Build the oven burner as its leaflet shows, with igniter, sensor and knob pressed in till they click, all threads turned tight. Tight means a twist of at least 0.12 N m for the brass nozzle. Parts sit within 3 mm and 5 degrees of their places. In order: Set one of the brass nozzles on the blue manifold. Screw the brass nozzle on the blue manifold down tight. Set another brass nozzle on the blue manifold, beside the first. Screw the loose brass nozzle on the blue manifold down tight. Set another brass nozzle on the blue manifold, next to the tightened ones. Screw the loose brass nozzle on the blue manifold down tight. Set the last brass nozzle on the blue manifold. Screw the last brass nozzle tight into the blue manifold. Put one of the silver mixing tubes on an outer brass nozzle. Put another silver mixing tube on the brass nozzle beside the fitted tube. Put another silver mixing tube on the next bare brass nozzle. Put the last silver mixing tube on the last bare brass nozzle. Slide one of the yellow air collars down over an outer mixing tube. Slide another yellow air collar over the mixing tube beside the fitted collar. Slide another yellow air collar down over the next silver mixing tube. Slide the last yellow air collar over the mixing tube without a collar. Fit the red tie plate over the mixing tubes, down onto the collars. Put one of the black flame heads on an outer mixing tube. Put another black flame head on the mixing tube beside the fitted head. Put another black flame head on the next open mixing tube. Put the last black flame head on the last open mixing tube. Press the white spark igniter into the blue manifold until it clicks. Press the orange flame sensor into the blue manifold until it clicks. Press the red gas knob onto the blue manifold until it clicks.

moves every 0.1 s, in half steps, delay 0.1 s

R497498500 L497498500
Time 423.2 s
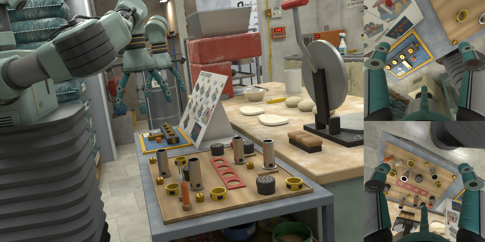C513 R469535474500600500492500600142t500418647i571541647m429541647e454495408 L479541563500600500509500400142t500582647i571459647m429459647e436491617

R497492500 L497492500
R497480500e501484501 L497480500e503484497
R497462500e501466501 L497462500e503466497
R497444500e501448501 L496444499e504448496
R497432500e500438503 L496432499e503438494
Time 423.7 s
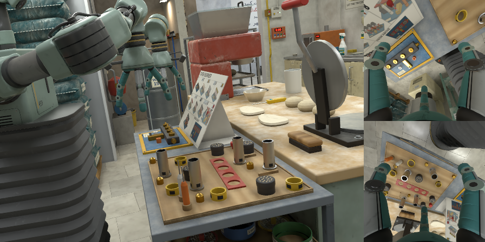C513 R469533474500600500492500600142t500418647i571541647m429541647e454492408 L479539563500600500509500400142t500582647i571459647m429459647e435488617

R497438500e500444503 L496438499e503444494
R497448500e500452503 L499448499e504454496
R497454500e501456501 L500452500e504456496
R499452499e501456501 L500452500e504456496
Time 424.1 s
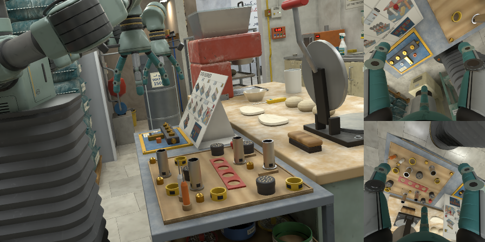C513 R469522474500600500492500600142t500418647i571541647m429541647e454482408 L479528563500600500509500400142t500582647i571459647m429459647e435478617

R499454499e501456501 L497452500e503456497
R497454500e501458501 L496454499e503458497
R496456499e501460501 L496456499e503460497
R497464500e501466501 L497464500e504466498
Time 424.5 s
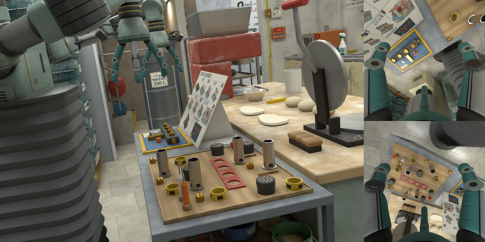C513 R469515474500600500492500600142t500418647i571541647m429541647e454475408 L479521563500600500509500400142t500582647i571459647m429459647e435471617

Re503480500 Le504480498
hold
R497500500
hold
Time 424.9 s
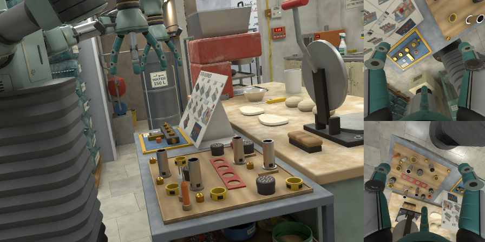C513 R469510474500600500492500600142t500418647i571541647m429541647e454470408 L479516563500600500509500400142t500582647i571459647m429459647e436466617

hold
hold
B500499499
B503493493
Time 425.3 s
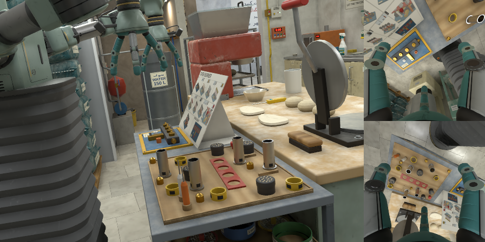C513 R469511474500600500492500600142t500418647i571541647m429541647e454470408 L479517563500600500509500400142t500582647i571459647m429459647e435466617

B507482483
B511469472
B514457461
B518447452
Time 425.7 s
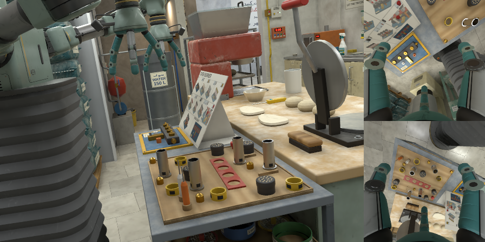C513 R469510466500600499495501600142t500418647i571541647m429541647e452470398 L483517555500600499505499400142t500582647i571459647m429459647e443466608

B520439445
B521435441
B521432439
B522433439
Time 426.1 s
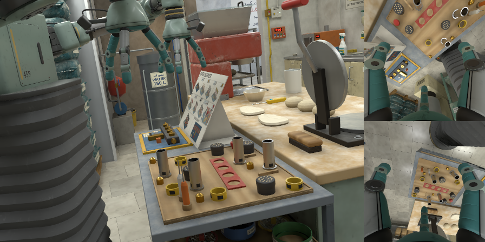C513 R472511425499600500510500599142t500418647i571541647m429541647e444470363 L499517511500600501491501400142t500582647i571459647m429459647e466466573

B521435441
B519440445
B517447451
B515457460
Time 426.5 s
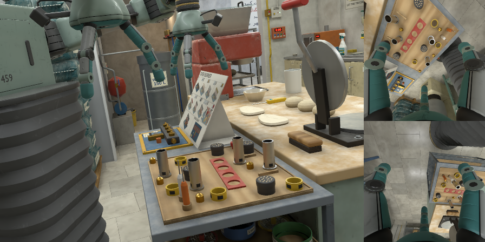C513 R467511384500600500526500597142t500418647i571541647m429541647e431470327 L507516464500600501475501403142t500582647i571459647m429459647e484466531

B511468470
B507480482
hold
hold
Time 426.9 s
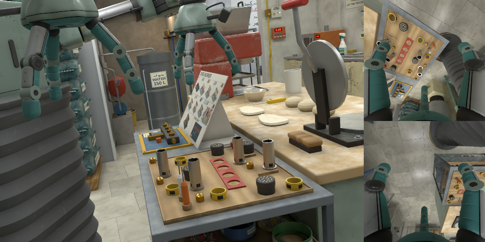C513 R461511360500600501534499594142t500418647i571541647m429541647e421470308 L508516436500600501466501406142t500582647i571459647m429459647e492466506

hold
hold
hold
hold
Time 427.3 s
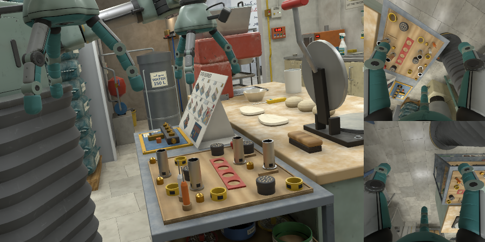C513 R461510363500600500534501594142t500418647i571541647m429541647e420470308 L509516439500600500466500406142t500582647i571459647m429459647e492466506

hold
hold
hold
hold
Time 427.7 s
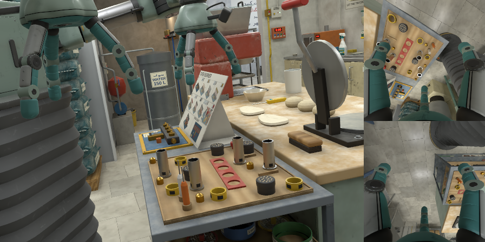C513 R461511360500600500535500594142t500418647i571541647m429541647e420470308 L508516436500600501466501406142t500582647i571459647m429459647e492466505

hold
hold
L504508510500484500500t500494500i495503500m505503500
L510520521500468500500t500488500i489506500m511506500
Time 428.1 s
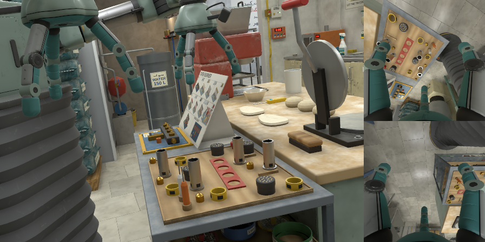C513 R461511361500600500534500594142t500418647i571541647m429541647e420470308 L509516438500600500466500406142t500582647i571459647m429459647e492466505

L516530532500456500500t500488500i490506500m510506500
L518532536500452500500t500491500i491505500m509505500
L518530536500452500500t500494500i491506500m509506500
L518530536500452500500t500495500i490506500m510506500
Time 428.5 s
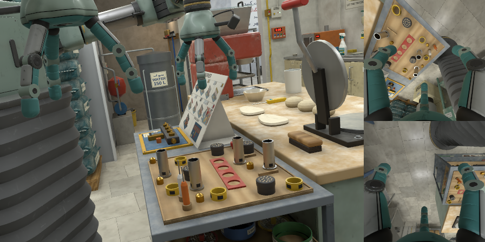C513 R461511361500600500535500594142t500418647i571541647m429541647e420470308 L511521441500600500487500401122t500569647i560466647m440466647e492470509

L518530533501454499500t500495500i490505500m510505500
L518532533501454499500t500493500i490505500m510505500
L518530533501452499500t500493500i490506500m510506500
L518530533499452499500t500492500i490506500m510506500
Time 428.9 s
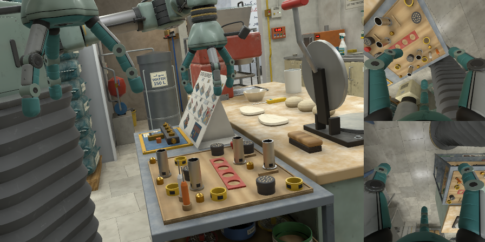C513 R461511361500600500535500594142t500418647i571541647m429541647e420470308 L515526447500600501515501401100t500562647i548472647m452472647e491474513

L518530533499452499500t500492500i490506500m510506500
L518532533500454500500t500491500i490506500m510506500
L518530533500452500500t500491500i489506500m511506500
L518530533500452500500t500490500i489506500m511506500
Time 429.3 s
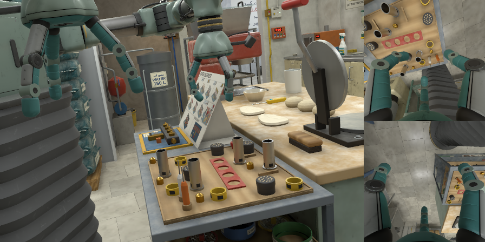C513 R461511361500600500535500594142t500418647i571541647m429541647e420470308 L518532453500600500542500409075t500552647i536479647m464479647e490479517

L518530533500452500500t500488500i489506500m511506500
L518532533500454500500t500488500i495503500m505503500
L518530533500454500500t500487500i495503500m505503500
L516530532501454499500t500487500i496502500m504502500
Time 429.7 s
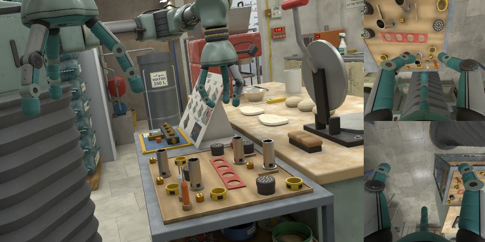C513 R461511361500600500535500594142t500418647i571541647m429541647e420470308 L522538459500600500566500425048t500538647i525485647m475485647e488483521

L518530533501452499500t500496499i493504498m507504498
L518530533501452499500t500488495i482511491m518511491
L518532533500452500500t500495498i495503498m504503498
L518530533499454499500t500489497i491506496m509506496
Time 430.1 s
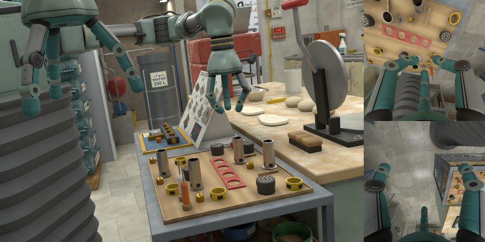C513 R461511361500600500535500594142t500418647i571541647m429541647e420470308 L525544465500600501584500446028t500527646i517490645m483490645e487487524

L518532533500454500500t500502503i510494505m490494505
L518530533500454500500i509495504
L516530532500452500500
L516530532500452500500
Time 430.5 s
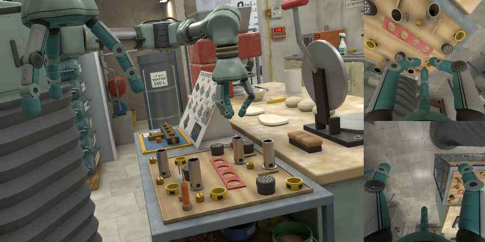C513 R461511361500600500535500594142t500418647i571541647m429541647e420470308 L529549470500600500596500472026t500522646i517490646m483490646e485491526

L516530532501452499500t500501500m499499500
L518530533501452499500
L518532533501452499500
L518536533500452500500
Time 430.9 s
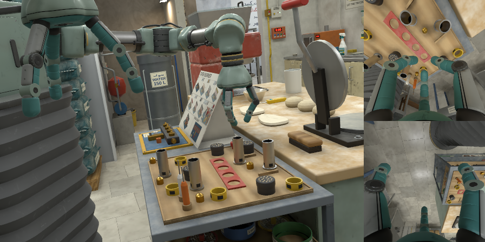C513 R461511361500600500535500594142t500418647i571541647m429541647e420470308 L532555476500600500600500500033t500524647i521488647m479488647e484495528

L516540532499454499500e493538499
L516544532499456499500e494538497
L513548529500458500500
L513550527501462499500
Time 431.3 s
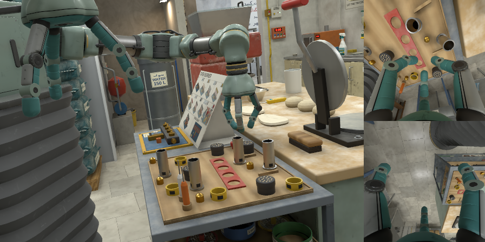C513 R461511361500600500535500594142t500418647i571541647m429541647e420470308 L536562482500600500596500528033t500524647i521488647m479488647e482500529

L510552521501468499500
L509552520501472499500
L507554515500478500500
L505556513500482500500
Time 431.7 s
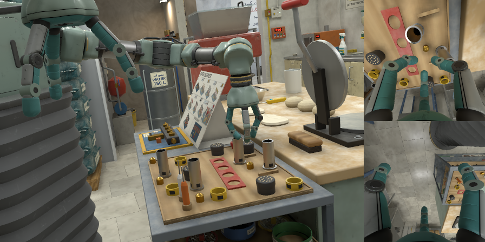C513 R461511361500600500535500594142t500418647i571541647m429541647e420470308 L538572486500600500588500547033t500524647i521488647m479488647e482505528

L502558507499488499500
L500554503
L499538501501496499500
hold
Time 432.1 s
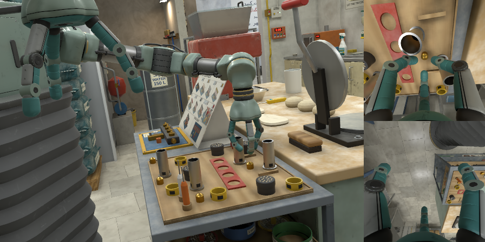C513 R461511361500600500535500594142t500418647i571541647m429541647e420470308 L540582488500600500584500555033t500524647i521488647m479488647e481511526

L497502500
hold
hold
hold
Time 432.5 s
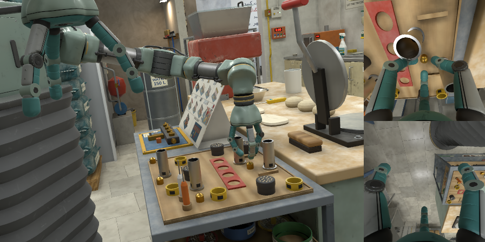C513 R461511361500600500535500594142t500418647i571541647m429541647e420470308 L540585488500600500583500555033t500524647i521488647m479488647e481512525

hold
L496492499
hold
hold
L496496499
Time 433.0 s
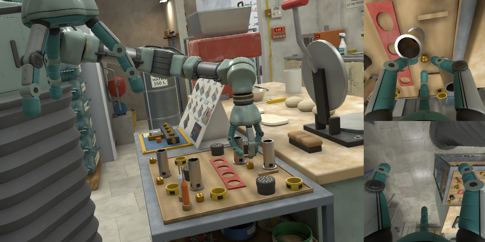C513 R461511361500600500535500594142t500418647i571541647m429541647e420470308 L539584488500600500583500555033t500524647i521488647m479488647e481512526

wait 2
L497516494
L498534490
L498548490
L498544496t500496500i496502500m504502500
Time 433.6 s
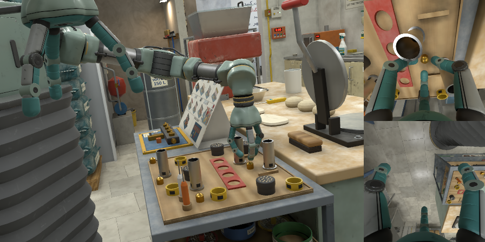C513 R461511361500600500535500594142t500418647i571541647m429541647e420470308 L539587487500600500583500555033t500524647i521488647m479488647e481513525

L497530500t500495500i495503500m504503500
L497514500499500499500t500495500m504503500
Lt500495500i495503500m504503500
L496498499t500495500i495503500m505503500
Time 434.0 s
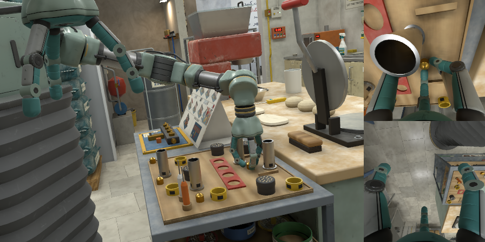C513 R462511361500600500535500594142t500418647i571541647m429541647e420470308 L540593487500600500583500555024t500520647i517490647m482490647e480517522

Lt500495500i495503500
Lt500498499i498501499m501501499
Lt500493496i491505495m508505495
Lt500487493i484509490m516509491
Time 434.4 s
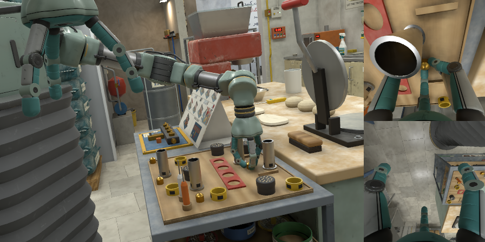C513 R461511361500600500535500594142t500418647i571541647m429541647e420470308 L539593487500600500583500555019t500517648i515492648m485492647e480517523

Lt500483491i479512486m521511487
Li480512487m520511488
hold
L497490500
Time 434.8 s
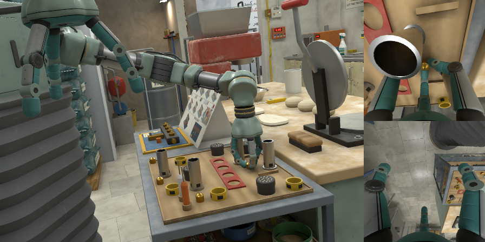C513 R461511361500600500535500594142t500418647i571541647m429541647e420470308 L539593487500600500583500555016t500516646i513492646m486492646e480517523

L497458500
L496422502500498500500
L490390504500496500500
L483382509500494500500
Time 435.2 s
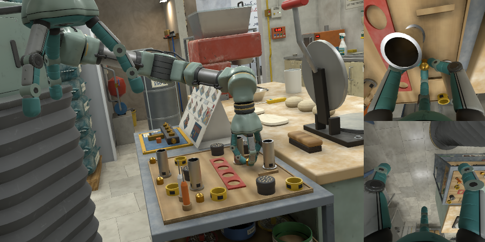C513 R462511361500600500535500594142t500418647i571541647m429541647e420470308 L539588487500600500583500555016t500516646i513492646m486492646e480514524

L469382518500488500500
L458390527500480500500
L437410540500470503500
L421436552500462503500
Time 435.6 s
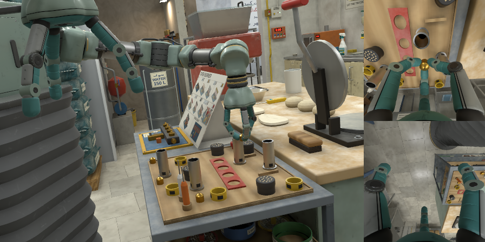C513 R461511361500600500534500594142t500418647i571541647m429541647e420470308 L536569489501600500580499561016t500516646i513492646m486492646e479504533

L408468562500456503500
L408490567500454500500
L413504572500452500500
L420506576500452500500
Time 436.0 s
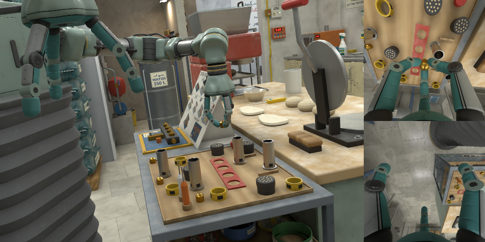C513 R461511361500600500535500594142t500418647i571541647m429541647e420470308 L522561499500600500563500578016t500516646i513492646m486492646e469500547

L427506580499452501500
L433506585499454501500
L437508589499454501500
L442508593500454500500
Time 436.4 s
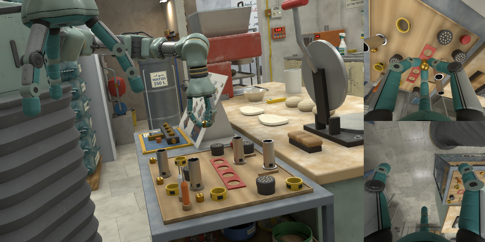C513 R461511361500600500535500594142t500418647i571541647m429541647e420470308 L509563513500600500538500592016t500516646i513492646m486492646e456495559

L447506596500452500500
L450506599500452500500
L454506600501452501500
L457508603501454501500
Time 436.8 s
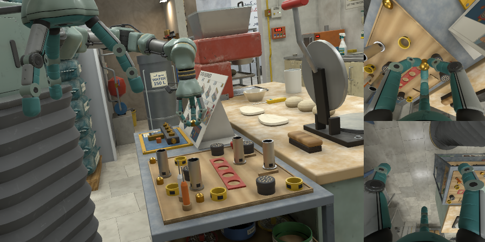C513 R461511361500600500535500594142t500418647i571541647m429541647e420470308 L500565529500600500511500599016t500516646i513492646m486492646e443486566

L460506606500454500500
L462506607500454500500
L463506608500452500500
L463506608500452500500
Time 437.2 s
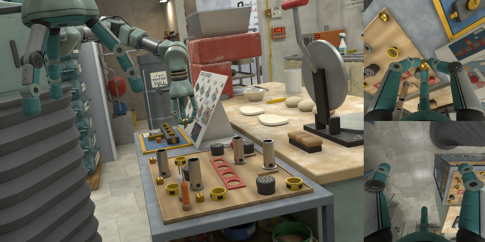C513 R461511361500600500535500594142t500418647i571541647m429541647e420470308 L493567547500600500483500599016t500516646i513492646m486492646e434476570

L463508611500452500500
L463506608501454499500
L463506608501454499500
L463506608501452499500
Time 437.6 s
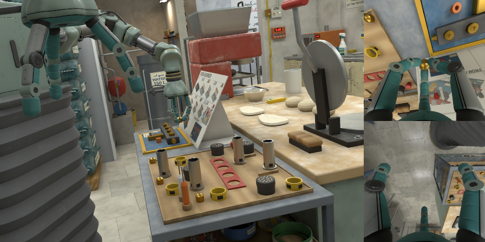C513 R461511361500600500535500594142t500418647i571541647m429541647e420470308 L488569566500600499456500590016t500516646i513492646m486492646e429471571

L465506610500452500500
L465508610500452500500
L465506610501454501500
L463508608503454500500
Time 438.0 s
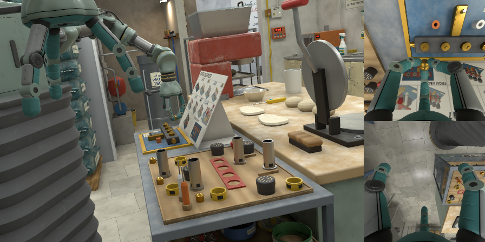C513 R461511361500600500535500594142t500418647i571541647m429541647e420470308 L482570585500600499433500574016t500516646i513492646m486492646e426470571

L465506607503454500500
L465506607501452499500
L463508608500452500500i481513487
L463508606500454500500
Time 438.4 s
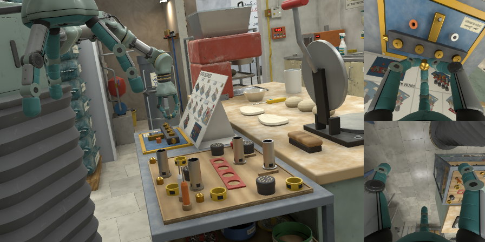C513 R461511361500600500535500594142t500418647i571541647m429541647e420470308 L476572604500600500415500553016t500516646i513492646m486492646e428473571

L468512589500462500500
L474512571501468499500
L477514559501474501500
L481510549503478500500
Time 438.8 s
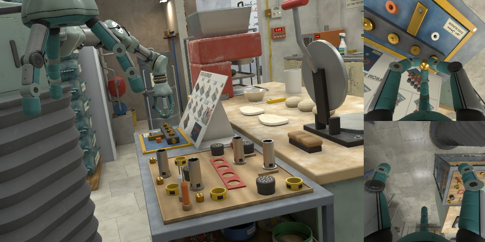C513 R461511362500600500534500594142t500418647i571541647m429541647e420470308 L471575620500600499405500530016t500516646i514493646m486492646e434483570

L491504530
hold
hold
hold
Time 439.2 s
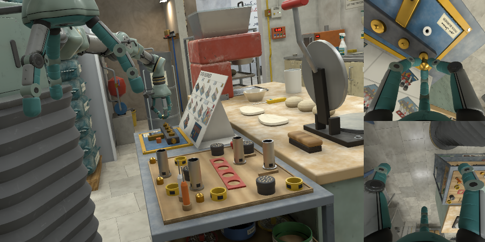C513 R462511361500600500535500594142t500418647i571541647m429541647e420470308 L470577627500600500402500521016t500516646i514493646m486492646e440493568

hold
hold
hold
L496496496
hold
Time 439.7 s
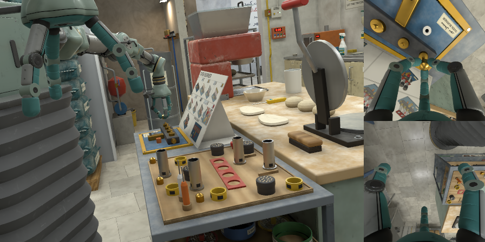C513 R461511361500600500535500594142t500418647i571541647m429541647e420470308 L469577627500600500402500521016t500516646i514493646m486492646e440493567

hold
hold
L498510496
L500522494
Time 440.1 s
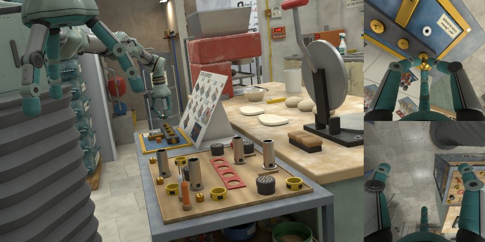C513 R461511361500600500535500594142t500418647i571541647m429541647e420470308 L469577627500600500402500521016t500516646i514493646m486492646e439492568

L498528493
L498518496
L497510497
L496506496
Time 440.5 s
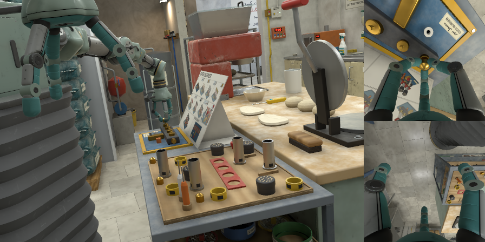C513 R462511361500600500535500594142t500418647i571541647m429541647e420470308 L470581626500600500402500521016t500516646i514493646m486492646e441497566

hold
L494498497
hold
hold
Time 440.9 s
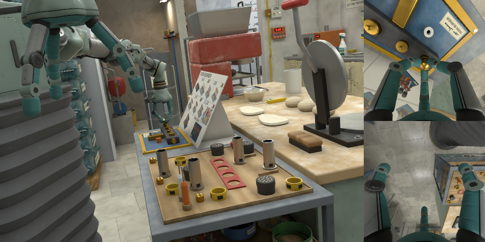C513 R461511361500600500535500594142t500418647i571541647m429541647e420470308 L470582626500600500402500521016t500516646i514493646m486492646e441499566

hold
L496498499500544500500e503522491
L496498499500588500500
L496498499500626500500
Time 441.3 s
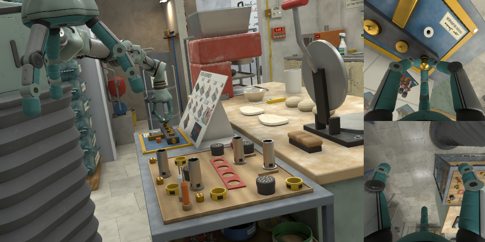C513 R461511361500600500535500594142t500418647i571541647m429541647e420470308 L470582626500600500403500525016t500516646i514493646m486492646e441500566

L496498496500634500500
L497498497500636500500
L496498499500634500500
L496498499500634500500
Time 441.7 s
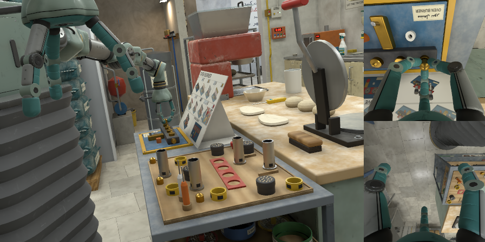C513 R461511361500600500535500594142t500418647i571541647m429541647e420470308 L470582626500600500446500584016t500516646i513493646m486493646e441502565

L496496499501634499500
L496498499501634499500
L497496497500636500500
L497496497501636501500i481511488m520510488
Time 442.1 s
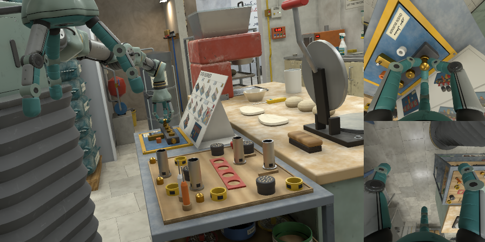C513 R462511361500600500534500594142t500418647i571541647m429541647e420470308 L470582626500600500522500597016t500516646i513493646m486493646e441502565

L497496497501636501500
L497496497501634499500
L496496496500634500500
L496496496500634500500
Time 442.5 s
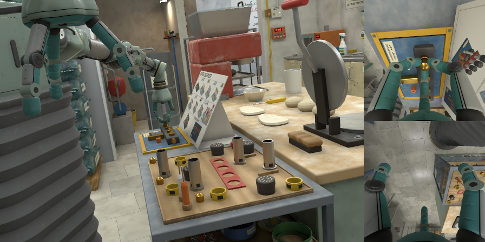C513 R461511361500600500534500594142t500418647i571541647m429541647e420470308 L470582626500600500585500552016t500516646i513492646m486493646e441501566

L496496496500634500500
L496496496499634499500
L496496496499634499500
L496496496500634500500
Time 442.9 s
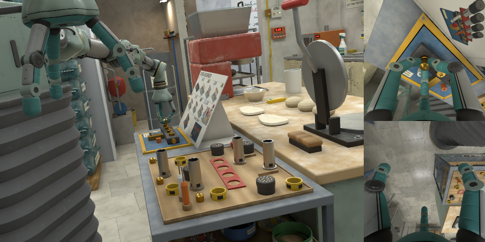C513 R462511361500600500535500594142t500418647i571541647m429541647e420470308 L470582626500600500597500476016t500516646i513492646m486493646e441500566

L496496496500628500500t500488495i486509492m515508492
L494494497500588500500t500496499i495503498m505503498
L494494497500534500500t500501500i501500500m499500500
L494494497500464500500t500502500i502499500m498499500
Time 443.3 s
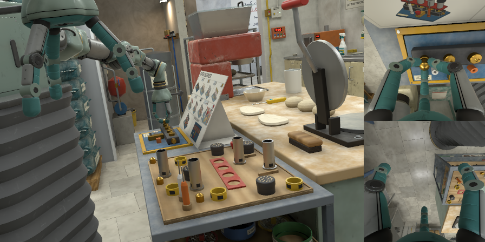C513 R461511361500600500535500594142t500418647i571541647m429541647e420470308 L470582626500600500556500417017t500517647i514492646m486492646e441501566

L496494496500410500500t500503499i502499499m498498499e507502498
L497496497500376500500i502499499m498498499
L497494497501362499500i501499500m498499500e504500501
L497496497501356499500i502499500e501500501
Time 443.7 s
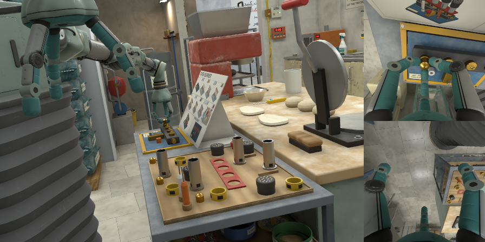C513 R461510361500600500535500594142t500418647i571541647m429541647e420470308 L470582626500600500581500441022t500520646i516491646m483491646e441502565

L497496497501360499500i501499501m499499501e502492504
L496496496500362500500t500501500i501499500
L496496496500362500500e506504500
L497494497500360500500t500501501i501499500
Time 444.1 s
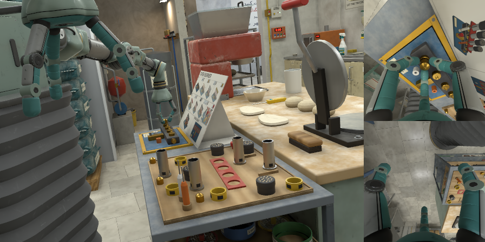C513 R461511361500600500534500594142t500418647i571541647m429541647e420470308 L470582626500600500598500521025t500520646i518490646m482490647e441502565

L497496497500360500500e503500497
L497496497501362499500
L496498496501362499500
L494496497500362500500e501504496
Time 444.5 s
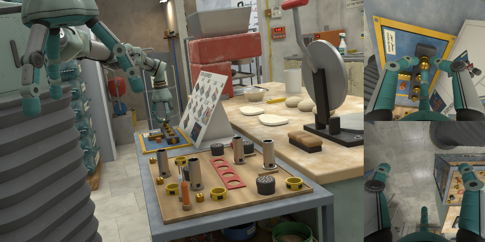C513 R461511361500600500535500594142t500418647i571541647m429541647e420470308 L470582626500600500551500586027t500522647i518489646m482490647e441502565

L496496496500360500500
L496496496500362500500e503516494
L498496496500362500500
L497494497501362499500e501498501
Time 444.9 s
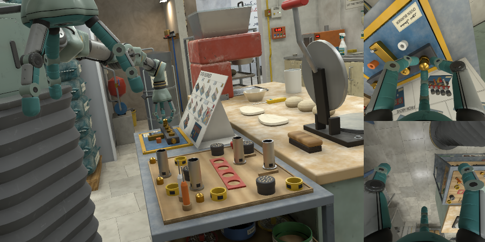C513 R461510361500600500535500594142t500418647i571541647m429541647e420470308 L470582626500600500472500596027t500522647i519489646m482490647e441502565

L496496496500360500500e500500497
L496498496499362499500e503494497
L496496496499362499500
L497496497500360500500e504500496
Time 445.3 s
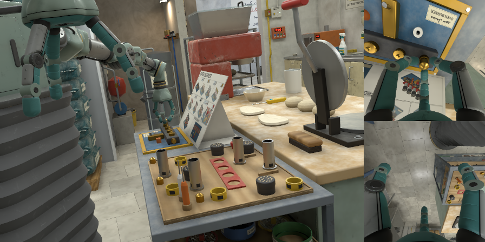C513 R461511361500600500535500594142t500418647i571541647m429541647e420470308 L470582626500600500411500546027t500522647i519489646m482490647e441502565

L497494497500352500500
L497494497500358500500e500496497
L496496496500360500500t500495500i497502500m504502500
L496496496500362500500t500494500i496502500e501500496
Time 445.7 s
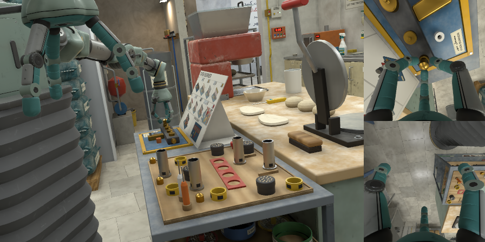C513 R461510361500600500535500594142t500418647i571541647m429541647e420470308 L470582626500600500406500466027t500522647i519489646m482490647e442502565

L494496497500370500500t500494500i496502500m505503500
L497496497501408499500t500494500i496502500m505503500
L497496497501450499500t500498499i499501499m502501499
Lt500491495i491505495m508505495
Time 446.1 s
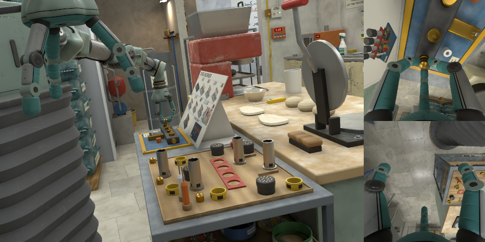C513 R461510361500600500535500594142t500418647i571541647m429541647e420470308 L470581626500600500455500411019t500517648i516491647m486492647e441502565

Lt500485492i484509490m515509490
Lt500482490i479511487m519512487
L497496497500508500500t500483491i480511488
L497494497500546500500m518511489
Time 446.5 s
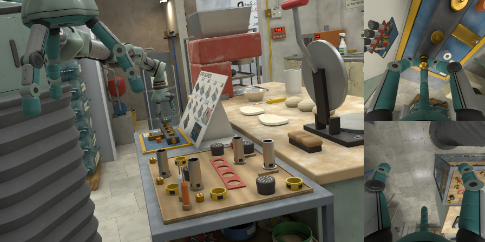C513 R461511361500600500535500594142t500418647i571541647m429541647e420470308 L469582626500600500461500408016t500516647i515492646m487492646e442501565

L497494497500590500500i481511489
L497494497500626500500
L497494497501638499500
L497494497501640499500e500504503
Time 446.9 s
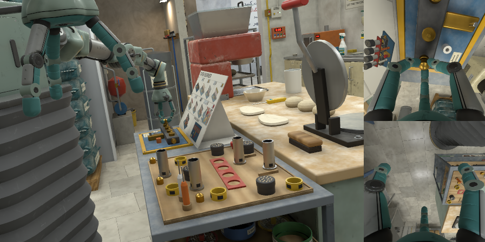C513 R461511361500600500535500594142t500418647i571541647m429541647e420470308 L470582626500600500428500431016t500515646i514491646m486493646e442501565

L497494497500640500500i483513489m520509488
L497496497500638500500
L496496496500638500500
L496494496500640500500
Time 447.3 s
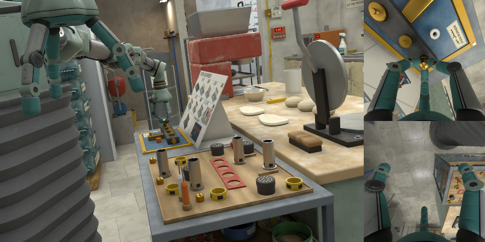C513 R461510361500600500535500594142t500418647i571541647m429541647e420470308 L470582626500600500400500506016t500515646i514491646m486493646e441502565

L496494496500640500500
L496496496500640500500
L496496496500640500500
L496494496500640500500
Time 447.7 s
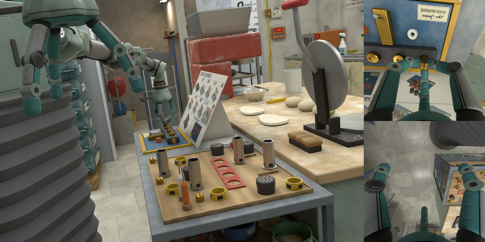C513 R462511362500600500535500594142t500418647i571541647m429541647e420470308 L470582626500600500437500577016t500515646i514491646m487493646e441502565

L494494497500640500500
L494496497500640500500
L494496497500640500500
L494494497500640500500i484514489m520509488
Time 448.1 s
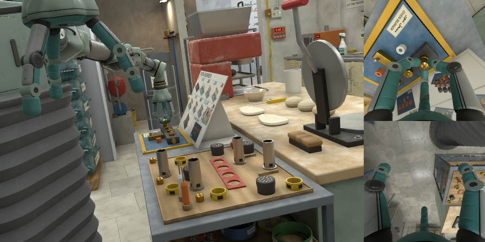C513 R462511361500600500535500594142t500418647i571541647m429541647e420470308 L470582626500600500514500599016t500515646i514491646m486493646e441503565

L494494497500640500500
L494496497500640500500
R496498499 L494496497500640500500
L493496499501638499500
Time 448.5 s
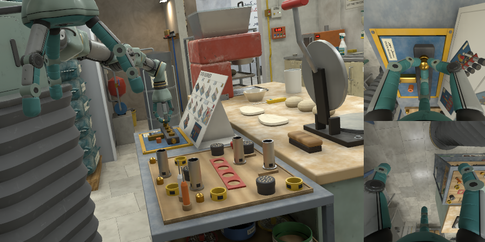C513 R462511361500600500535500594142t500418647i571541647m429541647e420470308 L470582626500600499582500557016t500515646i514491646m487493646e441503565

L493496499501640499500
L494494500501640501500
L494494500501640501500
L496496499501640501500
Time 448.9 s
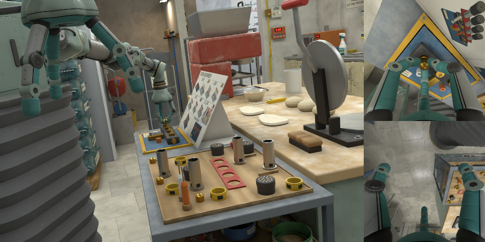C513 R461511361500600500535500594142t500418647i571541647m429541647e420470308 L470582626500600500598500478016t500516647i514492646m487493646e441502565

L496496499500632500500t500487494i487510493m515506492
L496496499500590500500t500496498i496504498m505502498
L496496499500536500500t500501500i501500500m499500500e503506497
L496496499500464500500t500502500i502499500m498499500
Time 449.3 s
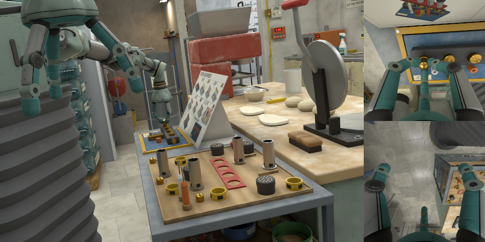C513 R461511361500600500535500594142t500418647i571541647m429541647e420470308 L470582626500600500556500417016t500516647i515491646m487493646e441502565

L497496497500410500500t500502500i503498500m497498500e501498499
L497496497501374499500t500502500e504500501
L497496497501364499500i501499500e503496503
L497496497501362499500i499500500m499499500e504500501
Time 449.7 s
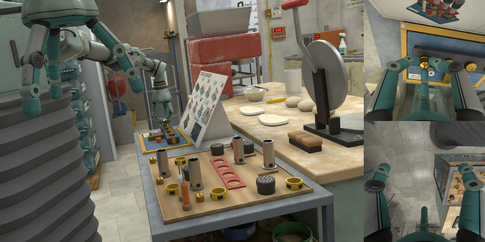C513 R461511361500600500534500594142t500418647i571541647m429541647e420470308 L470582626500600500582500443023t500519647i518490646m484491646e441503565

L496498496499362499500t500501499i499500500m499499500e504502496
L496496496499360499500i501500500
L497494497499358499500m499499500e504502496
L497494497500354500500t500501500
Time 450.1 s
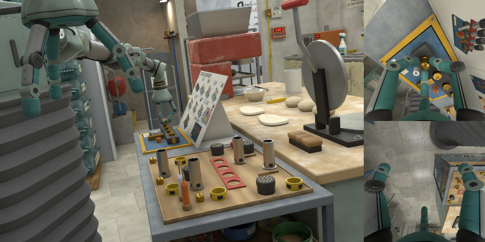C513 R461511361500600500535500594142t500418647i571541647m429541647e420470308 L470582626500600500598500518025t500520646i517490646m482490646e441502565

L496496496500360500500e501498501
L496496496500362500500
L496496496500362500500e501498499
L497496497500362500500
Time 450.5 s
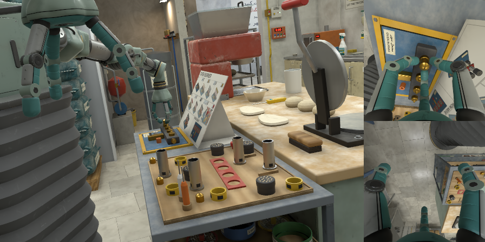C513 R461511361500600500535500594142t500418647i571541647m429541647e420470308 L470582626500600500551500586026t500521646i519490646m482490646e441502565

L496498496500362500500e504502498
L497496497500362500500
L496496496500362500500e503496500
L496496496500360500500
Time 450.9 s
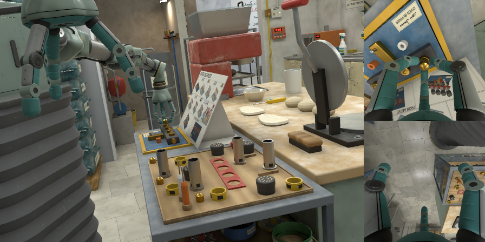C513 R461511361500600500535500594142t500418647i571541647m429541647e420470308 L470582626500600500473500596026t500521646i519490646m482490646e441503565

L496496496500360500500e503496500
L496496496500360500500
L497496497500362500500
L497496497500362500500e501502496
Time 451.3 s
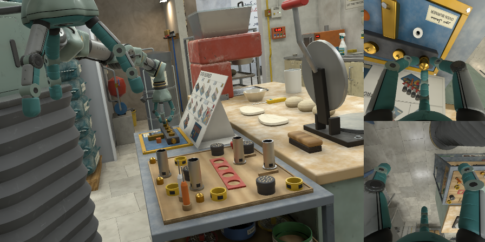C513 R461511361500600500535500594142t500418647i571541647m429541647e420470308 L470582626500600500411500545026t500521646i519490646m482490646e441502565

L496496496500362500500
L496496496501362499500
L496496496501362499500t500496500i497501500m503502500e501500501
L497496497501362499500i496502500m504502500e500498503
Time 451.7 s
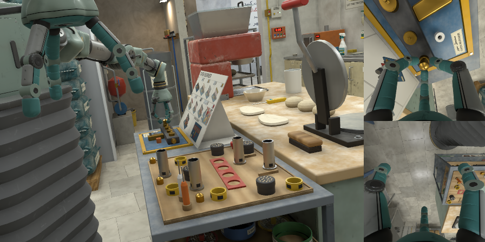C513 R461511361500600500535500594142t500418647i571541647m429541647e420471308 L470582626500600500406500466026t500521646i519490646m482490646e442503565

L496498496499368499500t500496500
L496498496499406499500t500496500i496502500m504502500
L496494499500450500500t500495500i500499500m500499500
Lt500495498i492504497m506504497
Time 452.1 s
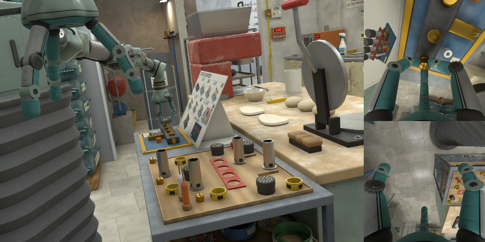C513 R461511361500600500535500594142t500418647i571541647m429541647e420471308 L469582626500600500455500411020t500517647i516491647m485491647e441503565

Lt500491495i486507492m512508493
Lt500488493i482510490m516510491
L497496497500508500500t500490495i486508492m513507493
L497494497500546500500t500490495
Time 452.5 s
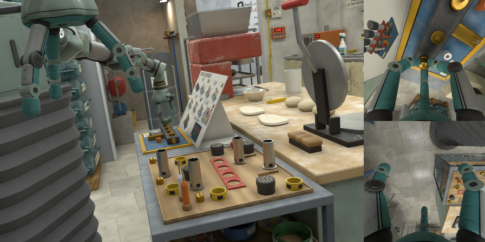C513 R461511361500600500535500594142t500418647i571541647m429541647e420470308 L470582626500600500461500408016t500516646i515492646m487493646e441503565

L497494497500590500500
L497494497500624500500
L496494496500636500500
L496494496500640500500t500488494i485509491m514506492
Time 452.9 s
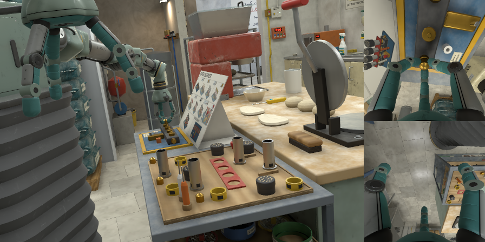C513 R461511361500600500534500594142t500418647i571541647m429541647e420470308 L470582626500600500428500431016t500516646i515492646m487493646e441503565

L496494496500640500500t500486493i483510490m516507491
L496494496500640500500t500485492i481512488m518509489
L496494496500640500500
L496494496500640500500
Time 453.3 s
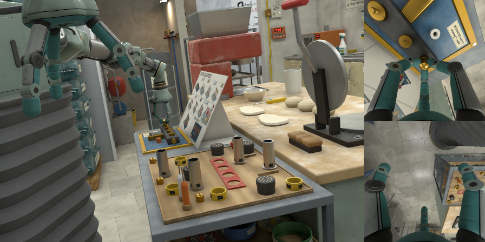C513 R461511361500600500535500594142t500418647i571541647m429541647e420470308 L470582626500600500400500506016t500516646i514491646m487493646e441501565

L496494496500640500500m518508489
L496494496500638500500e503516494
L494494497500640500500e503516491
L494494497500640500500e503514491
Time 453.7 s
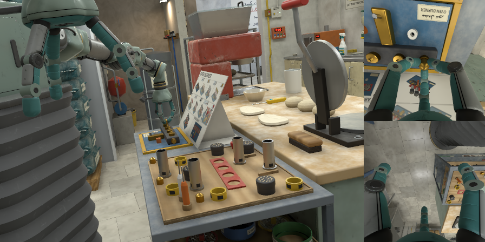C513 R461511361500600500535500594142t500418647i571541647m429541647e420470308 L470582626500600500437500577016t500516646i514491646m487493646e441502565

L494494497500640500500e501506496
L494494497500640500500e500498497
L494494497501640499500i482513488e500496500
L494494497501640499500
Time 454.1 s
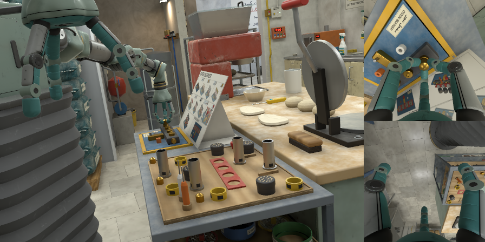C513 R461511361500600500535500594142t500418647i571541647m429541647e420471308 L470582626500600499514501599016t500515646i514491646m487492646e441503565

L494494497503640500500
L494494497501640501500
L494494497501640501500e503510497
L494494497500640500500i482513488m519507490
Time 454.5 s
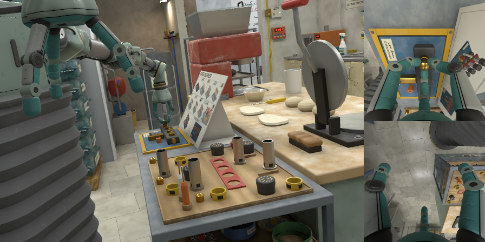C513 R461511361500600500535500594142t500418647i571541647m429541647e420470308 L470582626500600500582500557016t500516646i514492646m487493646e441501565

L493494499501638499500
L496494499501640499500
L496494499500640500500
L496494499500640500500
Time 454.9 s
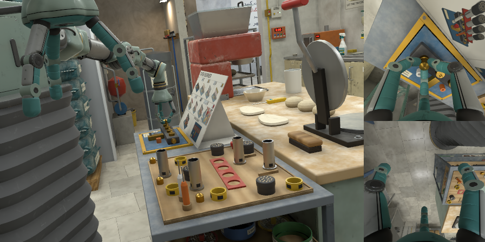C513 R461511361500600500535500594142t500418647i571541647m429541647e420470308 L470582626500600500598500479016t500516646i514492646m487492646e441501566

L496494499500632500500t500489494i486510491m514506493
L496494499500590500500t500496498i495503497m505502498
L496494499501536499500t500501500i501500500m499500500
L496496499500464500500t500502500i502499500m498498500
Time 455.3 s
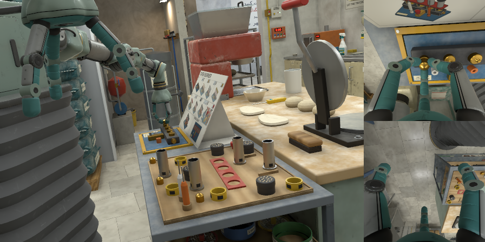C513 R461511361500600500535500594142t500418647i571541647m429541647e420470308 L470582626500600500556500417017t500517646i515492646m487493646e441503565

L497496497500410500500t500502500i502498500m498498500e503506494
L496498496500374500500e503506500
L497498497500364500500i501499500e503498497
L497496497499362499500e501500496
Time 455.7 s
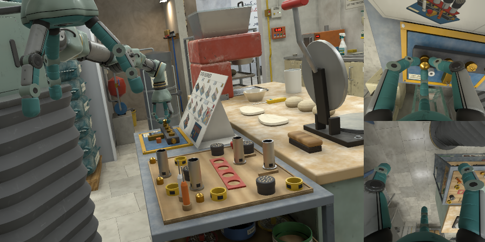C513 R461511361500600500535500594142t500418647i571541647m429541647e420470308 L470582626500600500582500443022t500519646i517490646m484491646e441504565

L497496497500362500500m499499500e504500496
L497496494499360499500
L496496496500360500500e501500496
L496496496500362500500t500501500i501500500m499500500
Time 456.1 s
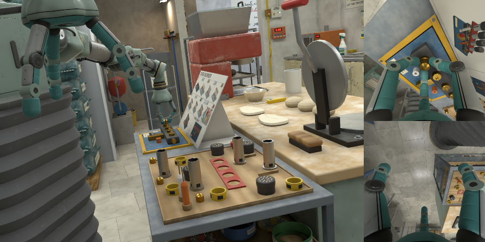C513 R461511361500600500534500594142t500418647i571541647m429541647e420471308 L470582626500600500598500521023t500519646i517490646m483490646e441504565

L496496496500362500500e501498499
L496496496500362500500t500502500i501499500m499499500
L497496497500360500500e503498497
L497496497500362500500
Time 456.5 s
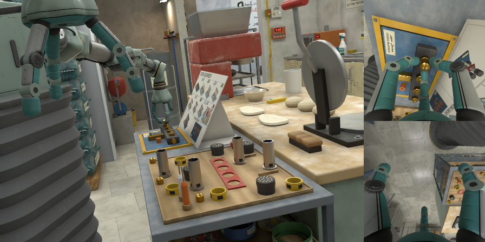C513 R461511361500600500535500594142t500418647i571541647m429541647e420470308 L470582626500600500552500586025t500521646i518490646m483490646e441504565

L497496497500362500500e503498497
L496496496500362500500m499500500
L496496496500360500500e501496499
L496496496500360500500
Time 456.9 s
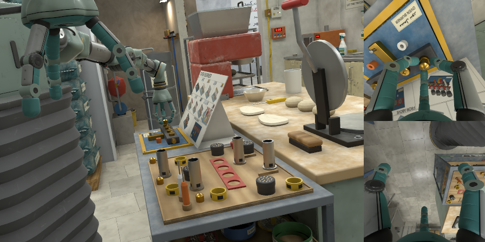C513 R461511361500600500535500594142t500418647i571541647m429541647e420470308 L470582626500600500473500596027t500521646i518489646m482489646e441504565

L496496496500362500500e501496496
L494496497500362500500
L496496496500362500500e501498499
L497496497500360500500
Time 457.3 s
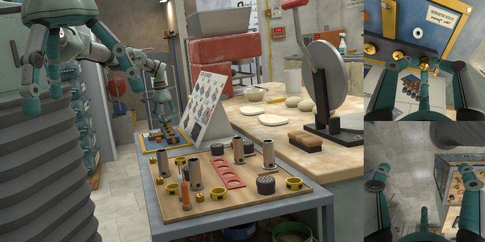C513 R461511361500600500535500594142t500418647i571541647m429541647e420470308 L470582626500600500411500546027t500521646i518489646m481489646e441504565

L497496497500360500500
L497496497500362500500e501502496
L497496497500362500500t500496500i497502500m503502500e503494497
L497496494499362499500
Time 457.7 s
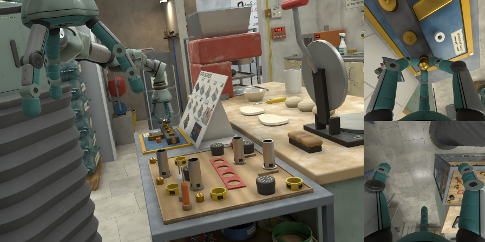C513 R461511361500600500535500594142t500418647i571541647m429541647e420470308 L470582626500600500406500466027t500521646i518489646m481489646e441505564

L496496496501368499500t500496500m503502500e503496503
L496496496501406499500t500496500i497502500m504502500
Lt500498500i496502500
L497496497500486500500t500501500i500499500m504502500
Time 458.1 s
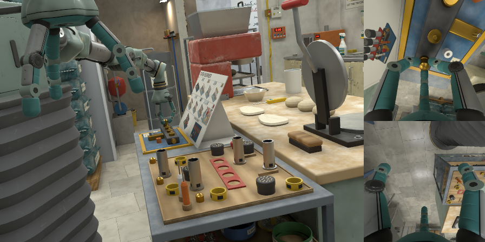C513 R461510361500600500535500594142t500418647i571541647m429541647e420470308 L470582626500600500455500411020t500517647i516491646m484491646e441504565

Lt500494497i493503496m506504496
Lt500488494i486508492m513508492
Li485508492m513508492
L497496497500508500500i487508493
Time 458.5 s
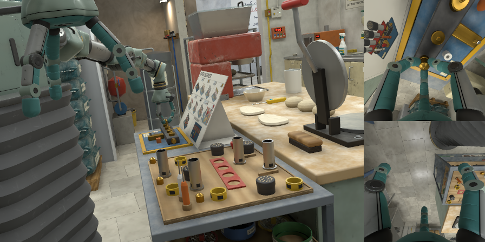C513 R461511361500600500535500594142t500418647i571541647m429541647e420470308 L470582626500600500461500408017t500516646i515492646m486492646e441504564

L494496497500544500500i487507493m512508493
L494496497500588500500
L494496497500622500500
L496496499500634500500
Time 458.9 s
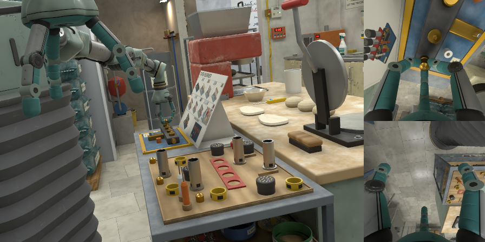C513 R461511361500600500535500594142t500418647i571541647m429541647e420470308 L470583626500600500443500418016t500516646i514491646m486492646e441504565

L497496497500638500500t500488495i486510492m515509492
L496496496500638500500t500486494i484511491m517509490
L496496496500638500500t500485492i482512489m519510488e501508501
L496496499500636500500t500485492i483512489m519511488e501510496
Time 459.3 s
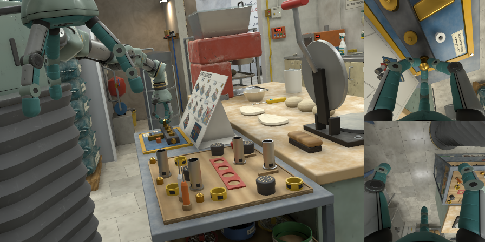C513 R461511361500600500535500594142t500418647i571541647m429541647e420470308 L470583626500600500401500484016t500516646i514492646m486492646e441503565

L497496497500636500500
L497496497501638501500e503508497
L496496496500638500500e503504494
L494496497500638500500
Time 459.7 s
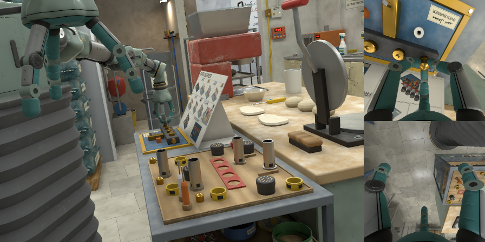C513 R461511361500600500535500594142t500418647i571541647m429541647e420470308 L470583626500600500420500560016t500515646i514492646m486492646e441504565

L494496497500638500500e501504496
L496496496500638500500e501506496
L496496496501638499500
L496496496501636499500e500506500
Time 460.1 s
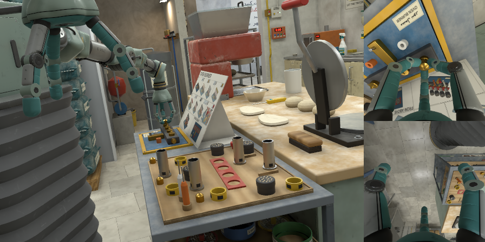C513 R462511361500600500535500594142t500418647i571541647m429541647e420470308 L470583626500600500489500599016t500515646i513492646m486492646e441504565

L494496497500636500500
L494496497501636501500e501512496
L494496497501638501500e501506499
L494496497500638500500e501506496
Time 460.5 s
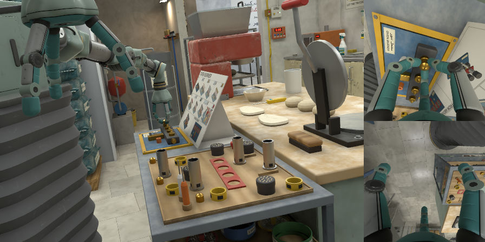C513 R461510361500600500535500594142t500418647i571541647m429541647e420470308 L470583626500600500564500577016t500516646i513492645m486493646e441504565

L494496497500638500500e501508499
L494496497500632500500e501508499
L496496496500608500500i484512489m519509488
L496496496500582500500e501504499
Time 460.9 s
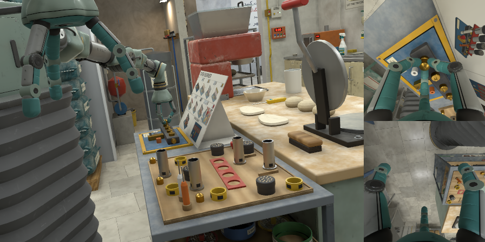C513 R461511361500600500535500594142t500418647i571541647m429541647e420470308 L470583626500600500600500507016t500516646i513492645m486493646e441505565

L496496496500560500500i485513489m520508488
L496494496500554500500e500506497
L494494497501552499500i487515490m521506488
L494494497500552500500e501504496
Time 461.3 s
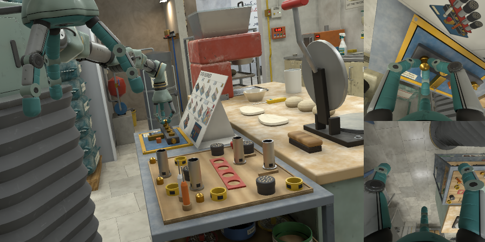C513 R461511361500600500534500594142t500418647i571541647m429541647e420470308 L470583626500600500593500464016t500516646i512490645m485495645e441505565

L494494497500550500500i488517490m522504489
L494494497500548500500e503506494
L494494497500534500500i489518490m523502489
hold
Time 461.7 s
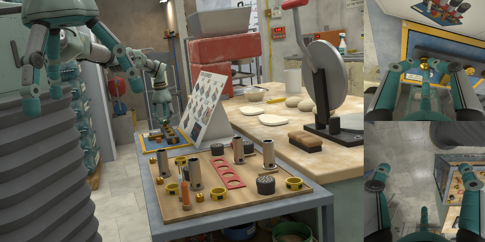C513 R461511361500600500535500594142t500418647i571541647m429541647e420470308 L470583626500600500579500438016t500516646i511490645m485496645e441505565

Lt499485492i489520490m523501489
hold
hold
L496494496501514499500t499484492i490521489m523500489
L497494497501526499500e501502501
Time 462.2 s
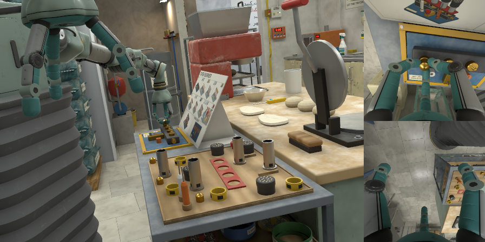C513 R461511361500600500535500594142t500418647i571541647m429541647e420470308 L470583626500600500574500433016t500516646i512490645m485496645e441505565

L497494497500526500500t499484492i490522489m524499489
Lt499488494i489515492m517502492
L497494497500506500500t500496498i497506498m505501498
Lt500501500i501500500m498501500
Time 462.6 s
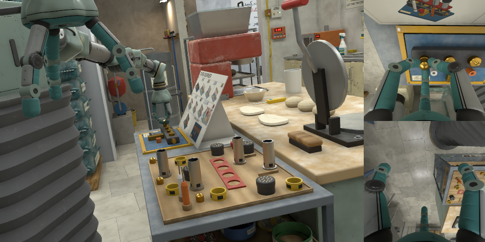C513 R461511361500600500534500594142t500418647i571541647m429541647e420470308 L469583626500600500565500424015t500516646i512489646m486495645e441505564

Lt500502500i502500500m497500500e501492501
L497494497t500503500i503499500m497498500
Lt500503500i504499500m497498500
Li503499500m498498500
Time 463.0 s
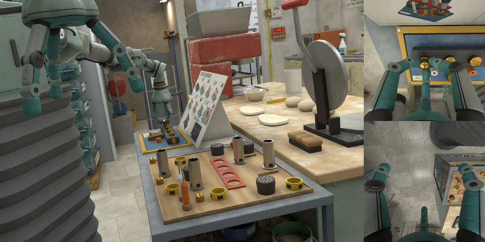C513 R461511361500600500535500594142t500418647i571541647m429541647e420470308 L470583626500600500565500424021t500519647i514488646m483495645e441504565

Lm498498500
Lt500501500i503500501m499496501
Lt500501500m499496501
L496486496500498500500t500503500i504500500m498496501e503468508
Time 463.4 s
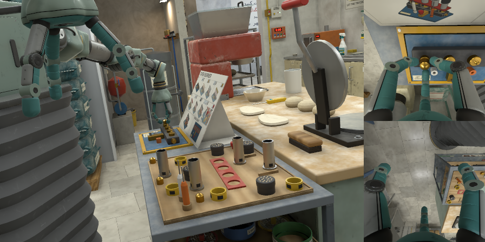C513 R461511361500600500535500594142t500418647i571541647m429541647e420470308 L470582626500600500565500424027t500522647i518488646m481492646e441504565

L496468496i503500500m498497500
L496450493m499498500
L497442492
L494442480500492500500
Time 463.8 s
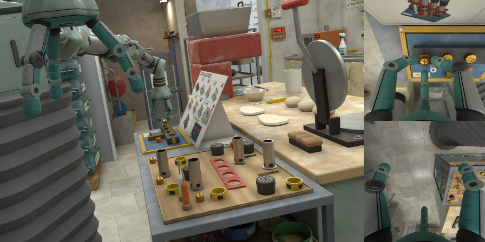C513 R462511361500600500535500594142t500418647i571541647m429541647e420470308 L470578626500600500565500424032t500524647i521488646m479488646e440495567

L493444463500482500500
L492448445500470500500e438404519
L492462427500464500500
L492478415500458500500
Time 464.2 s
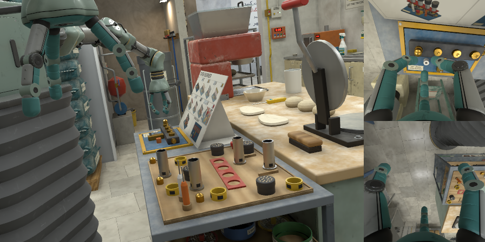C513 R461511361500600500534500594142t500418647i571541647m429541647e420470308 L469569620500600500573500432033t500525647i521488646m479488646e430479571

L492496407499454499500
L492506407499452499500
L489512407499452499500
L488514408500452500500
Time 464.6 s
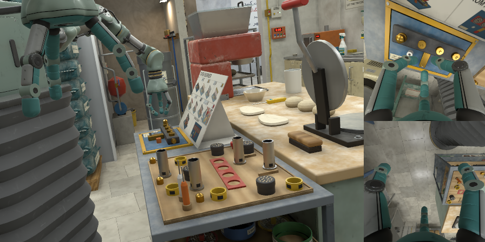C513 R461511361500600500535500594142t500418647i571541647m429541647e420470308 L468568605500600500589500454033t500525647i521488646m479488646e424466571

L489512410499452499500
L489512410497452500500
L489512410497452500500
L489512407499452501500
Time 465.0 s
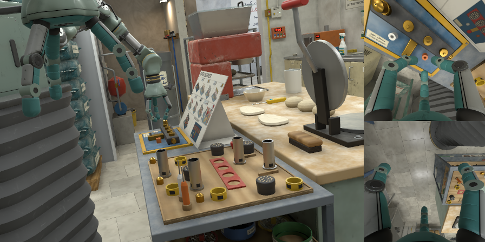C513 R461511361500600500535500594142t500418647i571541647m429541647e420470308 L466571590500600500598500480033t500525647i521488646m479488646e423460570

L491512408500452500500
L491512408500452500500e524486489
L489512410499452499500
L489514410499452499500
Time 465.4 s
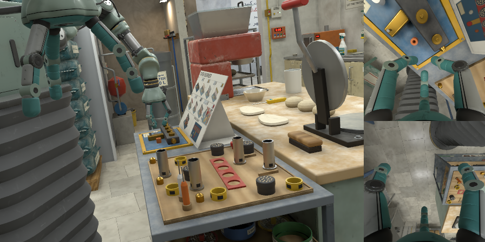C513 R461511361500600500535500594142t500418647i571541647m429541647e420470308 L465574574500600500600500508033t500525647i521488646m479488646e427456568

L489512410500452500500
L491512408500452500500
L491512408500450500500
L489514410499450499500
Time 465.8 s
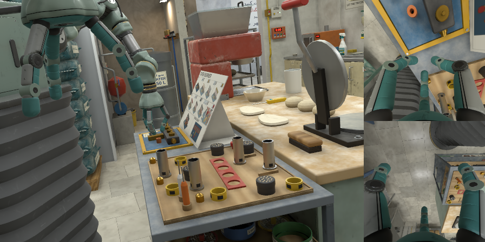C513 R461511361500600500535500594142t500418647i571541647m429541647e420470308 L464576559500600500594500535033t500525647i521488646m479488646e431455566

L489514410499450499500
L489514410500452500500
L489512410500452500500
L489514410500452500500
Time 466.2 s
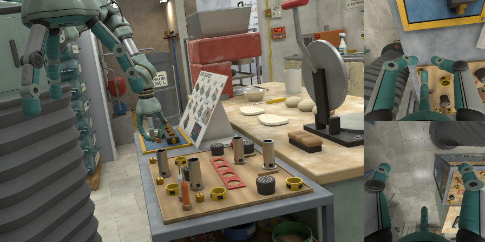C513 R461511361500600500535500594142t500418647i571541647m429541647e420470308 L463579543500600500580500560033t500525647i521488646m479488646e433459567

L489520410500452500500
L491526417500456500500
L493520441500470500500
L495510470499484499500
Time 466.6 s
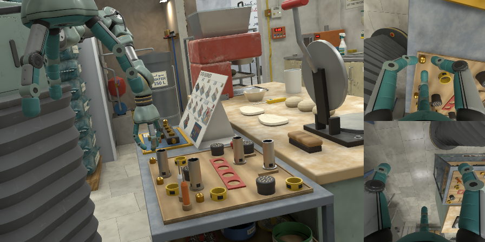C513 R461511361500600500535500594142t500418647i571541647m429541647e420470308 L461583529500600500561500579033t500525647i521488646m479488646e435471569

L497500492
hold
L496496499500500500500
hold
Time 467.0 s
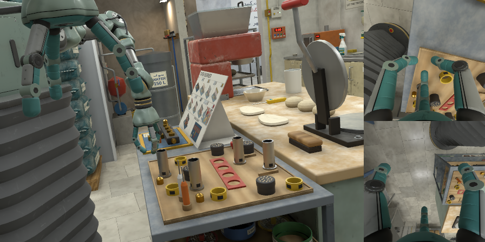C513 R461511361500600500534500594142t500418647i571541647m429541647e420470308 L461584527501600500558500582033t500525647i521488646m479488646e436474569

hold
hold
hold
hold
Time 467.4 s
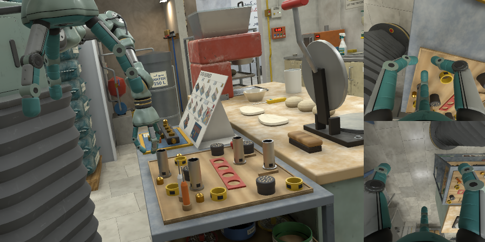C513 R461511361500600500535500594142t500418647i571541647m429541647e420470308 L461584527500600500558500582033t500525647i521488646m479488646e436474569

L521496501500488500500
L544496500500476500500
L565494501500466500500
L569494500500462500500
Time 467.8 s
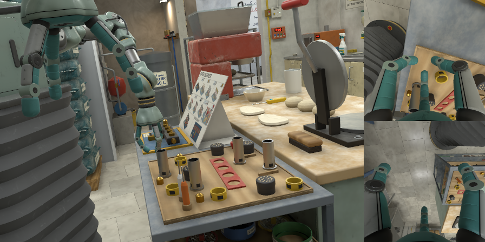C513 R461511361500600500535500594142t500418647i571541647m429541647e420470308 L466584527500600500551500586033t500525647i521488646m479488646e437475569

L568494501500462500500
L568496498500462500500
L565500501500464500500
L564506500500466500500
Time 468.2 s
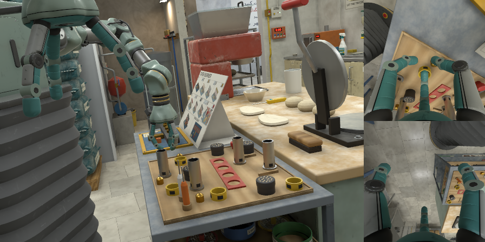C513 R462511361500600500534500594142t500418647i571541647m429541647e420470308 L478583527500600500530500595033t500525647i521488646m479488646e439481568

L542506502500476500500
hold
L503498500
hold
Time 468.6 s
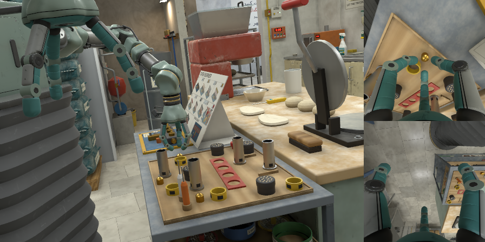C513 R462511361500600500535500594142t500418647i571541647m429541647e420470308 L485584527499600500517501598033t500525647i521488646m479488646e442486567

hold
hold
hold
L499498501
hold
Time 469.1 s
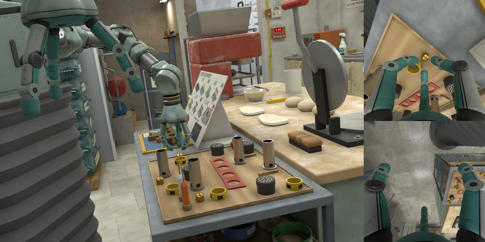C513 R461511361500600500535500594142t500418647i571541647m429541647e420470308 L485584527500600500517500598033t500525647i521488646m479488646e442486567

hold
hold
L497516500
L497534500
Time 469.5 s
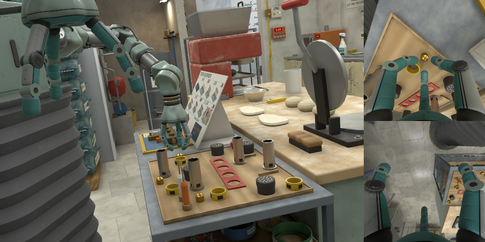C513 R461511361500600500535500594142t500418647i571541647m429541647e420470308 L485585527500600500517500598033t500525647i521488646m479488646e442486567

L497548500
L499544499t500496500i497502500m503501500
L497530500t500495500i496502500m504502500
Lt500495500i496503500
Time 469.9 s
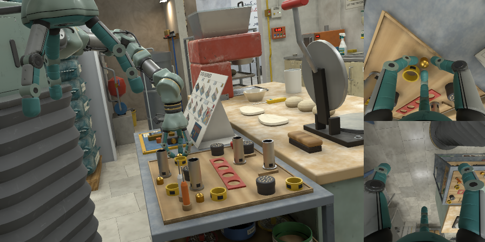C513 R461511361500600500535500594142t500418647i571541647m429541647e420470308 L485592528499600500518501598030t500523647i520488647m480489646e443491566

L497502500t500495500i496503500m504502500
Lt500495500i496503500m504502500
Lt500495500i496502500m504502500
Lt500495500i499500500m499500500
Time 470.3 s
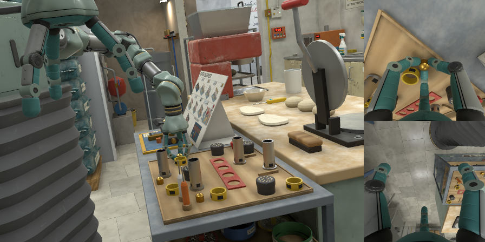C513 R461511361500600500535500594142t500418647i571541647m429541647e420470308 L485594528500600500518500598020t500517647i516491647m484491647e443492566

Lt500495497i493504496m507504496
Lt500489494i485508491m515508492
Lt500485491i479512487m521512487
Li480511488
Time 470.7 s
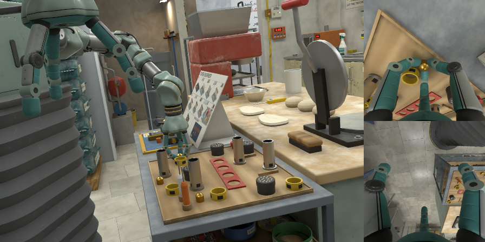C513 R461511361500600500535500594142t500418647i571541647m429541647e420470308 L485594528500600500518500598016t500515646i514492646m485491646e443493566

Li481511488
hold
hold
L496462507501494499500
L493428521501488499500
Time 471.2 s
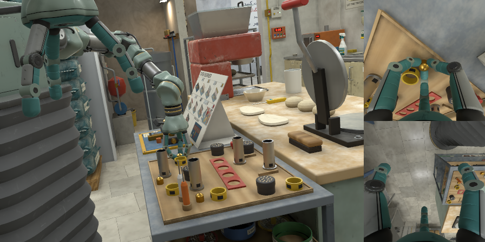C513 R461511361500600500535500594142t500418647i571541647m429541647e420470308 L485594528500600500518500598016t500514646i514492646m485492646e443493566

L491410547501476499500
L486424570500466500500
L484450587500458500500
L483470594500454500500
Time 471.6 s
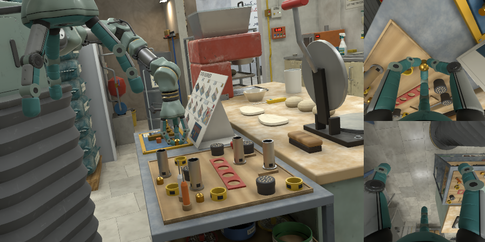C513 R461511361500600500535500594142t500418647i571541647m429541647e420470308 L484581536500600500503500600016t500514646i514492646m485492646e439480568

L483482597500454500500
L483488597500454500500
L483490597500454500500
L483490594500454500500
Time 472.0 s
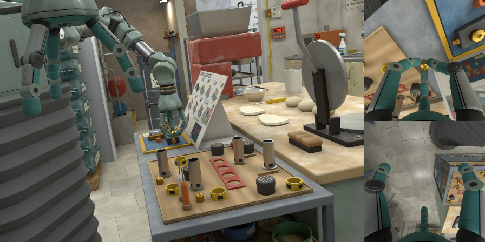C513 R461511361500600500535500594142t500418647i571541647m429541647e420470308 L482578553500600500476500597016t500514646i514492646m485492646e434470569

L483490594500454500500
L481490595500454500500e482494505
L481490595500454500500
L481490595501454499500
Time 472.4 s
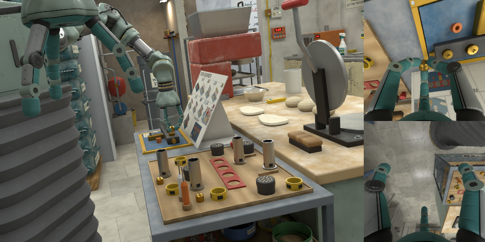C513 R461511361500600500535500594142t500418647i571541647m429541647e420470308 L479577569500600500450500587016t500514646i514492646m485492646e431466569

L483490597501454499500
L484490595501454499500
L483490594500454500500
L483492594500454500500
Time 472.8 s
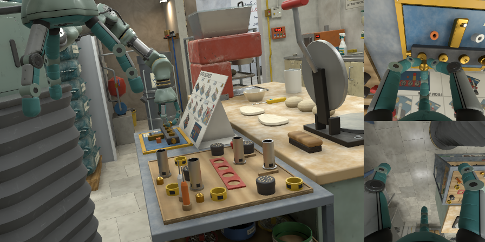C513 R461511361500600500534500594142t500418647i571541647m429541647e420470308 L477576586500600500428500570016t500514646i514492646m485492646e429467570

L483492594500454500500
L483494594501454499500i481510489m520510489
L481500592503454500500
L482504588503458500500
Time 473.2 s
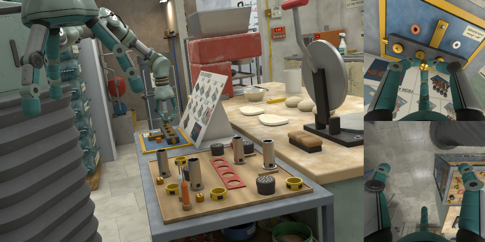C513 R461511361500600500535500594142t500418647i571541647m429541647e420470308 L474576602500600500412500548016t500514646i514492646m485491646e429470571

L487504563500470500500
hold
L496498507500496500500
L496496499
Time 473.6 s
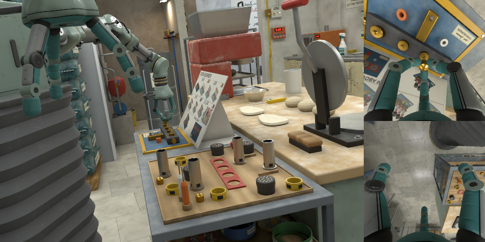C513 R461511362500600500535500594142t500418647i571541647m429541647e420470308 L473577612500600499405500532016t500514646i514492646m485491646e432476570

hold
L497498497
L494512497
L493526496
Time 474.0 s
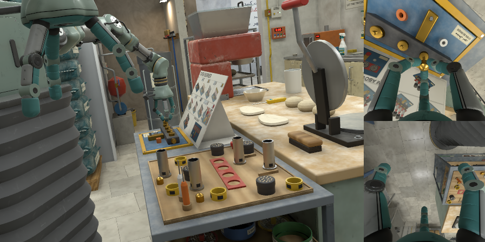C513 R461511361500600500535500594142t500418647i571541647m429541647e420470308 L472577612500600500405500532016t500514646i514492646m485491646e432476570

L490528496
L494518497
L496508499
L497506497t500487493m521510488
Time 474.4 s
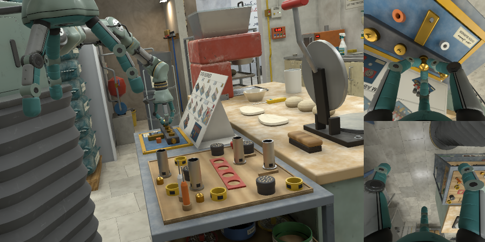C513 R462511361500600500535500594142t500418647i571541647m429541647e420470308 L472581612500600500405500532016t500514646i514492646m485491646e433479570

hold
hold
hold
L496498499500544500500
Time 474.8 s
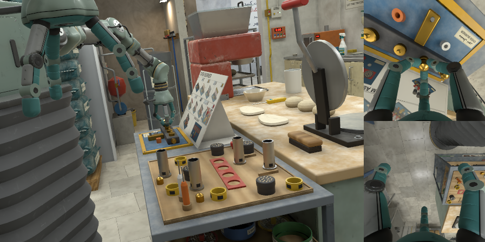C513 R461511361500600500535500594142t500418647i571541647m429541647e420470308 L472582611500600500405500532016t500514646i514492646m486491646e434480570

L496498499500588500500
L496498499500624500500
L496498499500632500500
L496498496501634501500
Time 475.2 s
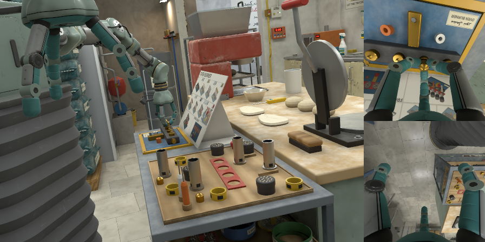C513 R461511361500600500535500594142t500418647i571541647m429541647e420470308 L472582612500600500431500573016t500514646i514492646m485491646e434480570

L496498496501636501500
L496498496501636501500
L494498497500636500500
L494498497500636500500e494510503
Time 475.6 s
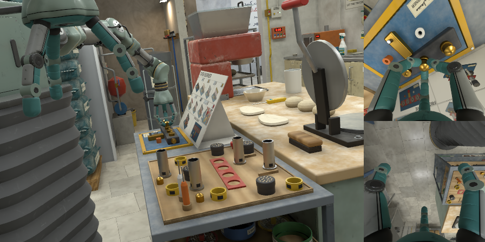C513 R462511361500600500535500594142t500418647i571541647m429541647e420470308 L472582612500600500503500600016t500515646i513492646m485492646e433480570

L494498497500636500500
L494498497501636501500
L493498496501634501500
L493498496501634501500
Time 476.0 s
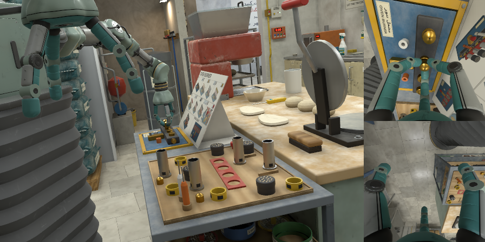C513 R461511361500600500535500594142t500418647i571541647m429541647e420471308 L472582612500600500574499568016t500515646i513493646m485493646e432481571

L493498496500634500500
L493498496499636501500i482508490m521507488
L491498497500636503500
L491498497501636501500
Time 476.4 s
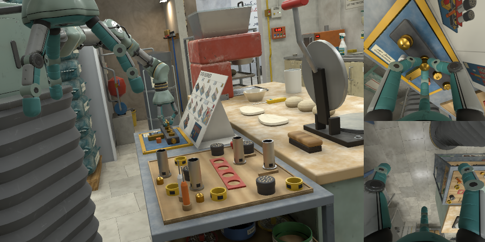C513 R462511361500600500535500594142t500418647i571541647m429541647e420470308 L472582612500600500600500496016t500516646i514494646m486493646e432481571

L491498497501636501500
L491496497500636500500
L493496499500634500500t499485492i480507489
L493496499500634500500
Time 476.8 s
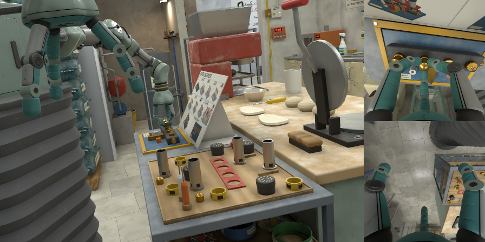C513 R462511361500600500535500594142t500418647i571541647m429541647e420470308 L472582611500600500567500425016t500516646i515494646m487492645e432481571

L492496500501626501500t500489495i484506492m514507492
L494494500501588501500t500496499i494502498m505502498
L496492502501536501500t500501500i501500500m499500500
L496492502500466500500t500502500i501499500m498499500
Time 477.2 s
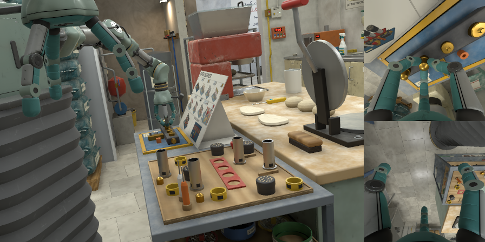C513 R461511361500600500535500594142t500418647i571541647m429541647e420470308 L472582611500600500508500400017t500516646i516493647m486491646e432481571

L496494502500412500500t500503500i502499500m498499500e501506501
L497494500500378500500
L499496499500366500500t500501499i501499499
L499496499499366499500
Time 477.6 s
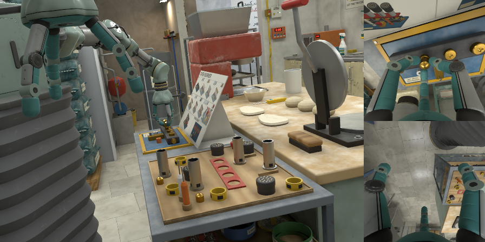C513 R461511361500600500534500594142t500418647i571541647m429541647e420470308 L472582612500600500553500415023t500520647i518492647m484490646e431481571

L499498499499364499500
L499496499499364499500
L497496497500364500500
L497496497500366500500
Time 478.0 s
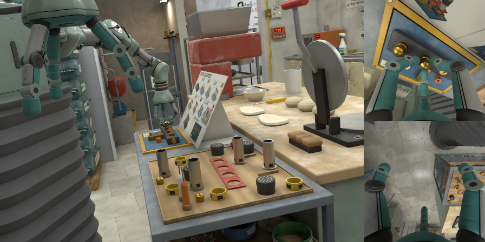C513 R461511361500600500534500594142t500418647i571541647m429541647e420470308 L472582612500600500598500479024t500520646i518491646m484490646e432481571

L496496499500366500500t500501500i500499500m499500500
L497498497500364500500t500501501i500498501m498499501
L499498499500364500500
L499498499500364500500t500501501e503504500
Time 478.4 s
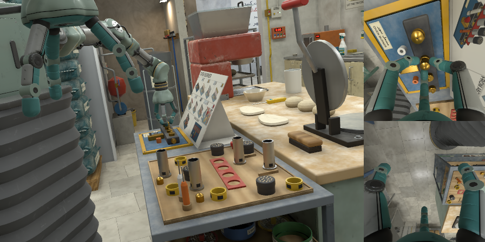C513 R461511361500600500535500594142t500418647i571541647m429541647e420470308 L472582612500600500583500556025t500521646i518490646m483490646e433480570

L499496499500366500500
L497496497500364500500
L496498499500364500500
L496498499500364500500
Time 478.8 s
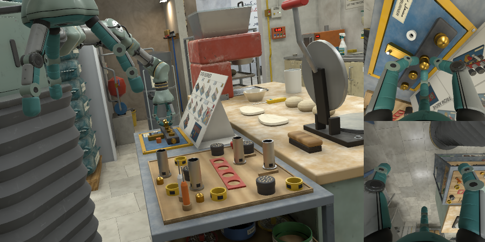C513 R461511361500600500535500594142t500418647i571541647m429541647e420470308 L472582612500600500518500598026t500521647i519489647m482489647e433480570

L499496499500366500500
L499496499500366500500
L499496499500364500500
L496496499500364500500
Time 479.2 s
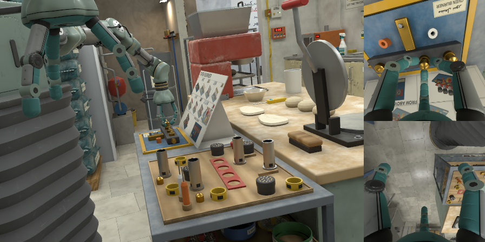C513 R461511361500600500535500594142t500418647i571541647m429541647e420470308 L472582612500600500442500582026t500521647i519489647m482489647e434480570

L496496499501364499500
L496496499501364499500e500504503
L496496499500364500500t500495500i496502500m504503500
L497498497499366499500i495503500
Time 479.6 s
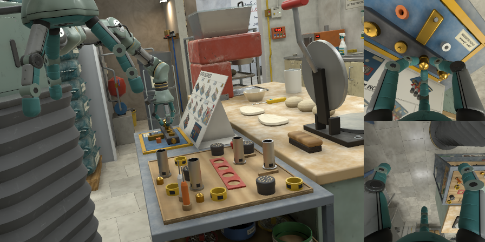C513 R461511361500600500535500594142t500418647i571541647m429541647e420470308 L472582612500600500401500515026t500521647i518489647m482489647e434479570

L499496499499372499500t500494500i495503500m505503500
L499496499500410500500t500495500i499500500m505503500
L497496500500452500500t500497499i495502498m505503498
Lt500491495i486506493m511508493
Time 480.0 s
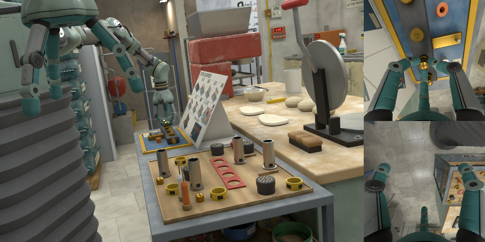C513 R461511361500600500535500594142t500418647i571541647m429541647e420470308 L472582612500600500413500450019t500516648i517491648m486491648e434480570

Lt500485491i479511487m518511487
Lt500484491i477512486m519512487
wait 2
L497494497
L497492497i479511487
hold
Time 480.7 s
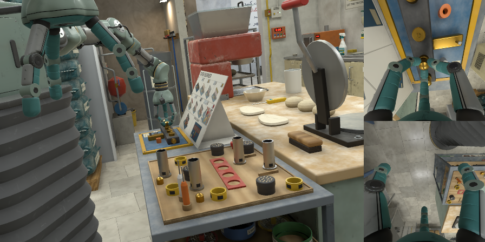C513 R461511361500600500535500594142t500418647i571541647m429541647e420470308 L472582612500600500415500448016t500515646i515492647m487492646e434480570

hold
hold
L497492497501544499500
L497492497501588499500
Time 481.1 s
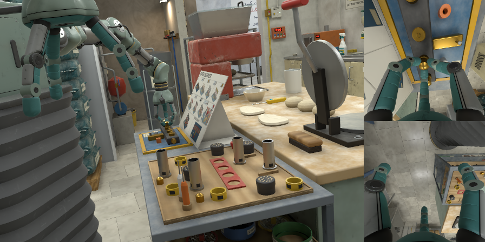C513 R461511362500600500535500594142t500418647i571541647m429541647e420470308 L472582612500600500415500448016t500515646i515492647m487492646e434479570

L497494497500626500500
L497494497500634500500
L497494497501636501500
L497494497500636500500
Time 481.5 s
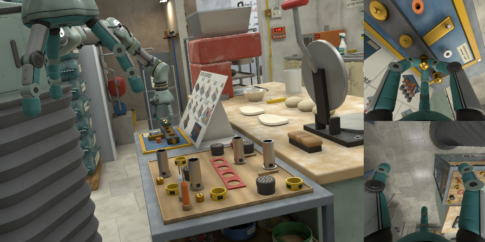C513 R461511361500600500535500594142t500418647i571541647m429541647e420470308 L472582612500600500400500504016t500515646i514491646m486493646e434479570

L497494497500638500500
L497494497500636500500m521509488
L497494497501636499500e493506504
L496494496501636499500
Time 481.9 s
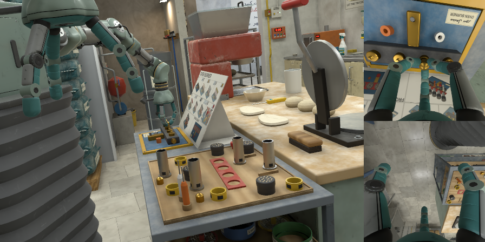C513 R461511361500600500535500594142t500418647i571541647m429541647e420470308 L472582612500600500434500575016t500515646i514491646m486493646e434480570

L494492497500636500500
L494494497501636501500i481513488m521509487
L494494497501636501500
L494494497501638499500
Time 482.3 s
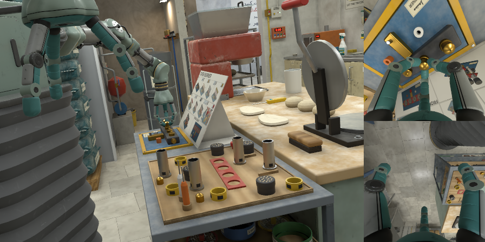C513 R461511362500600500535500594142t500418647i571541647m429541647e420470307 L472582612500600500508500600016t500515646i514492646m486493647e433480571

L494494497500638500500
L496494499500636500500
L496494499501636501500
L494494500500636500500
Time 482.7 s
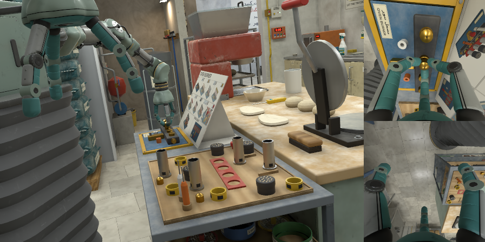C513 R461511361500600500535500594142t500418647i571541647m429541647e420470307 L472582611500600500578500563016t500515646i514492646m486493646e433480571

L494494500501636499500
L494494500500636500500
L494494500501636499500
L494494500500636500500e496506502
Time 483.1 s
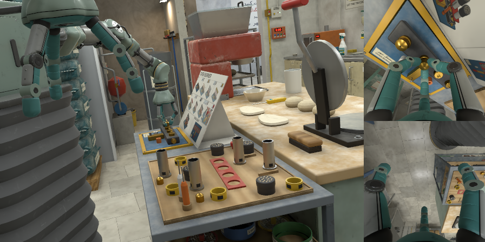C513 R461511361500600500535500594142t500418647i571541647m429541647e420470308 L472582611500600500599500488016t500515646i514492646m486493646e432481571

L494494500501636499500
L496494499500636500500
L496494499501638501500
L497494500501630501500t500488494i485509492m516507492
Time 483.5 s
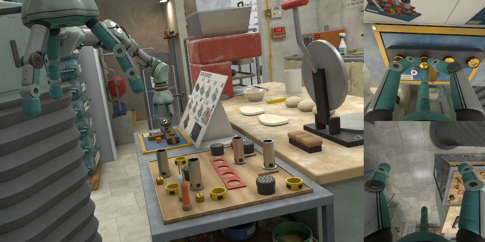C513 R461511361500600500535500594142t500418647i571541647m429541647e420470308 L472582611500600500560500420016t500515646i515492646m487493646e431481571

L497494500500588500500t500496498i495503497m505502497
L497494500500534500500t500501500i501500500m499500500
L496494499500464500500t500502500i502499500m498499500
L496494499500412500500t500503500i502499500m498498500
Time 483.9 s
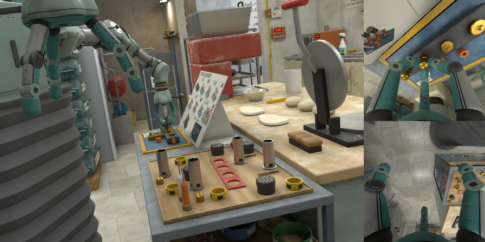C513 R461511361500600500535500594142t500418647i571541647m429541647e420470308 L472582611500600500507500400018t500517647i516492647m485493647e431481571

L497496497499378499500i502498500m497498500
L499498499499366499500t500502500
L499498499500364500500
L499498499500364500500m499499500e501504501
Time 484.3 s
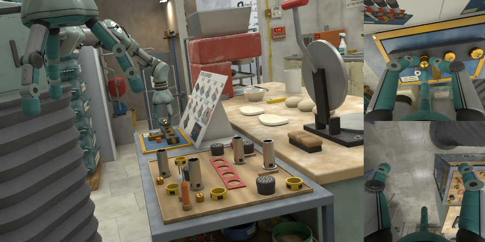C513 R461511361500600500534500594142t500418647i571541647m429541647e420470308 L472582612500600500561500421024t500520647i518490647m483491647e432481571

L497496497500366500500
L497496497501366499500
L496496499500366500500
L497498497500364500500t500501500
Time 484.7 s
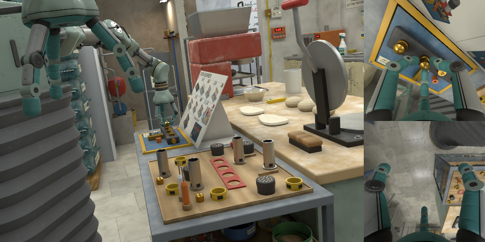C513 R461511361500600500534500594142t500418647i571541647m429541647e420470308 L472582612500600500599500489026t500521647i518490647m482490647e432481571

L500496497500364500500
L499498499500364500500
L499496499500364500500
L496498499500364500500
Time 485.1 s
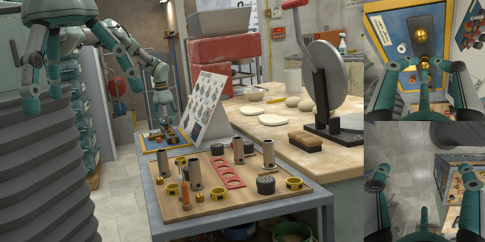C513 R461511361500600500535500594142t500418647i571541647m429541647e420470308 L472582611500600500577500564027t500522647i519490647m482490647e433480571

L497496497500364500500
L496496499500366500500
L499496499500366500500
L499496499500366500500e499506501
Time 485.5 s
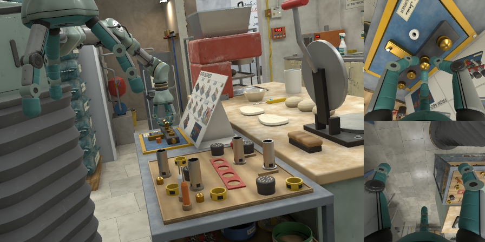C513 R461511361500600500535500594142t500418647i571541647m429541647e420470308 L472582611500600500508500600027t500522647i519490647m482490647e433480570

L499498499500364500500
L496496499501364499500
L496496499500364500500
L496496499500364500500
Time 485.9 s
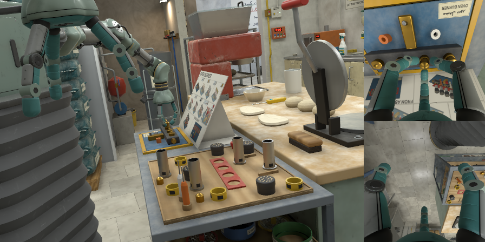C513 R461511361500600500535500594142t500418647i571541647m429541647e420470308 L472582611500600500434500575027t500522647i519490647m482490647e433480570

L497498497499364499500
L499498499500364500500t500495500i495502500m504502500
L499496499501366499500t500494500
L497496500500372500500i495503500m505502500
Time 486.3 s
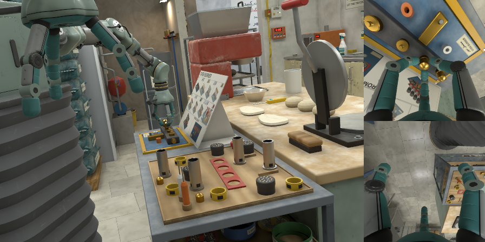C513 R461511361500600500535500594142t500418647i571541647m429541647e420470308 L472582611500600500400500505025t500521647i518490647m482490647e434480570

L496496499500410500500t500494500i494503500m505503500
L496496499499452499500t500496498i493503497m505503498
Lt500490495i485507492m511508493
Lt500488493i482509489m514509490
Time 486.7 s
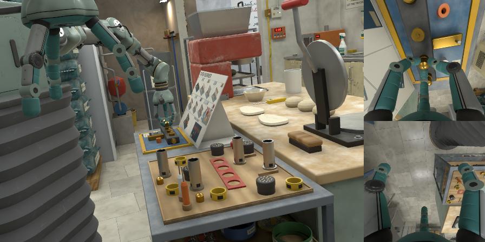C513 R461511361500600500535500594142t500418647i571541647m429541647e420470308 L472582611500600500414500448018t500516648i516492648m486491648e434480570

Lt500489494i483508490m514509491
L497496497500508500500
L497496497503544500500
L499496499503588500500t500490495
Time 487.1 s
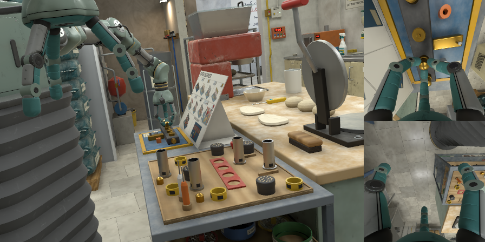C513 R461511361500600500535500594142t500418647i571541647m429541647e420470308 L472582611500600499415500448016t500515646i515492647m486492646e434480570

L497494500501622499500
L497496500500634500500
L497496500500636500500t500488494i483510490m517508491
L496496499501636501500t500487493i481511488m519508489
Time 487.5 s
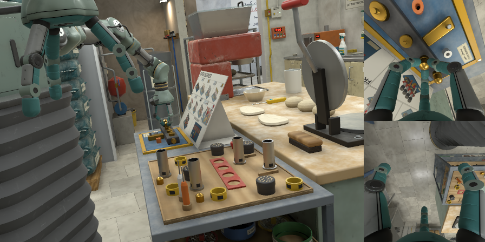C513 R461511361500600500535500594142t500418647i571541647m429541647e420470308 L472582611500600500400500505016t500515646i514491647m485493646e434480570

L496496499500636500500t500485492i480512486m521509487
L497496497500636500500m521510488
L497494497500636500500i480513487
L497494497500636500500m521509488e496506502
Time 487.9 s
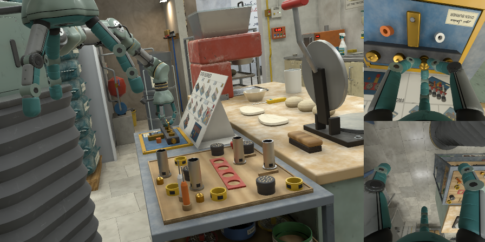C513 R461511361500600500535500594142t500418647i571541647m429541647e420470308 L472582612500600500434500575016t500515646i513491646m485493646e434480570

L497494497500636500500
L497494497500636500500
L496494499501636499500
L496494499501636499500
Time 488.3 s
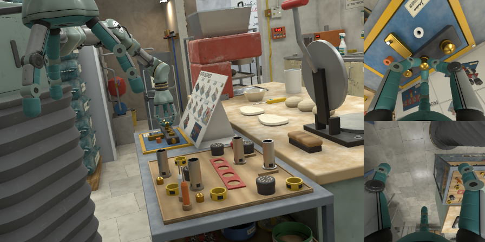C513 R461511362500600500534500594142t500418647i571541647m429541647e420470308 L472582612500600499508501600016t500515646i514492646m485493646e433481570

L494494497501636499500
L494494497501638501500
L494496497501638501500
L496496499501636501500
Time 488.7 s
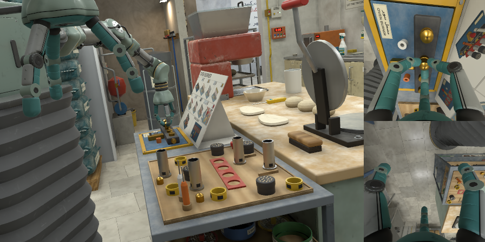C513 R462511361500600500535500594142t500418647i571541647m429541647e420470308 L472582612500600500578500563016t500515646i514492646m486493646e433480570

L496494499500636500500
L496494499500636500500e494508503
L496494499500636500500
L496496499500636500500
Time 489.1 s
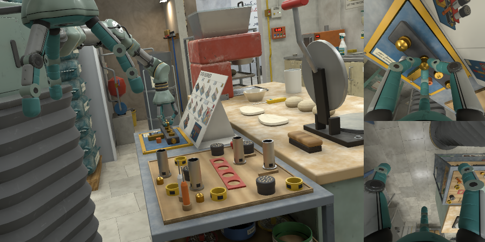C513 R461511361500600500535500594142t500418647i571541647m429541647e420470308 L472582611500600500599500488016t500515646i514492647m486493646e433481571

L496494499500636500500
L496496499500636500500m521508488
L496496499500636500500
L494496500500628500500t500489495i484509491m516506492
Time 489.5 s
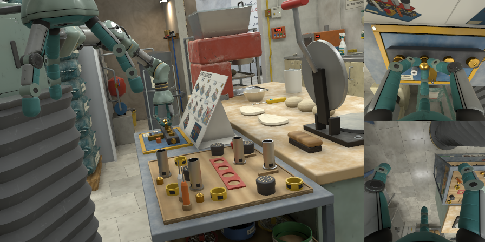C513 R461511361500600500535500594142t500418647i571541647m429541647e420470308 L472582611500600500560500420016t500515646i514492647m486493646e432482571

L494496500501588499500t500496498i494503497m506502497
L496496499501536499500t500501500i501500500m499500500
L496496499500466500500t500502500i501499500m498499500
L497496500500412500500t500503500i502498500m497498500
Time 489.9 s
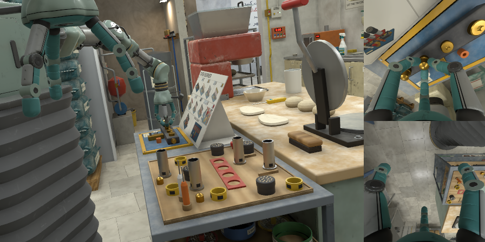C513 R461511361500600500535500594142t500418647i571541647m429541647e420470308 L472582611500600500507500400018t500517646i515492647m485492646e431481571

L497496500500378500500t500503500i502498500m497498500
L499496499500366500500i501499499m498499500
L497498497500364500500t500501499
L497498497499364499500i501499500
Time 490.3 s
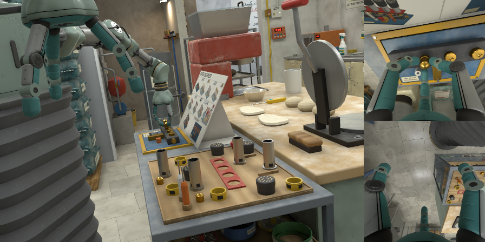C513 R461511361500600500534500594142t500418647i571541647m429541647e420470308 L472582612500600500561500421025t500520647i518490647m482490646e432481571

L497498497500364500500e501504501
L499496499500366500500t500500501m499499500
L499496499500364500500t500501501
L499496499500364500500
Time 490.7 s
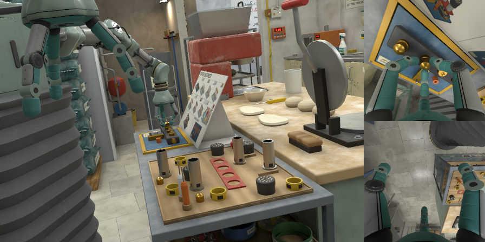C513 R461511361500600500534500594142t500418647i571541647m429541647e420470308 L472582611500600500599500489026t500521646i518489647m482490646e432481571

L497498497501364499500
L497496497500366500500
L496496499500366500500
L497496500500364500500
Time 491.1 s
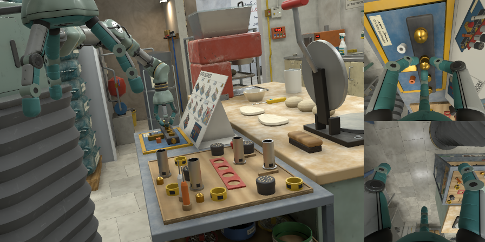C513 R461511361500600500535500594142t500418647i571541647m429541647e420470308 L472582611500600500577500564027t500521647i518489647m481490646e433481571

L499498499500364500500
L499498499500364500500
L497496497500366500500
L497496497500364500500
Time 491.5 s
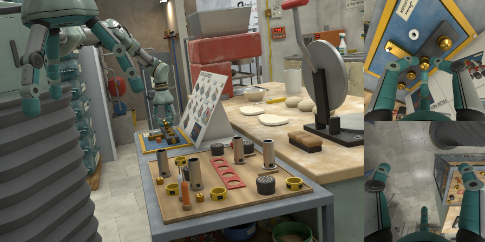C513 R461511361500600500535500594142t500418647i571541647m429541647e420470308 L472582611500600500508500600027t500521647i518489647m481490646e434481570

L496496499501364499500
Re503498503 L496496499501364499500e499504501
L497496500500366500500
L499496499499366499500
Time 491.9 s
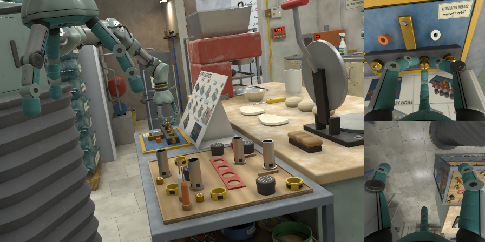C513 R461511361500600500534500594142t500418647i571541647m429541647e420470308 L472582612500600500434500575027t500521647i518489647m481490646e434480570

L496498499499364499500
L497498497500364500500t500496500i496503500m503501500
L497496497500364500500t500495500i495503500m504502500
L499496499500372500500t500495500
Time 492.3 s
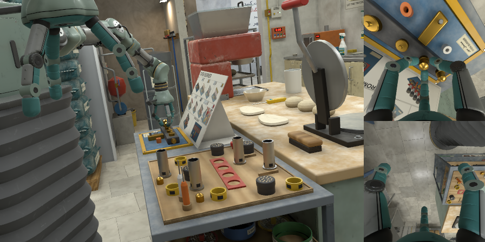C513 R461511361500600500535500594142t500418647i571541647m429541647e420470308 L472582612500600500400500505026t500521647i518489647m482490646e434480570

L497496500500410500500t500495500i495503499m504502500
L497496500500452500500t500499500i498501499m500501500
Lt500494497i489505495m507504496
Lt500488494i482509490m514509492
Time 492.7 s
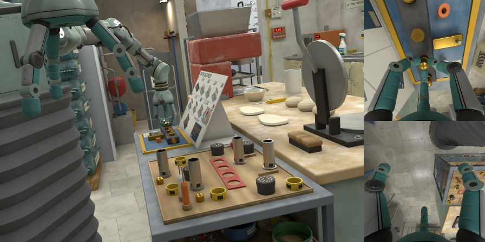C513 R461511361500600500535500594142t500418647i571541647m429541647e420470308 L472582611500600500414500448019t500517647i516492648m485491647e435480570

Lt500484491i477511486m520512488
Lm519511488
Lt500487493i481509489m515509491
L496496499501524499500t500490495i484507491m512507493
L496496499501566499500
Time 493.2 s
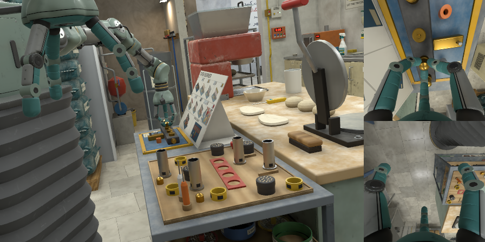C513 R461511361500600500535500594142t500418647i571541647m429541647e420470308 L472582611500600500415500447016t500515646i514493647m486492646e435480570

L496496499500606500500
L497496500500626500500t500489495i484508491m514508493
L497496500500632500500t500487494i482510490m516509491
L497496500500634500500t500486493i480511488m519509490
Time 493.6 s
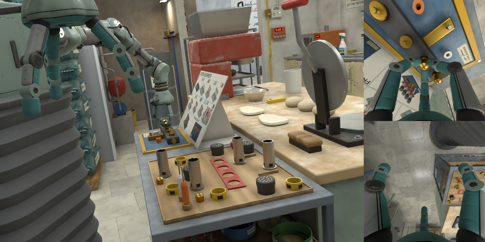C513 R461511361500600500535500594142t500418647i571541647m429541647e420470308 L472582611500600500400500503016t500515646i514492647m485492646e434480570

L497496500500634500500t500485492i480512487m520509489
L497496500500634500500
L499496499501632499500e493506504
L497496497501634499500
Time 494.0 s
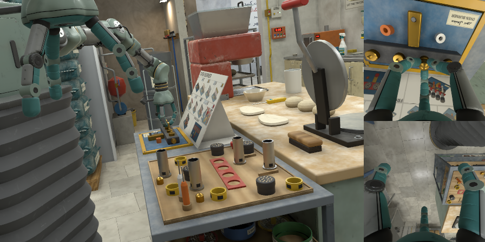C513 R461511361500600500535500594142t500418647i571541647m429541647e420470308 L472582612500600500432500573016t500515646i514492647m485492646e434480570

L497496497501634499500
L497496497501634501500
L497496497501632501500
L497496497501632501500
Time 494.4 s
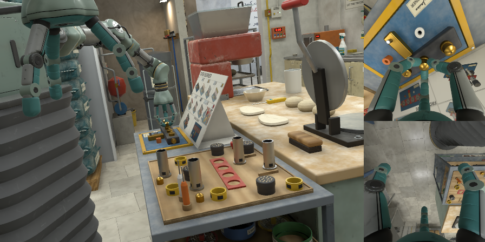C513 R461511362500600500535500594142t500418647i571541647m429541647e420470308 L472582612500600500504500600016t500515646i514492647m485492646e433481570

L497496497500634500500
L496496496500634500500
L496496496500634500500
L496496496500632500500
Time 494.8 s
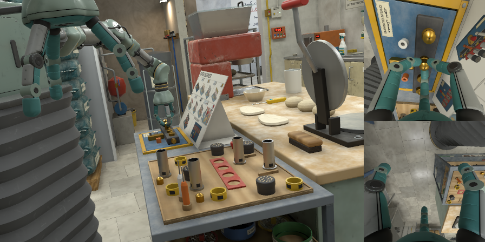C513 R462511361500600500535500594142t500418647i571541647m429541647e420470308 L472582612500600500574500568016t500515646i514493646m485492646e433481570

L494496497500634500500
L494496497500634500500
L494496497500634500500
L494496497500632500500
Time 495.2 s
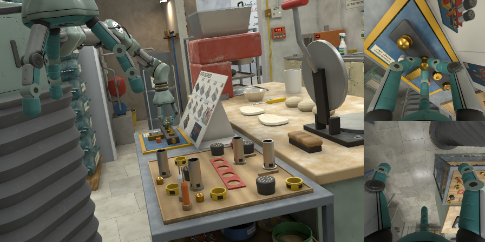C513 R461511361500600500535500594142t500418647i571541647m429541647e420470308 L472583611500600500600500496016t500515646i514493647m486492646e433481571

L496496499500618500500
L496496499500592500500e497508503
L496496499500568500500m520507489
L494496497500556500500
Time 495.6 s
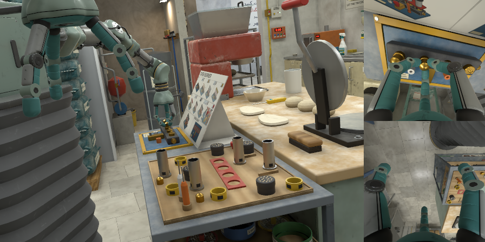C513 R461511361500600500535500594142t500418647i571541647m429541647e420470308 L473583612500600500577500436016t500515646i513491646m485494646e433481571

L493496499500552500500i482515487m522505488
L493496499501552501500
L493496499501550501500i483517487m523503488
L494494500500550500500
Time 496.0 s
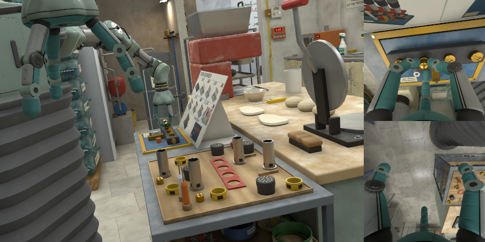C513 R461511361500600500535500594142t500418647i571541647m429541647e420470308 L472583611500600500553500415016t500515646i512489646m484496645e432482571

L494494500500542500500i484519487m523500489
hold
Li486521487m524499489
hold
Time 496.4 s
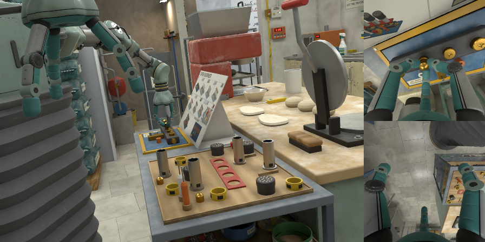C513 R461511361500600500535500594142t500418647i571541647m429541647e420470308 L472583611500600500533500406016t500515646i511488646m485496645e432482571

Li486522487m524497489
hold
L494494500501508499500i487523487m524496489
L494496500501522499500
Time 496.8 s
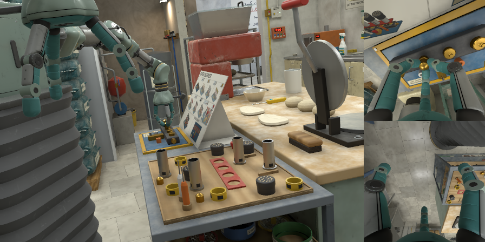C513 R461511361500600500535500594142t500418647i571541647m429541647e420470308 L472583611500600500533500406015t500515646i512489646m485495645e432482571

L496496499500528500500t499485492i487524486
L497496500500522500500
Lt500492496i491510494m510502495
L494494497t500499500i499497501m492509502
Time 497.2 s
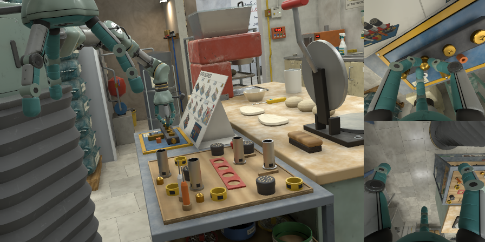C513 R461511361500600500535500594142t500418647i571541647m429541647e420470308 L473583612500600500521500402015t500516646i514498645m499484641e432482571

Lt500501500i500489502m486509504
Lt500502500i501490502m486508504
Lt500502499i503495500m491505501
L497496497t500504499i504496499m493500500
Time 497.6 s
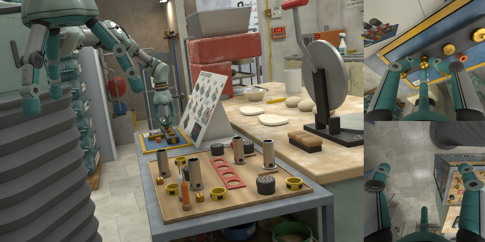C513 R461511361500600500534500594142t500418647i571541647m429541647e420470308 L472582612500600500520500402021t500519647i516490647m485491646e431481571

Lt500504500m496498501
Li503499500
L498478496t500503501i503500501m498498501
L497442494500498500500
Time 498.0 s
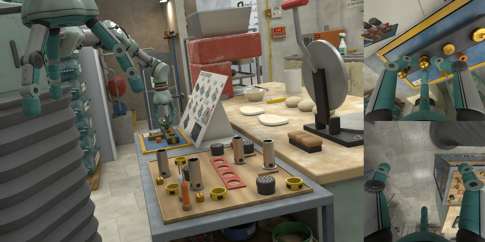C513 R461511361500600500534500594142t500418647i571541647m429541647e420470308 L472582612500600500520500402030t500523646i519487646m480490647e431481571

L495410479500492500500m499498500
L496400455500480500500i501500500m499499500e445432508
L495414427500470500500e444432504
L498438407500460500500
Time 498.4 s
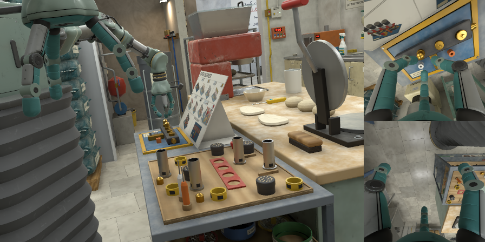C513 R461511361500600500534500594142t500418647i571541647m429541647e420470308 L472569607500600500527500404033t500525647i521488647m479488647e425473572

L497462395500456500500
L499478391499454499500
L499484391499452499500
L497486393499452499500
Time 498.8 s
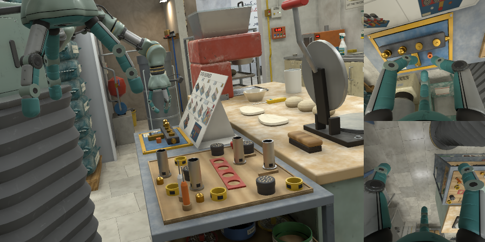C513 R461511361500600500535500594142t500418647i571541647m429541647e420470308 L472562590500600501550500413033t500525647i521488647m479488647e418463572

L494486393499452501500e496480496
L494486393497452500500
L494486393499452501500
L497488393499452499500
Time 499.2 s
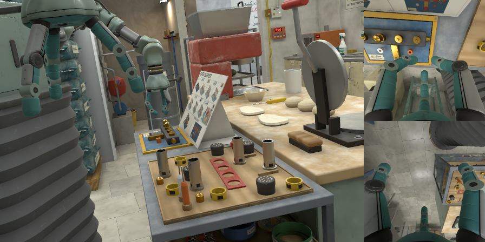C513 R461511361500600500535500594142t500418647i571541647m429541647e420470308 L472560572500600500572500431033t500525647i521488647m479488647e416458571

L496488391500452500500
L496488391499452499500
L496486391500452500500
L496486391500454500500e524526504
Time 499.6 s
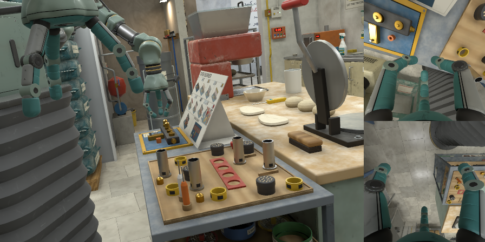C513 R461511361500600500535500594142t500418647i571541647m429541647e420470308 L471559553500600500589500453033t500525647i521488647m479488647e417457570

L496486391500452500500
L497488393499452499500
L497488393499452499500
L496488391499454501500
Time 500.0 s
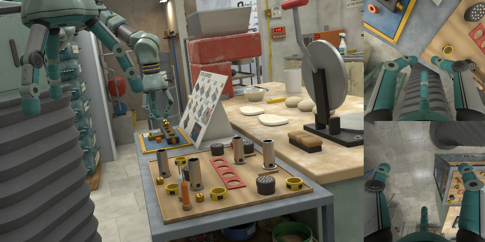C513 R461511361500600500535500594142t500418647i571541647m429541647e420470308 L471557535500600501598500480033t500525647i521488647m479488647e421461571

L496486391499454501500
L494486393499452501500
L496488394500452500500
L494488393500452500500
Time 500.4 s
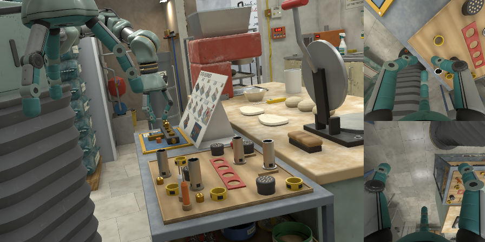C513 R461511361500600500535500594142t500418647i571541647m429541647e420470308 L471555517500600500600500507033t500525647i521488647m479488647e431470570

L496488391500454500500
L497488393500454500500
L499500394500454500500
L497518395500454500500
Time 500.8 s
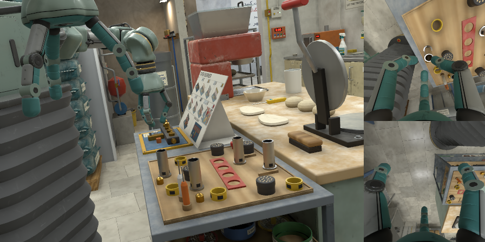C513 R461511361500600500535500594142t500418647i571541647m429541647e420470308 L471553498500600500594500534033t500525647i521488647m479488647e445487565

L495544404500458500500
L494570420500466500500
L494590442500476500500
L495602465500484500500
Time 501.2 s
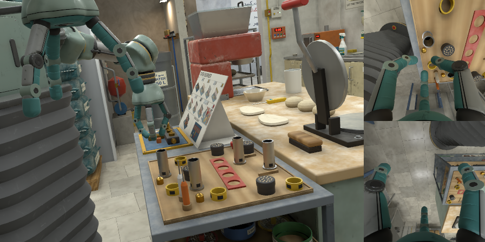C513 R462511361500600500534500594142t500418647i571541647m429541647e420470308 L471562483500600500583500555033t500525647i521488647m479488647e460505553

L497602480499490499500
L496602490e488550486
L496582496
L497550497
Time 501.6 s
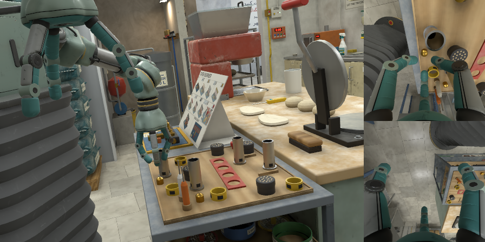C513 R461511361500600500535500594142t500418647i571541647m429541647e420470308 L471580479500600500580500560033t500525647i521488647m479488647e460517548

L499516499
hold
hold
hold
hold
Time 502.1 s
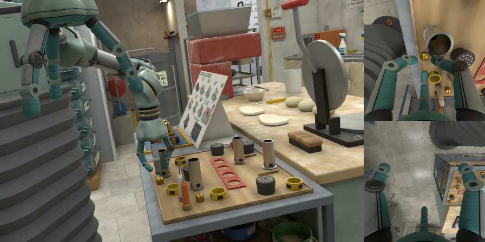C513 R461511361500600500535500594142t500418647i571541647m429541647e420470308 L471584479500600500580500560033t500525647i521488647m479488647e459519548

hold
L499498501
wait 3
L497516500
L497534500
L497548500
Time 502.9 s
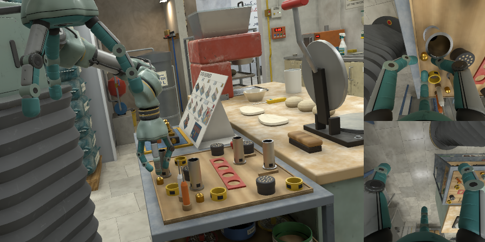C513 R461511361500600500535500594142t500418647i571541647m429541647e420470308 L471584479500600500580500560033t500525647i521488647m479488647e459519548

L497544500t500495500i496503500m504502500
L497530500500498500500t500494500i495503500m505502500
L497516500t500494500i495503500m505503500
Lt500494500i495503500m505503500
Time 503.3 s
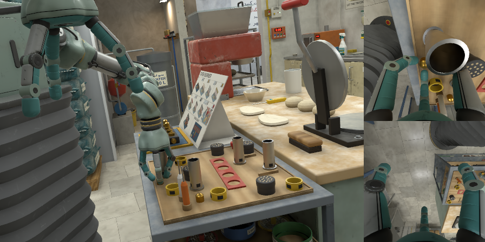C513 R461511361500600500535500594142t500418647i571541647m429541647e420470308 L471592479500600500580500560027t500521647i519489647m481489647e457523547

Lt500494500i495503500m505503500
Lt500499500i495503500m505503500
Lt500498499i498501499m502501499
Lt500492496i491505495m509505495
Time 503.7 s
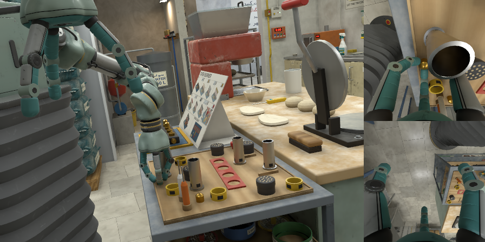C513 R461511361500600500535500594142t500418647i571541647m429541647e420470308 L470593479500600500579500561019t500517648i515491647m485491648e457523547

Lt500485493i484509491m516509490
Lt500482490i479512487m521513486
Lt500483491
hold
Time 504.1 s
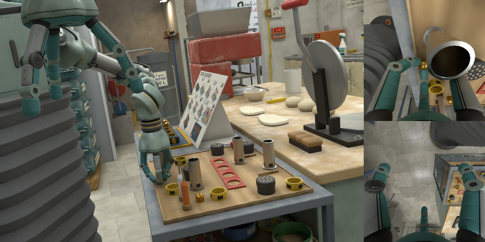C513 R461511361500600500535500594142t500418647i571541647m429541647e420470308 L471593479500600500579500561016t500515646i515492646m486492646e457523547

L497492500
L499460501
L499424504
L500392508500496500500
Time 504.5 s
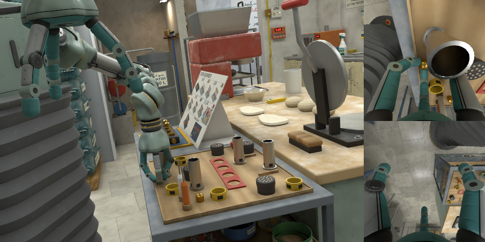C513 R461511361500600500535500594142t500418647i571541647m429541647e420470308 L471592479500600500579500561016t500515646i514492646m487492646e457523547

L496382516500492500500
L498382531500484500500
L498390548500478500500
L500414569501468501500
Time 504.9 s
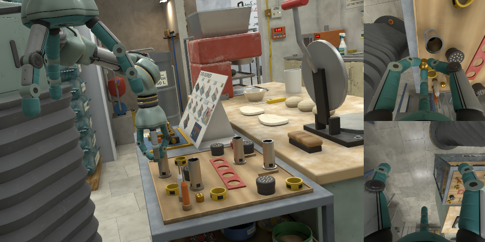C513 R461511361500600500535500594142t500418647i571541647m429541647e420470308 L471573482500600500577500564016t500515646i514492646m487492646e459513551

L499442585501460501500
L500474596501454501500
L501494600500452500500
L503506599500452500500
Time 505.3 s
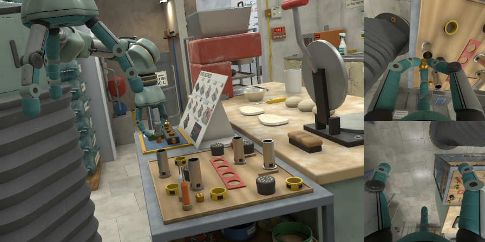C513 R461511361500600500534500594142t500418647i571541647m429541647e420470308 L471562495500600500561500579016t500515646i514492646m487492646e450497562

L503508599500452500500
L501508598500452500500
L501508598501452499500
L501510598501454499500
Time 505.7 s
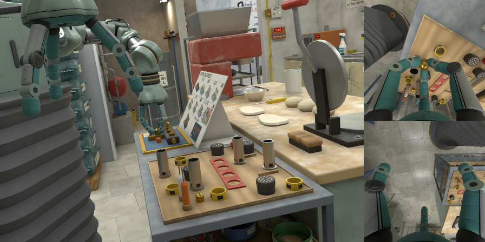C513 R461511361500600500535500594142t500418647i571541647m429541647e420470308 L472563512499600500536500593016t500515646i514492646m487492646e439478568

L500510599501454499500
L500510599500454500500
L500508599500452500500
L501508598500452500500
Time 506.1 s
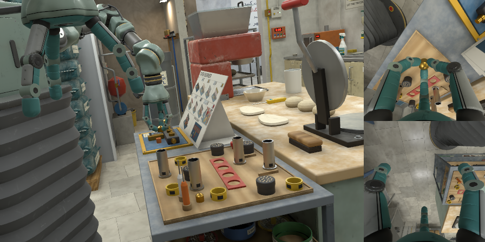C513 R461511361500600500535500594142t500418647i571541647m429541647e420470308 L472566529500600500509500600016t500515646i514492646m487492646e431466569

L501508598501452499500
L503510599501454499500
L500510599501454499500
L500510599501452499500e485502505
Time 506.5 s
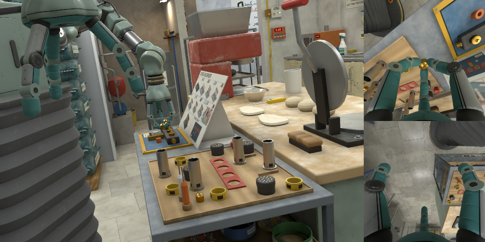C513 R461511361500600500534500594142t500418647i571541647m429541647e420470308 L473568546500600500481500598016t500515646i514492646m487492646e427461569

L500508599501452499500e486508506
L500508599500452500500
L501510598500454500500
L501510598500454500500
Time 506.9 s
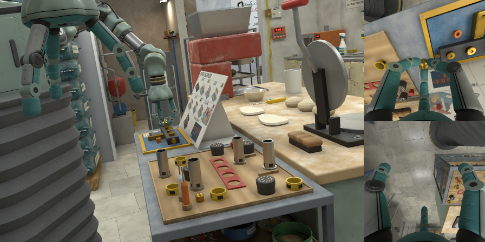C513 R461511361500600500535500594142t500418647i571541647m429541647e420470308 L474570563500600500454500589016t500515646i514492646m487492646e424461570

L501510598501454499500
L501510598501452499500
L501512598501452499500
L500516596500454500500
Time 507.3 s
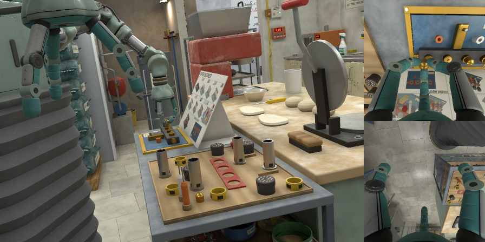C513 R461511361500600500535500594142t500418647i571541647m429541647e420470308 L474572580500600500431500573016t500515646i514492646m487492646e424464571

L499520591500456500500
L499516562501470499500
L498508531
hold
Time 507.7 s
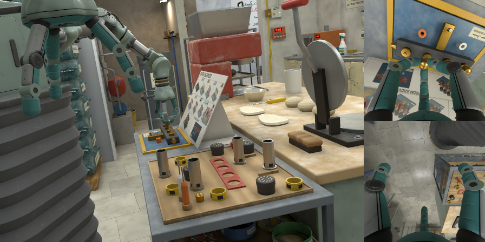C513 R461511361500600500535500594142t500418647i571541647m429541647e420470308 L475576596500600499415500553016t500515646i514492646m487492646e427470571

hold
hold
hold
hold
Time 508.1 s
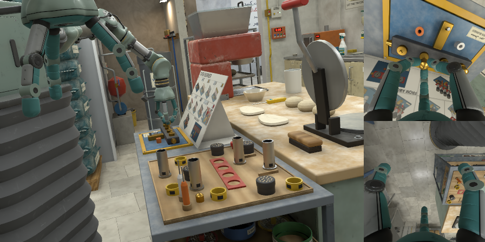C513 R461511361500600500535500594142t500418647i571541647m429541647e420470308 L475576597500600500414500551016t500515646i514492646m487492646e427471571

hold
L496498499
hold
hold
hold
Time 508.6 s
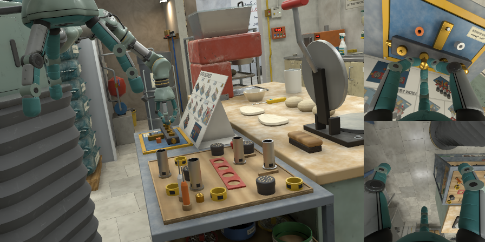C513 R461511361500600500535500594142t500418647i571541647m429541647e420470308 L475577597500600500414500551016t500515646i514492646m487492646e427471571

L499510499
L499520499
L499524499
L497516500
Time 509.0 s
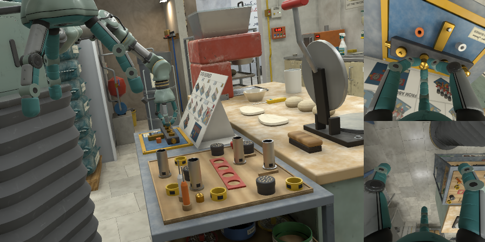C513 R461511361500600500535500594142t500418647i571541647m429541647e420470308 L475579597500600500414500551016t500515646i514492646m487492646e428472571

L497510500
L496506499
hold
Lt501485492i479512487m519513487
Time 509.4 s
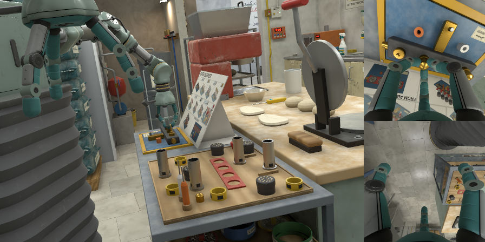C513 R461511361500600500535500594142t500418647i571541647m429541647e420470308 L475581597501600500414500551016t500515646i514492646m486492646e429474571

hold
hold
L496500499499544501500
L496498499501590501500
L496498499501628501500e497512503
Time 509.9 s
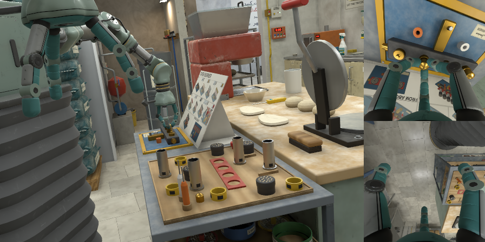C513 R461511361500600500535500594142t500418647i571541647m429541647e420470308 L475581597500600500420500561016t500515646i514491646m486492646e429474571

L496498499501638501500
L496498499500640500500
L496498499500642500500
L496498499500642500500i482513488m522510487
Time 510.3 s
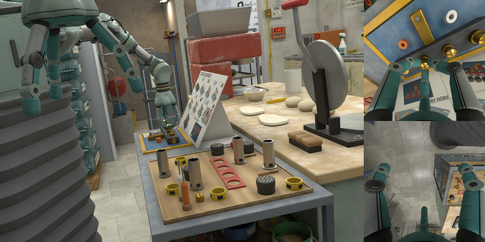C513 R461511361500600500535500594142t500418647i571541647m429541647e420470308 L475581597500600500488500599016t500515646i513491646m485493646e429475571

L496498499501640501500
L496498499501640501500
L496498499501640501500
L496498499500640500500e497512503
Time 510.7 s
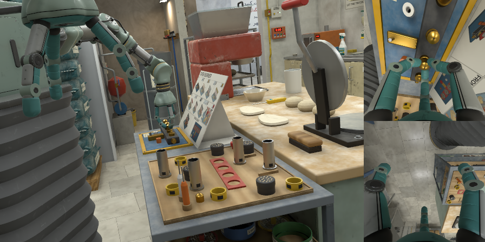C513 R462511361500600500535500594142t500418647i571541647m429541647e420470308 L475581597500600500565500576016t500515646i513492646m485493646e428475571

L496498499500640500500
L496498499500640500500
L496498499501640501500
L496498499501640501500i482513488
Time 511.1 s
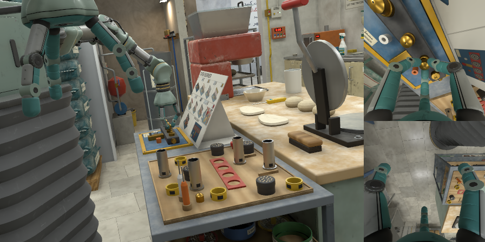C513 R461511361500600500535500594142t500418647i571541647m429541647e420470308 L475581597500600500600500504016t500516646i513492646m485493646e427476572

L496498499501640501500
L494498500500640500500
L494498500500640500500
L494498500500640500500e494512503
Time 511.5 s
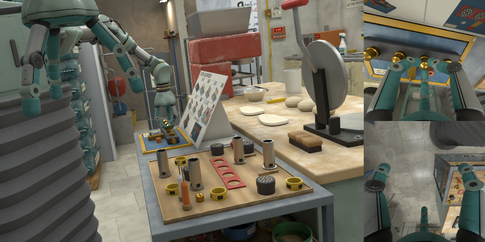C513 R461511361500600500535500594142t500418647i571541647m429541647e420470308 L475581597500600500571500430016t500516646i514492646m486493646e427476572

L494498500500640500500
L494498500500640500500
L494498500501632501500t500487494i486510491m516507491
L496498499501590501500t500496499i495504498m505503498
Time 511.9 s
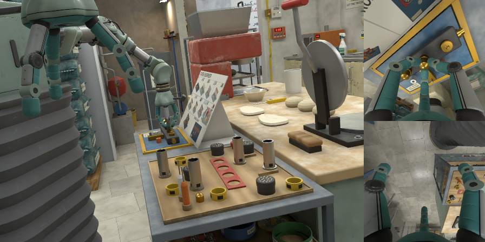C513 R461511361500600500535500594142t500418647i571541647m429541647e420470308 L475582597500600500496500400016t500516646i514493646m487493646e426477572

L496498499501536501500t500501500i500499500m499500500
L497498497500464500500t500502500i501499500m497500500
L497498500500412500500t500503500i502499500m497499500
L499498499499378499500t500503500i501499500m497499500
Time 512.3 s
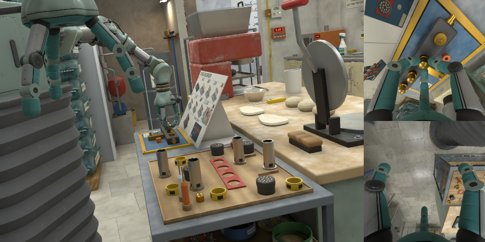C513 R461511361500600500535500594142t500418647i571541647m429541647e420470308 L475582597500600500480500402020t500518647i517492647m485492646e426477572

L499496499500368500500i501499499
L499496499501366499500t500502500
L499496499501366499500i501499500m499499500e503502500
L499496499501366499500
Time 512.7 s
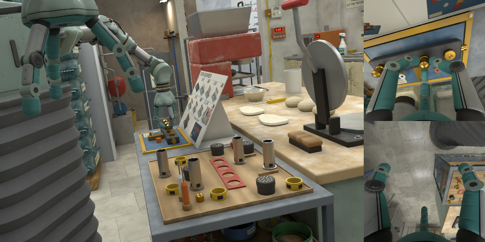C513 R461511361500600500534500594142t500418647i571541647m429541647e420470308 L475582597500600500554500416025t500521647i518491646m482491646e427476572

L497496497499366499500m499499500
L496496499499366499500i500499500
L496498499500366500500
L497496500500366500500
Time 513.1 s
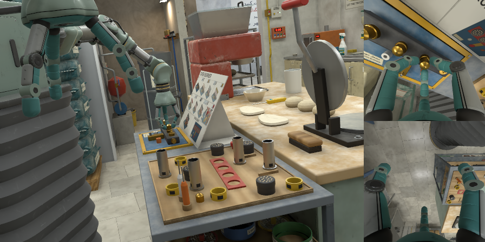C513 R461511361500600500535500594142t500418647i571541647m429541647e420470308 L475582597500600500598500479026t500521647i519490646m482490646e427476572

L499498499500366500500e503506500
L499496499501366499500
L499496499500366500500
L496496499500368500500
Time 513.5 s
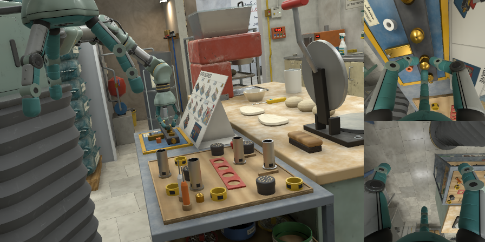C513 R461511361500600500535500594142t500418647i571541647m429541647e420470308 L475582597500600500583500555027t500521647i518489646m481490646e428476572

L496498499500366500500
L499498499500366500500
L499496499500366500500
L499496499501366499500
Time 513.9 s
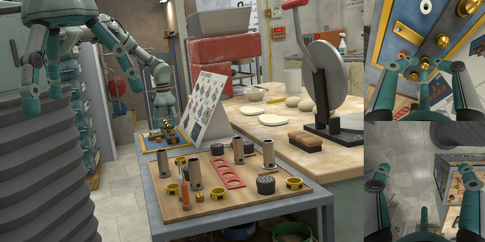C513 R461511361500600500535500594142t500418647i571541647m429541647e420470308 L475582597500600500520500598027t500521647i518489646m481490646e428475571

L496496499501366499500
L496496499500366497500
L496496499499366499500e503504500
L499496499499366499500
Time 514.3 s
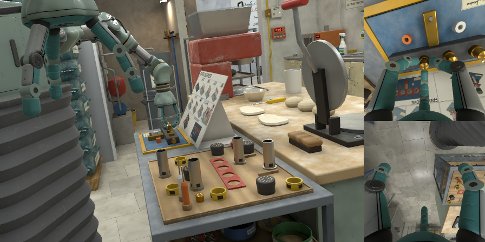C513 R461511361500600500535500594142t500418647i571541647m429541647e420470308 L475582597500600500444500583027t500521647i518489646m481490646e429474571

L499498499500366500500t500495500i497502500m503502500
L499498499500366500500t500494500i496502500m504502500
L497498497500374500500t500494500m504502500
L497496497500410500500t500494500i496502500m504502500
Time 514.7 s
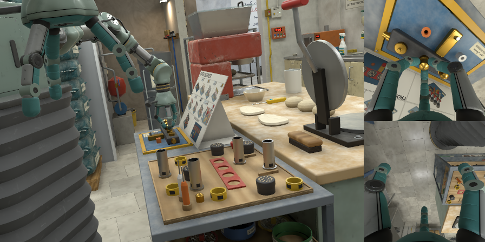C513 R461511361500600500535500594142t500418647i571541647m429541647e420470308 L475582597500600500402500518020t500517647i516491646m484491647e430474571

Lt500496498i497502498m503502498
L499496499t500491495i489506494m511507494
Lt500485491i482510489m518511488
Lt500484491i480511488m520512487
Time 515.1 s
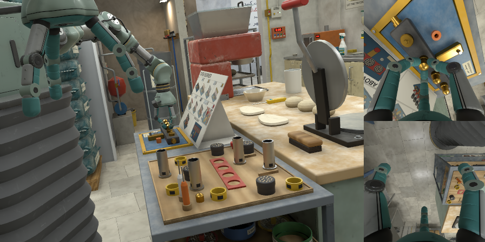C513 R461511361500600500534500594142t500418647i571541647m429541647e420470308 L475582597499600500401499489017t500515647i515492646m485491646e430474571

Lm519512488
Li481510489
L497494500500524497500
L497494500500566500500
L497494500500606500500e496506502
L499494499500628500500
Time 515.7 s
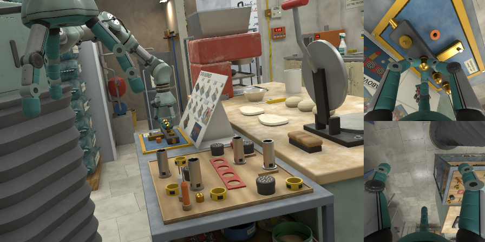C513 R461511361500600500535500594142t500418647i571541647m429541647e420470308 L475582597500600500400500502016t500514646i514491646m485492646e430474571

L499494499500632500500
L499494499500634500500
L497494497500634500500
L497494497500636500500i483511489m520509489e493506502
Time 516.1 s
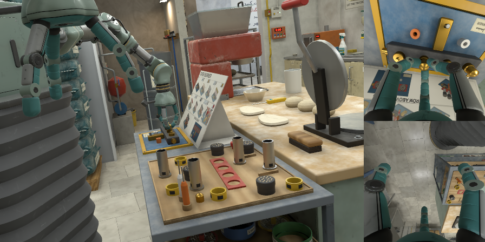C513 R461511362500600500535500594142t500418647i571541647m429541647e420470308 L475582597500600500429500570016t500514646i513491646m485493646e430475571

L497494497500636500500
L497494497500636500500
L496494496500634500500
L496496496500634500500
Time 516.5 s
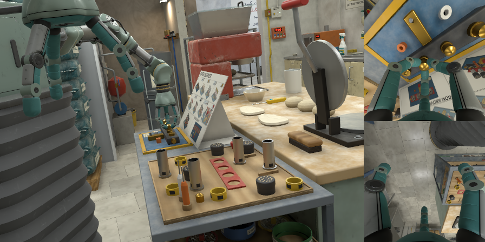C513 R462511362500600500535500594142t500418647i571541647m429541647e420470308 L475582597500600500501500600016t500515646i514491646m485492646e429475571

L496496496500634500500
L496496496500636500500
L496494496500636500500e496508502
L494494497500636500500
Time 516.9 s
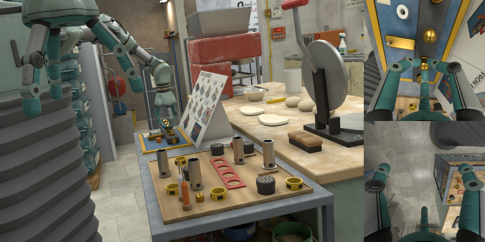C513 R462511361500600500535500594142t500418647i571541647m429541647e419470307 L475582597500600500572500570016t500515646i514492646m485493646e429475571

L494494497500634500500
L494494497500634500500
L494496497501634501500
L494496497501634501500
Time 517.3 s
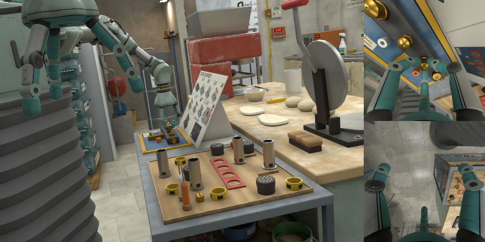C513 R461511361500600500535500594142t500418647i571541647m429541647e419470308 L475582597500600500600500497016t500515646i514492646m485493646e428476572

L493494499501634501500
L493494499500636500500
L493496499500636500500i483512489m520508489e496506502
L494496500500636500500
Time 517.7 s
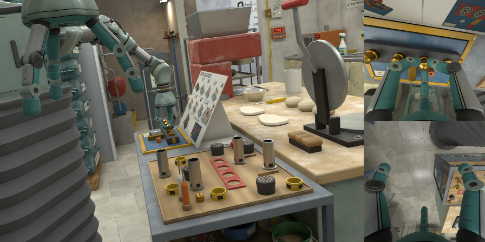C513 R462511361500600500535500594142t500418647i571541647m429541647e420470308 L475582597500600500568500427016t500515646i514492646m485492646e428476572

L494494500500634500500
L494496500500634500500
L494496500500608500500t500492496i490506495m510505495
Lt500499500i499500500m500501500
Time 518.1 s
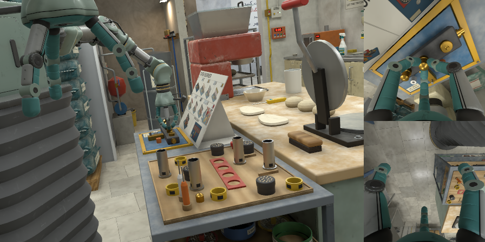C513 R461511361500600500534500594142t500418647i571541647m429541647e420470308 L475582596500600500495500400016t500515646i515493646m486492646e427477572

L497496500500500500500t500502500i501499500m498500500
L497496500500436500500t500503500i502499500m497499500
L497496500500394500500t500503499i502498499m497498499e503504500
L497496500500372500500
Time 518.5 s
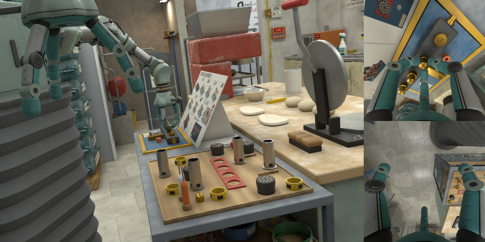C513 R461511361500600500535500594142t500418647i571541647m429541647e420470308 L475582597500600500480500402021t500517647i517492646m484491646e427477572

L499496499500368500500m499499500
L497498497500366500500i499500500
L497498497500366500500
L497498497500366500500i499501500
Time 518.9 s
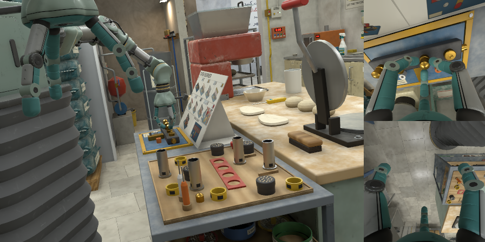C513 R461511361500600500534500594142t500418647i571541647m429541647e420470308 L475582597500600500553500415025t500520646i518490646m482490646e427477572

L499496499501366499500e503502500
L499496499501366499500
L499496499500366500500
L496496499500366500500t500501500i501500500
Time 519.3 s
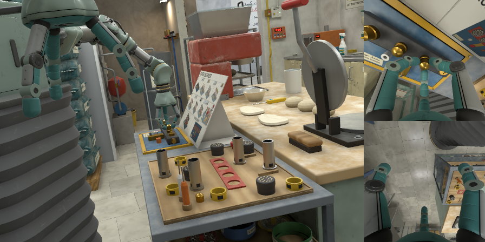C513 R461511361500600500535500594142t500418647i571541647m429541647e420470308 L475582597500600500598500479024t500519646i517491646m482490646e427476572

L496496499500366500500t500502501i501499501
L497496497500366500500m500500501
L499496499500366500500m499500501e503506500
L499498499500366500500
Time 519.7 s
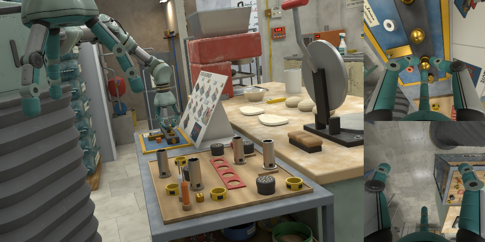C513 R461511361500600500535500594142t500418647i571541647m429541647e420470308 L475582597500600500584500555026t500521647i518490646m482490646e428475572

L499498499501366499500
L496498499500366500500
L496496499500366500500
L499496499499366499500
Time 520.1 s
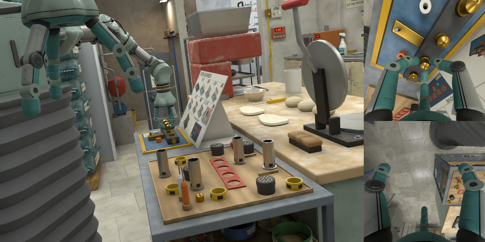C513 R461511361500600500535500594142t500418647i571541647m429541647e420470308 L475582597500600500520500598027t500521647i518490647m482490647e428476571

L499496499501366499500
L499496499501366499500
L496496499500366500500
L496496499499366499500e504506501
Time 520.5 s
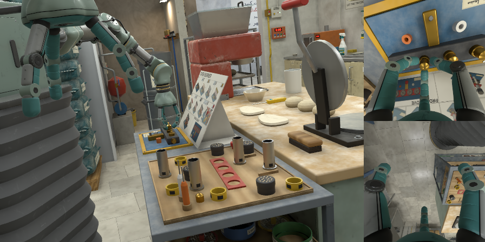C513 R461511361500600500535500594142t500418647i571541647m429541647e420470308 L475582597500600500444500583027t500521647i518490647m482490647e430475571

L497498500499366499500t500494500i496502500m505502500
L499498499500366500500
L499498499500390500500t500494500i496502500m505503500
L497496497500432500500t500494500m501501500
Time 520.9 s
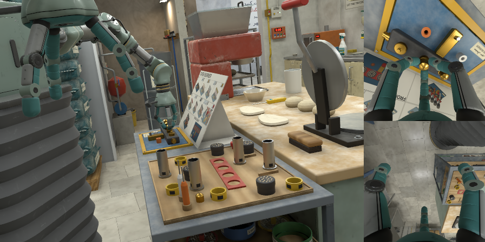C513 R461511361500600500535500594142t500418647i571541647m429541647e420470308 L475582597500600500402500519020t500517647i516491647m484491647e430475571

Lt500494497i492504496m508505496
Lt500488493i484508491m515510491
Lt500486492i481510489m519512488
Lt500489494i486507492m515510491
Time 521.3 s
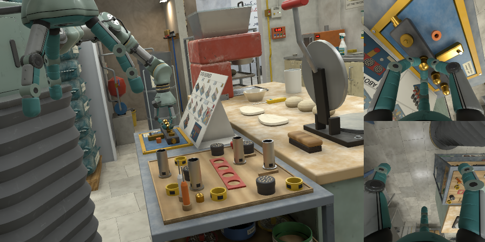C513 R461511361500600500534500594142t500418647i571541647m429541647e420470308 L475582597500600500401500489017t500515647i515492646m486491647e430474571

Lm514509492
hold
L499492499
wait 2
L497492497501544499500t500487493i483508490m517510489
L497492497501588499500t500485492i481509489m519511488
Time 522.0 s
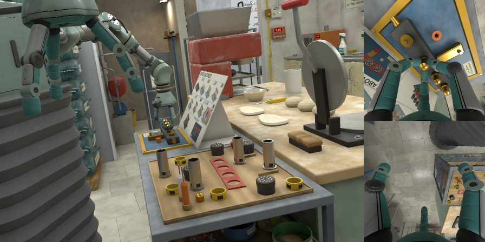C513 R461511362500600500535500594142t500418647i571541647m429541647e420470308 L475582597500600500401500489016t500515646i515492646m486492647e430474571

L497492497500624500500i480510488m521512487
L499492499500632500500t500485492i481511489m521511487
L499492499500634500500e496508502
L497492497500636500500e494510503
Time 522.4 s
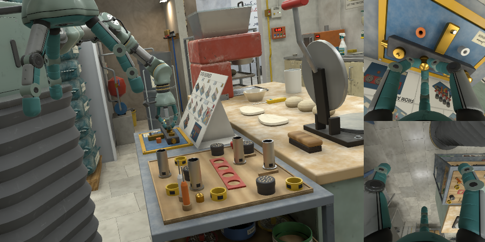C513 R461511362500600500535500594142t500418647i571541647m429541647e420470308 L475582597500600500416500555016t500515646i513491646m485493646e430474571

L497492497500636500500
L497492497500636500500m522509487
L497492497500634500500
L497492497501634499500
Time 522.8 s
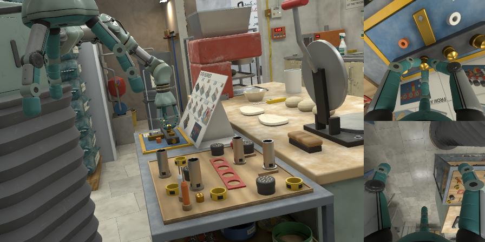C513 R461511362500600500535500594142t500418647i571541647m429541647e420470308 L475582597500600500481500598016t500515646i513491646m485493646e429475571

L496492496501634499500
L496492496500636500500
L496494496501636501500
L496494496501634501500e496508502
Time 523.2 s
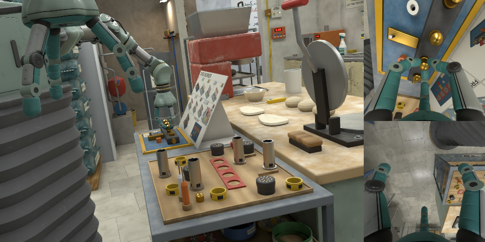C513 R461511361500600500535500594142t500418647i571541647m429541647e419470307 L475582597500600500557500582016t500515646i514492646m485493646e428475571

L496492496500634500500i482512488m522508487
L496492496500634500500
L494494497500636500500
L494494497500636500500
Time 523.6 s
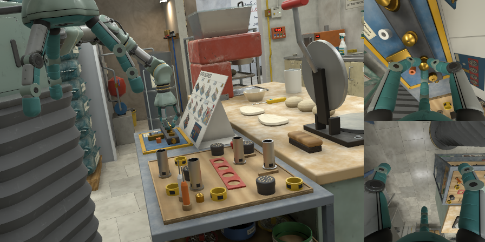C513 R461511361500600500535500594142t500418647i571541647m429541647e419470307 L475582597500600500599500517016t500515646i514492646m486492646e428476572

L494492497501634501500
L494492497501634501500
L494494497501634501500
L494494500500636500500e496508502
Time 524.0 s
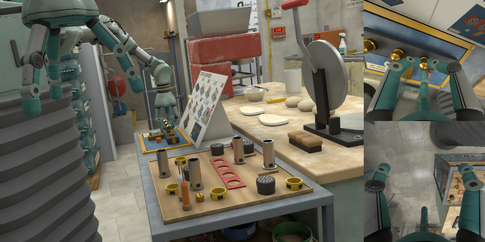C513 R462511361500600500535500594142t500418647i571541647m429541647e419470307 L475582596500600500581500442016t500515646i514492646m486492646e428476572

L494492500500634500500
L494492500500634500500
L496494499500634500500
L497494500501628501500t500489494i485509491m516507491
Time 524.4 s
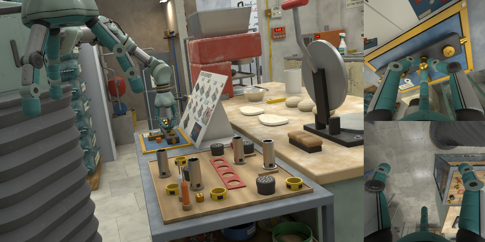C513 R461511361500600500535500594142t500418647i571541647m429541647e420470307 L475582596500600500515500401016t500515646i515492646m486492646e427477572

L497494500500588500500t500496498i494503497m506503497
L497494500500536500500t500501500i501500500m499500500
L497494500500464500500t500502500i502499500m498499500
L497494500500412500500t500503500i502499500m497498500e500504500
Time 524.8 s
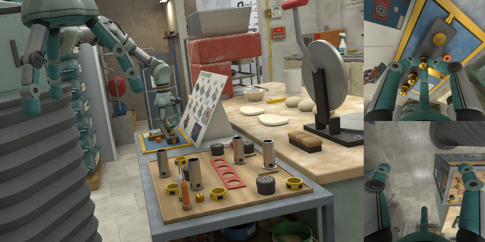C513 R461511361500600500534500594142t500418647i571541647m429541647e420470308 L475582597500600500469500405019t500516647i516491647m485491647e427477572

L499496499500378500500t500503500i502498500m497498500
L497496497500368500500
L497498497500368500500
L497498497500368500500t500501500
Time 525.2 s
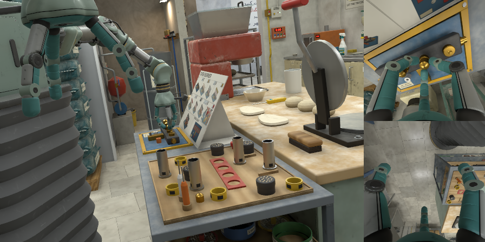C513 R461511361500600500534500594142t500418647i571541647m429541647e420470308 L475582597500600500536500407025t500520647i519490647m482490647e427477572

L499498499501366499500t500501500
L499496499501366499500t500501500
L497496497501366499500t500501500e503502500
L497496497499366499500
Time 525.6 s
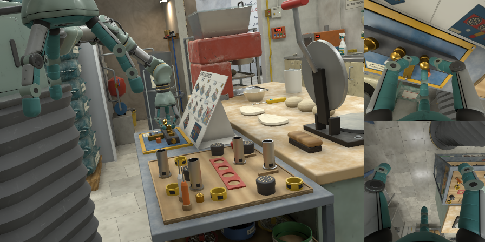C513 R461511361500600500534500594142t500418647i571541647m429541647e420470308 L475582597500600500592500460026t500521647i519490647m482489647e428476572

L497496497499366499500
L497496500500366500500
L497496500500366500500
L499498499500366500500
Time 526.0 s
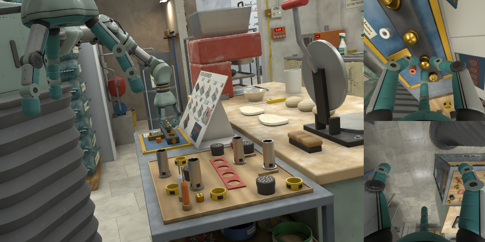C513 R461511361500600500535500594142t500418647i571541647m429541647e420470308 L475582597500600500593500537027t500521647i519490647m482489647e428476572

L497498497500366500500
L499496499500366500500e501502499
L496496499500366500500
L499496499500366497500
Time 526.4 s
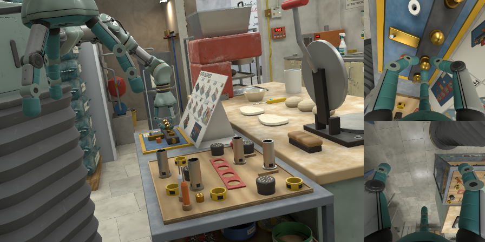C513 R461511361500600500535500594142t500418647i571541647m429541647e420470308 L475582596500600500539500592027t500521647i519490647m482489647e429475571

L496498499500366500500
L497498500500366500500
L499496499500366500500
L499496499500366500500
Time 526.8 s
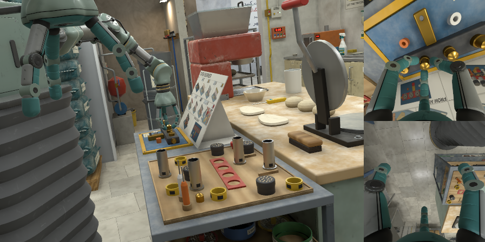C513 R461511361500600500534500594142t500418647i571541647m429541647e420470308 L475582597500600500462500592027t500521647i519490647m482489647e429475571

L497496497500366500500e501500499
L496496499500366500500t500496500i495502500m504502500
L496496499501366499500t500495500i495503500m504503500
L499498499501374499500t500495500i495503500m504503500
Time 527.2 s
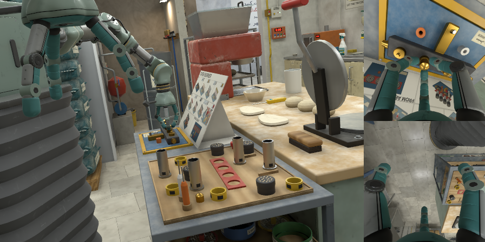C513 R461511361500600500535500594142t500418647i571541647m429541647e420470308 L475582597499600500407499538023t500519647i517490647m483490647e430475571

L497498497499410499500t500495500i494503500m501501500
Lt500497499i495502498m504503498
L497496500500486500500t500492496i488506493m512508493
Lt500489494i484508490m517510490
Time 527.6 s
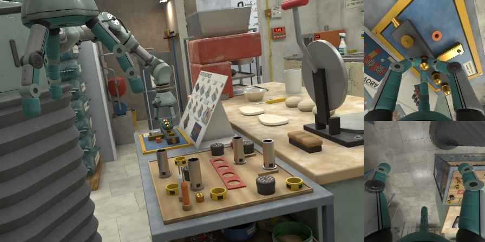C513 R461511361500600500535500594142t500418647i571541647m429541647e420470308 L475582596500600500401500489018t500516647i514493648m484490647e430474571

L497496500m516510491
hold
L497496500500508500500i485506492m514510492
L497496500500544500500
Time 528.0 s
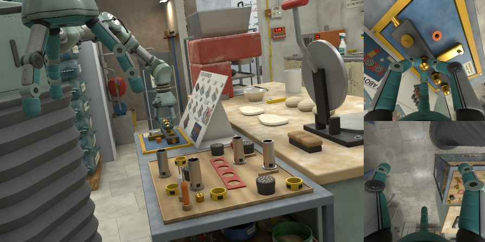C513 R461511361500600500535500594142t500418647i571541647m429541647e420470308 L475582596500600500401500489016t500515646i514493647m486491646e431474571

L497496500500586500500
L497496500500618500500t500489494i484507491m516510491
L497496500500628500500t500490495i485507492m515509492e492510503
L497496500500630500500t500488494i483508490m517510490
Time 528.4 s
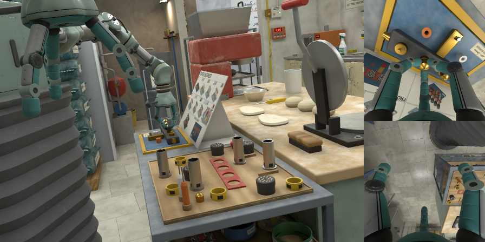C513 R461511361500600500535500594142t500418647i571541647m429541647e420470308 L475582597500600500407499537016t500515646i513493647m485492646e430474571

L499496499500632500500t500487493i481509489m519511489
L499496499500632500500t500485492i479510487m521512487
L499496499500632500500
L499496499500632500500
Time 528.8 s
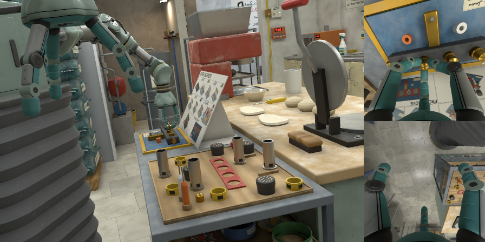C513 R461511361500600500534500594142t500418647i571541647m429541647e420470308 L475582597500600500459500591016t500515646i513493647m485492646e429475571

L497496497500632500500
L497496497500632500500
L497496497500632500500
L497496497500632500500
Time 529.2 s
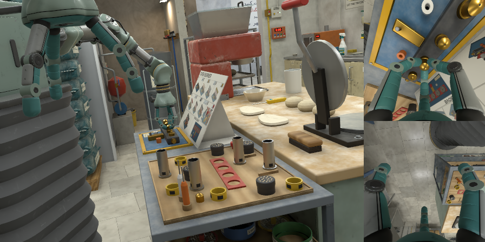C513 R461511361500600500534500594142t500418647i571541647m429541647e420470308 L475582597500600500535500594016t500515646i513493646m485492646e429476571

L498496496500630500500e494506500
L497496494500630500500
L497496494500632500500
L496496496500632500500
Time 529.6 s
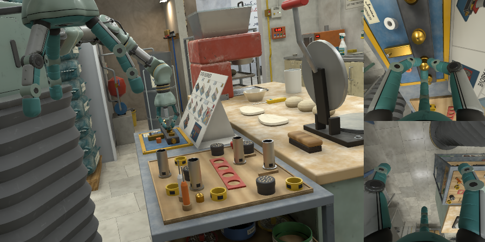C513 R461511361500600500535500594142t500418647i571541647m429541647e420470308 L475582597500600500590500543016t500515646i513493646m486492646e428476572

L496496496500632500500
L496496496500632500500
L496496496500632500500
L496496496500632500500e496508502
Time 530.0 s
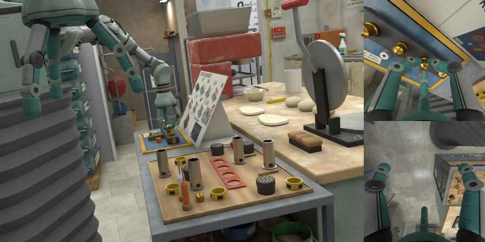C513 R462511361500600500535500594142t500418647i571541647m429541647e420470308 L475582597500600500594500466016t500515646i513493647m486492646e428476572

L496496496500626500500
L494496497500604500500
L493496496501580501500
L494496497501560501500i482513487m522508488
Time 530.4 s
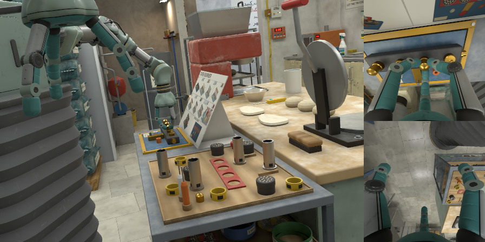C513 R461511361500600500535500594142t500418647i571541647m429541647e420470308 L475582597500600500551500414016t500515646i511490646m484494646e427477572

L494496497501552501500
L493496499500550500500i483516487m524505488
L493494499500550500500
L493494499500552500500t499486493i485518488m525503488
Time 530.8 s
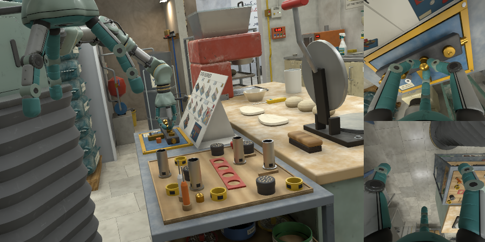C513 R461511361500600500535500594142t500418647i571541647m429541647e420470307 L475583597500600500521500402016t500515646i510488646m484496646e427477572

L494494500500548500500i485520487m524502488
L494494500500534500500m525501488
L496494499500518500500t499486493i486522487m524499489
hold
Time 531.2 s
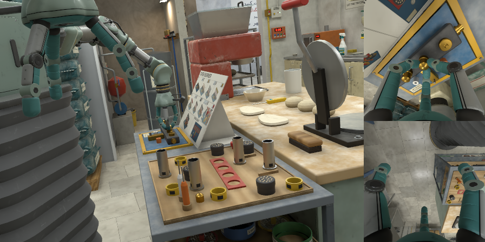C513 R461511361500600500534500594142t500418647i571541647m429541647e420470308 L475583596500600500496500400015t500515646i511487646m486498645e427477572

Lt499485492i486524486m524497489
Lt499485492i486525486m524496489
L499494499500504500500
L499494499500516500500t499485492i487526486m524495489
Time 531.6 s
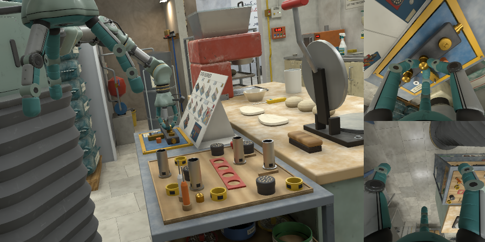C513 R461511361500600500534500594142t500418647i571541647m429541647e420470308 L475583597500600500495500400015t500515646i512487647m486497645e427477572

L499496499500526500500
L499496499500526500500
hold
hold
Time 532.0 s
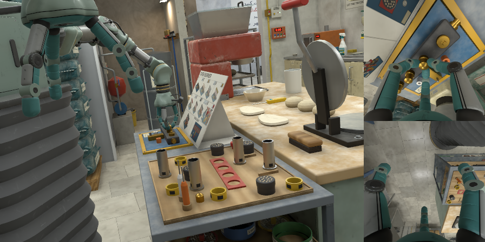C513 R461511361500600500534500594142t500418647i571541647m429541647e420470308 L475583597500600500483500401015t500515646i512488647m486496645e427477572

hold
L499494499500516500500
L499494499500528500500
L499496499501528499500
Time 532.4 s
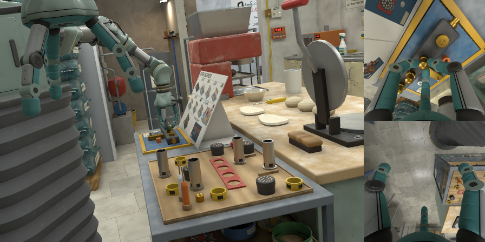C513 R461511361500600500535500594142t500418647i571541647m429541647e420470308 L475582597500600500478500402015t500515646i512488647m486496646e427477572

Lt499489494i487519489m518500492
L498494496t500495498i496506498m505503498
Lt500499500i502499501m495506501
Lt500500499i504498501m494504501
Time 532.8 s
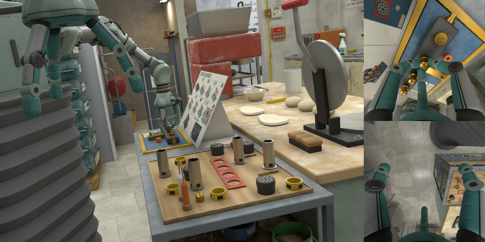C513 R462511362500600500535500594142t500418647i571541647m429541647e420470308 L475582597500600500469501405017t500517647i511488646m491487645e427477572

Lt500501499i505498500m494503500
Lt500503499i505498499m495501499
Lt500505500i505500499m494501499
Li505501500m493501500
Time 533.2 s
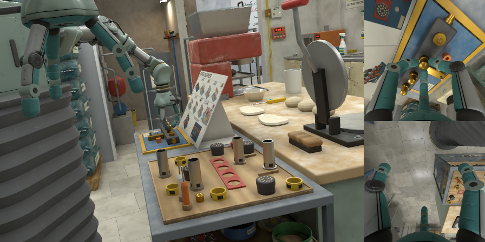C513 R461511361500600500535500594142t500418647i571541647m429541647e420470308 L475582596500600500469501405024t500520646i516486646m484490646e427477572

L497496500m496499501
Li502502501
L497476497i501501500
L497440494t500500501m501499500e475482506
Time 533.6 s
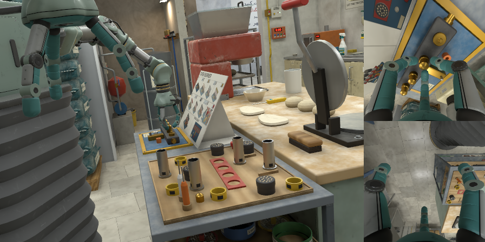C513 R461511361500600500535500594142t500418647i571541647m429541647e420470308 L475582597500600500469500405031t500523646i520488647m479489646e427477572

L501410479499504501500
L504400452499510501500
L511416419500516503500
L514442392500520503500
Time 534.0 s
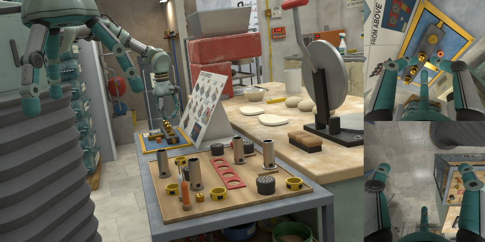C513 R461511361500600500535500594142t500418647i571541647m429541647e420470308 L475569592500600500466500406030t500523647i520488646m480488646e421471573

L519464375500524503500
L519478367499526504500
L519484364499528504500
L518486362497526503500e534518496
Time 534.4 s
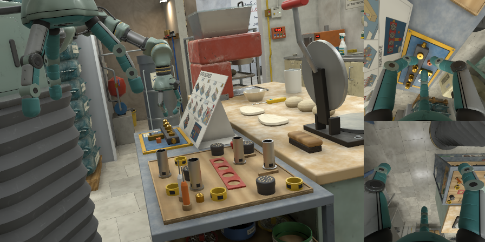C513 R461511361500600500535500594142t500418647i571541647m429541647e420470308 L479562571498600501453500412030t500523647i520488646m480488646e419466572

L518486362497526503500e540528496
L516484361497526503500e547536495
L519486361499528504500e556542493
L518486362496528504500e568554487
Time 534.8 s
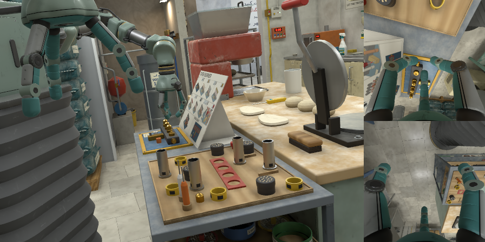C513 R461511361500600500535500594142t500418647i571541647m429541647e420470308 L482560548496600500440498420030t500523647i520488646m480488646e425469572

L519486361496528504500
L518486362496526504500
L518486362497526503500
L518486362497526503500
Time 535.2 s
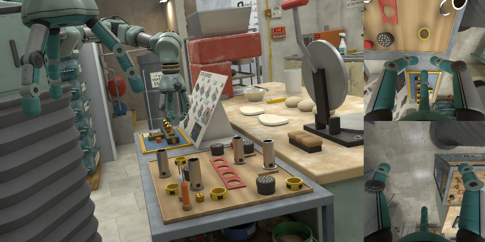C513 R461511361500600500535500594142t500418647i571541647m429541647e420470308 L486558524493600499428495431030t500523647i520488646m480488646e436478569

L518486362497526503500
L519486361497526503500
L518486362497528503500
L521484362497528503500
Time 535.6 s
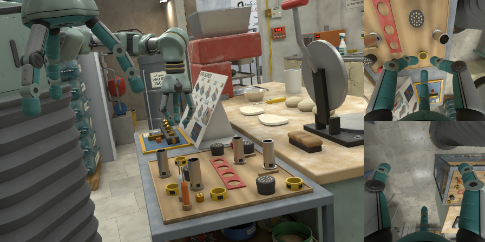C513 R461511361500600500535500594142t500418647i571541647m429541647e420470308 L490556501491600499418492443030t500523647i520488646m480488646e452493561

L519486364497528503500
L518486362497526503500
L518486362497526503500
L518486362496526504500
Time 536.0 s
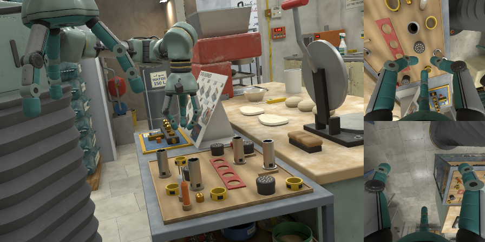C513 R461511361500600500535500594142t500418647i571541647m429541647e420470308 L493554477489599499410490458030t500523647i520488646m480488646e470503545

L518496365496526504500
L517514372496524504500
L513542391496522502500
L509570415497516500500
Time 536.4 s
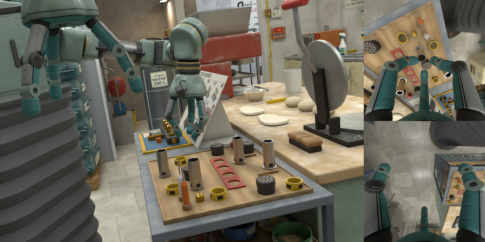C513 R461511361500600500535500594142t500418647i571541647m429541647e420470308 L497555455486599499405487472030t500523647i520488646m480488646e483506524

L506592442497512500500
L503602465
L501604479497504500500e485564472
L500604489499502499500e478566479
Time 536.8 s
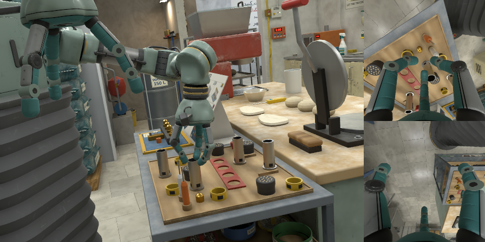C513 R461511361500600500534500594142t500418647i571541647m429541647e420470308 L498570444485599499403486479030t500523647i520488646m480488646e486514513

L497584494
L497550500
L497516500
hold
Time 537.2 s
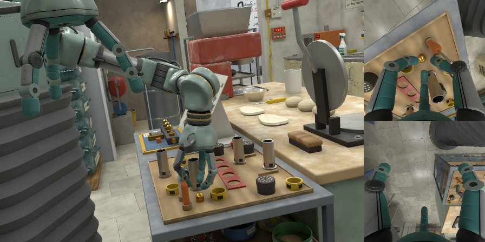C513 R461511361500600500535500594142t500418647i571541647m429541647e420470308 L498584443486599499403486479030t500523647i520488646m480488646e483523510

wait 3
L499498501
L500500503
hold
hold
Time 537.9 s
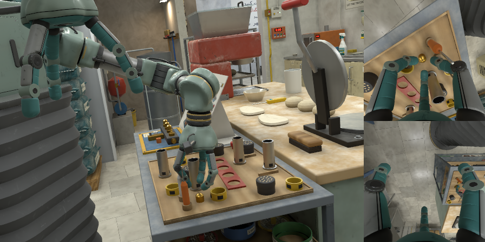C513 R461511361500600500535500594142t500418647i571541647m429541647e420470308 L498584443486599499403486479030t500523647i520488646m480488646e483523510

hold
L497516503
L499534504
L497548503
L499544501
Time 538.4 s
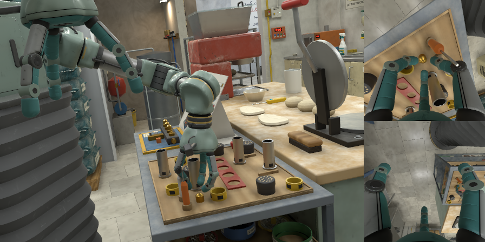C513 R461511361500600500535500594142t500418647i571541647m429541647e420470308 L498587444486599499403486479030t500523647i520488646m480488646e482524510

L497530500
hold
L497502500
hold
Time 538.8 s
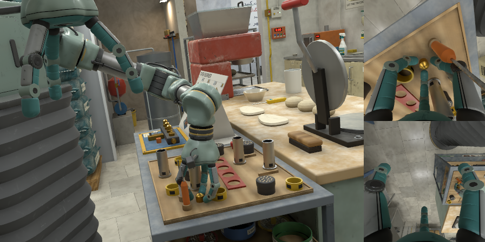C513 R461511361500600500535500594142t500418647i571541647m429541647e420470308 L499593444486599499403486479030t500523647i520488646m480488646e481527510

Lt500494500i496503500m504502500
hold
Lt500494499m504502500
Lt500494500i496502500m504503500
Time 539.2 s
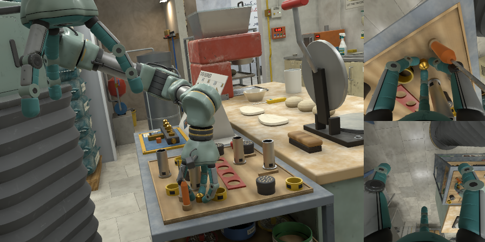C513 R461511361500600500535500594142t500418647i571541647m429541647e420470308 L499593444486599499403486479022t500518647i517490647m483490647e481527510

Lt500499500i496502500m504503500
Li500500499m504503500
Lt500496498i496503498m503502498
Lt500491496i491505495m508504495
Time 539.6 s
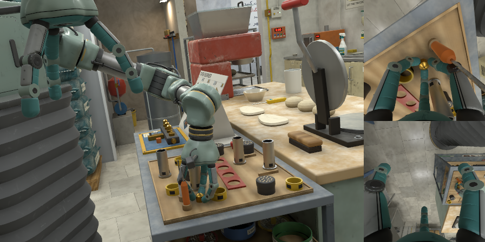C513 R461511361500600500535500594142t500418647i571541647m429541647e420470308 L499593444486599499403486479019t500517647i516491647m485492647e481527510

Lt500490496i489506495m509505495
hold
Li490507495m509505495
hold
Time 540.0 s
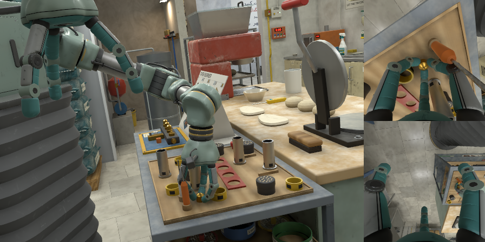C513 R461511361500600500535500594142t500418647i571541647m429541647e420470308 L499593444486599499403486479017t500515647i515491646m486492646e481527510

Lm510506495
Lt500491496i489507494
hold
Lm510506495
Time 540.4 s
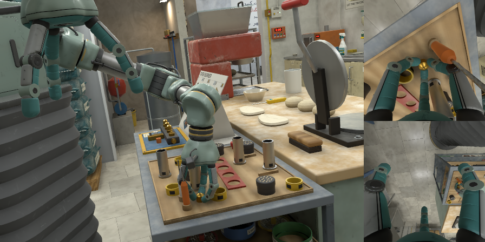C513 R461511361500600500535500594142t500418647i571541647m429541647e420470308 L499593444486599499403486479017t500515647i515491646m486492646e480527510

Li488508494
Lt500490495m511506494
hold
hold
L499460501i487509493m512507494
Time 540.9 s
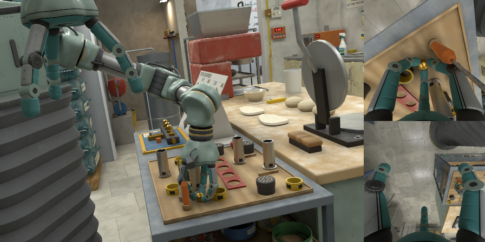C513 R461511361500600500535500594142t500418647i571541647m429541647e420470308 L499593444486599499403486479017t500514646i515491646m486491646e481527510

L499424501t500490495
L499390504m512507493e524446512
L497384509t500489495i486509492e523444514
L495382514e520442516
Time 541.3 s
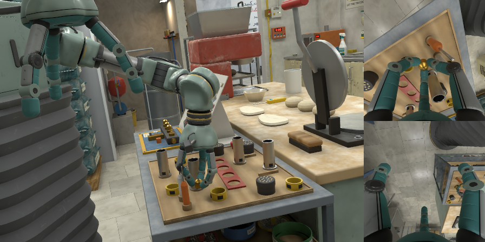C513 R461511361500600500535500594142t500418647i571541647m429541647e420470308 L499581444486599499403486479016t500514646i515491646m486492646e483522511

L495382523e519436521
L491386538e512434531
L487396557e501438548
L484432584
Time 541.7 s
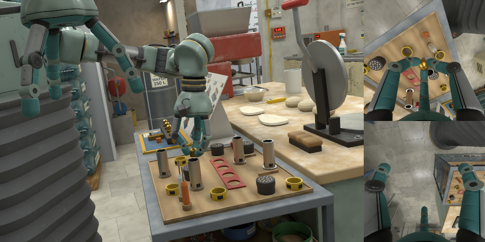C513 R461511361500600500535500594142t500418647i571541647m429541647e420470308 L498562449486599499403486479016t500514646i515491646m486492646e486512516

L479470607
L475510622
L471528627
L466540625
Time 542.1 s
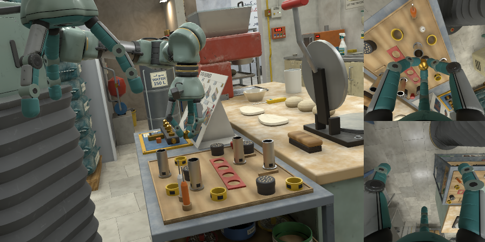C513 R461511361500600500534500594142t500418647i571541647m429541647e420470308 L495557466486599499403486479016t500514646i515491646m486492646e480505531

L461542623
L456542619
L451542616
L445540613
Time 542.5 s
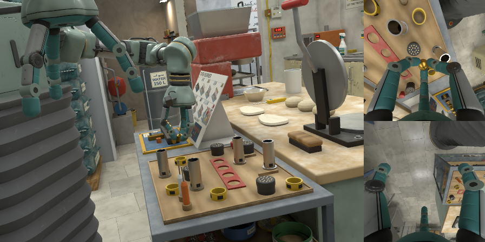C513 R461511361500600500535500594142t500418647i571541647m429541647e420470308 L488565487486599499403486479016t500514646i515491646m486492646e466503549

L439542613
L434542611
L432544606
L433550596
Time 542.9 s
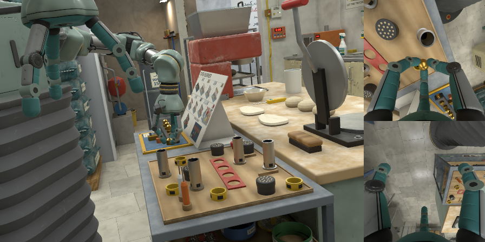C513 R461511361500600500535500594142t500418647i571541647m429541647e420470308 L478573507486599499403486479016t500514646i515491646m486492646e450494562

L441562585
L455576565
L470582543
L482566522
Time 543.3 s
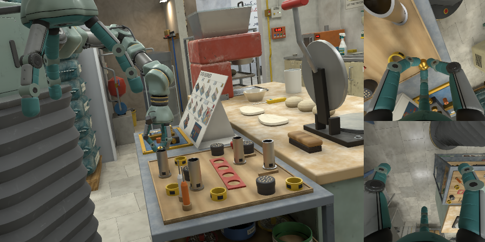C513 R461511361500600500535500594142t500418647i571541647m429541647e420470308 L469584521486599499403486479016t500514646i515491646m486492646e441486567

L492544509
L496522502
L497512500
hold
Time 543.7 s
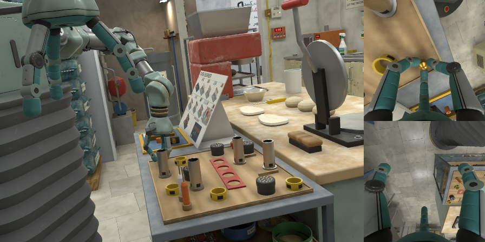C513 R462511361500600500534500594142t500418647i571541647m429541647e420470308 L468592523485599499403486479016t500514646i515491646m486492646e442489567

L497502497t500492496i489507494m509506495
Lt500497499i496503499m503502499
Lt500501500i501500500m499500500
Lt500502500i502499500m498499500
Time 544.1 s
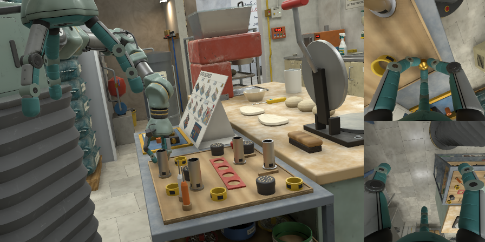C513 R461511361500600500535500594142t500418647i571541647m429541647e420470308 L468593523486599499403486479018t500515647i516491647m486491646e442490567

Lt500503500i503498500m497498500
Lt500504500i504498500m497498500
L497496500t500506500i504498500m496498500
Li501499500
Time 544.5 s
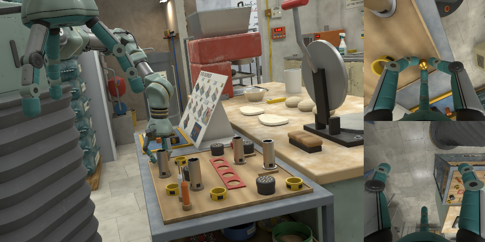C513 R461511361500600500535500594142t500418647i571541647m429541647e420470308 L468593523486599499403486479025t500519647i519489647m483490646e442490567

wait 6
L497498497
hold
hold
hold
L496480499501486499500t500501500i502499500m499499501
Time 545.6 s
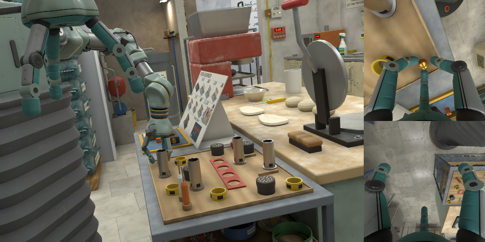C513 R461511361500600500535500594142t500418647i571541647m429541647e420470308 L468593523486599499403486479030t500523647i520488647m480489646e442490567

L496466499504472498500
L496462499506460497500m499499500
L499470499507456498500
L497480497507454498500
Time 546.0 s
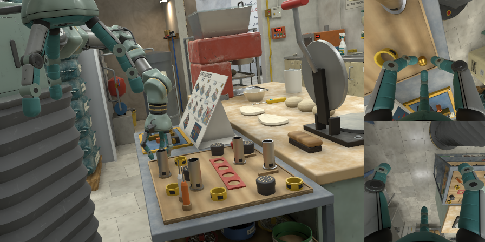C513 R461511361500600500535500594142t500418647i571541647m429541647e420470308 L468589523487599499408487464033t500524647i521487647m479488647e441488567

L499484499507454498500
L497486500506454497500
L497488500506454497500
L497488500506454497500
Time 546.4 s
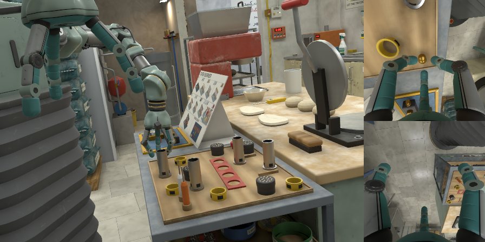C513 R461511361500600500535500594142t500418647i571541647m429541647e420470308 L468586523488599499421490440033t500524647i521487647m479488646e440486568

L496490499506454497500
L496490499506454497500
L496492499504454498500
L497492500504454498500
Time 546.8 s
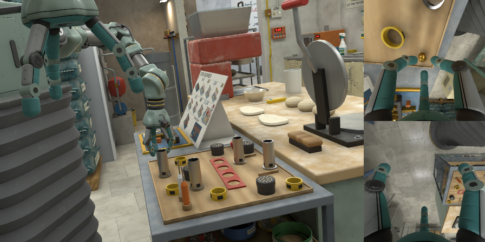C513 R461511361500600500534500594142t500418647i571541647m429541647e420470308 L468585523490599499440493420033t500524647i521487647m479488646e439484568

L499494499504454498500
L499494499506454497500
L497494497506454497500
L496494499506454497500
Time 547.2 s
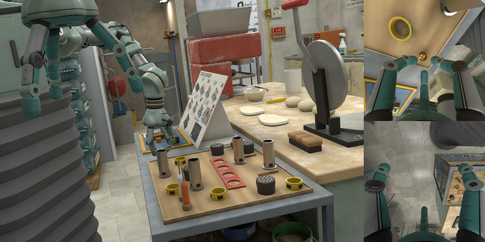C513 R461511361500600500535500594142t500418647i571541647m429541647e420470308 L468585523491600499464496407033t500524647i521487647m479488646e439484568

L496494499503454497500
L497494500503454497500
L497494500503452497500
L497496500504452498500
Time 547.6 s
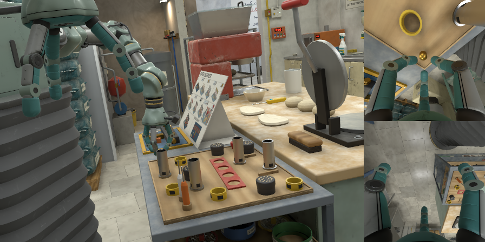C513 R461511361500600500535500594142t500418647i571541647m429541647e420470308 L468584523493600499491499400033t500524647i521487647m479488646e438483569

L497496497503452497500
L497496497503454497500
L496494499503454497500
L497494500503454497500
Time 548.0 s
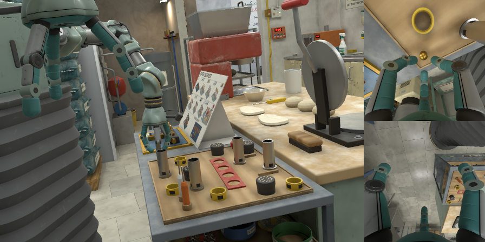C513 R461511361500600500535500594142t500418647i571541647m429541647e420470308 L468584523494600499519500402033t500524647i521487647m479488646e438482569

L497496500503454497500
L499496499503454497500
L496496499503452497500
L496496499501452499500
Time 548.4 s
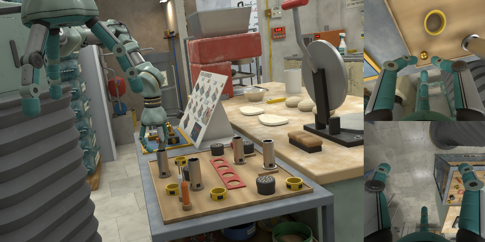C513 R461511361500600500535500594142t500418647i571541647m429541647e420470308 L468584523496600500545501411033t500524647i521487647m479488646e438482569

L496496499501452499500
L499496499501454499500
L499496499503454497500
L496496499503454497500
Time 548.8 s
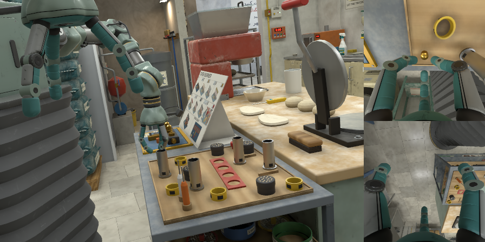C513 R461511361500600500535500594142t500418647i571541647m429541647e420470308 L468583523497600499569502427033t500524647i521487647m479488646e437481569

L496498499503452497500
L496498499500452497500
L497500497500452497500
L497502500500452497500
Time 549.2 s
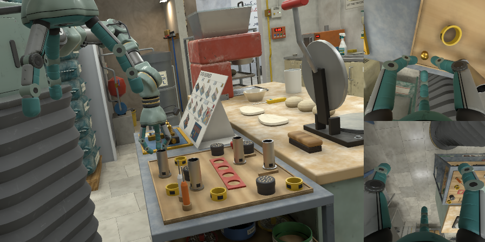C513 R461511361500600500535500594142t500418647i571541647m429541647e420470308 L468583523499600500586501449033t500524647i521487647m479488646e437481569

L497504500501456499500
L497504500501468499500
hold
L497498497
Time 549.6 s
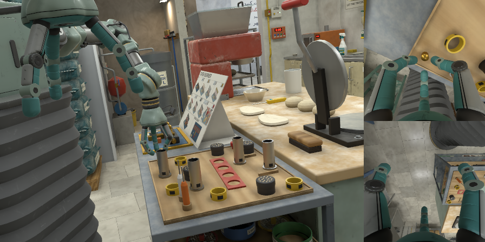C513 R461511361500600500535500594142t500418647i571541647m429541647e420470308 L468584523500600500596500471033t500524647i521487647m479488646e437481569

hold
hold
L499516499
L500534500
L500548500
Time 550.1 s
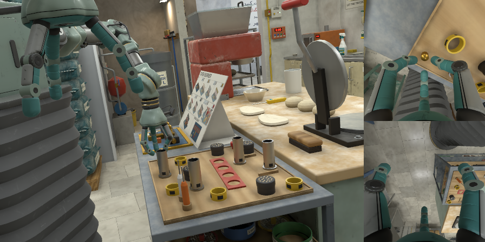C513 R461511361500600500535500594142t500418647i571541647m429541647e420470308 L468585523500600500596500472033t500524647i521487647m479488646e437482569

L500544500t500495500i496503500m503502500
L499530499t500494500m504503500
L496516499t500494500i495503500
Lt500494500i495503500m504502500
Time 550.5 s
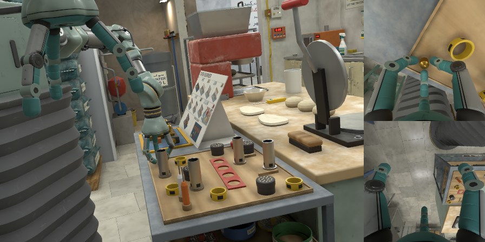C513 R462511361500600500535500594142t500418647i571541647m429541647e420470308 L468593523500600500596500472027t500520647i519489647m481489647e440487568

Lt500494500i495503500m504502500
Lt500500499i495503500m504502500
Lt500501499i499500499m502501500
Lt500492496i491505495m507504496
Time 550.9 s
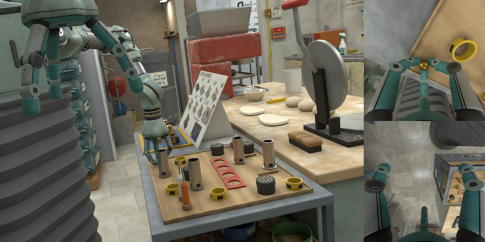C513 R461511361500600500535500594142t500418647i571541647m429541647e420470308 L468594523500600500596500472019t500517647i515491648m484491647e440488568

Lt500485494i484509490m515508491
Lt500481492i478512487m520512487
L499496499t500488495i485509492m514508492
Lm514509492
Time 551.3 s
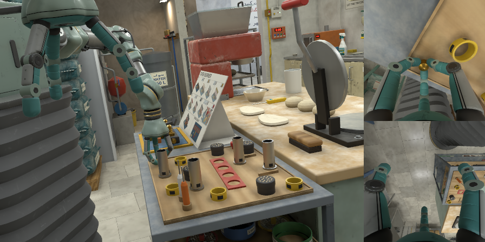C513 R461511361500600500535500594142t500418647i571541647m429541647e420470308 L468594523500600500596500472016t500514646i514491646m486491646e440488568

L499492501499498499500
L500472508499488499500
L500450517500476500500
L502446527500464500500
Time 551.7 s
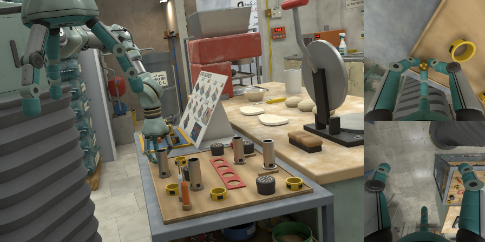C513 R461511361500600500535500594142t500418647i571541647m429541647e420470308 L468592524500600500597500475016t500514647i514491647m485491646e440487568

L502456532500458500500
L502470535500454500500
L502478535500452500500
L504482537500452500500
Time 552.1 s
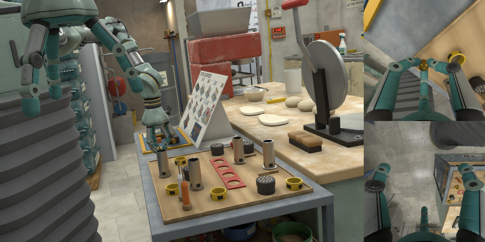C513 R461511361500600500535500594142t500418647i571541647m429541647e420470308 L469585529500600500600500500016t500514647i514491647m485491646e436479569

L504486537500452500500e480488506
L504486537500452500500
L504488534500452500500
L502488535500452500500
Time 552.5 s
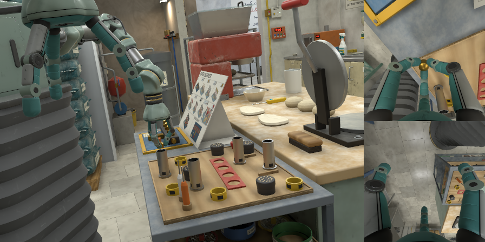C513 R461511361500600500534500594142t500418647i571541647m429541647e420470308 L470582535500600500596500528016t500514647i514491647m485491646e432476570

L502490535500454500500
L504490537501452499500t500488494i485508492m514508492
L505490535501452499500
L504490537501452499500
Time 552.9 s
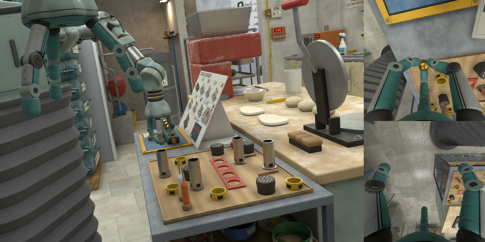C513 R461511361500600500534500594142t500418647i571541647m429541647e420470308 L471581542500600500584500554016t500514646i514491647m485491646e430473571

L502490535500454500500
L502492535500454500500
L502490535500452500500
L505490535500452500500
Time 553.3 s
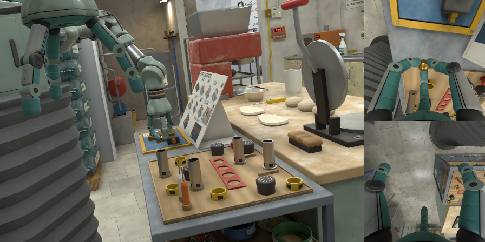C513 R461511361500600500535500594142t500418647i571541647m429541647e420470308 L472580548500600500566500575016t500514646i514491647m485491646e428472571

L505490535500452500500
L505490535500452500500
L502490535500452500500
L502490535500452500500
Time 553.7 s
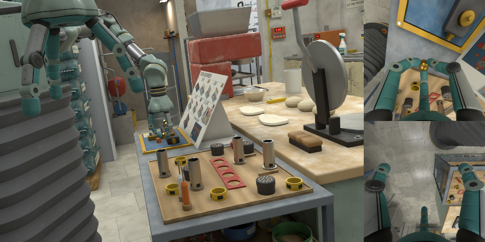C513 R461511361500600500535500594142t500418647i571541647m429541647e420470308 L473579554500600500541500591016t500514646i514491647m485491646e426471572

L502492535500454500500
L504490537500454500500
L504490537500454500500i485508492m515507492
L504490537501452499500
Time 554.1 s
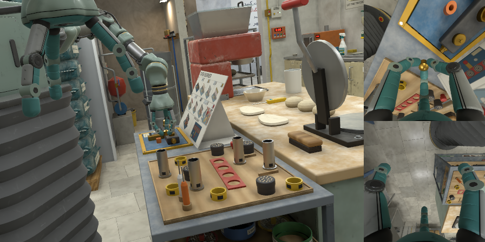C513 R461511361500600500535500594142t500418647i571541647m429541647e420470308 L474578561500600500515500599016t500514646i514491647m485491646e425470572

L502490535501452499500
L502490535500452500500
L504490537500452500500
L504492534500452500500
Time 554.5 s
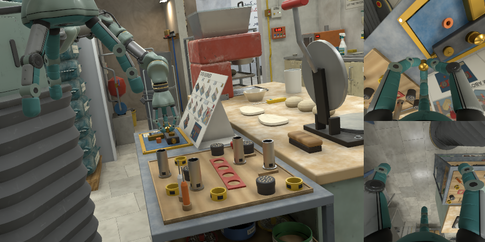C513 R461511361500600500535500594142t500418647i571541647m429541647e420470308 L475577567500600500486500599016t500514646i514491647m486490646e424469572

L504492534500452500500e499510501
L502492535500454500500e499510501
L504492537500454500500e499510501
L504492537500454500500
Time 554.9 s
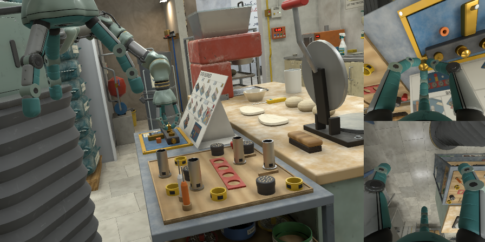C513 R461511361500600500535500594142t500418647i571541647m429541647e420470308 L476576573500600500459500591016t500514646i514491647m486490646e423470572

L505494535501452499500
L502498535501452499500
L502502532500454500500i484507492
L501502523500468500500
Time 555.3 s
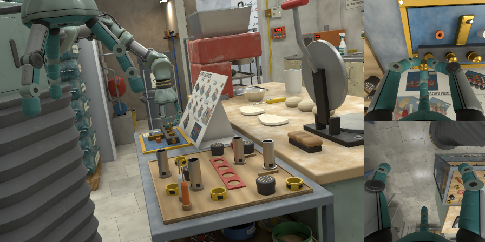C513 R461511361500600500535500594142t500418647i571541647m429541647e420470308 L477576580500600500435500576016t500514646i514491647m486490646e423471572

L500500511
hold
hold
hold
L494510500
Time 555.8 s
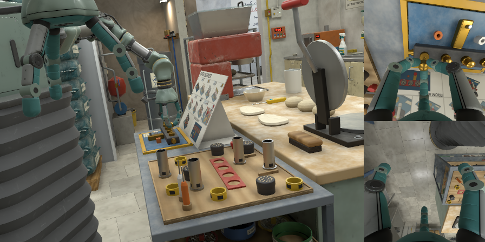C513 R461511361500600500535500594142t500418647i571541647m429541647e420470308 L478577582500600500427500569016t500514646i514490647m485490646e424472572

L492522503
L493526502
L494518500
L496510499
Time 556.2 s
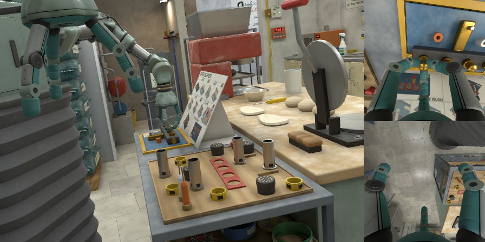C513 R461511361500600500535500594142t500418647i571541647m429541647e420470308 L477580582500600500427500569016t500514646i514490647m485490646e425473572

L496506499
hold
Lm515507492
hold
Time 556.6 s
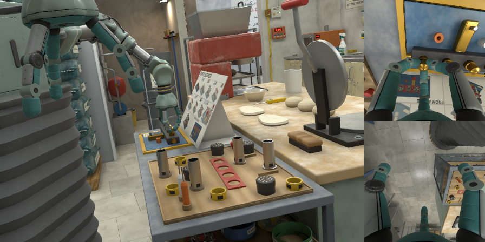C513 R461511361500600500535500594142t500418647i571541647m429541647e420470308 L477582582500600500427500569016t500513646i514490647m485490646e426474572

hold
L496498499500542500500
L497498497500586500500
L497498497500620500500
L497498497500630500500t500487493i484510490m519508490e499510501
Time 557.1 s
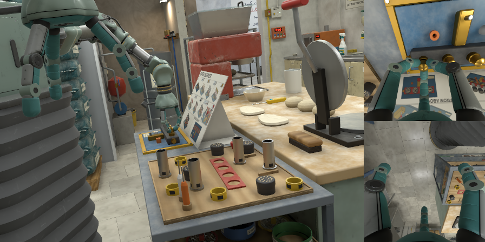C513 R461511361500600500535500594142t500418647i571541647m429541647e420470308 L477582582500600500450500586016t500513646i513489647m484490646e426474572

L497498497500632500500t499486492i483512489m521508488
L496498496500632500500t499484491i481513488m523509487
L494498497500632500500t499484491
L493496496501630501500t499484491m522508488
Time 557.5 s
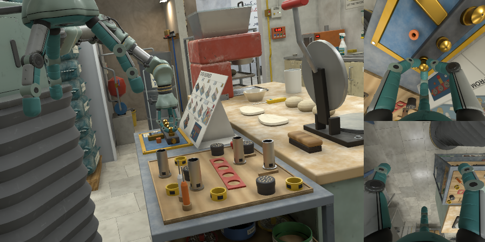C513 R462511361500600500535500594142t500418647i571541647m429541647e420470308 L477582583500600500524500597016t500513646i512490646m484491646e426475572

L493496496501632501500t499484491m522508489
L493496496501632501500
L491496497500632500500t499483491i482511489m523508488
L490496496500630500500
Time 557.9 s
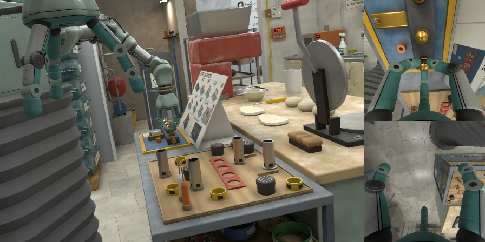C513 R462511361500600500535500594142t500418647i571541647m429541647e420470308 L478582582500600500585500552016t500514646i513491646m485491646e426474572

L490496499500630500500e499508501
L490498499501630501500
L490496499501632501500
L489496500501632501500
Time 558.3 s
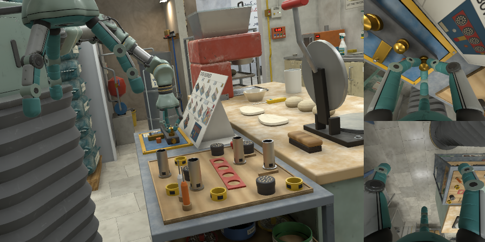C513 R462511361500600500535500594142t500418647i571541647m429541647e419470307 L478582582501600500598499479016t500514646i513491646m485491646e426475572

L489496500501632501500
L489496503501630501500
L489496503501630501500
L490496504501630501500e499508501
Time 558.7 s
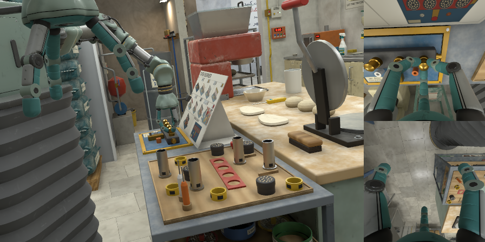C513 R462511361500600500535500594142t500418647i571541647m429541647e420470308 L478582582500600500555500416016t500514646i514492647m486490646e426475572

L490496504501632501500t499482490i479509488m520508489
L492496506500632500500
L493496504500632500500
L493496504503624500500t499487493i483506492m515507492
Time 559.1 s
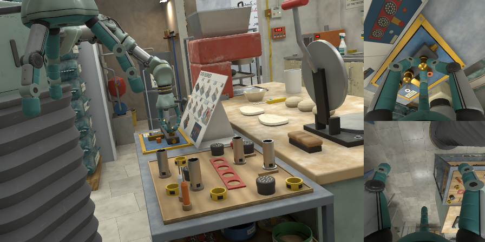C513 R461511361500600500534500594142t500418647i571541647m429541647e420470308 L477582582500600499481499402016t500514646i515492647m487490646e426475572

L496494504503584500500t500495498i494502498m505503498
L499494501503532500500t500501500i501500500m499500500
L500494503500464500500t500502500i502500500m498499500
L499494501500414500500t500503499i502499499m498498499
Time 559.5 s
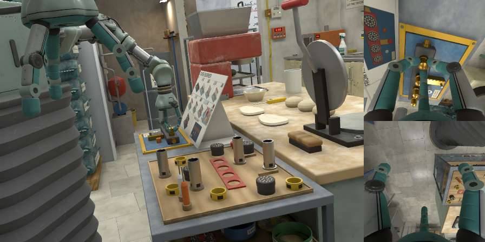C513 R461511361500600500534500594142t500418647i571541647m429541647e420470308 L477582582500600500441500420019t500516647i517491647m486490647e426475572

L499494501500380500500t500503499i503498499m497498499
L499496499500370500500m498499500e500504500
L500496497500366500500t500502500i501499500
L498498496499366499500t500501500
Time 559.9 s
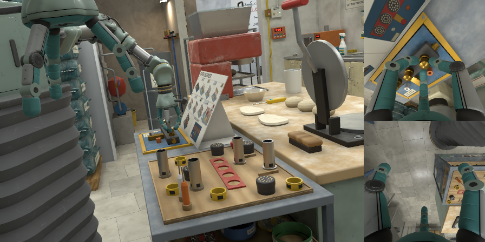C513 R461511361500600500534500594142t500418647i571541647m429541647e420470308 L477582582500600500503500400026t500519646i519490646m483488646e426474572

L497498497500366500500t500501500
L496498499500368500500t500501500m499501500
L497496500500368500500
L499496499500368500500e497504500
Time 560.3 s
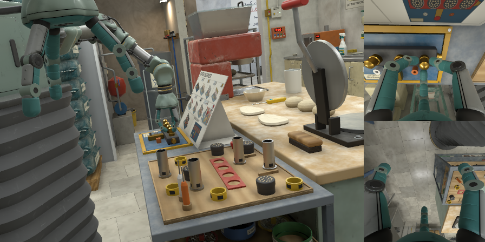C513 R461511361500600500535500594142t500418647i571541647m429541647e420470308 L477582582500600500573500432027t500521646i519489647m483488646e426475572

L499496499500368500500
L497496497500366500500
L497496500500366500500
L497496500500366500500
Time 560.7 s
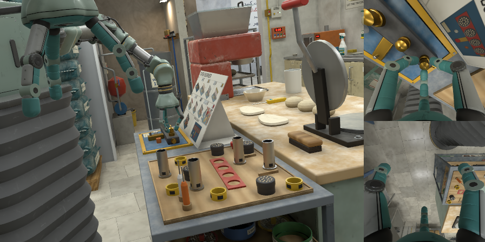C513 R461511361500600500535500594142t500418647i571541647m429541647e420470308 L478582582500600500600500503027t500521646i519489647m482489646e426475572

L497496500500368500500
L497498497500368500500e500504500
L497498497501368499500
L497498497500366500500
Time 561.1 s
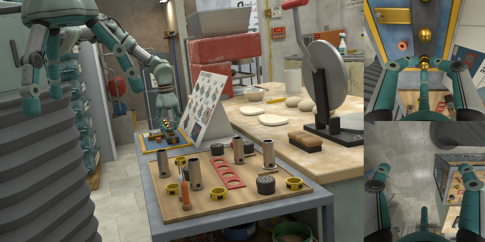C513 R461511361500600500535500594142t500418647i571541647m429541647e420470308 L478582582500600500568500573027t500521646i519489647m482489646e427474572

L497496500500366500500
L497496500500366500500
L499496499500368500500
L499496499500368500500e500504500
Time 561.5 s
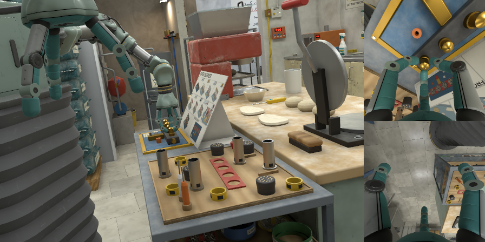C513 R461511361500600500535500594142t500418647i571541647m429541647e420470308 L478582582500600500496500600027t500521646i519489647m482489646e426474572

L497498497499368499500
L496498499500368500500t500497500i496502500m502502500
L496496499500368500500t500496500i495502500m503503500
L497496500500374500500i495502500
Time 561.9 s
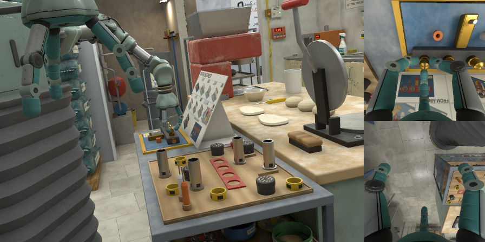C513 R461511361500600500535500594142t500418647i571541647m429541647e420470308 L477582582500600500427500568024t500520646i518490647m483490646e426475572

L499496499500410500500t500496501i495503500m504502501
L499496499500452500500t500496500i499500499m499500500
Lt500498499i495502497m503502498
Lt500493495i487506493m511507493
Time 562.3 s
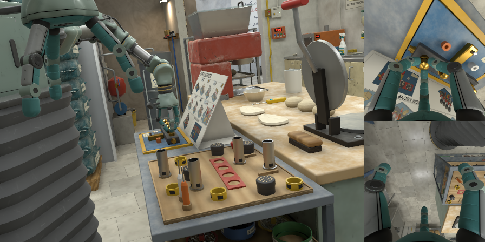C513 R461511361500600500535500594142t500418647i571541647m429541647e420470308 L477581582500600500403500526019t500516647i516492647m484490647e427474572

L499498499t500490494i483508491m515509491
L497496500501508499500m514508493
L496496499501544499500i485507492
L496496499501586499500e496506502
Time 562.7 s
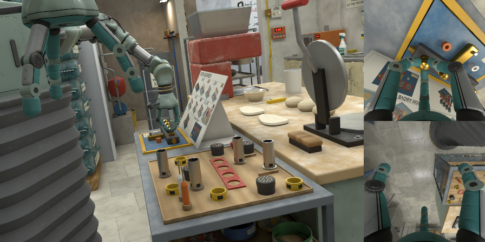C513 R461511361500600500534500594142t500418647i571541647m429541647e420470308 L478582582500600500404500527017t500516646i514493646m486492646e427474572

L497496500500620500500
L497496500500632500500i486508493
L497496500500634500500t500489494i485509491m516507491
L499496499500634500500t500487494i483510490m518508490
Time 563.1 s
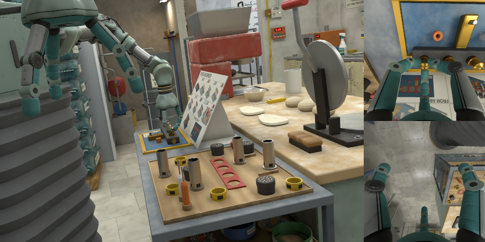C513 R461511361500600500535500594142t500418647i571541647m429541647e420470308 L477582582500600500442500581016t500516646i514492646m485493646e426475572

L499496499500634500500t500486493i481511488m520509488
L499496499500634500500
L499496499501634499500e499506501
L497496497501634499500
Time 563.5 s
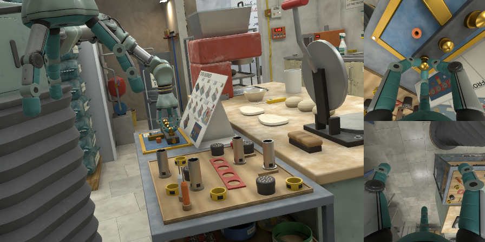C513 R461511361500600500534500594142t500418647i571541647m429541647e420470308 L478582582500600499516501599016t500515646i513492646m485492646e427474572

L497496497501634499500
L497496497500634500500
L497496497500634500500
L497496497500634500500
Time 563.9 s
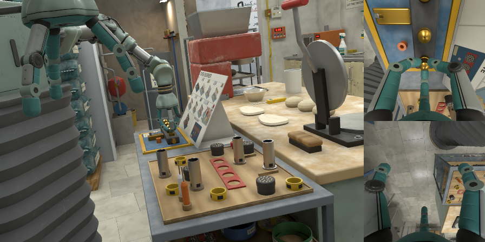C513 R461511361500600500535500594142t500418647i571541647m429541647e420470308 L478582582500600500582500558016t500516646i513492646m485492646e426475572

L497496497501634499500
L497496497501634499500e500504500
L497496497501634499500
L496496499500632500500
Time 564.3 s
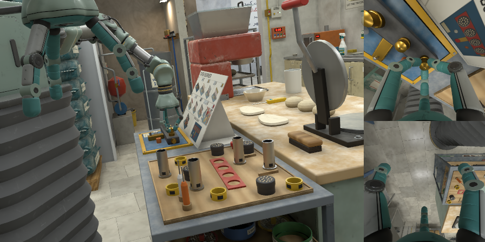C513 R461511361500600500535500594142t500418647i571541647m429541647e420470308 L478582582500600500598500482016t500516646i514492646m486492645e427474572

L496496499500632500500
L496496499500634500500
L496496499501634499500e499506501
L496496499501634499500
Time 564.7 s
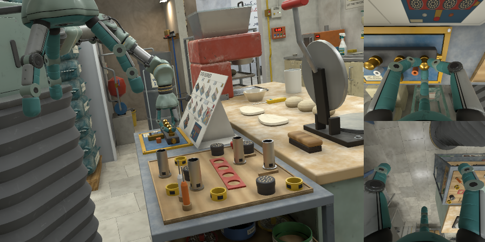C513 R462511361500600500535500594142t500418647i571541647m429541647e420470308 L478582582500600500557500418016t500516646i514493646m486492645e427475572

L496496499500634500500
L496496499501634501500
L496496499501634501500
L496496499501626499500t500489495i485508492m515506492
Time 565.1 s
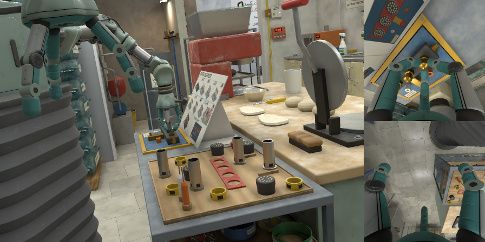C513 R461511361500600500535500594142t500418647i571541647m429541647e420470308 L478582582500600500482500402016t500516646i514492646m486492645e426475572

L496496499500586500500t500496499i495503498m505502498
L497496500500534500500t500501500i501500500m499500500
L497496500500464500500t500502500i502499500m498499500
L497498500500414500500t500503500m498499500e500506500
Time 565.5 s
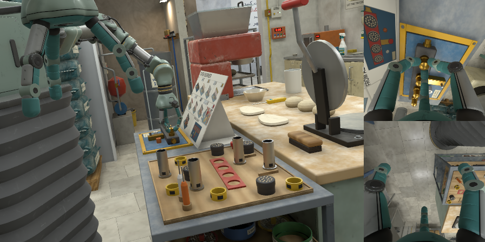C513 R461511361500600500535500594142t500418647i571541647m429541647e420470308 L478582582500600500440500420019t500517646i515492647m484492646e426475572

L497498500500380500500
L499498499500370500500
L499496499500368500500i500499499
L497496497499368499500
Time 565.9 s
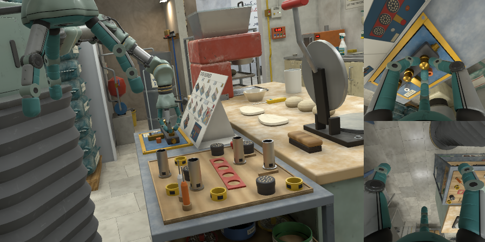C513 R461511361500600500534500594142t500418647i571541647m429541647e420470308 L478582582500600500503500400022t500519646i516491647m483491646e426475572

L497496497499366499500e499506501
L496496499500366500500i502499501
L497496500500366500500t500501500m499499500
L499498499500368500500
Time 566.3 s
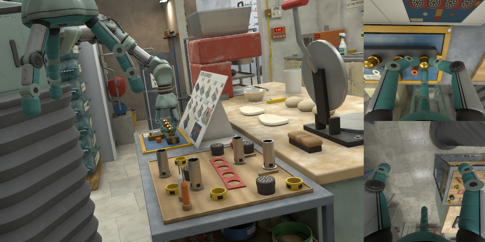C513 R461511361500600500534500594142t500418647i571541647m429541647e420470308 L477582582500600500573500432023t500519646i517490646m483491646e426475572

L499498499500368500500t500501500
L499496499500368500500t500501500
L497496500500366500500
L496496499500366500500e500502500
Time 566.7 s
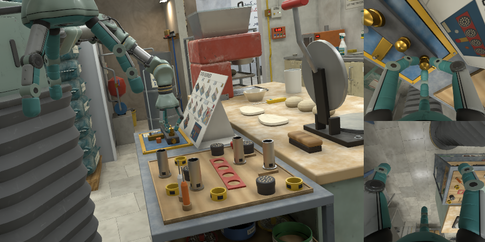C513 R461511361500600500535500594142t500418647i571541647m429541647e420470308 L478582582500600500600500503026t500521646i518490647m482490646e427475572

L497496497500366500500
L497496497500368500500m500499501
L499498499500368500500
L499498499500368500500e503506500
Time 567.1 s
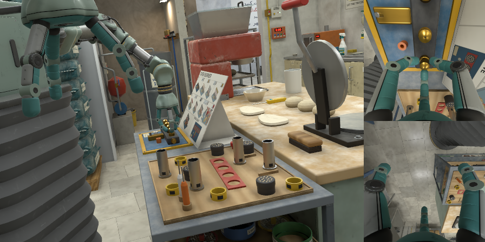C513 R461511361500600500535500594142t500418647i571541647m429541647e420470308 L478582582500600500568500573026t500521646i518490647m482489646e426475572

L499498499500366500500
L497496500500366500500
L496496499500366500500
L496496499500368500500
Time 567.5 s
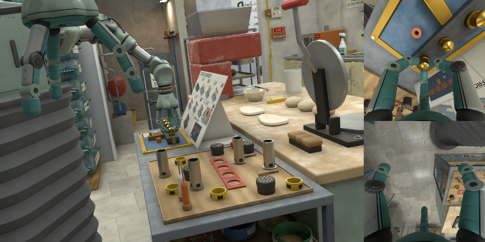C513 R461511361500600500535500594142t500418647i571541647m429541647e420470308 L478582582500600500496500600026t500521646i518490647m482489647e426475572

L497496497500368500500
L499496499500368500500t500497501i496502500m504503500e500504500
L499498499499368499500t500496501i495502500m505503500
L499498499499374499500t500495500i495503500m505503500
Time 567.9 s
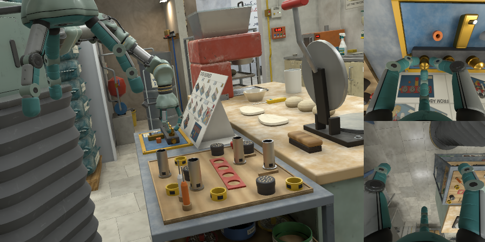C513 R461511361500600500535500594142t500418647i571541647m429541647e420470308 L478582582500600500427500568023t500520647i517490647m483490647e427474572

L496498499500410500500t500494500i495503500m505503500
L496496499500452500500t500496498i495503497m505504497
Lt500490495i487506492m513509492
Lt500485491i480510487m520513486
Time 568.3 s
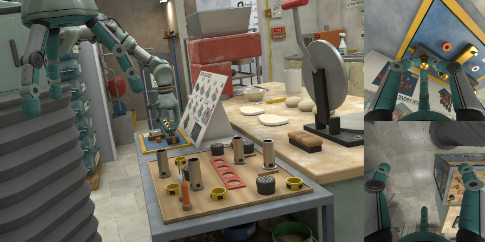C513 R461511361500600500535500594142t500418647i571541647m429541647e420470308 L478582582500600500403500525018t500517647i515492647m486491648e427475572

Lt500484492i479511487m521514486
Lt500485492i479510487
hold
hold
L496492499
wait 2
L496492499500544500500
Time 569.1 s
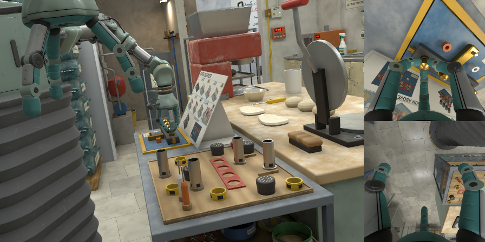C513 R462511361500600500535500594142t500418647i571541647m429541647e420470308 L478582582500600500403500525016t500515646i514493646m487491647e427474572

L496492499500588500500
L496492499500624500500
L499492499501632499500e499508501
L499492499501634499500
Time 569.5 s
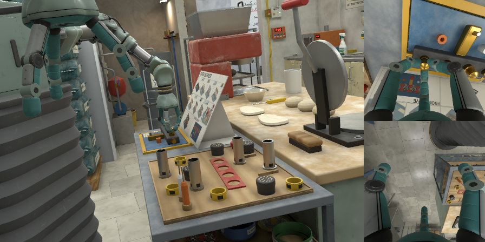C513 R462511361500600500535500594142t500418647i571541647m429541647e420470308 L477582582500600499427500568016t500515646i513492646m486492647e427474572

L497492497501634499500
L496494499500634500500
L497494497501634501500
L497492497501634501500
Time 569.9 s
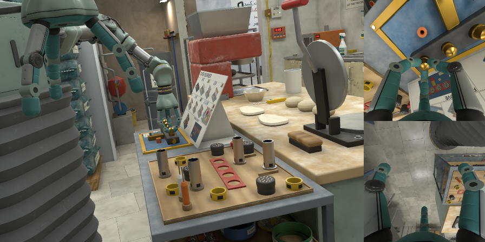C513 R461511361500600500535500594142t500418647i571541647m429541647e420470308 L477582582500600500497500600016t500515646i513492646m486492647e426475572

L497492497501634499500
L497494497500634500500i480509488m521512486
L497494497500634500500e500504500
L497494497500634500500
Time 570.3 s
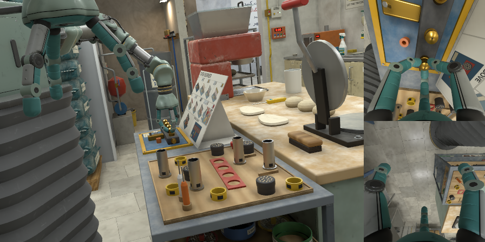C513 R462511362500600500535500594142t500418647i571541647m429541647e420470308 L478582582500600500569500573016t500516646i513492646m486492647e427474572

L497492497500634500500
L497492497500632500500
L497494497501634499500
L496494499501634499500m522511486e499506501
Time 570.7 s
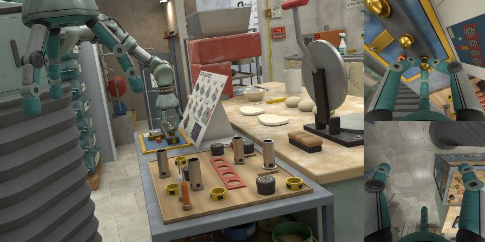C513 R462511362500600500534500594142t500418647i571541647m429541647e420470308 L478582582500600500600500503016t500516646i513492646m486492647e427475572

L494492497500634500500
L496492499500634500500
L496494499500634500500
L496494499500634500500
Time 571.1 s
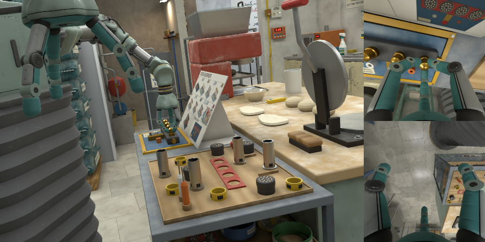C513 R462511361500600500535500594142t500418647i571541647m429541647e419470307 L478582582500600500572500431016t500516646i513492646m486492647e426475572

L494492497501634499500
L496494499500634500500
L496494499500634500500e500504500
L496494499500632500500
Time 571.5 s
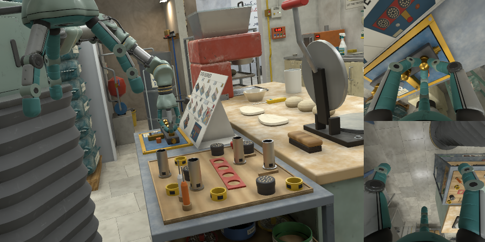C513 R462511361500600500535500594142t500418647i571541647m429541647e419470307 L478582582500600500501500400016t500516646i513492646m486492647e427475572

L496494499501626499500t500489494i484507491m517509490
L496494499501586499500t500496498i494503497m506503497
L496494499500534500500t500501500i501500500m499500500
L496494499500464500500t500502500i502499500m498499500
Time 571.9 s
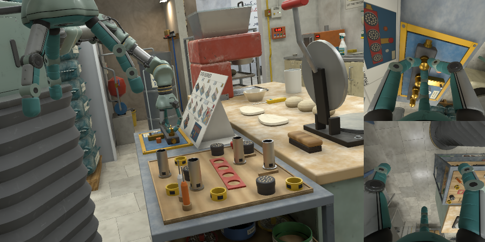C513 R461511361500600500535500594142t500418647i571541647m429541647e420470308 L478582582500600500440500420017t500516646i514492647m485491647e426475572

L497494500500414500500t500503500i502499500m498499500
L497496500500380500500t500503500i502498500m497498500e500504500
L499496499500370500500
L497498497500368500500
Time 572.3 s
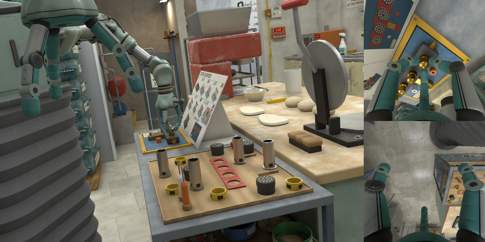C513 R461511361500600500534500594142t500418647i571541647m429541647e420470308 L477582582500600500484500401024t500520646i517490647m483490647e426474572

L497498497500368500500t500501500
L497498497500368500500
L499496499499366499500t500501500e499508501
L499496499499366499500m500500499
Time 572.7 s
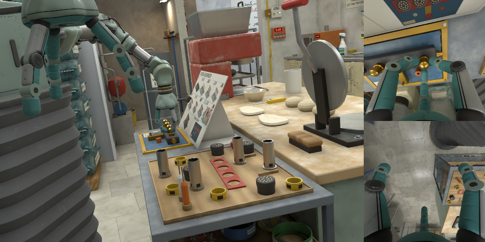C513 R461511361500600500534500594142t500418647i571541647m429541647e420470308 L477582582500600500558500419026t500521646i518489647m482489647e427475572

L497496500500366500500
L497496500500368500500i501500500
L496498499500368500500
L499496499500368500500
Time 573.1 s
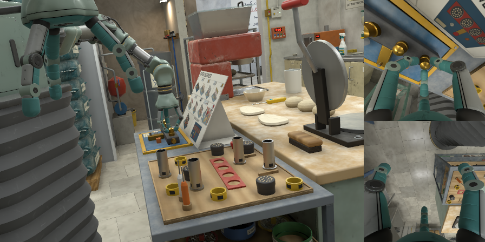C513 R461511361500600500535500594142t500418647i571541647m429541647e420470308 L477582582500600500599500484027t500521646i518489647m482489646e426475572

L497496497500366500500
L499496499500366500500
L497498497500366500500e500504500
L497498500500368500500
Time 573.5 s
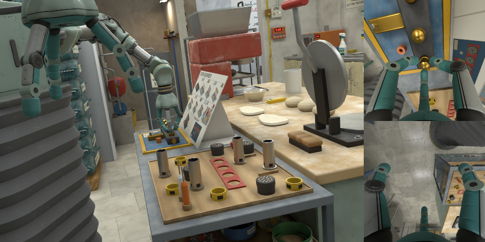C513 R461511361500600500535500594142t500418647i571541647m429541647e420470308 L478582582500600500581500559027t500521647i519489647m482489646e427474572

L497496500500368500500
L497496500500368500500
L497496497500366500500
L497498497500366500500e503506500
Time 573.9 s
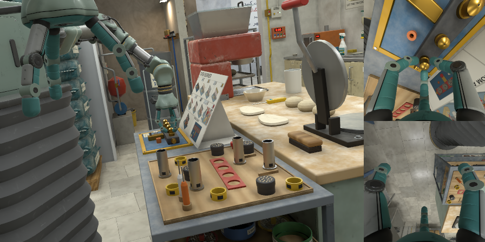C513 R461511361500600500535500594142t500418647i571541647m429541647e420470308 L477582582500600500516500599027t500521647i519489647m482489646e427475572

L497498497500366500500
L499496499500368500500
L497496500500368500500t500496500i495503499m503502500
L497496500499368499500t500495500
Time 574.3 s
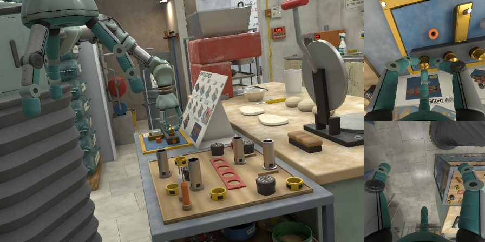C513 R461511361500600500535500594142t500418647i571541647m429541647e420470308 L478582582500600500442500581027t500521647i519489647m482489646e427475572

L496498499499374499500t500495500i495503500m504502500
L497496497500410500500t500495500i498501500m504502500
Lt500499500m500501500
L499496499500486500500t500494497i491504495m508506496
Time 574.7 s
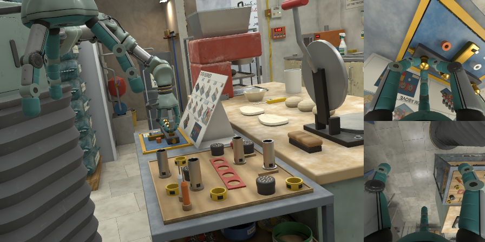C513 R461511361500600500535500594142t500418647i571541647m429541647e420470308 L477582582500600500404500528019t500516647i515492647m485490647e427474572

Lt500488493i483509490m515510490e499508501
Lt500484491i479511487m520513487
Lt500485492i480510488
hold
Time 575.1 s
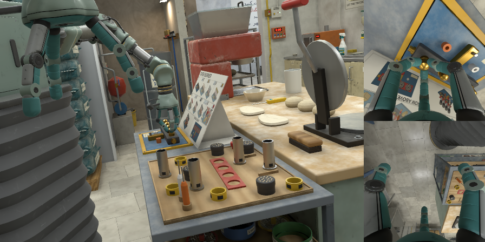C513 R461511361500600500534500594142t500418647i571541647m429541647e420470308 L477582582500600499403500525016t500515646i514493646m486491646e426475572

L497496500501508499500
L497496500501542499500
L497496500501584499500
L497496500500616500500
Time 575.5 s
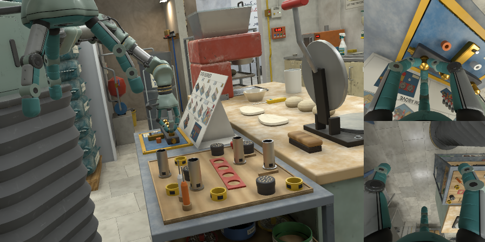C513 R461511361500600500535500594142t500418647i571541647m429541647e420470308 L477582582500600500407500537016t500515646i514493646m486491646e426475572

L499496499500628500500
L499496499500630500500
L499496499501630499500e500504500
L499496499501630499500
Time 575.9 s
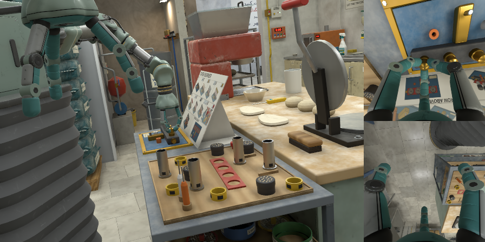C513 R461511361500600500535500594142t500418647i571541647m429541647e420470308 L477582582500600499456501590016t500515646i513493646m485492646e427475572

L497496497501630499500
L497496497501632501500
L497496497500632500500
L497496497500632500500e499508501
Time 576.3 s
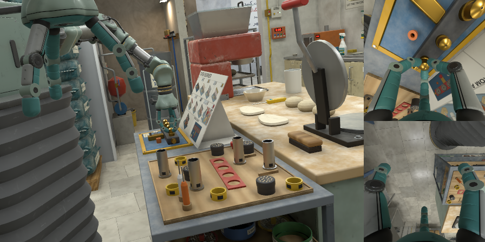C513 R461511361500600500535500594142t500418647i571541647m429541647e420470308 L477582582500600500531500595016t500515646i513493646m485492646e427475572

L497496497500630500500
L497496497501630499500
L497496497501630499500
L496496496500630500500i482510489m519510489
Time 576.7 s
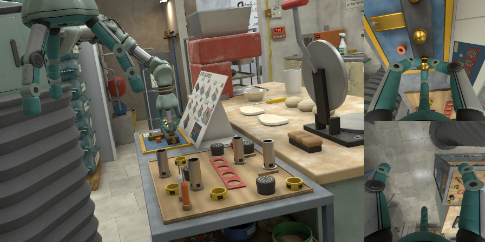C513 R461511361500600500535500594142t500418647i571541647m429541647e420470308 L478582582500600500589500546016t500515646i513493646m485492646e426475572

L496496496500630500500
L496496496500630500500
L496496496500630500500
L494496497500630500500
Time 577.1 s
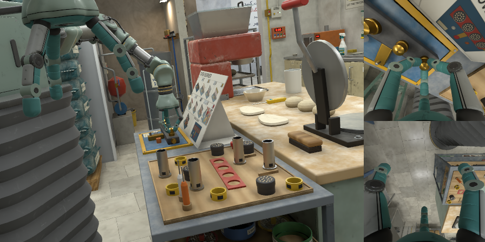C513 R462511361500600500535500594142t500418647i571541647m429541647e420470308 L478582582500600500596500472016t500515646i513493646m486492646e427475572

L494496497500630500500e499510501
L494496497500630500500
L494496497500626500500
L493496499500604500500
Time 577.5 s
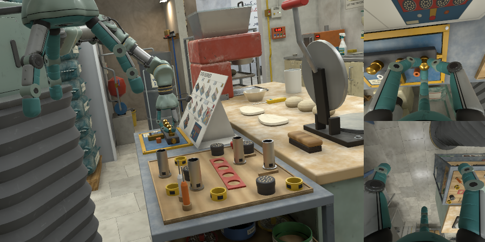C513 R461511361500600500535500594142t500418647i571541647m429541647e420470308 L478582582500600500549500413016t500515646i513493646m485492646e426475572

L493496499500580500500
L493496499500560500500m521507488
L493496499501552501500i484515489
L494496500501550501500i485516489m523504489
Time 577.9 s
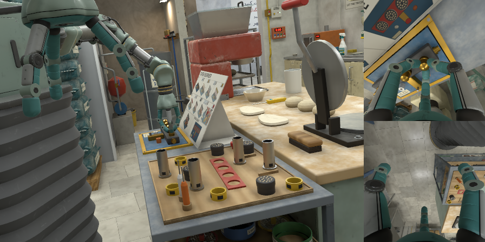C513 R462511361500600500535500594142t500418647i571541647m429541647e420470308 L478582582500600499503499400016t500515646i511489646m483495646e426475572

L494496500501550501500
L494496500500552500500i486518488m523503488
L494496500500548500500
L496496502500534500500i487520488m523500489
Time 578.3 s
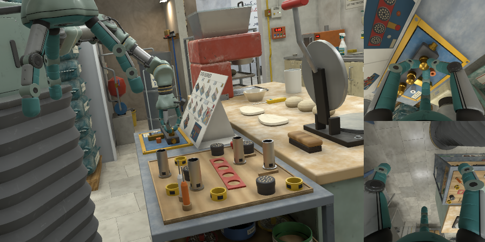C513 R461511361500600500534500594142t500418647i571541647m429541647e420470308 L478582582500600500474500404016t500515646i511488646m484496645e427475572

Li487521488m523499489
Li488523488m523498490
hold
L499496499i488524488m522496490
L499496499500504500500
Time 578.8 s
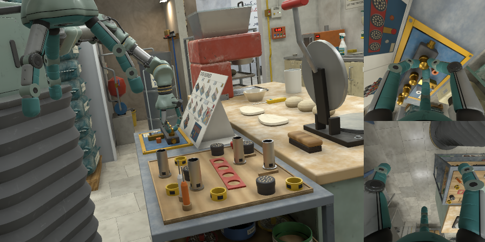C513 R461511361500600500534500594142t500418647i571541647m429541647e420470308 L477582582500600500464500407015t500515646i512488646m486497645e427475572

L499496499500516500500t499485492i488525487m522495490
L499496499500528500500
L499496499501526499500
hold
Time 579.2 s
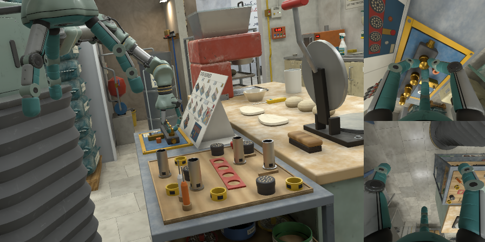C513 R461511361500600500534500594142t500418647i571541647m429541647e420470308 L477582582500600500458500409015t500516646i512489646m488492645e427475572

L496496496500506500500t499484492m507510495
Lt500483491m495511501
Lt500482491i485505492m489512505
Lt500484492i485493496m499517498
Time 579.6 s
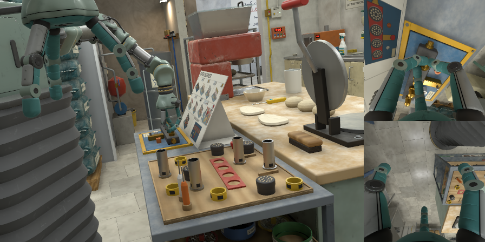C513 R461511361500600500535500594142t500418647i571541647m429541647e420470308 L478582581500600500451500413014t500515646i510510639m505485638e427475572

Li487495496m500515497
Lt500490495i492494499m496513500
Lt500500498i502489503m486506505
Lt500507501i510484507m478501509
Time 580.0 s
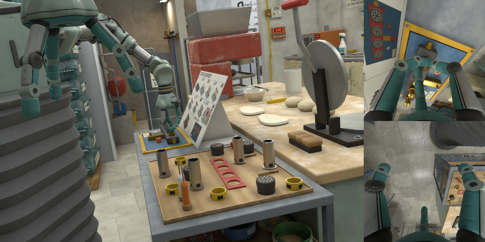C513 R461511361500600500535500594142t500418647i571541647m429541647e420470308 L478582581501600500451500413011t500514646i509508640m506487638e427475572

Lt500508501i512483507m475500509
Lt500507502i512484506m473498510
Lt500503501i505492502m470497510
Li500497500m470498509
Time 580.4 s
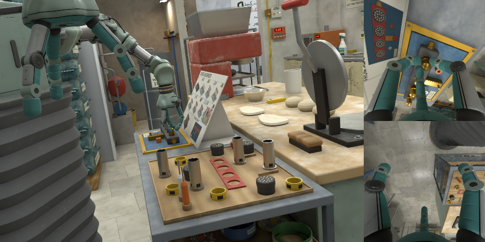C513 R462511361500600500535500594142t500418647i571541647m429541647e420470308 L479581582501600500451501413021t500522647i519492646m499487640e426475572

L496500499500492500500t500499499m489502502
L497496497500458500500m503503499
L500496497500416500500t500499500i499501500m509503499
L500496497500384500500m508502498e500504500
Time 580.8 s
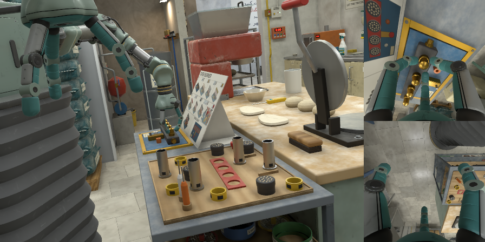C513 R461510362500600500534500594142t500418647i571541647m429541647e420470308 L477582582500600500456500410033t500522646i519489647m473488648e426475572

L499496499500372500500
L496496499500370500500
L494496500500378500500m501500500
L496498499500414500500
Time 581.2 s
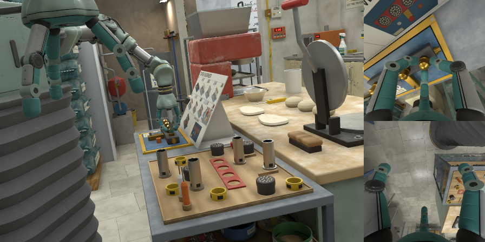C513 R461511361500600500535500594142t500418647i571541647m429541647e420470308 L478582582500600500525500403027t500521647i519489647m481489646e427475572

L499498499500454500500
hold
L499496499t500495500i496502500m504502500
Lt500494500i495503500
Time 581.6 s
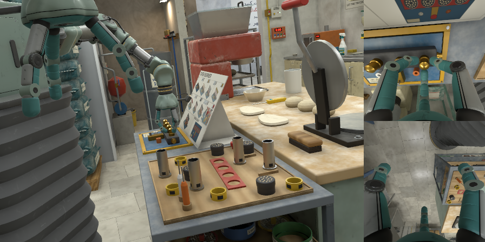C513 R461511361500600500535500594142t500418647i571541647m429541647e420470308 L478582582500600500560500420027t500521647i519489647m481489647e427475572

Lt500494500m504503500
Li495503500m505503500
Lt500499499i499500499
Lt500492496i491505495m507504496
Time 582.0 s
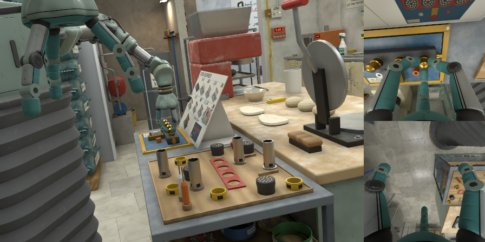C513 R461511361500600500535500594142t500418647i571541647m429541647e420470308 L478582582500600500560500420019t500517648i516491648m485492648e427475572

Lt500486493i484509490m514508491
hold
L497496500501504499500
L497496500501518499500i485509492
L496496499501534499500
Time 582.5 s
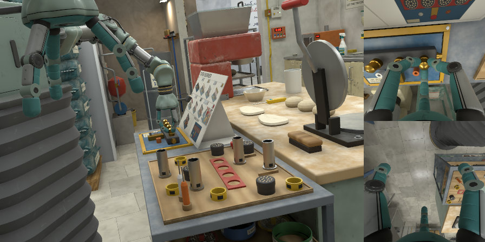C513 R461511361500600500535500594142t500418647i571541647m429541647e420470308 L478582582500600500559500420016t500516647i514491646m486492646e427475572

L496496499500532500500
L496496499500520500500t500487494i485511492m515507492
Lt500485493i484513490m518508490
Lt500484492i483514489m520508489
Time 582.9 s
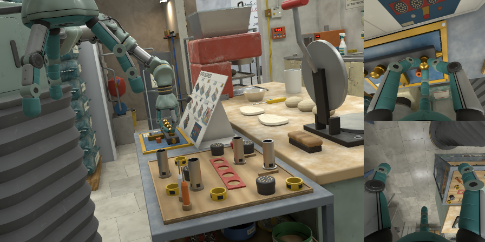C513 R462511361500600500535500594142t500418647i571541647m429541647e420470308 L478582582500600500546500411016t500516647i513491646m485494646e427475572

Lt500483491i482515487m521508487
L496496499500502500500
L496496499500514500500m521508488
L496496499500528500500
L496496499500540500500e499508501
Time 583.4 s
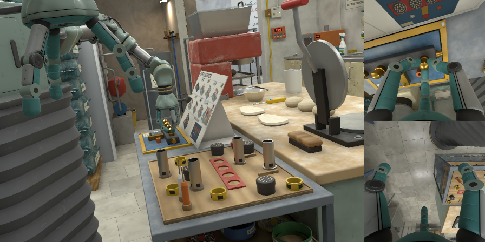C513 R461511361500600500535500594142t500418647i571541647m429541647e420470308 L478582582500600500544500410016t500516647i513491646m486494646e427475572

L496496499500542500500i483516488m521506488
L496494499500530500500
Li485519488m523504488
L496496499500506500500
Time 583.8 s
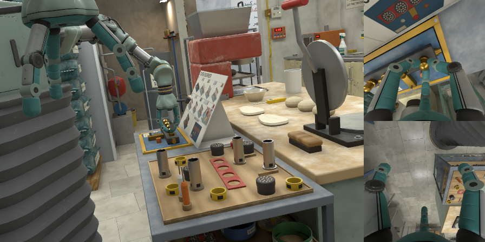C513 R461511361500600500535500594142t500418647i571541647m429541647e420470308 L478582582500600500523500403016t500515646i512489646m485496646e426475572

Li486520488m523503488
hold
L497496500500504500500i486522487m523502488
L497496500500516500500
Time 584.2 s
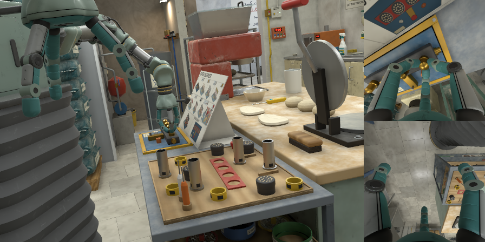C513 R461511361500600500535500594142t500418647i571541647m429541647e420470308 L478582582500600500521500402016t500515646i512489646m485496646e426475572

L497494500500528500500i487523487m524501488
L496494499500526500500
Lt500487494i487516491m517504492
Lt500496498i496506498m506500498
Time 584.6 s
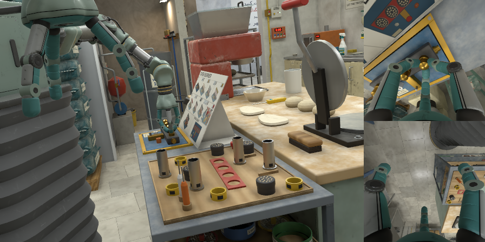C513 R461511361500600500535500594142t500418647i571541647m429541647e420470308 L477582582500600499509499400015t500515646i512489646m486496645e426475572

Lt500501500i501500500m499499500
L499494499t500502500i502499500m498498500
L499494499t500503500i503499500m497498500
Lt500504500i503499500m497497500
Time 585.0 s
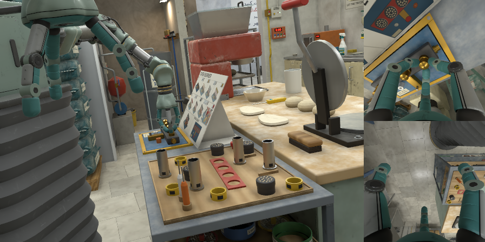C513 R461511361500600500534500594142t500418647i571541647m429541647e420470308 L477582582500600500508500400020t500518647i514487647m484495646e426475572

Lt500505499i505500499m497496500
Lt500503500i504501500m498495501
hold
Li502501500
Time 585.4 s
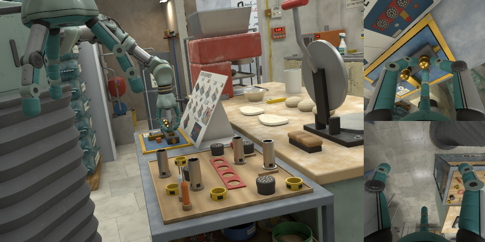C513 R461511361500600500535500594142t500418647i571541647m429541647e420470308 L478582582500600500508500400028t500523647i518488646m481491646e426475572

L497498497m499498500
L499500499
Lm500499500
hold
hold
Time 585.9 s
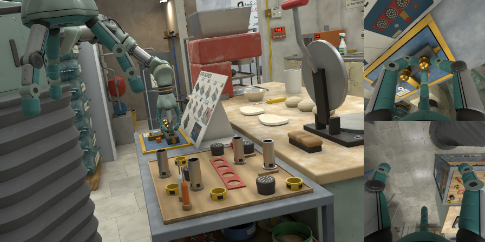C513 R461511361500600500535500594142t500418647i571541647m429541647e420470308 L478582582500600499508499400030t500523647i520488646m480489647e426475572

L496462493501498499500t500504500i503498500m497498500
L495430482501494499500t500507500i506497500m494496500
L495416453501484499500
L492430421500472500500m496498500
L492454396499464501500e487480499
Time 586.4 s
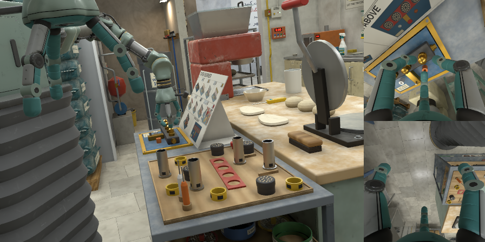C513 R462511361500600500534500594142t500418647i571541647m429541647e420470308 L478574579501600500511500401040t500528647i524486646m476486647e422470572

L494470384499458501500e494496500
L494482381499456501500
L493486380500454500500
L490488380500454500500
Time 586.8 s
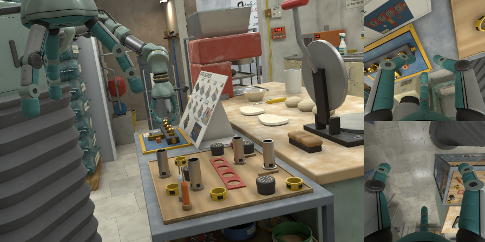C513 R461511361500600500535500594142t500418647i571541647m429541647e420470308 L477568561500600500534500406043t500530647i526485646m474485647e420468572

L490488377500456500500
L491488379499456499500
L491488379500456500500
L493488380499454499500
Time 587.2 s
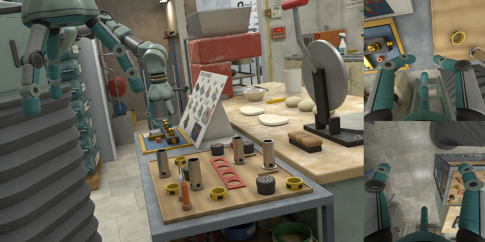C513 R461511361500600500535500594142t500418647i571541647m429541647e420470308 L476566540500600501557500418044t500530647i526485646m474485647e424470572

L493488377499454501500
L491488379499454501500
L491488379499456501500
L491490379500456500500
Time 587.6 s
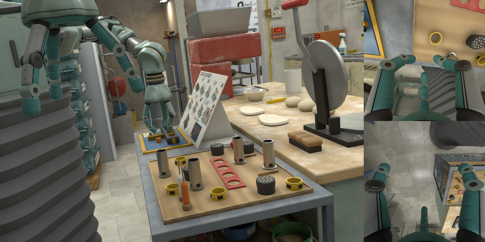C513 R461511361500600500535500594142t500418647i571541647m429541647e420470308 L475565520500600500577500436044t500530647i526485646m474485647e434478570

L491496381500456500500
L492516393500460500500
L493532411500466500500e579568448
L494530442
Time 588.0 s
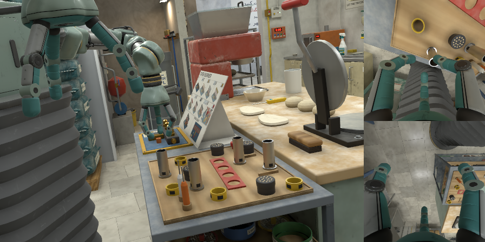C513 R461511361500600500535500594142t500418647i571541647m429541647e420470308 L474564500500600500591500458044t500530647i526485646m474485647e448491564

L496516472499490499500
L496502493
hold
L496496502500500500500
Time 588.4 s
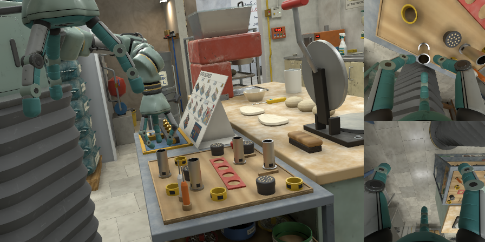C513 R462511361500600500534500594142t500418647i571541647m429541647e420470308 L474569492500600500594500466044t500530647i526485646m474485647e454496559

hold
hold
L499520499
L499542499
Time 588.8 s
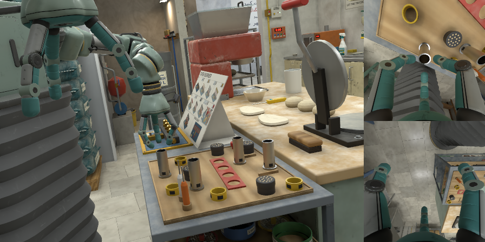C513 R461511361500600500535500594142t500418647i571541647m429541647e420470308 L473569493500600500594500466044t500530647i526485646m474485647e454496559

L497560500
L499556501t500495500i497502500m504502500
L497538500t500494500i496502500m505503500
L497520500t500494500i496502500
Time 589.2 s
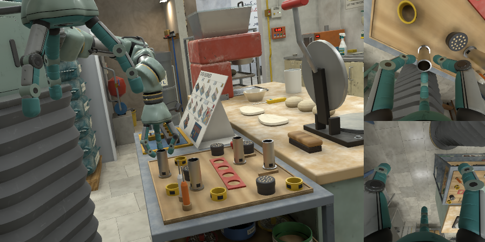C513 R461511361500600500535500594142t500418647i571541647m429541647e420470308 L474577493500600500594500466042t500529647i525486646m475485647e455499558

Lt500494500i496502500m505503500
Lt500494500i496502500m505503500
Lt500499500i496502500m505503500
Li496502500m501500499
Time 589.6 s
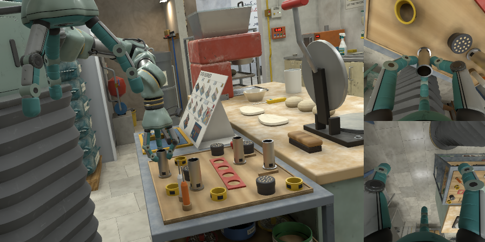C513 R461511361500600500535500594142t500418647i571541647m429541647e420470308 L474580493500600500594500466030t500522647i521488647m480488647e455501558

Lt500492497i493504497m508505496
Lt500485494i486508493m515509492
Lt500483492i483510490m519511490
Lt500487494i487508493m515509492
hold
L497490500
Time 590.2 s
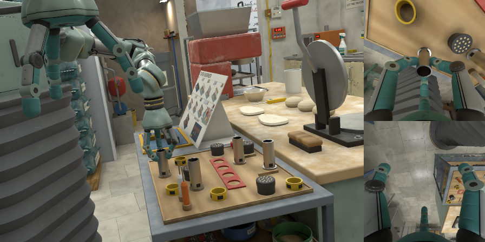C513 R461511361500600500535500594142t500418647i571541647m429541647e420470308 L474580493500600500594500466027t500520647i518489646m481489647e455501558

L496462507
L498430520500498500500
L497414550500494500500
L495422578500490500500t500487494i486509492m516510492
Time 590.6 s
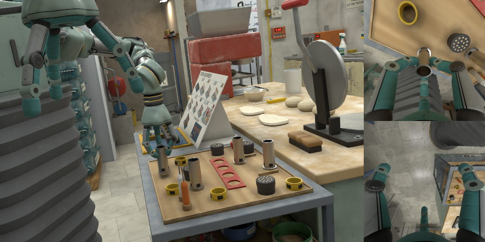C513 R462511361500600500535500594142t500418647i571541647m429541647e420470308 L473575494500600500594500466027t500520647i519489646m481489646e454498559

L493444606500488500500t500485494i484510491m517511491
L493464620500486500500t500484493i482511490m519513489
L495480627500486500500t500483492i481512489m520513488
L495486630500486500500e407430528
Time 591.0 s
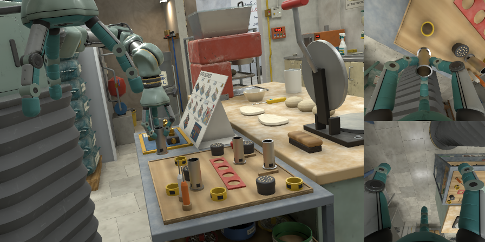C513 R461511361500600500534500594142t500418647i571541647m429541647e420470308 L473565510500600500596500473026t500520647i519489646m481489646e440483568

L495488630501486499500
L495488630501484499500
L493486632501484499500
L493486632500484500500
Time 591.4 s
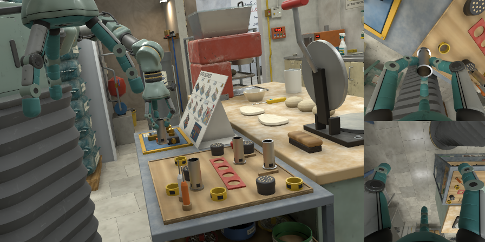C513 R461511361500600500535500594142t500418647i571541647m429541647e420470308 L473563532500600500598500481026t500520647i519489646m482489646e424471572

L493486632501486501500
L492488630503486500500e463482501
L492488630503486500500
L492488630501484499500
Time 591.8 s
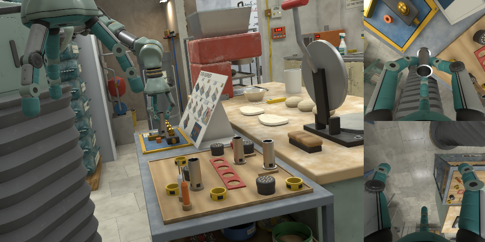C513 R461511361500600500535500594142t500418647i571541647m429541647e420470308 L472562555500600500599500490026t500520647i519489646m482489646e415465572

L493486632501484499500
L495486630501484499500
L495486630501486499500
L493488629500486500500e513522504
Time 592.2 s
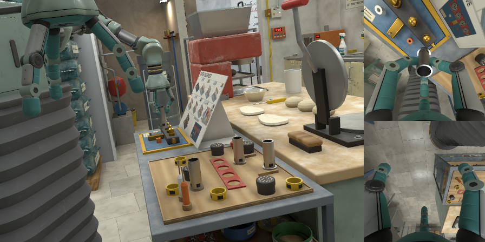C513 R461511361500600500535500594142t500418647i571541647m429541647e420470308 L471561578500600500600500499026t500520647i519489646m482489646e411464573

L492488630500486500500e520532505
L492488630500486500500
L493488629501486499500
L493488626503486500500
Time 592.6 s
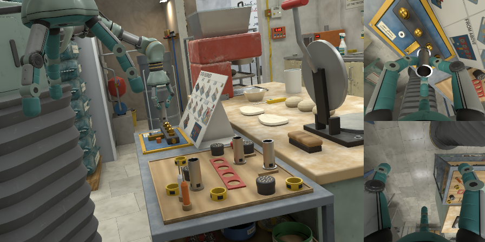C513 R461511361500600500535500594142t500418647i571541647m429541647e420470308 L470559600500600499600500508026t500520647i519489646m482489646e414468573

L493494612503486500500
L494500596503488500500
L495504575503490500500m519514489
L496500545
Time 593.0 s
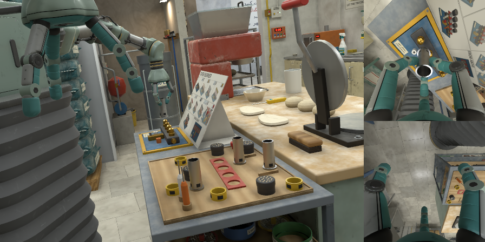C513 R461511361500600500535500594142t500418647i571541647m429541647e420470308 L470559620500600499599500516026t500520647i519489646m482489646e424475573

hold
hold
L496494499
hold
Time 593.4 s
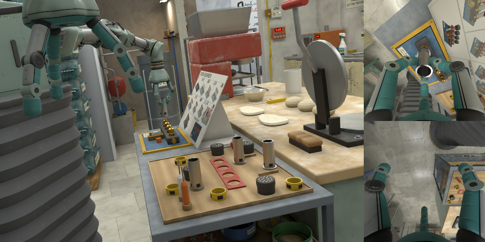C513 R462511361500600500535500594142t500418647i571541647m429541647e420470308 L470560626500600500598500518026t500520647i518489646m481489646e430480571

hold
hold
L499516499499500499500
L499534499
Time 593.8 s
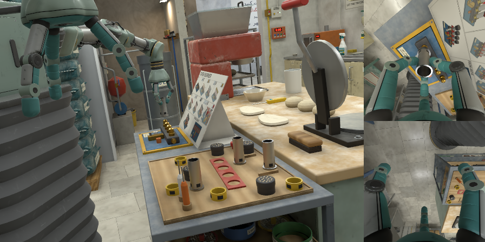C513 R461511361500600500535500594142t500418647i571541647m429541647e420470308 L470559626500600500598500518026t500520647i518489646m481489646e430480571

L499548499
L499546499499500499500
L499536499
L497524497
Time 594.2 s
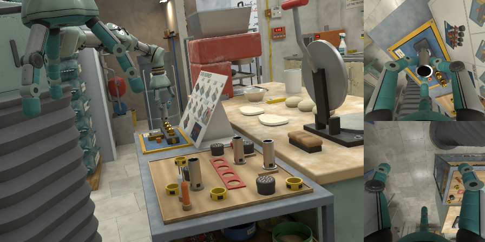C513 R461511361500600500535500594142t500418647i571541647m429541647e420470308 L470567627500600499598500518026t500520647i518489646m481489646e434485570

L497510497
hold
hold
hold
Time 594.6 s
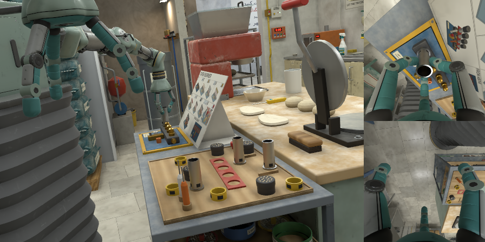C513 R461511361500600500535500594142t500418647i571541647m429541647e420470308 L470571627501600499598500518026t500520647i518489646m481490646e438489569

hold
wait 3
L496494496
hold
hold
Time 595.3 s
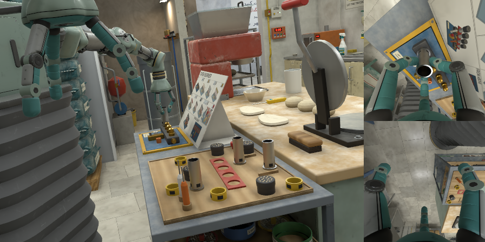C513 R461511361500600500535500594142t500418647i571541647m429541647e420470308 L470571627501600499598500518026t500520647i518489646m481490646e438489569

hold
L497500497
L497506497t500487494i486509492m515510492
Lt500496498i495503498m505503498
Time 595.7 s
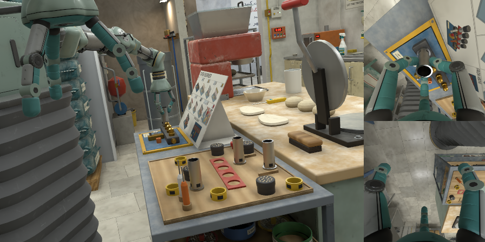C513 R461511361500600500535500594142t500418647i571541647m429541647e420470308 L470571627501600499598499518026t500520647i518489646m481490646e437488569

Lt500501500i501500500m499500500
Lt500502500i502499500m498499500
Lt500503500i503499500m498499500
Lt500504500i503498500m497498500
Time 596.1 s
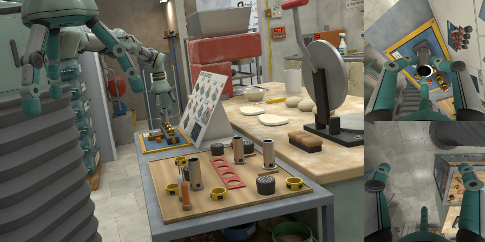C513 R461511361500600500535500594142t500418647i571541647m429541647e420470308 L470572627501600499598500518030t500522647i520488646m479488647e438490568

Lt500506500i505497500m495497500
Li503498501m496498500
Lm498499500
L496492496t500502500i502499500m499499500
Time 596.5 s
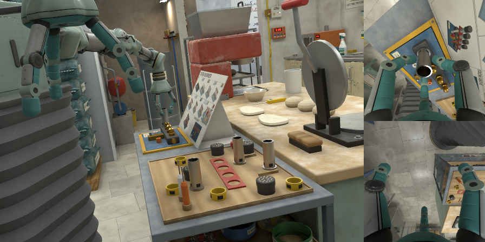C513 R461511361500600500535500594142t500418647i571541647m429541647e420470308 L470572627501600499598500518041t500528647i524486646m475486647e438490568

L496468493
L496438493
L502416477
L513412454500498500500e437422514
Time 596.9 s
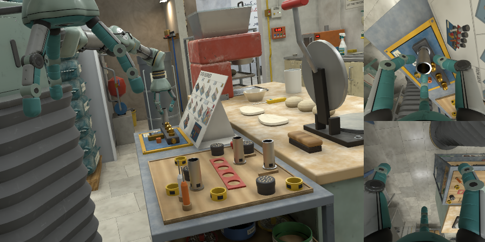C513 R462511361500600500535500594142t500418647i571541647m429541647e420470308 L470568626501600499598500518044t500530647i526485646m474485647e435486570

L526428423
L538454399501496501500
L546482381500496500500
L549498376500494500500
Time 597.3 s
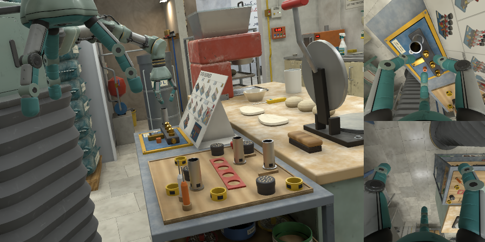C513 R461511361500600500535500594142t500418647i571541647m429541647e420470308 L474556616500600499598500519044t500530647i526485646m474485647e424473572

L548506374499494499500
L546508376499494499500
L545508374499494499500
L545508374499494499500e521514498
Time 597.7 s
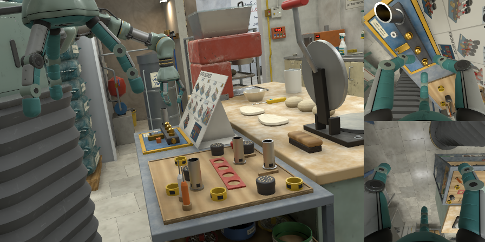C513 R462511361500600500535500594142t500418647i571541647m429541647e420470308 L483557595500600500597500523044t500530647i526485646m474485647e422468572

L546508373500494500500e531522496
L548508374500494500500e537534496
L548510374499494501500e545538493
L549510376500494500500
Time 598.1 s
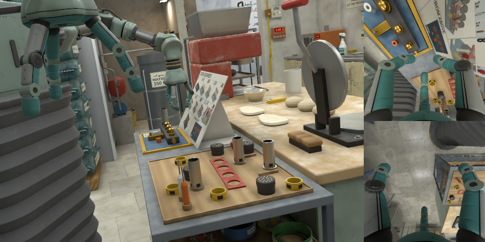C513 R461511361500600500535500594142t500418647i571541647m429541647e420470308 L491559573500600500597500526044t500530647i526485646m474485647e426470571

L551510377500494500500
L552510378500494500500
L555508381
L558508381499494499500
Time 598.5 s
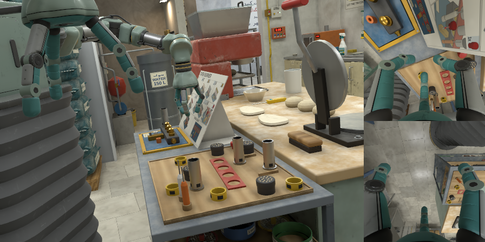C513 R461511361500600500535500594142t500418647i571541647m429541647e420470308 L500561553500600500596500529044t500530647i526485646m474485647e435478570

L562508382499494499500
L565510382500494500500
L568508385500494500500
L571508388500494500500e593560431
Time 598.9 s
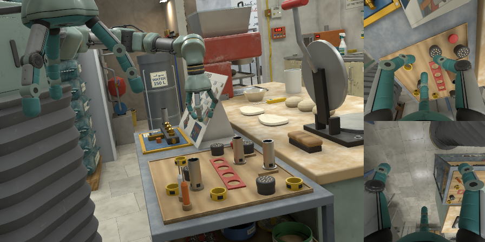C513 R461511361500600500535500594142t500418647i571541647m429541647e420470308 L511563533500600500595500533044t500530647i526485646m474485647e448490564

L572508389500494500500e593550423
L574508393
L571514396500496500500
L565518405501496499500
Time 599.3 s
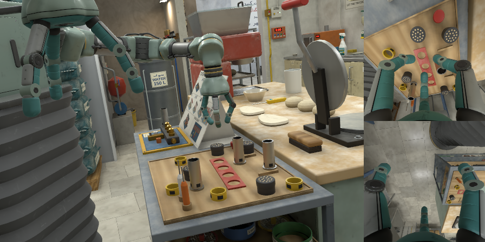C513 R461511361500600500535500594142t500418647i571541647m429541647e420470308 L524565514500600500593500536044t500530647i526485646m474485647e464499551

L548518427501496499500
L526510458
hold
hold
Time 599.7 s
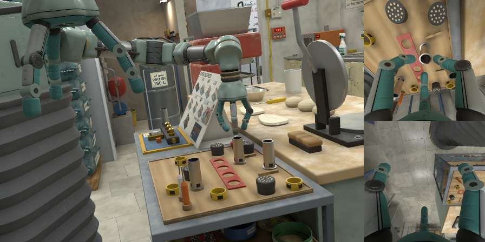C513 R462511361500600500535500594142t500418647i571541647m429541647e420470308 L534568500500600500593500538044t500530647i526485646m474485647e474504539

hold
hold
hold
hold
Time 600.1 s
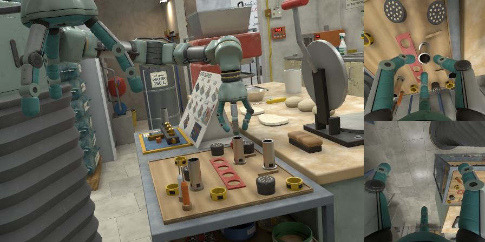C513 R461510361500600500534500594142t500418647i571541647m429541647e420470308 L534568500500600500593500538044t500530647i526485646m474485647e474504539

L499498499
hold
hold
hold
L497520500
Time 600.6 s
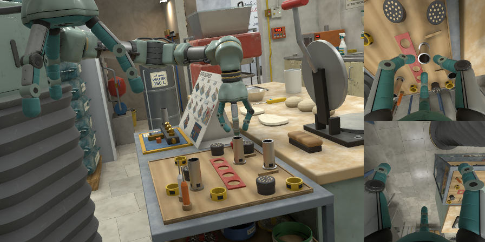C513 R461511361500600500535500594142t500418647i571541647m429541647e420470308 L534568500500600500593500538044t500530647i526485646m474485647e474504539

L497542500
L497560500
L497556500t500495500i497502500m504502500
L497538500t500494500i496502500m505503500
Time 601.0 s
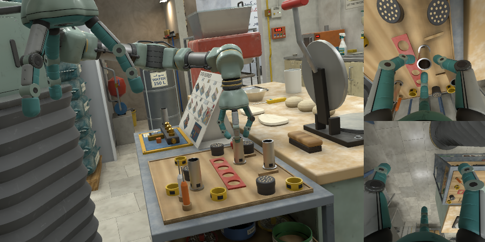C513 R461511361500600500535500594142t500418647i571541647m429541647e420470308 L534576500500600500593500538044t500530647i526485646m474485647e474507538

L496518499t500494500
Lt500494499i496502500m505503499
Lt500494500i496502501m505503500
L497496500t500499500i496503500
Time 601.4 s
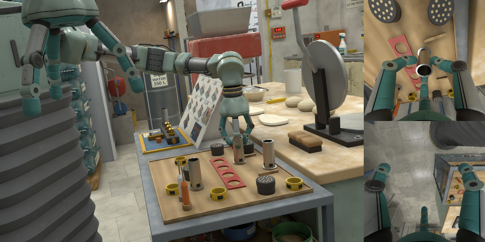C513 R461511361500600500535500594142t500418647i571541647m429541647e420470308 L534580500500600500593500538032t500522647i522487646m480488647e474509537

Li496503500m499500500
Lt500495498i496503498m504503498
Lt500487495i489506495m512507494
Lt500485494i486508493m516509492
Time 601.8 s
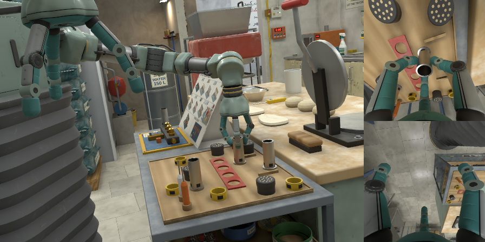C513 R461511361500600500535500594142t500418647i571541647m429541647e420470308 L534580500500600500593500538029t500522647i519489647m480489647e474509537

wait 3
Li486508493
L496496499
hold
hold
L494456503
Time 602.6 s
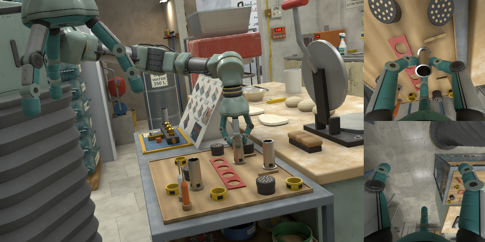C513 R461511361500600500535500594142t500418647i571541647m429541647e420470308 L534580500500600500593500538027t500520647i519489647m481489646e474509537

L490418510
L481388529499498499500t500487494i485509492m516510492
L466394550i487509493m515510493
L451418580500496500500t500486494i485510492m517511491
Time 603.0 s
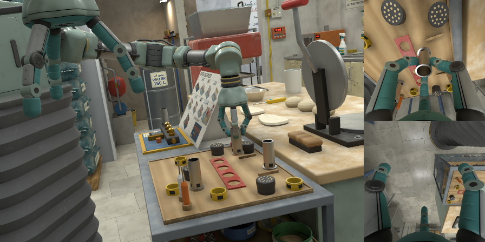C513 R462511361500600500534500594142t500418647i571541647m429541647e420470308 L533570502500600500593500538027t500520647i519489647m481489646e473504541

L440446601t500484493i483511491m519512490
L432470615t500483492i481512489m520513488
L430486621499496501500
L430492623
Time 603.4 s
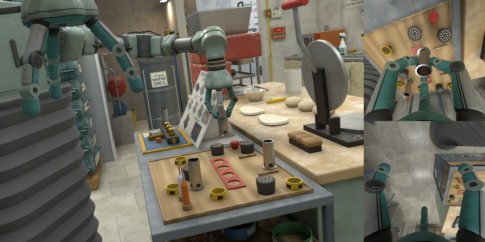C513 R461511361500600500535500594142t500418647i571541647m429541647e420470308 L524559518501600500592499539026t500520647i519489646m482489646e462496553

L430494623500496500500
L428492622501496501500
L428492622
L428492622500496500500
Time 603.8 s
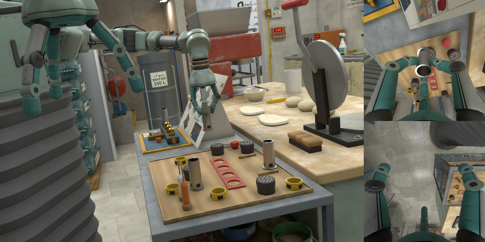C513 R461511361500600500535500594142t500418647i571541647m429541647e420470308 L513559539500600500591500541026t500520647i519489646m482489646e447487565

L428492625
L427492624500496500500
L427492624
L428494622501496501500
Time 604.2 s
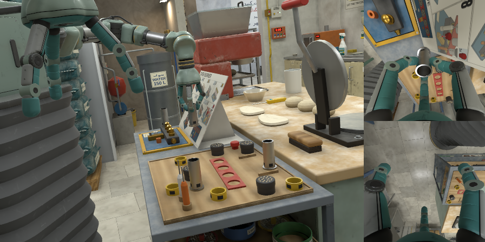C513 R461511361500600500535500594142t500418647i571541647m429541647e420470308 L501558561500600499590500543026t500520647i519489646m482489646e434477570

L430492623501496499500e449472510
L430492623501496499500e456482508
L428492622501496499500
L428494622
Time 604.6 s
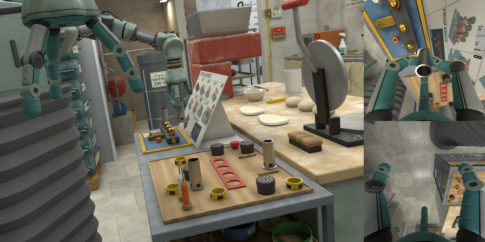C513 R461511361500600500535500594142t500418647i571541647m429541647e420470308 L489558582500600500589500545026t500520647i519489646m482489646e424471572

L430496621501496501500
L432500615
L439506602
L458506568501498499500
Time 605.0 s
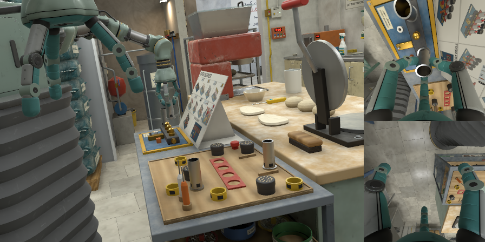C513 R461511361500600500535500594142t500418647i571541647m429541647e420470308 L477558603500600500588501547026t500520647i519489646m482489646e420470573

L478502535
hold
hold
hold
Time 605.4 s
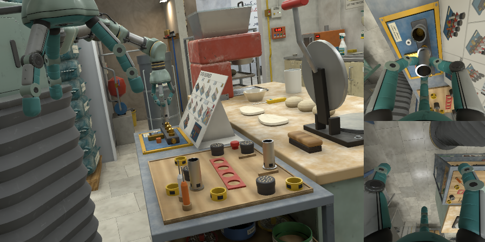C513 R461511362500600500535500594142t500418647i571541647m429541647e420470308 L472559612500600500588500548026t500520647i519489646m482489646e420471573

L497514497499500501500
L498532496
L498548496
L500546497
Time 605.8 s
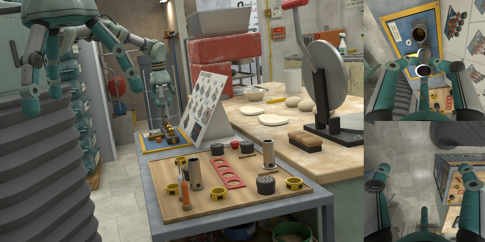C513 R461511361500600500535500594142t500418647i571541647m429541647e420470308 L472562612500600499588501548026t500520647i519489646m482489646e422473573

L499536499
L499524499i480511489m519514488
L496510499
hold
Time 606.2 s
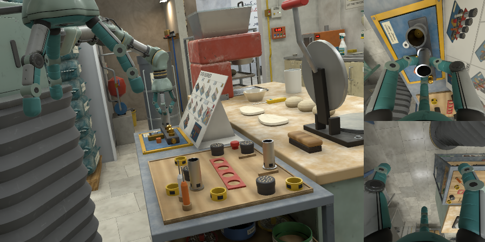C513 R462511362500600500535500594142t500418647i571541647m429541647e420470308 L473569612499600499588501548026t500520647i519489646m482489646e425476572

hold
L497496497
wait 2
L499502499
L497508497t500487494i486509493m516510492
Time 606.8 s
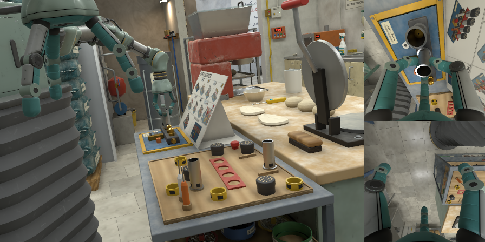C513 R461511361500600500535500594142t500418647i571541647m429541647e420470308 L472570612500600499588501548026t500520647i518489646m481490646e425476572

Lt500496498i495503498m505504498
Lt500501500i501500500m499500500
Lt500502500i502499500m498499500
Lt500503500i503498500m497498500
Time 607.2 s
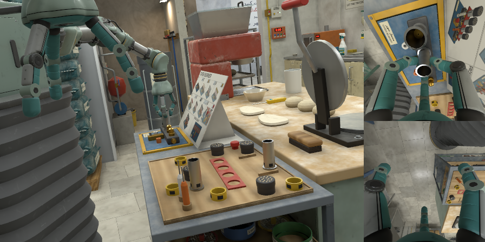C513 R461511361500600500535500594142t500418647i571541647m429541647e420470308 L472572611499600499588501548029t500522647i520488647m480489647e426477572

Lt500504500i503498500m497498500
L497496500t500506500i505498500m496498500
Lt500504500i503499500m497498500
hold
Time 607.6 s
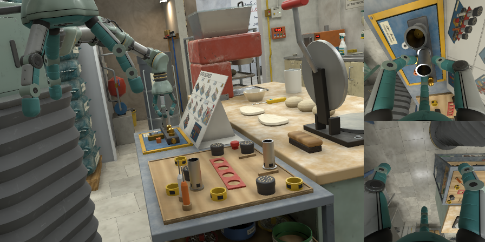C513 R461511361500600500535500594142t500418647i571541647m429541647e420470308 L472571611500600499588501548039t500527647i524486647m476487647e426477572

L497492497t500502500i502499500m498498500
L498460496
L501426490e473474505
L509406470500502500500
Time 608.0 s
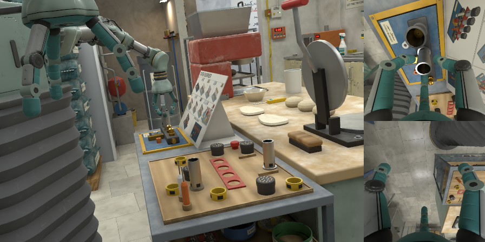C513 R462511361500600500535500594142t500418647i571541647m429541647e420470308 L473569611499600499588501548044t500530647i526485647m474485647e425477572

L520412444499504499500
L533440416500506500500
L544468396500508500500
L552492381500508500500
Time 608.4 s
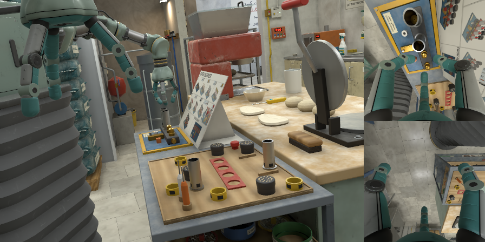C513 R461511361500600500535500594142t500418647i571541647m429541647e420470308 L477556602500600499589501546044t500530647i526485647m474485647e419469573

L552502378500508500500
L552508376499508499500
L551508377497508500500
L551508377497508500500
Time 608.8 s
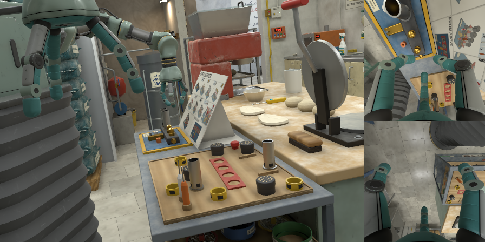C513 R462511361500600500535500594142t500418647i571541647m429541647e420470308 L486556581500600500591500541044t500530647i526485647m474485647e421468572

L552508378500508500500
L555508378500508500500
L559508380500508500500
L562508382499508499500
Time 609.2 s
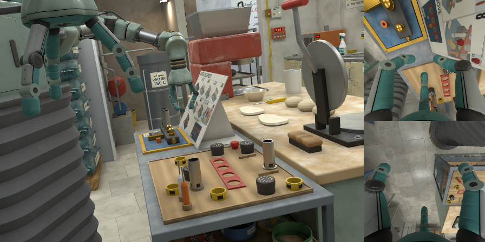C513 R461511361500600500535500594142t500418647i571541647m429541647e420470308 L496558561499600500593501537044t500530647i526485647m474485647e429472571

L564508384499508499500
L565508385500508500500
L566508387500508500500
L571508388501508499500e593570448
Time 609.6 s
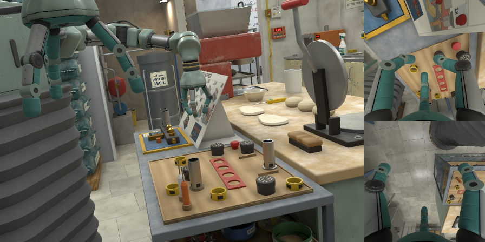C513 R461511361500600500535500594142t500418647i571541647m429541647e420470308 L507560541499600499595501532044t500530647i526485647m474485647e441483567

L572508389501508499500e595564438
L576506391501508499500
L578508392500508500500
L579508396500508500500
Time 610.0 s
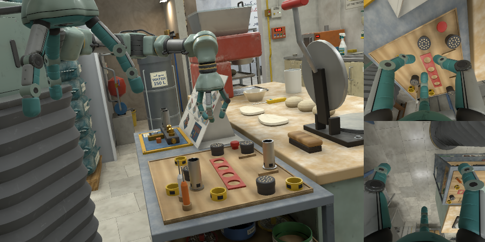C513 R461511361500600500535500594142t500418647i571541647m429541647e420470308 L520562522499600500596501528044t500530647i526485647m474485647e457494558

L581508397500508500500
L581508397500508497500
L581508397500508497500
L581508397500508497500
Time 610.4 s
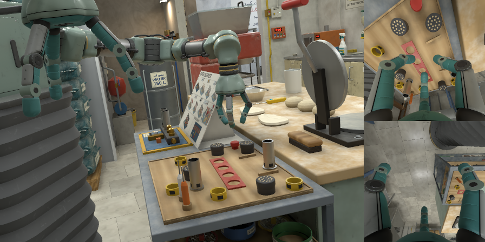C513 R462511361500600500535500594142t500418647i571541647m429541647e420470308 L535564504499600499597501523044t500530647i526485647m474485647e472501543

L581508400501508499500
L577514405501508499500
L569520416501506499500
L542516444
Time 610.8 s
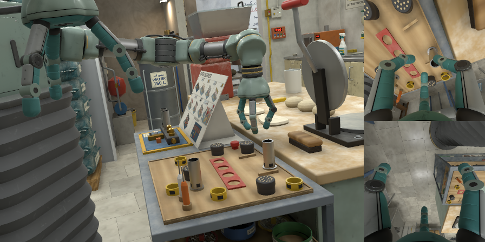C513 R461511361500600500535500594142t500418647i571541647m429541647e420470308 L549566488499600500598501519044t500530647i526485647m474485647e485503523

L518506473
hold
L496496502
hold
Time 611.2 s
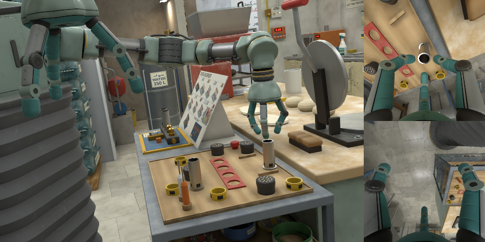C513 R461511361500600500534500594142t500418647i571541647m429541647e420470308 L553568482500600500598500518044t500530647i526485647m474485647e489504513

L497502500
L499520499
L497542500
L494558500
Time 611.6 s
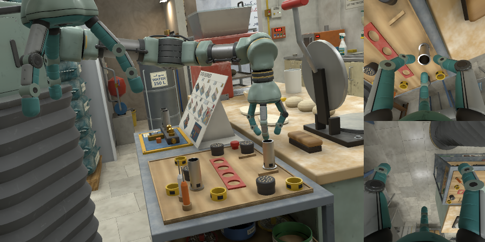C513 R461511361500600500535500594142t500418647i571541647m429541647e420470308 L554570483500600500598500518044t500530647i526485647m474485647e489504512

L494556500t500495500i496502500m504503500
L496538499t500494500i495503500m505503500
L497518500t500494500m505503500
Lt500494500i495503500m505503500
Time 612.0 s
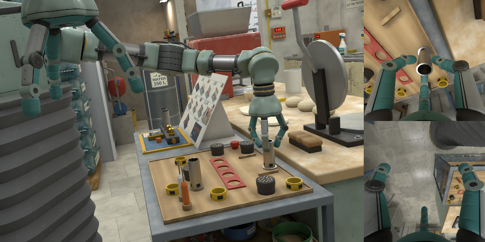C513 R461511361500600500535500594142t500418647i571541647m429541647e420470308 L553579483500600500598500518036t500525647i523487647m477487647e488509510

Lt500494500i495503500m505503500
Lt500496500i495503500m505503500
Lt500497499i499501499m503501499
Lt500492496i491505495m510505495
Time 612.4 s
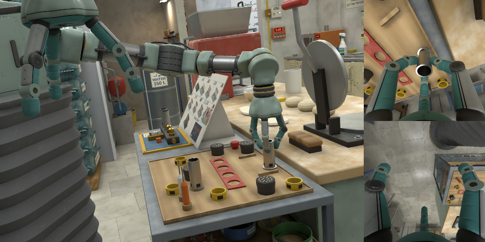C513 R461511361500600500534500594142t500418647i571541647m429541647e420470308 L554579483500600500598500518029t500522648i520489648m480489648e488510510

Lt500485493i484509491m517510490
Lt500482491i479512488m522513487
Lm521513488
hold
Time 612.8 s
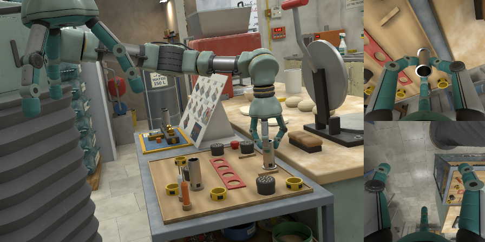C513 R461511361500600500535500594142t500418647i571541647m429541647e420470308 L553580483500600500598500518026t500520646i519489646m482489646e488510510

Lm520513488
hold
L490480507
L478450520
L460432542500498500500
L439434567499496499500
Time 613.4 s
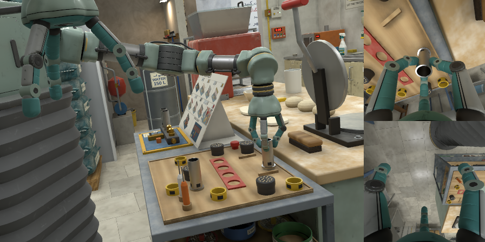C513 R462511361500600500535500594142t500418647i571541647m429541647e420470308 L553578484500600500598500518026t500520646i519489646m482489646e488509512

L422454585500494500500
L413470597500494500500
L411480600500494500500
L412482601499494501500
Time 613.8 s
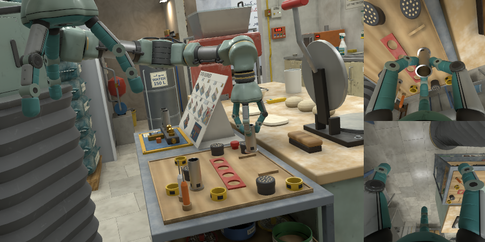C513 R461511361500600500534500594142t500418647i571541647m429541647e420470308 L541569497501600500598499521026t500520646i519489646m482489646e479504532

L413482600499494501500
L411482600500494503500
L412482601500494500500m519514489
L414482603500494500500
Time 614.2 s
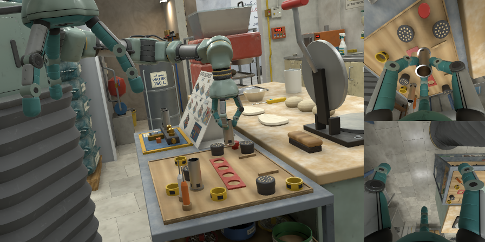C513 R461511361500600500535500594142t500418647i571541647m429541647e420470308 L527567514500600500597500524026t500520646i519489646m482489646e465500550

L415482604500494500500
L418482604500494500500
L421484607501494501500
L422484608500494500500
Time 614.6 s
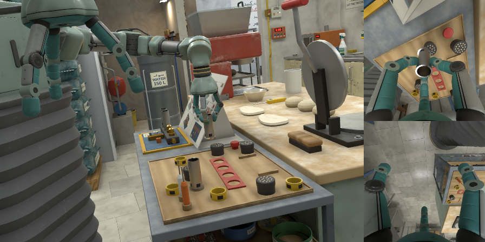C513 R461511361500600500535500594142t500418647i571541647m429541647e420470308 L513564532501600500596499527026t500520646i518489646m481489646e450491563

L424482609500494500500
L425482611500494500500
L428482614500494500500
L431482614500494500500
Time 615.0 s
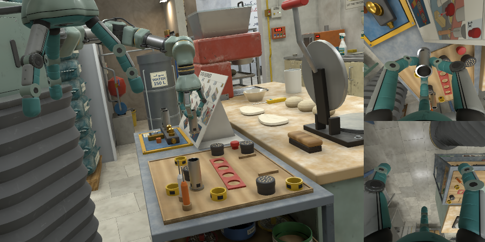C513 R461511361500600500535500594142t500418647i571541647m429541647e420470308 L500562551500600500595500531026t500520646i518489646m481489647e436478569

L434482616500494500500
L435482615501494501500
L435482618501494501500
L436484616501494501500
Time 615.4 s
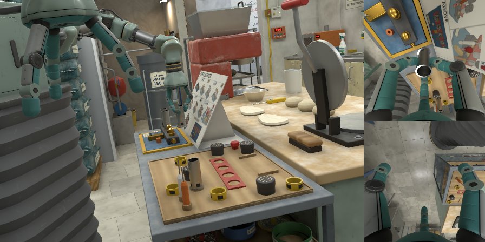C513 R461511361500600500535500594142t500418647i571541647m429541647e420470308 L489560571500600500594500534026t500520646i518489646m481489647e425469571

L438488612500494500500
L442496605501494499500
L453498582
L470500549
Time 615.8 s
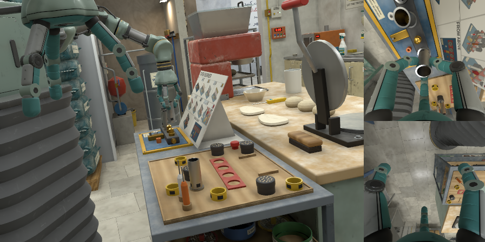C513 R461511361500600500535500594142t500418647i571541647m429541647e420470308 L478559591500600500593500538026t500520646i518489646m481489647e419465572

hold
hold
hold
hold
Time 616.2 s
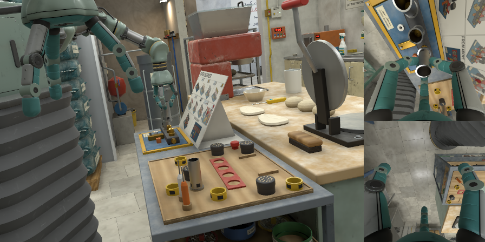C513 R461511361500600500535500594142t500418647i571541647m429541647e420470308 L475560597500600500592500538026t500520646i518489646m481489647e418465572

hold
L499514499499500501500
L499532499
L499546499
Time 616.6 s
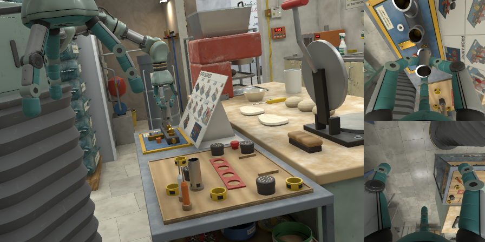C513 R461511361500600500535500594142t500418647i571541647m429541647e420470308 L475560597500600500592500538026t500520646i518489646m481489647e419465572

L497546500
L497536500
L497526497
hold
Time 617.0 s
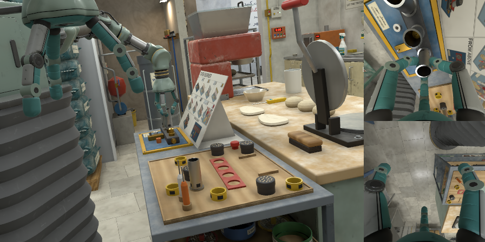C513 R462511361500600500534500594142t500418647i571541647m429541647e420470308 L475568597499600499592501538026t500520646i518489646m481489647e422470572

hold
hold
hold
L496502499e503514503
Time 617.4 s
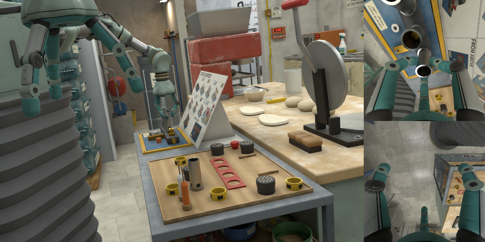C513 R461511361500600500535500594142t500418647i571541647m429541647e420470308 L475570597500600500592501538026t500520646i518489646m481489647e423471572

L496510499t500488495i484508493m515511492
L496508499499500499500t500496499i494503498m505504498
Lt500501500i501500500m499500500
L499494499t500502500i502499500m499499500
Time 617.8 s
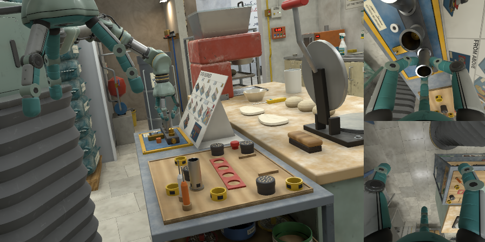C513 R461511361500600500535500594142t500418647i571541647m429541647e420470308 L475572597500600499592501538028t500521647i519489646m480489647e423472573

Lt500503500i503499500m498498500
L499496499t500504499i504498499m497498499
Lt500506500i505498500m496498500
Lt500504500i503498500
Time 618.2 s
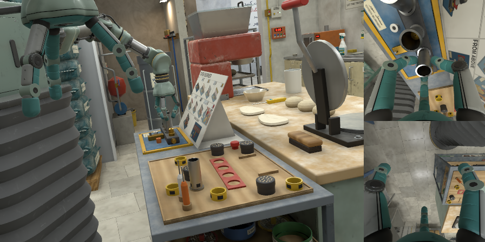C513 R461511361500600500535500594142t500418647i571541647m429541647e420470308 L475572597500600499592500538035t500525647i522487646m478487647e423472573

L497490497t500504500i503498500m497498500
L498460496i502499500m498499500
L498424490
L502406466
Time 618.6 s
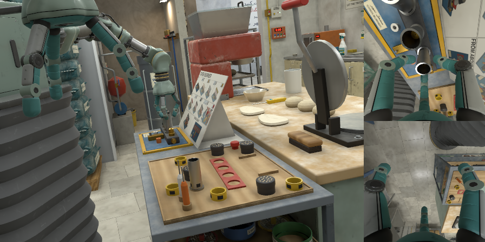C513 R462511361500600500535500594142t500418647i571541647m429541647e420470308 L475569597500600499592500538043t500530647i526485646m474485647e422471573

L507412435
L513442399
L518472379e498480496
L521496368499502501500e510500498
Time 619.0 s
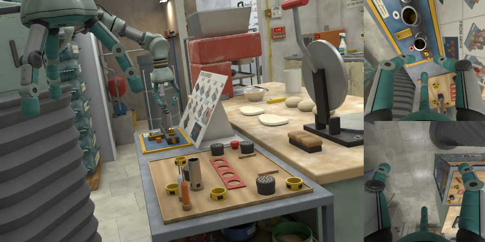C513 R461511361500600500535500594142t500418647i571541647m429541647e420470308 L477556585500600499592500538044t500530647i526485646m474485647e417463572

L521506365
L519510364
L519510364500502500500
L519510361
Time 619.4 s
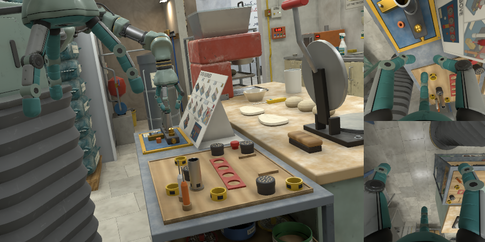C513 R462511361500600500535500594142t500418647i571541647m429541647e420470308 L481557563499600499593501537044t500530647i526485646m474485647e419463571

L521508362
L521508362
L519510364499502499500
L519510364
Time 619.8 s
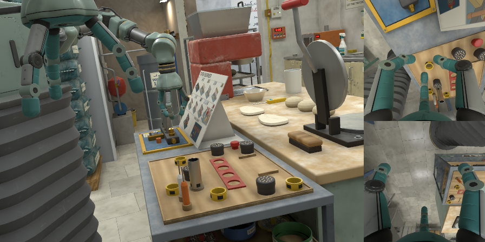C513 R461511361500600500535500594142t500418647i571541647m429541647e420470308 L485559539500600500593500537044t500530647i526485646m474485647e428469571

L519510364
L519510364500502500500
L519510364
L521510362e600602441
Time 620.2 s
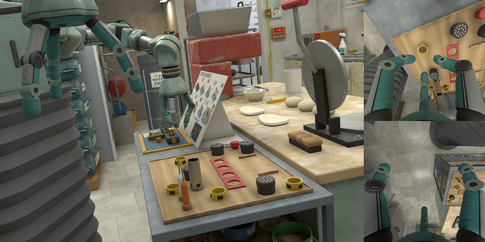C513 R461511361500600500535500594142t500418647i571541647m429541647e420470308 L489561516500600500593500536044t500530647i526485646m474485647e441482568

L521510362
L521510362500502500500
L518510362
L519510364
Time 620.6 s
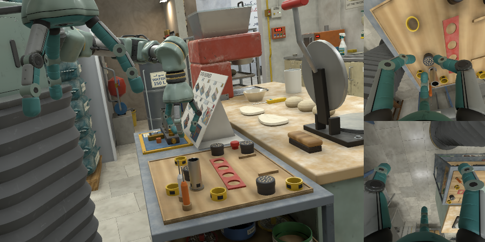C513 R461511361500600500535500594142t500418647i571541647m429541647e420470308 L493563493500600500594500535044t500530647i526485646m474485647e457499557

L519510367
L518516374500502500500
L516520388
L508518425
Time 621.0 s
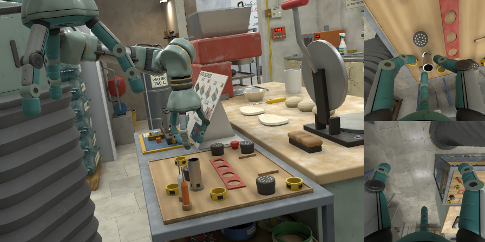C513 R461511361500600500535500594142t500418647i571541647m429541647e420470308 L496566470499600500594501534044t500530647i526485646m474485647e472510539

L502508463
hold
hold
hold
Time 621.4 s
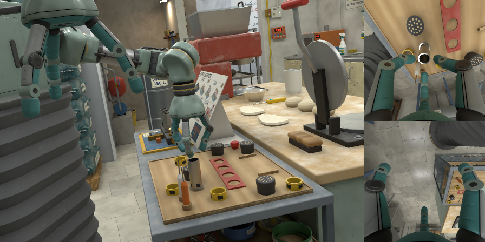C513 R461511361500600500534500594142t500418647i571541647m429541647e420470308 L497568463499600500594501534044t500530647i526485646m474485647e477513530

hold
hold
L500500500
L500500500
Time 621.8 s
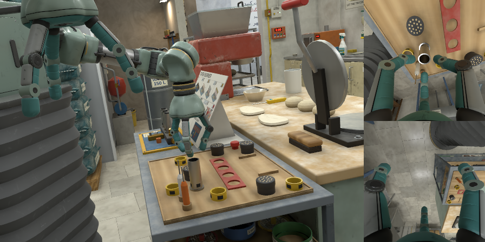C513 R461511361500600500535500594142t500418647i571541647m429541647e420470308 L497568463500600500594501534044t500530647i526485646m474485647e477513531

hold
hold
hold
L497520500
L496542499
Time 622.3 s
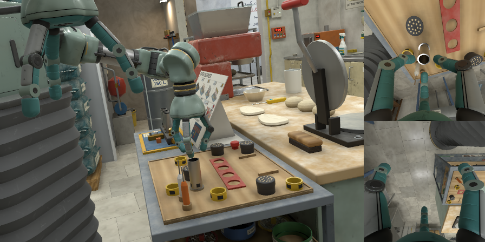C513 R461511361500600500535500594142t500418647i571541647m429541647e420470308 L498568463500600500594501534044t500530647i526485646m474485647e477513531

L496560499
L496556499500500497500t500496500i497502500m504502500
L497540500t500495500i496502500m505503500
Lt500495500
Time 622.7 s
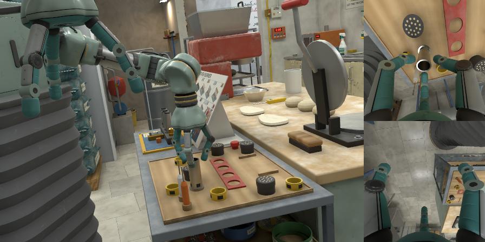C513 R461511361500600500535500594142t500418647i571541647m429541647e420470308 L498577463500600500594500534043t500529647i526485646m475485647e476518530

L497504500t500495500i496502500m505503500
L497498500500500500500t500495500i496502500m505503500
Lt500495500i496502500m505503499
Lt500500499i499501500m500500499
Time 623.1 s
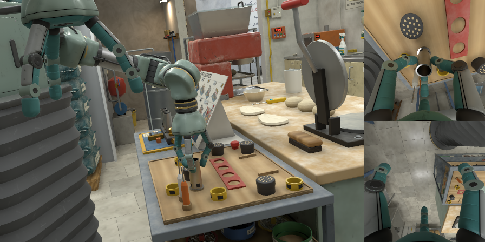C513 R461511361500600500535500594142t500418647i571541647m429541647e420470308 L497579463500600500594500534031t500523647i521488646m480488647e475519530

Lt500494497i493504497m509505496
Lt500488495i486509493m517509492
Li486508493
Lm515509493
hold
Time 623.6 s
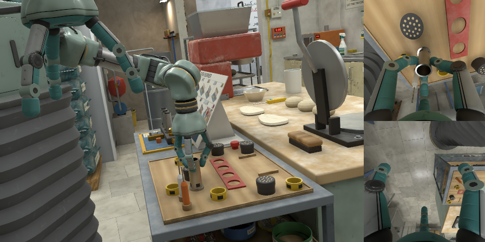C513 R461511361500600500535500594142t500418647i571541647m429541647e420470308 L497580463500600500594500534028t500521646i520489646m482489646e475519530

L499492501
L496462510
L493430521
L490412548t500489495i485508493m515509492
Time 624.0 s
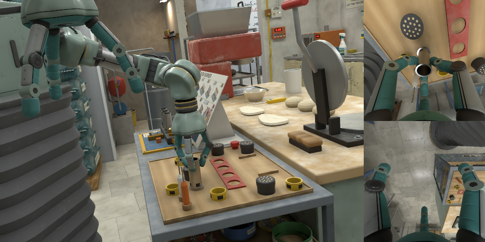C513 R461511361500600500535500594142t500418647i571541647m429541647e420470308 L497579463500600500594500534028t500521646i520489646m482489647e475518530

L484418578500502500500
L480440605t500487494i483509491m517510491
L476460621t500486493i481510490m519511489
L476476629500502500500t500485493i480510489m520512489
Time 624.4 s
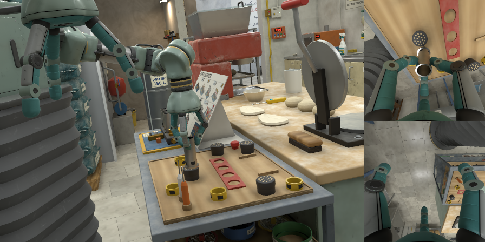C513 R461511361500600500534500594142t500418647i571541647m429541647e420470308 L496565474501600500594500533028t500521646i520489646m482489646e471509541

L477482632
L476482629
L476482629501502501500
L476482629
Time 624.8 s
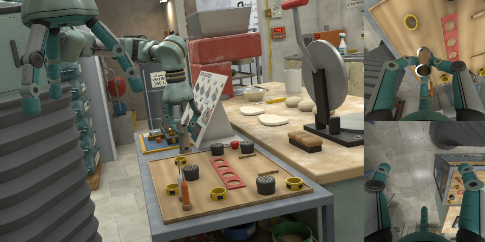C513 R461511362500600500535500594142t500418647i571541647m429541647e420470308 L492562497500600499595500532027t500520646i520489646m482489646e456498558

L476482629
L476482629501502499500
L475482631
L475482631
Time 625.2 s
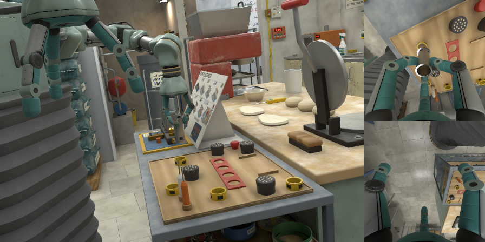C513 R461511361500600500535500594142t500418647i571541647m429541647e420470308 L488560519500600500595500531027t500520646i519488646m482490646e440482568

L475480631500502500500
L474482629
L475480631500502500500e442450506
L475482631e449464504
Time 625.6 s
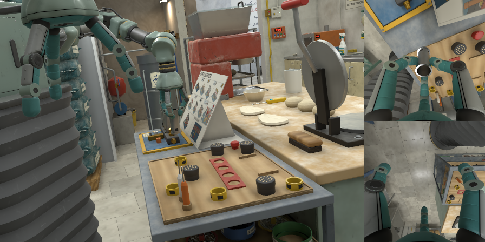C513 R461511361500600500535500594142t500418647i571541647m429541647e420470308 L484558542500600500595500530027t500520646i519488646m482490646e427468571

L476482629501502499500
L475486628
L476492624
L477510611503502500500
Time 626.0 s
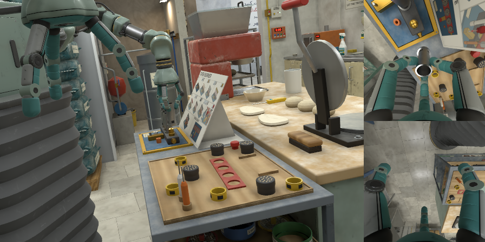C513 R461511361500600500535500594142t500418647i571541647m429541647e420470308 L481555564500600500596500529027t500520646i519488646m482490646e419462571

L481526592
L487526557
L494514527
L497500506500500500500
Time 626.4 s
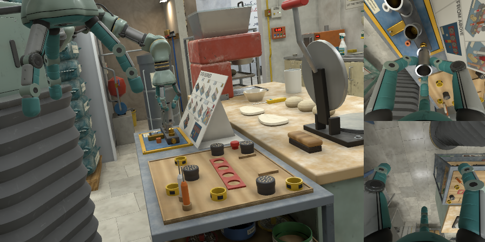C513 R461511361500600500535500594142t500418647i571541647m429541647e420470308 L478559581500600500596500528027t500520646i519488646m482490646e418463572

hold
hold
hold
L497496497
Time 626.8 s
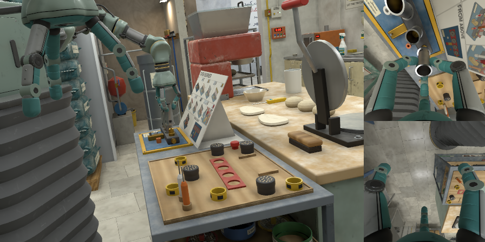C513 R461511361500600500535500594142t500418647i571541647m429541647e420470308 L478560582500600500596500528027t500520646i519488646m482490646e418463572

hold
L497506497
L497522497499500499500
L497538497
L497546497
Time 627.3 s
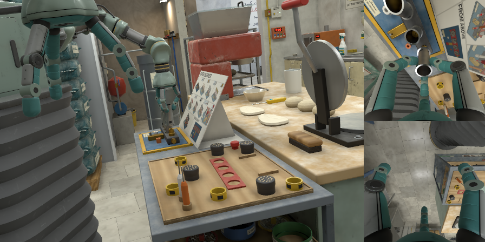C513 R461511361500600500535500594142t500418647i571541647m429541647e420470308 L478561582500600500596500528027t500520646i519488646m482490646e419464572

L499540499499500499500
L499530499i480511489m521511489
L497516500
L497506497
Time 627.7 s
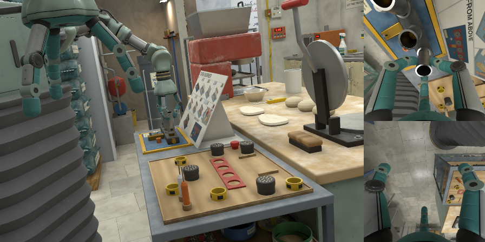C513 R462511361500600500535500594142t500418647i571541647m429541647e420470308 L478569582501600499596500528027t500520646i519488646m482489646e422468572

hold
hold
hold
L497496500
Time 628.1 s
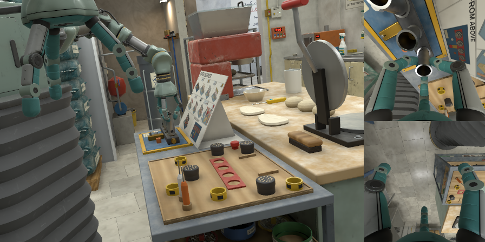C513 R461511361500600500535500594142t500418647i571541647m429541647e420470308 L478570582501600499596500528027t500520646i520489646m482489646e422468572

hold
L497500500
L496504499
L497508497t500493497i489506495m511506495
Lt500499500i499500500m501500500
L499498499t500502500i501499500m499499500
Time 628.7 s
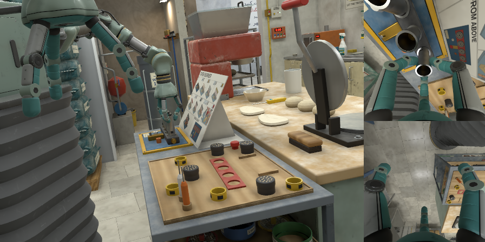C513 R461511361500600500535500594142t500418647i571541647m429541647e420470308 L478572582501600499596500528027t500521646i520489646m482489647e423469572

Lt500503500i502499500m498499500
Lt500504500i503498500m497498500
Li503498500m497498500
Lt500503500m497498500
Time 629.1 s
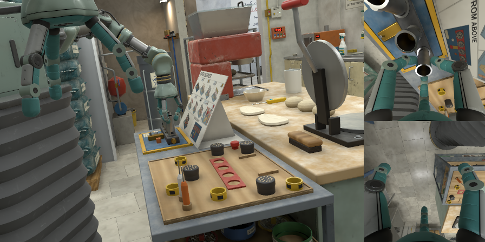C513 R461511361500600500535500594142t500418647i571541647m429541647e420470308 L478572582501600499596500528034t500524646i522487646m479487647e423469572

Lt500502500i501500500m497499500
Lt500502500
L496496499
L494496497t500501500
hold
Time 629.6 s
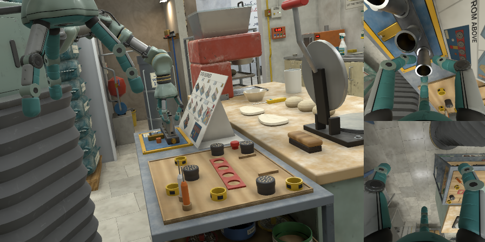C513 R461511361500600500534500594142t500418647i571541647m429541647e420470308 L478572582501600499596500528040t500528646i524486646m475486647e423469572

Li500499500
hold
hold
L497460497t500506500i505497500m495497499e487492502
L498428490
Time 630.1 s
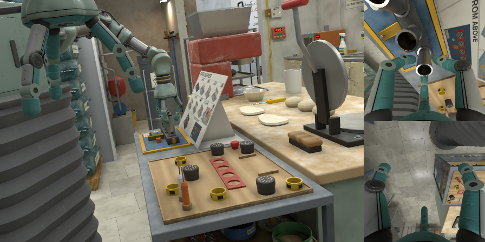C513 R461511361500600500535500594142t500418647i571541647m429541647e420470308 L478572582501600499596500528041t500528646i524485646m475486647e423469572

L502412466500498500500i505498500m495497500
L504432435t500502500
L509472406500496500500
L513508391500494500500
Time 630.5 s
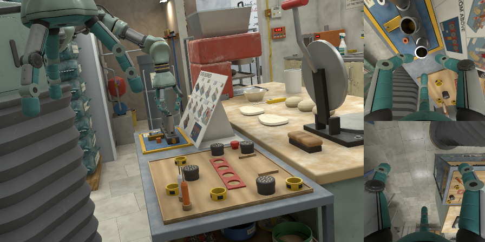C513 R461511361500600500535500594142t500418647i571541647m429541647e420470308 L478559575501600499596500529053t500534646i530483646m470483647e418464572

L514536381500492500500
L514546381
L511548381500494500500
L511548381500494500500
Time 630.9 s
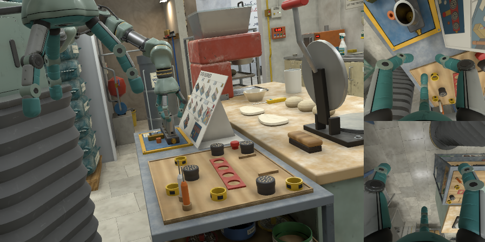C513 R462511361500600500535500594142t500418647i571541647m429541647e420470308 L481565556501600499595500533053t500534646i530483646m470483647e423466571

L510548380500492500500
L511548381500492500500
L513548382500492500500
L513548385500494500500
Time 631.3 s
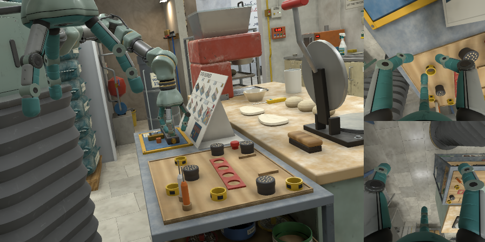C513 R461511361500600500535500594142t500418647i571541647m429541647e420470308 L484574536500600500593500537053t500534646i530483646m470483647e433475570

L510552394500494500500
L508550408
L504536438500496500500
hold
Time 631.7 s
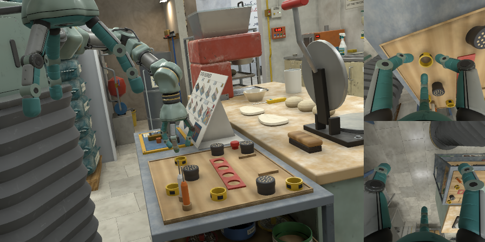C513 R462511361500600500535500594142t500418647i571541647m429541647e420470308 L486583518500600500592500540053t500534646i530483646m470483647e444489566

hold
hold
hold
hold
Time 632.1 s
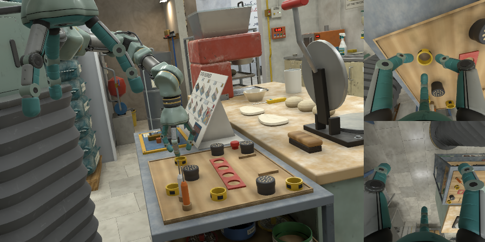C513 R461511361500600500534500594142t500418647i571541647m429541647e420470308 L486584516500600500592500540053t500534646i530483646m470483647e446493564

hold
L499498499
hold
L497498500
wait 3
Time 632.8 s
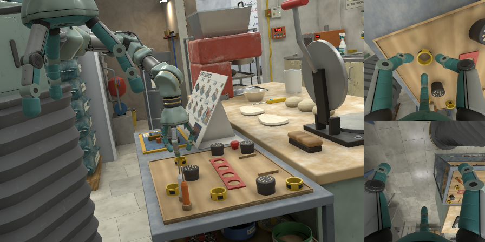C513 R461511361500600500535500594142t500418647i571541647m429541647e420470308 L486584516500600500592500540053t500534646i530483646m470483647e446493564

L499516499
L497532497
L497546497
L497542497t500496500i497502500m504502500
L499530499t500495500i496502500m505503500
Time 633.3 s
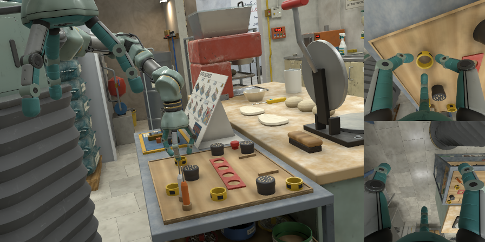C513 R461511361500600500535500594142t500418647i571541647m429541647e420470308 L486589516500600500592500540053t500534646i530483646m470483647e447495564

Li496502500
Lt500495500i496502500m505503500
L497498500t500495500i496502500m505503500
Li496502500m505503500
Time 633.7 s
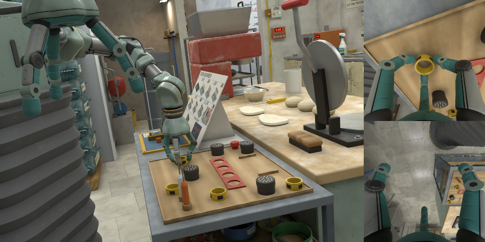C513 R461511361500600500534500594142t500418647i571541647m429541647e420470308 L486593516500600500592500540043t500529646i526485646m475485647e448497563

Li496502500m505503500
Li498501499m504502498
Lt500493498i492505497m510506496
Lt500488495i486508493m516509492
Lt500486494i484509492m517510491
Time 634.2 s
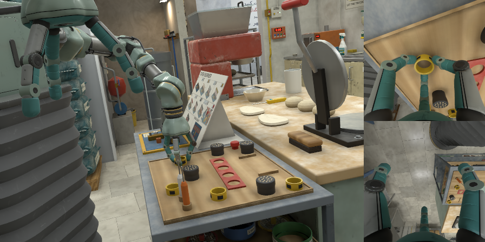C513 R461511361500600500535500594142t500418647i571541647m429541647e420470308 L486593516500600500592500540037t500526647i524487646m478487647e448497563

Lt500491497i489506496m512507495
L497490497m511507495
L497460500
L497424503
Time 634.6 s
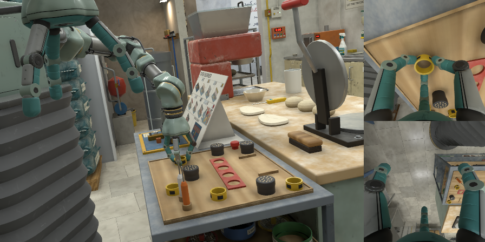C513 R461511361500600500535500594142t500418647i571541647m429541647e420470308 L486593516500600500592500540036t500526647i523487646m479487646e448497563

L495396514500502500500
L492388526500504500500
L490392548500506500500t500490496i488506495m512507495
L488404568500508500500
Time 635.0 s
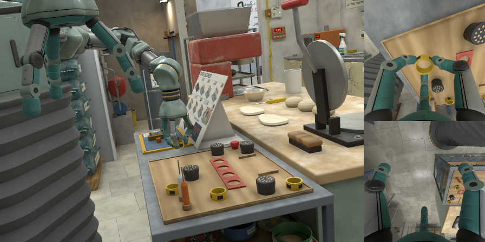C513 R461511361500600500535500594142t500418647i571541647m429541647e420470308 L486577519500600500592500539036t500526647i523487646m478487646e444489566

L483428594500510500500e433430524
L480450614500512500500t500491497i489506496m511507495
L478470625500512500500
L478478631500512500500
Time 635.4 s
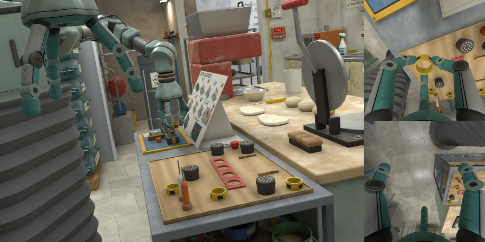C513 R461511361500600500535500594142t500418647i571541647m429541647e420470308 L483565535500600500594500533035t500525646i523487646m478487647e432476570

L478482631500512500500
L478482631500514500500
L478484631501514499500
L477484632501514499500e468484502
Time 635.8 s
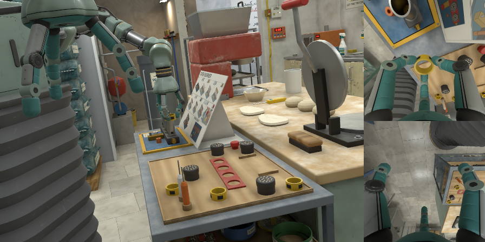C513 R461511361500600500535500594142t500418647i571541647m429541647e420470308 L480562558500600499597500526035t500525646i523487646m478487647e422467572

L477482632503514500500
L477482632503514500500
L477482632503514500500
L478484631500514500500
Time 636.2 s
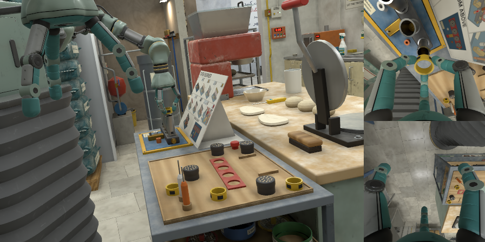C513 R461511361500600500535500594142t500418647i571541647m429541647e420470308 L476560580500600500598500518035t500525646i523487646m478487647e417464572

L478482631500514500500
L476482629500514500500
L476482629501514499500
L476486627503514500500
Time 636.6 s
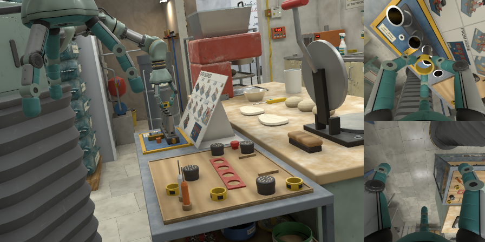C513 R461511361500600500535500594142t500418647i571541647m429541647e420470308 L473558603500600499599500511035t500525646i523487646m478487647e418466572

L479492615503512500500
L481500601503510500500
L486500575501508499500t500490496i488507495m513508494
L491500544t500491496i490507495m511507495
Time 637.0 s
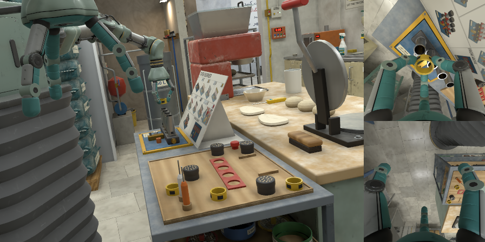C513 R461511361500600500535500594142t500418647i571541647m429541647e420470308 L470557623500600499600500504035t500525646i523487646m478487647e425473572

L495496517
Li490506496
hold
hold
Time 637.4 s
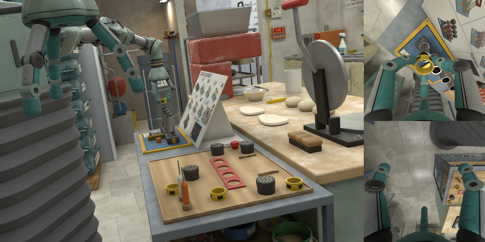C513 R461511361500600500535500594142t500418647i571541647m429541647e420470308 L470557626501600500600499502035t500526646i523487646m478487647e430478571

hold
L499518499
L498538496
L498544496
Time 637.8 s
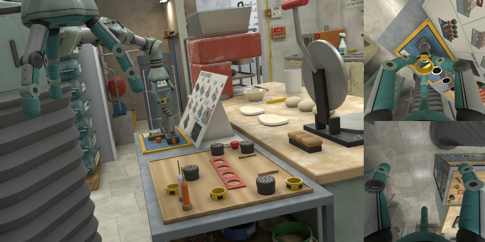C513 R461511361500600500535500594142t500418647i571541647m429541647e420470308 L469559627500600500600500502035t500525646i523487646m478487647e430478571

L498532496
L497518497
L497512497
L497506497500500500500
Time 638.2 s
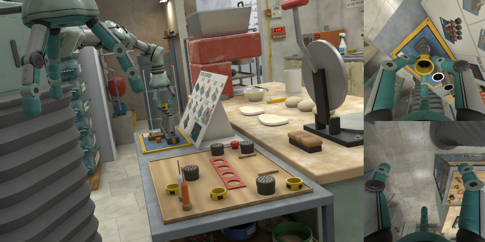C513 R461511361500600500535500594142t500418647i571541647m429541647e420470308 L470565626500600500600500502035t500525646i523487646m478487647e432482571

L496500499
hold
hold
hold
hold
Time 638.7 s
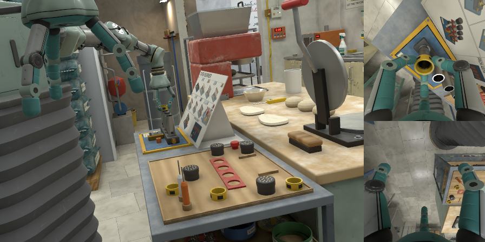C513 R461511361500600500535500594142t500418647i571541647m429541647e420470308 L470566626500600500600500502035t500525646i523487646m478487647e433483570

L496496496
hold
hold
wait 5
Re501500501 Le513500495
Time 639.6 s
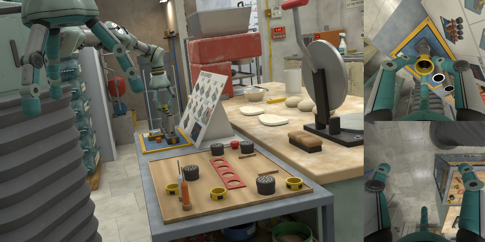C513 R461511361500600500535500594142t500418647i571541647m429541647e420470308 L470566626500600500600500502035t500526646i523487646m478487647e433483570

hold
hold
Re504500504 Le513500495
hold
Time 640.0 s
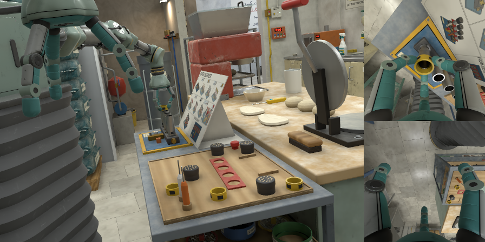C513 R461511361500600500535500594142t500418647i571541647m429541647e420470308 L470566626500600500600500502035t500526646i523487646m478487647e434482570

hold
hold
Re503498503 Le513500495
L496500496
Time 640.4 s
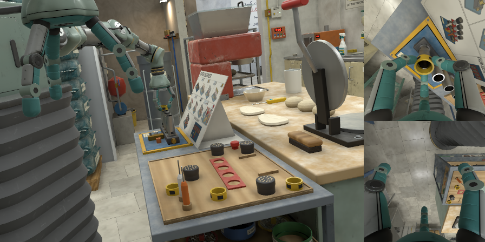C513 R461511361500600500535500594142t500418647i571541647m429541647e420470308 L470566626500600500600500502035t500526646i523487646m478487647e435482570

L496524496
L497556497
L497580497
L496588499
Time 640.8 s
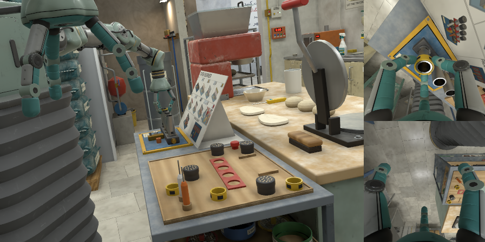C513 R461511361500600500535500594142t500418647i571541647m429541647e420470308 L470571626500600500600500502035t500526646i523487646m478487646e437484569

L496570496
L497550494t500493498i491505497m508506497
Lt500497499i497502499m503502499
L496506496t500501500i501500500m499500500
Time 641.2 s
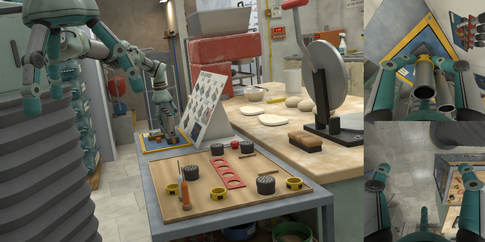C513 R462511362500600500535500594142t500418647i571541647m429541647e420470308 L470584626500600499600500502036t500526646i523487646m478488647e440500566

Lt500502500i502499500m498499500
Lt500503500i503498500m497498500
L496496496t500504500i503498500m497498500
Lt500504500i503498500m495497500
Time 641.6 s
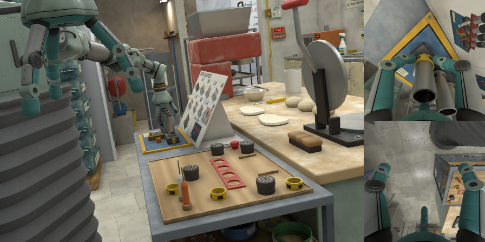C513 R461511361500600500535500594142t500418647i571541647m429541647e419470308 L470584626500600500600500502042t500529646i526486646m476486647e440503565

Lt500503500
Lt500502500i501499500
hold
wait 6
L497458500
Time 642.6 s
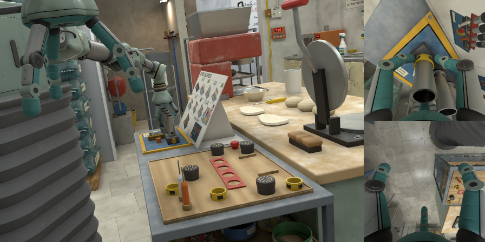C513 R461511361500600500535500594142t500418647i571541647m429541647e420470308 L470584626500600500600500502050t500533646i528484646m471483647e440503565

L497420500
L496384502500500500500
L494386494
L496418496
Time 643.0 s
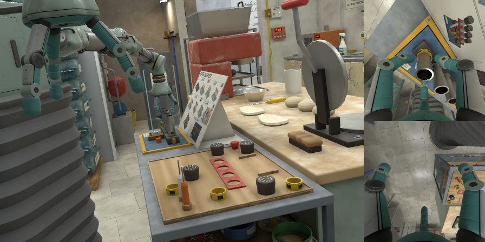C513 R461511361500600500535500594142t500418647i571541647m429541647e420470308 L470572626500600500600500502050t500533646i528484646m471483647e438489568

L496456496
Le492502503
hold
hold
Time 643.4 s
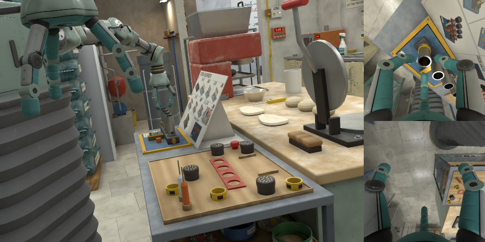C513 R461511361500600500535500594142t500418647i571541647m429541647e420470308 L469564626500600500600500502050t500533646i528484646m471483647e436480569

L496496499e494508503
Le493510504
hold
Le493512502
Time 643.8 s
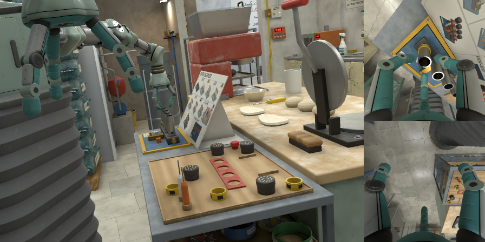C513 R461511361500600500535500594142t500418647i571541647m429541647e420470308 L470564626500600499600500502050t500533646i528484646m471483647e434481570

hold
hold
Le496510502
Le493512502
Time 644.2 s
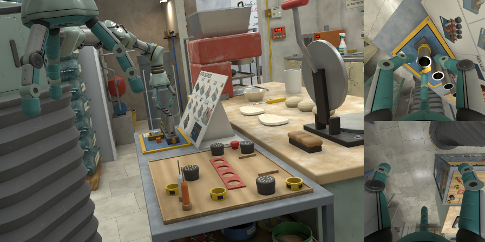C513 R461511361500600500535500594142t500418647i571541647m429541647e420470308 L470564626500600499600500502050t500533646i528484646m471483647e432482571

Re503498503 L497494497t500502500i502499500m499499500e489514503
L498474484e466496509
L501444470e445470514
L504432446500502500500
L509444418
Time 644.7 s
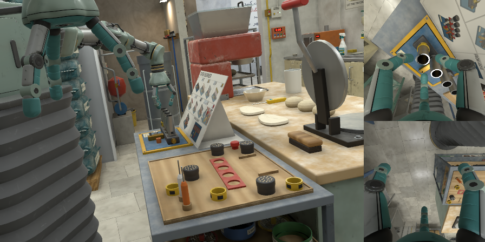C513 R462511361500600500535500594142t500418647i571541647m429541647e419470308 L470561624500600499600500502053t500534646i530483646m471483647e427481572

L517470389500504500500
L522494372500504500500
L523510362e469478501
L523518359499504499500e480488501
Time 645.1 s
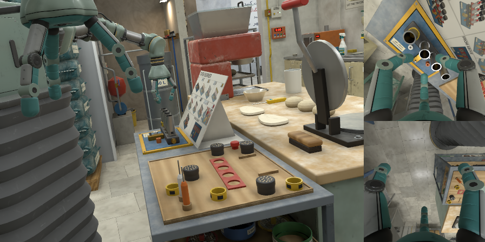C513 R461511361500600500535500594142t500418647i571541647m429541647e419470308 L472554608500600500600500500053t500535646i530483646m470483647e416470573

L522520361499504499500e492496500
L521520362499504499500e506502500
L519520361497504500500
L519520358497504500500
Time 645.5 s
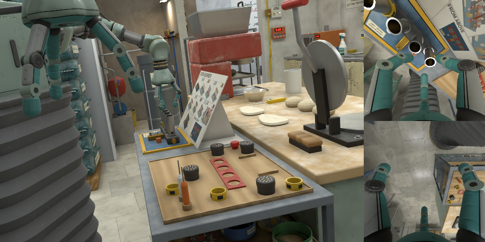C513 R461511361500600500535500594142t500418647i571541647m429541647e420469308 L477558585500600500600500498053t500535646i530483646m470483647e414469573

L516520358499504501500
L513520358500504500500
L513520358500504500500
L511520358499504499500
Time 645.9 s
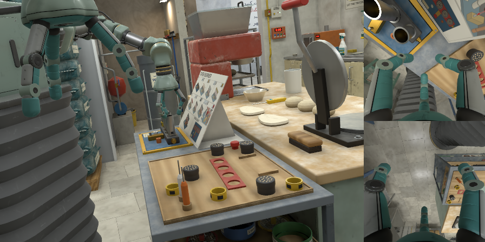C513 R461511361500600500535500594142t500418647i571541647m429541647e420469308 L480562561500600500600500496053t500535646i530483646m470483647e419470573

L508520358
L505518358499504499500
L502518358500504500500
L501520360500504500500
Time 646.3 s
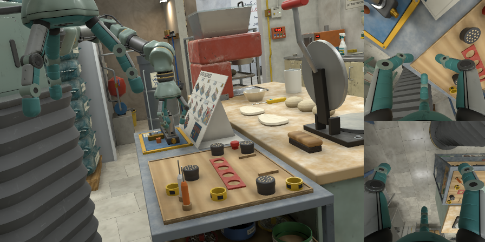C513 R461511361500600500535500594142t500418647i571541647m429541647e420469308 L482566537500600500600500493053t500535646i530483646m470483647e429476571

L498520360499504501500
L496520359499504501500
L494520359500504500500
L492520357500504500500e606572432
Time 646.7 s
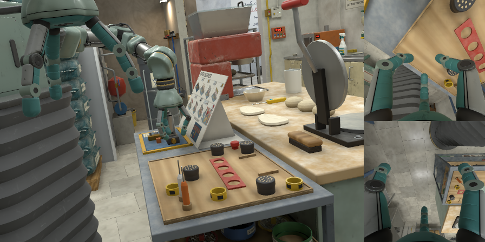C513 R461511361500600500535500594142t500418647i571541647m429541647e420469308 L483570513500600500600500491053t500535646i530483646m470483647e443487566

L492518357499504499500e607566419
L494518359500504500500e609562405
L492520360500504500500
L491524362500504500500
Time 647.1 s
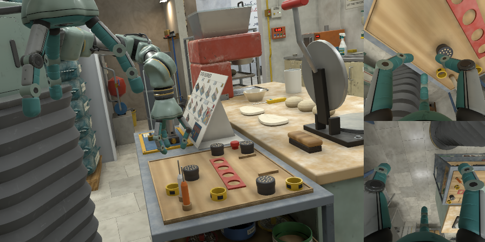C513 R461511361500600500535500594142t500418647i571541647m429541647e420469308 L482574489500600500599500489053t500535646i530483646m470483647e461498554

L492532371499504499500
L493546388500504500500
L492552418
L493538452
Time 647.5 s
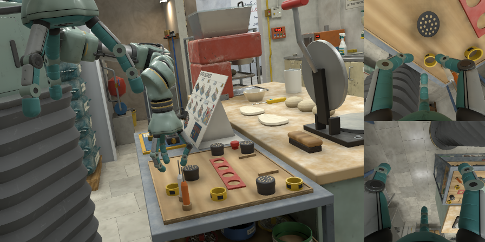C513 R461511361500600500535500594142t500418647i571541647m429541647e420469308 L481579466500600500599500486053t500535646i530483646m470483647e475510536

hold
hold
hold
hold
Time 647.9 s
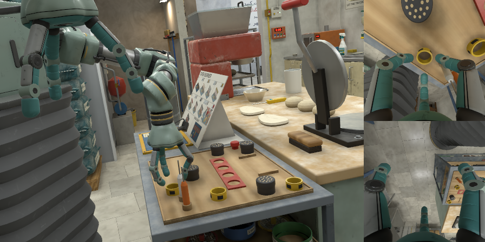C513 R461511361500600500535500594142t500418647i571541647m429541647e420469308 L481584460500600500599500486053t500535646i530483646m470483647e478514529

hold
hold
L501498501
hold
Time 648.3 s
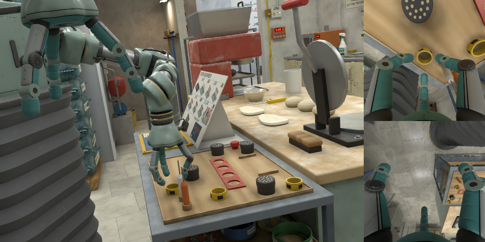C513 R461511361500600500535500594142t500418647i571541647m429541647e420469308 L481584460500600500599500486053t500535646i530483646m470483647e478514529

hold
L499498501
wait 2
L499516501500502500500
L499532501500504500500
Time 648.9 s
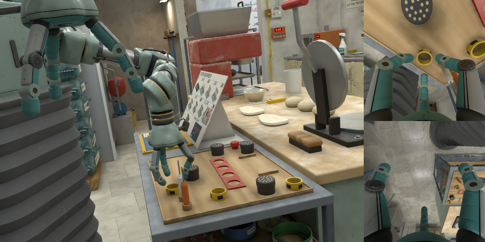C513 R461511361500600500535500594142t500418647i571541647m429541647e420469308 L481584460500600500599500486053t500535646i530483646m470483647e477514530

L499546501
L497544500t500496500i497502500m504503500
L497530500t500495500i496502500m505503500
Li496502500
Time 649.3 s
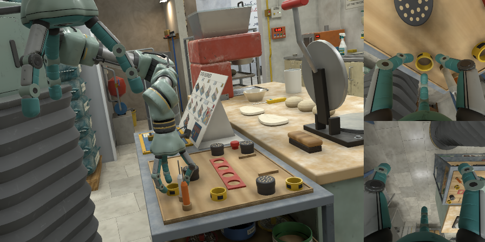C513 R461511361500600500535500594142t500418647i571541647m429541647e420469308 L481591461499600500599501484052t500534646i530483646m471483647e476517529

L499502499t500495500i496502500m505503500
Lt500495500i496502500m505503500
Li496502500m505503500
L497498500t500501500i499500500m500500499
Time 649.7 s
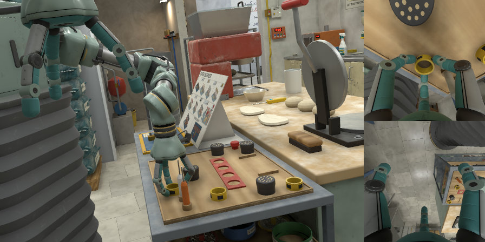C513 R461511361500600500535500594142t500418647i571541647m429541647e420469308 L481593461500600500599500484040t500528647i525486646m476486647e476518529

Lt500495498i494503498m507504497
Lt500490496i488507495m513508494
hold
Lm512507495
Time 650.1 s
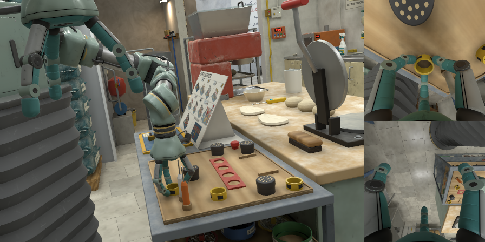C513 R461511361500600500535500594142t500418647i571541647m429541647e420469308 L481593461500600500599500484037t500527646i524486646m478487646e476519529

hold
L499492504
L499464518
L501436540499498499500
L502424574499496499500
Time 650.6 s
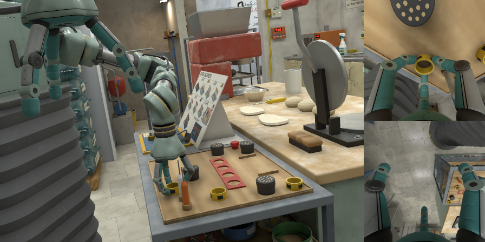C513 R461511361500600500535500594142t500418647i571541647m429541647e420469308 L481592461500600500599500484037t500526646i523487646m478487646e476518530

L503436602500492500500
L506452624500492500500
L506462633500492500500
L505466637500492500500
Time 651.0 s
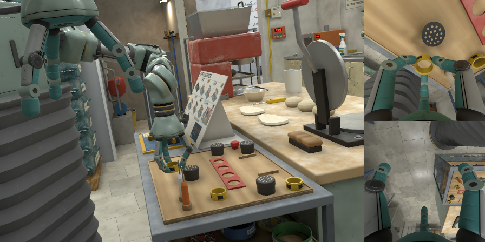C513 R461511361500600500535500594142t500418647i571541647m429541647e420469308 L482581476500600500599500487037t500526646i523487646m478487646e469507544

L505466637500490500500
L505468634503490500500
L505468634503490500500
L502468634503492500500
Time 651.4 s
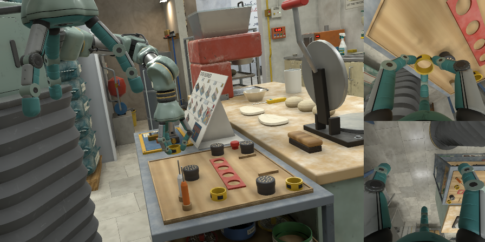C513 R461511361500600500535500594142t500418647i571541647m429541647e420469308 L483576500500600499600500493037t500526646i523487646m478487646e453495560

L501466636500492500500
L495466636500492500500
L494466635500490500500
L491466635501490499500e421452525
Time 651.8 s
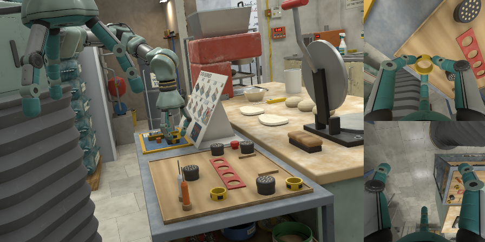C513 R461511361500600500535500594142t500418647i571541647m429541647e420469308 L484571523500600500600500497037t500526646i523487646m478487646e438483569

L491466635501490499500
L488466635501492499500
L485468635500492500500
L481468633500492500500
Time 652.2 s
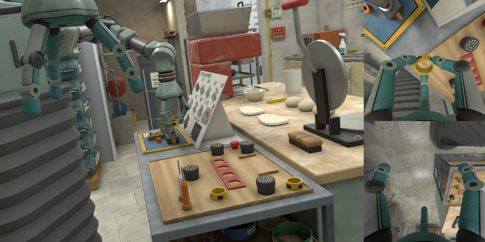C513 R461511361500600500535500594142t500418647i571541647m429541647e420470308 L483565546500600500600500503037t500526646i523487646m478487646e425475572

L478468634500490500500
L475466634501490499500e463484504
L475466634501490499500e472494504
L475466634501492499500
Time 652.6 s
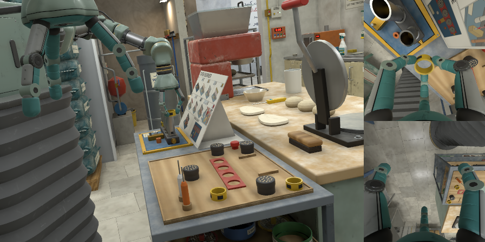C513 R461511361500600500535500594142t500418647i571541647m429541647e420470308 L480561570500600499600500509037t500526646i523487646m478487646e417469573

L474468632501492501500
L474470632501492501500i490508495
L475474628501490501500
L478496617501492499500
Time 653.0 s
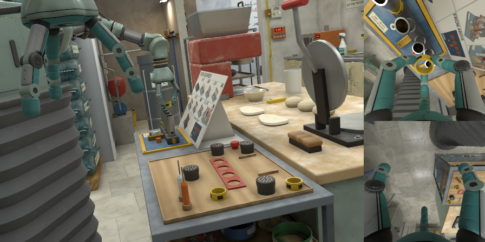C513 R461511361500600500535500594142t500418647i571541647m429541647e420470308 L476556593500600499599500514037t500526646i523487646m478487646e414468573

L480516597501494499500
L486520564
L492510531503498500500i489507495
hold
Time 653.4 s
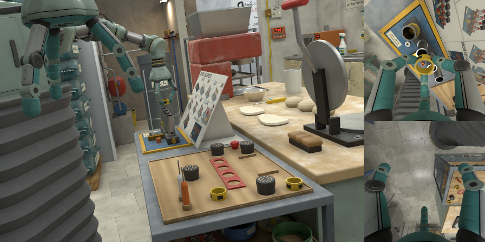C513 R461511361500600500535500594142t500418647i571541647m429541647e420470308 L473557611500600499598500518036t500526646i524488646m478488646e418472573

Li490506496
hold
hold
hold
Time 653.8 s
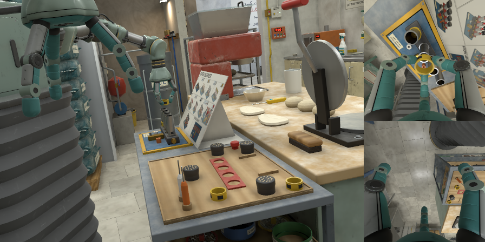C513 R461511361500600500535500594142t500418647i571541647m429541647e419470308 L473557612500600500598500518036t500526646i523487646m478488646e419472573

L497498497
L496500496
L496498496
hold
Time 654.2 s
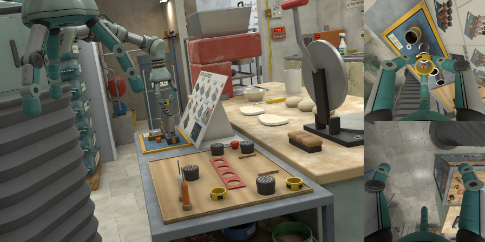C513 R461511361500600500535500594142t500418647i571541647m429541647e420469308 L472558612500600500598500518036t500526646i523487646m478488646e419472573

L496496499499500499500
hold
hold
L497518497500500500500
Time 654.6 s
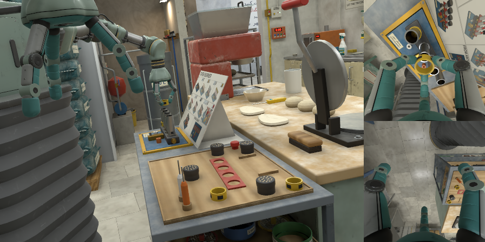C513 R461511361500600500535500594142t500418647i571541647m429541647e419469308 L472557612500600500598500518036t500526646i523487646m478488646e418472573

L497536497
L498542496
L497530497
L497518497
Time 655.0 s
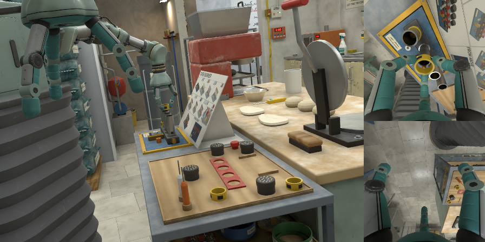C513 R461511361500600500535500594142t500418647i571541647m429541647e419470308 L472563611500600500598500518036t500526646i523487646m478488646e420474573

L496512499
hold
hold
hold
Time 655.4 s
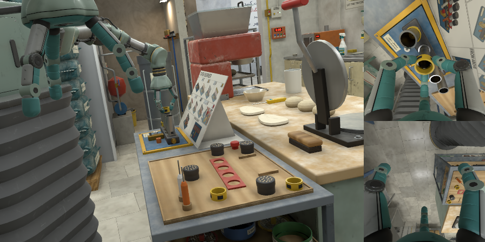C513 R461511361500600500535500594142t500418647i571541647m429541647e419470308 L472566611500600500598500518036t500526646i523487646m478488646e421476573

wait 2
L496528499
L496558499
L497586497
L499586499i489507495
L499570499t500489496i487508494m513508494
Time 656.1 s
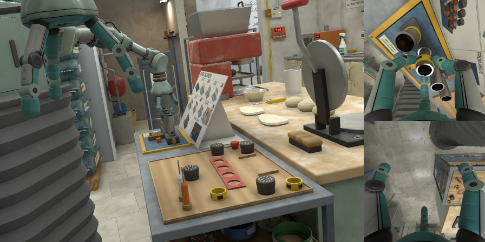C513 R461511361500600500535500594142t500418647i571541647m429541647e419469308 L472574611500600500598500518036t500526646i523487646m478488646e425479573

L499546499t500491497i490506496m511506496
Lt500497499i497502499m504502499
L496504499t500501500i501500500m499499500
Lt500502500i502499500m498499500
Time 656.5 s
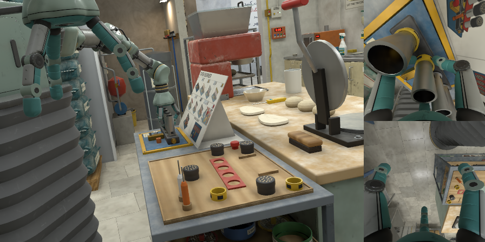C513 R462511361500600500535500594142t500418647i571541647m429541647e419470308 L472584611500600500598500518037t500527646i523487646m478488647e430484571

Lt500503500i503499500m497498500
Lt500504500i503498500m497498500
Lm497498500
Lm497498500
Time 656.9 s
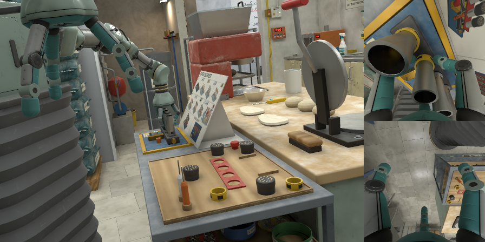C513 R461511361500600500535500594142t500418647i571541647m429541647e419469308 L472584611500600500598500518044t500530646i526486646m475486647e431484571

Lt500501500i501499500
hold
L496494499
hold
L497494497
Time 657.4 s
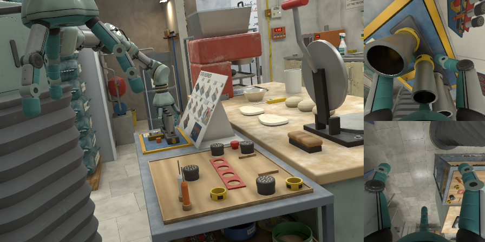C513 R461511361500600500535500594142t500418647i571541647m429541647e419469308 L472584611500600500598500518049t500532646i528484646m472484647e431484571

hold
hold
hold
L496460499e478490506
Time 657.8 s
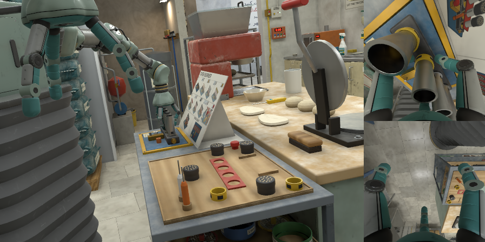C513 R461511361500600500535500594142t500418647i571541647m429541647e419469308 L472584611500600500598500518049t500532646i528484646m472484647e430484571

L497422500e458472510
L497390500e444460513
L497384497t500502500i502499500m498499499e451458508
L498388487
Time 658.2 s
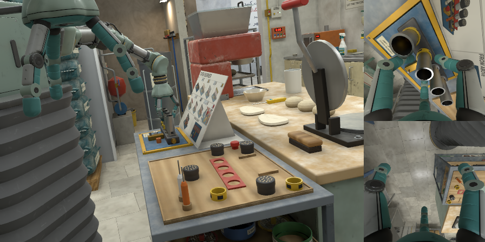C513 R461510361500600500534500594142t500418647i571541647m429541647e419469308 L472572611500600500598500518049t500532646i528484646m472484647e424480573

L503396470m499499500
L513420437
L520448406
L525482383499502501500
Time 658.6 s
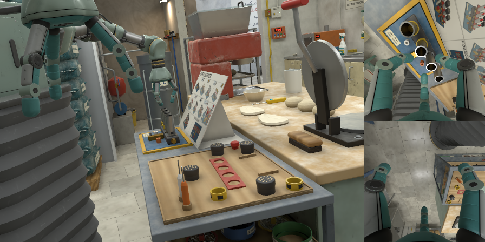C513 R461511361500600500535500594142t500418647i571541647m429541647e420470308 L473556605500600500598500518053t500534646i530483646m470483647e416472574

L526502373
L528516369e508506500
L526520368499502499500
L529522368
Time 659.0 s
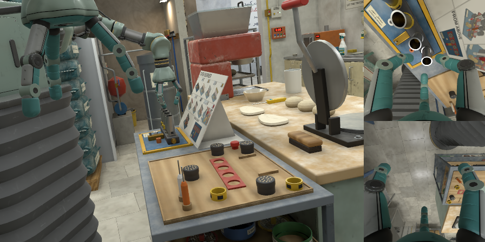C513 R461511361500600500535500594142t500418647i571541647m429541647e420469308 L478556584500600500598500518053t500534646i530483646m470483647e414468573

L528522369
L526522368500502500500
L526520368
L526520368
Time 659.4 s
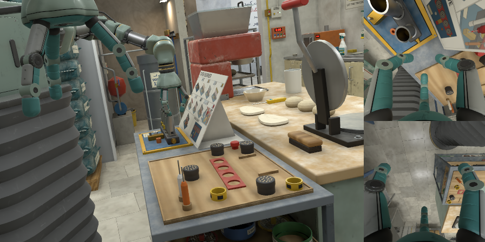C513 R461511361500600500535500594142t500418647i571541647m429541647e420469308 L484561562500600501599500516053t500534646i530483646m470483647e419471573

L528520369497502500500
L526522371
L526522371
L526522368
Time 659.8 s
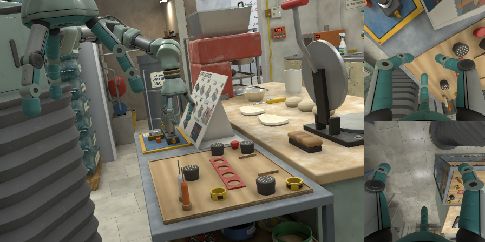C513 R461511361500600500535500594142t500418647i571541647m429541647e420469308 L489565539500600500599500515053t500534646i530483646m470483647e430477571

L526520368500502500500
L528520369
L528520369
L528520369e596560440
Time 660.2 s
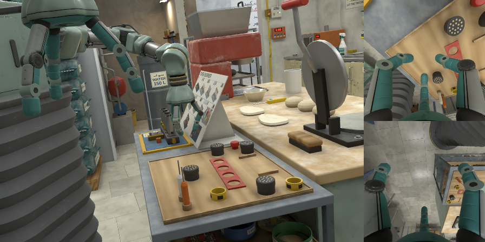C513 R461511361500600500535500594142t500418647i571541647m429541647e420469308 L494569517500600500599500514053t500534646i530483646m470483647e444487566

L526520368500502500500
L526520371
L526522371
L526522371499502499500
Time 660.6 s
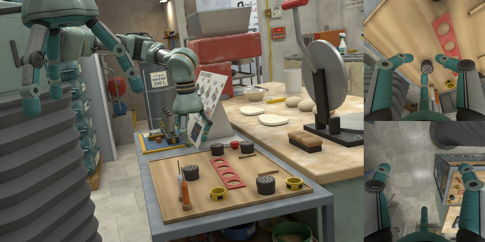C513 R461511361500600500535500594142t500418647i571541647m429541647e420469308 L499573495500600500599500514053t500534646i530483646m470483647e460497555

L525522369
L525520369
L526520371500502500500
L528520369
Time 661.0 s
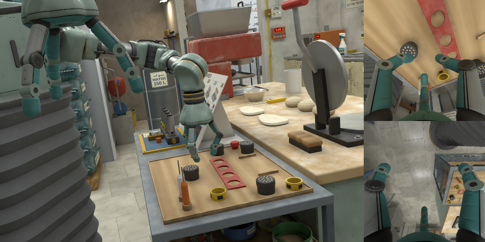C513 R461511361500600500535500594142t500418647i571541647m429541647e420469308 L504577473500600499599500513053t500534646i530483646m470483647e474505539

L526522373
L524526379
L520530395500502497500
L512522429
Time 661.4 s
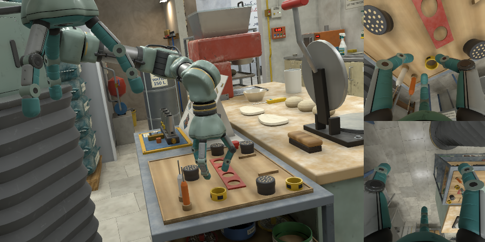C513 R461511361500600500535500594142t500418647i571541647m429541647e420469308 L509581451499600500599501512053t500534646i530483646m470483647e484512519

hold
hold
hold
hold
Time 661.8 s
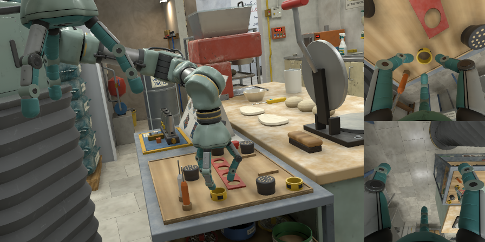C513 R461511361500600500535500594142t500418647i571541647m429541647e420469308 L510584444500600500599500511053t500534646i530483646m470483647e486514510

L499498501
L500508500
L499526501500502500500
L499542501500504500500
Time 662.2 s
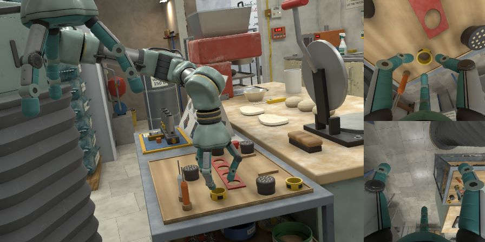C513 R461511361500600500535500594142t500418647i571541647m429541647e420469308 L511585445500600500599500511053t500534646i530483646m470483647e486515511

L497548503
L497538500t500496500i496502500m504503500
L497522500
L497508500500500500500t500496500m504503500
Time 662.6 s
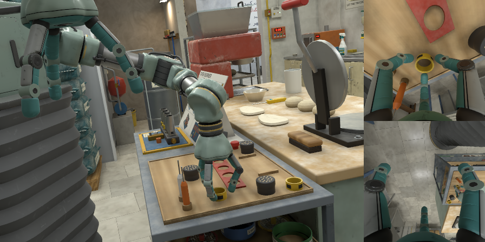C513 R461511361500600500535500594142t500418647i571541647m429541647e420469308 L511592445500600500600500510049t500532646i529484646m472484647e485518510

Lt500496500i496502500m504502500
Lt500496500m504502500
Lt500496500i496502500m505502500
Lt500501500i496502500m502501500
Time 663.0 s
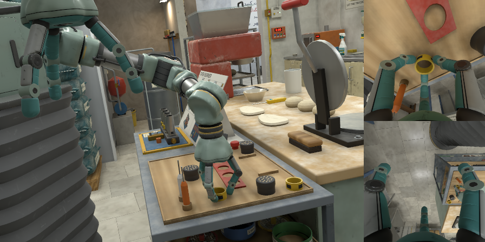C513 R461511361500600500535500594142t500418647i571541647m429541647e420469308 L511593445500600500600500510039t500528647i524486646m477486647e485519509

Lt500498499i498501499m503502498
Lt500493498i492505497m509506496
Lt500489496i489506495m512507494
Li488507495m512507495
L497498500
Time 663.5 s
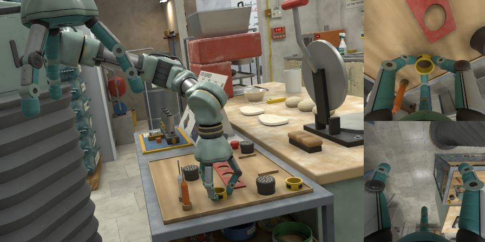C513 R461511361500600500535500594142t500418647i571541647m429541647e420469308 L511593445500600500600500510037t500527646i523487646m478488646e485519509

Lt500491497
hold
L499498501
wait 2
L493466521
L488438544
L481424578
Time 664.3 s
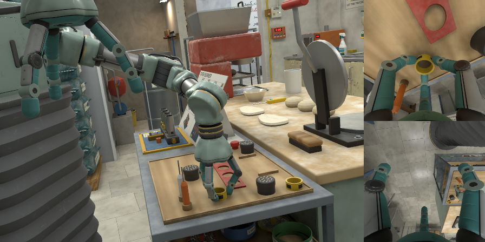C513 R461511361500600500535500594142t500418647i571541647m429541647e420469308 L510593445500600500600500509037t500527646i523487646m478488646e485519510

L472438603500498500500t500492497i490507496m511506496
L469454622t500490497i488508495m513507495
L467464631t500492497i490507496m511506496
L467470634501498501500
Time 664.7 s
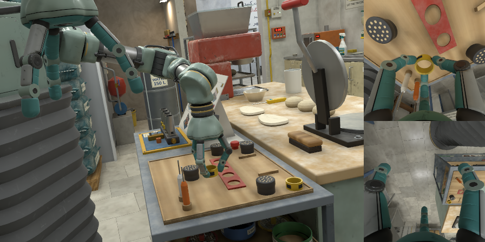C513 R461511361500600500535500594142t500418647i571541647m429541647e420469308 L507582461501600500599499510037t500527646i523487646m478487646e481511526

L467472634
L468472632500498500500
L465472632500498500500
L465472632500498500500
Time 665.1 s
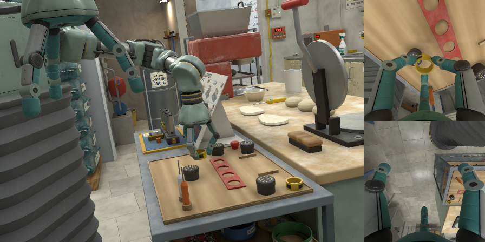C513 R461511361500600500535500594142t500418647i571541647m429541647e420469308 L502577484500600500599500511037t500527646i523487646m478487646e469504545

L465472632501498501500
L467472634
L467472634501496501500
L467470634
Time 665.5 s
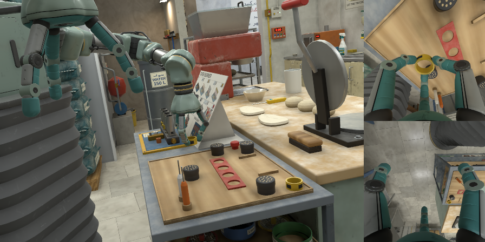C513 R461511361500600500535500594142t500418647i571541647m429541647e420469308 L496573507500600500599500512037t500527646i523487646m478487646e454494560

L467470634
L465470632500498500500
L465470632
L465472632500498500500
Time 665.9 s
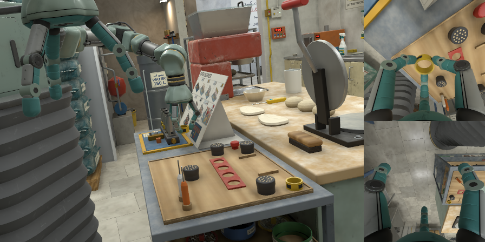C513 R461511361500600500534500594142t500418647i571541647m429541647e420469308 L491568530500600500599500514037t500527646i523487646m478487646e438482569

L467472634500498500500e428454517
L467472634e435464513
L467470634501496499500e441470510
L465470632e449476507
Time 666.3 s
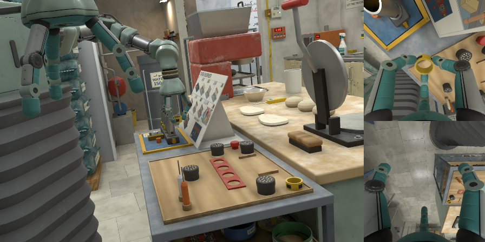C513 R461511361500600500535500594142t500418647i571541647m429541647e420470308 L485564553500600499599500515037t500527646i523487646m478487646e425473572

L465470632e460478504
L465472632500498500500
L467474631
L469480625
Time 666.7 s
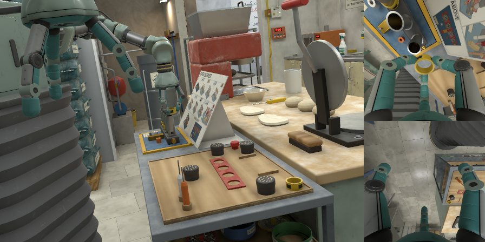C513 R461511361500600500535500594142t500418647i571541647m429541647e420469308 L480560576500600500599500517037t500527646i523487646m478487646e416469573

L470488613503498500500
L478494576
L487496537
hold
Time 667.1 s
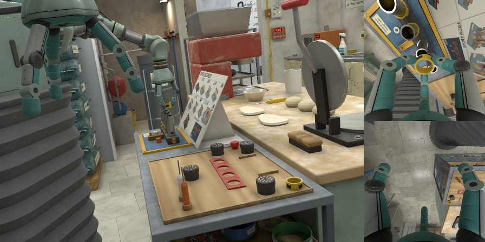C513 R461511361500600500535500594142t500418647i571541647m429541647e420469308 L475558596500600500598500518037t500527646i523487646m478487646e415468573

hold
hold
hold
hold
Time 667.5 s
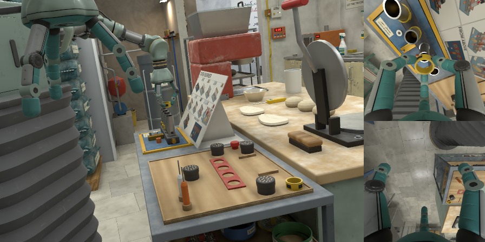C513 R461511361500600500535500594142t500418647i571541647m429541647e419469308 L475557597500600500598500518037t500527646i523487646m478487646e415468573

L496518499
L496536499
L497542497
L497530497500500500500
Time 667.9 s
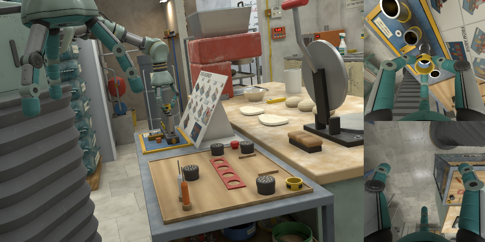C513 R461511361500600500535500594142t500418647i571541647m429541647e420469308 L475561597500600500598500518037t500527646i523487646m478488646e416469573

L497518497
L497512497
hold
Lt500491497m510506496
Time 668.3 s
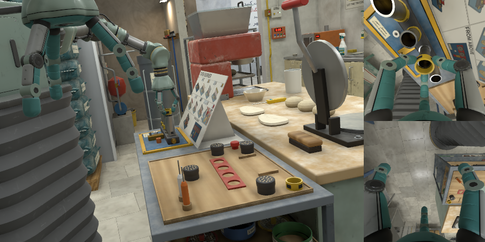C513 R461511361500600500535500594142t500418647i571541647m429541647e420469308 L475565597500600500598500518037t500527646i523487646m478487646e418471573

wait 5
L497496497
hold
hold
hold
L497528500
L497558500e523534499
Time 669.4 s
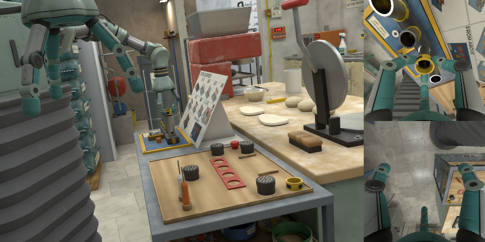C513 R461511361500600500535500594142t500418647i571541647m429541647e420469308 L475566596500600500598500518037t500527646i523487646m478488646e418471573

L497584497
L499584499
L499568499t500490497i488508495m511507496
L499546499t500492498i490506496m509506497
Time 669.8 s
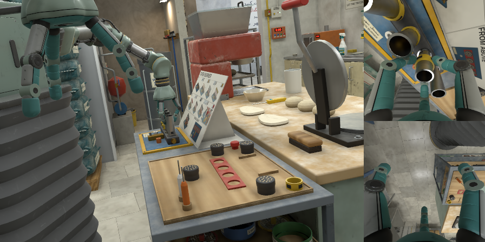C513 R461511361500600500535500594142t500418647i571541647m429541647e420470308 L475578596499600500598501518037t500527646i523487646m478488646e422477573

L496522499t500497499i497502499m503502499
Lt500501500i501500500m500499500
L496496499t500502500i502499500m498499500
Lt500503500i503498500m497498500
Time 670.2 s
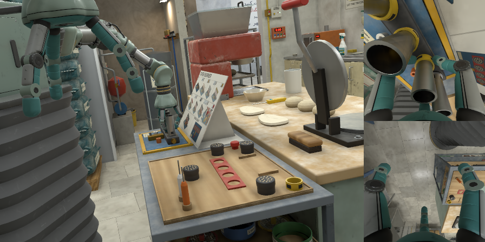C513 R461511361500600500535500594142t500418647i571541647m429541647e419470308 L475584597500600500598500518039t500528646i524486646m477487647e426480572

Lt500504500i503498500
Lt500503500m497498500
Li502499500m497498500
L497490497t500501500
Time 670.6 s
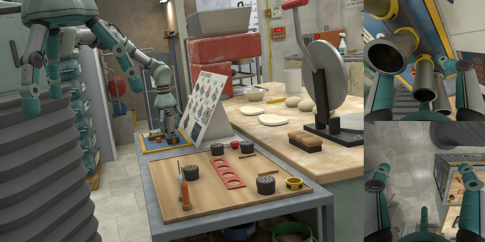C513 R461511361500600500535500594142t500418647i571541647m429541647e420470308 L475584597500600500598500518046t500532647i527485646m474485647e426480572

L497458497
L496422499
L497392500
L498384496t500502500i502499500m498499500
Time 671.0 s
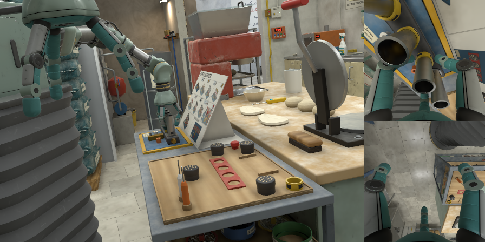C513 R462511361500600500535500594142t500418647i571541647m429541647e419470308 L475579596500600500598500518049t500533647i528484646m472484647e423477573

L509392476e469464501
L524408451499502501500e484476499
L543436420499504501500
L557460397
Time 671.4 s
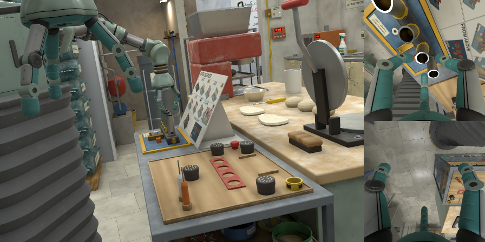C513 R461511361500600500535500594142t500418647i571541647m429541647e419470308 L476561593500600501598500518053t500534647i530483646m470483647e416470573

L563482381500506500500
L565490377
L565492377499506499500
L565492377499506499500
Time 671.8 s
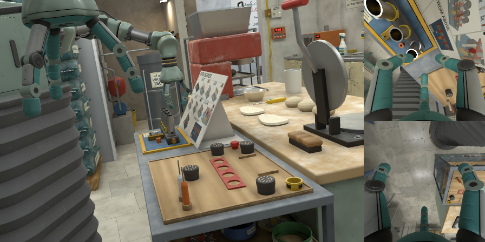C513 R462511361500600500535500594142t500418647i571541647m429541647e420469308 L487556575499600501599501515053t500534647i530483646m470483647e421470573

L566494375
L566494375500504500500
L566494375500504500500
L566492378500506500500
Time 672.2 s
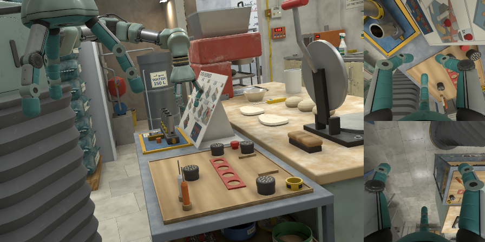C513 R461511361500600500535500594142t500418647i571541647m429541647e420469308 L499555554500600500599500512053t500534647i530483646m470483647e433477570

L565494377499506499500
L565492377499506499500
L566492375e602556439
L566492375500504500500
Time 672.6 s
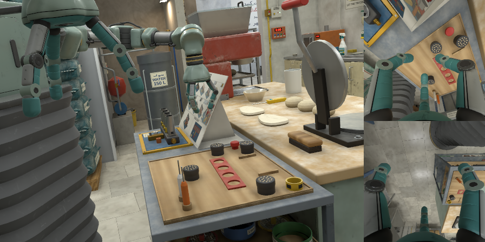C513 R462511361500600500535500594142t500418647i571541647m429541647e420469308 L511554533500600500600500509053t500534647i530483646m470483647e447487564

L568492377500506500500
L565494377500506500500
L565494377500506500500
L565494377
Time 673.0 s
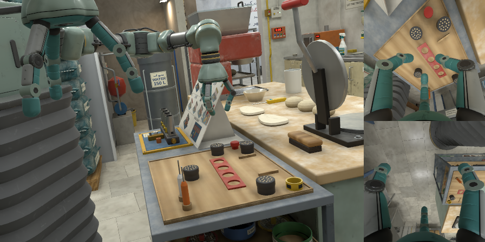C513 R461511361500600500535500594142t500418647i571541647m429541647e420469308 L523553512500600500600500506053t500534647i530483646m470483647e464495552

L565492377499506499500
L565492377
L565492377500506497500
L565492377501506499500
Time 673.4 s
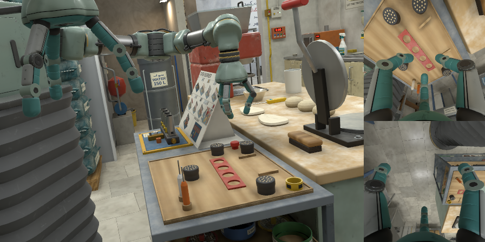C513 R461511361500600500535500594142t500418647i571541647m429541647e420469308 L534553491499600499600501503053t500534647i530483646m470483647e479498535

L565492377501506499500
L565492377
L565494377499504499500
L562494380499504499500
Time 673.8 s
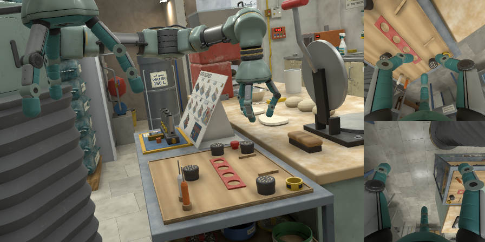C513 R461511361500600500535500594142t500418647i571541647m429541647e420469308 L546552470499600500600501500053t500534647i530483646m470483647e490497513

L554500394500506497500
L547504410
L535508431500504497500
L520504458
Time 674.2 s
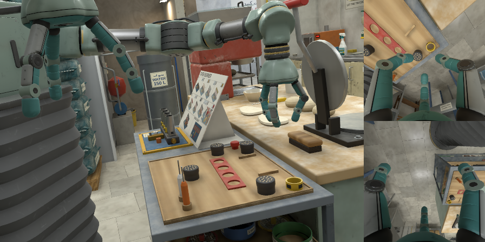C513 R461511361500600500535500594142t500418647i571541647m429541647e420469308 L557552451499600500600501497053t500535647i530483646m470483647e496494488

hold
hold
hold
hold
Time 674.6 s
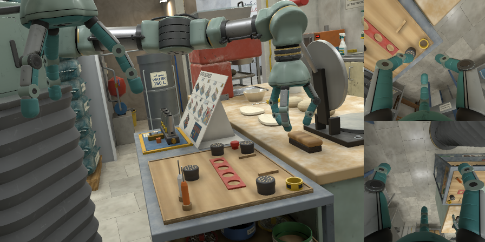C513 R461511361500600500535500594142t500418647i571541647m429541647e420469308 L560553445500600499600500496053t500535647i530483646m470483647e496493477

hold
L493498502
L490498502
L489498503
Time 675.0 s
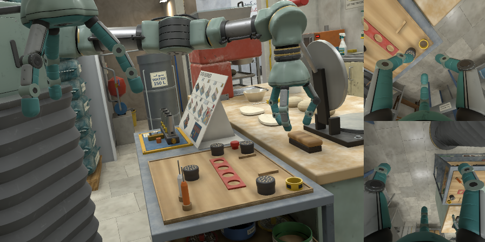C513 R461511361500600500535500594142t500418647i571541647m429541647e420469308 L560553446500600499600500496053t500535647i530483646m470483647e496493477

L489496506
hold
hold
hold
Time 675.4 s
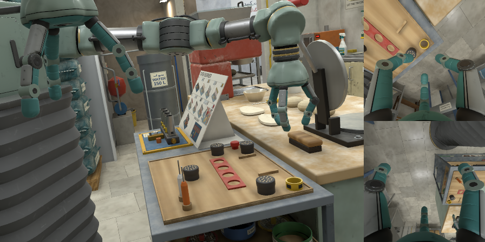C513 R461511361500600500535500594142t500418647i571541647m429541647e420469308 L559553446500600499600500496053t500535647i530483646m470483647e496493479

L494498500
R497502500 L494502500
R497512500e504518501 L494512500e499516477
R496528502e501534501 L493526502e499530477
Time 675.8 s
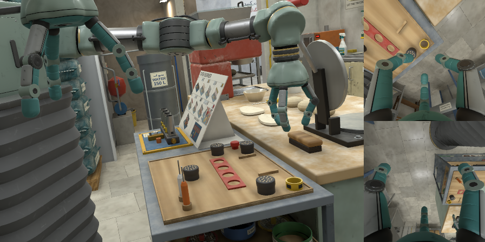C513 R461511361500600500535500594142t500418647i571541647m429541647e420469308 L559554446500600499600500496053t500535647i530483646m470483647e496493479

R497546503e504548501 L493546502e498544479
R499546501e501548501 L494546503e498544482
R499544501e501546501 L496544502e500542483
R499540501e501544501 L496538502e500542483
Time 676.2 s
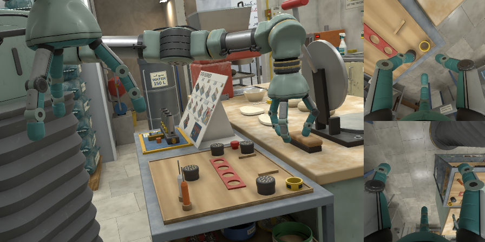C513 R461518361500600500535500594142t500418647i571541647m429541647e420476307 L559561446500600499600500496053t500535647i530483646m470483647e495500478

R496538502e501542501 L493536502e501542484
R497538500e501542501 L493536502e500540486
R497536500e501542501 L493536502e501540484
R497538500e501544501 L494538503e501540484
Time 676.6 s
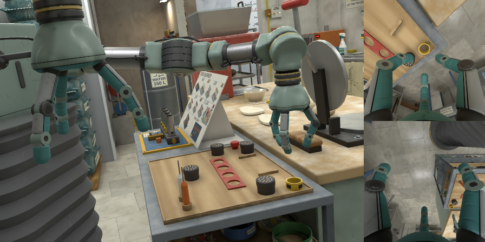C513 R461526361500600500534500594142t500418647i571541647m429541647e420483307 L559568446500600499600500496053t500535647i530483646m470483647e495507478

R499540501e503544503 L494538503e501542484
R499542501e503546503 L494540500e500542483
R499542501e501546501 L493540502e501542484
R497538500e501542501 L493536502e501540484
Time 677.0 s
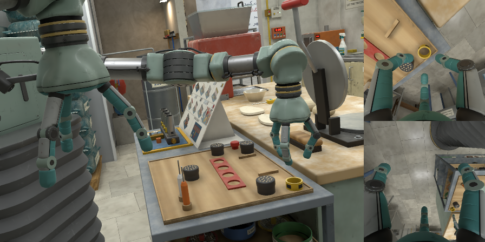C513 R461533361500600500535500594142t500418647i571541647m429541647e420491307 L559576446500600499600500496053t500535647i530483646m470483647e495515478

R496536502e501538501 L494534503e500536486
R496532502e500538503 L494532503e501534484
R497524503e502532504 L494524503e502532486
Le501520487
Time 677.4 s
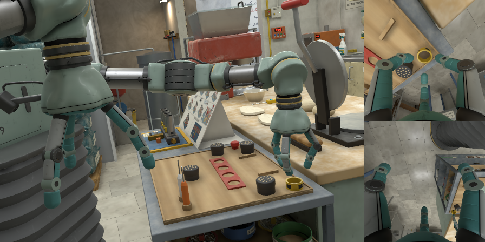C513 R461540361500600500535500594142t500418647i571541647m429541647e420497307 L559582446500600499600500496053t500535647i530483646m470483647e495521478

Re503508503 L494500500e502508486
hold
hold
hold
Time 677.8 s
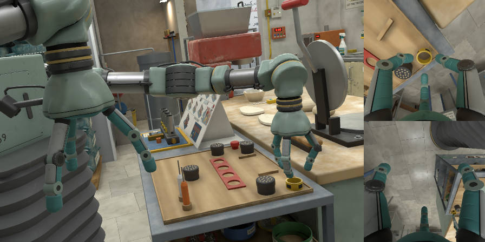C513 R461541361500600500535500594142t500418647i571541647m429541647e420500308 L559583446500600499600500496053t500535647i530483646m470483647e496524478

hold
L494518503
L494536503
L493550502
L494546500t500496500i497502500m504502500
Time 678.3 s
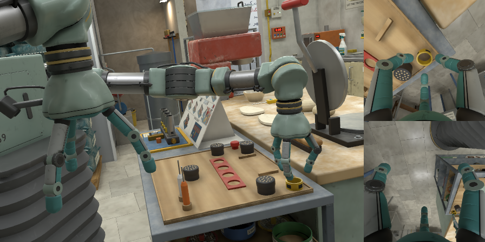C513 R461541361500600500535500594142t500418647i571541647m429541647e420500308 L559586446500600499600500496053t500535647i530483646m470483647e495525478

R497498500 L494532500t500495500i496502500m505502500
L494516500t500495500m505502500
Lt500495500i496502500m505503500
Lt500495500i496502500m505503500
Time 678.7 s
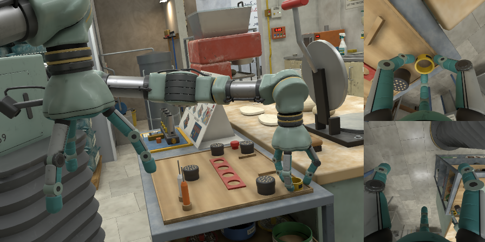C513 R461541361500600500535500594142t500418647i571541647m429541647e420500308 L560593446500600499600500496045t500530647i527485646m474485647e495529476

Lt500495500i496502500m505503500
L494500503t500499500i500500501m501501500
Lt500495498i494503498m507504497
Lt500490496i487507495m513508494
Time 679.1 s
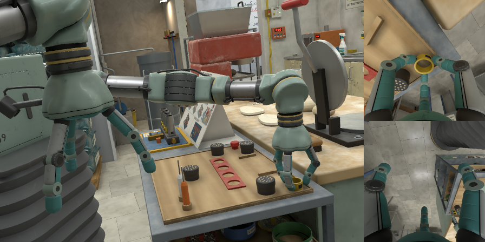C513 R461541361500600500534500594142t500418647i571541647m429541647e420500308 L560593446500600499600500496039t500527647i525486647m477486647e495529476

Lt500487495i483510492m517510492
hold
hold
R499494501 L493494502
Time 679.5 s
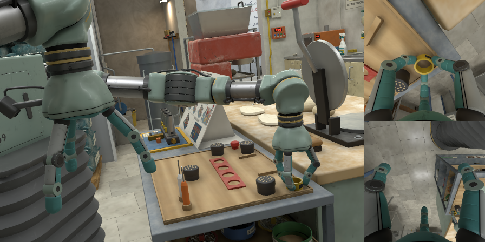C513 R461541361500600500535500594142t500418647i571541647m429541647e420500308 L560593446500600499600500496036t500526646i523487646m478487646e495529476

R499484501e501488501 L493482502e500484483
R499468501e501470501 L493466502e500468483
R496450502e501452501 L493446502e498448482
R496436502e501440501 L493434502e500438486
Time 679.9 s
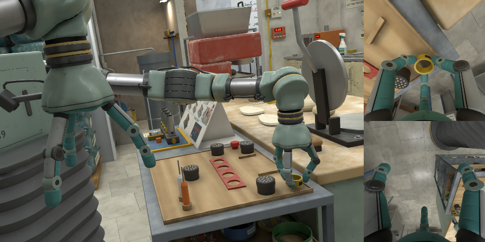C513 R462537361500600500535500594142t500418647i571541647m429541647e420498308 L560590446500600499600500496036t500526646i523487646m478488646e495527476

R496426502e503434503 L492424503e500432489
R497426500e503434503 L493426504e501432487
R499434501e503440503 L493432502e500436486
R499442501e501444501 L493440502e498440482
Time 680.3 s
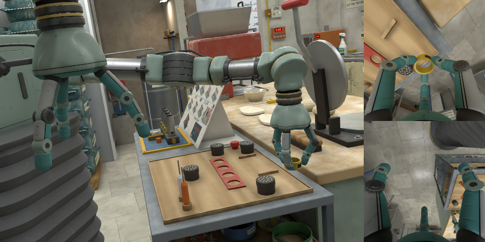C513 R461525361500600500535500594142t500418647i571541647m429541647e420487308 L560578446500600499600500496036t500526646i523487646m478488646e495516476

R499444501e501446501 L494442500e498442482
R497442500e501444501 L493440502e498442482
R496446502e503448500 L493446502e498444482
R496458502e503458500 L492456503e498450479
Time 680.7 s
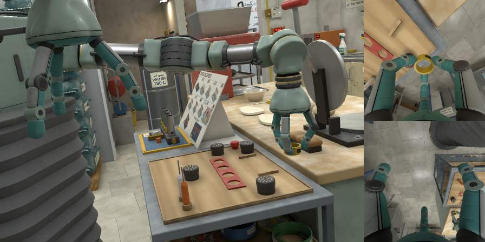C513 R461516361500600500535500594142t500418647i571541647m429541647e420477308 L560568446500600499600500496036t500526646i523487646m478488646e495506476

R497476503 L492474503e499470480
Le498486482
Re501502501 L493498502e500498483
Le501502484
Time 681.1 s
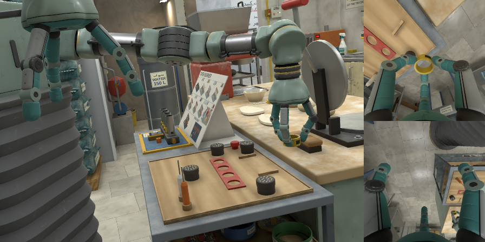C513 R461512361500600500534500594142t500418647i571541647m429541647e420471308 L559564446500600499600500496036t500526646i523487646m478488646e495500476

R497496500
hold
L492492503
L485472516500496500500
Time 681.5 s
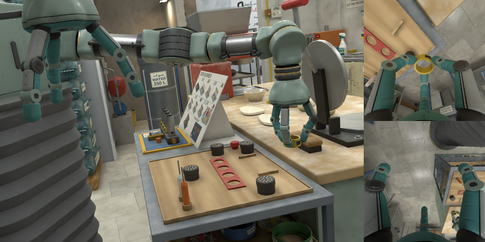C513 R461512361500600500534500594142t500418647i571541647m429541647e420471308 L560564446500600499600500496036t500526646i523487646m478488646e495500476

L475446535500492500500
L458438565500484500500m516508492
L441450591500478500500
L429474612501472501500
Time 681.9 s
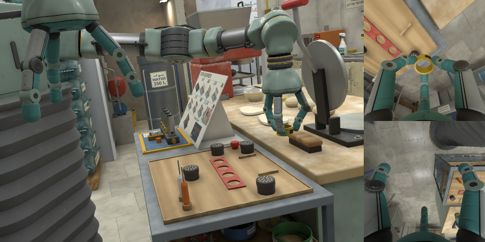C513 R461512361500600500535500594142t500418647i571541647m429541647e420471308 L556557452501600500600499502036t500526646i523487646m478488646e495499487

L424488621501470501500
L424494621499468501500
L424496621499470501500
L425496619499470501500
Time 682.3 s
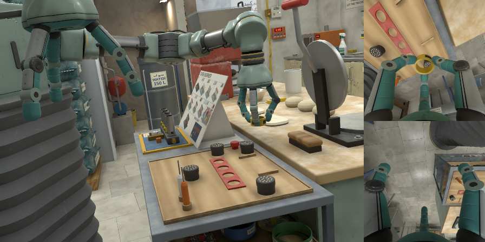C513 R461512361500600500535500594142t500418647i571541647m429541647e420471308 L543555472501600500598499519036t500526646i523487646m479488646e489501514

L425496619500470503500
L425496619500468503500
L424496621501468501500
L424496621500470500500
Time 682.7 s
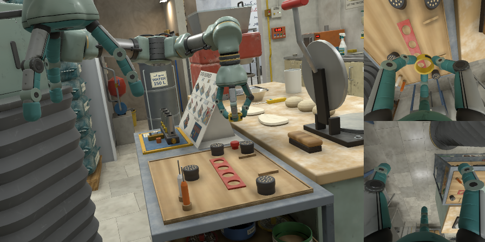C513 R461512361500600500535500594142t500418647i571541647m429541647e420471308 L531555493500600500593500537036t500526646i523487646m479488646e478501536

L425496619500470500500
L424496618499470501500
L424496618500470503500
L424496618501470501500
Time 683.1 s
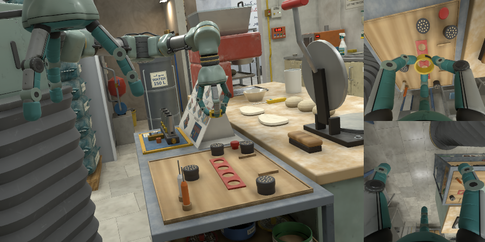C513 R461512361500600500534500594142t500418647i571541647m429541647e420471308 L519555514500600499585500553036t500526646i523487646m479488646e463498553

L425496619500470500500
L427496618500470500500
L425496619500470500500
L424496618500470500500
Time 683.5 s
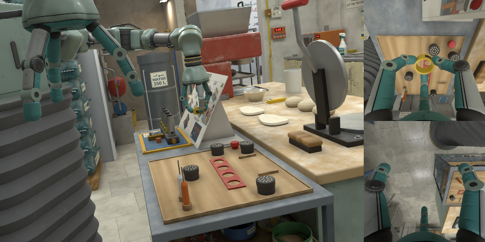C513 R461512361500600500535500594142t500418647i571541647m429541647e420471308 L506555534500600500574500567036t500526646i523487646m479488646e446487565

L424494618500470500500e417428526
L424494618500468500500
L427496618500468500500i485510493m515507493
L427496618500470500500
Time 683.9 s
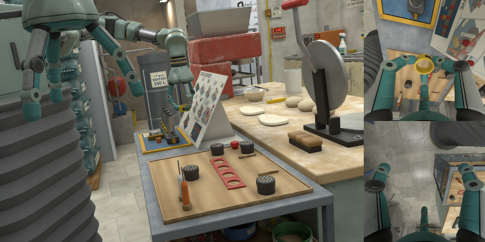C513 R461512361500600500535500594142t500418647i571541647m429541647e420471308 L494555555500600499560500580036t500526646i523487646m479488646e430473571

L427498618501470501500
L428502614501472501500
L433508605503474500500
L451510578501480499500e472496504
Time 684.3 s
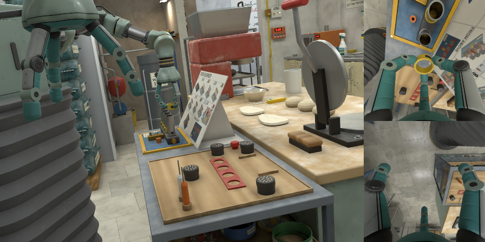C513 R461512361500600500535500594142t500418647i571541647m429541647e420471308 L482556575500600500545501589036t500526646i524487646m479487646e419466572

L471506542e486504503
Le497510503
hold
hold
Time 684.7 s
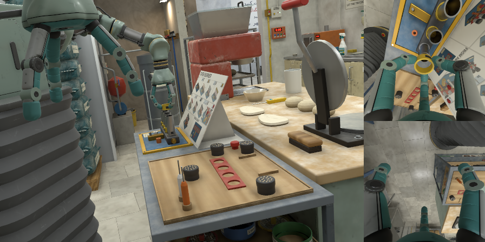C513 R461512361500600500535500594142t500418647i571541647m429541647e420471308 L477557583500600500539500592036t500526646i524487646m479487646e415465572

L498516496
L501534496
L501542496
L500532497
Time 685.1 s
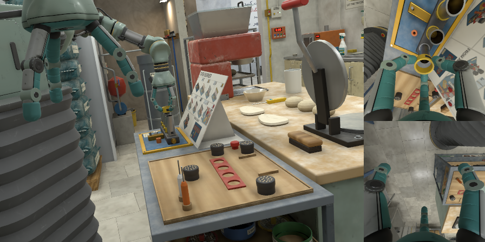C513 R461512361500600500535500594142t500418647i571541647m429541647e420471308 L477561582500600500539500592036t500526646i524487646m479487646e416466572

L499518499
L496510499
L497504497
Li484509493m514508494
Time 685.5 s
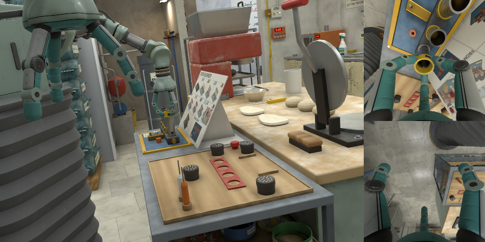C513 R461512361500600500535500594142t500418647i571541647m429541647e420471308 L478565582500600500539500592036t500526646i524487646m479487646e418468573

hold
hold
hold
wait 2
L500496497
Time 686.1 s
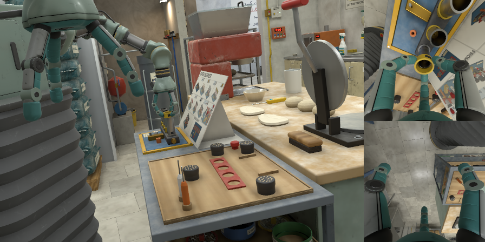C513 R461512361500600500535500594142t500418647i571541647m429541647e420471308 L478565582500600500539500592036t500526646i523487646m478488646e418469573

hold
hold
hold
L497528497
L497558497
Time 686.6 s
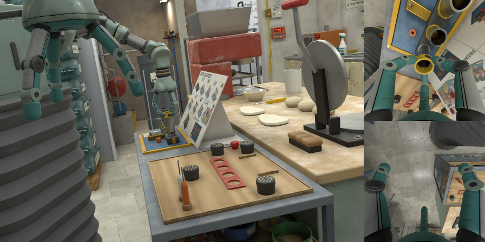C513 R461512361500600500535500594142t500418647i571541647m429541647e420471308 L478565582500600500539500592036t500526646i523487646m478488646e418469573

L497584497
L499584499
L497568500
L496548499t500491497i488507495m511506496
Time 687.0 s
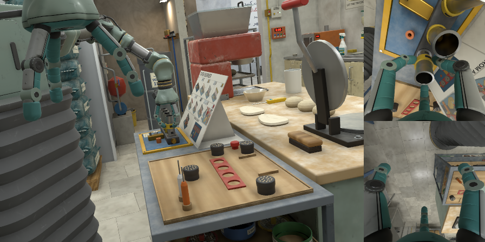C513 R461512361500600500535500594142t500418647i571541647m429541647e420471308 L478579582500600500539500592036t500526646i523487646m478488646e423474572

L496522499t500497499i496502499m504502499
Lt500501500i501500500m499500500
Lt500502500i502499500m499499500
Lt500503500i503499500m498498500
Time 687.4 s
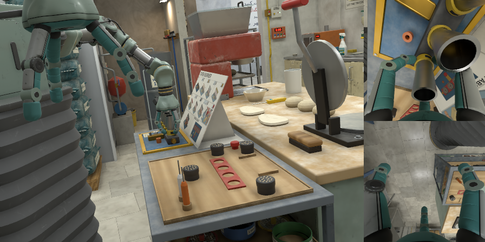C513 R461512361500600500535500594142t500418647i571541647m429541647e420471308 L478584582500600500539500592039t500527647i525486646m477487647e426477572

Lt500504500i503498500m497498500
Lt500504500i503498500m495497500
Lt500503500
L499490499t500502500
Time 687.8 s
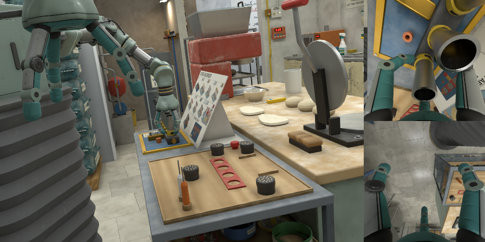C513 R461512361500600500535500594142t500418647i571541647m429541647e420471308 L478583582500600500539500592047t500532647i528484646m473484647e426477572

L499458499
L497420500
L496390499e455458504
L494386500
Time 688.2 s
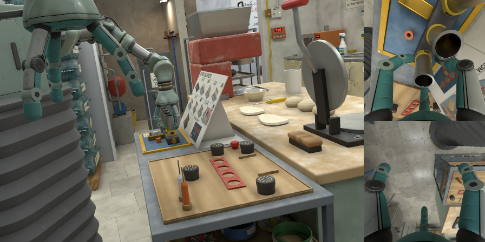C513 R462512361500600500535500594142t500418647i571541647m429541647e420471308 L478576582500600500539500592050t500533647i528484646m472483647e424474572

L497418497
L497456500
L499488499
hold
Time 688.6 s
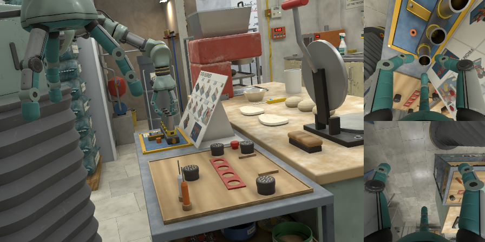C513 R461512361500600500535500594142t500418647i571541647m429541647e420471308 L478563582500600500539500592050t500533647i529484646m472483647e418468572

hold
hold
hold
Lt500503501i502499501m498499501
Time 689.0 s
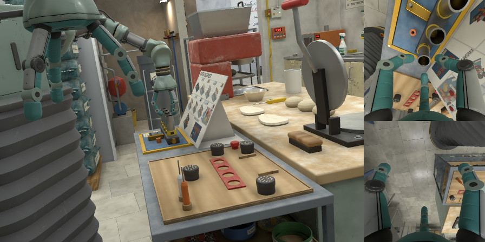C513 R461512361500600500534500594142t500418647i571541647m429541647e420471308 L478564582500600500539500592050t500533647i529484646m472483647e418468573

Lt500514504i512493504m488493504
Lt500530504i527484504m473484504
Lt500538501i536479500m465480500
Lt500533497i531482496m469482496
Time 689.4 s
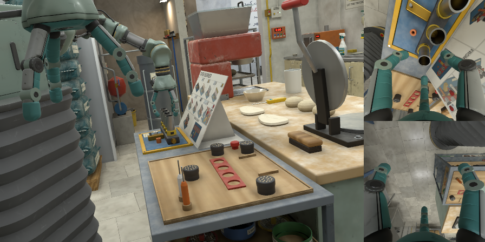C513 R461512361500600500535500594142t500418647i571541647m429541647e420471308 L478563582500600500539500592091t500554651i546474651m454473651e418468572

Lt500520496
Lt500512496
Lt500506498
Lt500503499
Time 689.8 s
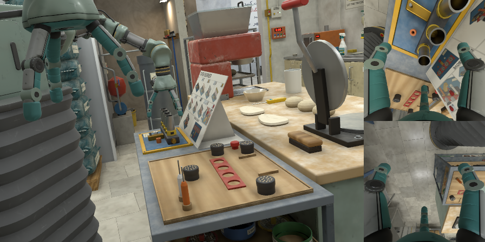C513 R461512361500600500535500594142t500418647i571541647m429541647e420471308 L478563582500600500539500592142t500582647i570460647m430459647e418468572

Lt500499500
L502500486500504500500t500487500i493504500m507504500
L513504463500510500500t500486500i489506500m510506500
L524510440500518500500t500488500i490506500m509506500
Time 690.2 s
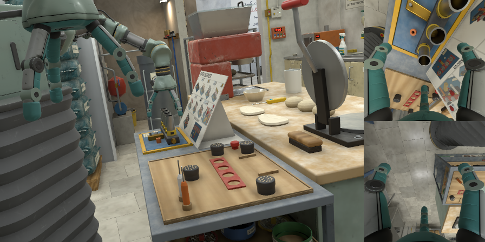C513 R461512361500600500535500594142t500418647i571541647m429541647e420471308 L478564581500600500540500592137t500576647i567462647m434461647e418468572

L529512429500522500500t500493500i490505500m509505499
L531514427500522500500t500494500i490506500m509505500
L531514427500522500500t500495500i490506500m509505500
L531514427500522500500t500495500i490506500m510506500
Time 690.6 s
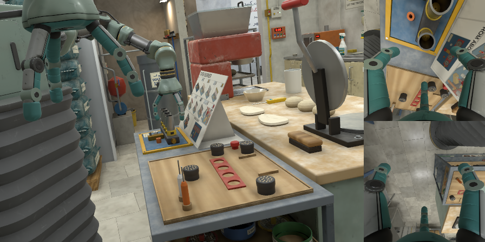C513 R461512361500600500535500594142t500418647i571541647m429541647e420471308 L484566569500600500551500586111t500565647i553469647m445468647e422470572

L531514427499522499500t500493500i490506500m510506500
L529514429499522499500t500492500i490506500m510506500
L529514429499522499500t500492500i490506497m510506499
L529512429500522500500t500492500i490506493m510506495
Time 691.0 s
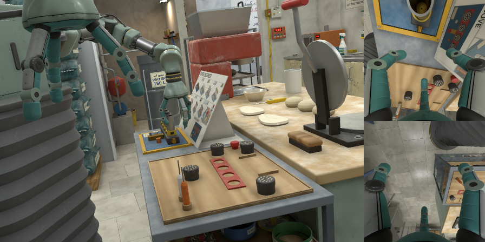C513 R461512361500600500535500594142t500418647i571541647m429541647e420471308 L489569557500600500562500579087t500557647i542476647m457475647e428474571

L529512429500522500500t500492500i490506489m510506491
L531512427500522500500t500492500i489506489m511507487
L531514427500522500500t500488494i492505492m510506490
L531514427500522500500t500488491i496502496m503502494
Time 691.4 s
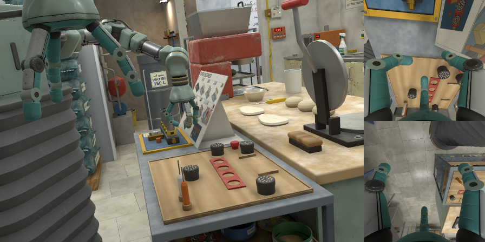C513 R461512361500600500535500594142t500418647i571541647m429541647e420471308 L495572545500600500572500570059t500547647i528484635m471483636e435480570

L529514429500522500500t500489488i498501498m503501498
L529514429500522500500t500489491
L529514429500522500500t500494500i496502499m505502499
L531512427501522499500t500504504i499500500m501501500
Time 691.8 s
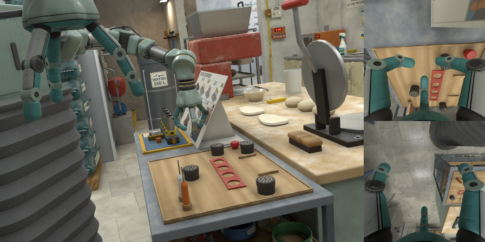C513 R461512361500600500535500594142t500418647i571541647m429541647e420471308 L501575533499600500580501560044t500531634i525485632m475485632e443488566

L531512427501522499500t500502500
L529512426500522500500t500498496e553538465
L528514427499522499500t500495495
L529514429499522499500t500498498i497502499m503502499
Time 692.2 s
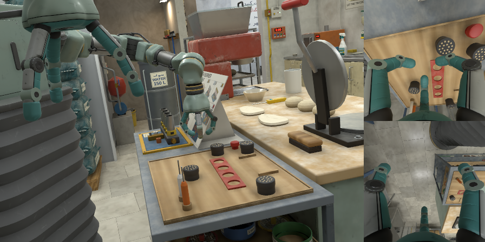C513 R461512361500600500535500594142t500418647i571541647m429541647e420471308 L506578521500600500587500549042t500531634i524486632m476486632e451495561

L529514429500522500500t500496498i493504497m507504497
L531514427500522500500t500499499i501500500m499499500
L531512427500522500500i503499501m497498501
L531514427501522499500
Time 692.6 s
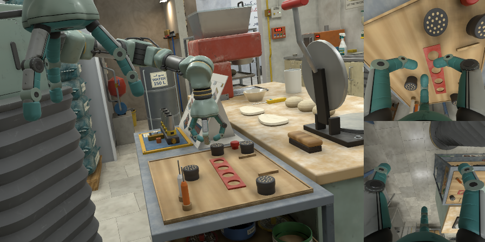C513 R461512361500600500535500594142t500418647i571541647m429541647e420471308 L512580508500600500593500537036t500528632i521488631m478488631e460501555

L529514429501522499500i502499501
L529514429501522499500
L529514429500522500500
L529518429499520499500
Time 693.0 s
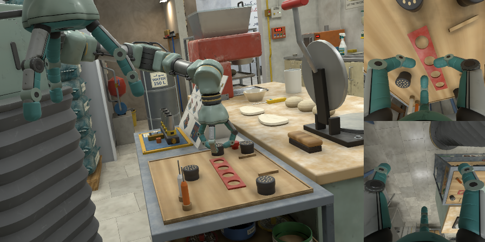C513 R461512361500600500535500594142t500418647i571541647m429541647e420471308 L517583496500600500597500524041t500529632i524486632m475486632e468506546

L529524431499520499500
L521522446499516499500
L512512467
hold
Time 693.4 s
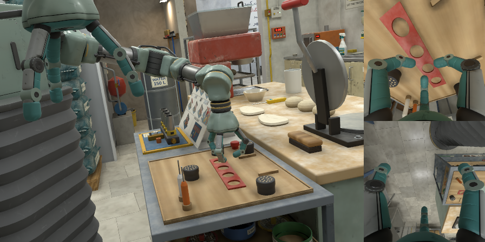C513 R461512361500600500535500594142t500418647i571541647m429541647e420471308 L523588485500600500599500513041t500529632i524486632m475486632e475511536

hold
hold
hold
hold
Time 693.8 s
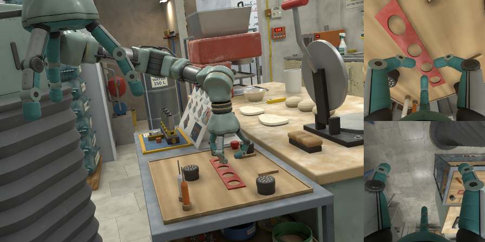C513 R461512361500600500534500594142t500418647i571541647m429541647e420471308 L523588485500600499599500512041t500529632i524486632m475486632e475511535

L497518500
L497536500
L496542502
L497534500
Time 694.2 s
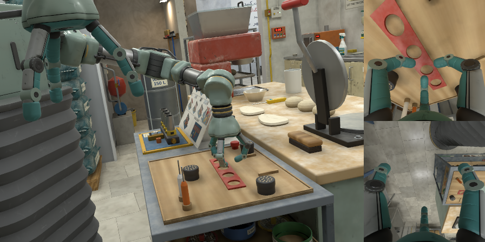C513 R461512361500600500535500594142t500418647i571541647m429541647e420471308 L523592485500600499599500512041t500529632i524486632m475486632e475513534

L497524500
L496522499t500495500i497502500m503502500
L497514500t500494500i496502500m504502500
L497508500m504502500
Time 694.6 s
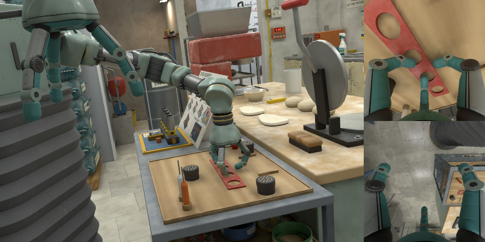C513 R461512361500600500535500594142t500418647i571541647m429541647e420471308 L523597485500600499599500513038t500526632i523487632m476486632e475516533

L499500499t500497500i496502500m504502500
Lt500498500i496502500m504502500
Lt500498500i496502500m504502500
Lt500502500i500500501m504502500
Lt500501500i499501499m501501499
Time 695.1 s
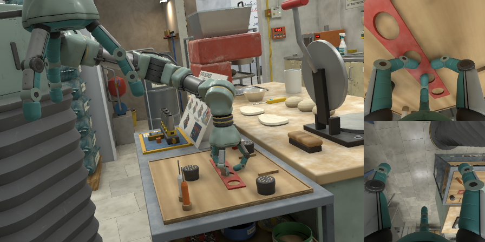C513 R461512361500600500535500594142t500418647i571541647m429541647e420471308 L523597485500600499599500513028t500522632i519489633m481489633e475516533

Lt500498499i496502498m504502498
Lt500496498i494503496m505503496
Li494503497m504502497
Lt500498499m505502497
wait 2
L497490500i494502497
L497484500
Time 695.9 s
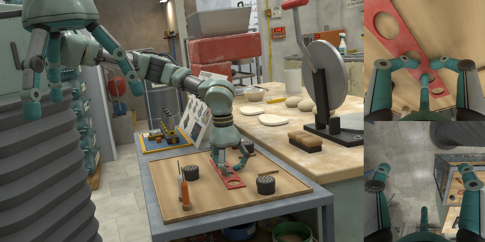C513 R461512361500600500535500594142t500418647i571541647m429541647e420471308 L523597485500600499599500512027t500522631i520490633m481490632e475516533

L497476500
L497470500
L495446509m506501497
L488422522i494501497
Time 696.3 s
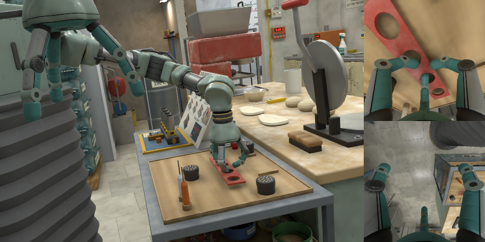C513 R461512361500600500535500594142t500418647i571541647m429541647e420471308 L523594485500600499599500513027t500521631i519490633m481490632e475515534

L479410546
L471418569i493501497
L461436590501500501500t500498499i492502496m507502496
L456452602501498501500m508502496
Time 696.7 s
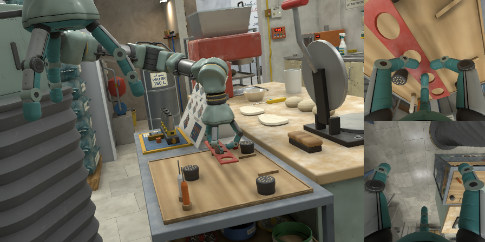C513 R461512361500600500534500594142t500418647i571541647m429541647e420471308 L520581493501600499599499513027t500521631i519490633m481490632e472507542

L455464609t500497499i491502495
L455468609
L455470609
L455470609500498500500m509502495
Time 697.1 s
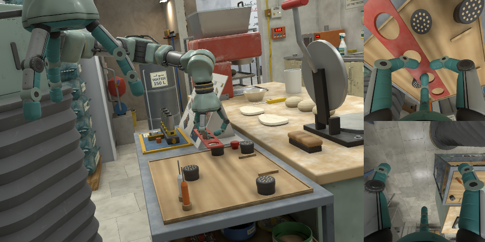C513 R461512361500600500535500594142t500418647i571541647m429541647e420471308 L512575512500600500599500513027t500521632i519490633m481490632e461499554

L453470610
L453470610t500498499
L453468610
L453470610500498500500
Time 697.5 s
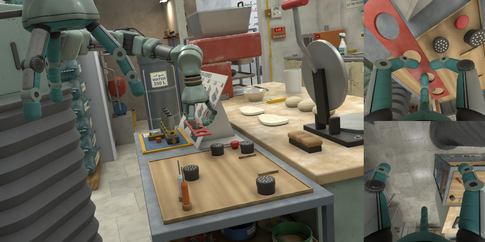C513 R461512361500600500535500594142t500418647i571541647m429541647e420471308 L505570531500600500599500514027t500521632i519490633m481490632e448490564

L453470610
L453470610
L453470610501498501500
L453468610
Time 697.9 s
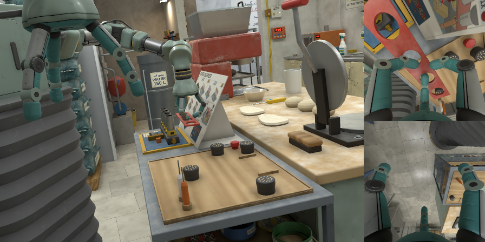C513 R461512361500600500535500594142t500418647i571541647m429541647e420471308 L497566550500600500599500515027t500521632i519490633m481490632e436481569

L455470609e447470513
L455468609500498500500i490502495
L455470609
L453470610501498499500
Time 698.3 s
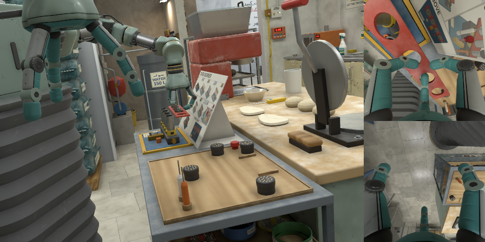C513 R461512361500600500535500594142t500418647i571541647m429541647e420471308 L490561569500600500599500516027t500521632i519490633m481490632e426475572

L452470609
L452472609501498499500
L453482607t500499499
L456498602
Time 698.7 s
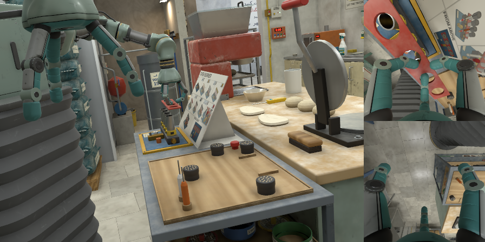C513 R461512361500600500535500594142t500418647i571541647m429541647e420471308 L482557588500600500599500517027t500521632i519490633m481490632e419471573

L464528584501498501500
L475550561m510501495
L485546533
hold
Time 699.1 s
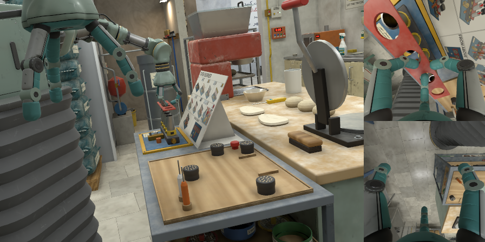C513 R461512361500600500535500594142t500418647i571541647m429541647e420471308 L477562602500600500598500518027t500521631i519490633m481490632e419472573

L496502502501500499500t500499500i490501495
hold
Lm509501495
L496496499
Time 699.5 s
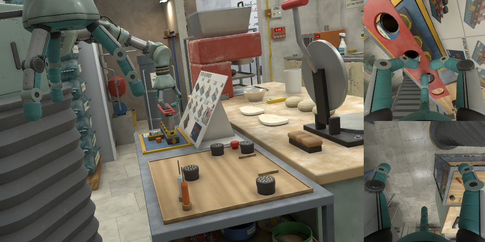C513 R461512361500600500535500594142t500418647i571541647m429541647e420471308 L476564603500600500598500518027t500521632i519490633m481490632e420474573

L497504500
L499510499m510501495
L498516496
L498516496i492501496m507501496
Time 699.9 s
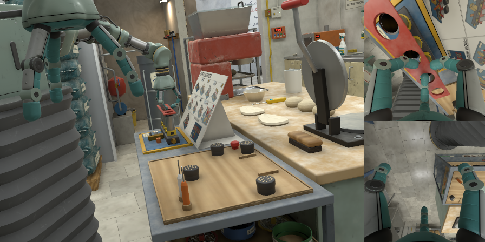C513 R461512361500600500535500594142t500418647i571541647m429541647e420471308 L476566603500600500598500518027t500521632i519490633m481490632e421474573

Li497500499m503500499
Lt500501500i501500500m499500500
Lt500503500i502499500m498499500
Lt500504500i503498500m497498500
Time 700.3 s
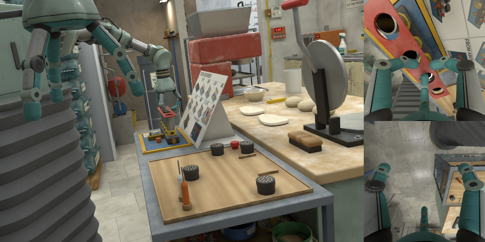C513 R461512361500600500535500594142t500418647i571541647m429541647e420471308 L476568603500600500598500518027t500521632i519490633m481490633e421475573

Lt500506500i505497500m495497500
Lm496497500
Lt500503501
Li501499500
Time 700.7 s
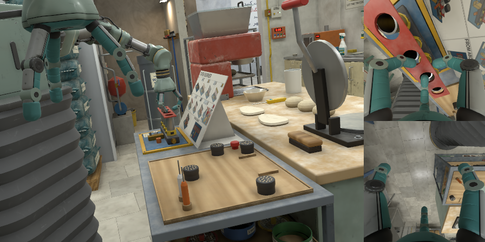C513 R461512361500600500535500594142t500418647i571541647m429541647e420471308 L476568603500600500598500518038t500527632i524487633m476487633e421475573

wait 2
L497486497e494502500
L494474497e490498502
L477464495
L460462493
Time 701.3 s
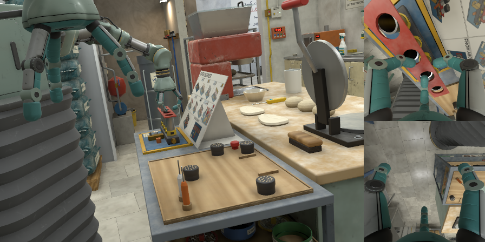C513 R461512361500600500535500594142t500418647i571541647m429541647e420471308 L476566602500600500598500518040t500528633i524486633m476486633e420475573

L460472493
hold
L491494497
hold
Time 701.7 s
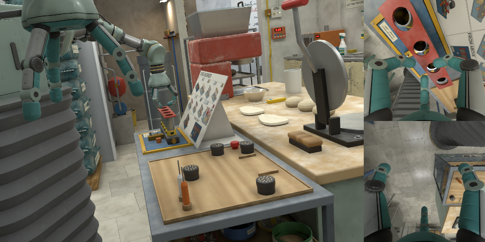C513 R461512361500600500535500594142t500418647i571541647m429541647e420471308 L471562601500600500598500518040t500528633i524486633m476486633e414471573

hold
hold
hold
Lt500502502i502499502m498499502
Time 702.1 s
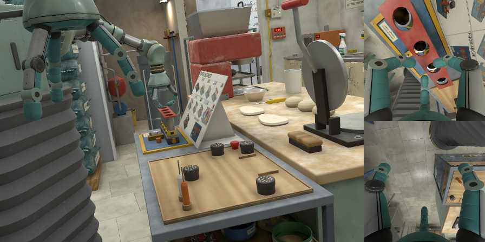C513 R462512361500600500534500594142t500418647i571541647m429541647e420471308 L471562602500600500598500518040t500528633i524486633m476486633e414471573

Lt500513510i512493510m488493510
Lt500533515i529483515m471483515
Lt500544512i538478512m462478512
Lt500540504i534480504m466480504
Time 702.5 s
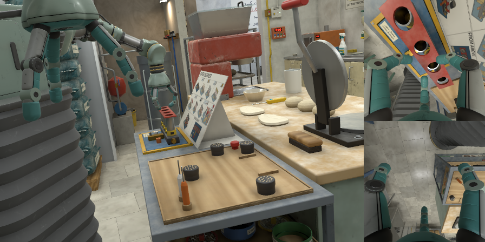C513 R461512361500600500535500594142t500418647i571541647m429541647e420471308 L471562602500600500598500518067t500541643i536480643m464479643e414471573

Li521487499m479488499
Lt500510498m490494498
hold
hold
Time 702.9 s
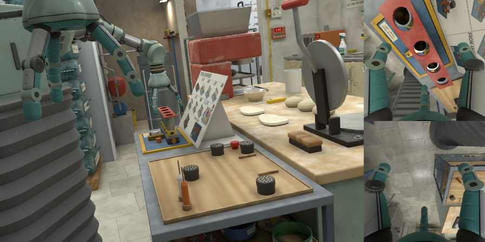C513 R461512361500600500535500594142t500418647i571541647m429541647e420471308 L471562602500600500598500518142t500581647i570459647m430460647e414471573

L497498497t500489500i493505500m508504500
L497500497t500487500i490506500m510506500
L497502497m510506500
L497502500t500493499i492505499m509505499
L497502500t500495500i491505500m510505500
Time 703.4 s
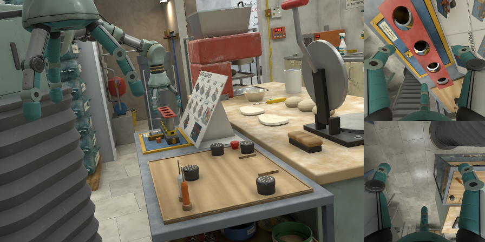C513 R461512361500600500535500594142t500418647i571541647m429541647e420471308 L471562601500600500598500518125t500569647i562464647m439465647e414471573

L497502500t500495500i491505500m510506500
L497502497t500495500i490506500m510506500
L497502497t500493500i490506500m510506500
L496502499t500493500i490506500m510506500
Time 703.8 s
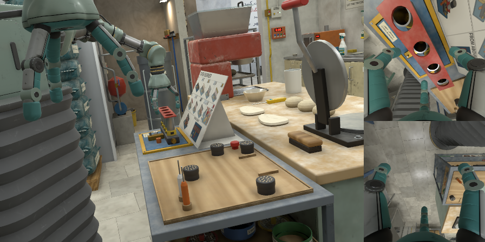C513 R461512361500600500535500594142t500418647i571541647m429541647e420471308 L471563602500600500598500518104t500563647i552470647m450471647e415471573

L496502499t500492500i490506500m510506500
L496502499t500492500i496502500m504503500
L497502497t500492500i496502500m504502500
L497502497t500492500i497502500
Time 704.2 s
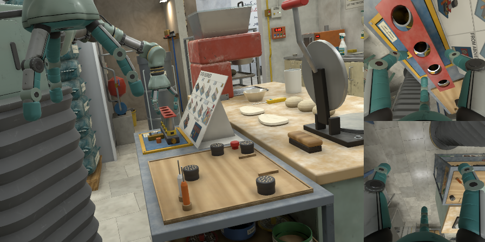C513 R461512361500600500535500594142t500418647i571541647m429541647e420471308 L471564602500600500598500518081t500553647i541477647m461478647e415472573

L499502499t500500499m503501500
L499502499t500496500i492505499m507504499
L497502500t500499500i499500500m501500500
L496502499t500495500i496502499m504502499
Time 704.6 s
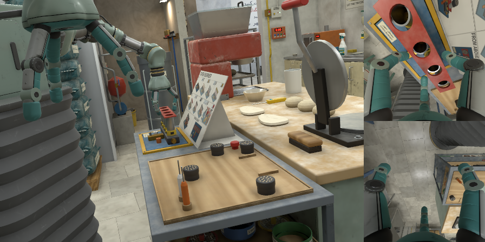C513 R461512361500600500535500594142t500418647i571541647m429541647e420471308 L471565602500600500598500518073t500548646i537479647m464479647e415472573

L496502499i502499500m497499500
Lt500497500m497499500
hold
hold
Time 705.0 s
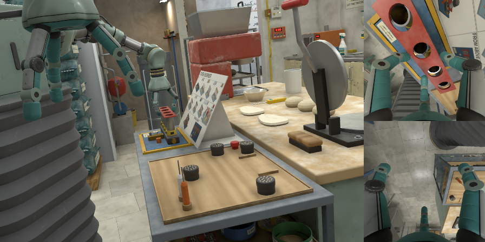C513 R461512361500600500535500594142t500418647i571541647m429541647e420471308 L471566602500600500598500518069t500544646i536479646m464479646e415472574

Lt500501500i496503500m504502500
hold
hold
Lt500499500i499500500m500501500
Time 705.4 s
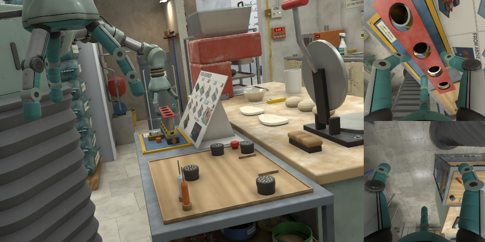C513 R461512361500600500535500594142t500418647i571541647m429541647e420471308 L471566602500600500598500518067t500545647i534480647m466480646e415472574

Lt500495499i496502499m504503499
Lt500491499i492505498m508505498
Lt500490498i490507497m511506497
Lm508506498
L497494497t500488498i493507498m507507498
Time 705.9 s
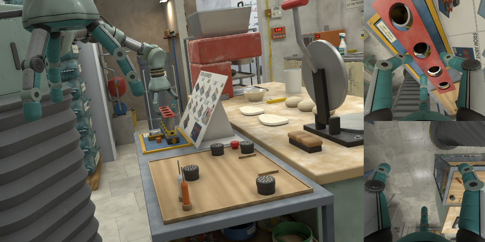C513 R461512361500600500535500594142t500418647i571541647m429541647e420471308 L471566602500600500598500518058t500543646i528481645m472481645e415472574

L499492499t500489498i493507498m506507498
L496490502
L495492509
L492496512
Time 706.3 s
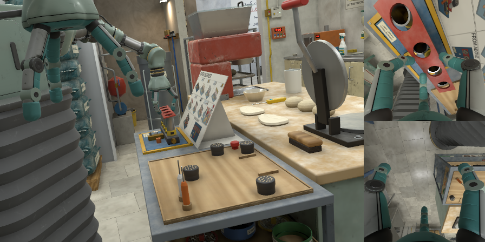C513 R461512361500600500535500594142t500418647i571541647m429541647e420471308 L471565602500600500598500518052t500542646i524483645m476482645e415472573

L495496509
hold
hold
hold
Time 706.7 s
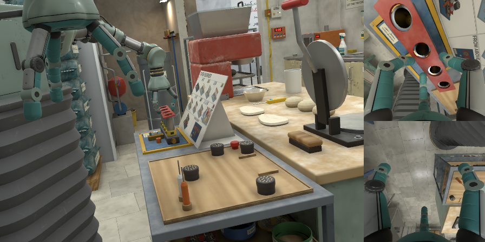C513 R461512361500600500535500594142t500418647i571541647m429541647e420471308 L470565603500600500598500518052t500542646i523482645m476482645e415472573

L499494499
hold
hold
L497494500
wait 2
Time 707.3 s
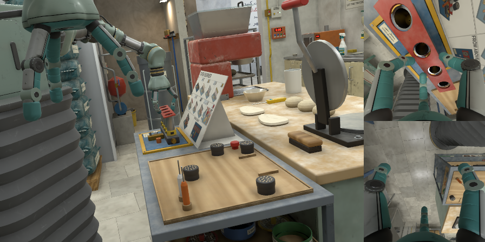C513 R461512361500600500535500594142t500418647i571541647m429541647e420471308 L471565603500600500598500518052t500542646i523483645m476482645e415472573

hold
L497502497
L499506499
L499506499
L499502499
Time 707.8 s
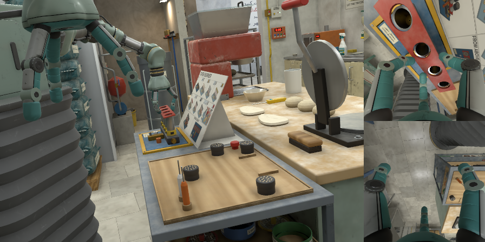C513 R461512361500600500535500594142t500418647i571541647m429541647e420471308 L470565603500600500598500518052t500542646i523483645m476482645e416472573

hold
hold
hold
L497518497
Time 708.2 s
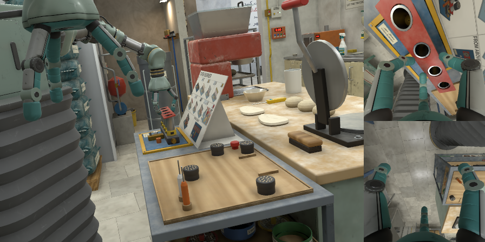C513 R461512361500600500535500594142t500418647i571541647m429541647e420471308 L471566603500600500598500518051t500542646i523483645m476482645e416473573

L497542497
L497562497
L497564500500498500500t500489498i497503499m505507498
L496552499
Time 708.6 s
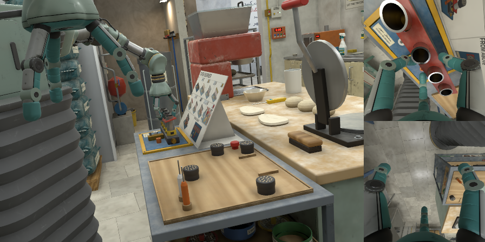C513 R461512361500600500535500594142t500418647i571541647m429541647e420471308 L471573603500600500598500518047t500541646i521488643m476482645e418475573

L494536500
L493518499t500492499i502499501m502507499
Lt500494500i504497502m499506500
Lt500495500i507496503m497505501
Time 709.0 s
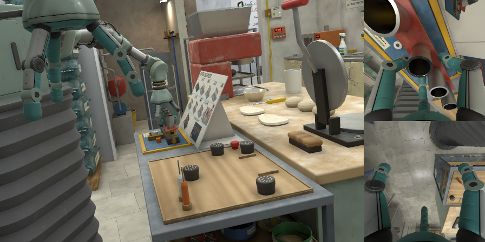C513 R461512361500600500535500594142t500418647i571541647m429541647e420471308 L471580603500600500598500519045t500540646i519489643m477481645e422479573

L496502499t500495499i507495503m495504500
Lt500495499i508494503m495503500
Lt500497499i506496502m497502500
Lt500499500i502499501m501501500
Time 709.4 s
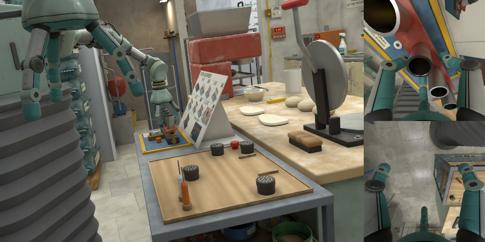C513 R461512361500600500535500594142t500418647i571541647m429541647e420471308 L471580603500600500598500519048t500541647i520488643m474481645e422479573

L496500499t500501500i500501500m502500500
Lt500502500i501500500m500499500
Lt500503500i503499501m498498500
Lt500504500i504497501m496498500
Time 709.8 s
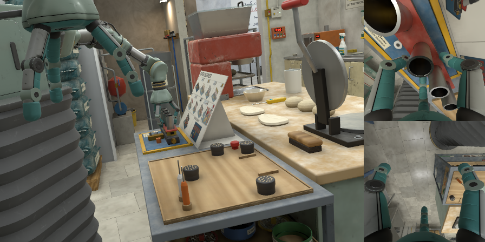C513 R461512361500600500534500594142t500418647i571541647m429541647e420471308 L471580603500600500598500519049t500543647i520489642m475481645e422479573

Lt500507500i519489504m488495501
Lt500504500i524485504m488496501
Lt500499500i526484504m490498501
Li524485503
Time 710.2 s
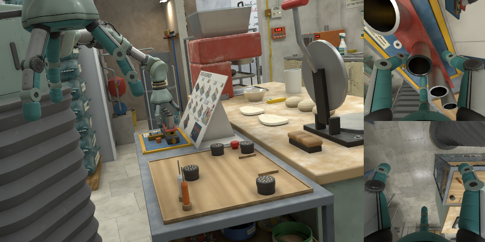C513 R461512361500600500535500594142t500418647i571541647m429541647e420471308 L471579603500600500598500519070t500549647i532482644m464477646e422479573

Li514491502
Li498501501
L496476499i491505500m499500500e489498503
L497438497
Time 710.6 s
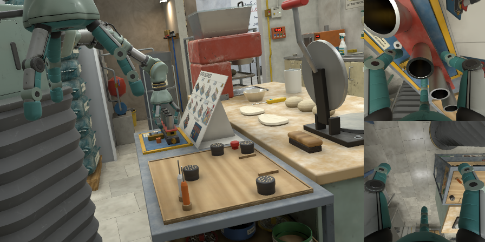C513 R461512362500600500534500594142t500418647i571541647m429541647e420471308 L471580603500600500598500519082t500546647i547472647m461477647e422479573

L496404496t500495500i497502500m504503500
L497388494i493505500
L505400474t500495500i491505500
L520424441499496501500t500495500i496503500m504502500
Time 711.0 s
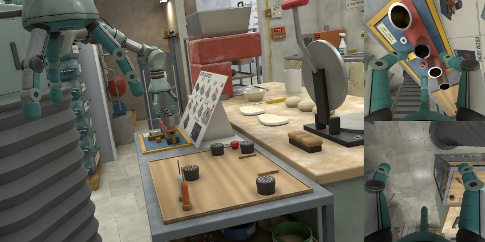C513 R461512361500600500535500594142t500418647i571541647m429541647e420471308 L471565603500600500598500519070t500542647i539477647m464479647e416474574

L533458407497494500500i495503500e497480497
L542486386499490501500t500496499i497502499m504502499e510498498
L545504377500490500500t500493498i491505498m509505498
L546512373500490500500t500500499i499501500m501500500
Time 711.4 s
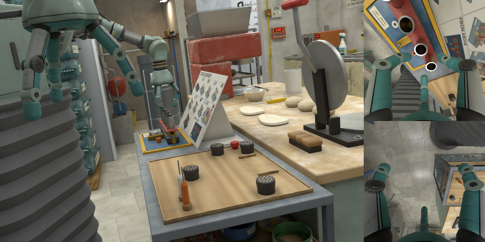C513 R461512361500600500535500594142t500418647i571541647m429541647e420471308 L476559588500600500597500523059t500537646i533481646m467481646e414469573

L545516372499492499500t500502501
L545518372499492499500i503498501
L546518373499490499500
L549518376500490500500m499500500
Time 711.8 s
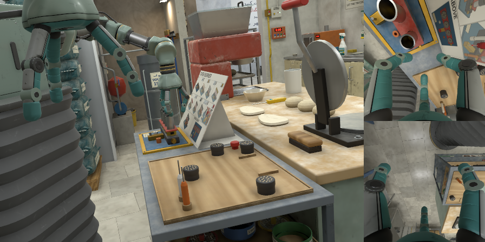C513 R461512361500600500535500594142t500418647i571541647m429541647e420471308 L485562566500600500596500528059t500538647i532482647m468481646e420471573

L555518378500490500500
L562518380500490500500
L572520386500490500500
L579520393499490499500
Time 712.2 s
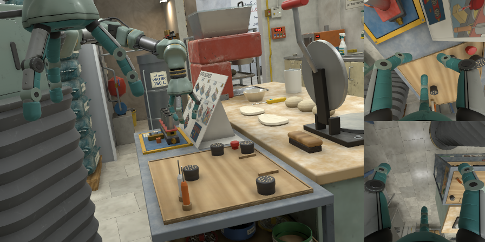C513 R461512361500600500535500594142t500418647i571541647m429541647e420471308 L495565546500600500594500534059t500538647i532481647m468481646e432478571

L591520407499490499500
L603520421499488499500
L614518438500488500500e606564432
L622518456500490500500
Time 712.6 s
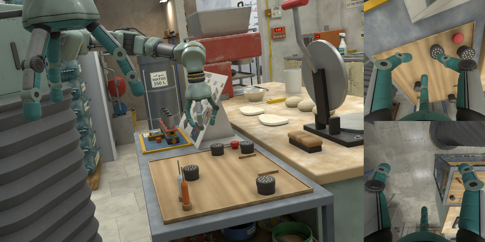C513 R461512361500600500535500594142t500418647i571541647m429541647e420471308 L511569530500600500592500540059t500538647i532481647m468481646e448491564

L627518471501492499500
L624522480501492499500
L614534484501492499500
L597548488501492499500
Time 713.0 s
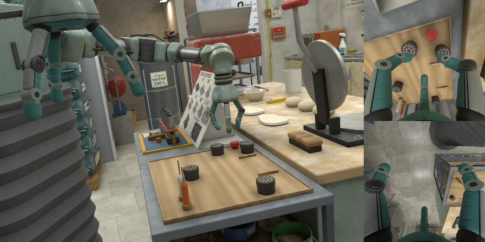C513 R461512361500600500534500594142t500418647i571541647m429541647e420471308 L533573525499600500590501545059t500538647i532481647m468481646e466499550

L568548493
L535532495
hold
hold
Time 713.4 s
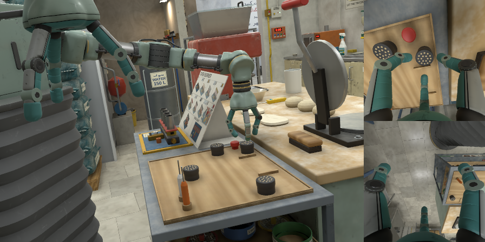C513 R462512361500600500535500594142t500418647i571541647m429541647e420471308 L545581523499600500588501547059t500538647i532481647m468481646e477505536

hold
hold
L497516500
L496534499
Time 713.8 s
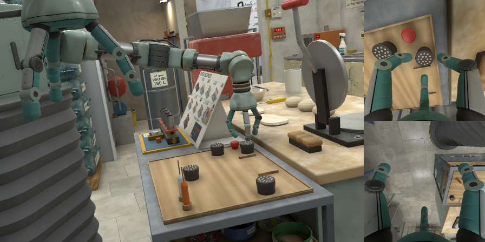C513 R461512361500600500535500594142t500418647i571541647m429541647e420471308 L545581524500600500588500547059t500538647i532481647m468481646e477506536

L496548499
L494544500t500495499i496502500m503502500
L496528499t500494499m504502500
L494514500t500494500i496502500m504502500
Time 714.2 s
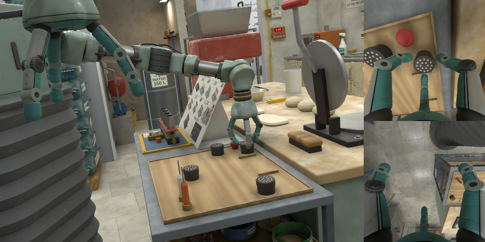C513 R461512361500600500535500594142t500418647i571541647m429541647e420471308 L545589524500600500588500547056t500535647i531482647m469482646e477509534

Lt500496500i496502500m504502500
Lt500496500i496502500m504502500
Lt500495500i496503500m504502500
Lt500501500i496503500m499500500
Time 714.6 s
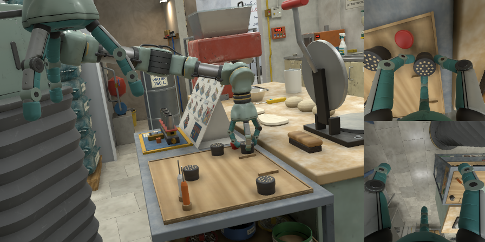C513 R461512361500600500534500594142t500418647i571541647m429541647e420471308 L545590524500600500588500547046t500530647i526485647m473484647e477510533

Lt500499500i500501500m501501500
Lt500493497i492504497m508505497
Lt500486495i485508493m517510493
Lt500482493i479512490m522513490
hold
Li481511491m520512491
hold
hold
L496494499
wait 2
L494458500
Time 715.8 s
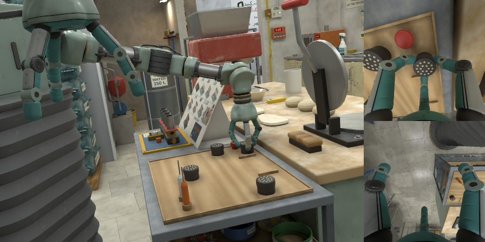C513 R461512361500600500535500594142t500418647i571541647m429541647e420471308 L545590524500600500588500547042t500529646i524486646m474485646e477510533

L492422500
L485388505499498499500
L470384508500496500500
L451390517500492500500
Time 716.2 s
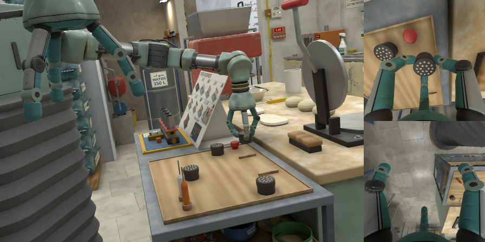C513 R462512361500600500535500594142t500418647i571541647m429541647e420471308 L544578524500600500588500547042t500529646i524486646m474485646e475505538

L433402524500488500500
L410426536500484500500
L394450545499482501500
L384470555499480501500
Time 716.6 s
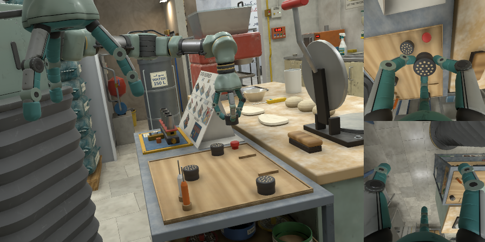C513 R461512361500600500535500594142t500418647i571541647m429541647e420471308 L532563529501600500584499554042t500529646i524486646m474485646e467496550

L384480564499480501500
L390482575500478500500
L396484583500478500500
L406482593500478500500
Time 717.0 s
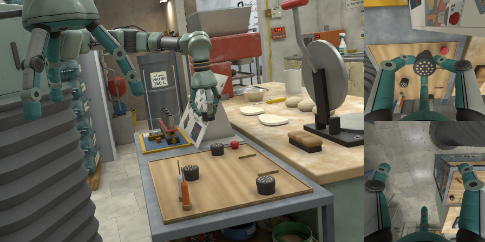C513 R461512362500600500534500594142t500418647i571541647m429541647e420471308 L513560541501600500577499564042t500529646i524486646m474485646e449489563

L413484600499478501500
L422482605499478501500
L428484611499478501500i481512491m519513491
L435484615500478500500e438472516
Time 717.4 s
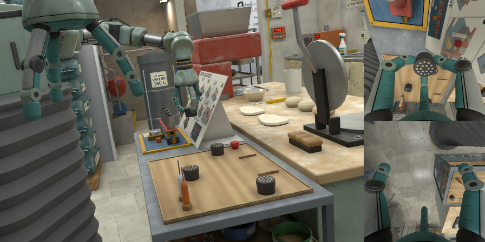C513 R461512361500600500535500594142t500418647i571541647m429541647e420471308 L499558558500600500568500573042t500529646i524486646m474485646e433480570

L439484619501480501500
L444482620501480501500
L445482622501480501500
L446484620501480499500
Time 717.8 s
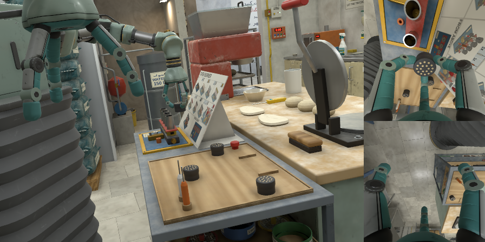C513 R461512361500600500535500594142t500418647i571541647m429541647e420471308 L489556578500600499558501581042t500529646i524486646m474485646e423475573

L446484620501478499500
L446484620501480499500
L446484620500480500500
L446484620501480501500
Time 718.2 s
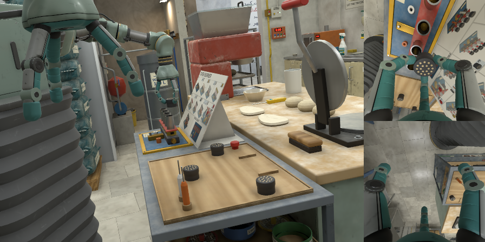C513 R461512361500600500535500594142t500418647i571541647m429541647e420471308 L480554599500600500548500588042t500529646i524486646m474485646e418473573

L448486619501480501500e524526498
L452494612503480500500
L457500600501482499500
L469502567
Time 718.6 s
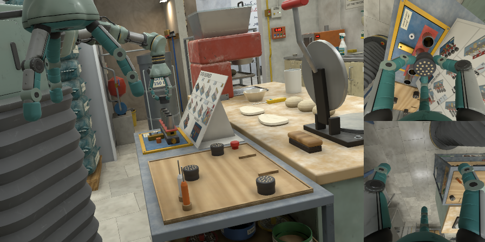C513 R461512361500600500535500594142t500418647i571541647m429541647e420471308 L472553620500600499537501593042t500529646i524486646m474485646e421476573

hold
hold
hold
hold
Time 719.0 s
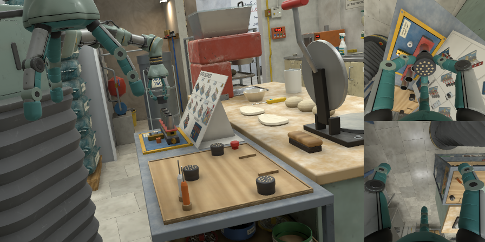C513 R461512361500600500535500594142t500418647i571541647m429541647e420471308 L470554626500600499534500594042t500529646i524486646m474485646e426480572

L496514499
L494534500
L496542499
L497532500i482513491
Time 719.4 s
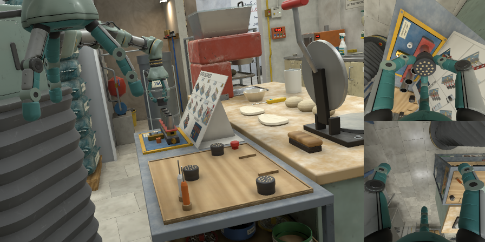C513 R461512361500600500535500594142t500418647i571541647m429541647e420471308 L469558626500600500534500594042t500529646i524486646m474485646e427481572

L497518497
L496510499
L494502497
hold
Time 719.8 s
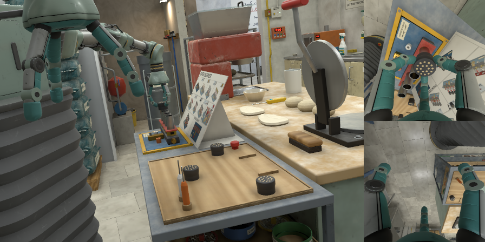C513 R461512361500600500535500594142t500418647i571541647m429541647e420471308 L469562626500600500534500594042t500529646i524486646m474485646e428483572

hold
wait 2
L497506497
L497514497t500487496i486509494m515510494
Lt500496499i495503499m505503499
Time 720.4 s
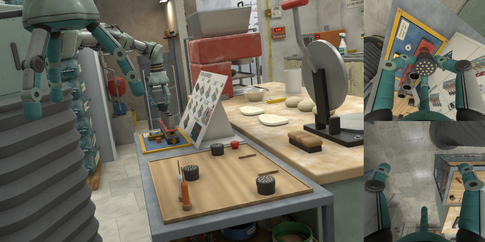C513 R461512361500600500535500594142t500418647i571541647m429541647e420471308 L469563626500600500534500594042t500529646i524486646m474485646e429483572

Lt500501500i501500500m499500500
Lt500502500i502499500m498499500
Lt500503500i503499500m498499500
Lt500503500i503498500m497499500
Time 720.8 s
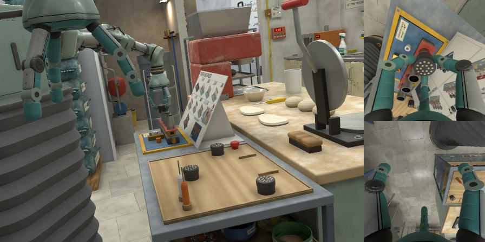C513 R461512361500600500535500594142t500418647i571541647m429541647e420471308 L469565626500600500534500594046t500531647i526485646m472484647e430484571

hold
Li502499500
Lt500501500i502499500
Lt500501500i502499500m500499500
Lt500501500
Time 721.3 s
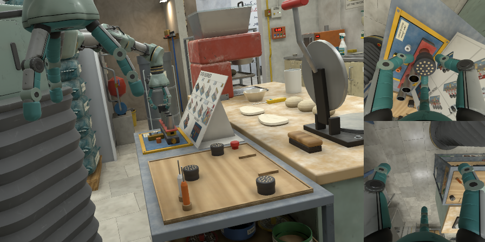C513 R461512361500600500535500594142t500418647i571541647m429541647e420471308 L469565626500600500534500594053t500534647i530483647m470483647e430484571

Lt500501500
L497498497
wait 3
L498460493t500502500i502499500m498499500
L501428487
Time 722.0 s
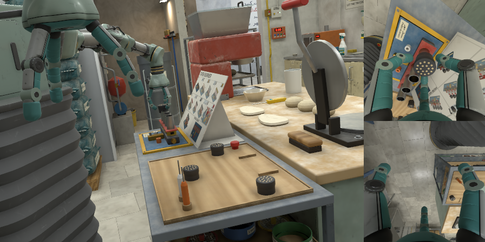C513 R461512361500600500535500594142t500418647i571541647m429541647e420471308 L469565626500600500534500594054t500535647i530482647m470482647e430484571

L510418460500504500500t500502500
L524438429500508500500
L537472397500512500500
L547496384500514500500e468482502
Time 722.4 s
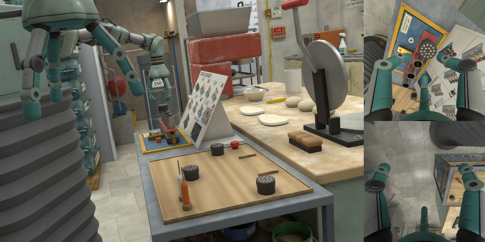C513 R461512361500600500535500594142t500418647i571541647m429541647e420471308 L472553619500600500536500593058t500537647i532481647m468481647e423477573

L549512378500514500500e484496502
L551518377499514499500
L548520377499514499500
L545520377499516499500
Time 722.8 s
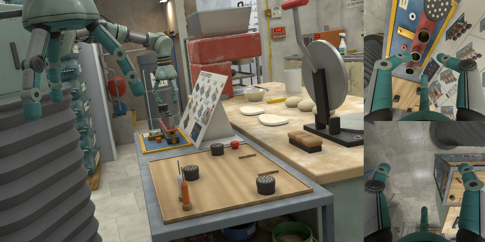C513 R461512361500600500535500594142t500418647i571541647m429541647e420471308 L481556599500600501544499590059t500537647i532481647m468481647e418474573

L545520377500516500500
L545518377500516500500
L548520377500514500500
L549520378499514499500
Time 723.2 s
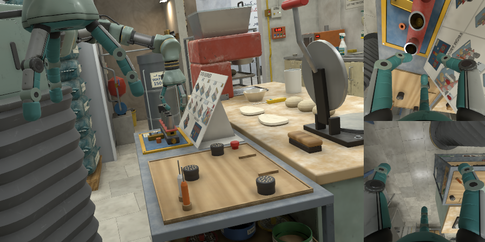C513 R461512361500600500535500594142t500418647i571541647m429541647e420471308 L489559578500600501552499585059t500537647i532481647m468481647e422475573

L549520378497514500500
L549520381497514500500
L552520381500514500500
L555520384500516500500
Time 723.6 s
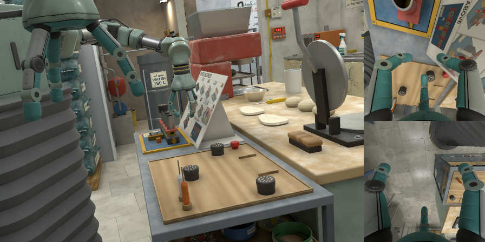C513 R461512361500600500535500594142t500418647i571541647m429541647e420471308 L498563557500600500559500581059t500537647i532481647m468481647e431479571

L561520384500516500500
L566522389499516499500
L572530403499514499500
L573542420500512500500
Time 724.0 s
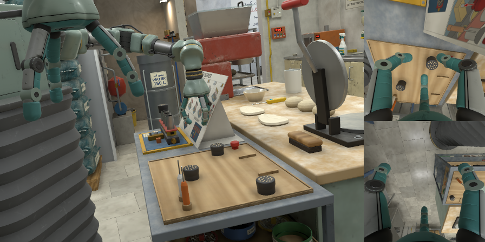C513 R461512361500600500535500594142t500418647i571541647m429541647e420471308 L509568538500600500566500575059t500537647i532481647m468481647e445488566

L558564445500508500500e574548449
L536576465501506499500
L515558484
L503530494
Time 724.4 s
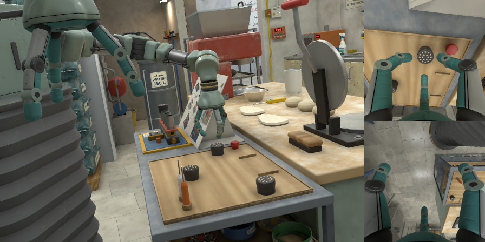C513 R462512361500600500535500594142t500418647i571541647m429541647e420471308 L519579529500600500570500571059t500537647i532481647m468481647e457496557

hold
hold
hold
hold
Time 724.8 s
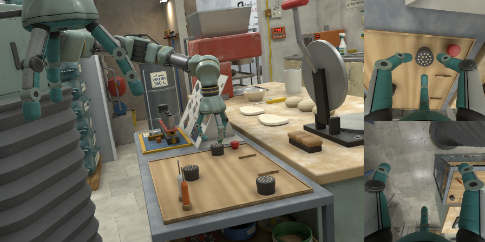C513 R461512361500600500534500594142t500418647i571541647m429541647e420471308 L519581528500600500570500571059t500537647i532481647m468481647e458498556

hold
hold
L499496501
hold
hold
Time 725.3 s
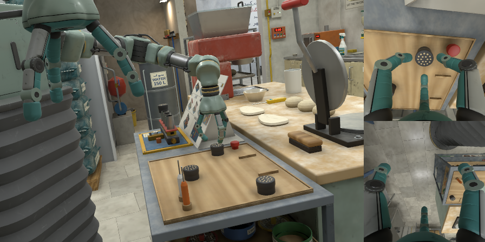C513 R461512361500600500535500594142t500418647i571541647m429541647e420471308 L519581528500600500570500571059t500537647i532481647m468481647e458498556

hold
L497514497
L497532497
L496546499
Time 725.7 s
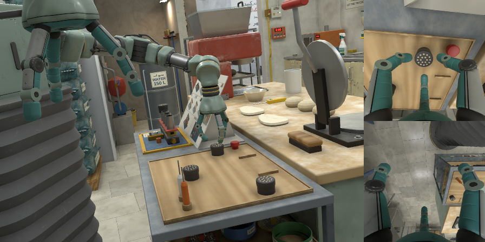C513 R461512361500600500534500594142t500418647i571541647m429541647e420471308 L519582529500600500570500571059t500537647i532481647m468481647e459498556

L496544499t500496500i496502500m504502500
L496528499t500495500m504503500
L496514499500500500500t500495500i496503500m504503500
Lt500495500i496503500m504503500
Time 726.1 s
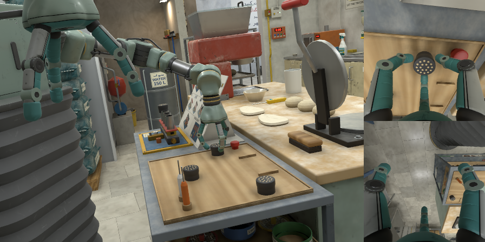C513 R461512361500600500535500594142t500418647i571541647m429541647e420471308 L519590529500600500570500571051t500534647i529483647m471483647e460501555

Lt500495500i496503500m505502500
Lt500495500i496502500m505502500
Lt500500499i496502500m500500499
Lt500496498i495503498m506503498
Lt500489496i487507495m514508494
Lt500483494i480511491m521512491
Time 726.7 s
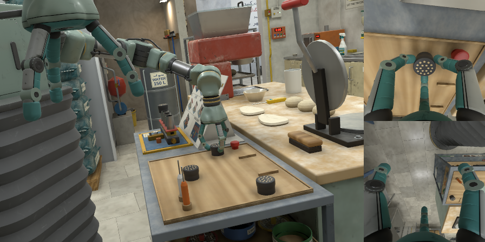C513 R461512361500600500535500594142t500418647i571541647m429541647e420471308 L519590529500600500570500571043t500529646i525486646m474485647e460501554

L499496499t500483494i480511490m522513490
hold
L499490499
L497456500
L493418504
L489386514500498500500
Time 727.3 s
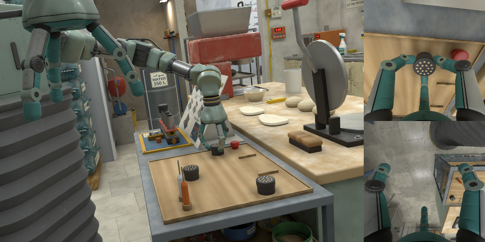C513 R461512361500600500535500594142t500418647i571541647m429541647e420471308 L519589529500600500570500571042t500528646i524486646m474485646e460501555

L479378527500496500500
L469386547500492500500
L457402569500488500500
L444428593500486500500
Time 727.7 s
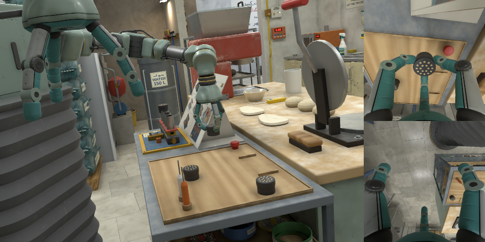C513 R461512361500600500535500594142t500418647i571541647m429541647e420471308 L517570533500600500569500572042t500528646i524486646m474485646e454493560

L435450609500484500500
L428468619500482500500
L427476621499480501500
L427478621500480500500
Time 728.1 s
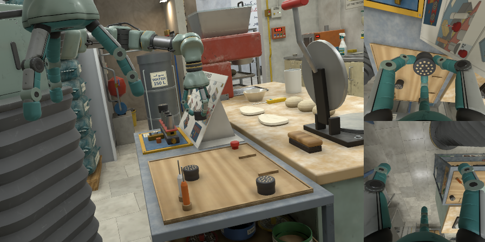C513 R461512361500600500535500594142t500418647i571541647m429541647e420471308 L507560550500600500562500578042t500528646i524486646m474485646e440484568

L427478621500482500500
L427478621500482500500e434476517
L428478622500482500500e441482513
L428478622500480500500
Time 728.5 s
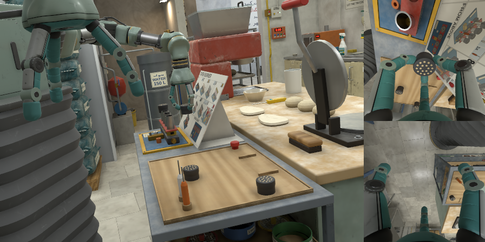C513 R461512361500600500535500594142t500418647i571541647m429541647e420471308 L495557571500600500553500585042t500528646i524486646m474485646e427477572

L427478621501482501500
L427478621503482500500
L428478619503482500500
L431486614501482499500
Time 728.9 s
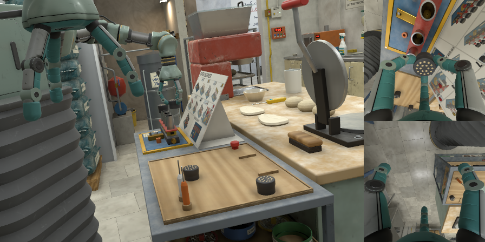C513 R461512361500600500535500594142t500418647i571541647m429541647e420471308 L483555592500600499543501590042t500528646i524486646m474485646e418474573

L436494602500484500500
L457498569
L478498535501494501500
hold
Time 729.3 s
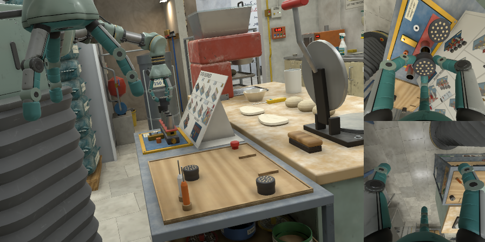C513 R461512361500600500535500594142t500418647i571541647m429541647e420471308 L472554611500600499534500594042t500528646i524486646m474485646e416474574

hold
hold
hold
hold
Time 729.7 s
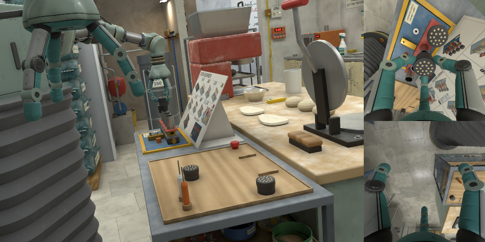C513 R462512361500600500535500594142t500418647i571541647m429541647e420471308 L472554611500600500533500594042t500528646i524486646m474485646e416474574

L494496500
hold
L494494497
hold
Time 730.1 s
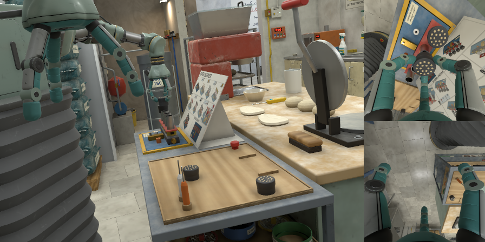C513 R461512361500600500535500594142t500418647i571541647m429541647e420471308 L472554612499600500533500594042t500528646i524486646m474485646e416474574

hold
hold
hold
L499518499499500499500
L499536499
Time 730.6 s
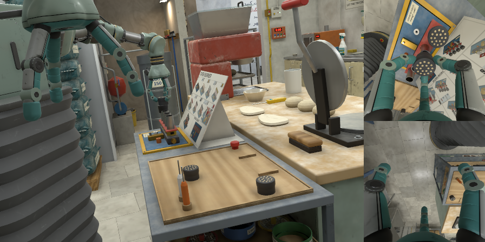C513 R461512361500600500535500594142t500418647i571541647m429541647e420471308 L472554612500600500533500594042t500528646i524486646m474485646e415474574

L499542499
L497530500
L499518499
L497510497
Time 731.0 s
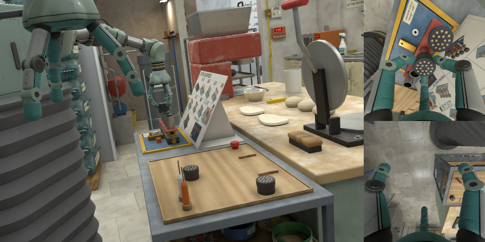C513 R461512361500600500535500594142t500418647i571541647m429541647e420471308 L472561612500600499533501594042t500528646i524486646m474485646e417476574

L497504497
hold
hold
Li480510491m520514490
hold
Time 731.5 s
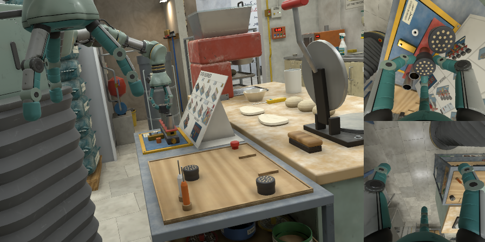C513 R461512361500600500535500594142t500418647i571541647m429541647e420471308 L472562612500600499533501594042t500528646i524486646m474485646e418477574

L496496499
L496504499e503510500
L496512499t500488496i485508494m516510494e506514500
L499512499t500496499i495503498m506503498
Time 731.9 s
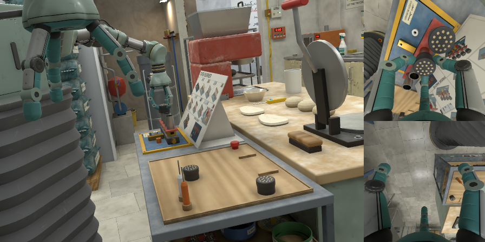C513 R461512361500600500535500594142t500418647i571541647m429541647e420471308 L472563612500600499533501594042t500529646i524486646m474486646e418477574

L499504499t500501500i501500500m499500500
Lt500502500i502499500m498499500
Lt500503500i502498500m497499500
Lt500504500i503498500m497498500
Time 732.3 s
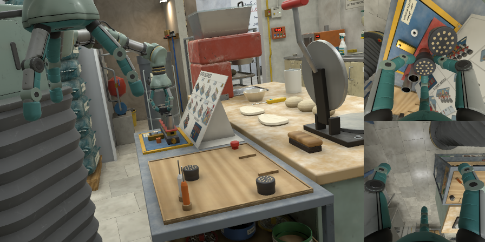C513 R461512361500600500535500594142t500418647i571541647m429541647e420471308 L472564612500600500533500594046t500531647i526485646m472485647e418479574

hold
Li503498500
L496492499t500503500i504498500m498498500
L496460496t500503500
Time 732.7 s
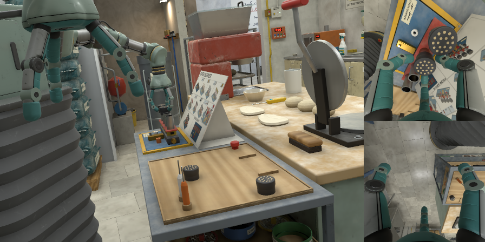C513 R461512361500600500535500594142t500418647i571541647m429541647e420471308 L472564612500600500533500594053t500534647i529483646m469483647e418479574

L498430487501504499500
L505424457501510499500
L511446419500520500500
L517478389500526500500i501500500e475484501
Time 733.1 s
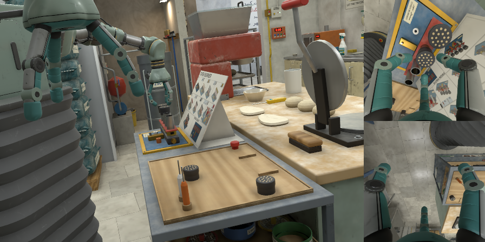C513 R461512362500600500535500594142t500418647i571541647m429541647e420471308 L472556610500600500535500594058t500537647i532482646m468482647e415474574

L519502375500530500500
L521518371500530500500
L519524369500530500500
L519526369497530500500
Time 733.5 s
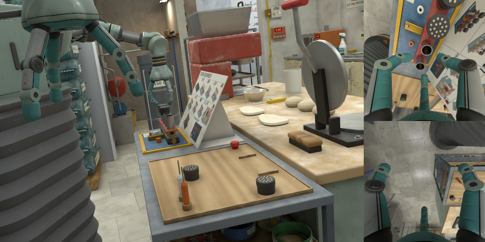C513 R461512361500600500535500594142t500418647i571541647m429541647e420471308 L476555590500600501550499587059t500537647i532482647m468482647e411472574

L519526369497532500500
L519526369497532500500e537520499
L521526368500532500500
L519526369500530500500
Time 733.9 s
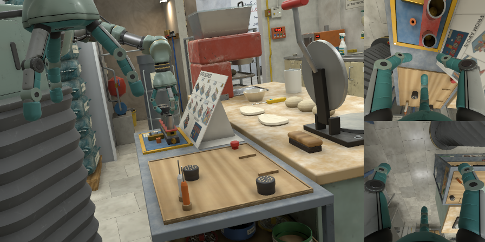C513 R461512361500600500535500594142t500418647i571541647m429541647e420471308 L479560568500600500565500576059t500537647i533482647m468482647e415473574

L519526369500530500500
L519526369499532499500
L519526369499532499500
L519526369499532499500
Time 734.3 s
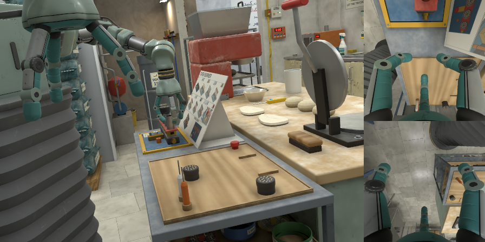C513 R461512361500600500535500594142t500418647i571541647m429541647e420471308 L483565546500600500578500563059t500537647i533482647m468482647e424477573

L519526369500530500500
L519526369500530500500
L521524368500530500500
L519524369500532500500
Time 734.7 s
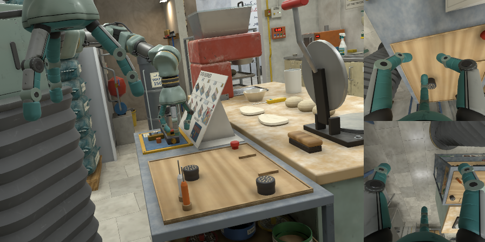C513 R461512361500600500535500594142t500418647i571541647m429541647e420471308 L487570523500600500588500547059t500537647i533482647m468482647e439485568

L519526369500532500500
L518526371500532500500e600558430
L519526372499530499500e597554421
L518530382499528499500e590548417
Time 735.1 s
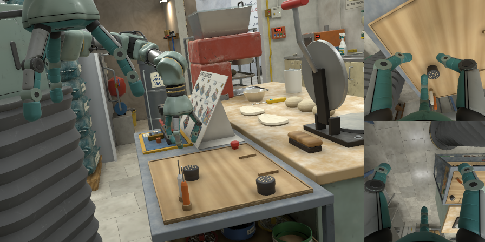C513 R461512361500600500535500594142t500418647i571541647m429541647e420471308 L491575501500600500595500530059t500537647i533482647m468482647e456495559

L517534395499524499500
L508526430500516500500
L502512463
hold
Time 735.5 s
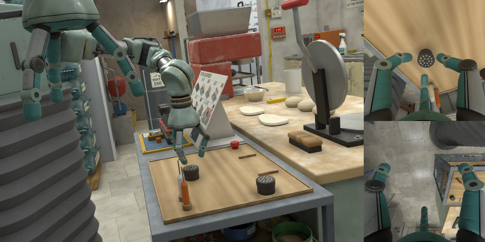C513 R461512361500600500535500594142t500418647i571541647m429541647e420471308 L494580483500600500599500515059t500537647i533482647m468482647e469503546

hold
hold
hold
hold
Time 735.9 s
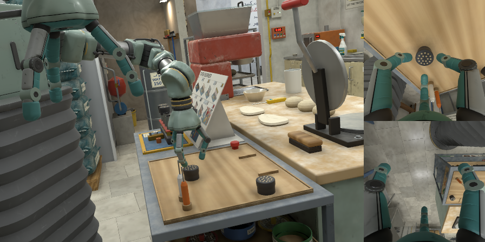C513 R461512361500600500534500594142t500418647i571541647m429541647e420471308 L494581482500600500599500515059t500537647i533482647m468482647e470503545

L500498500
hold
hold
hold
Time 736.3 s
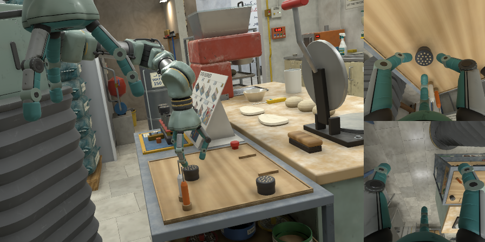C513 R461512361500600500535500594142t500418647i571541647m429541647e420471308 L495581482500600500599500515059t500537647i533482647m468482647e470503545

L497516500
L499534501
L497548500
L499544501t500496500i496502500m504502500
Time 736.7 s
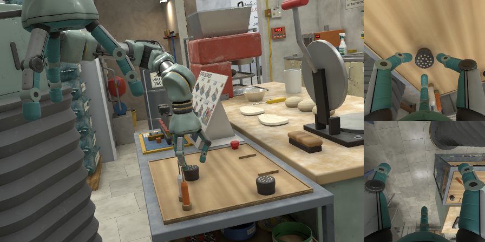C513 R461512361500600500535500594142t500418647i571541647m429541647e420471308 L495585482500600500599500515059t500537647i533482647m468482647e470504545

L497530500t500495500m505503500
L497514500t500495500i496502500m505503500
Lt500495500i496502500m505503500
Lt500495500i496502500m505503500
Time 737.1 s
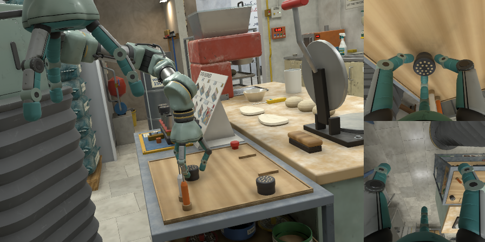C513 R461512361500600500535500594142t500418647i571541647m429541647e420471308 L495590482500600500599500515049t500532647i529484646m472484647e469508544

L499498499t500495500i496502500m501500499
Lt500500499i496502500m500500499
Lt500497499i497502499m505503498
Lt500491497i489507496m514509495
Lt500484495i482511492m521513492
Lt500483494i480512491m523513490
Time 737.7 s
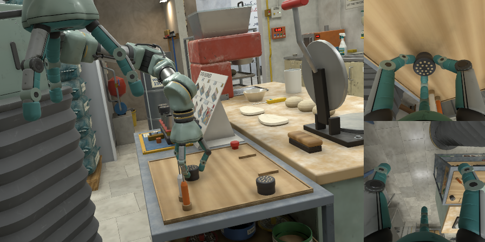C513 R461512361500600500535500594142t500418647i571541647m429541647e420471308 L495590482500600500599500515043t500529646i525485646m474485646e469508544

Lm522513490
L497490503
L496460510i480512490
L495424523i480511490
L489406550
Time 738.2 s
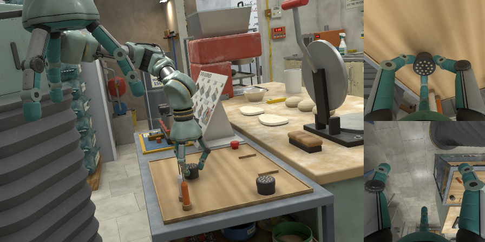C513 R462512361500600500535500594142t500418647i571541647m429541647e420471308 L495587483500600500599500515042t500528646i525486646m475485646e469507544

L482410580
L477430608
L476446624
L474460632
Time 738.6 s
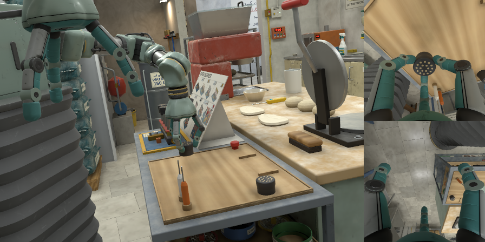C513 R461512361500600500534500594142t500418647i571541647m429541647e420471308 L492573497500600500599500515042t500528646i525486646m475485646e461497555

L474466635500498500500
L474468635
L474468635
L474466635
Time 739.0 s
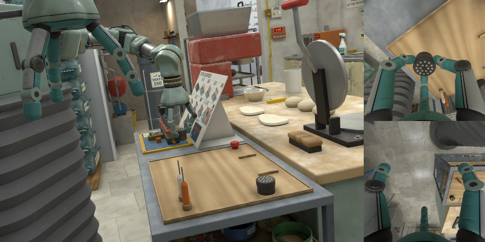C513 R461512362500600500534500594142t500418647i571541647m429541647e420471308 L488568520500600499599500516042t500528646i525486646m475485646e443487567

L474466635503498500500e413460528
L474466635e416464522
L474468635e424472516
L475468636m521514490
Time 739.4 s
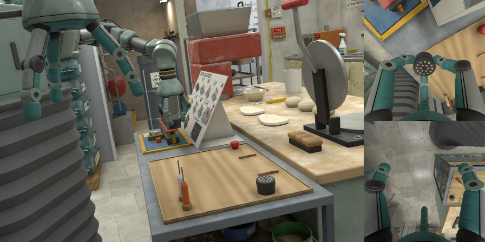C513 R461512361500600500535500594142t500418647i571541647m429541647e420471308 L484563543500600500599500516042t500528646i525486646m475485646e427479572

L474468635500498500500
L474466635
L474466635
L474466635
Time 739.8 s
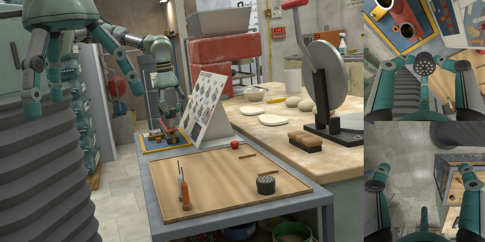C513 R461512361500600500535500594142t500418647i571541647m429541647e420471308 L480558567500600500598500517042t500528646i524486646m474486646e415474574

L474468632501498499500e483492500
L475476628e492500500
L476484615e504508501
L484492578e510510501
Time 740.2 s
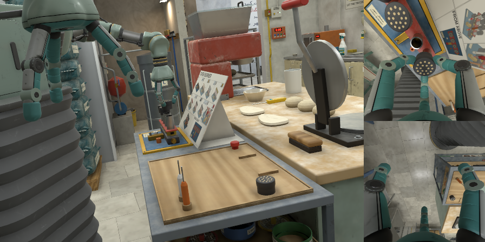C513 R461512361500600500535500594142t500418647i571541647m429541647e420471308 L476554590500600499598500518042t500528646i524486646m474486646e411471574

Le510508501
L496496507
hold
hold
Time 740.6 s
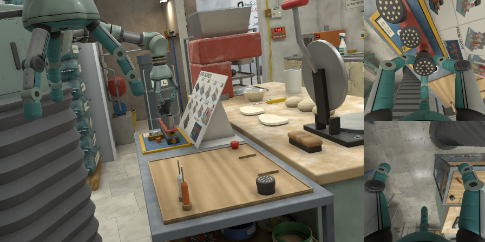C513 R461512361500600500535500594142t500418647i571541647m429541647e420471308 L475554597500600500598500518042t500528646i524486646m474486646e411473574

hold
hold
hold
L496494499
hold
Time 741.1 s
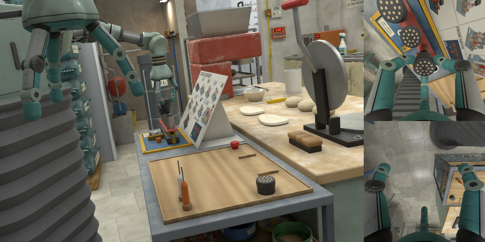C513 R461512361500600500535500594142t500418647i571541647m429541647e420471308 L475554597500600500598500518042t500528646i524486646m474486646e411473574

hold
hold
L497516497
L497536497
L498542496
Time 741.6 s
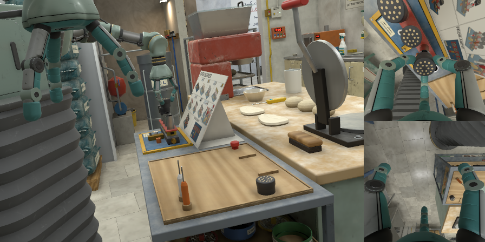C513 R461512361500600500535500594142t500418647i571541647m429541647e420471308 L475554597500600500598500518042t500528646i524486646m474486646e411473574

L499532499
L499518499
L496510499501500499500
hold
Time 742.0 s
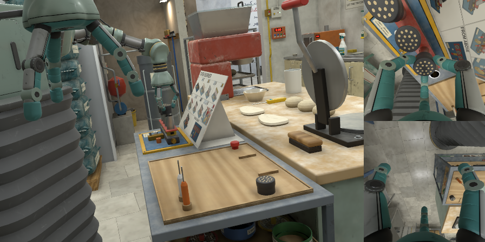C513 R461512362500600500535500594142t500418647i571541647m429541647e420471308 L475561597500600500598500518042t500528646i524486646m474486646e413475574

L497498497
hold
hold
hold
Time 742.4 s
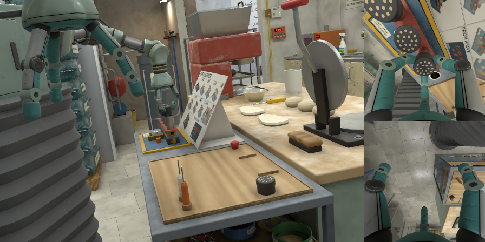C513 R461512361500600500535500594142t500418647i571541647m429541647e420471308 L475562597501600500598499518042t500528646i524486646m474486646e413475574

L496506499
L496514499t500487495i485509493m516510493
Lt500496498i495503498m506504498
Lt500501500i501500500m499500500
Lt500502500i502499500m498499500
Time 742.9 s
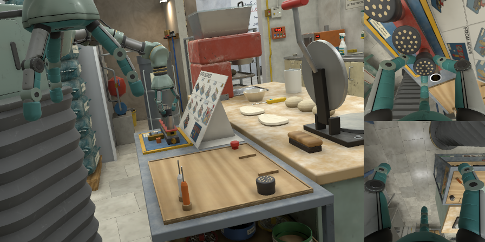C513 R461512361500600500535500594142t500418647i571541647m429541647e420471308 L475564597501600500598499518042t500529646i525486646m474486647e414476574

Lt500503500i502498500m497498500
Lt500504500i503498500m497498500
Lt500504500i504498500m497498500
hold
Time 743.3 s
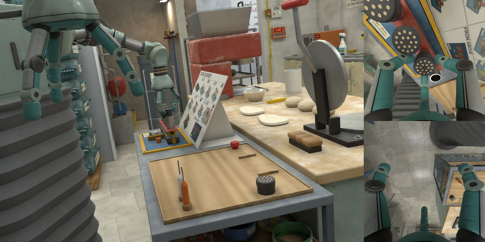C513 R461512361500600500535500594142t500418647i571541647m429541647e420471308 L475564597501600500598499518049t500533647i527484646m471484647e414476574

L499490499t500503500i504498500m497498500
L500458494
L502426486t500502500
L516422454500502500500
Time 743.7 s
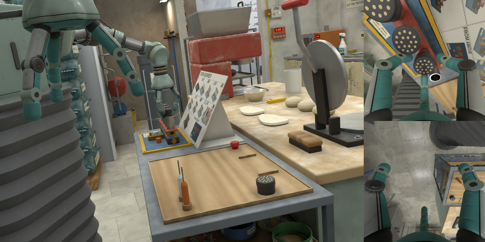C513 R461512361500600500535500594142t500418647i571541647m429541647e420471308 L475563597501600500598499518057t500536647i532482646m468482647e414475574

L530444419500504500500e507488498
L547480387500506500500e524504498
L552502376500506500500e541516498
L555518370499506501500e554522496
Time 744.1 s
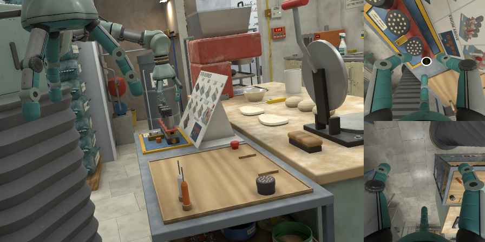C513 R461512361500600500535500594142t500418647i571541647m429541647e420471308 L479553586501600501599499516059t500537647i533481646m467481647e413472574

L553520371499506501500e561528494
L553522371
L553520371499506499500
L553522368499506499500
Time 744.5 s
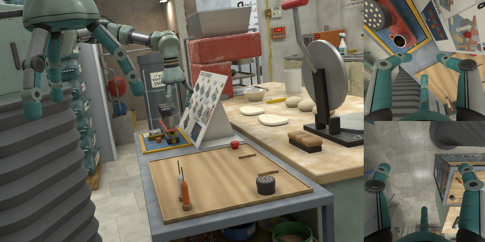C513 R462512361500600500534500594142t500418647i571541647m429541647e420471308 L489556564500600500599500513059t500537647i533481646m467481647e422476573

L553522368500506500500
L553522368500506500500
L553522371500506500500
L553520371499506499500
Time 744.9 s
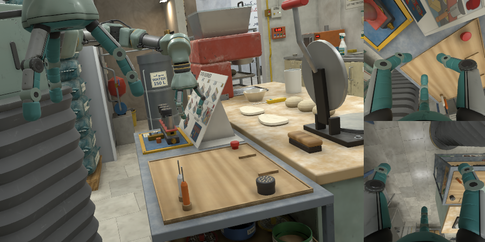C513 R461512361500600500535500594142t500418647i571541647m429541647e420471308 L499561542500600500600500510059t500537647i533481646m467481647e436483569

L553520371500506500500
L553520371500506500500
L553522371500506500500
L553522371
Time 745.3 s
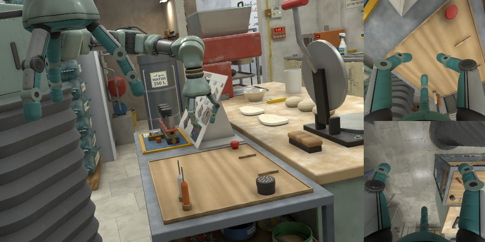C513 R461512361500600500535500594142t500418647i571541647m429541647e420471308 L509565520500600500600500506059t500537647i533481646m467481647e453491561

L553522368499506499500e598538411
L553520368500506500500e594534404
L553520371500506500500
L553520371501506499500
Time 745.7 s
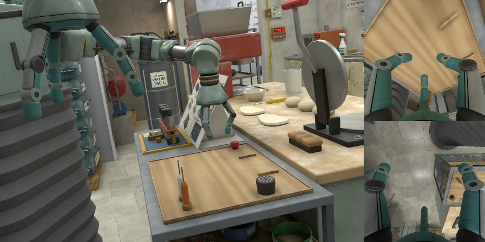C513 R461512361500600500535500594142t500418647i571541647m429541647e420471308 L518569498500600500600500503059t500537647i533481646m467481647e469498547

L553522371500506497500
L552522370499506499500
L553522371499506499500
L552520373500506500500
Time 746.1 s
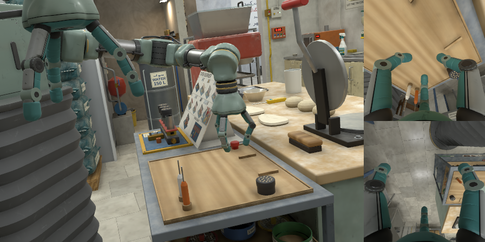C513 R461512361500600500534500594142t500418647i571541647m429541647e420471308 L528573476500600500600500499059t500537647i533481646m467481647e482504529

L551522374501506499500
L548528380500506497500
L543530394
L528522430499504499500
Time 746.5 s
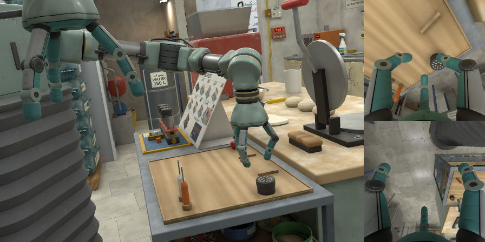C513 R461512361500600500535500594142t500418647i571541647m429541647e420471308 L537578454499600500600501496059t500537647i533481646m467481647e490507506

L510510466
hold
hold
hold
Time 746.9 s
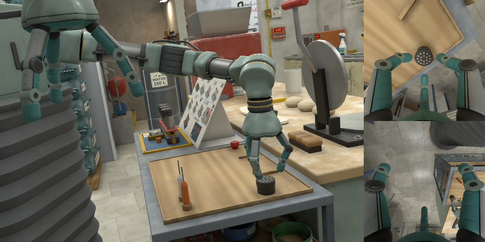C513 R461512361500600500534500594142t500418647i571541647m429541647e420471308 L541581445500600500600500494059t500537647i533481646m467481647e492509495

hold
hold
L499516501
L497534503
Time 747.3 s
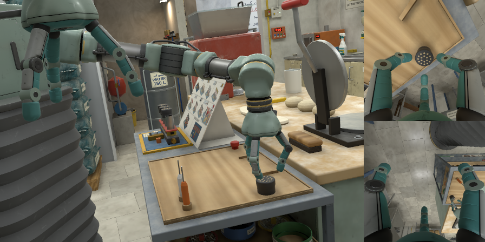C513 R461512361500600500535500594142t500418647i571541647m429541647e420471308 L541581445500600500600500494059t500537647i533481646m467481647e492509495

L497548503
L496544502t500496500i497502500m504502500
L497530500t500495500i496502500m505503500
Lt500495500i496502500
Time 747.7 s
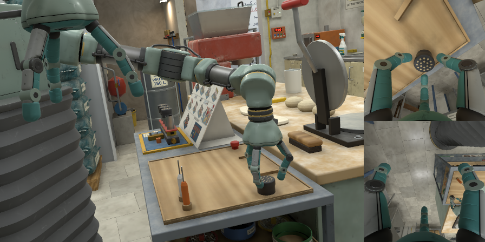C513 R461512361500600500535500594142t500418647i571541647m429541647e420471308 L541588445500600500600500494058t500537647i532481646m468482647e491513493

Lt500495500i496502500m505503500
Lt500495500i496502500m505503500
L496498502t500495500i496502500m505503500
Lt500499500i500501500m501501500
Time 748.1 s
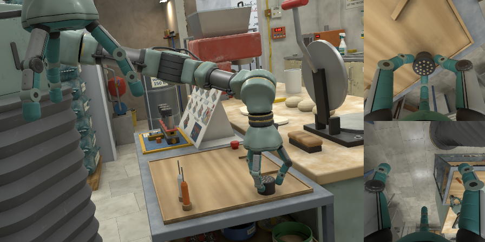C513 R461512361500600500535500594142t500418647i571541647m429541647e420471308 L541590445500600500600500494046t500530647i528484646m473485647e491514493

Lt500494498i492504498m509505497
Lt500487495i485509494m516509493
Lt500482493i479512491m522512489
Lt500483493
Li481511491
hold
Lm520512490
L493480510500498500500
L485448524
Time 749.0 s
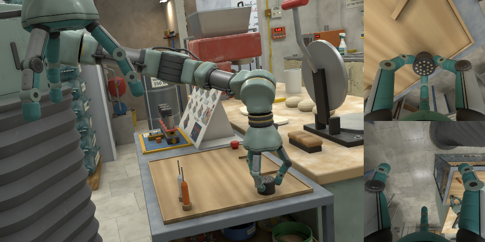C513 R461512361500600500535500594142t500418647i571541647m429541647e420471308 L541590445500600500600500494042t500529646i526485646m475486646e491514493

L476426552
L461424579499496499500
L449444603500494500500
L444458615500494500500
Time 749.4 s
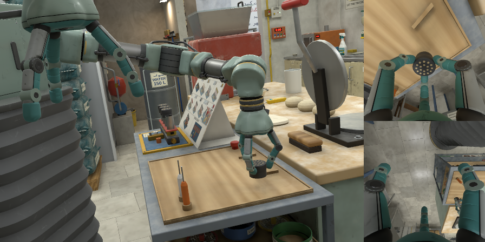C513 R461512361500600500534500594142t500418647i571541647m429541647e420471308 L537580454501600500600499496042t500528646i526485646m475486646e490509504

L442466619501494501500
L442470622500494500500
L441470620500494500500
L441470620500494500500
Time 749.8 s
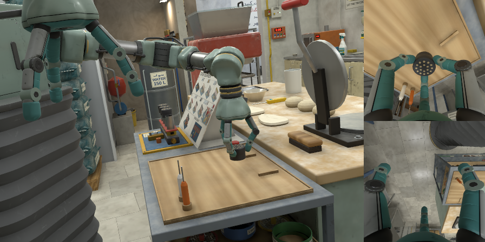C513 R461512361500600500535500594142t500418647i571541647m429541647e420471308 L528575475501600500600499500042t500528646i526485646m475486646e483505526

L439468619500494503500
L441470620500494503500
L441470620501494501500
L441470620500494500500
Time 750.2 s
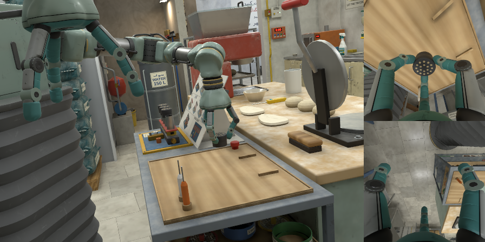C513 R461512361500600500535500594142t500418647i571541647m429541647e420471308 L518570496500600500600500503042t500528646i526485646m475486646e471500544

L441470620500494500500
L442468619500494500500
L442468619500494500500
L441470620501494501500
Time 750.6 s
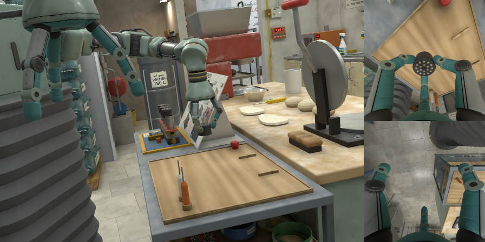C513 R461512361500600500534500594142t500418647i571541647m429541647e420471308 L508566516501600500600499507042t500528646i526485646m475486646e456493559

L439470619501494501500
L439470619501494501500
L439470619500494500500
L441470620500494500500
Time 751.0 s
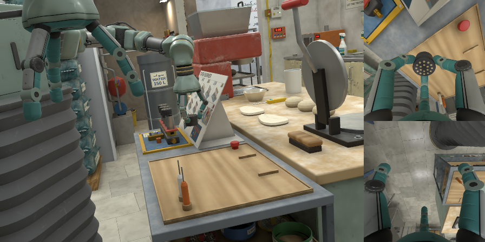C513 R461512361500600500535500594142t500418647i571541647m429541647e420471308 L498561537500600500599500510042t500528646i526485646m475486646e440484568

L441468620500494500500
L442468619500494500500
L442468619500494500500
L442470619503494500500e434472509
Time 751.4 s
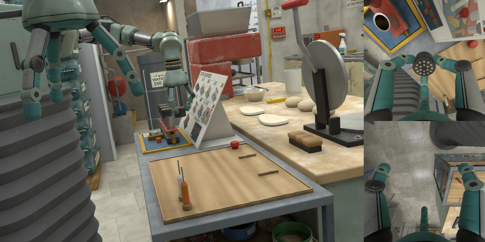C513 R461512361500600500535500594142t500418647i571541647m429541647e420471308 L489557558500600499599500514042t500528646i526485646m475486646e425476572

L442476616503494500500
L445482610501494499500
L454490586500494500500
L473494552
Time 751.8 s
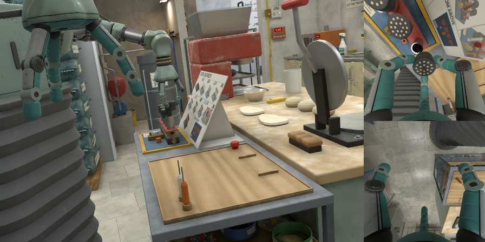C513 R461512361500600500535500594142t500418647i571541647m429541647e420471308 L480554578500600500598500517042t500528646i526485646m475486646e414471574

L489496517
hold
hold
hold
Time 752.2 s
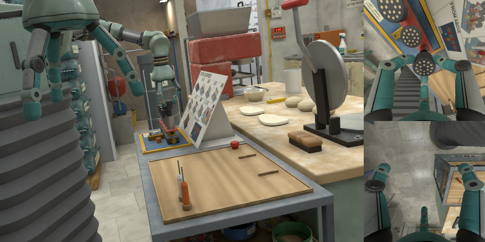C513 R461512361500600500535500594142t500418647i571541647m429541647e420471308 L478554582500600500598500519042t500528646i526485646m475486646e411470574

hold
L496516499
L499536499501500499500
L499542499
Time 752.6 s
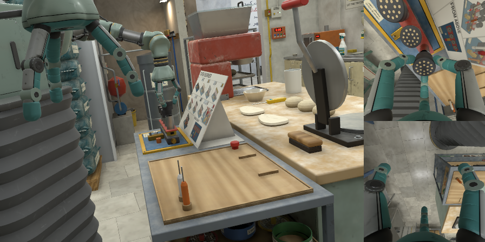C513 R461512361500600500535500594142t500418647i571541647m429541647e420471308 L477555582500600500598500519042t500528646i526485646m475486646e412471574

L499532499
L497518497
L497510497
L497504497
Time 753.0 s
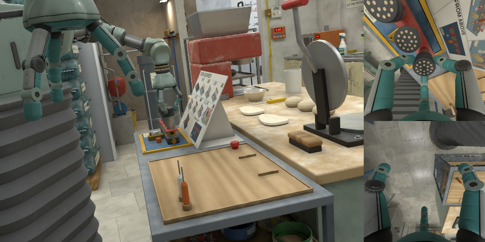C513 R462512361500600500534500594142t500418647i571541647m429541647e420471308 L478562582500600501598500518042t500528646i526485646m475486646e413473574

hold
hold
hold
L496504499
L496514499t500488496i485508494m515510494
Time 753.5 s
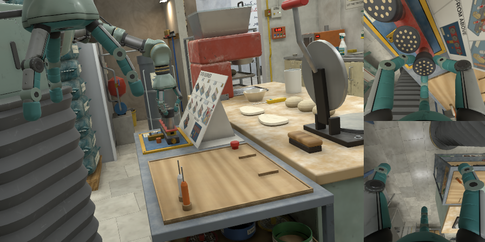C513 R461512361500600500535500594142t500418647i571541647m429541647e420471308 L478562582500600501598500519042t500528646i526485646m475486646e414473574

Lt500496498i495503498m505503498
Lt500501500i501500500m499500500
Lt500502500i502499500m499499500
Lt500503500i503499500m498498500
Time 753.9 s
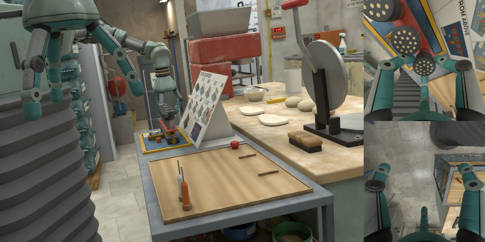C513 R461512361500600500535500594142t500418647i571541647m429541647e420471308 L478565582500600500598500519045t500530646i527485646m474485647e415474574

Lt500504500i503498500m497498500
hold
Lm497498500
L499490499t500496500i497502500m505502500
L497460497t500488500i490506500m510506500e492496500
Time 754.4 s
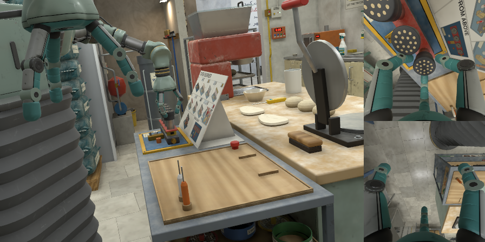C513 R461512361500600500535500594142t500418647i571541647m429541647e420471308 L478564582500600501598500519053t500534646i530483646m471483647e415474574

L498424493e479482499
L498402473499502499500t500500499i498501500m503502499e476478499
L500402448499506499500t500494498i491505497m510506496
L502426414497508500500t500493498i491505497m510506496
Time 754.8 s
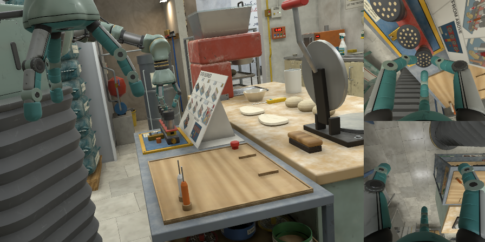C513 R461512362500600500534500594142t500418647i571541647m429541647e420471308 L478555581501600501598499518034t500525646i522487647m479488647e411471574

L506454390497510500500t500497501i497502501m501501501
L508478372497512500500t500501500i499500500m500500501
L509490365497512500500t500495498i492504497m507504497
L508496364496512499500t500500501i502499501m497498501e542524499
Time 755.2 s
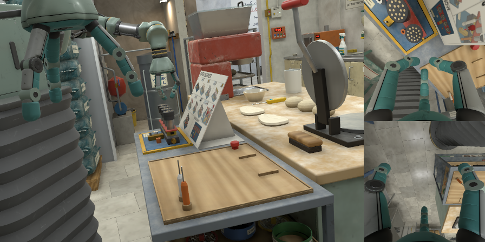C513 R461512361500600500535500594142t500418647i571541647m429541647e420471308 L479545564501600499599499513024t500522646i517490646m484491646e411468573

L506498363496512499500
L506498363496512499500
L506496363496512499500m497498501
L506496363496512499500t500501500
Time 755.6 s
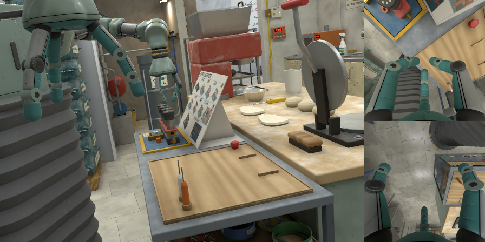C513 R461512361500600500535500594142t500418647i571541647m429541647e420471308 L481545541501600498600499506026t500521647i518490646m482490646e418472573

L508498364496512499500
L506498363496514499500
L508498364496512499500
L506498363496512499500
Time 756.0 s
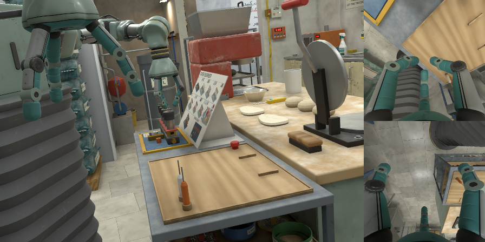C513 R461512361500600500535500594142t500418647i571541647m429541647e420471308 L483545518502600496600498498028t500522647i519489647m481489646e432478570

L506498363497512500500
L506498363497514500500
L506496363497514497500e625556412
L508496364497512497500
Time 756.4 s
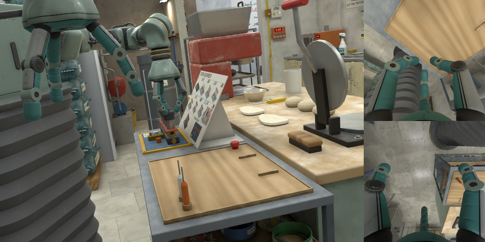C513 R461512361500600500535500594142t500418647i571541647m429541647e420471308 L484545494502600494600498491028t500522647i519489647m481489646e453490561

L508498364497512497500
L506500365496512499500
L505508367496512499500
L505528378496510499500
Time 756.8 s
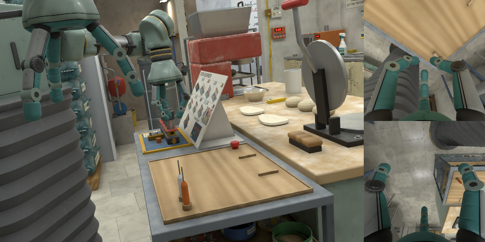C513 R461512361500600500535500594142t500418647i571541647m429541647e420471308 L486545471503600492599496483028t500522647i519489647m481489646e472497544

L504552394499510499500
L502576422499508499500
L500592448
L499598472
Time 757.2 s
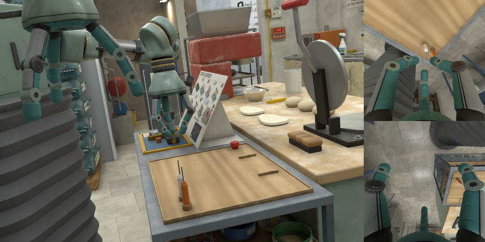C513 R461512361500600500534500594142t500418647i571541647m429541647e420471308 L488553452502600491597496477028t500522647i519489647m481489646e483505527

L500594486
L498566496
hold
hold
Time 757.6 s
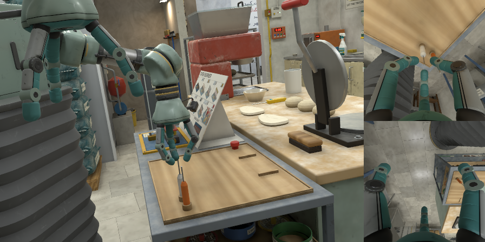C513 R461512361500600500534500594142t500418647i571541647m429541647e420471308 L488569448502600491597495477028t500522647i519489647m481489646e481514524

hold
hold
L497522497
L497546497
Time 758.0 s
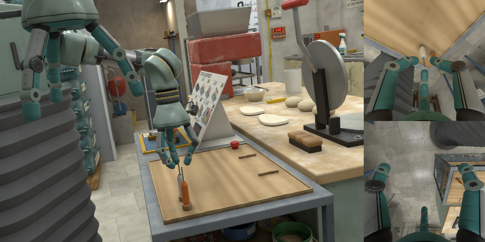C513 R461512361500600500535500594142t500418647i571541647m429541647e420471308 L488570448503599490597495477028t500522647i519489647m481489646e481515524

L496566499
L497562500t500496500i496502500m503502500
L499544501499500499500t500495500m504502500
L497522500t500495500i495503500m504502500
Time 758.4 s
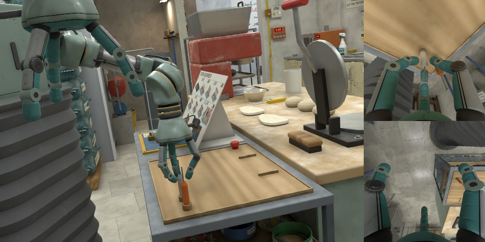C513 R461512361500600500535500594142t500418647i571541647m429541647e420471308 L488581448503599490597495477025t500520647i518490647m482490647e479520523

Lt500495500i495503500m504502500
Lt500495500i495503500m504502500
Lt500495500i495503500m504503500
Lt500500499i499500500m504503500
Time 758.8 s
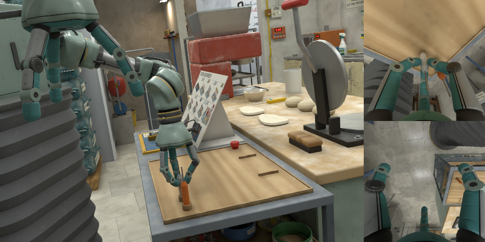C513 R461512361500600500535500594142t500418647i571541647m429541647e420471308 L488582448503599490597495477015t500515647i513492647m486492647e478522524

Lt500495497i493504496m506504497
Lt500486493i483510489m516509490
Lt500483491i479512486m519510487
Lt500484492i480512487
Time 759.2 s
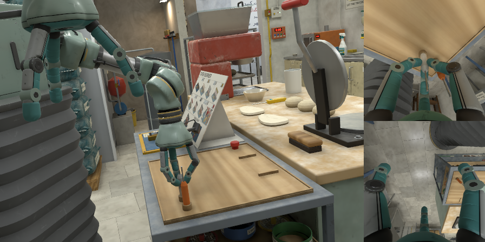C513 R461512361500600500535500594142t500418647i571541647m429541647e420471308 L488583448503599490597495477012t500514646i512493647m488493646e478522524

hold
L499492501m517510489
L497460506
L498424514500498500500
L495402540500490500500
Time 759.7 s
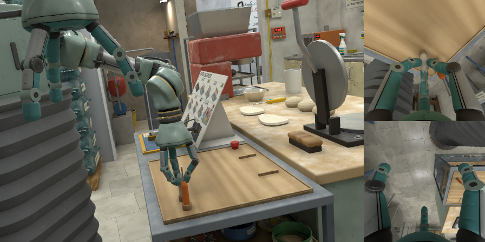C513 R461512361500600500535500594142t500418647i571541647m429541647e420471308 L488581448503599490597495477011t500513646i512493647m488493646e478521524

L492406570501484501500
L488428602501474501500t500483491i479514485m520511486
L486450622501470501500t500482490i476515483m522513484
L488466635501466501500t500483491i478514485m520512486
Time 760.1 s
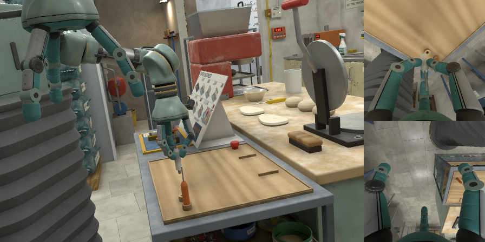C513 R461512361500600500535500594142t500418647i571541647m429541647e420471308 L487566458504599490599495485011t500513646i512493647m488493646e477511533

L487474639501466501500t500486492i481512487m517510489
L488476640501466501500
L487478639501466501500
L488476638501466501500
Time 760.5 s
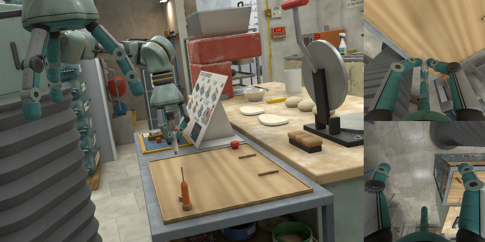C513 R461512361500600500535500594142t500418647i571541647m429541647e420471308 L485561481505600491600496505011t500514646i512493647m489493646e461501553

L485476638504466501500
L482476638503466500500
L482478638503466500500
L479476638500466500500
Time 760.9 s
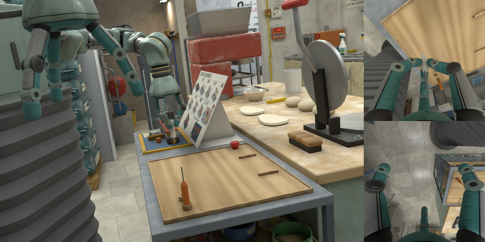C513 R461512361500600500535500594142t500418647i571541647m429541647e420471308 L483558505506600494597496525011t500514646i512493647m489493646e442485567

L479476638501466501500e402420522
L475476636501466499500e404434514
L472476637501466499500
L470476637501464499500
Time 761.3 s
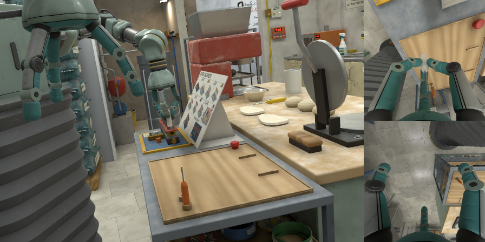C513 R461512361500600500535500594142t500418647i571541647m429541647e420471308 L480554529506600495590496544011t500514646i512493647m489493646e424470572

L468476638500464500500
L465476635501464499500
L464476634501466499500
L461476634501466499500
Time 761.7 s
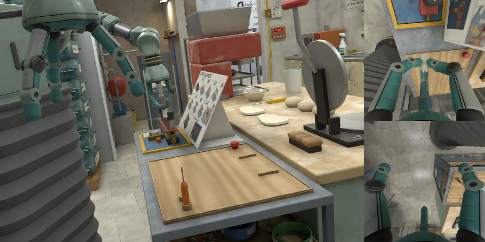C513 R461512361500600500535500594142t500418647i571541647m429541647e420471308 L475551553508600497579496562011t500514646i512493647m489493646e409461572

L461476634501466499500e453492497
L458476634501466499500
L458476634501466499500
L458476634501466499500t500485493i482513487
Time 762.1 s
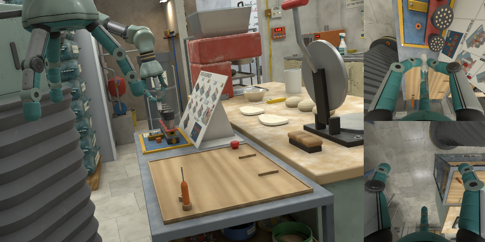C513 R461512361500600500535500594142t500418647i571541647m429541647e420471308 L469547576509600499564495576011t500514646i512493647m489493646e400458571

L460478633501466499500
L459492627501466499500
L462512621501468499500
L467546601500474500500e520552514
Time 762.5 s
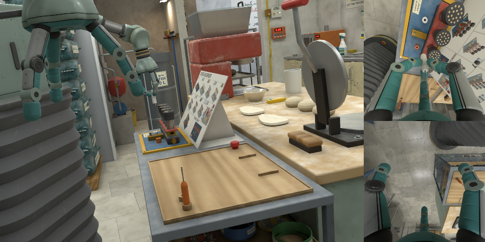C513 R461512361500600500535500594142t500418647i571541647m429541647e420471308 L462544599510599501548495588011t500514646i512494647m489493646e397459571

L475574578501480499500t500484491i480513486m518510488
L483596550501486499500t500482490i478514484m520512486
L487604531t500480489i476516482m522513484
L491604516t500479488i475516480m523514482
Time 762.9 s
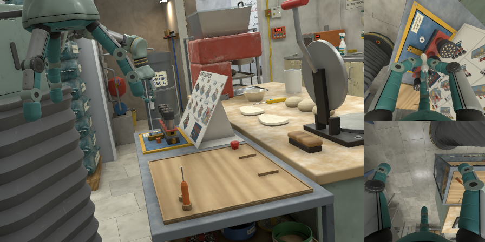C513 R461512361500600500534500594142t500418647i571541647m429541647e420471308 L458555614510599502535495593011t500514646i512494647m489493646e401468573

L494596506500498500500m523514483
L499566501
L497532500
hold
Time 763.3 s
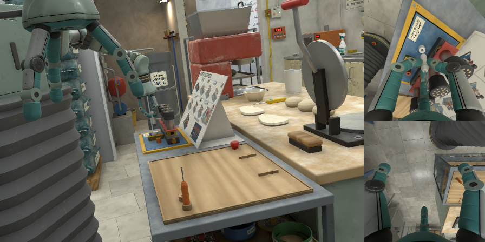C513 R461512361500600500535500594142t500418647i571541647m429541647e420471308 L457573616510599501533495594011t500514646i512494646m489494646e406478575

Lt501485492i481513487m517510489
Li482513488m516510490
L499498499t501485492
L499512499501500501500
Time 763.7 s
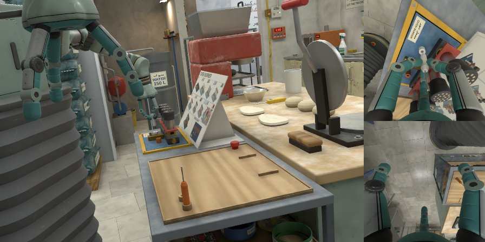C513 R461512361500600500535500594142t500418647i571541647m429541647e420471308 L457574616510599502533495594011t500514646i512494646m489494646e406478575

L497526497502500504500
L497530497
L496522499500500503500
L497510500
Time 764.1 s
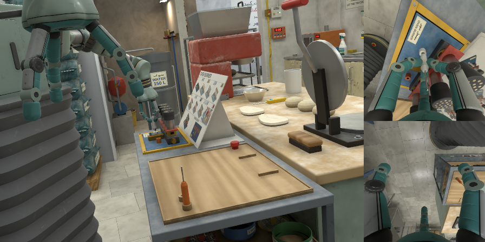C513 R461512361500600500535500594142t500418647i571541647m429541647e420471308 L457578616509600502533495594011t500514646i512494647m489494646e408480575

hold
hold
hold
hold
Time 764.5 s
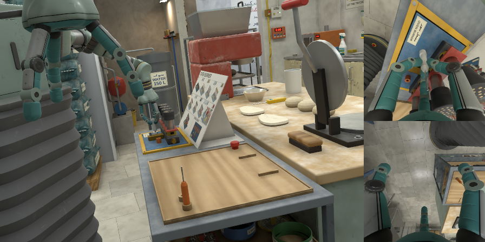C513 R461512361500600500535500594142t500418647i571541647m429541647e420471308 L457579616508600502533495594011t500514646i512494647m489494646e409481575

L497502497t501482491i479514485m519512487
L497506497t501480489i476516482m522513484e501512501
L497510497t501480488i475516481
L497510500t501479488m522514484
L497510500t501479488
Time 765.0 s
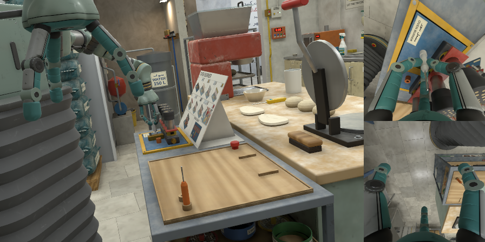C513 R461512361500600500535500594142t500418647i571541647m429541647e420471308 L457580616508600502533495594011t500514646i512494646m489494646e409483575

L497512500t501478487i474517479m524515482
L497516500t501476485i471519476m527516479
L497520500t501473483i468520473m530517476
Lt501472482i468521472m531518474
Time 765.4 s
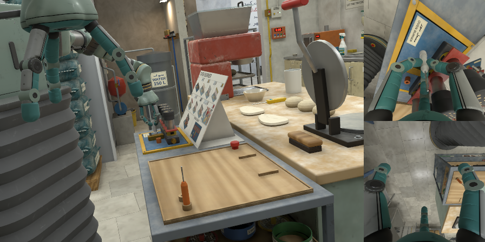C513 R461512361500600500535500594142t500418647i571541647m429541647e420471308 L457581616509600502533495594010t500513646i511494646m489494645e410484575

L497516500i467519471m532518473
L497506500
L497496500
L497490500
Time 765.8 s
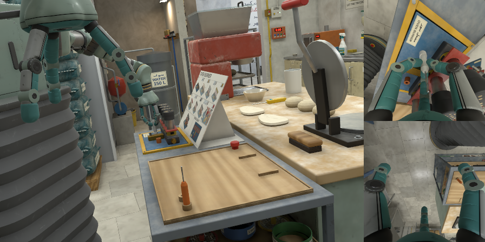C513 R461512361500600500535500594142t500418647i571541647m429541647e420471308 L457581616509600503533495594010t500513646i511494646m489494645e410484575

L496486499
L496486499
hold
hold
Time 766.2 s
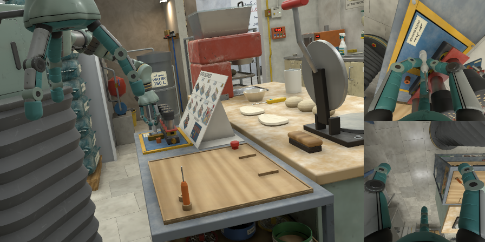C513 R462512362500600500535500594142t500418647i571541647m429541647e420471308 L457581616508600502533496594010t500513646i511493646m489493646e409483575

hold
hold
L496490499t500479488i473516480m525515481
L496492499t500493497i490506495m509506495
L496494499t500501500i501500500m499500500
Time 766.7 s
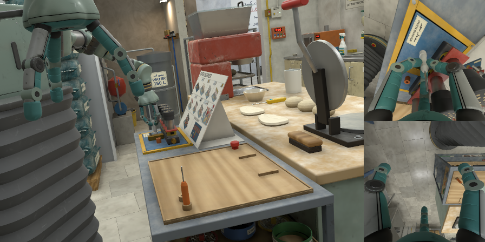C513 R461512362500600500535500594142t500418647i571541647m429541647e419471307 L457581616508600502533495594011t500513646i511493646m489493646e409482575

Lt500502500i502499500m499499500
Lt500503499i502499499m498499499
Lt500503499i503498499m498498499
Lt500504500i504498500m497498500
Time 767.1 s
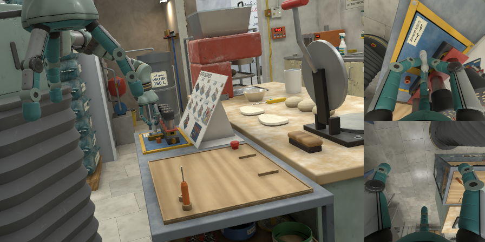C513 R461512361500600500534500594142t500418647i571541647m429541647e420471308 L457581616508600502533495594017t500516646i513492646m485491646e409482575

Lm496498500
Lm498499501
hold
L498496496
Lt500501500
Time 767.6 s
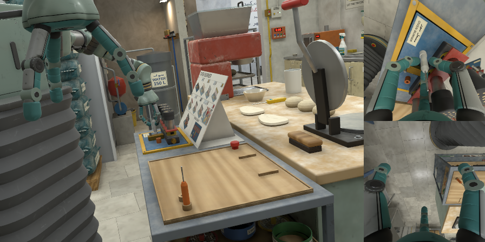C513 R461512361500600500534500594142t500418647i571541647m429541647e420471308 L457581616508600502533495594024t500520646i517490646m482489647e409483575

hold
hold
L499460499
L499422499t500501500i502499500m499500499
L497390497
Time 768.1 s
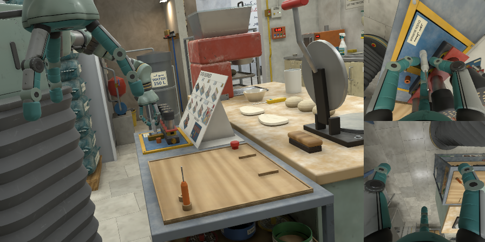C513 R461512361500600500535500594142t500418647i571541647m429541647e420471308 L457580616508600502533495594025t500521646i517490646m482489647e409482575

L498386490500502500500m499500500e469442495
L506400464500508500500e466446492
L515418435500516500500
L526446403499524501500
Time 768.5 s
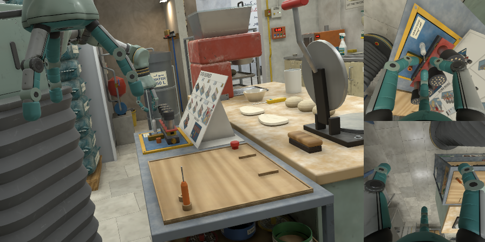C513 R461512361500600500535500594142t500418647i571541647m429541647e420471308 L458562615508600502534495594027t500521646i519489646m481489647e403471574

L531466383499528501500
L535482373499532501500
L535486368499532501500
L535488368499532501500e514484497
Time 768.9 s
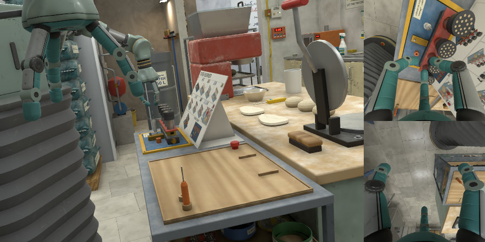C513 R461512361500600500535500594142t500418647i571541647m429541647e420471308 L463555597508600501548495587027t500521646i519489646m481489647e400463572

L533490366499532501500e520494499
L532490368497532500500
L533490369497534500500
L535490368497532500500
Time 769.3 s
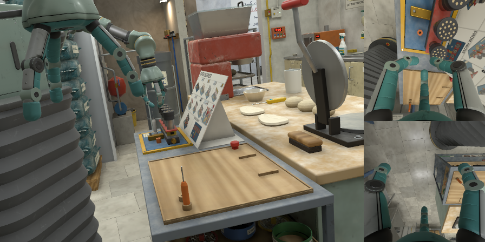C513 R461512361500600500535500594142t500418647i571541647m429541647e420471308 L469553574507600500564496577027t500521646i519489646m481489647e403461572

L533490366499532501500
L532490365500532500500
L528490366500534500500e564534503
L528490366499534499500e571542501
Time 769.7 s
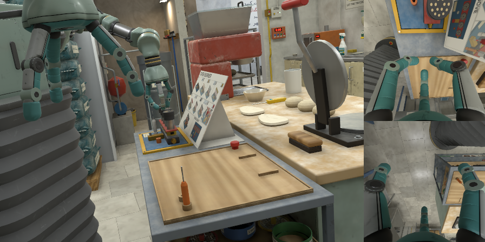C513 R461512361500600500535500594142t500418647i571541647m429541647e420471308 L475552552506600498578497563027t500521646i519489646m481489647e411462572

L525490366497532500500
L522490366497532500500
L521490365497532500500
L519490364499532499500
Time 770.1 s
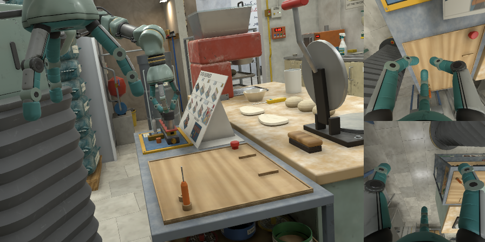C513 R461512361500600500535500594142t500418647i571541647m429541647e420471308 L480550529505600496589497546027t500521646i519489646m481489647e424469572

L518490365499532499500
L516490364499532499500
L513490364499534499500
L511490361499534499500
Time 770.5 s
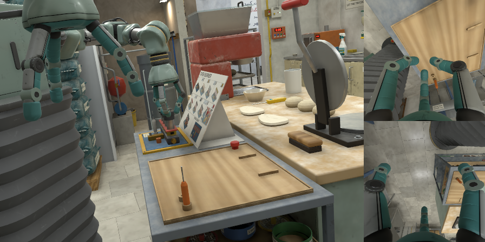C513 R461512361500600500535500594142t500418647i571541647m429541647e420471308 L484549506505600495596497529027t500521646i519489646m481489647e442483567

L509490363499532499500
L509490363499532499500e622566395
L508490364500532500500
L508488364499534499500
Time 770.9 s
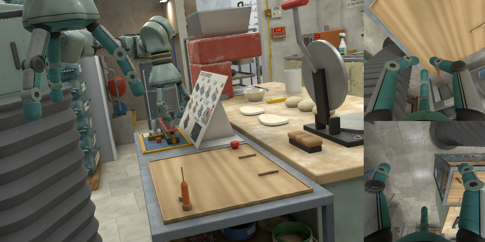C513 R461512361500600500535500594142t500418647i571541647m429541647e420471308 L486548482504600493599496510027t500521646i519489646m481489647e463499553

L508488364499532499500
L508492364499532499500
L508498367499532499500
L507520377499530499500
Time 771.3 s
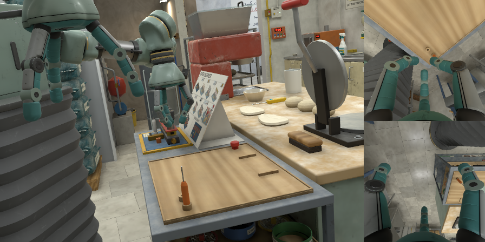C513 R461512361500600500535500594142t500418647i571541647m429541647e420471308 L488547459503600492599496490027t500521646i519489646m481489647e480504532

L506544392497526497500
L502574419499518499500
L501590443499512499500
L501598470499508499500
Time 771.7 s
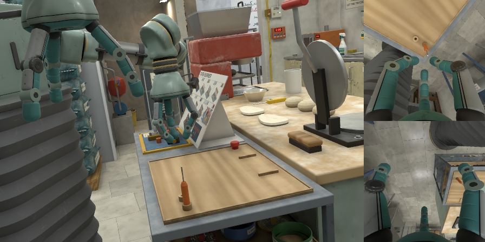C513 R461512361500600500534500594142t500418647i571541647m429541647e420471308 L490553439503600491596495474027t500521646i519489646m481489647e488509514

L498594484
L498566496
L499534499
hold
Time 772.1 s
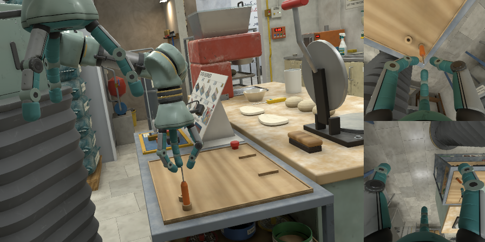C513 R461512361500600500534500594142t500418647i571541647m429541647e420471308 L490569435502600490595495471027t500521646i519489646m481489647e485518510

hold
hold
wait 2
L497496503
hold
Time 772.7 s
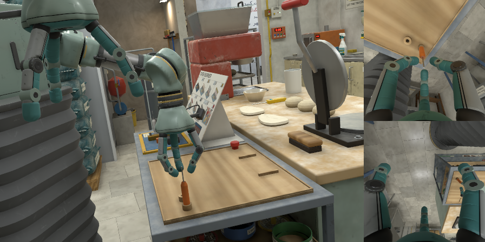C513 R461512361500600500535500594142t500418647i571541647m429541647e420471308 L490570435503599490595494471027t500521646i519489646m481489647e485519511

L497496503
hold
hold
L497522503
L499546504
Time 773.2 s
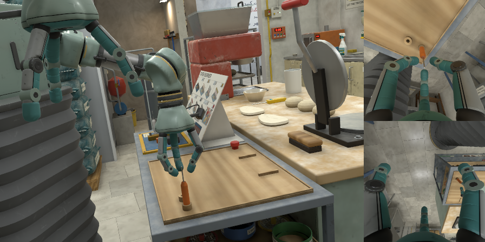C513 R461512361500600500535500594142t500418647i571541647m429541647e420471308 L490570435503599490595494471027t500521646i519489646m481489647e485519511

L497566506
L499564501t500496500i497502500m504502500
L497544500i496502500
L497522500t500496500i496502500m505503500
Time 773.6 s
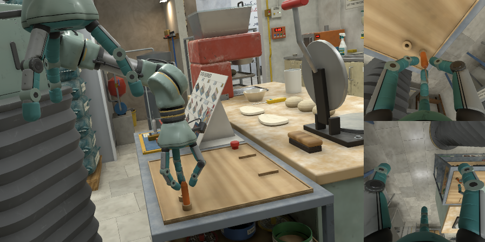C513 R461512361500600500535500594142t500418647i571541647m429541647e420471308 L490581436503599490595495471024t500520646i518490647m483490647e482524512

L497504500t500496500i496502500m505503500
Lt500496500i496502500m505503500
Lt500496500i496503500m505503500
Lt500501500i496503500m500500499
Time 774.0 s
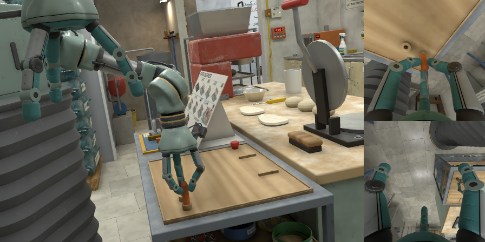C513 R461512361500600500535500594142t500418647i571541647m429541647e420471308 L490582436503599490595494471015t500516647i514492647m487493647e482525512

Lt500496498i495503497m507504496
Lt500487493i485508490m517510489
Lt500483492i482510488m521512487
Lt500485492m519511488
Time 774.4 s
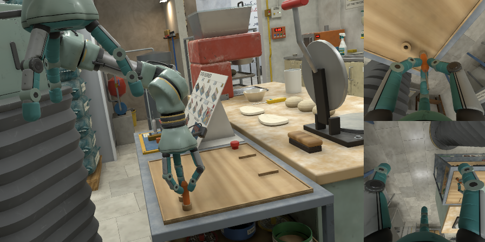C513 R461512361500600500535500594142t500418647i571541647m429541647e420471308 L490582436503599490595494471012t500515646i512493646m489493646e482525512

hold
L497492500
L497460506
L498424514500496500500
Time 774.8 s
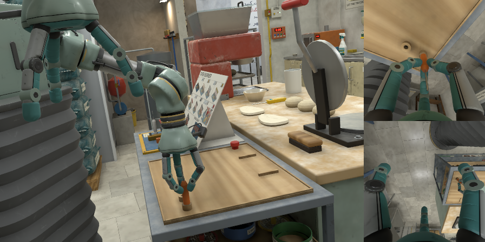C513 R461512361500600500535500594142t500418647i571541647m429541647e420471308 L490582436503599490595495471011t500514646i512493646m489493646e482525512

L497404541500488500500
L493410571501480501500
L490432604500472503500t500485492i482511488m519513487
L489452622501466501500t500483491i479512486m522514485
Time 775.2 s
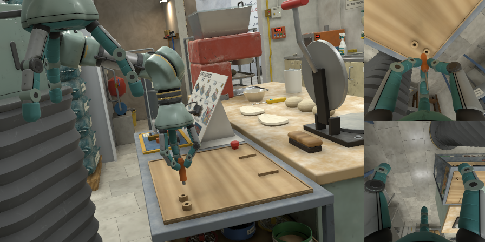C513 R461512361500600500535500594142t500418647i571541647m429541647e420471308 L490568443503599491597495478011t500514646i512493646m489493646e483518517

L488470635501462501500t500481489i477513483m524515482e438474618
L488478638503460503500t500486493i483510489m518512488
L488482640503460503500
L489482639501460501500
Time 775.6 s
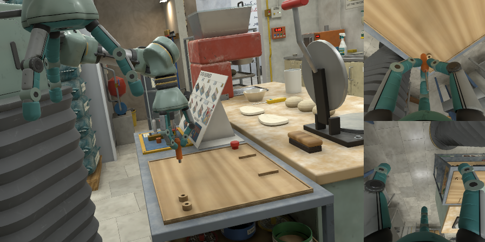C513 R461512361500600500534500594142t500418647i571541647m429541647e420471308 L488562466504600492600496500011t500514646i511493646m489493646e474512537

L487482639503460500500
L485482638503460500500
L482482638503460500500
L481482636501462501500
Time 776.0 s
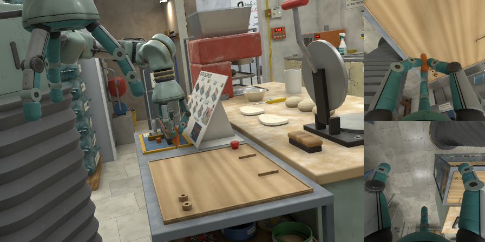C513 R461512361500600500535500594142t500418647i571541647m429541647e420471308 L486560490506600494597496524011t500514646i511493646m489494646e457502556

L478480636501462501500
L474480635500460500500
L471480635501460499500e396378534
L468480635501460499500
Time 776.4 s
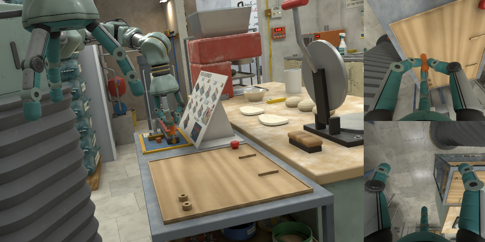C513 R461512361500600500535500594142t500418647i571541647m429541647e420471308 L483557513506600496589496546011t500514646i511493646m489494646e439481568

L467480634501460499500
L465480635501460499500
L464480634501460499500
L461480634501460499500
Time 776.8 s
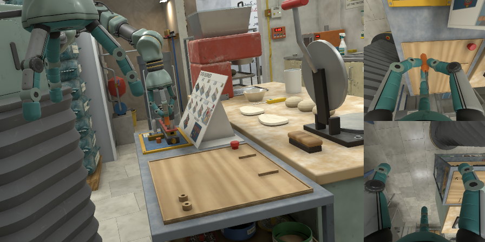C513 R461512361500600500535500594142t500418647i571541647m429541647e420471308 L477555537508600498576496565011t500514646i511493646m489494646e422463571

L460480633501460499500
L457482633500460497500
L455482631500460497500e439484497
L455488631500462497500e445498500
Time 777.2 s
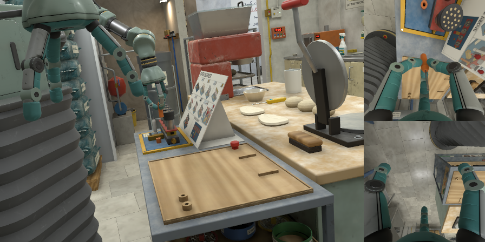C513 R461512361500600500535500594142t500418647i571541647m429541647e420471308 L471552560509600500558495581011t500514646i511493646m489494646e409454570

L458508623501464499500t500485492m517513488e463512504
L463534611501468499500e485526507
L472564584501474499500
L480584559501482499500i484510490
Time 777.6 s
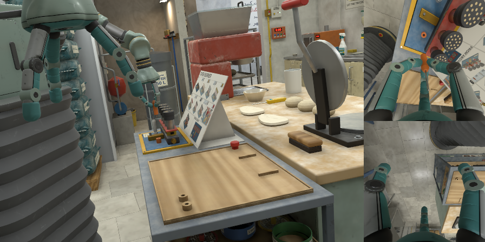C513 R461512361500600500535500594142t500418647i571541647m429541647e420471308 L464555581510599501539495592011t500514646i511493646m489494646e401455570

L488598533500490500500t500484491i483511488m519513487
L492596517500494500500t500482490i480512486m521514485
L494566506t500480488i478513484m523516483
L496532502t500479488i477514483m524516482
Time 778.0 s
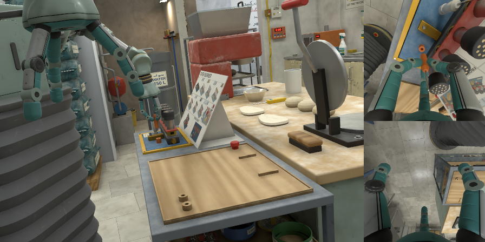C513 R461512361500600500535500594142t500418647i571541647m429541647e420471308 L463571587510599501533495594011t500514646i511493646m489494646e405464573

hold
Lt500485492i483510489m518513488
Li484510490m517512489
hold
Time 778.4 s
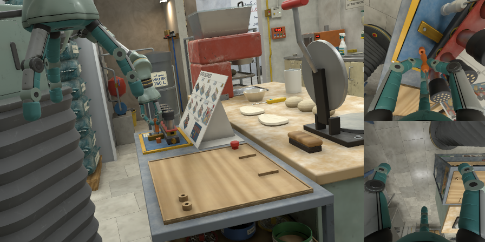C513 R461512361500600500535500594142t500418647i571541647m429541647e420471308 L462574587510599502533495594011t500514646i511493646m489494646e407466573

hold
hold
L497498497
hold
hold
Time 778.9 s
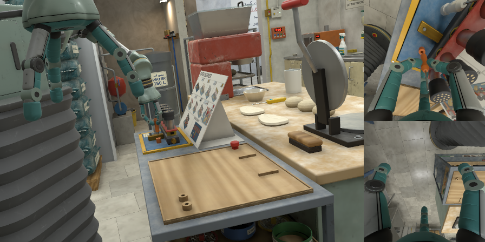C513 R461512361500600500535500594142t500418647i571541647m429541647e420471308 L463574587510599502533495594011t500514646i511493646m489494646e407466573

hold
L497510497
L497524497497500500500
L497530497
L499522499
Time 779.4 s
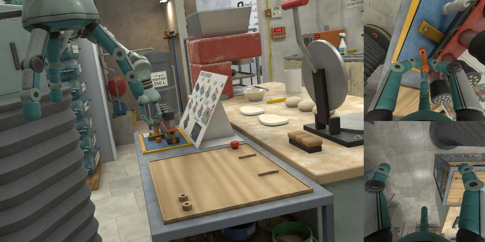C513 R461512361500600500535500594142t500418647i571541647m429541647e420471308 L462576587510599502533495594011t500514646i511493646m489494646e408467573

L499510499
hold
L496498499
hold
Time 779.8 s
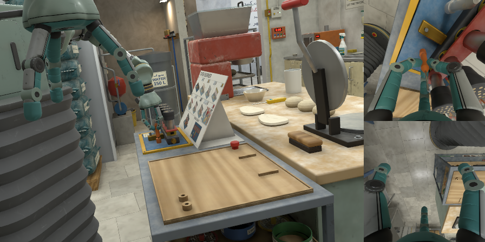C513 R461512361500600500535500594142t500418647i571541647m429541647e420471308 L463579587510600501533496594011t500514646i511493646m489494646e409469573

hold
L499502499t500483490i482512487m520514485
L499506499t499480489i479514485m523516483
L499510499t499480488i478514484m524516482
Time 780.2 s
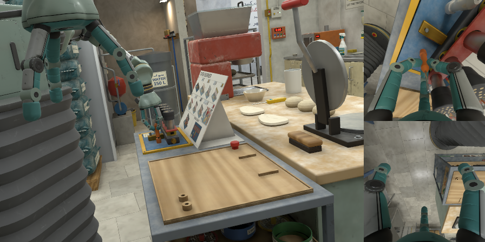C513 R461512361500600500535500594142t500418647i571541647m429541647e420471308 L462579587510600501533496594011t500514646i511493646m489494646e410469573

L499510499
L497512500
L496512499t499478487i477515483m525517481
L496516499t499476485i474517479m528519477
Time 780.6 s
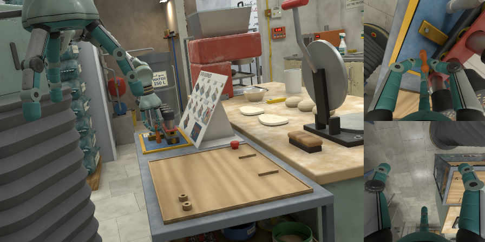C513 R461512361500600500535500594142t500418647i571541647m429541647e420471308 L463581587510599501533496594010t500514646i511493645m489494646e411470574

L497520500t499474483i471518476m531520474
L497520500t499473482i470519475m532521472
L497516500t500473483i469518474m534519471
L497506500
L497496500
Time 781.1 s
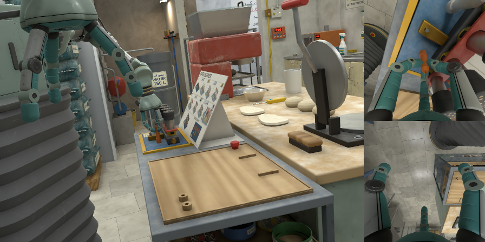C513 R461512361500600500535500594142t500418647i571541647m429541647e420471308 L463581587511599501533495594010t500513645i511493645m489494646e411471574

L497490500
L496486499e492496500
Lt500476485i471518476m531518474e492498500
Lt500475484i470518474m532519472
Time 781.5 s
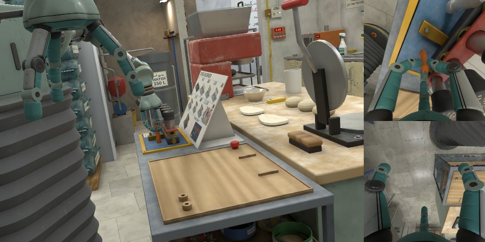C513 R462512362500600500535500594142t500418647i571541647m429541647e420471308 L463581587510600500533496594010t500513645i511493645m489493646e411470574

L496488499t500474483i469519472m534520470
hold
hold
L496492499t500479488i475515481m527516480
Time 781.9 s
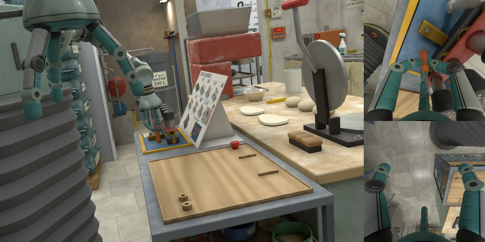C513 R461512361500600500535500594142t500418647i571541647m429541647e419471308 L463581587510600501533496594010t500513645i511493645m489493646e410470574

L496494499t500493497i491506495m510506495
Lt500501500i501500500m499500500
Lt500502500i502499500m499499500
Lt500503499i502499499m498499499
Lt500503499i503498499m498499499
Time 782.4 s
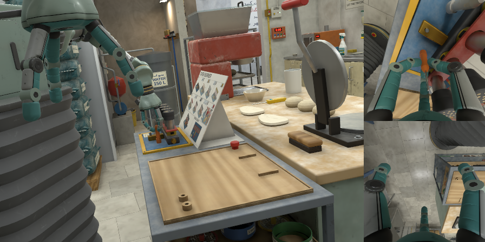C513 R461512361500600500535500594142t500418647i571541647m429541647e420471308 L462581587510599501533496594016t500516646i513492646m486492647e410470574

hold
L499492499t500501500
L499460499t500499500
L499422499t500504501i505498501m494496500
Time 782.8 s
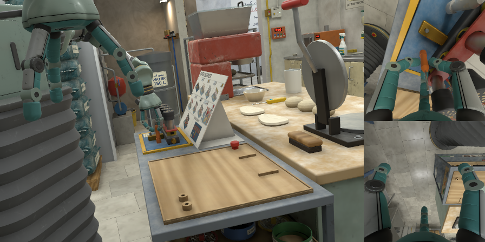C513 R461512361500600500534500594142t500418647i571541647m429541647e420471308 L462580587510599501533496594020t500519645i515490645m485491646e410470574

L497392497t500510501i509495501m490494500
L498384493t500510501i509495501e459446488
L513394474500504500500e476454488
L534414452500508503500t500503500e500466492
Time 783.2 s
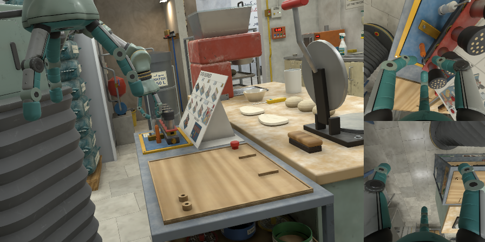C513 R461512361500600500535500594142t500418647i571541647m429541647e420471308 L463563586510599501533496594039t500527646i523486646m476486646e404462572

L557452425500516503500
L577486407500518503500
L589514400500520503500
L596524401500520503500i501500500
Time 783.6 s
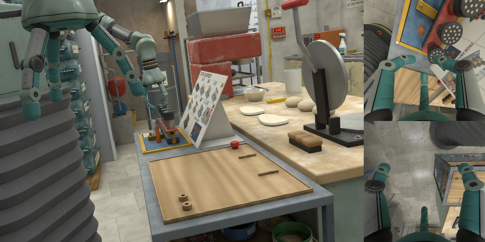C513 R461512361500600500535500594142t500418647i571541647m429541647e420471308 L473556574509600501541496591042t500529646i525485646m475485646e407458571

L599526407501522501500
L601526411501522501500
L604526414501522501500
L607524417501520501500
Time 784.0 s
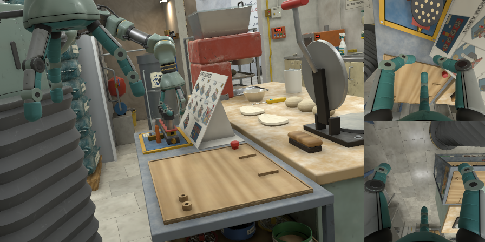C513 R462512361500600500534500594142t500418647i571541647m429541647e420471308 L490561559507600500552496585043t500529646i526485646m475485646e423466571

L608524418501520501500
L608526418501520501500
L608526418500520503500
L610526419500522503500
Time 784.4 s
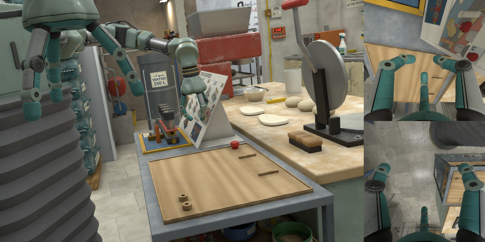C513 R461512361500600500535500594142t500418647i571541647m429541647e420471308 L509565545505600500562497578043t500529646i526485646m475485646e440483568

L608526421501522501500
L610526422501522501500e609578411
L610530425501524501500
L607532436503528503500
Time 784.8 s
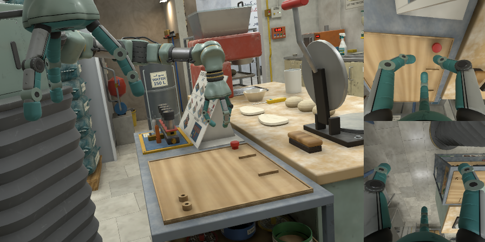C513 R461512361500600500534500594142t500418647i571541647m429541647e420471308 L529571531503600499572498569043t500529646i526485646m475485646e458501556

L576538475503532503500
L536542520503534503500
L490544565501530501500
L461542582500522500500
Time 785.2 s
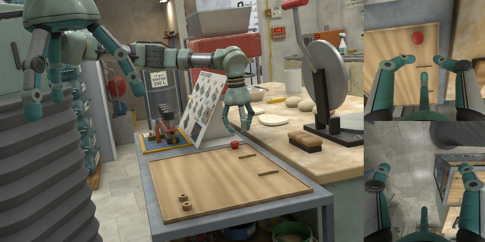C513 R462512361500600500535500594142t500418647i571541647m429541647e420471308 L541578528500600500584500555043t500529646i526485646m475485646e472507542

L462526566500512500500
hold
hold
hold
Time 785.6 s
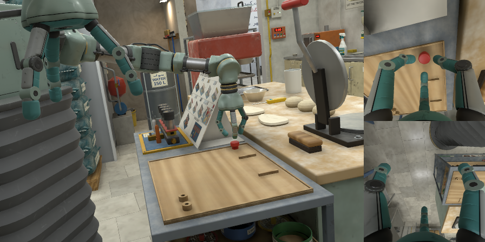C513 R461512362500600500534500594142t500418647i571541647m429541647e420471308 L536583538500600500588500548043t500529646i526485646m475485646e468508546

hold
L496496499
hold
L493506502
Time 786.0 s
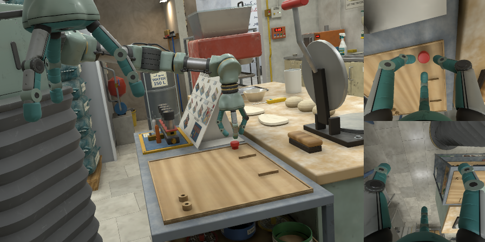C513 R462512361500600500535500594142t500418647i571541647m429541647e420471308 L537583537500600500588500548043t500529646i526485646m475485646e468508546

L494524500
L496538499
L497544497
L498534496t500496500i496502500m504502500
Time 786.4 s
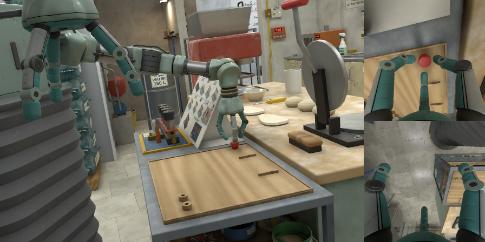C513 R461512361500600500534500594142t500418647i571541647m429541647e420471308 L536587538500600500588500548043t500529646i526485646m475485646e468509545

L497520497
Lt500496500m504502500
Lt500496500i496502500m504502500
Lt500496500i496502500m504502500
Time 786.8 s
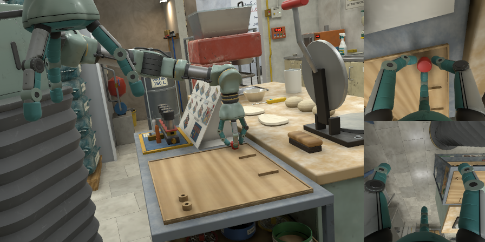C513 R461512361500600500535500594142t500418647i571541647m429541647e420471308 L536591538500600500588500548035t500525646i522487646m479487646e468512543

L497496500t500496500i496502500m504503500
Lt500496500i496502500m504503500
Lt500501500i496502500m499500500
Lt500496498i495504497m506504497
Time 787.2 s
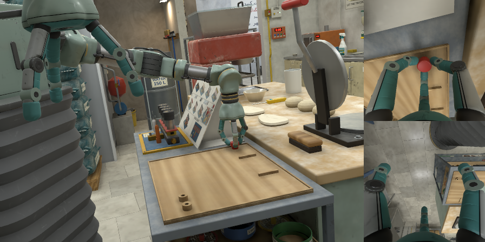C513 R461512361500600500535500594142t500418647i571541647m429541647e420471308 L536591538500600500588500548028t500522647i519489647m481489647e468512543

Lt500488494i485509492m516510491
Lt500484493i482511490m520512489
Li483510491m519511490
hold
hold
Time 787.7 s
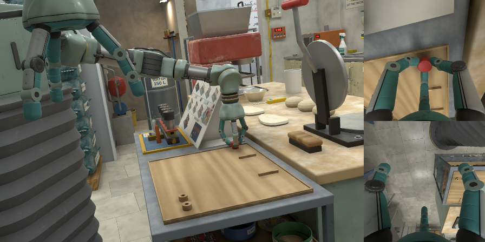C513 R461512361500600500535500594142t500418647i571541647m429541647e420471308 L536591538500600500588500548025t500521646i517490646m483490646e468512543

L494494497
hold
hold
hold
L498462484
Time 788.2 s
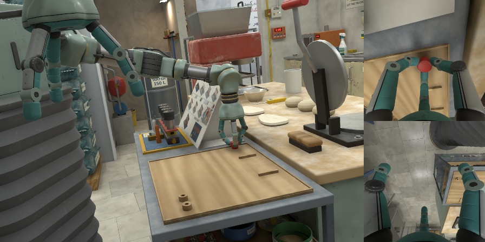C513 R461512361500600500535500594142t500418647i571541647m429541647e420471308 L536591538500600500588500548025t500521646i517490646m483490646e468512543

L498430468
L487414438500496500500
L467428419500492500500
L432444430500490500500t500484493i482510490m519512489
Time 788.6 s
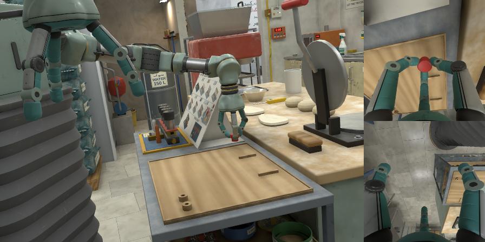C513 R461512361500600500535500594142t500418647i571541647m429541647e420471308 L536581531500600500587500549025t500521646i517490646m483490646e468508546

L403452460500492500500t500482492i480512488m521513487
L383456504500492500500t500480490i477513486m523515485
L379456537499492501500i476514485m525515484
L387456564499490501500
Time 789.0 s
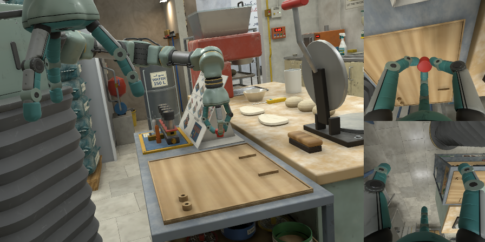C513 R461512361500600500535500594142t500418647i571541647m429541647e420471308 L520573525501600501584499554024t500520646i517490646m483490646e459502555

L395456579499492501500t500480490
L403458587499492501500
L408458591499492501500t500485493i483510490m518512490
L412458593500492500500t500486494i484510491m517511491
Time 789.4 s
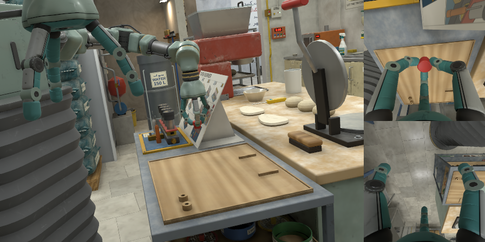C513 R461512362500600500534500594142t500418647i571541647m429541647e420471308 L502567539500600500582500558024t500520646i517490646m483490646e443487566

L413458597500492500500
L415458598500492500500m517512490
L415458601500492500500e421428508
L418460601500492500500e421440505
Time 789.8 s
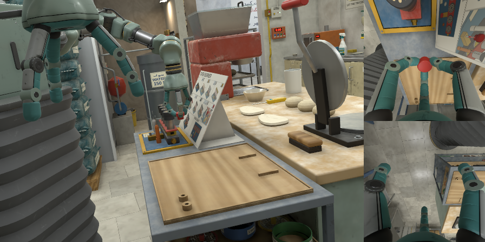C513 R461512361500600500535500594142t500418647i571541647m429541647e420471308 L488560555500600500579500562025t500521646i517490646m482490646e429470571

L418460601500492500500
L418460601500492500500
L416458600501492501500
L418460601501492501500
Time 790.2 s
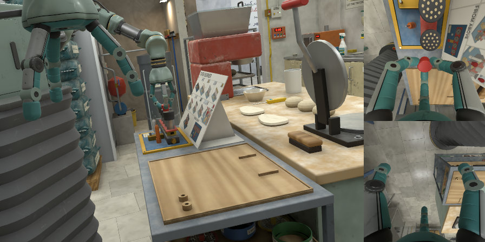C513 R461512361500600500535500594142t500418647i571541647m429541647e420471308 L474554573501600500576500565025t500521646i517490646m482490646e415459571

L416464600
L419484597500494500500e449496498
L425510591500494500500
L440546572500494500500
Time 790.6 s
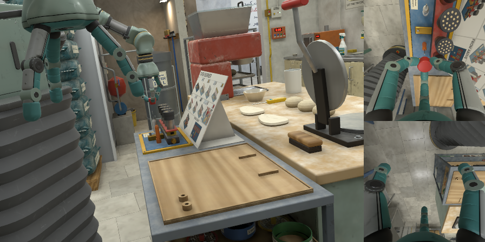C513 R461512361500600500535500594142t500418647i571541647m429541647e420471308 L461549590500600500573500568025t500521646i517490646m482490646e404454570

L455574554501494501500
L473594532
L482600519t500483492i482512489m520512488
L490600510t500481490i479513487m523514486
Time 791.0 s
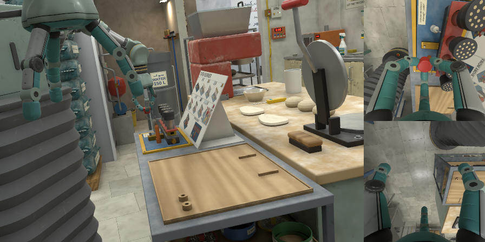C513 R461512361500600500534500594142t500418647i571541647m429541647e420471308 L453562599500600500571500571025t500521646i517490646m482490646e403461572

L492592506t500479489i477514485m525515484e526558511
L494562500e520544508
L494530500e510524504
hold
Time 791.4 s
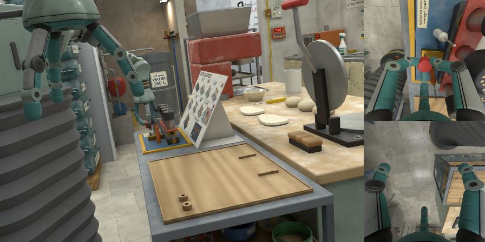C513 R461512361500600500535500594142t500418647i571541647m429541647e420471308 L453577600500600500571500571024t500520646i517490646m483490646e407470574

Lt500485493i484511491m518512490
L499496499t500486493i484510491m517512490
L499498499
L500512497501500499500
L500526497504500498500
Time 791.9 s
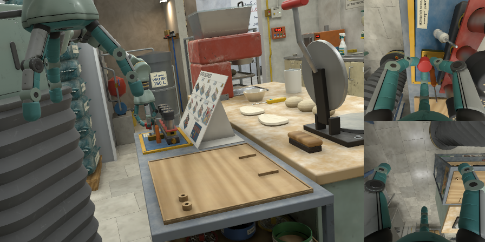C513 R461512361500600500535500594142t500418647i571541647m429541647e420471308 L453578601500600500571500571025t500521646i517490646m483490646e408471574

L500530497
L499522499504500498500
L499510499
hold
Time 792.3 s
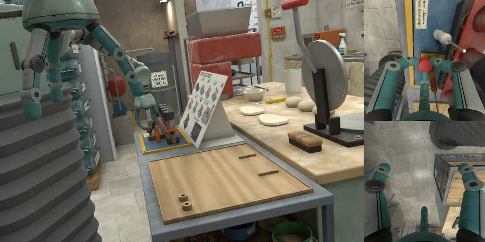C513 R461512361500600500535500594142t500418647i571541647m429541647e420471308 L453582600500600502571498571025t500521646i517490646m482490646e410473574

Lt500483492i482512489m520513488
Lt500481491i479513487m522514486
Lt500482492i481512489m520513488
Lt500483492
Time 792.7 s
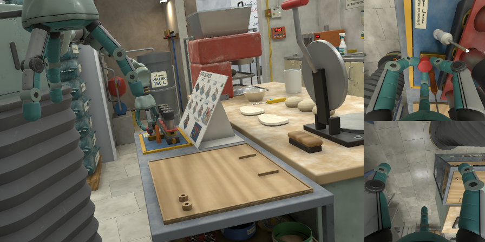C513 R461512361500600500535500594142t500418647i571541647m429541647e420471308 L453583600501600503571498571025t500521646i517490646m483490646e410473574

L494502500t500478488i476515483m526516482
L494506500t500474485i472517479m530518478
L497512500t500472484i469519476m533520475
L497514500
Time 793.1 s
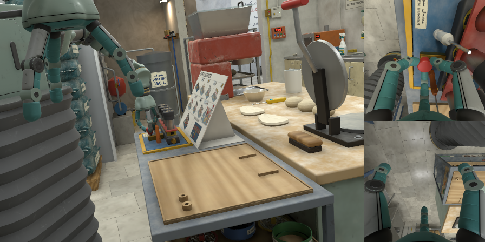C513 R461512361500600500535500594142t500418647i571541647m429541647e420471308 L453584600501600503571498571024t500521646i516490645m483490646e410474574

L497514500
L497512500
L496514499
L494518500
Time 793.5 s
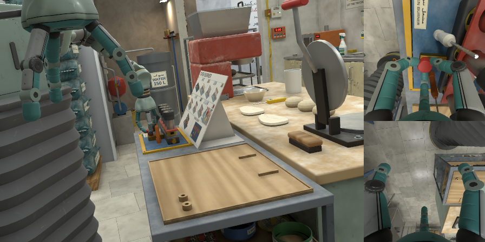C513 R461512361500600500535500594142t500418647i571541647m429541647e420471308 L453585600501600503571497571024t500520646i516490645m483490645e411475574

L496518502
hold
L496506502
L496494502
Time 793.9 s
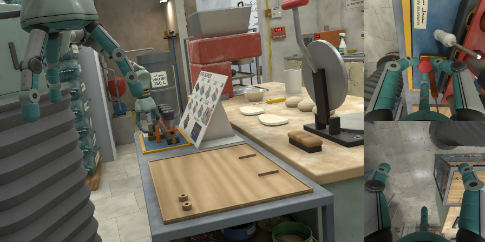C513 R461512361500600500535500594142t500418647i571541647m429541647e420471308 L453586600501600503571497571024t500521646i516491645m483490645e412475574

L496488502
L496484502
L494484500i469518476m533519475
hold
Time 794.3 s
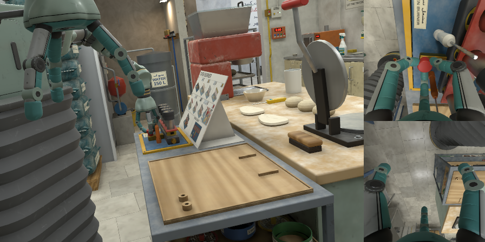C513 R462512362500600500534500594142t500418647i571541647m429541647e420471308 L453585600500600502571498570024t500520646i516490645m483490646e411474574

hold
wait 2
L494488500t500479489i475515483m527515482
L494492500t500492497i491506496m510506496
L494494500t500501500i501500500m499500500
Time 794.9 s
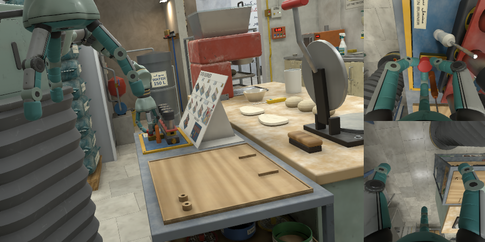C513 R462512362500600500535500594142t500418647i571541647m429541647e419471307 L453585600501600502571498570024t500521646i516490645m483490646e411474574

Lt500502500i502499500m498499500
Lt500503499i503498499m498498499
L497496500t500503499i503498499m498498499
Li503498500
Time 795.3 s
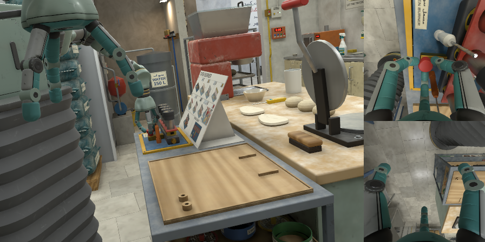C513 R461512361500600500534500594142t500418647i571541647m429541647e420471308 L453585600501600503571497571030t500524646i518489645m480489646e411474574

Lt500501500
hold
L500498497t500501501i502499501m498499501
L501498496i503499501
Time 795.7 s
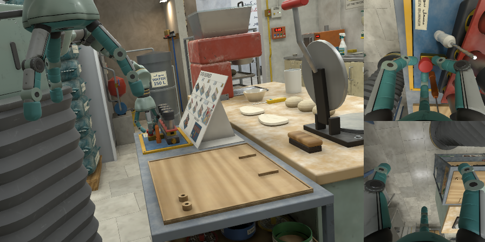C513 R461512361500600500534500594142t500418647i571541647m429541647e420471308 L453585601500600503571498571035t500526646i521488645m478488646e411474574

Li503499501m498499501
Lt500501500m499499500
hold
hold
L497460500
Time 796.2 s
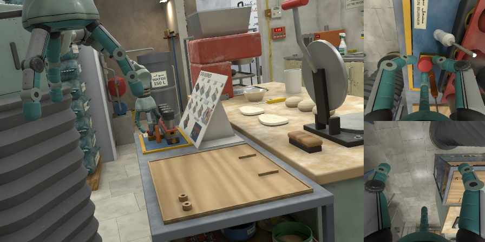C513 R461512361500600500535500594142t500418647i571541647m429541647e420471308 L453585600500600503571498571039t500528646i524487646m476486646e411474574

L499424499e470462497
L496392496500500500500e455444493
L494390486
L486404459
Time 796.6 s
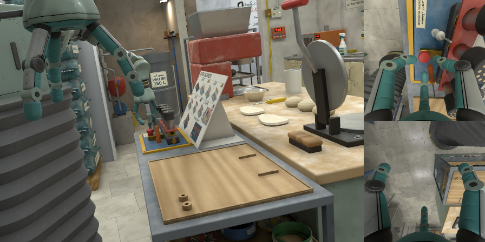C513 R461512361500600500535500594142t500418647i571541647m429541647e420471308 L453573600501600503571498571039t500528646i524487646m476486646e407469574

L481426430497500500500
L475450402
L470466389e464452483
L469476382497500500500e468460484
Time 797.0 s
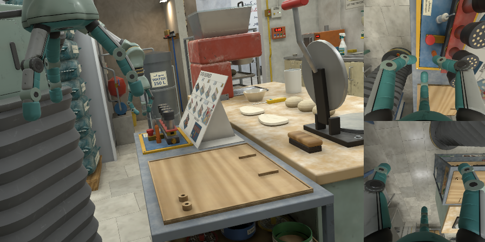C513 R461512361500600500535500594142t500418647i571541647m429541647e420471308 L450561588500600502571498571039t500528646i524487646m476486646e399457571

L469480379e474468487
L469482379494500500500
L470484386
L477488420
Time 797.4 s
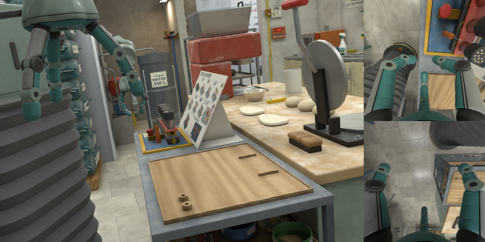C513 R461512361500600500535500594142t500418647i571541647m429541647e420471308 L445558568500600501571499571039t500528646i524487646m476486646e394451568

hold
L494496489
hold
hold
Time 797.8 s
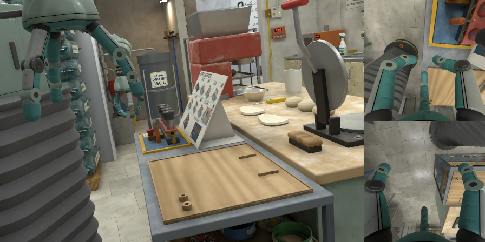C513 R461512361500600500535500594142t500418647i571541647m429541647e420471308 L443557560500600500571500571039t500528646i524487646m476486646e393449567

hold
hold
L496498499
hold
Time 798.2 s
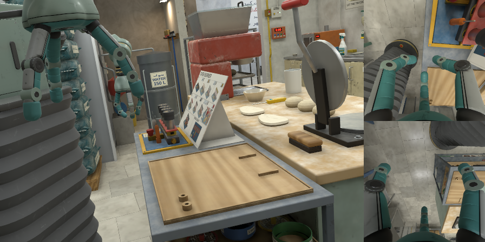C513 R461512361500600500534500594142t500418647i571541647m429541647e420471308 L443557560500600500571500571039t500528646i524487646m476486646e393449567

hold
hold
L497496500
hold
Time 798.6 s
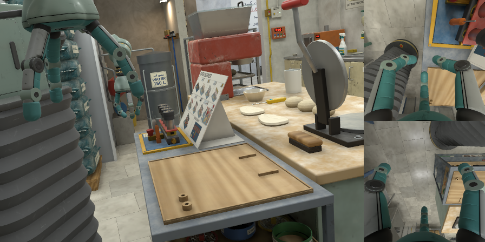C513 R461512361500600500535500594142t500418647i571541647m429541647e420471308 L443557560500600500571500571039t500528646i524487646m476486646e393449567

done
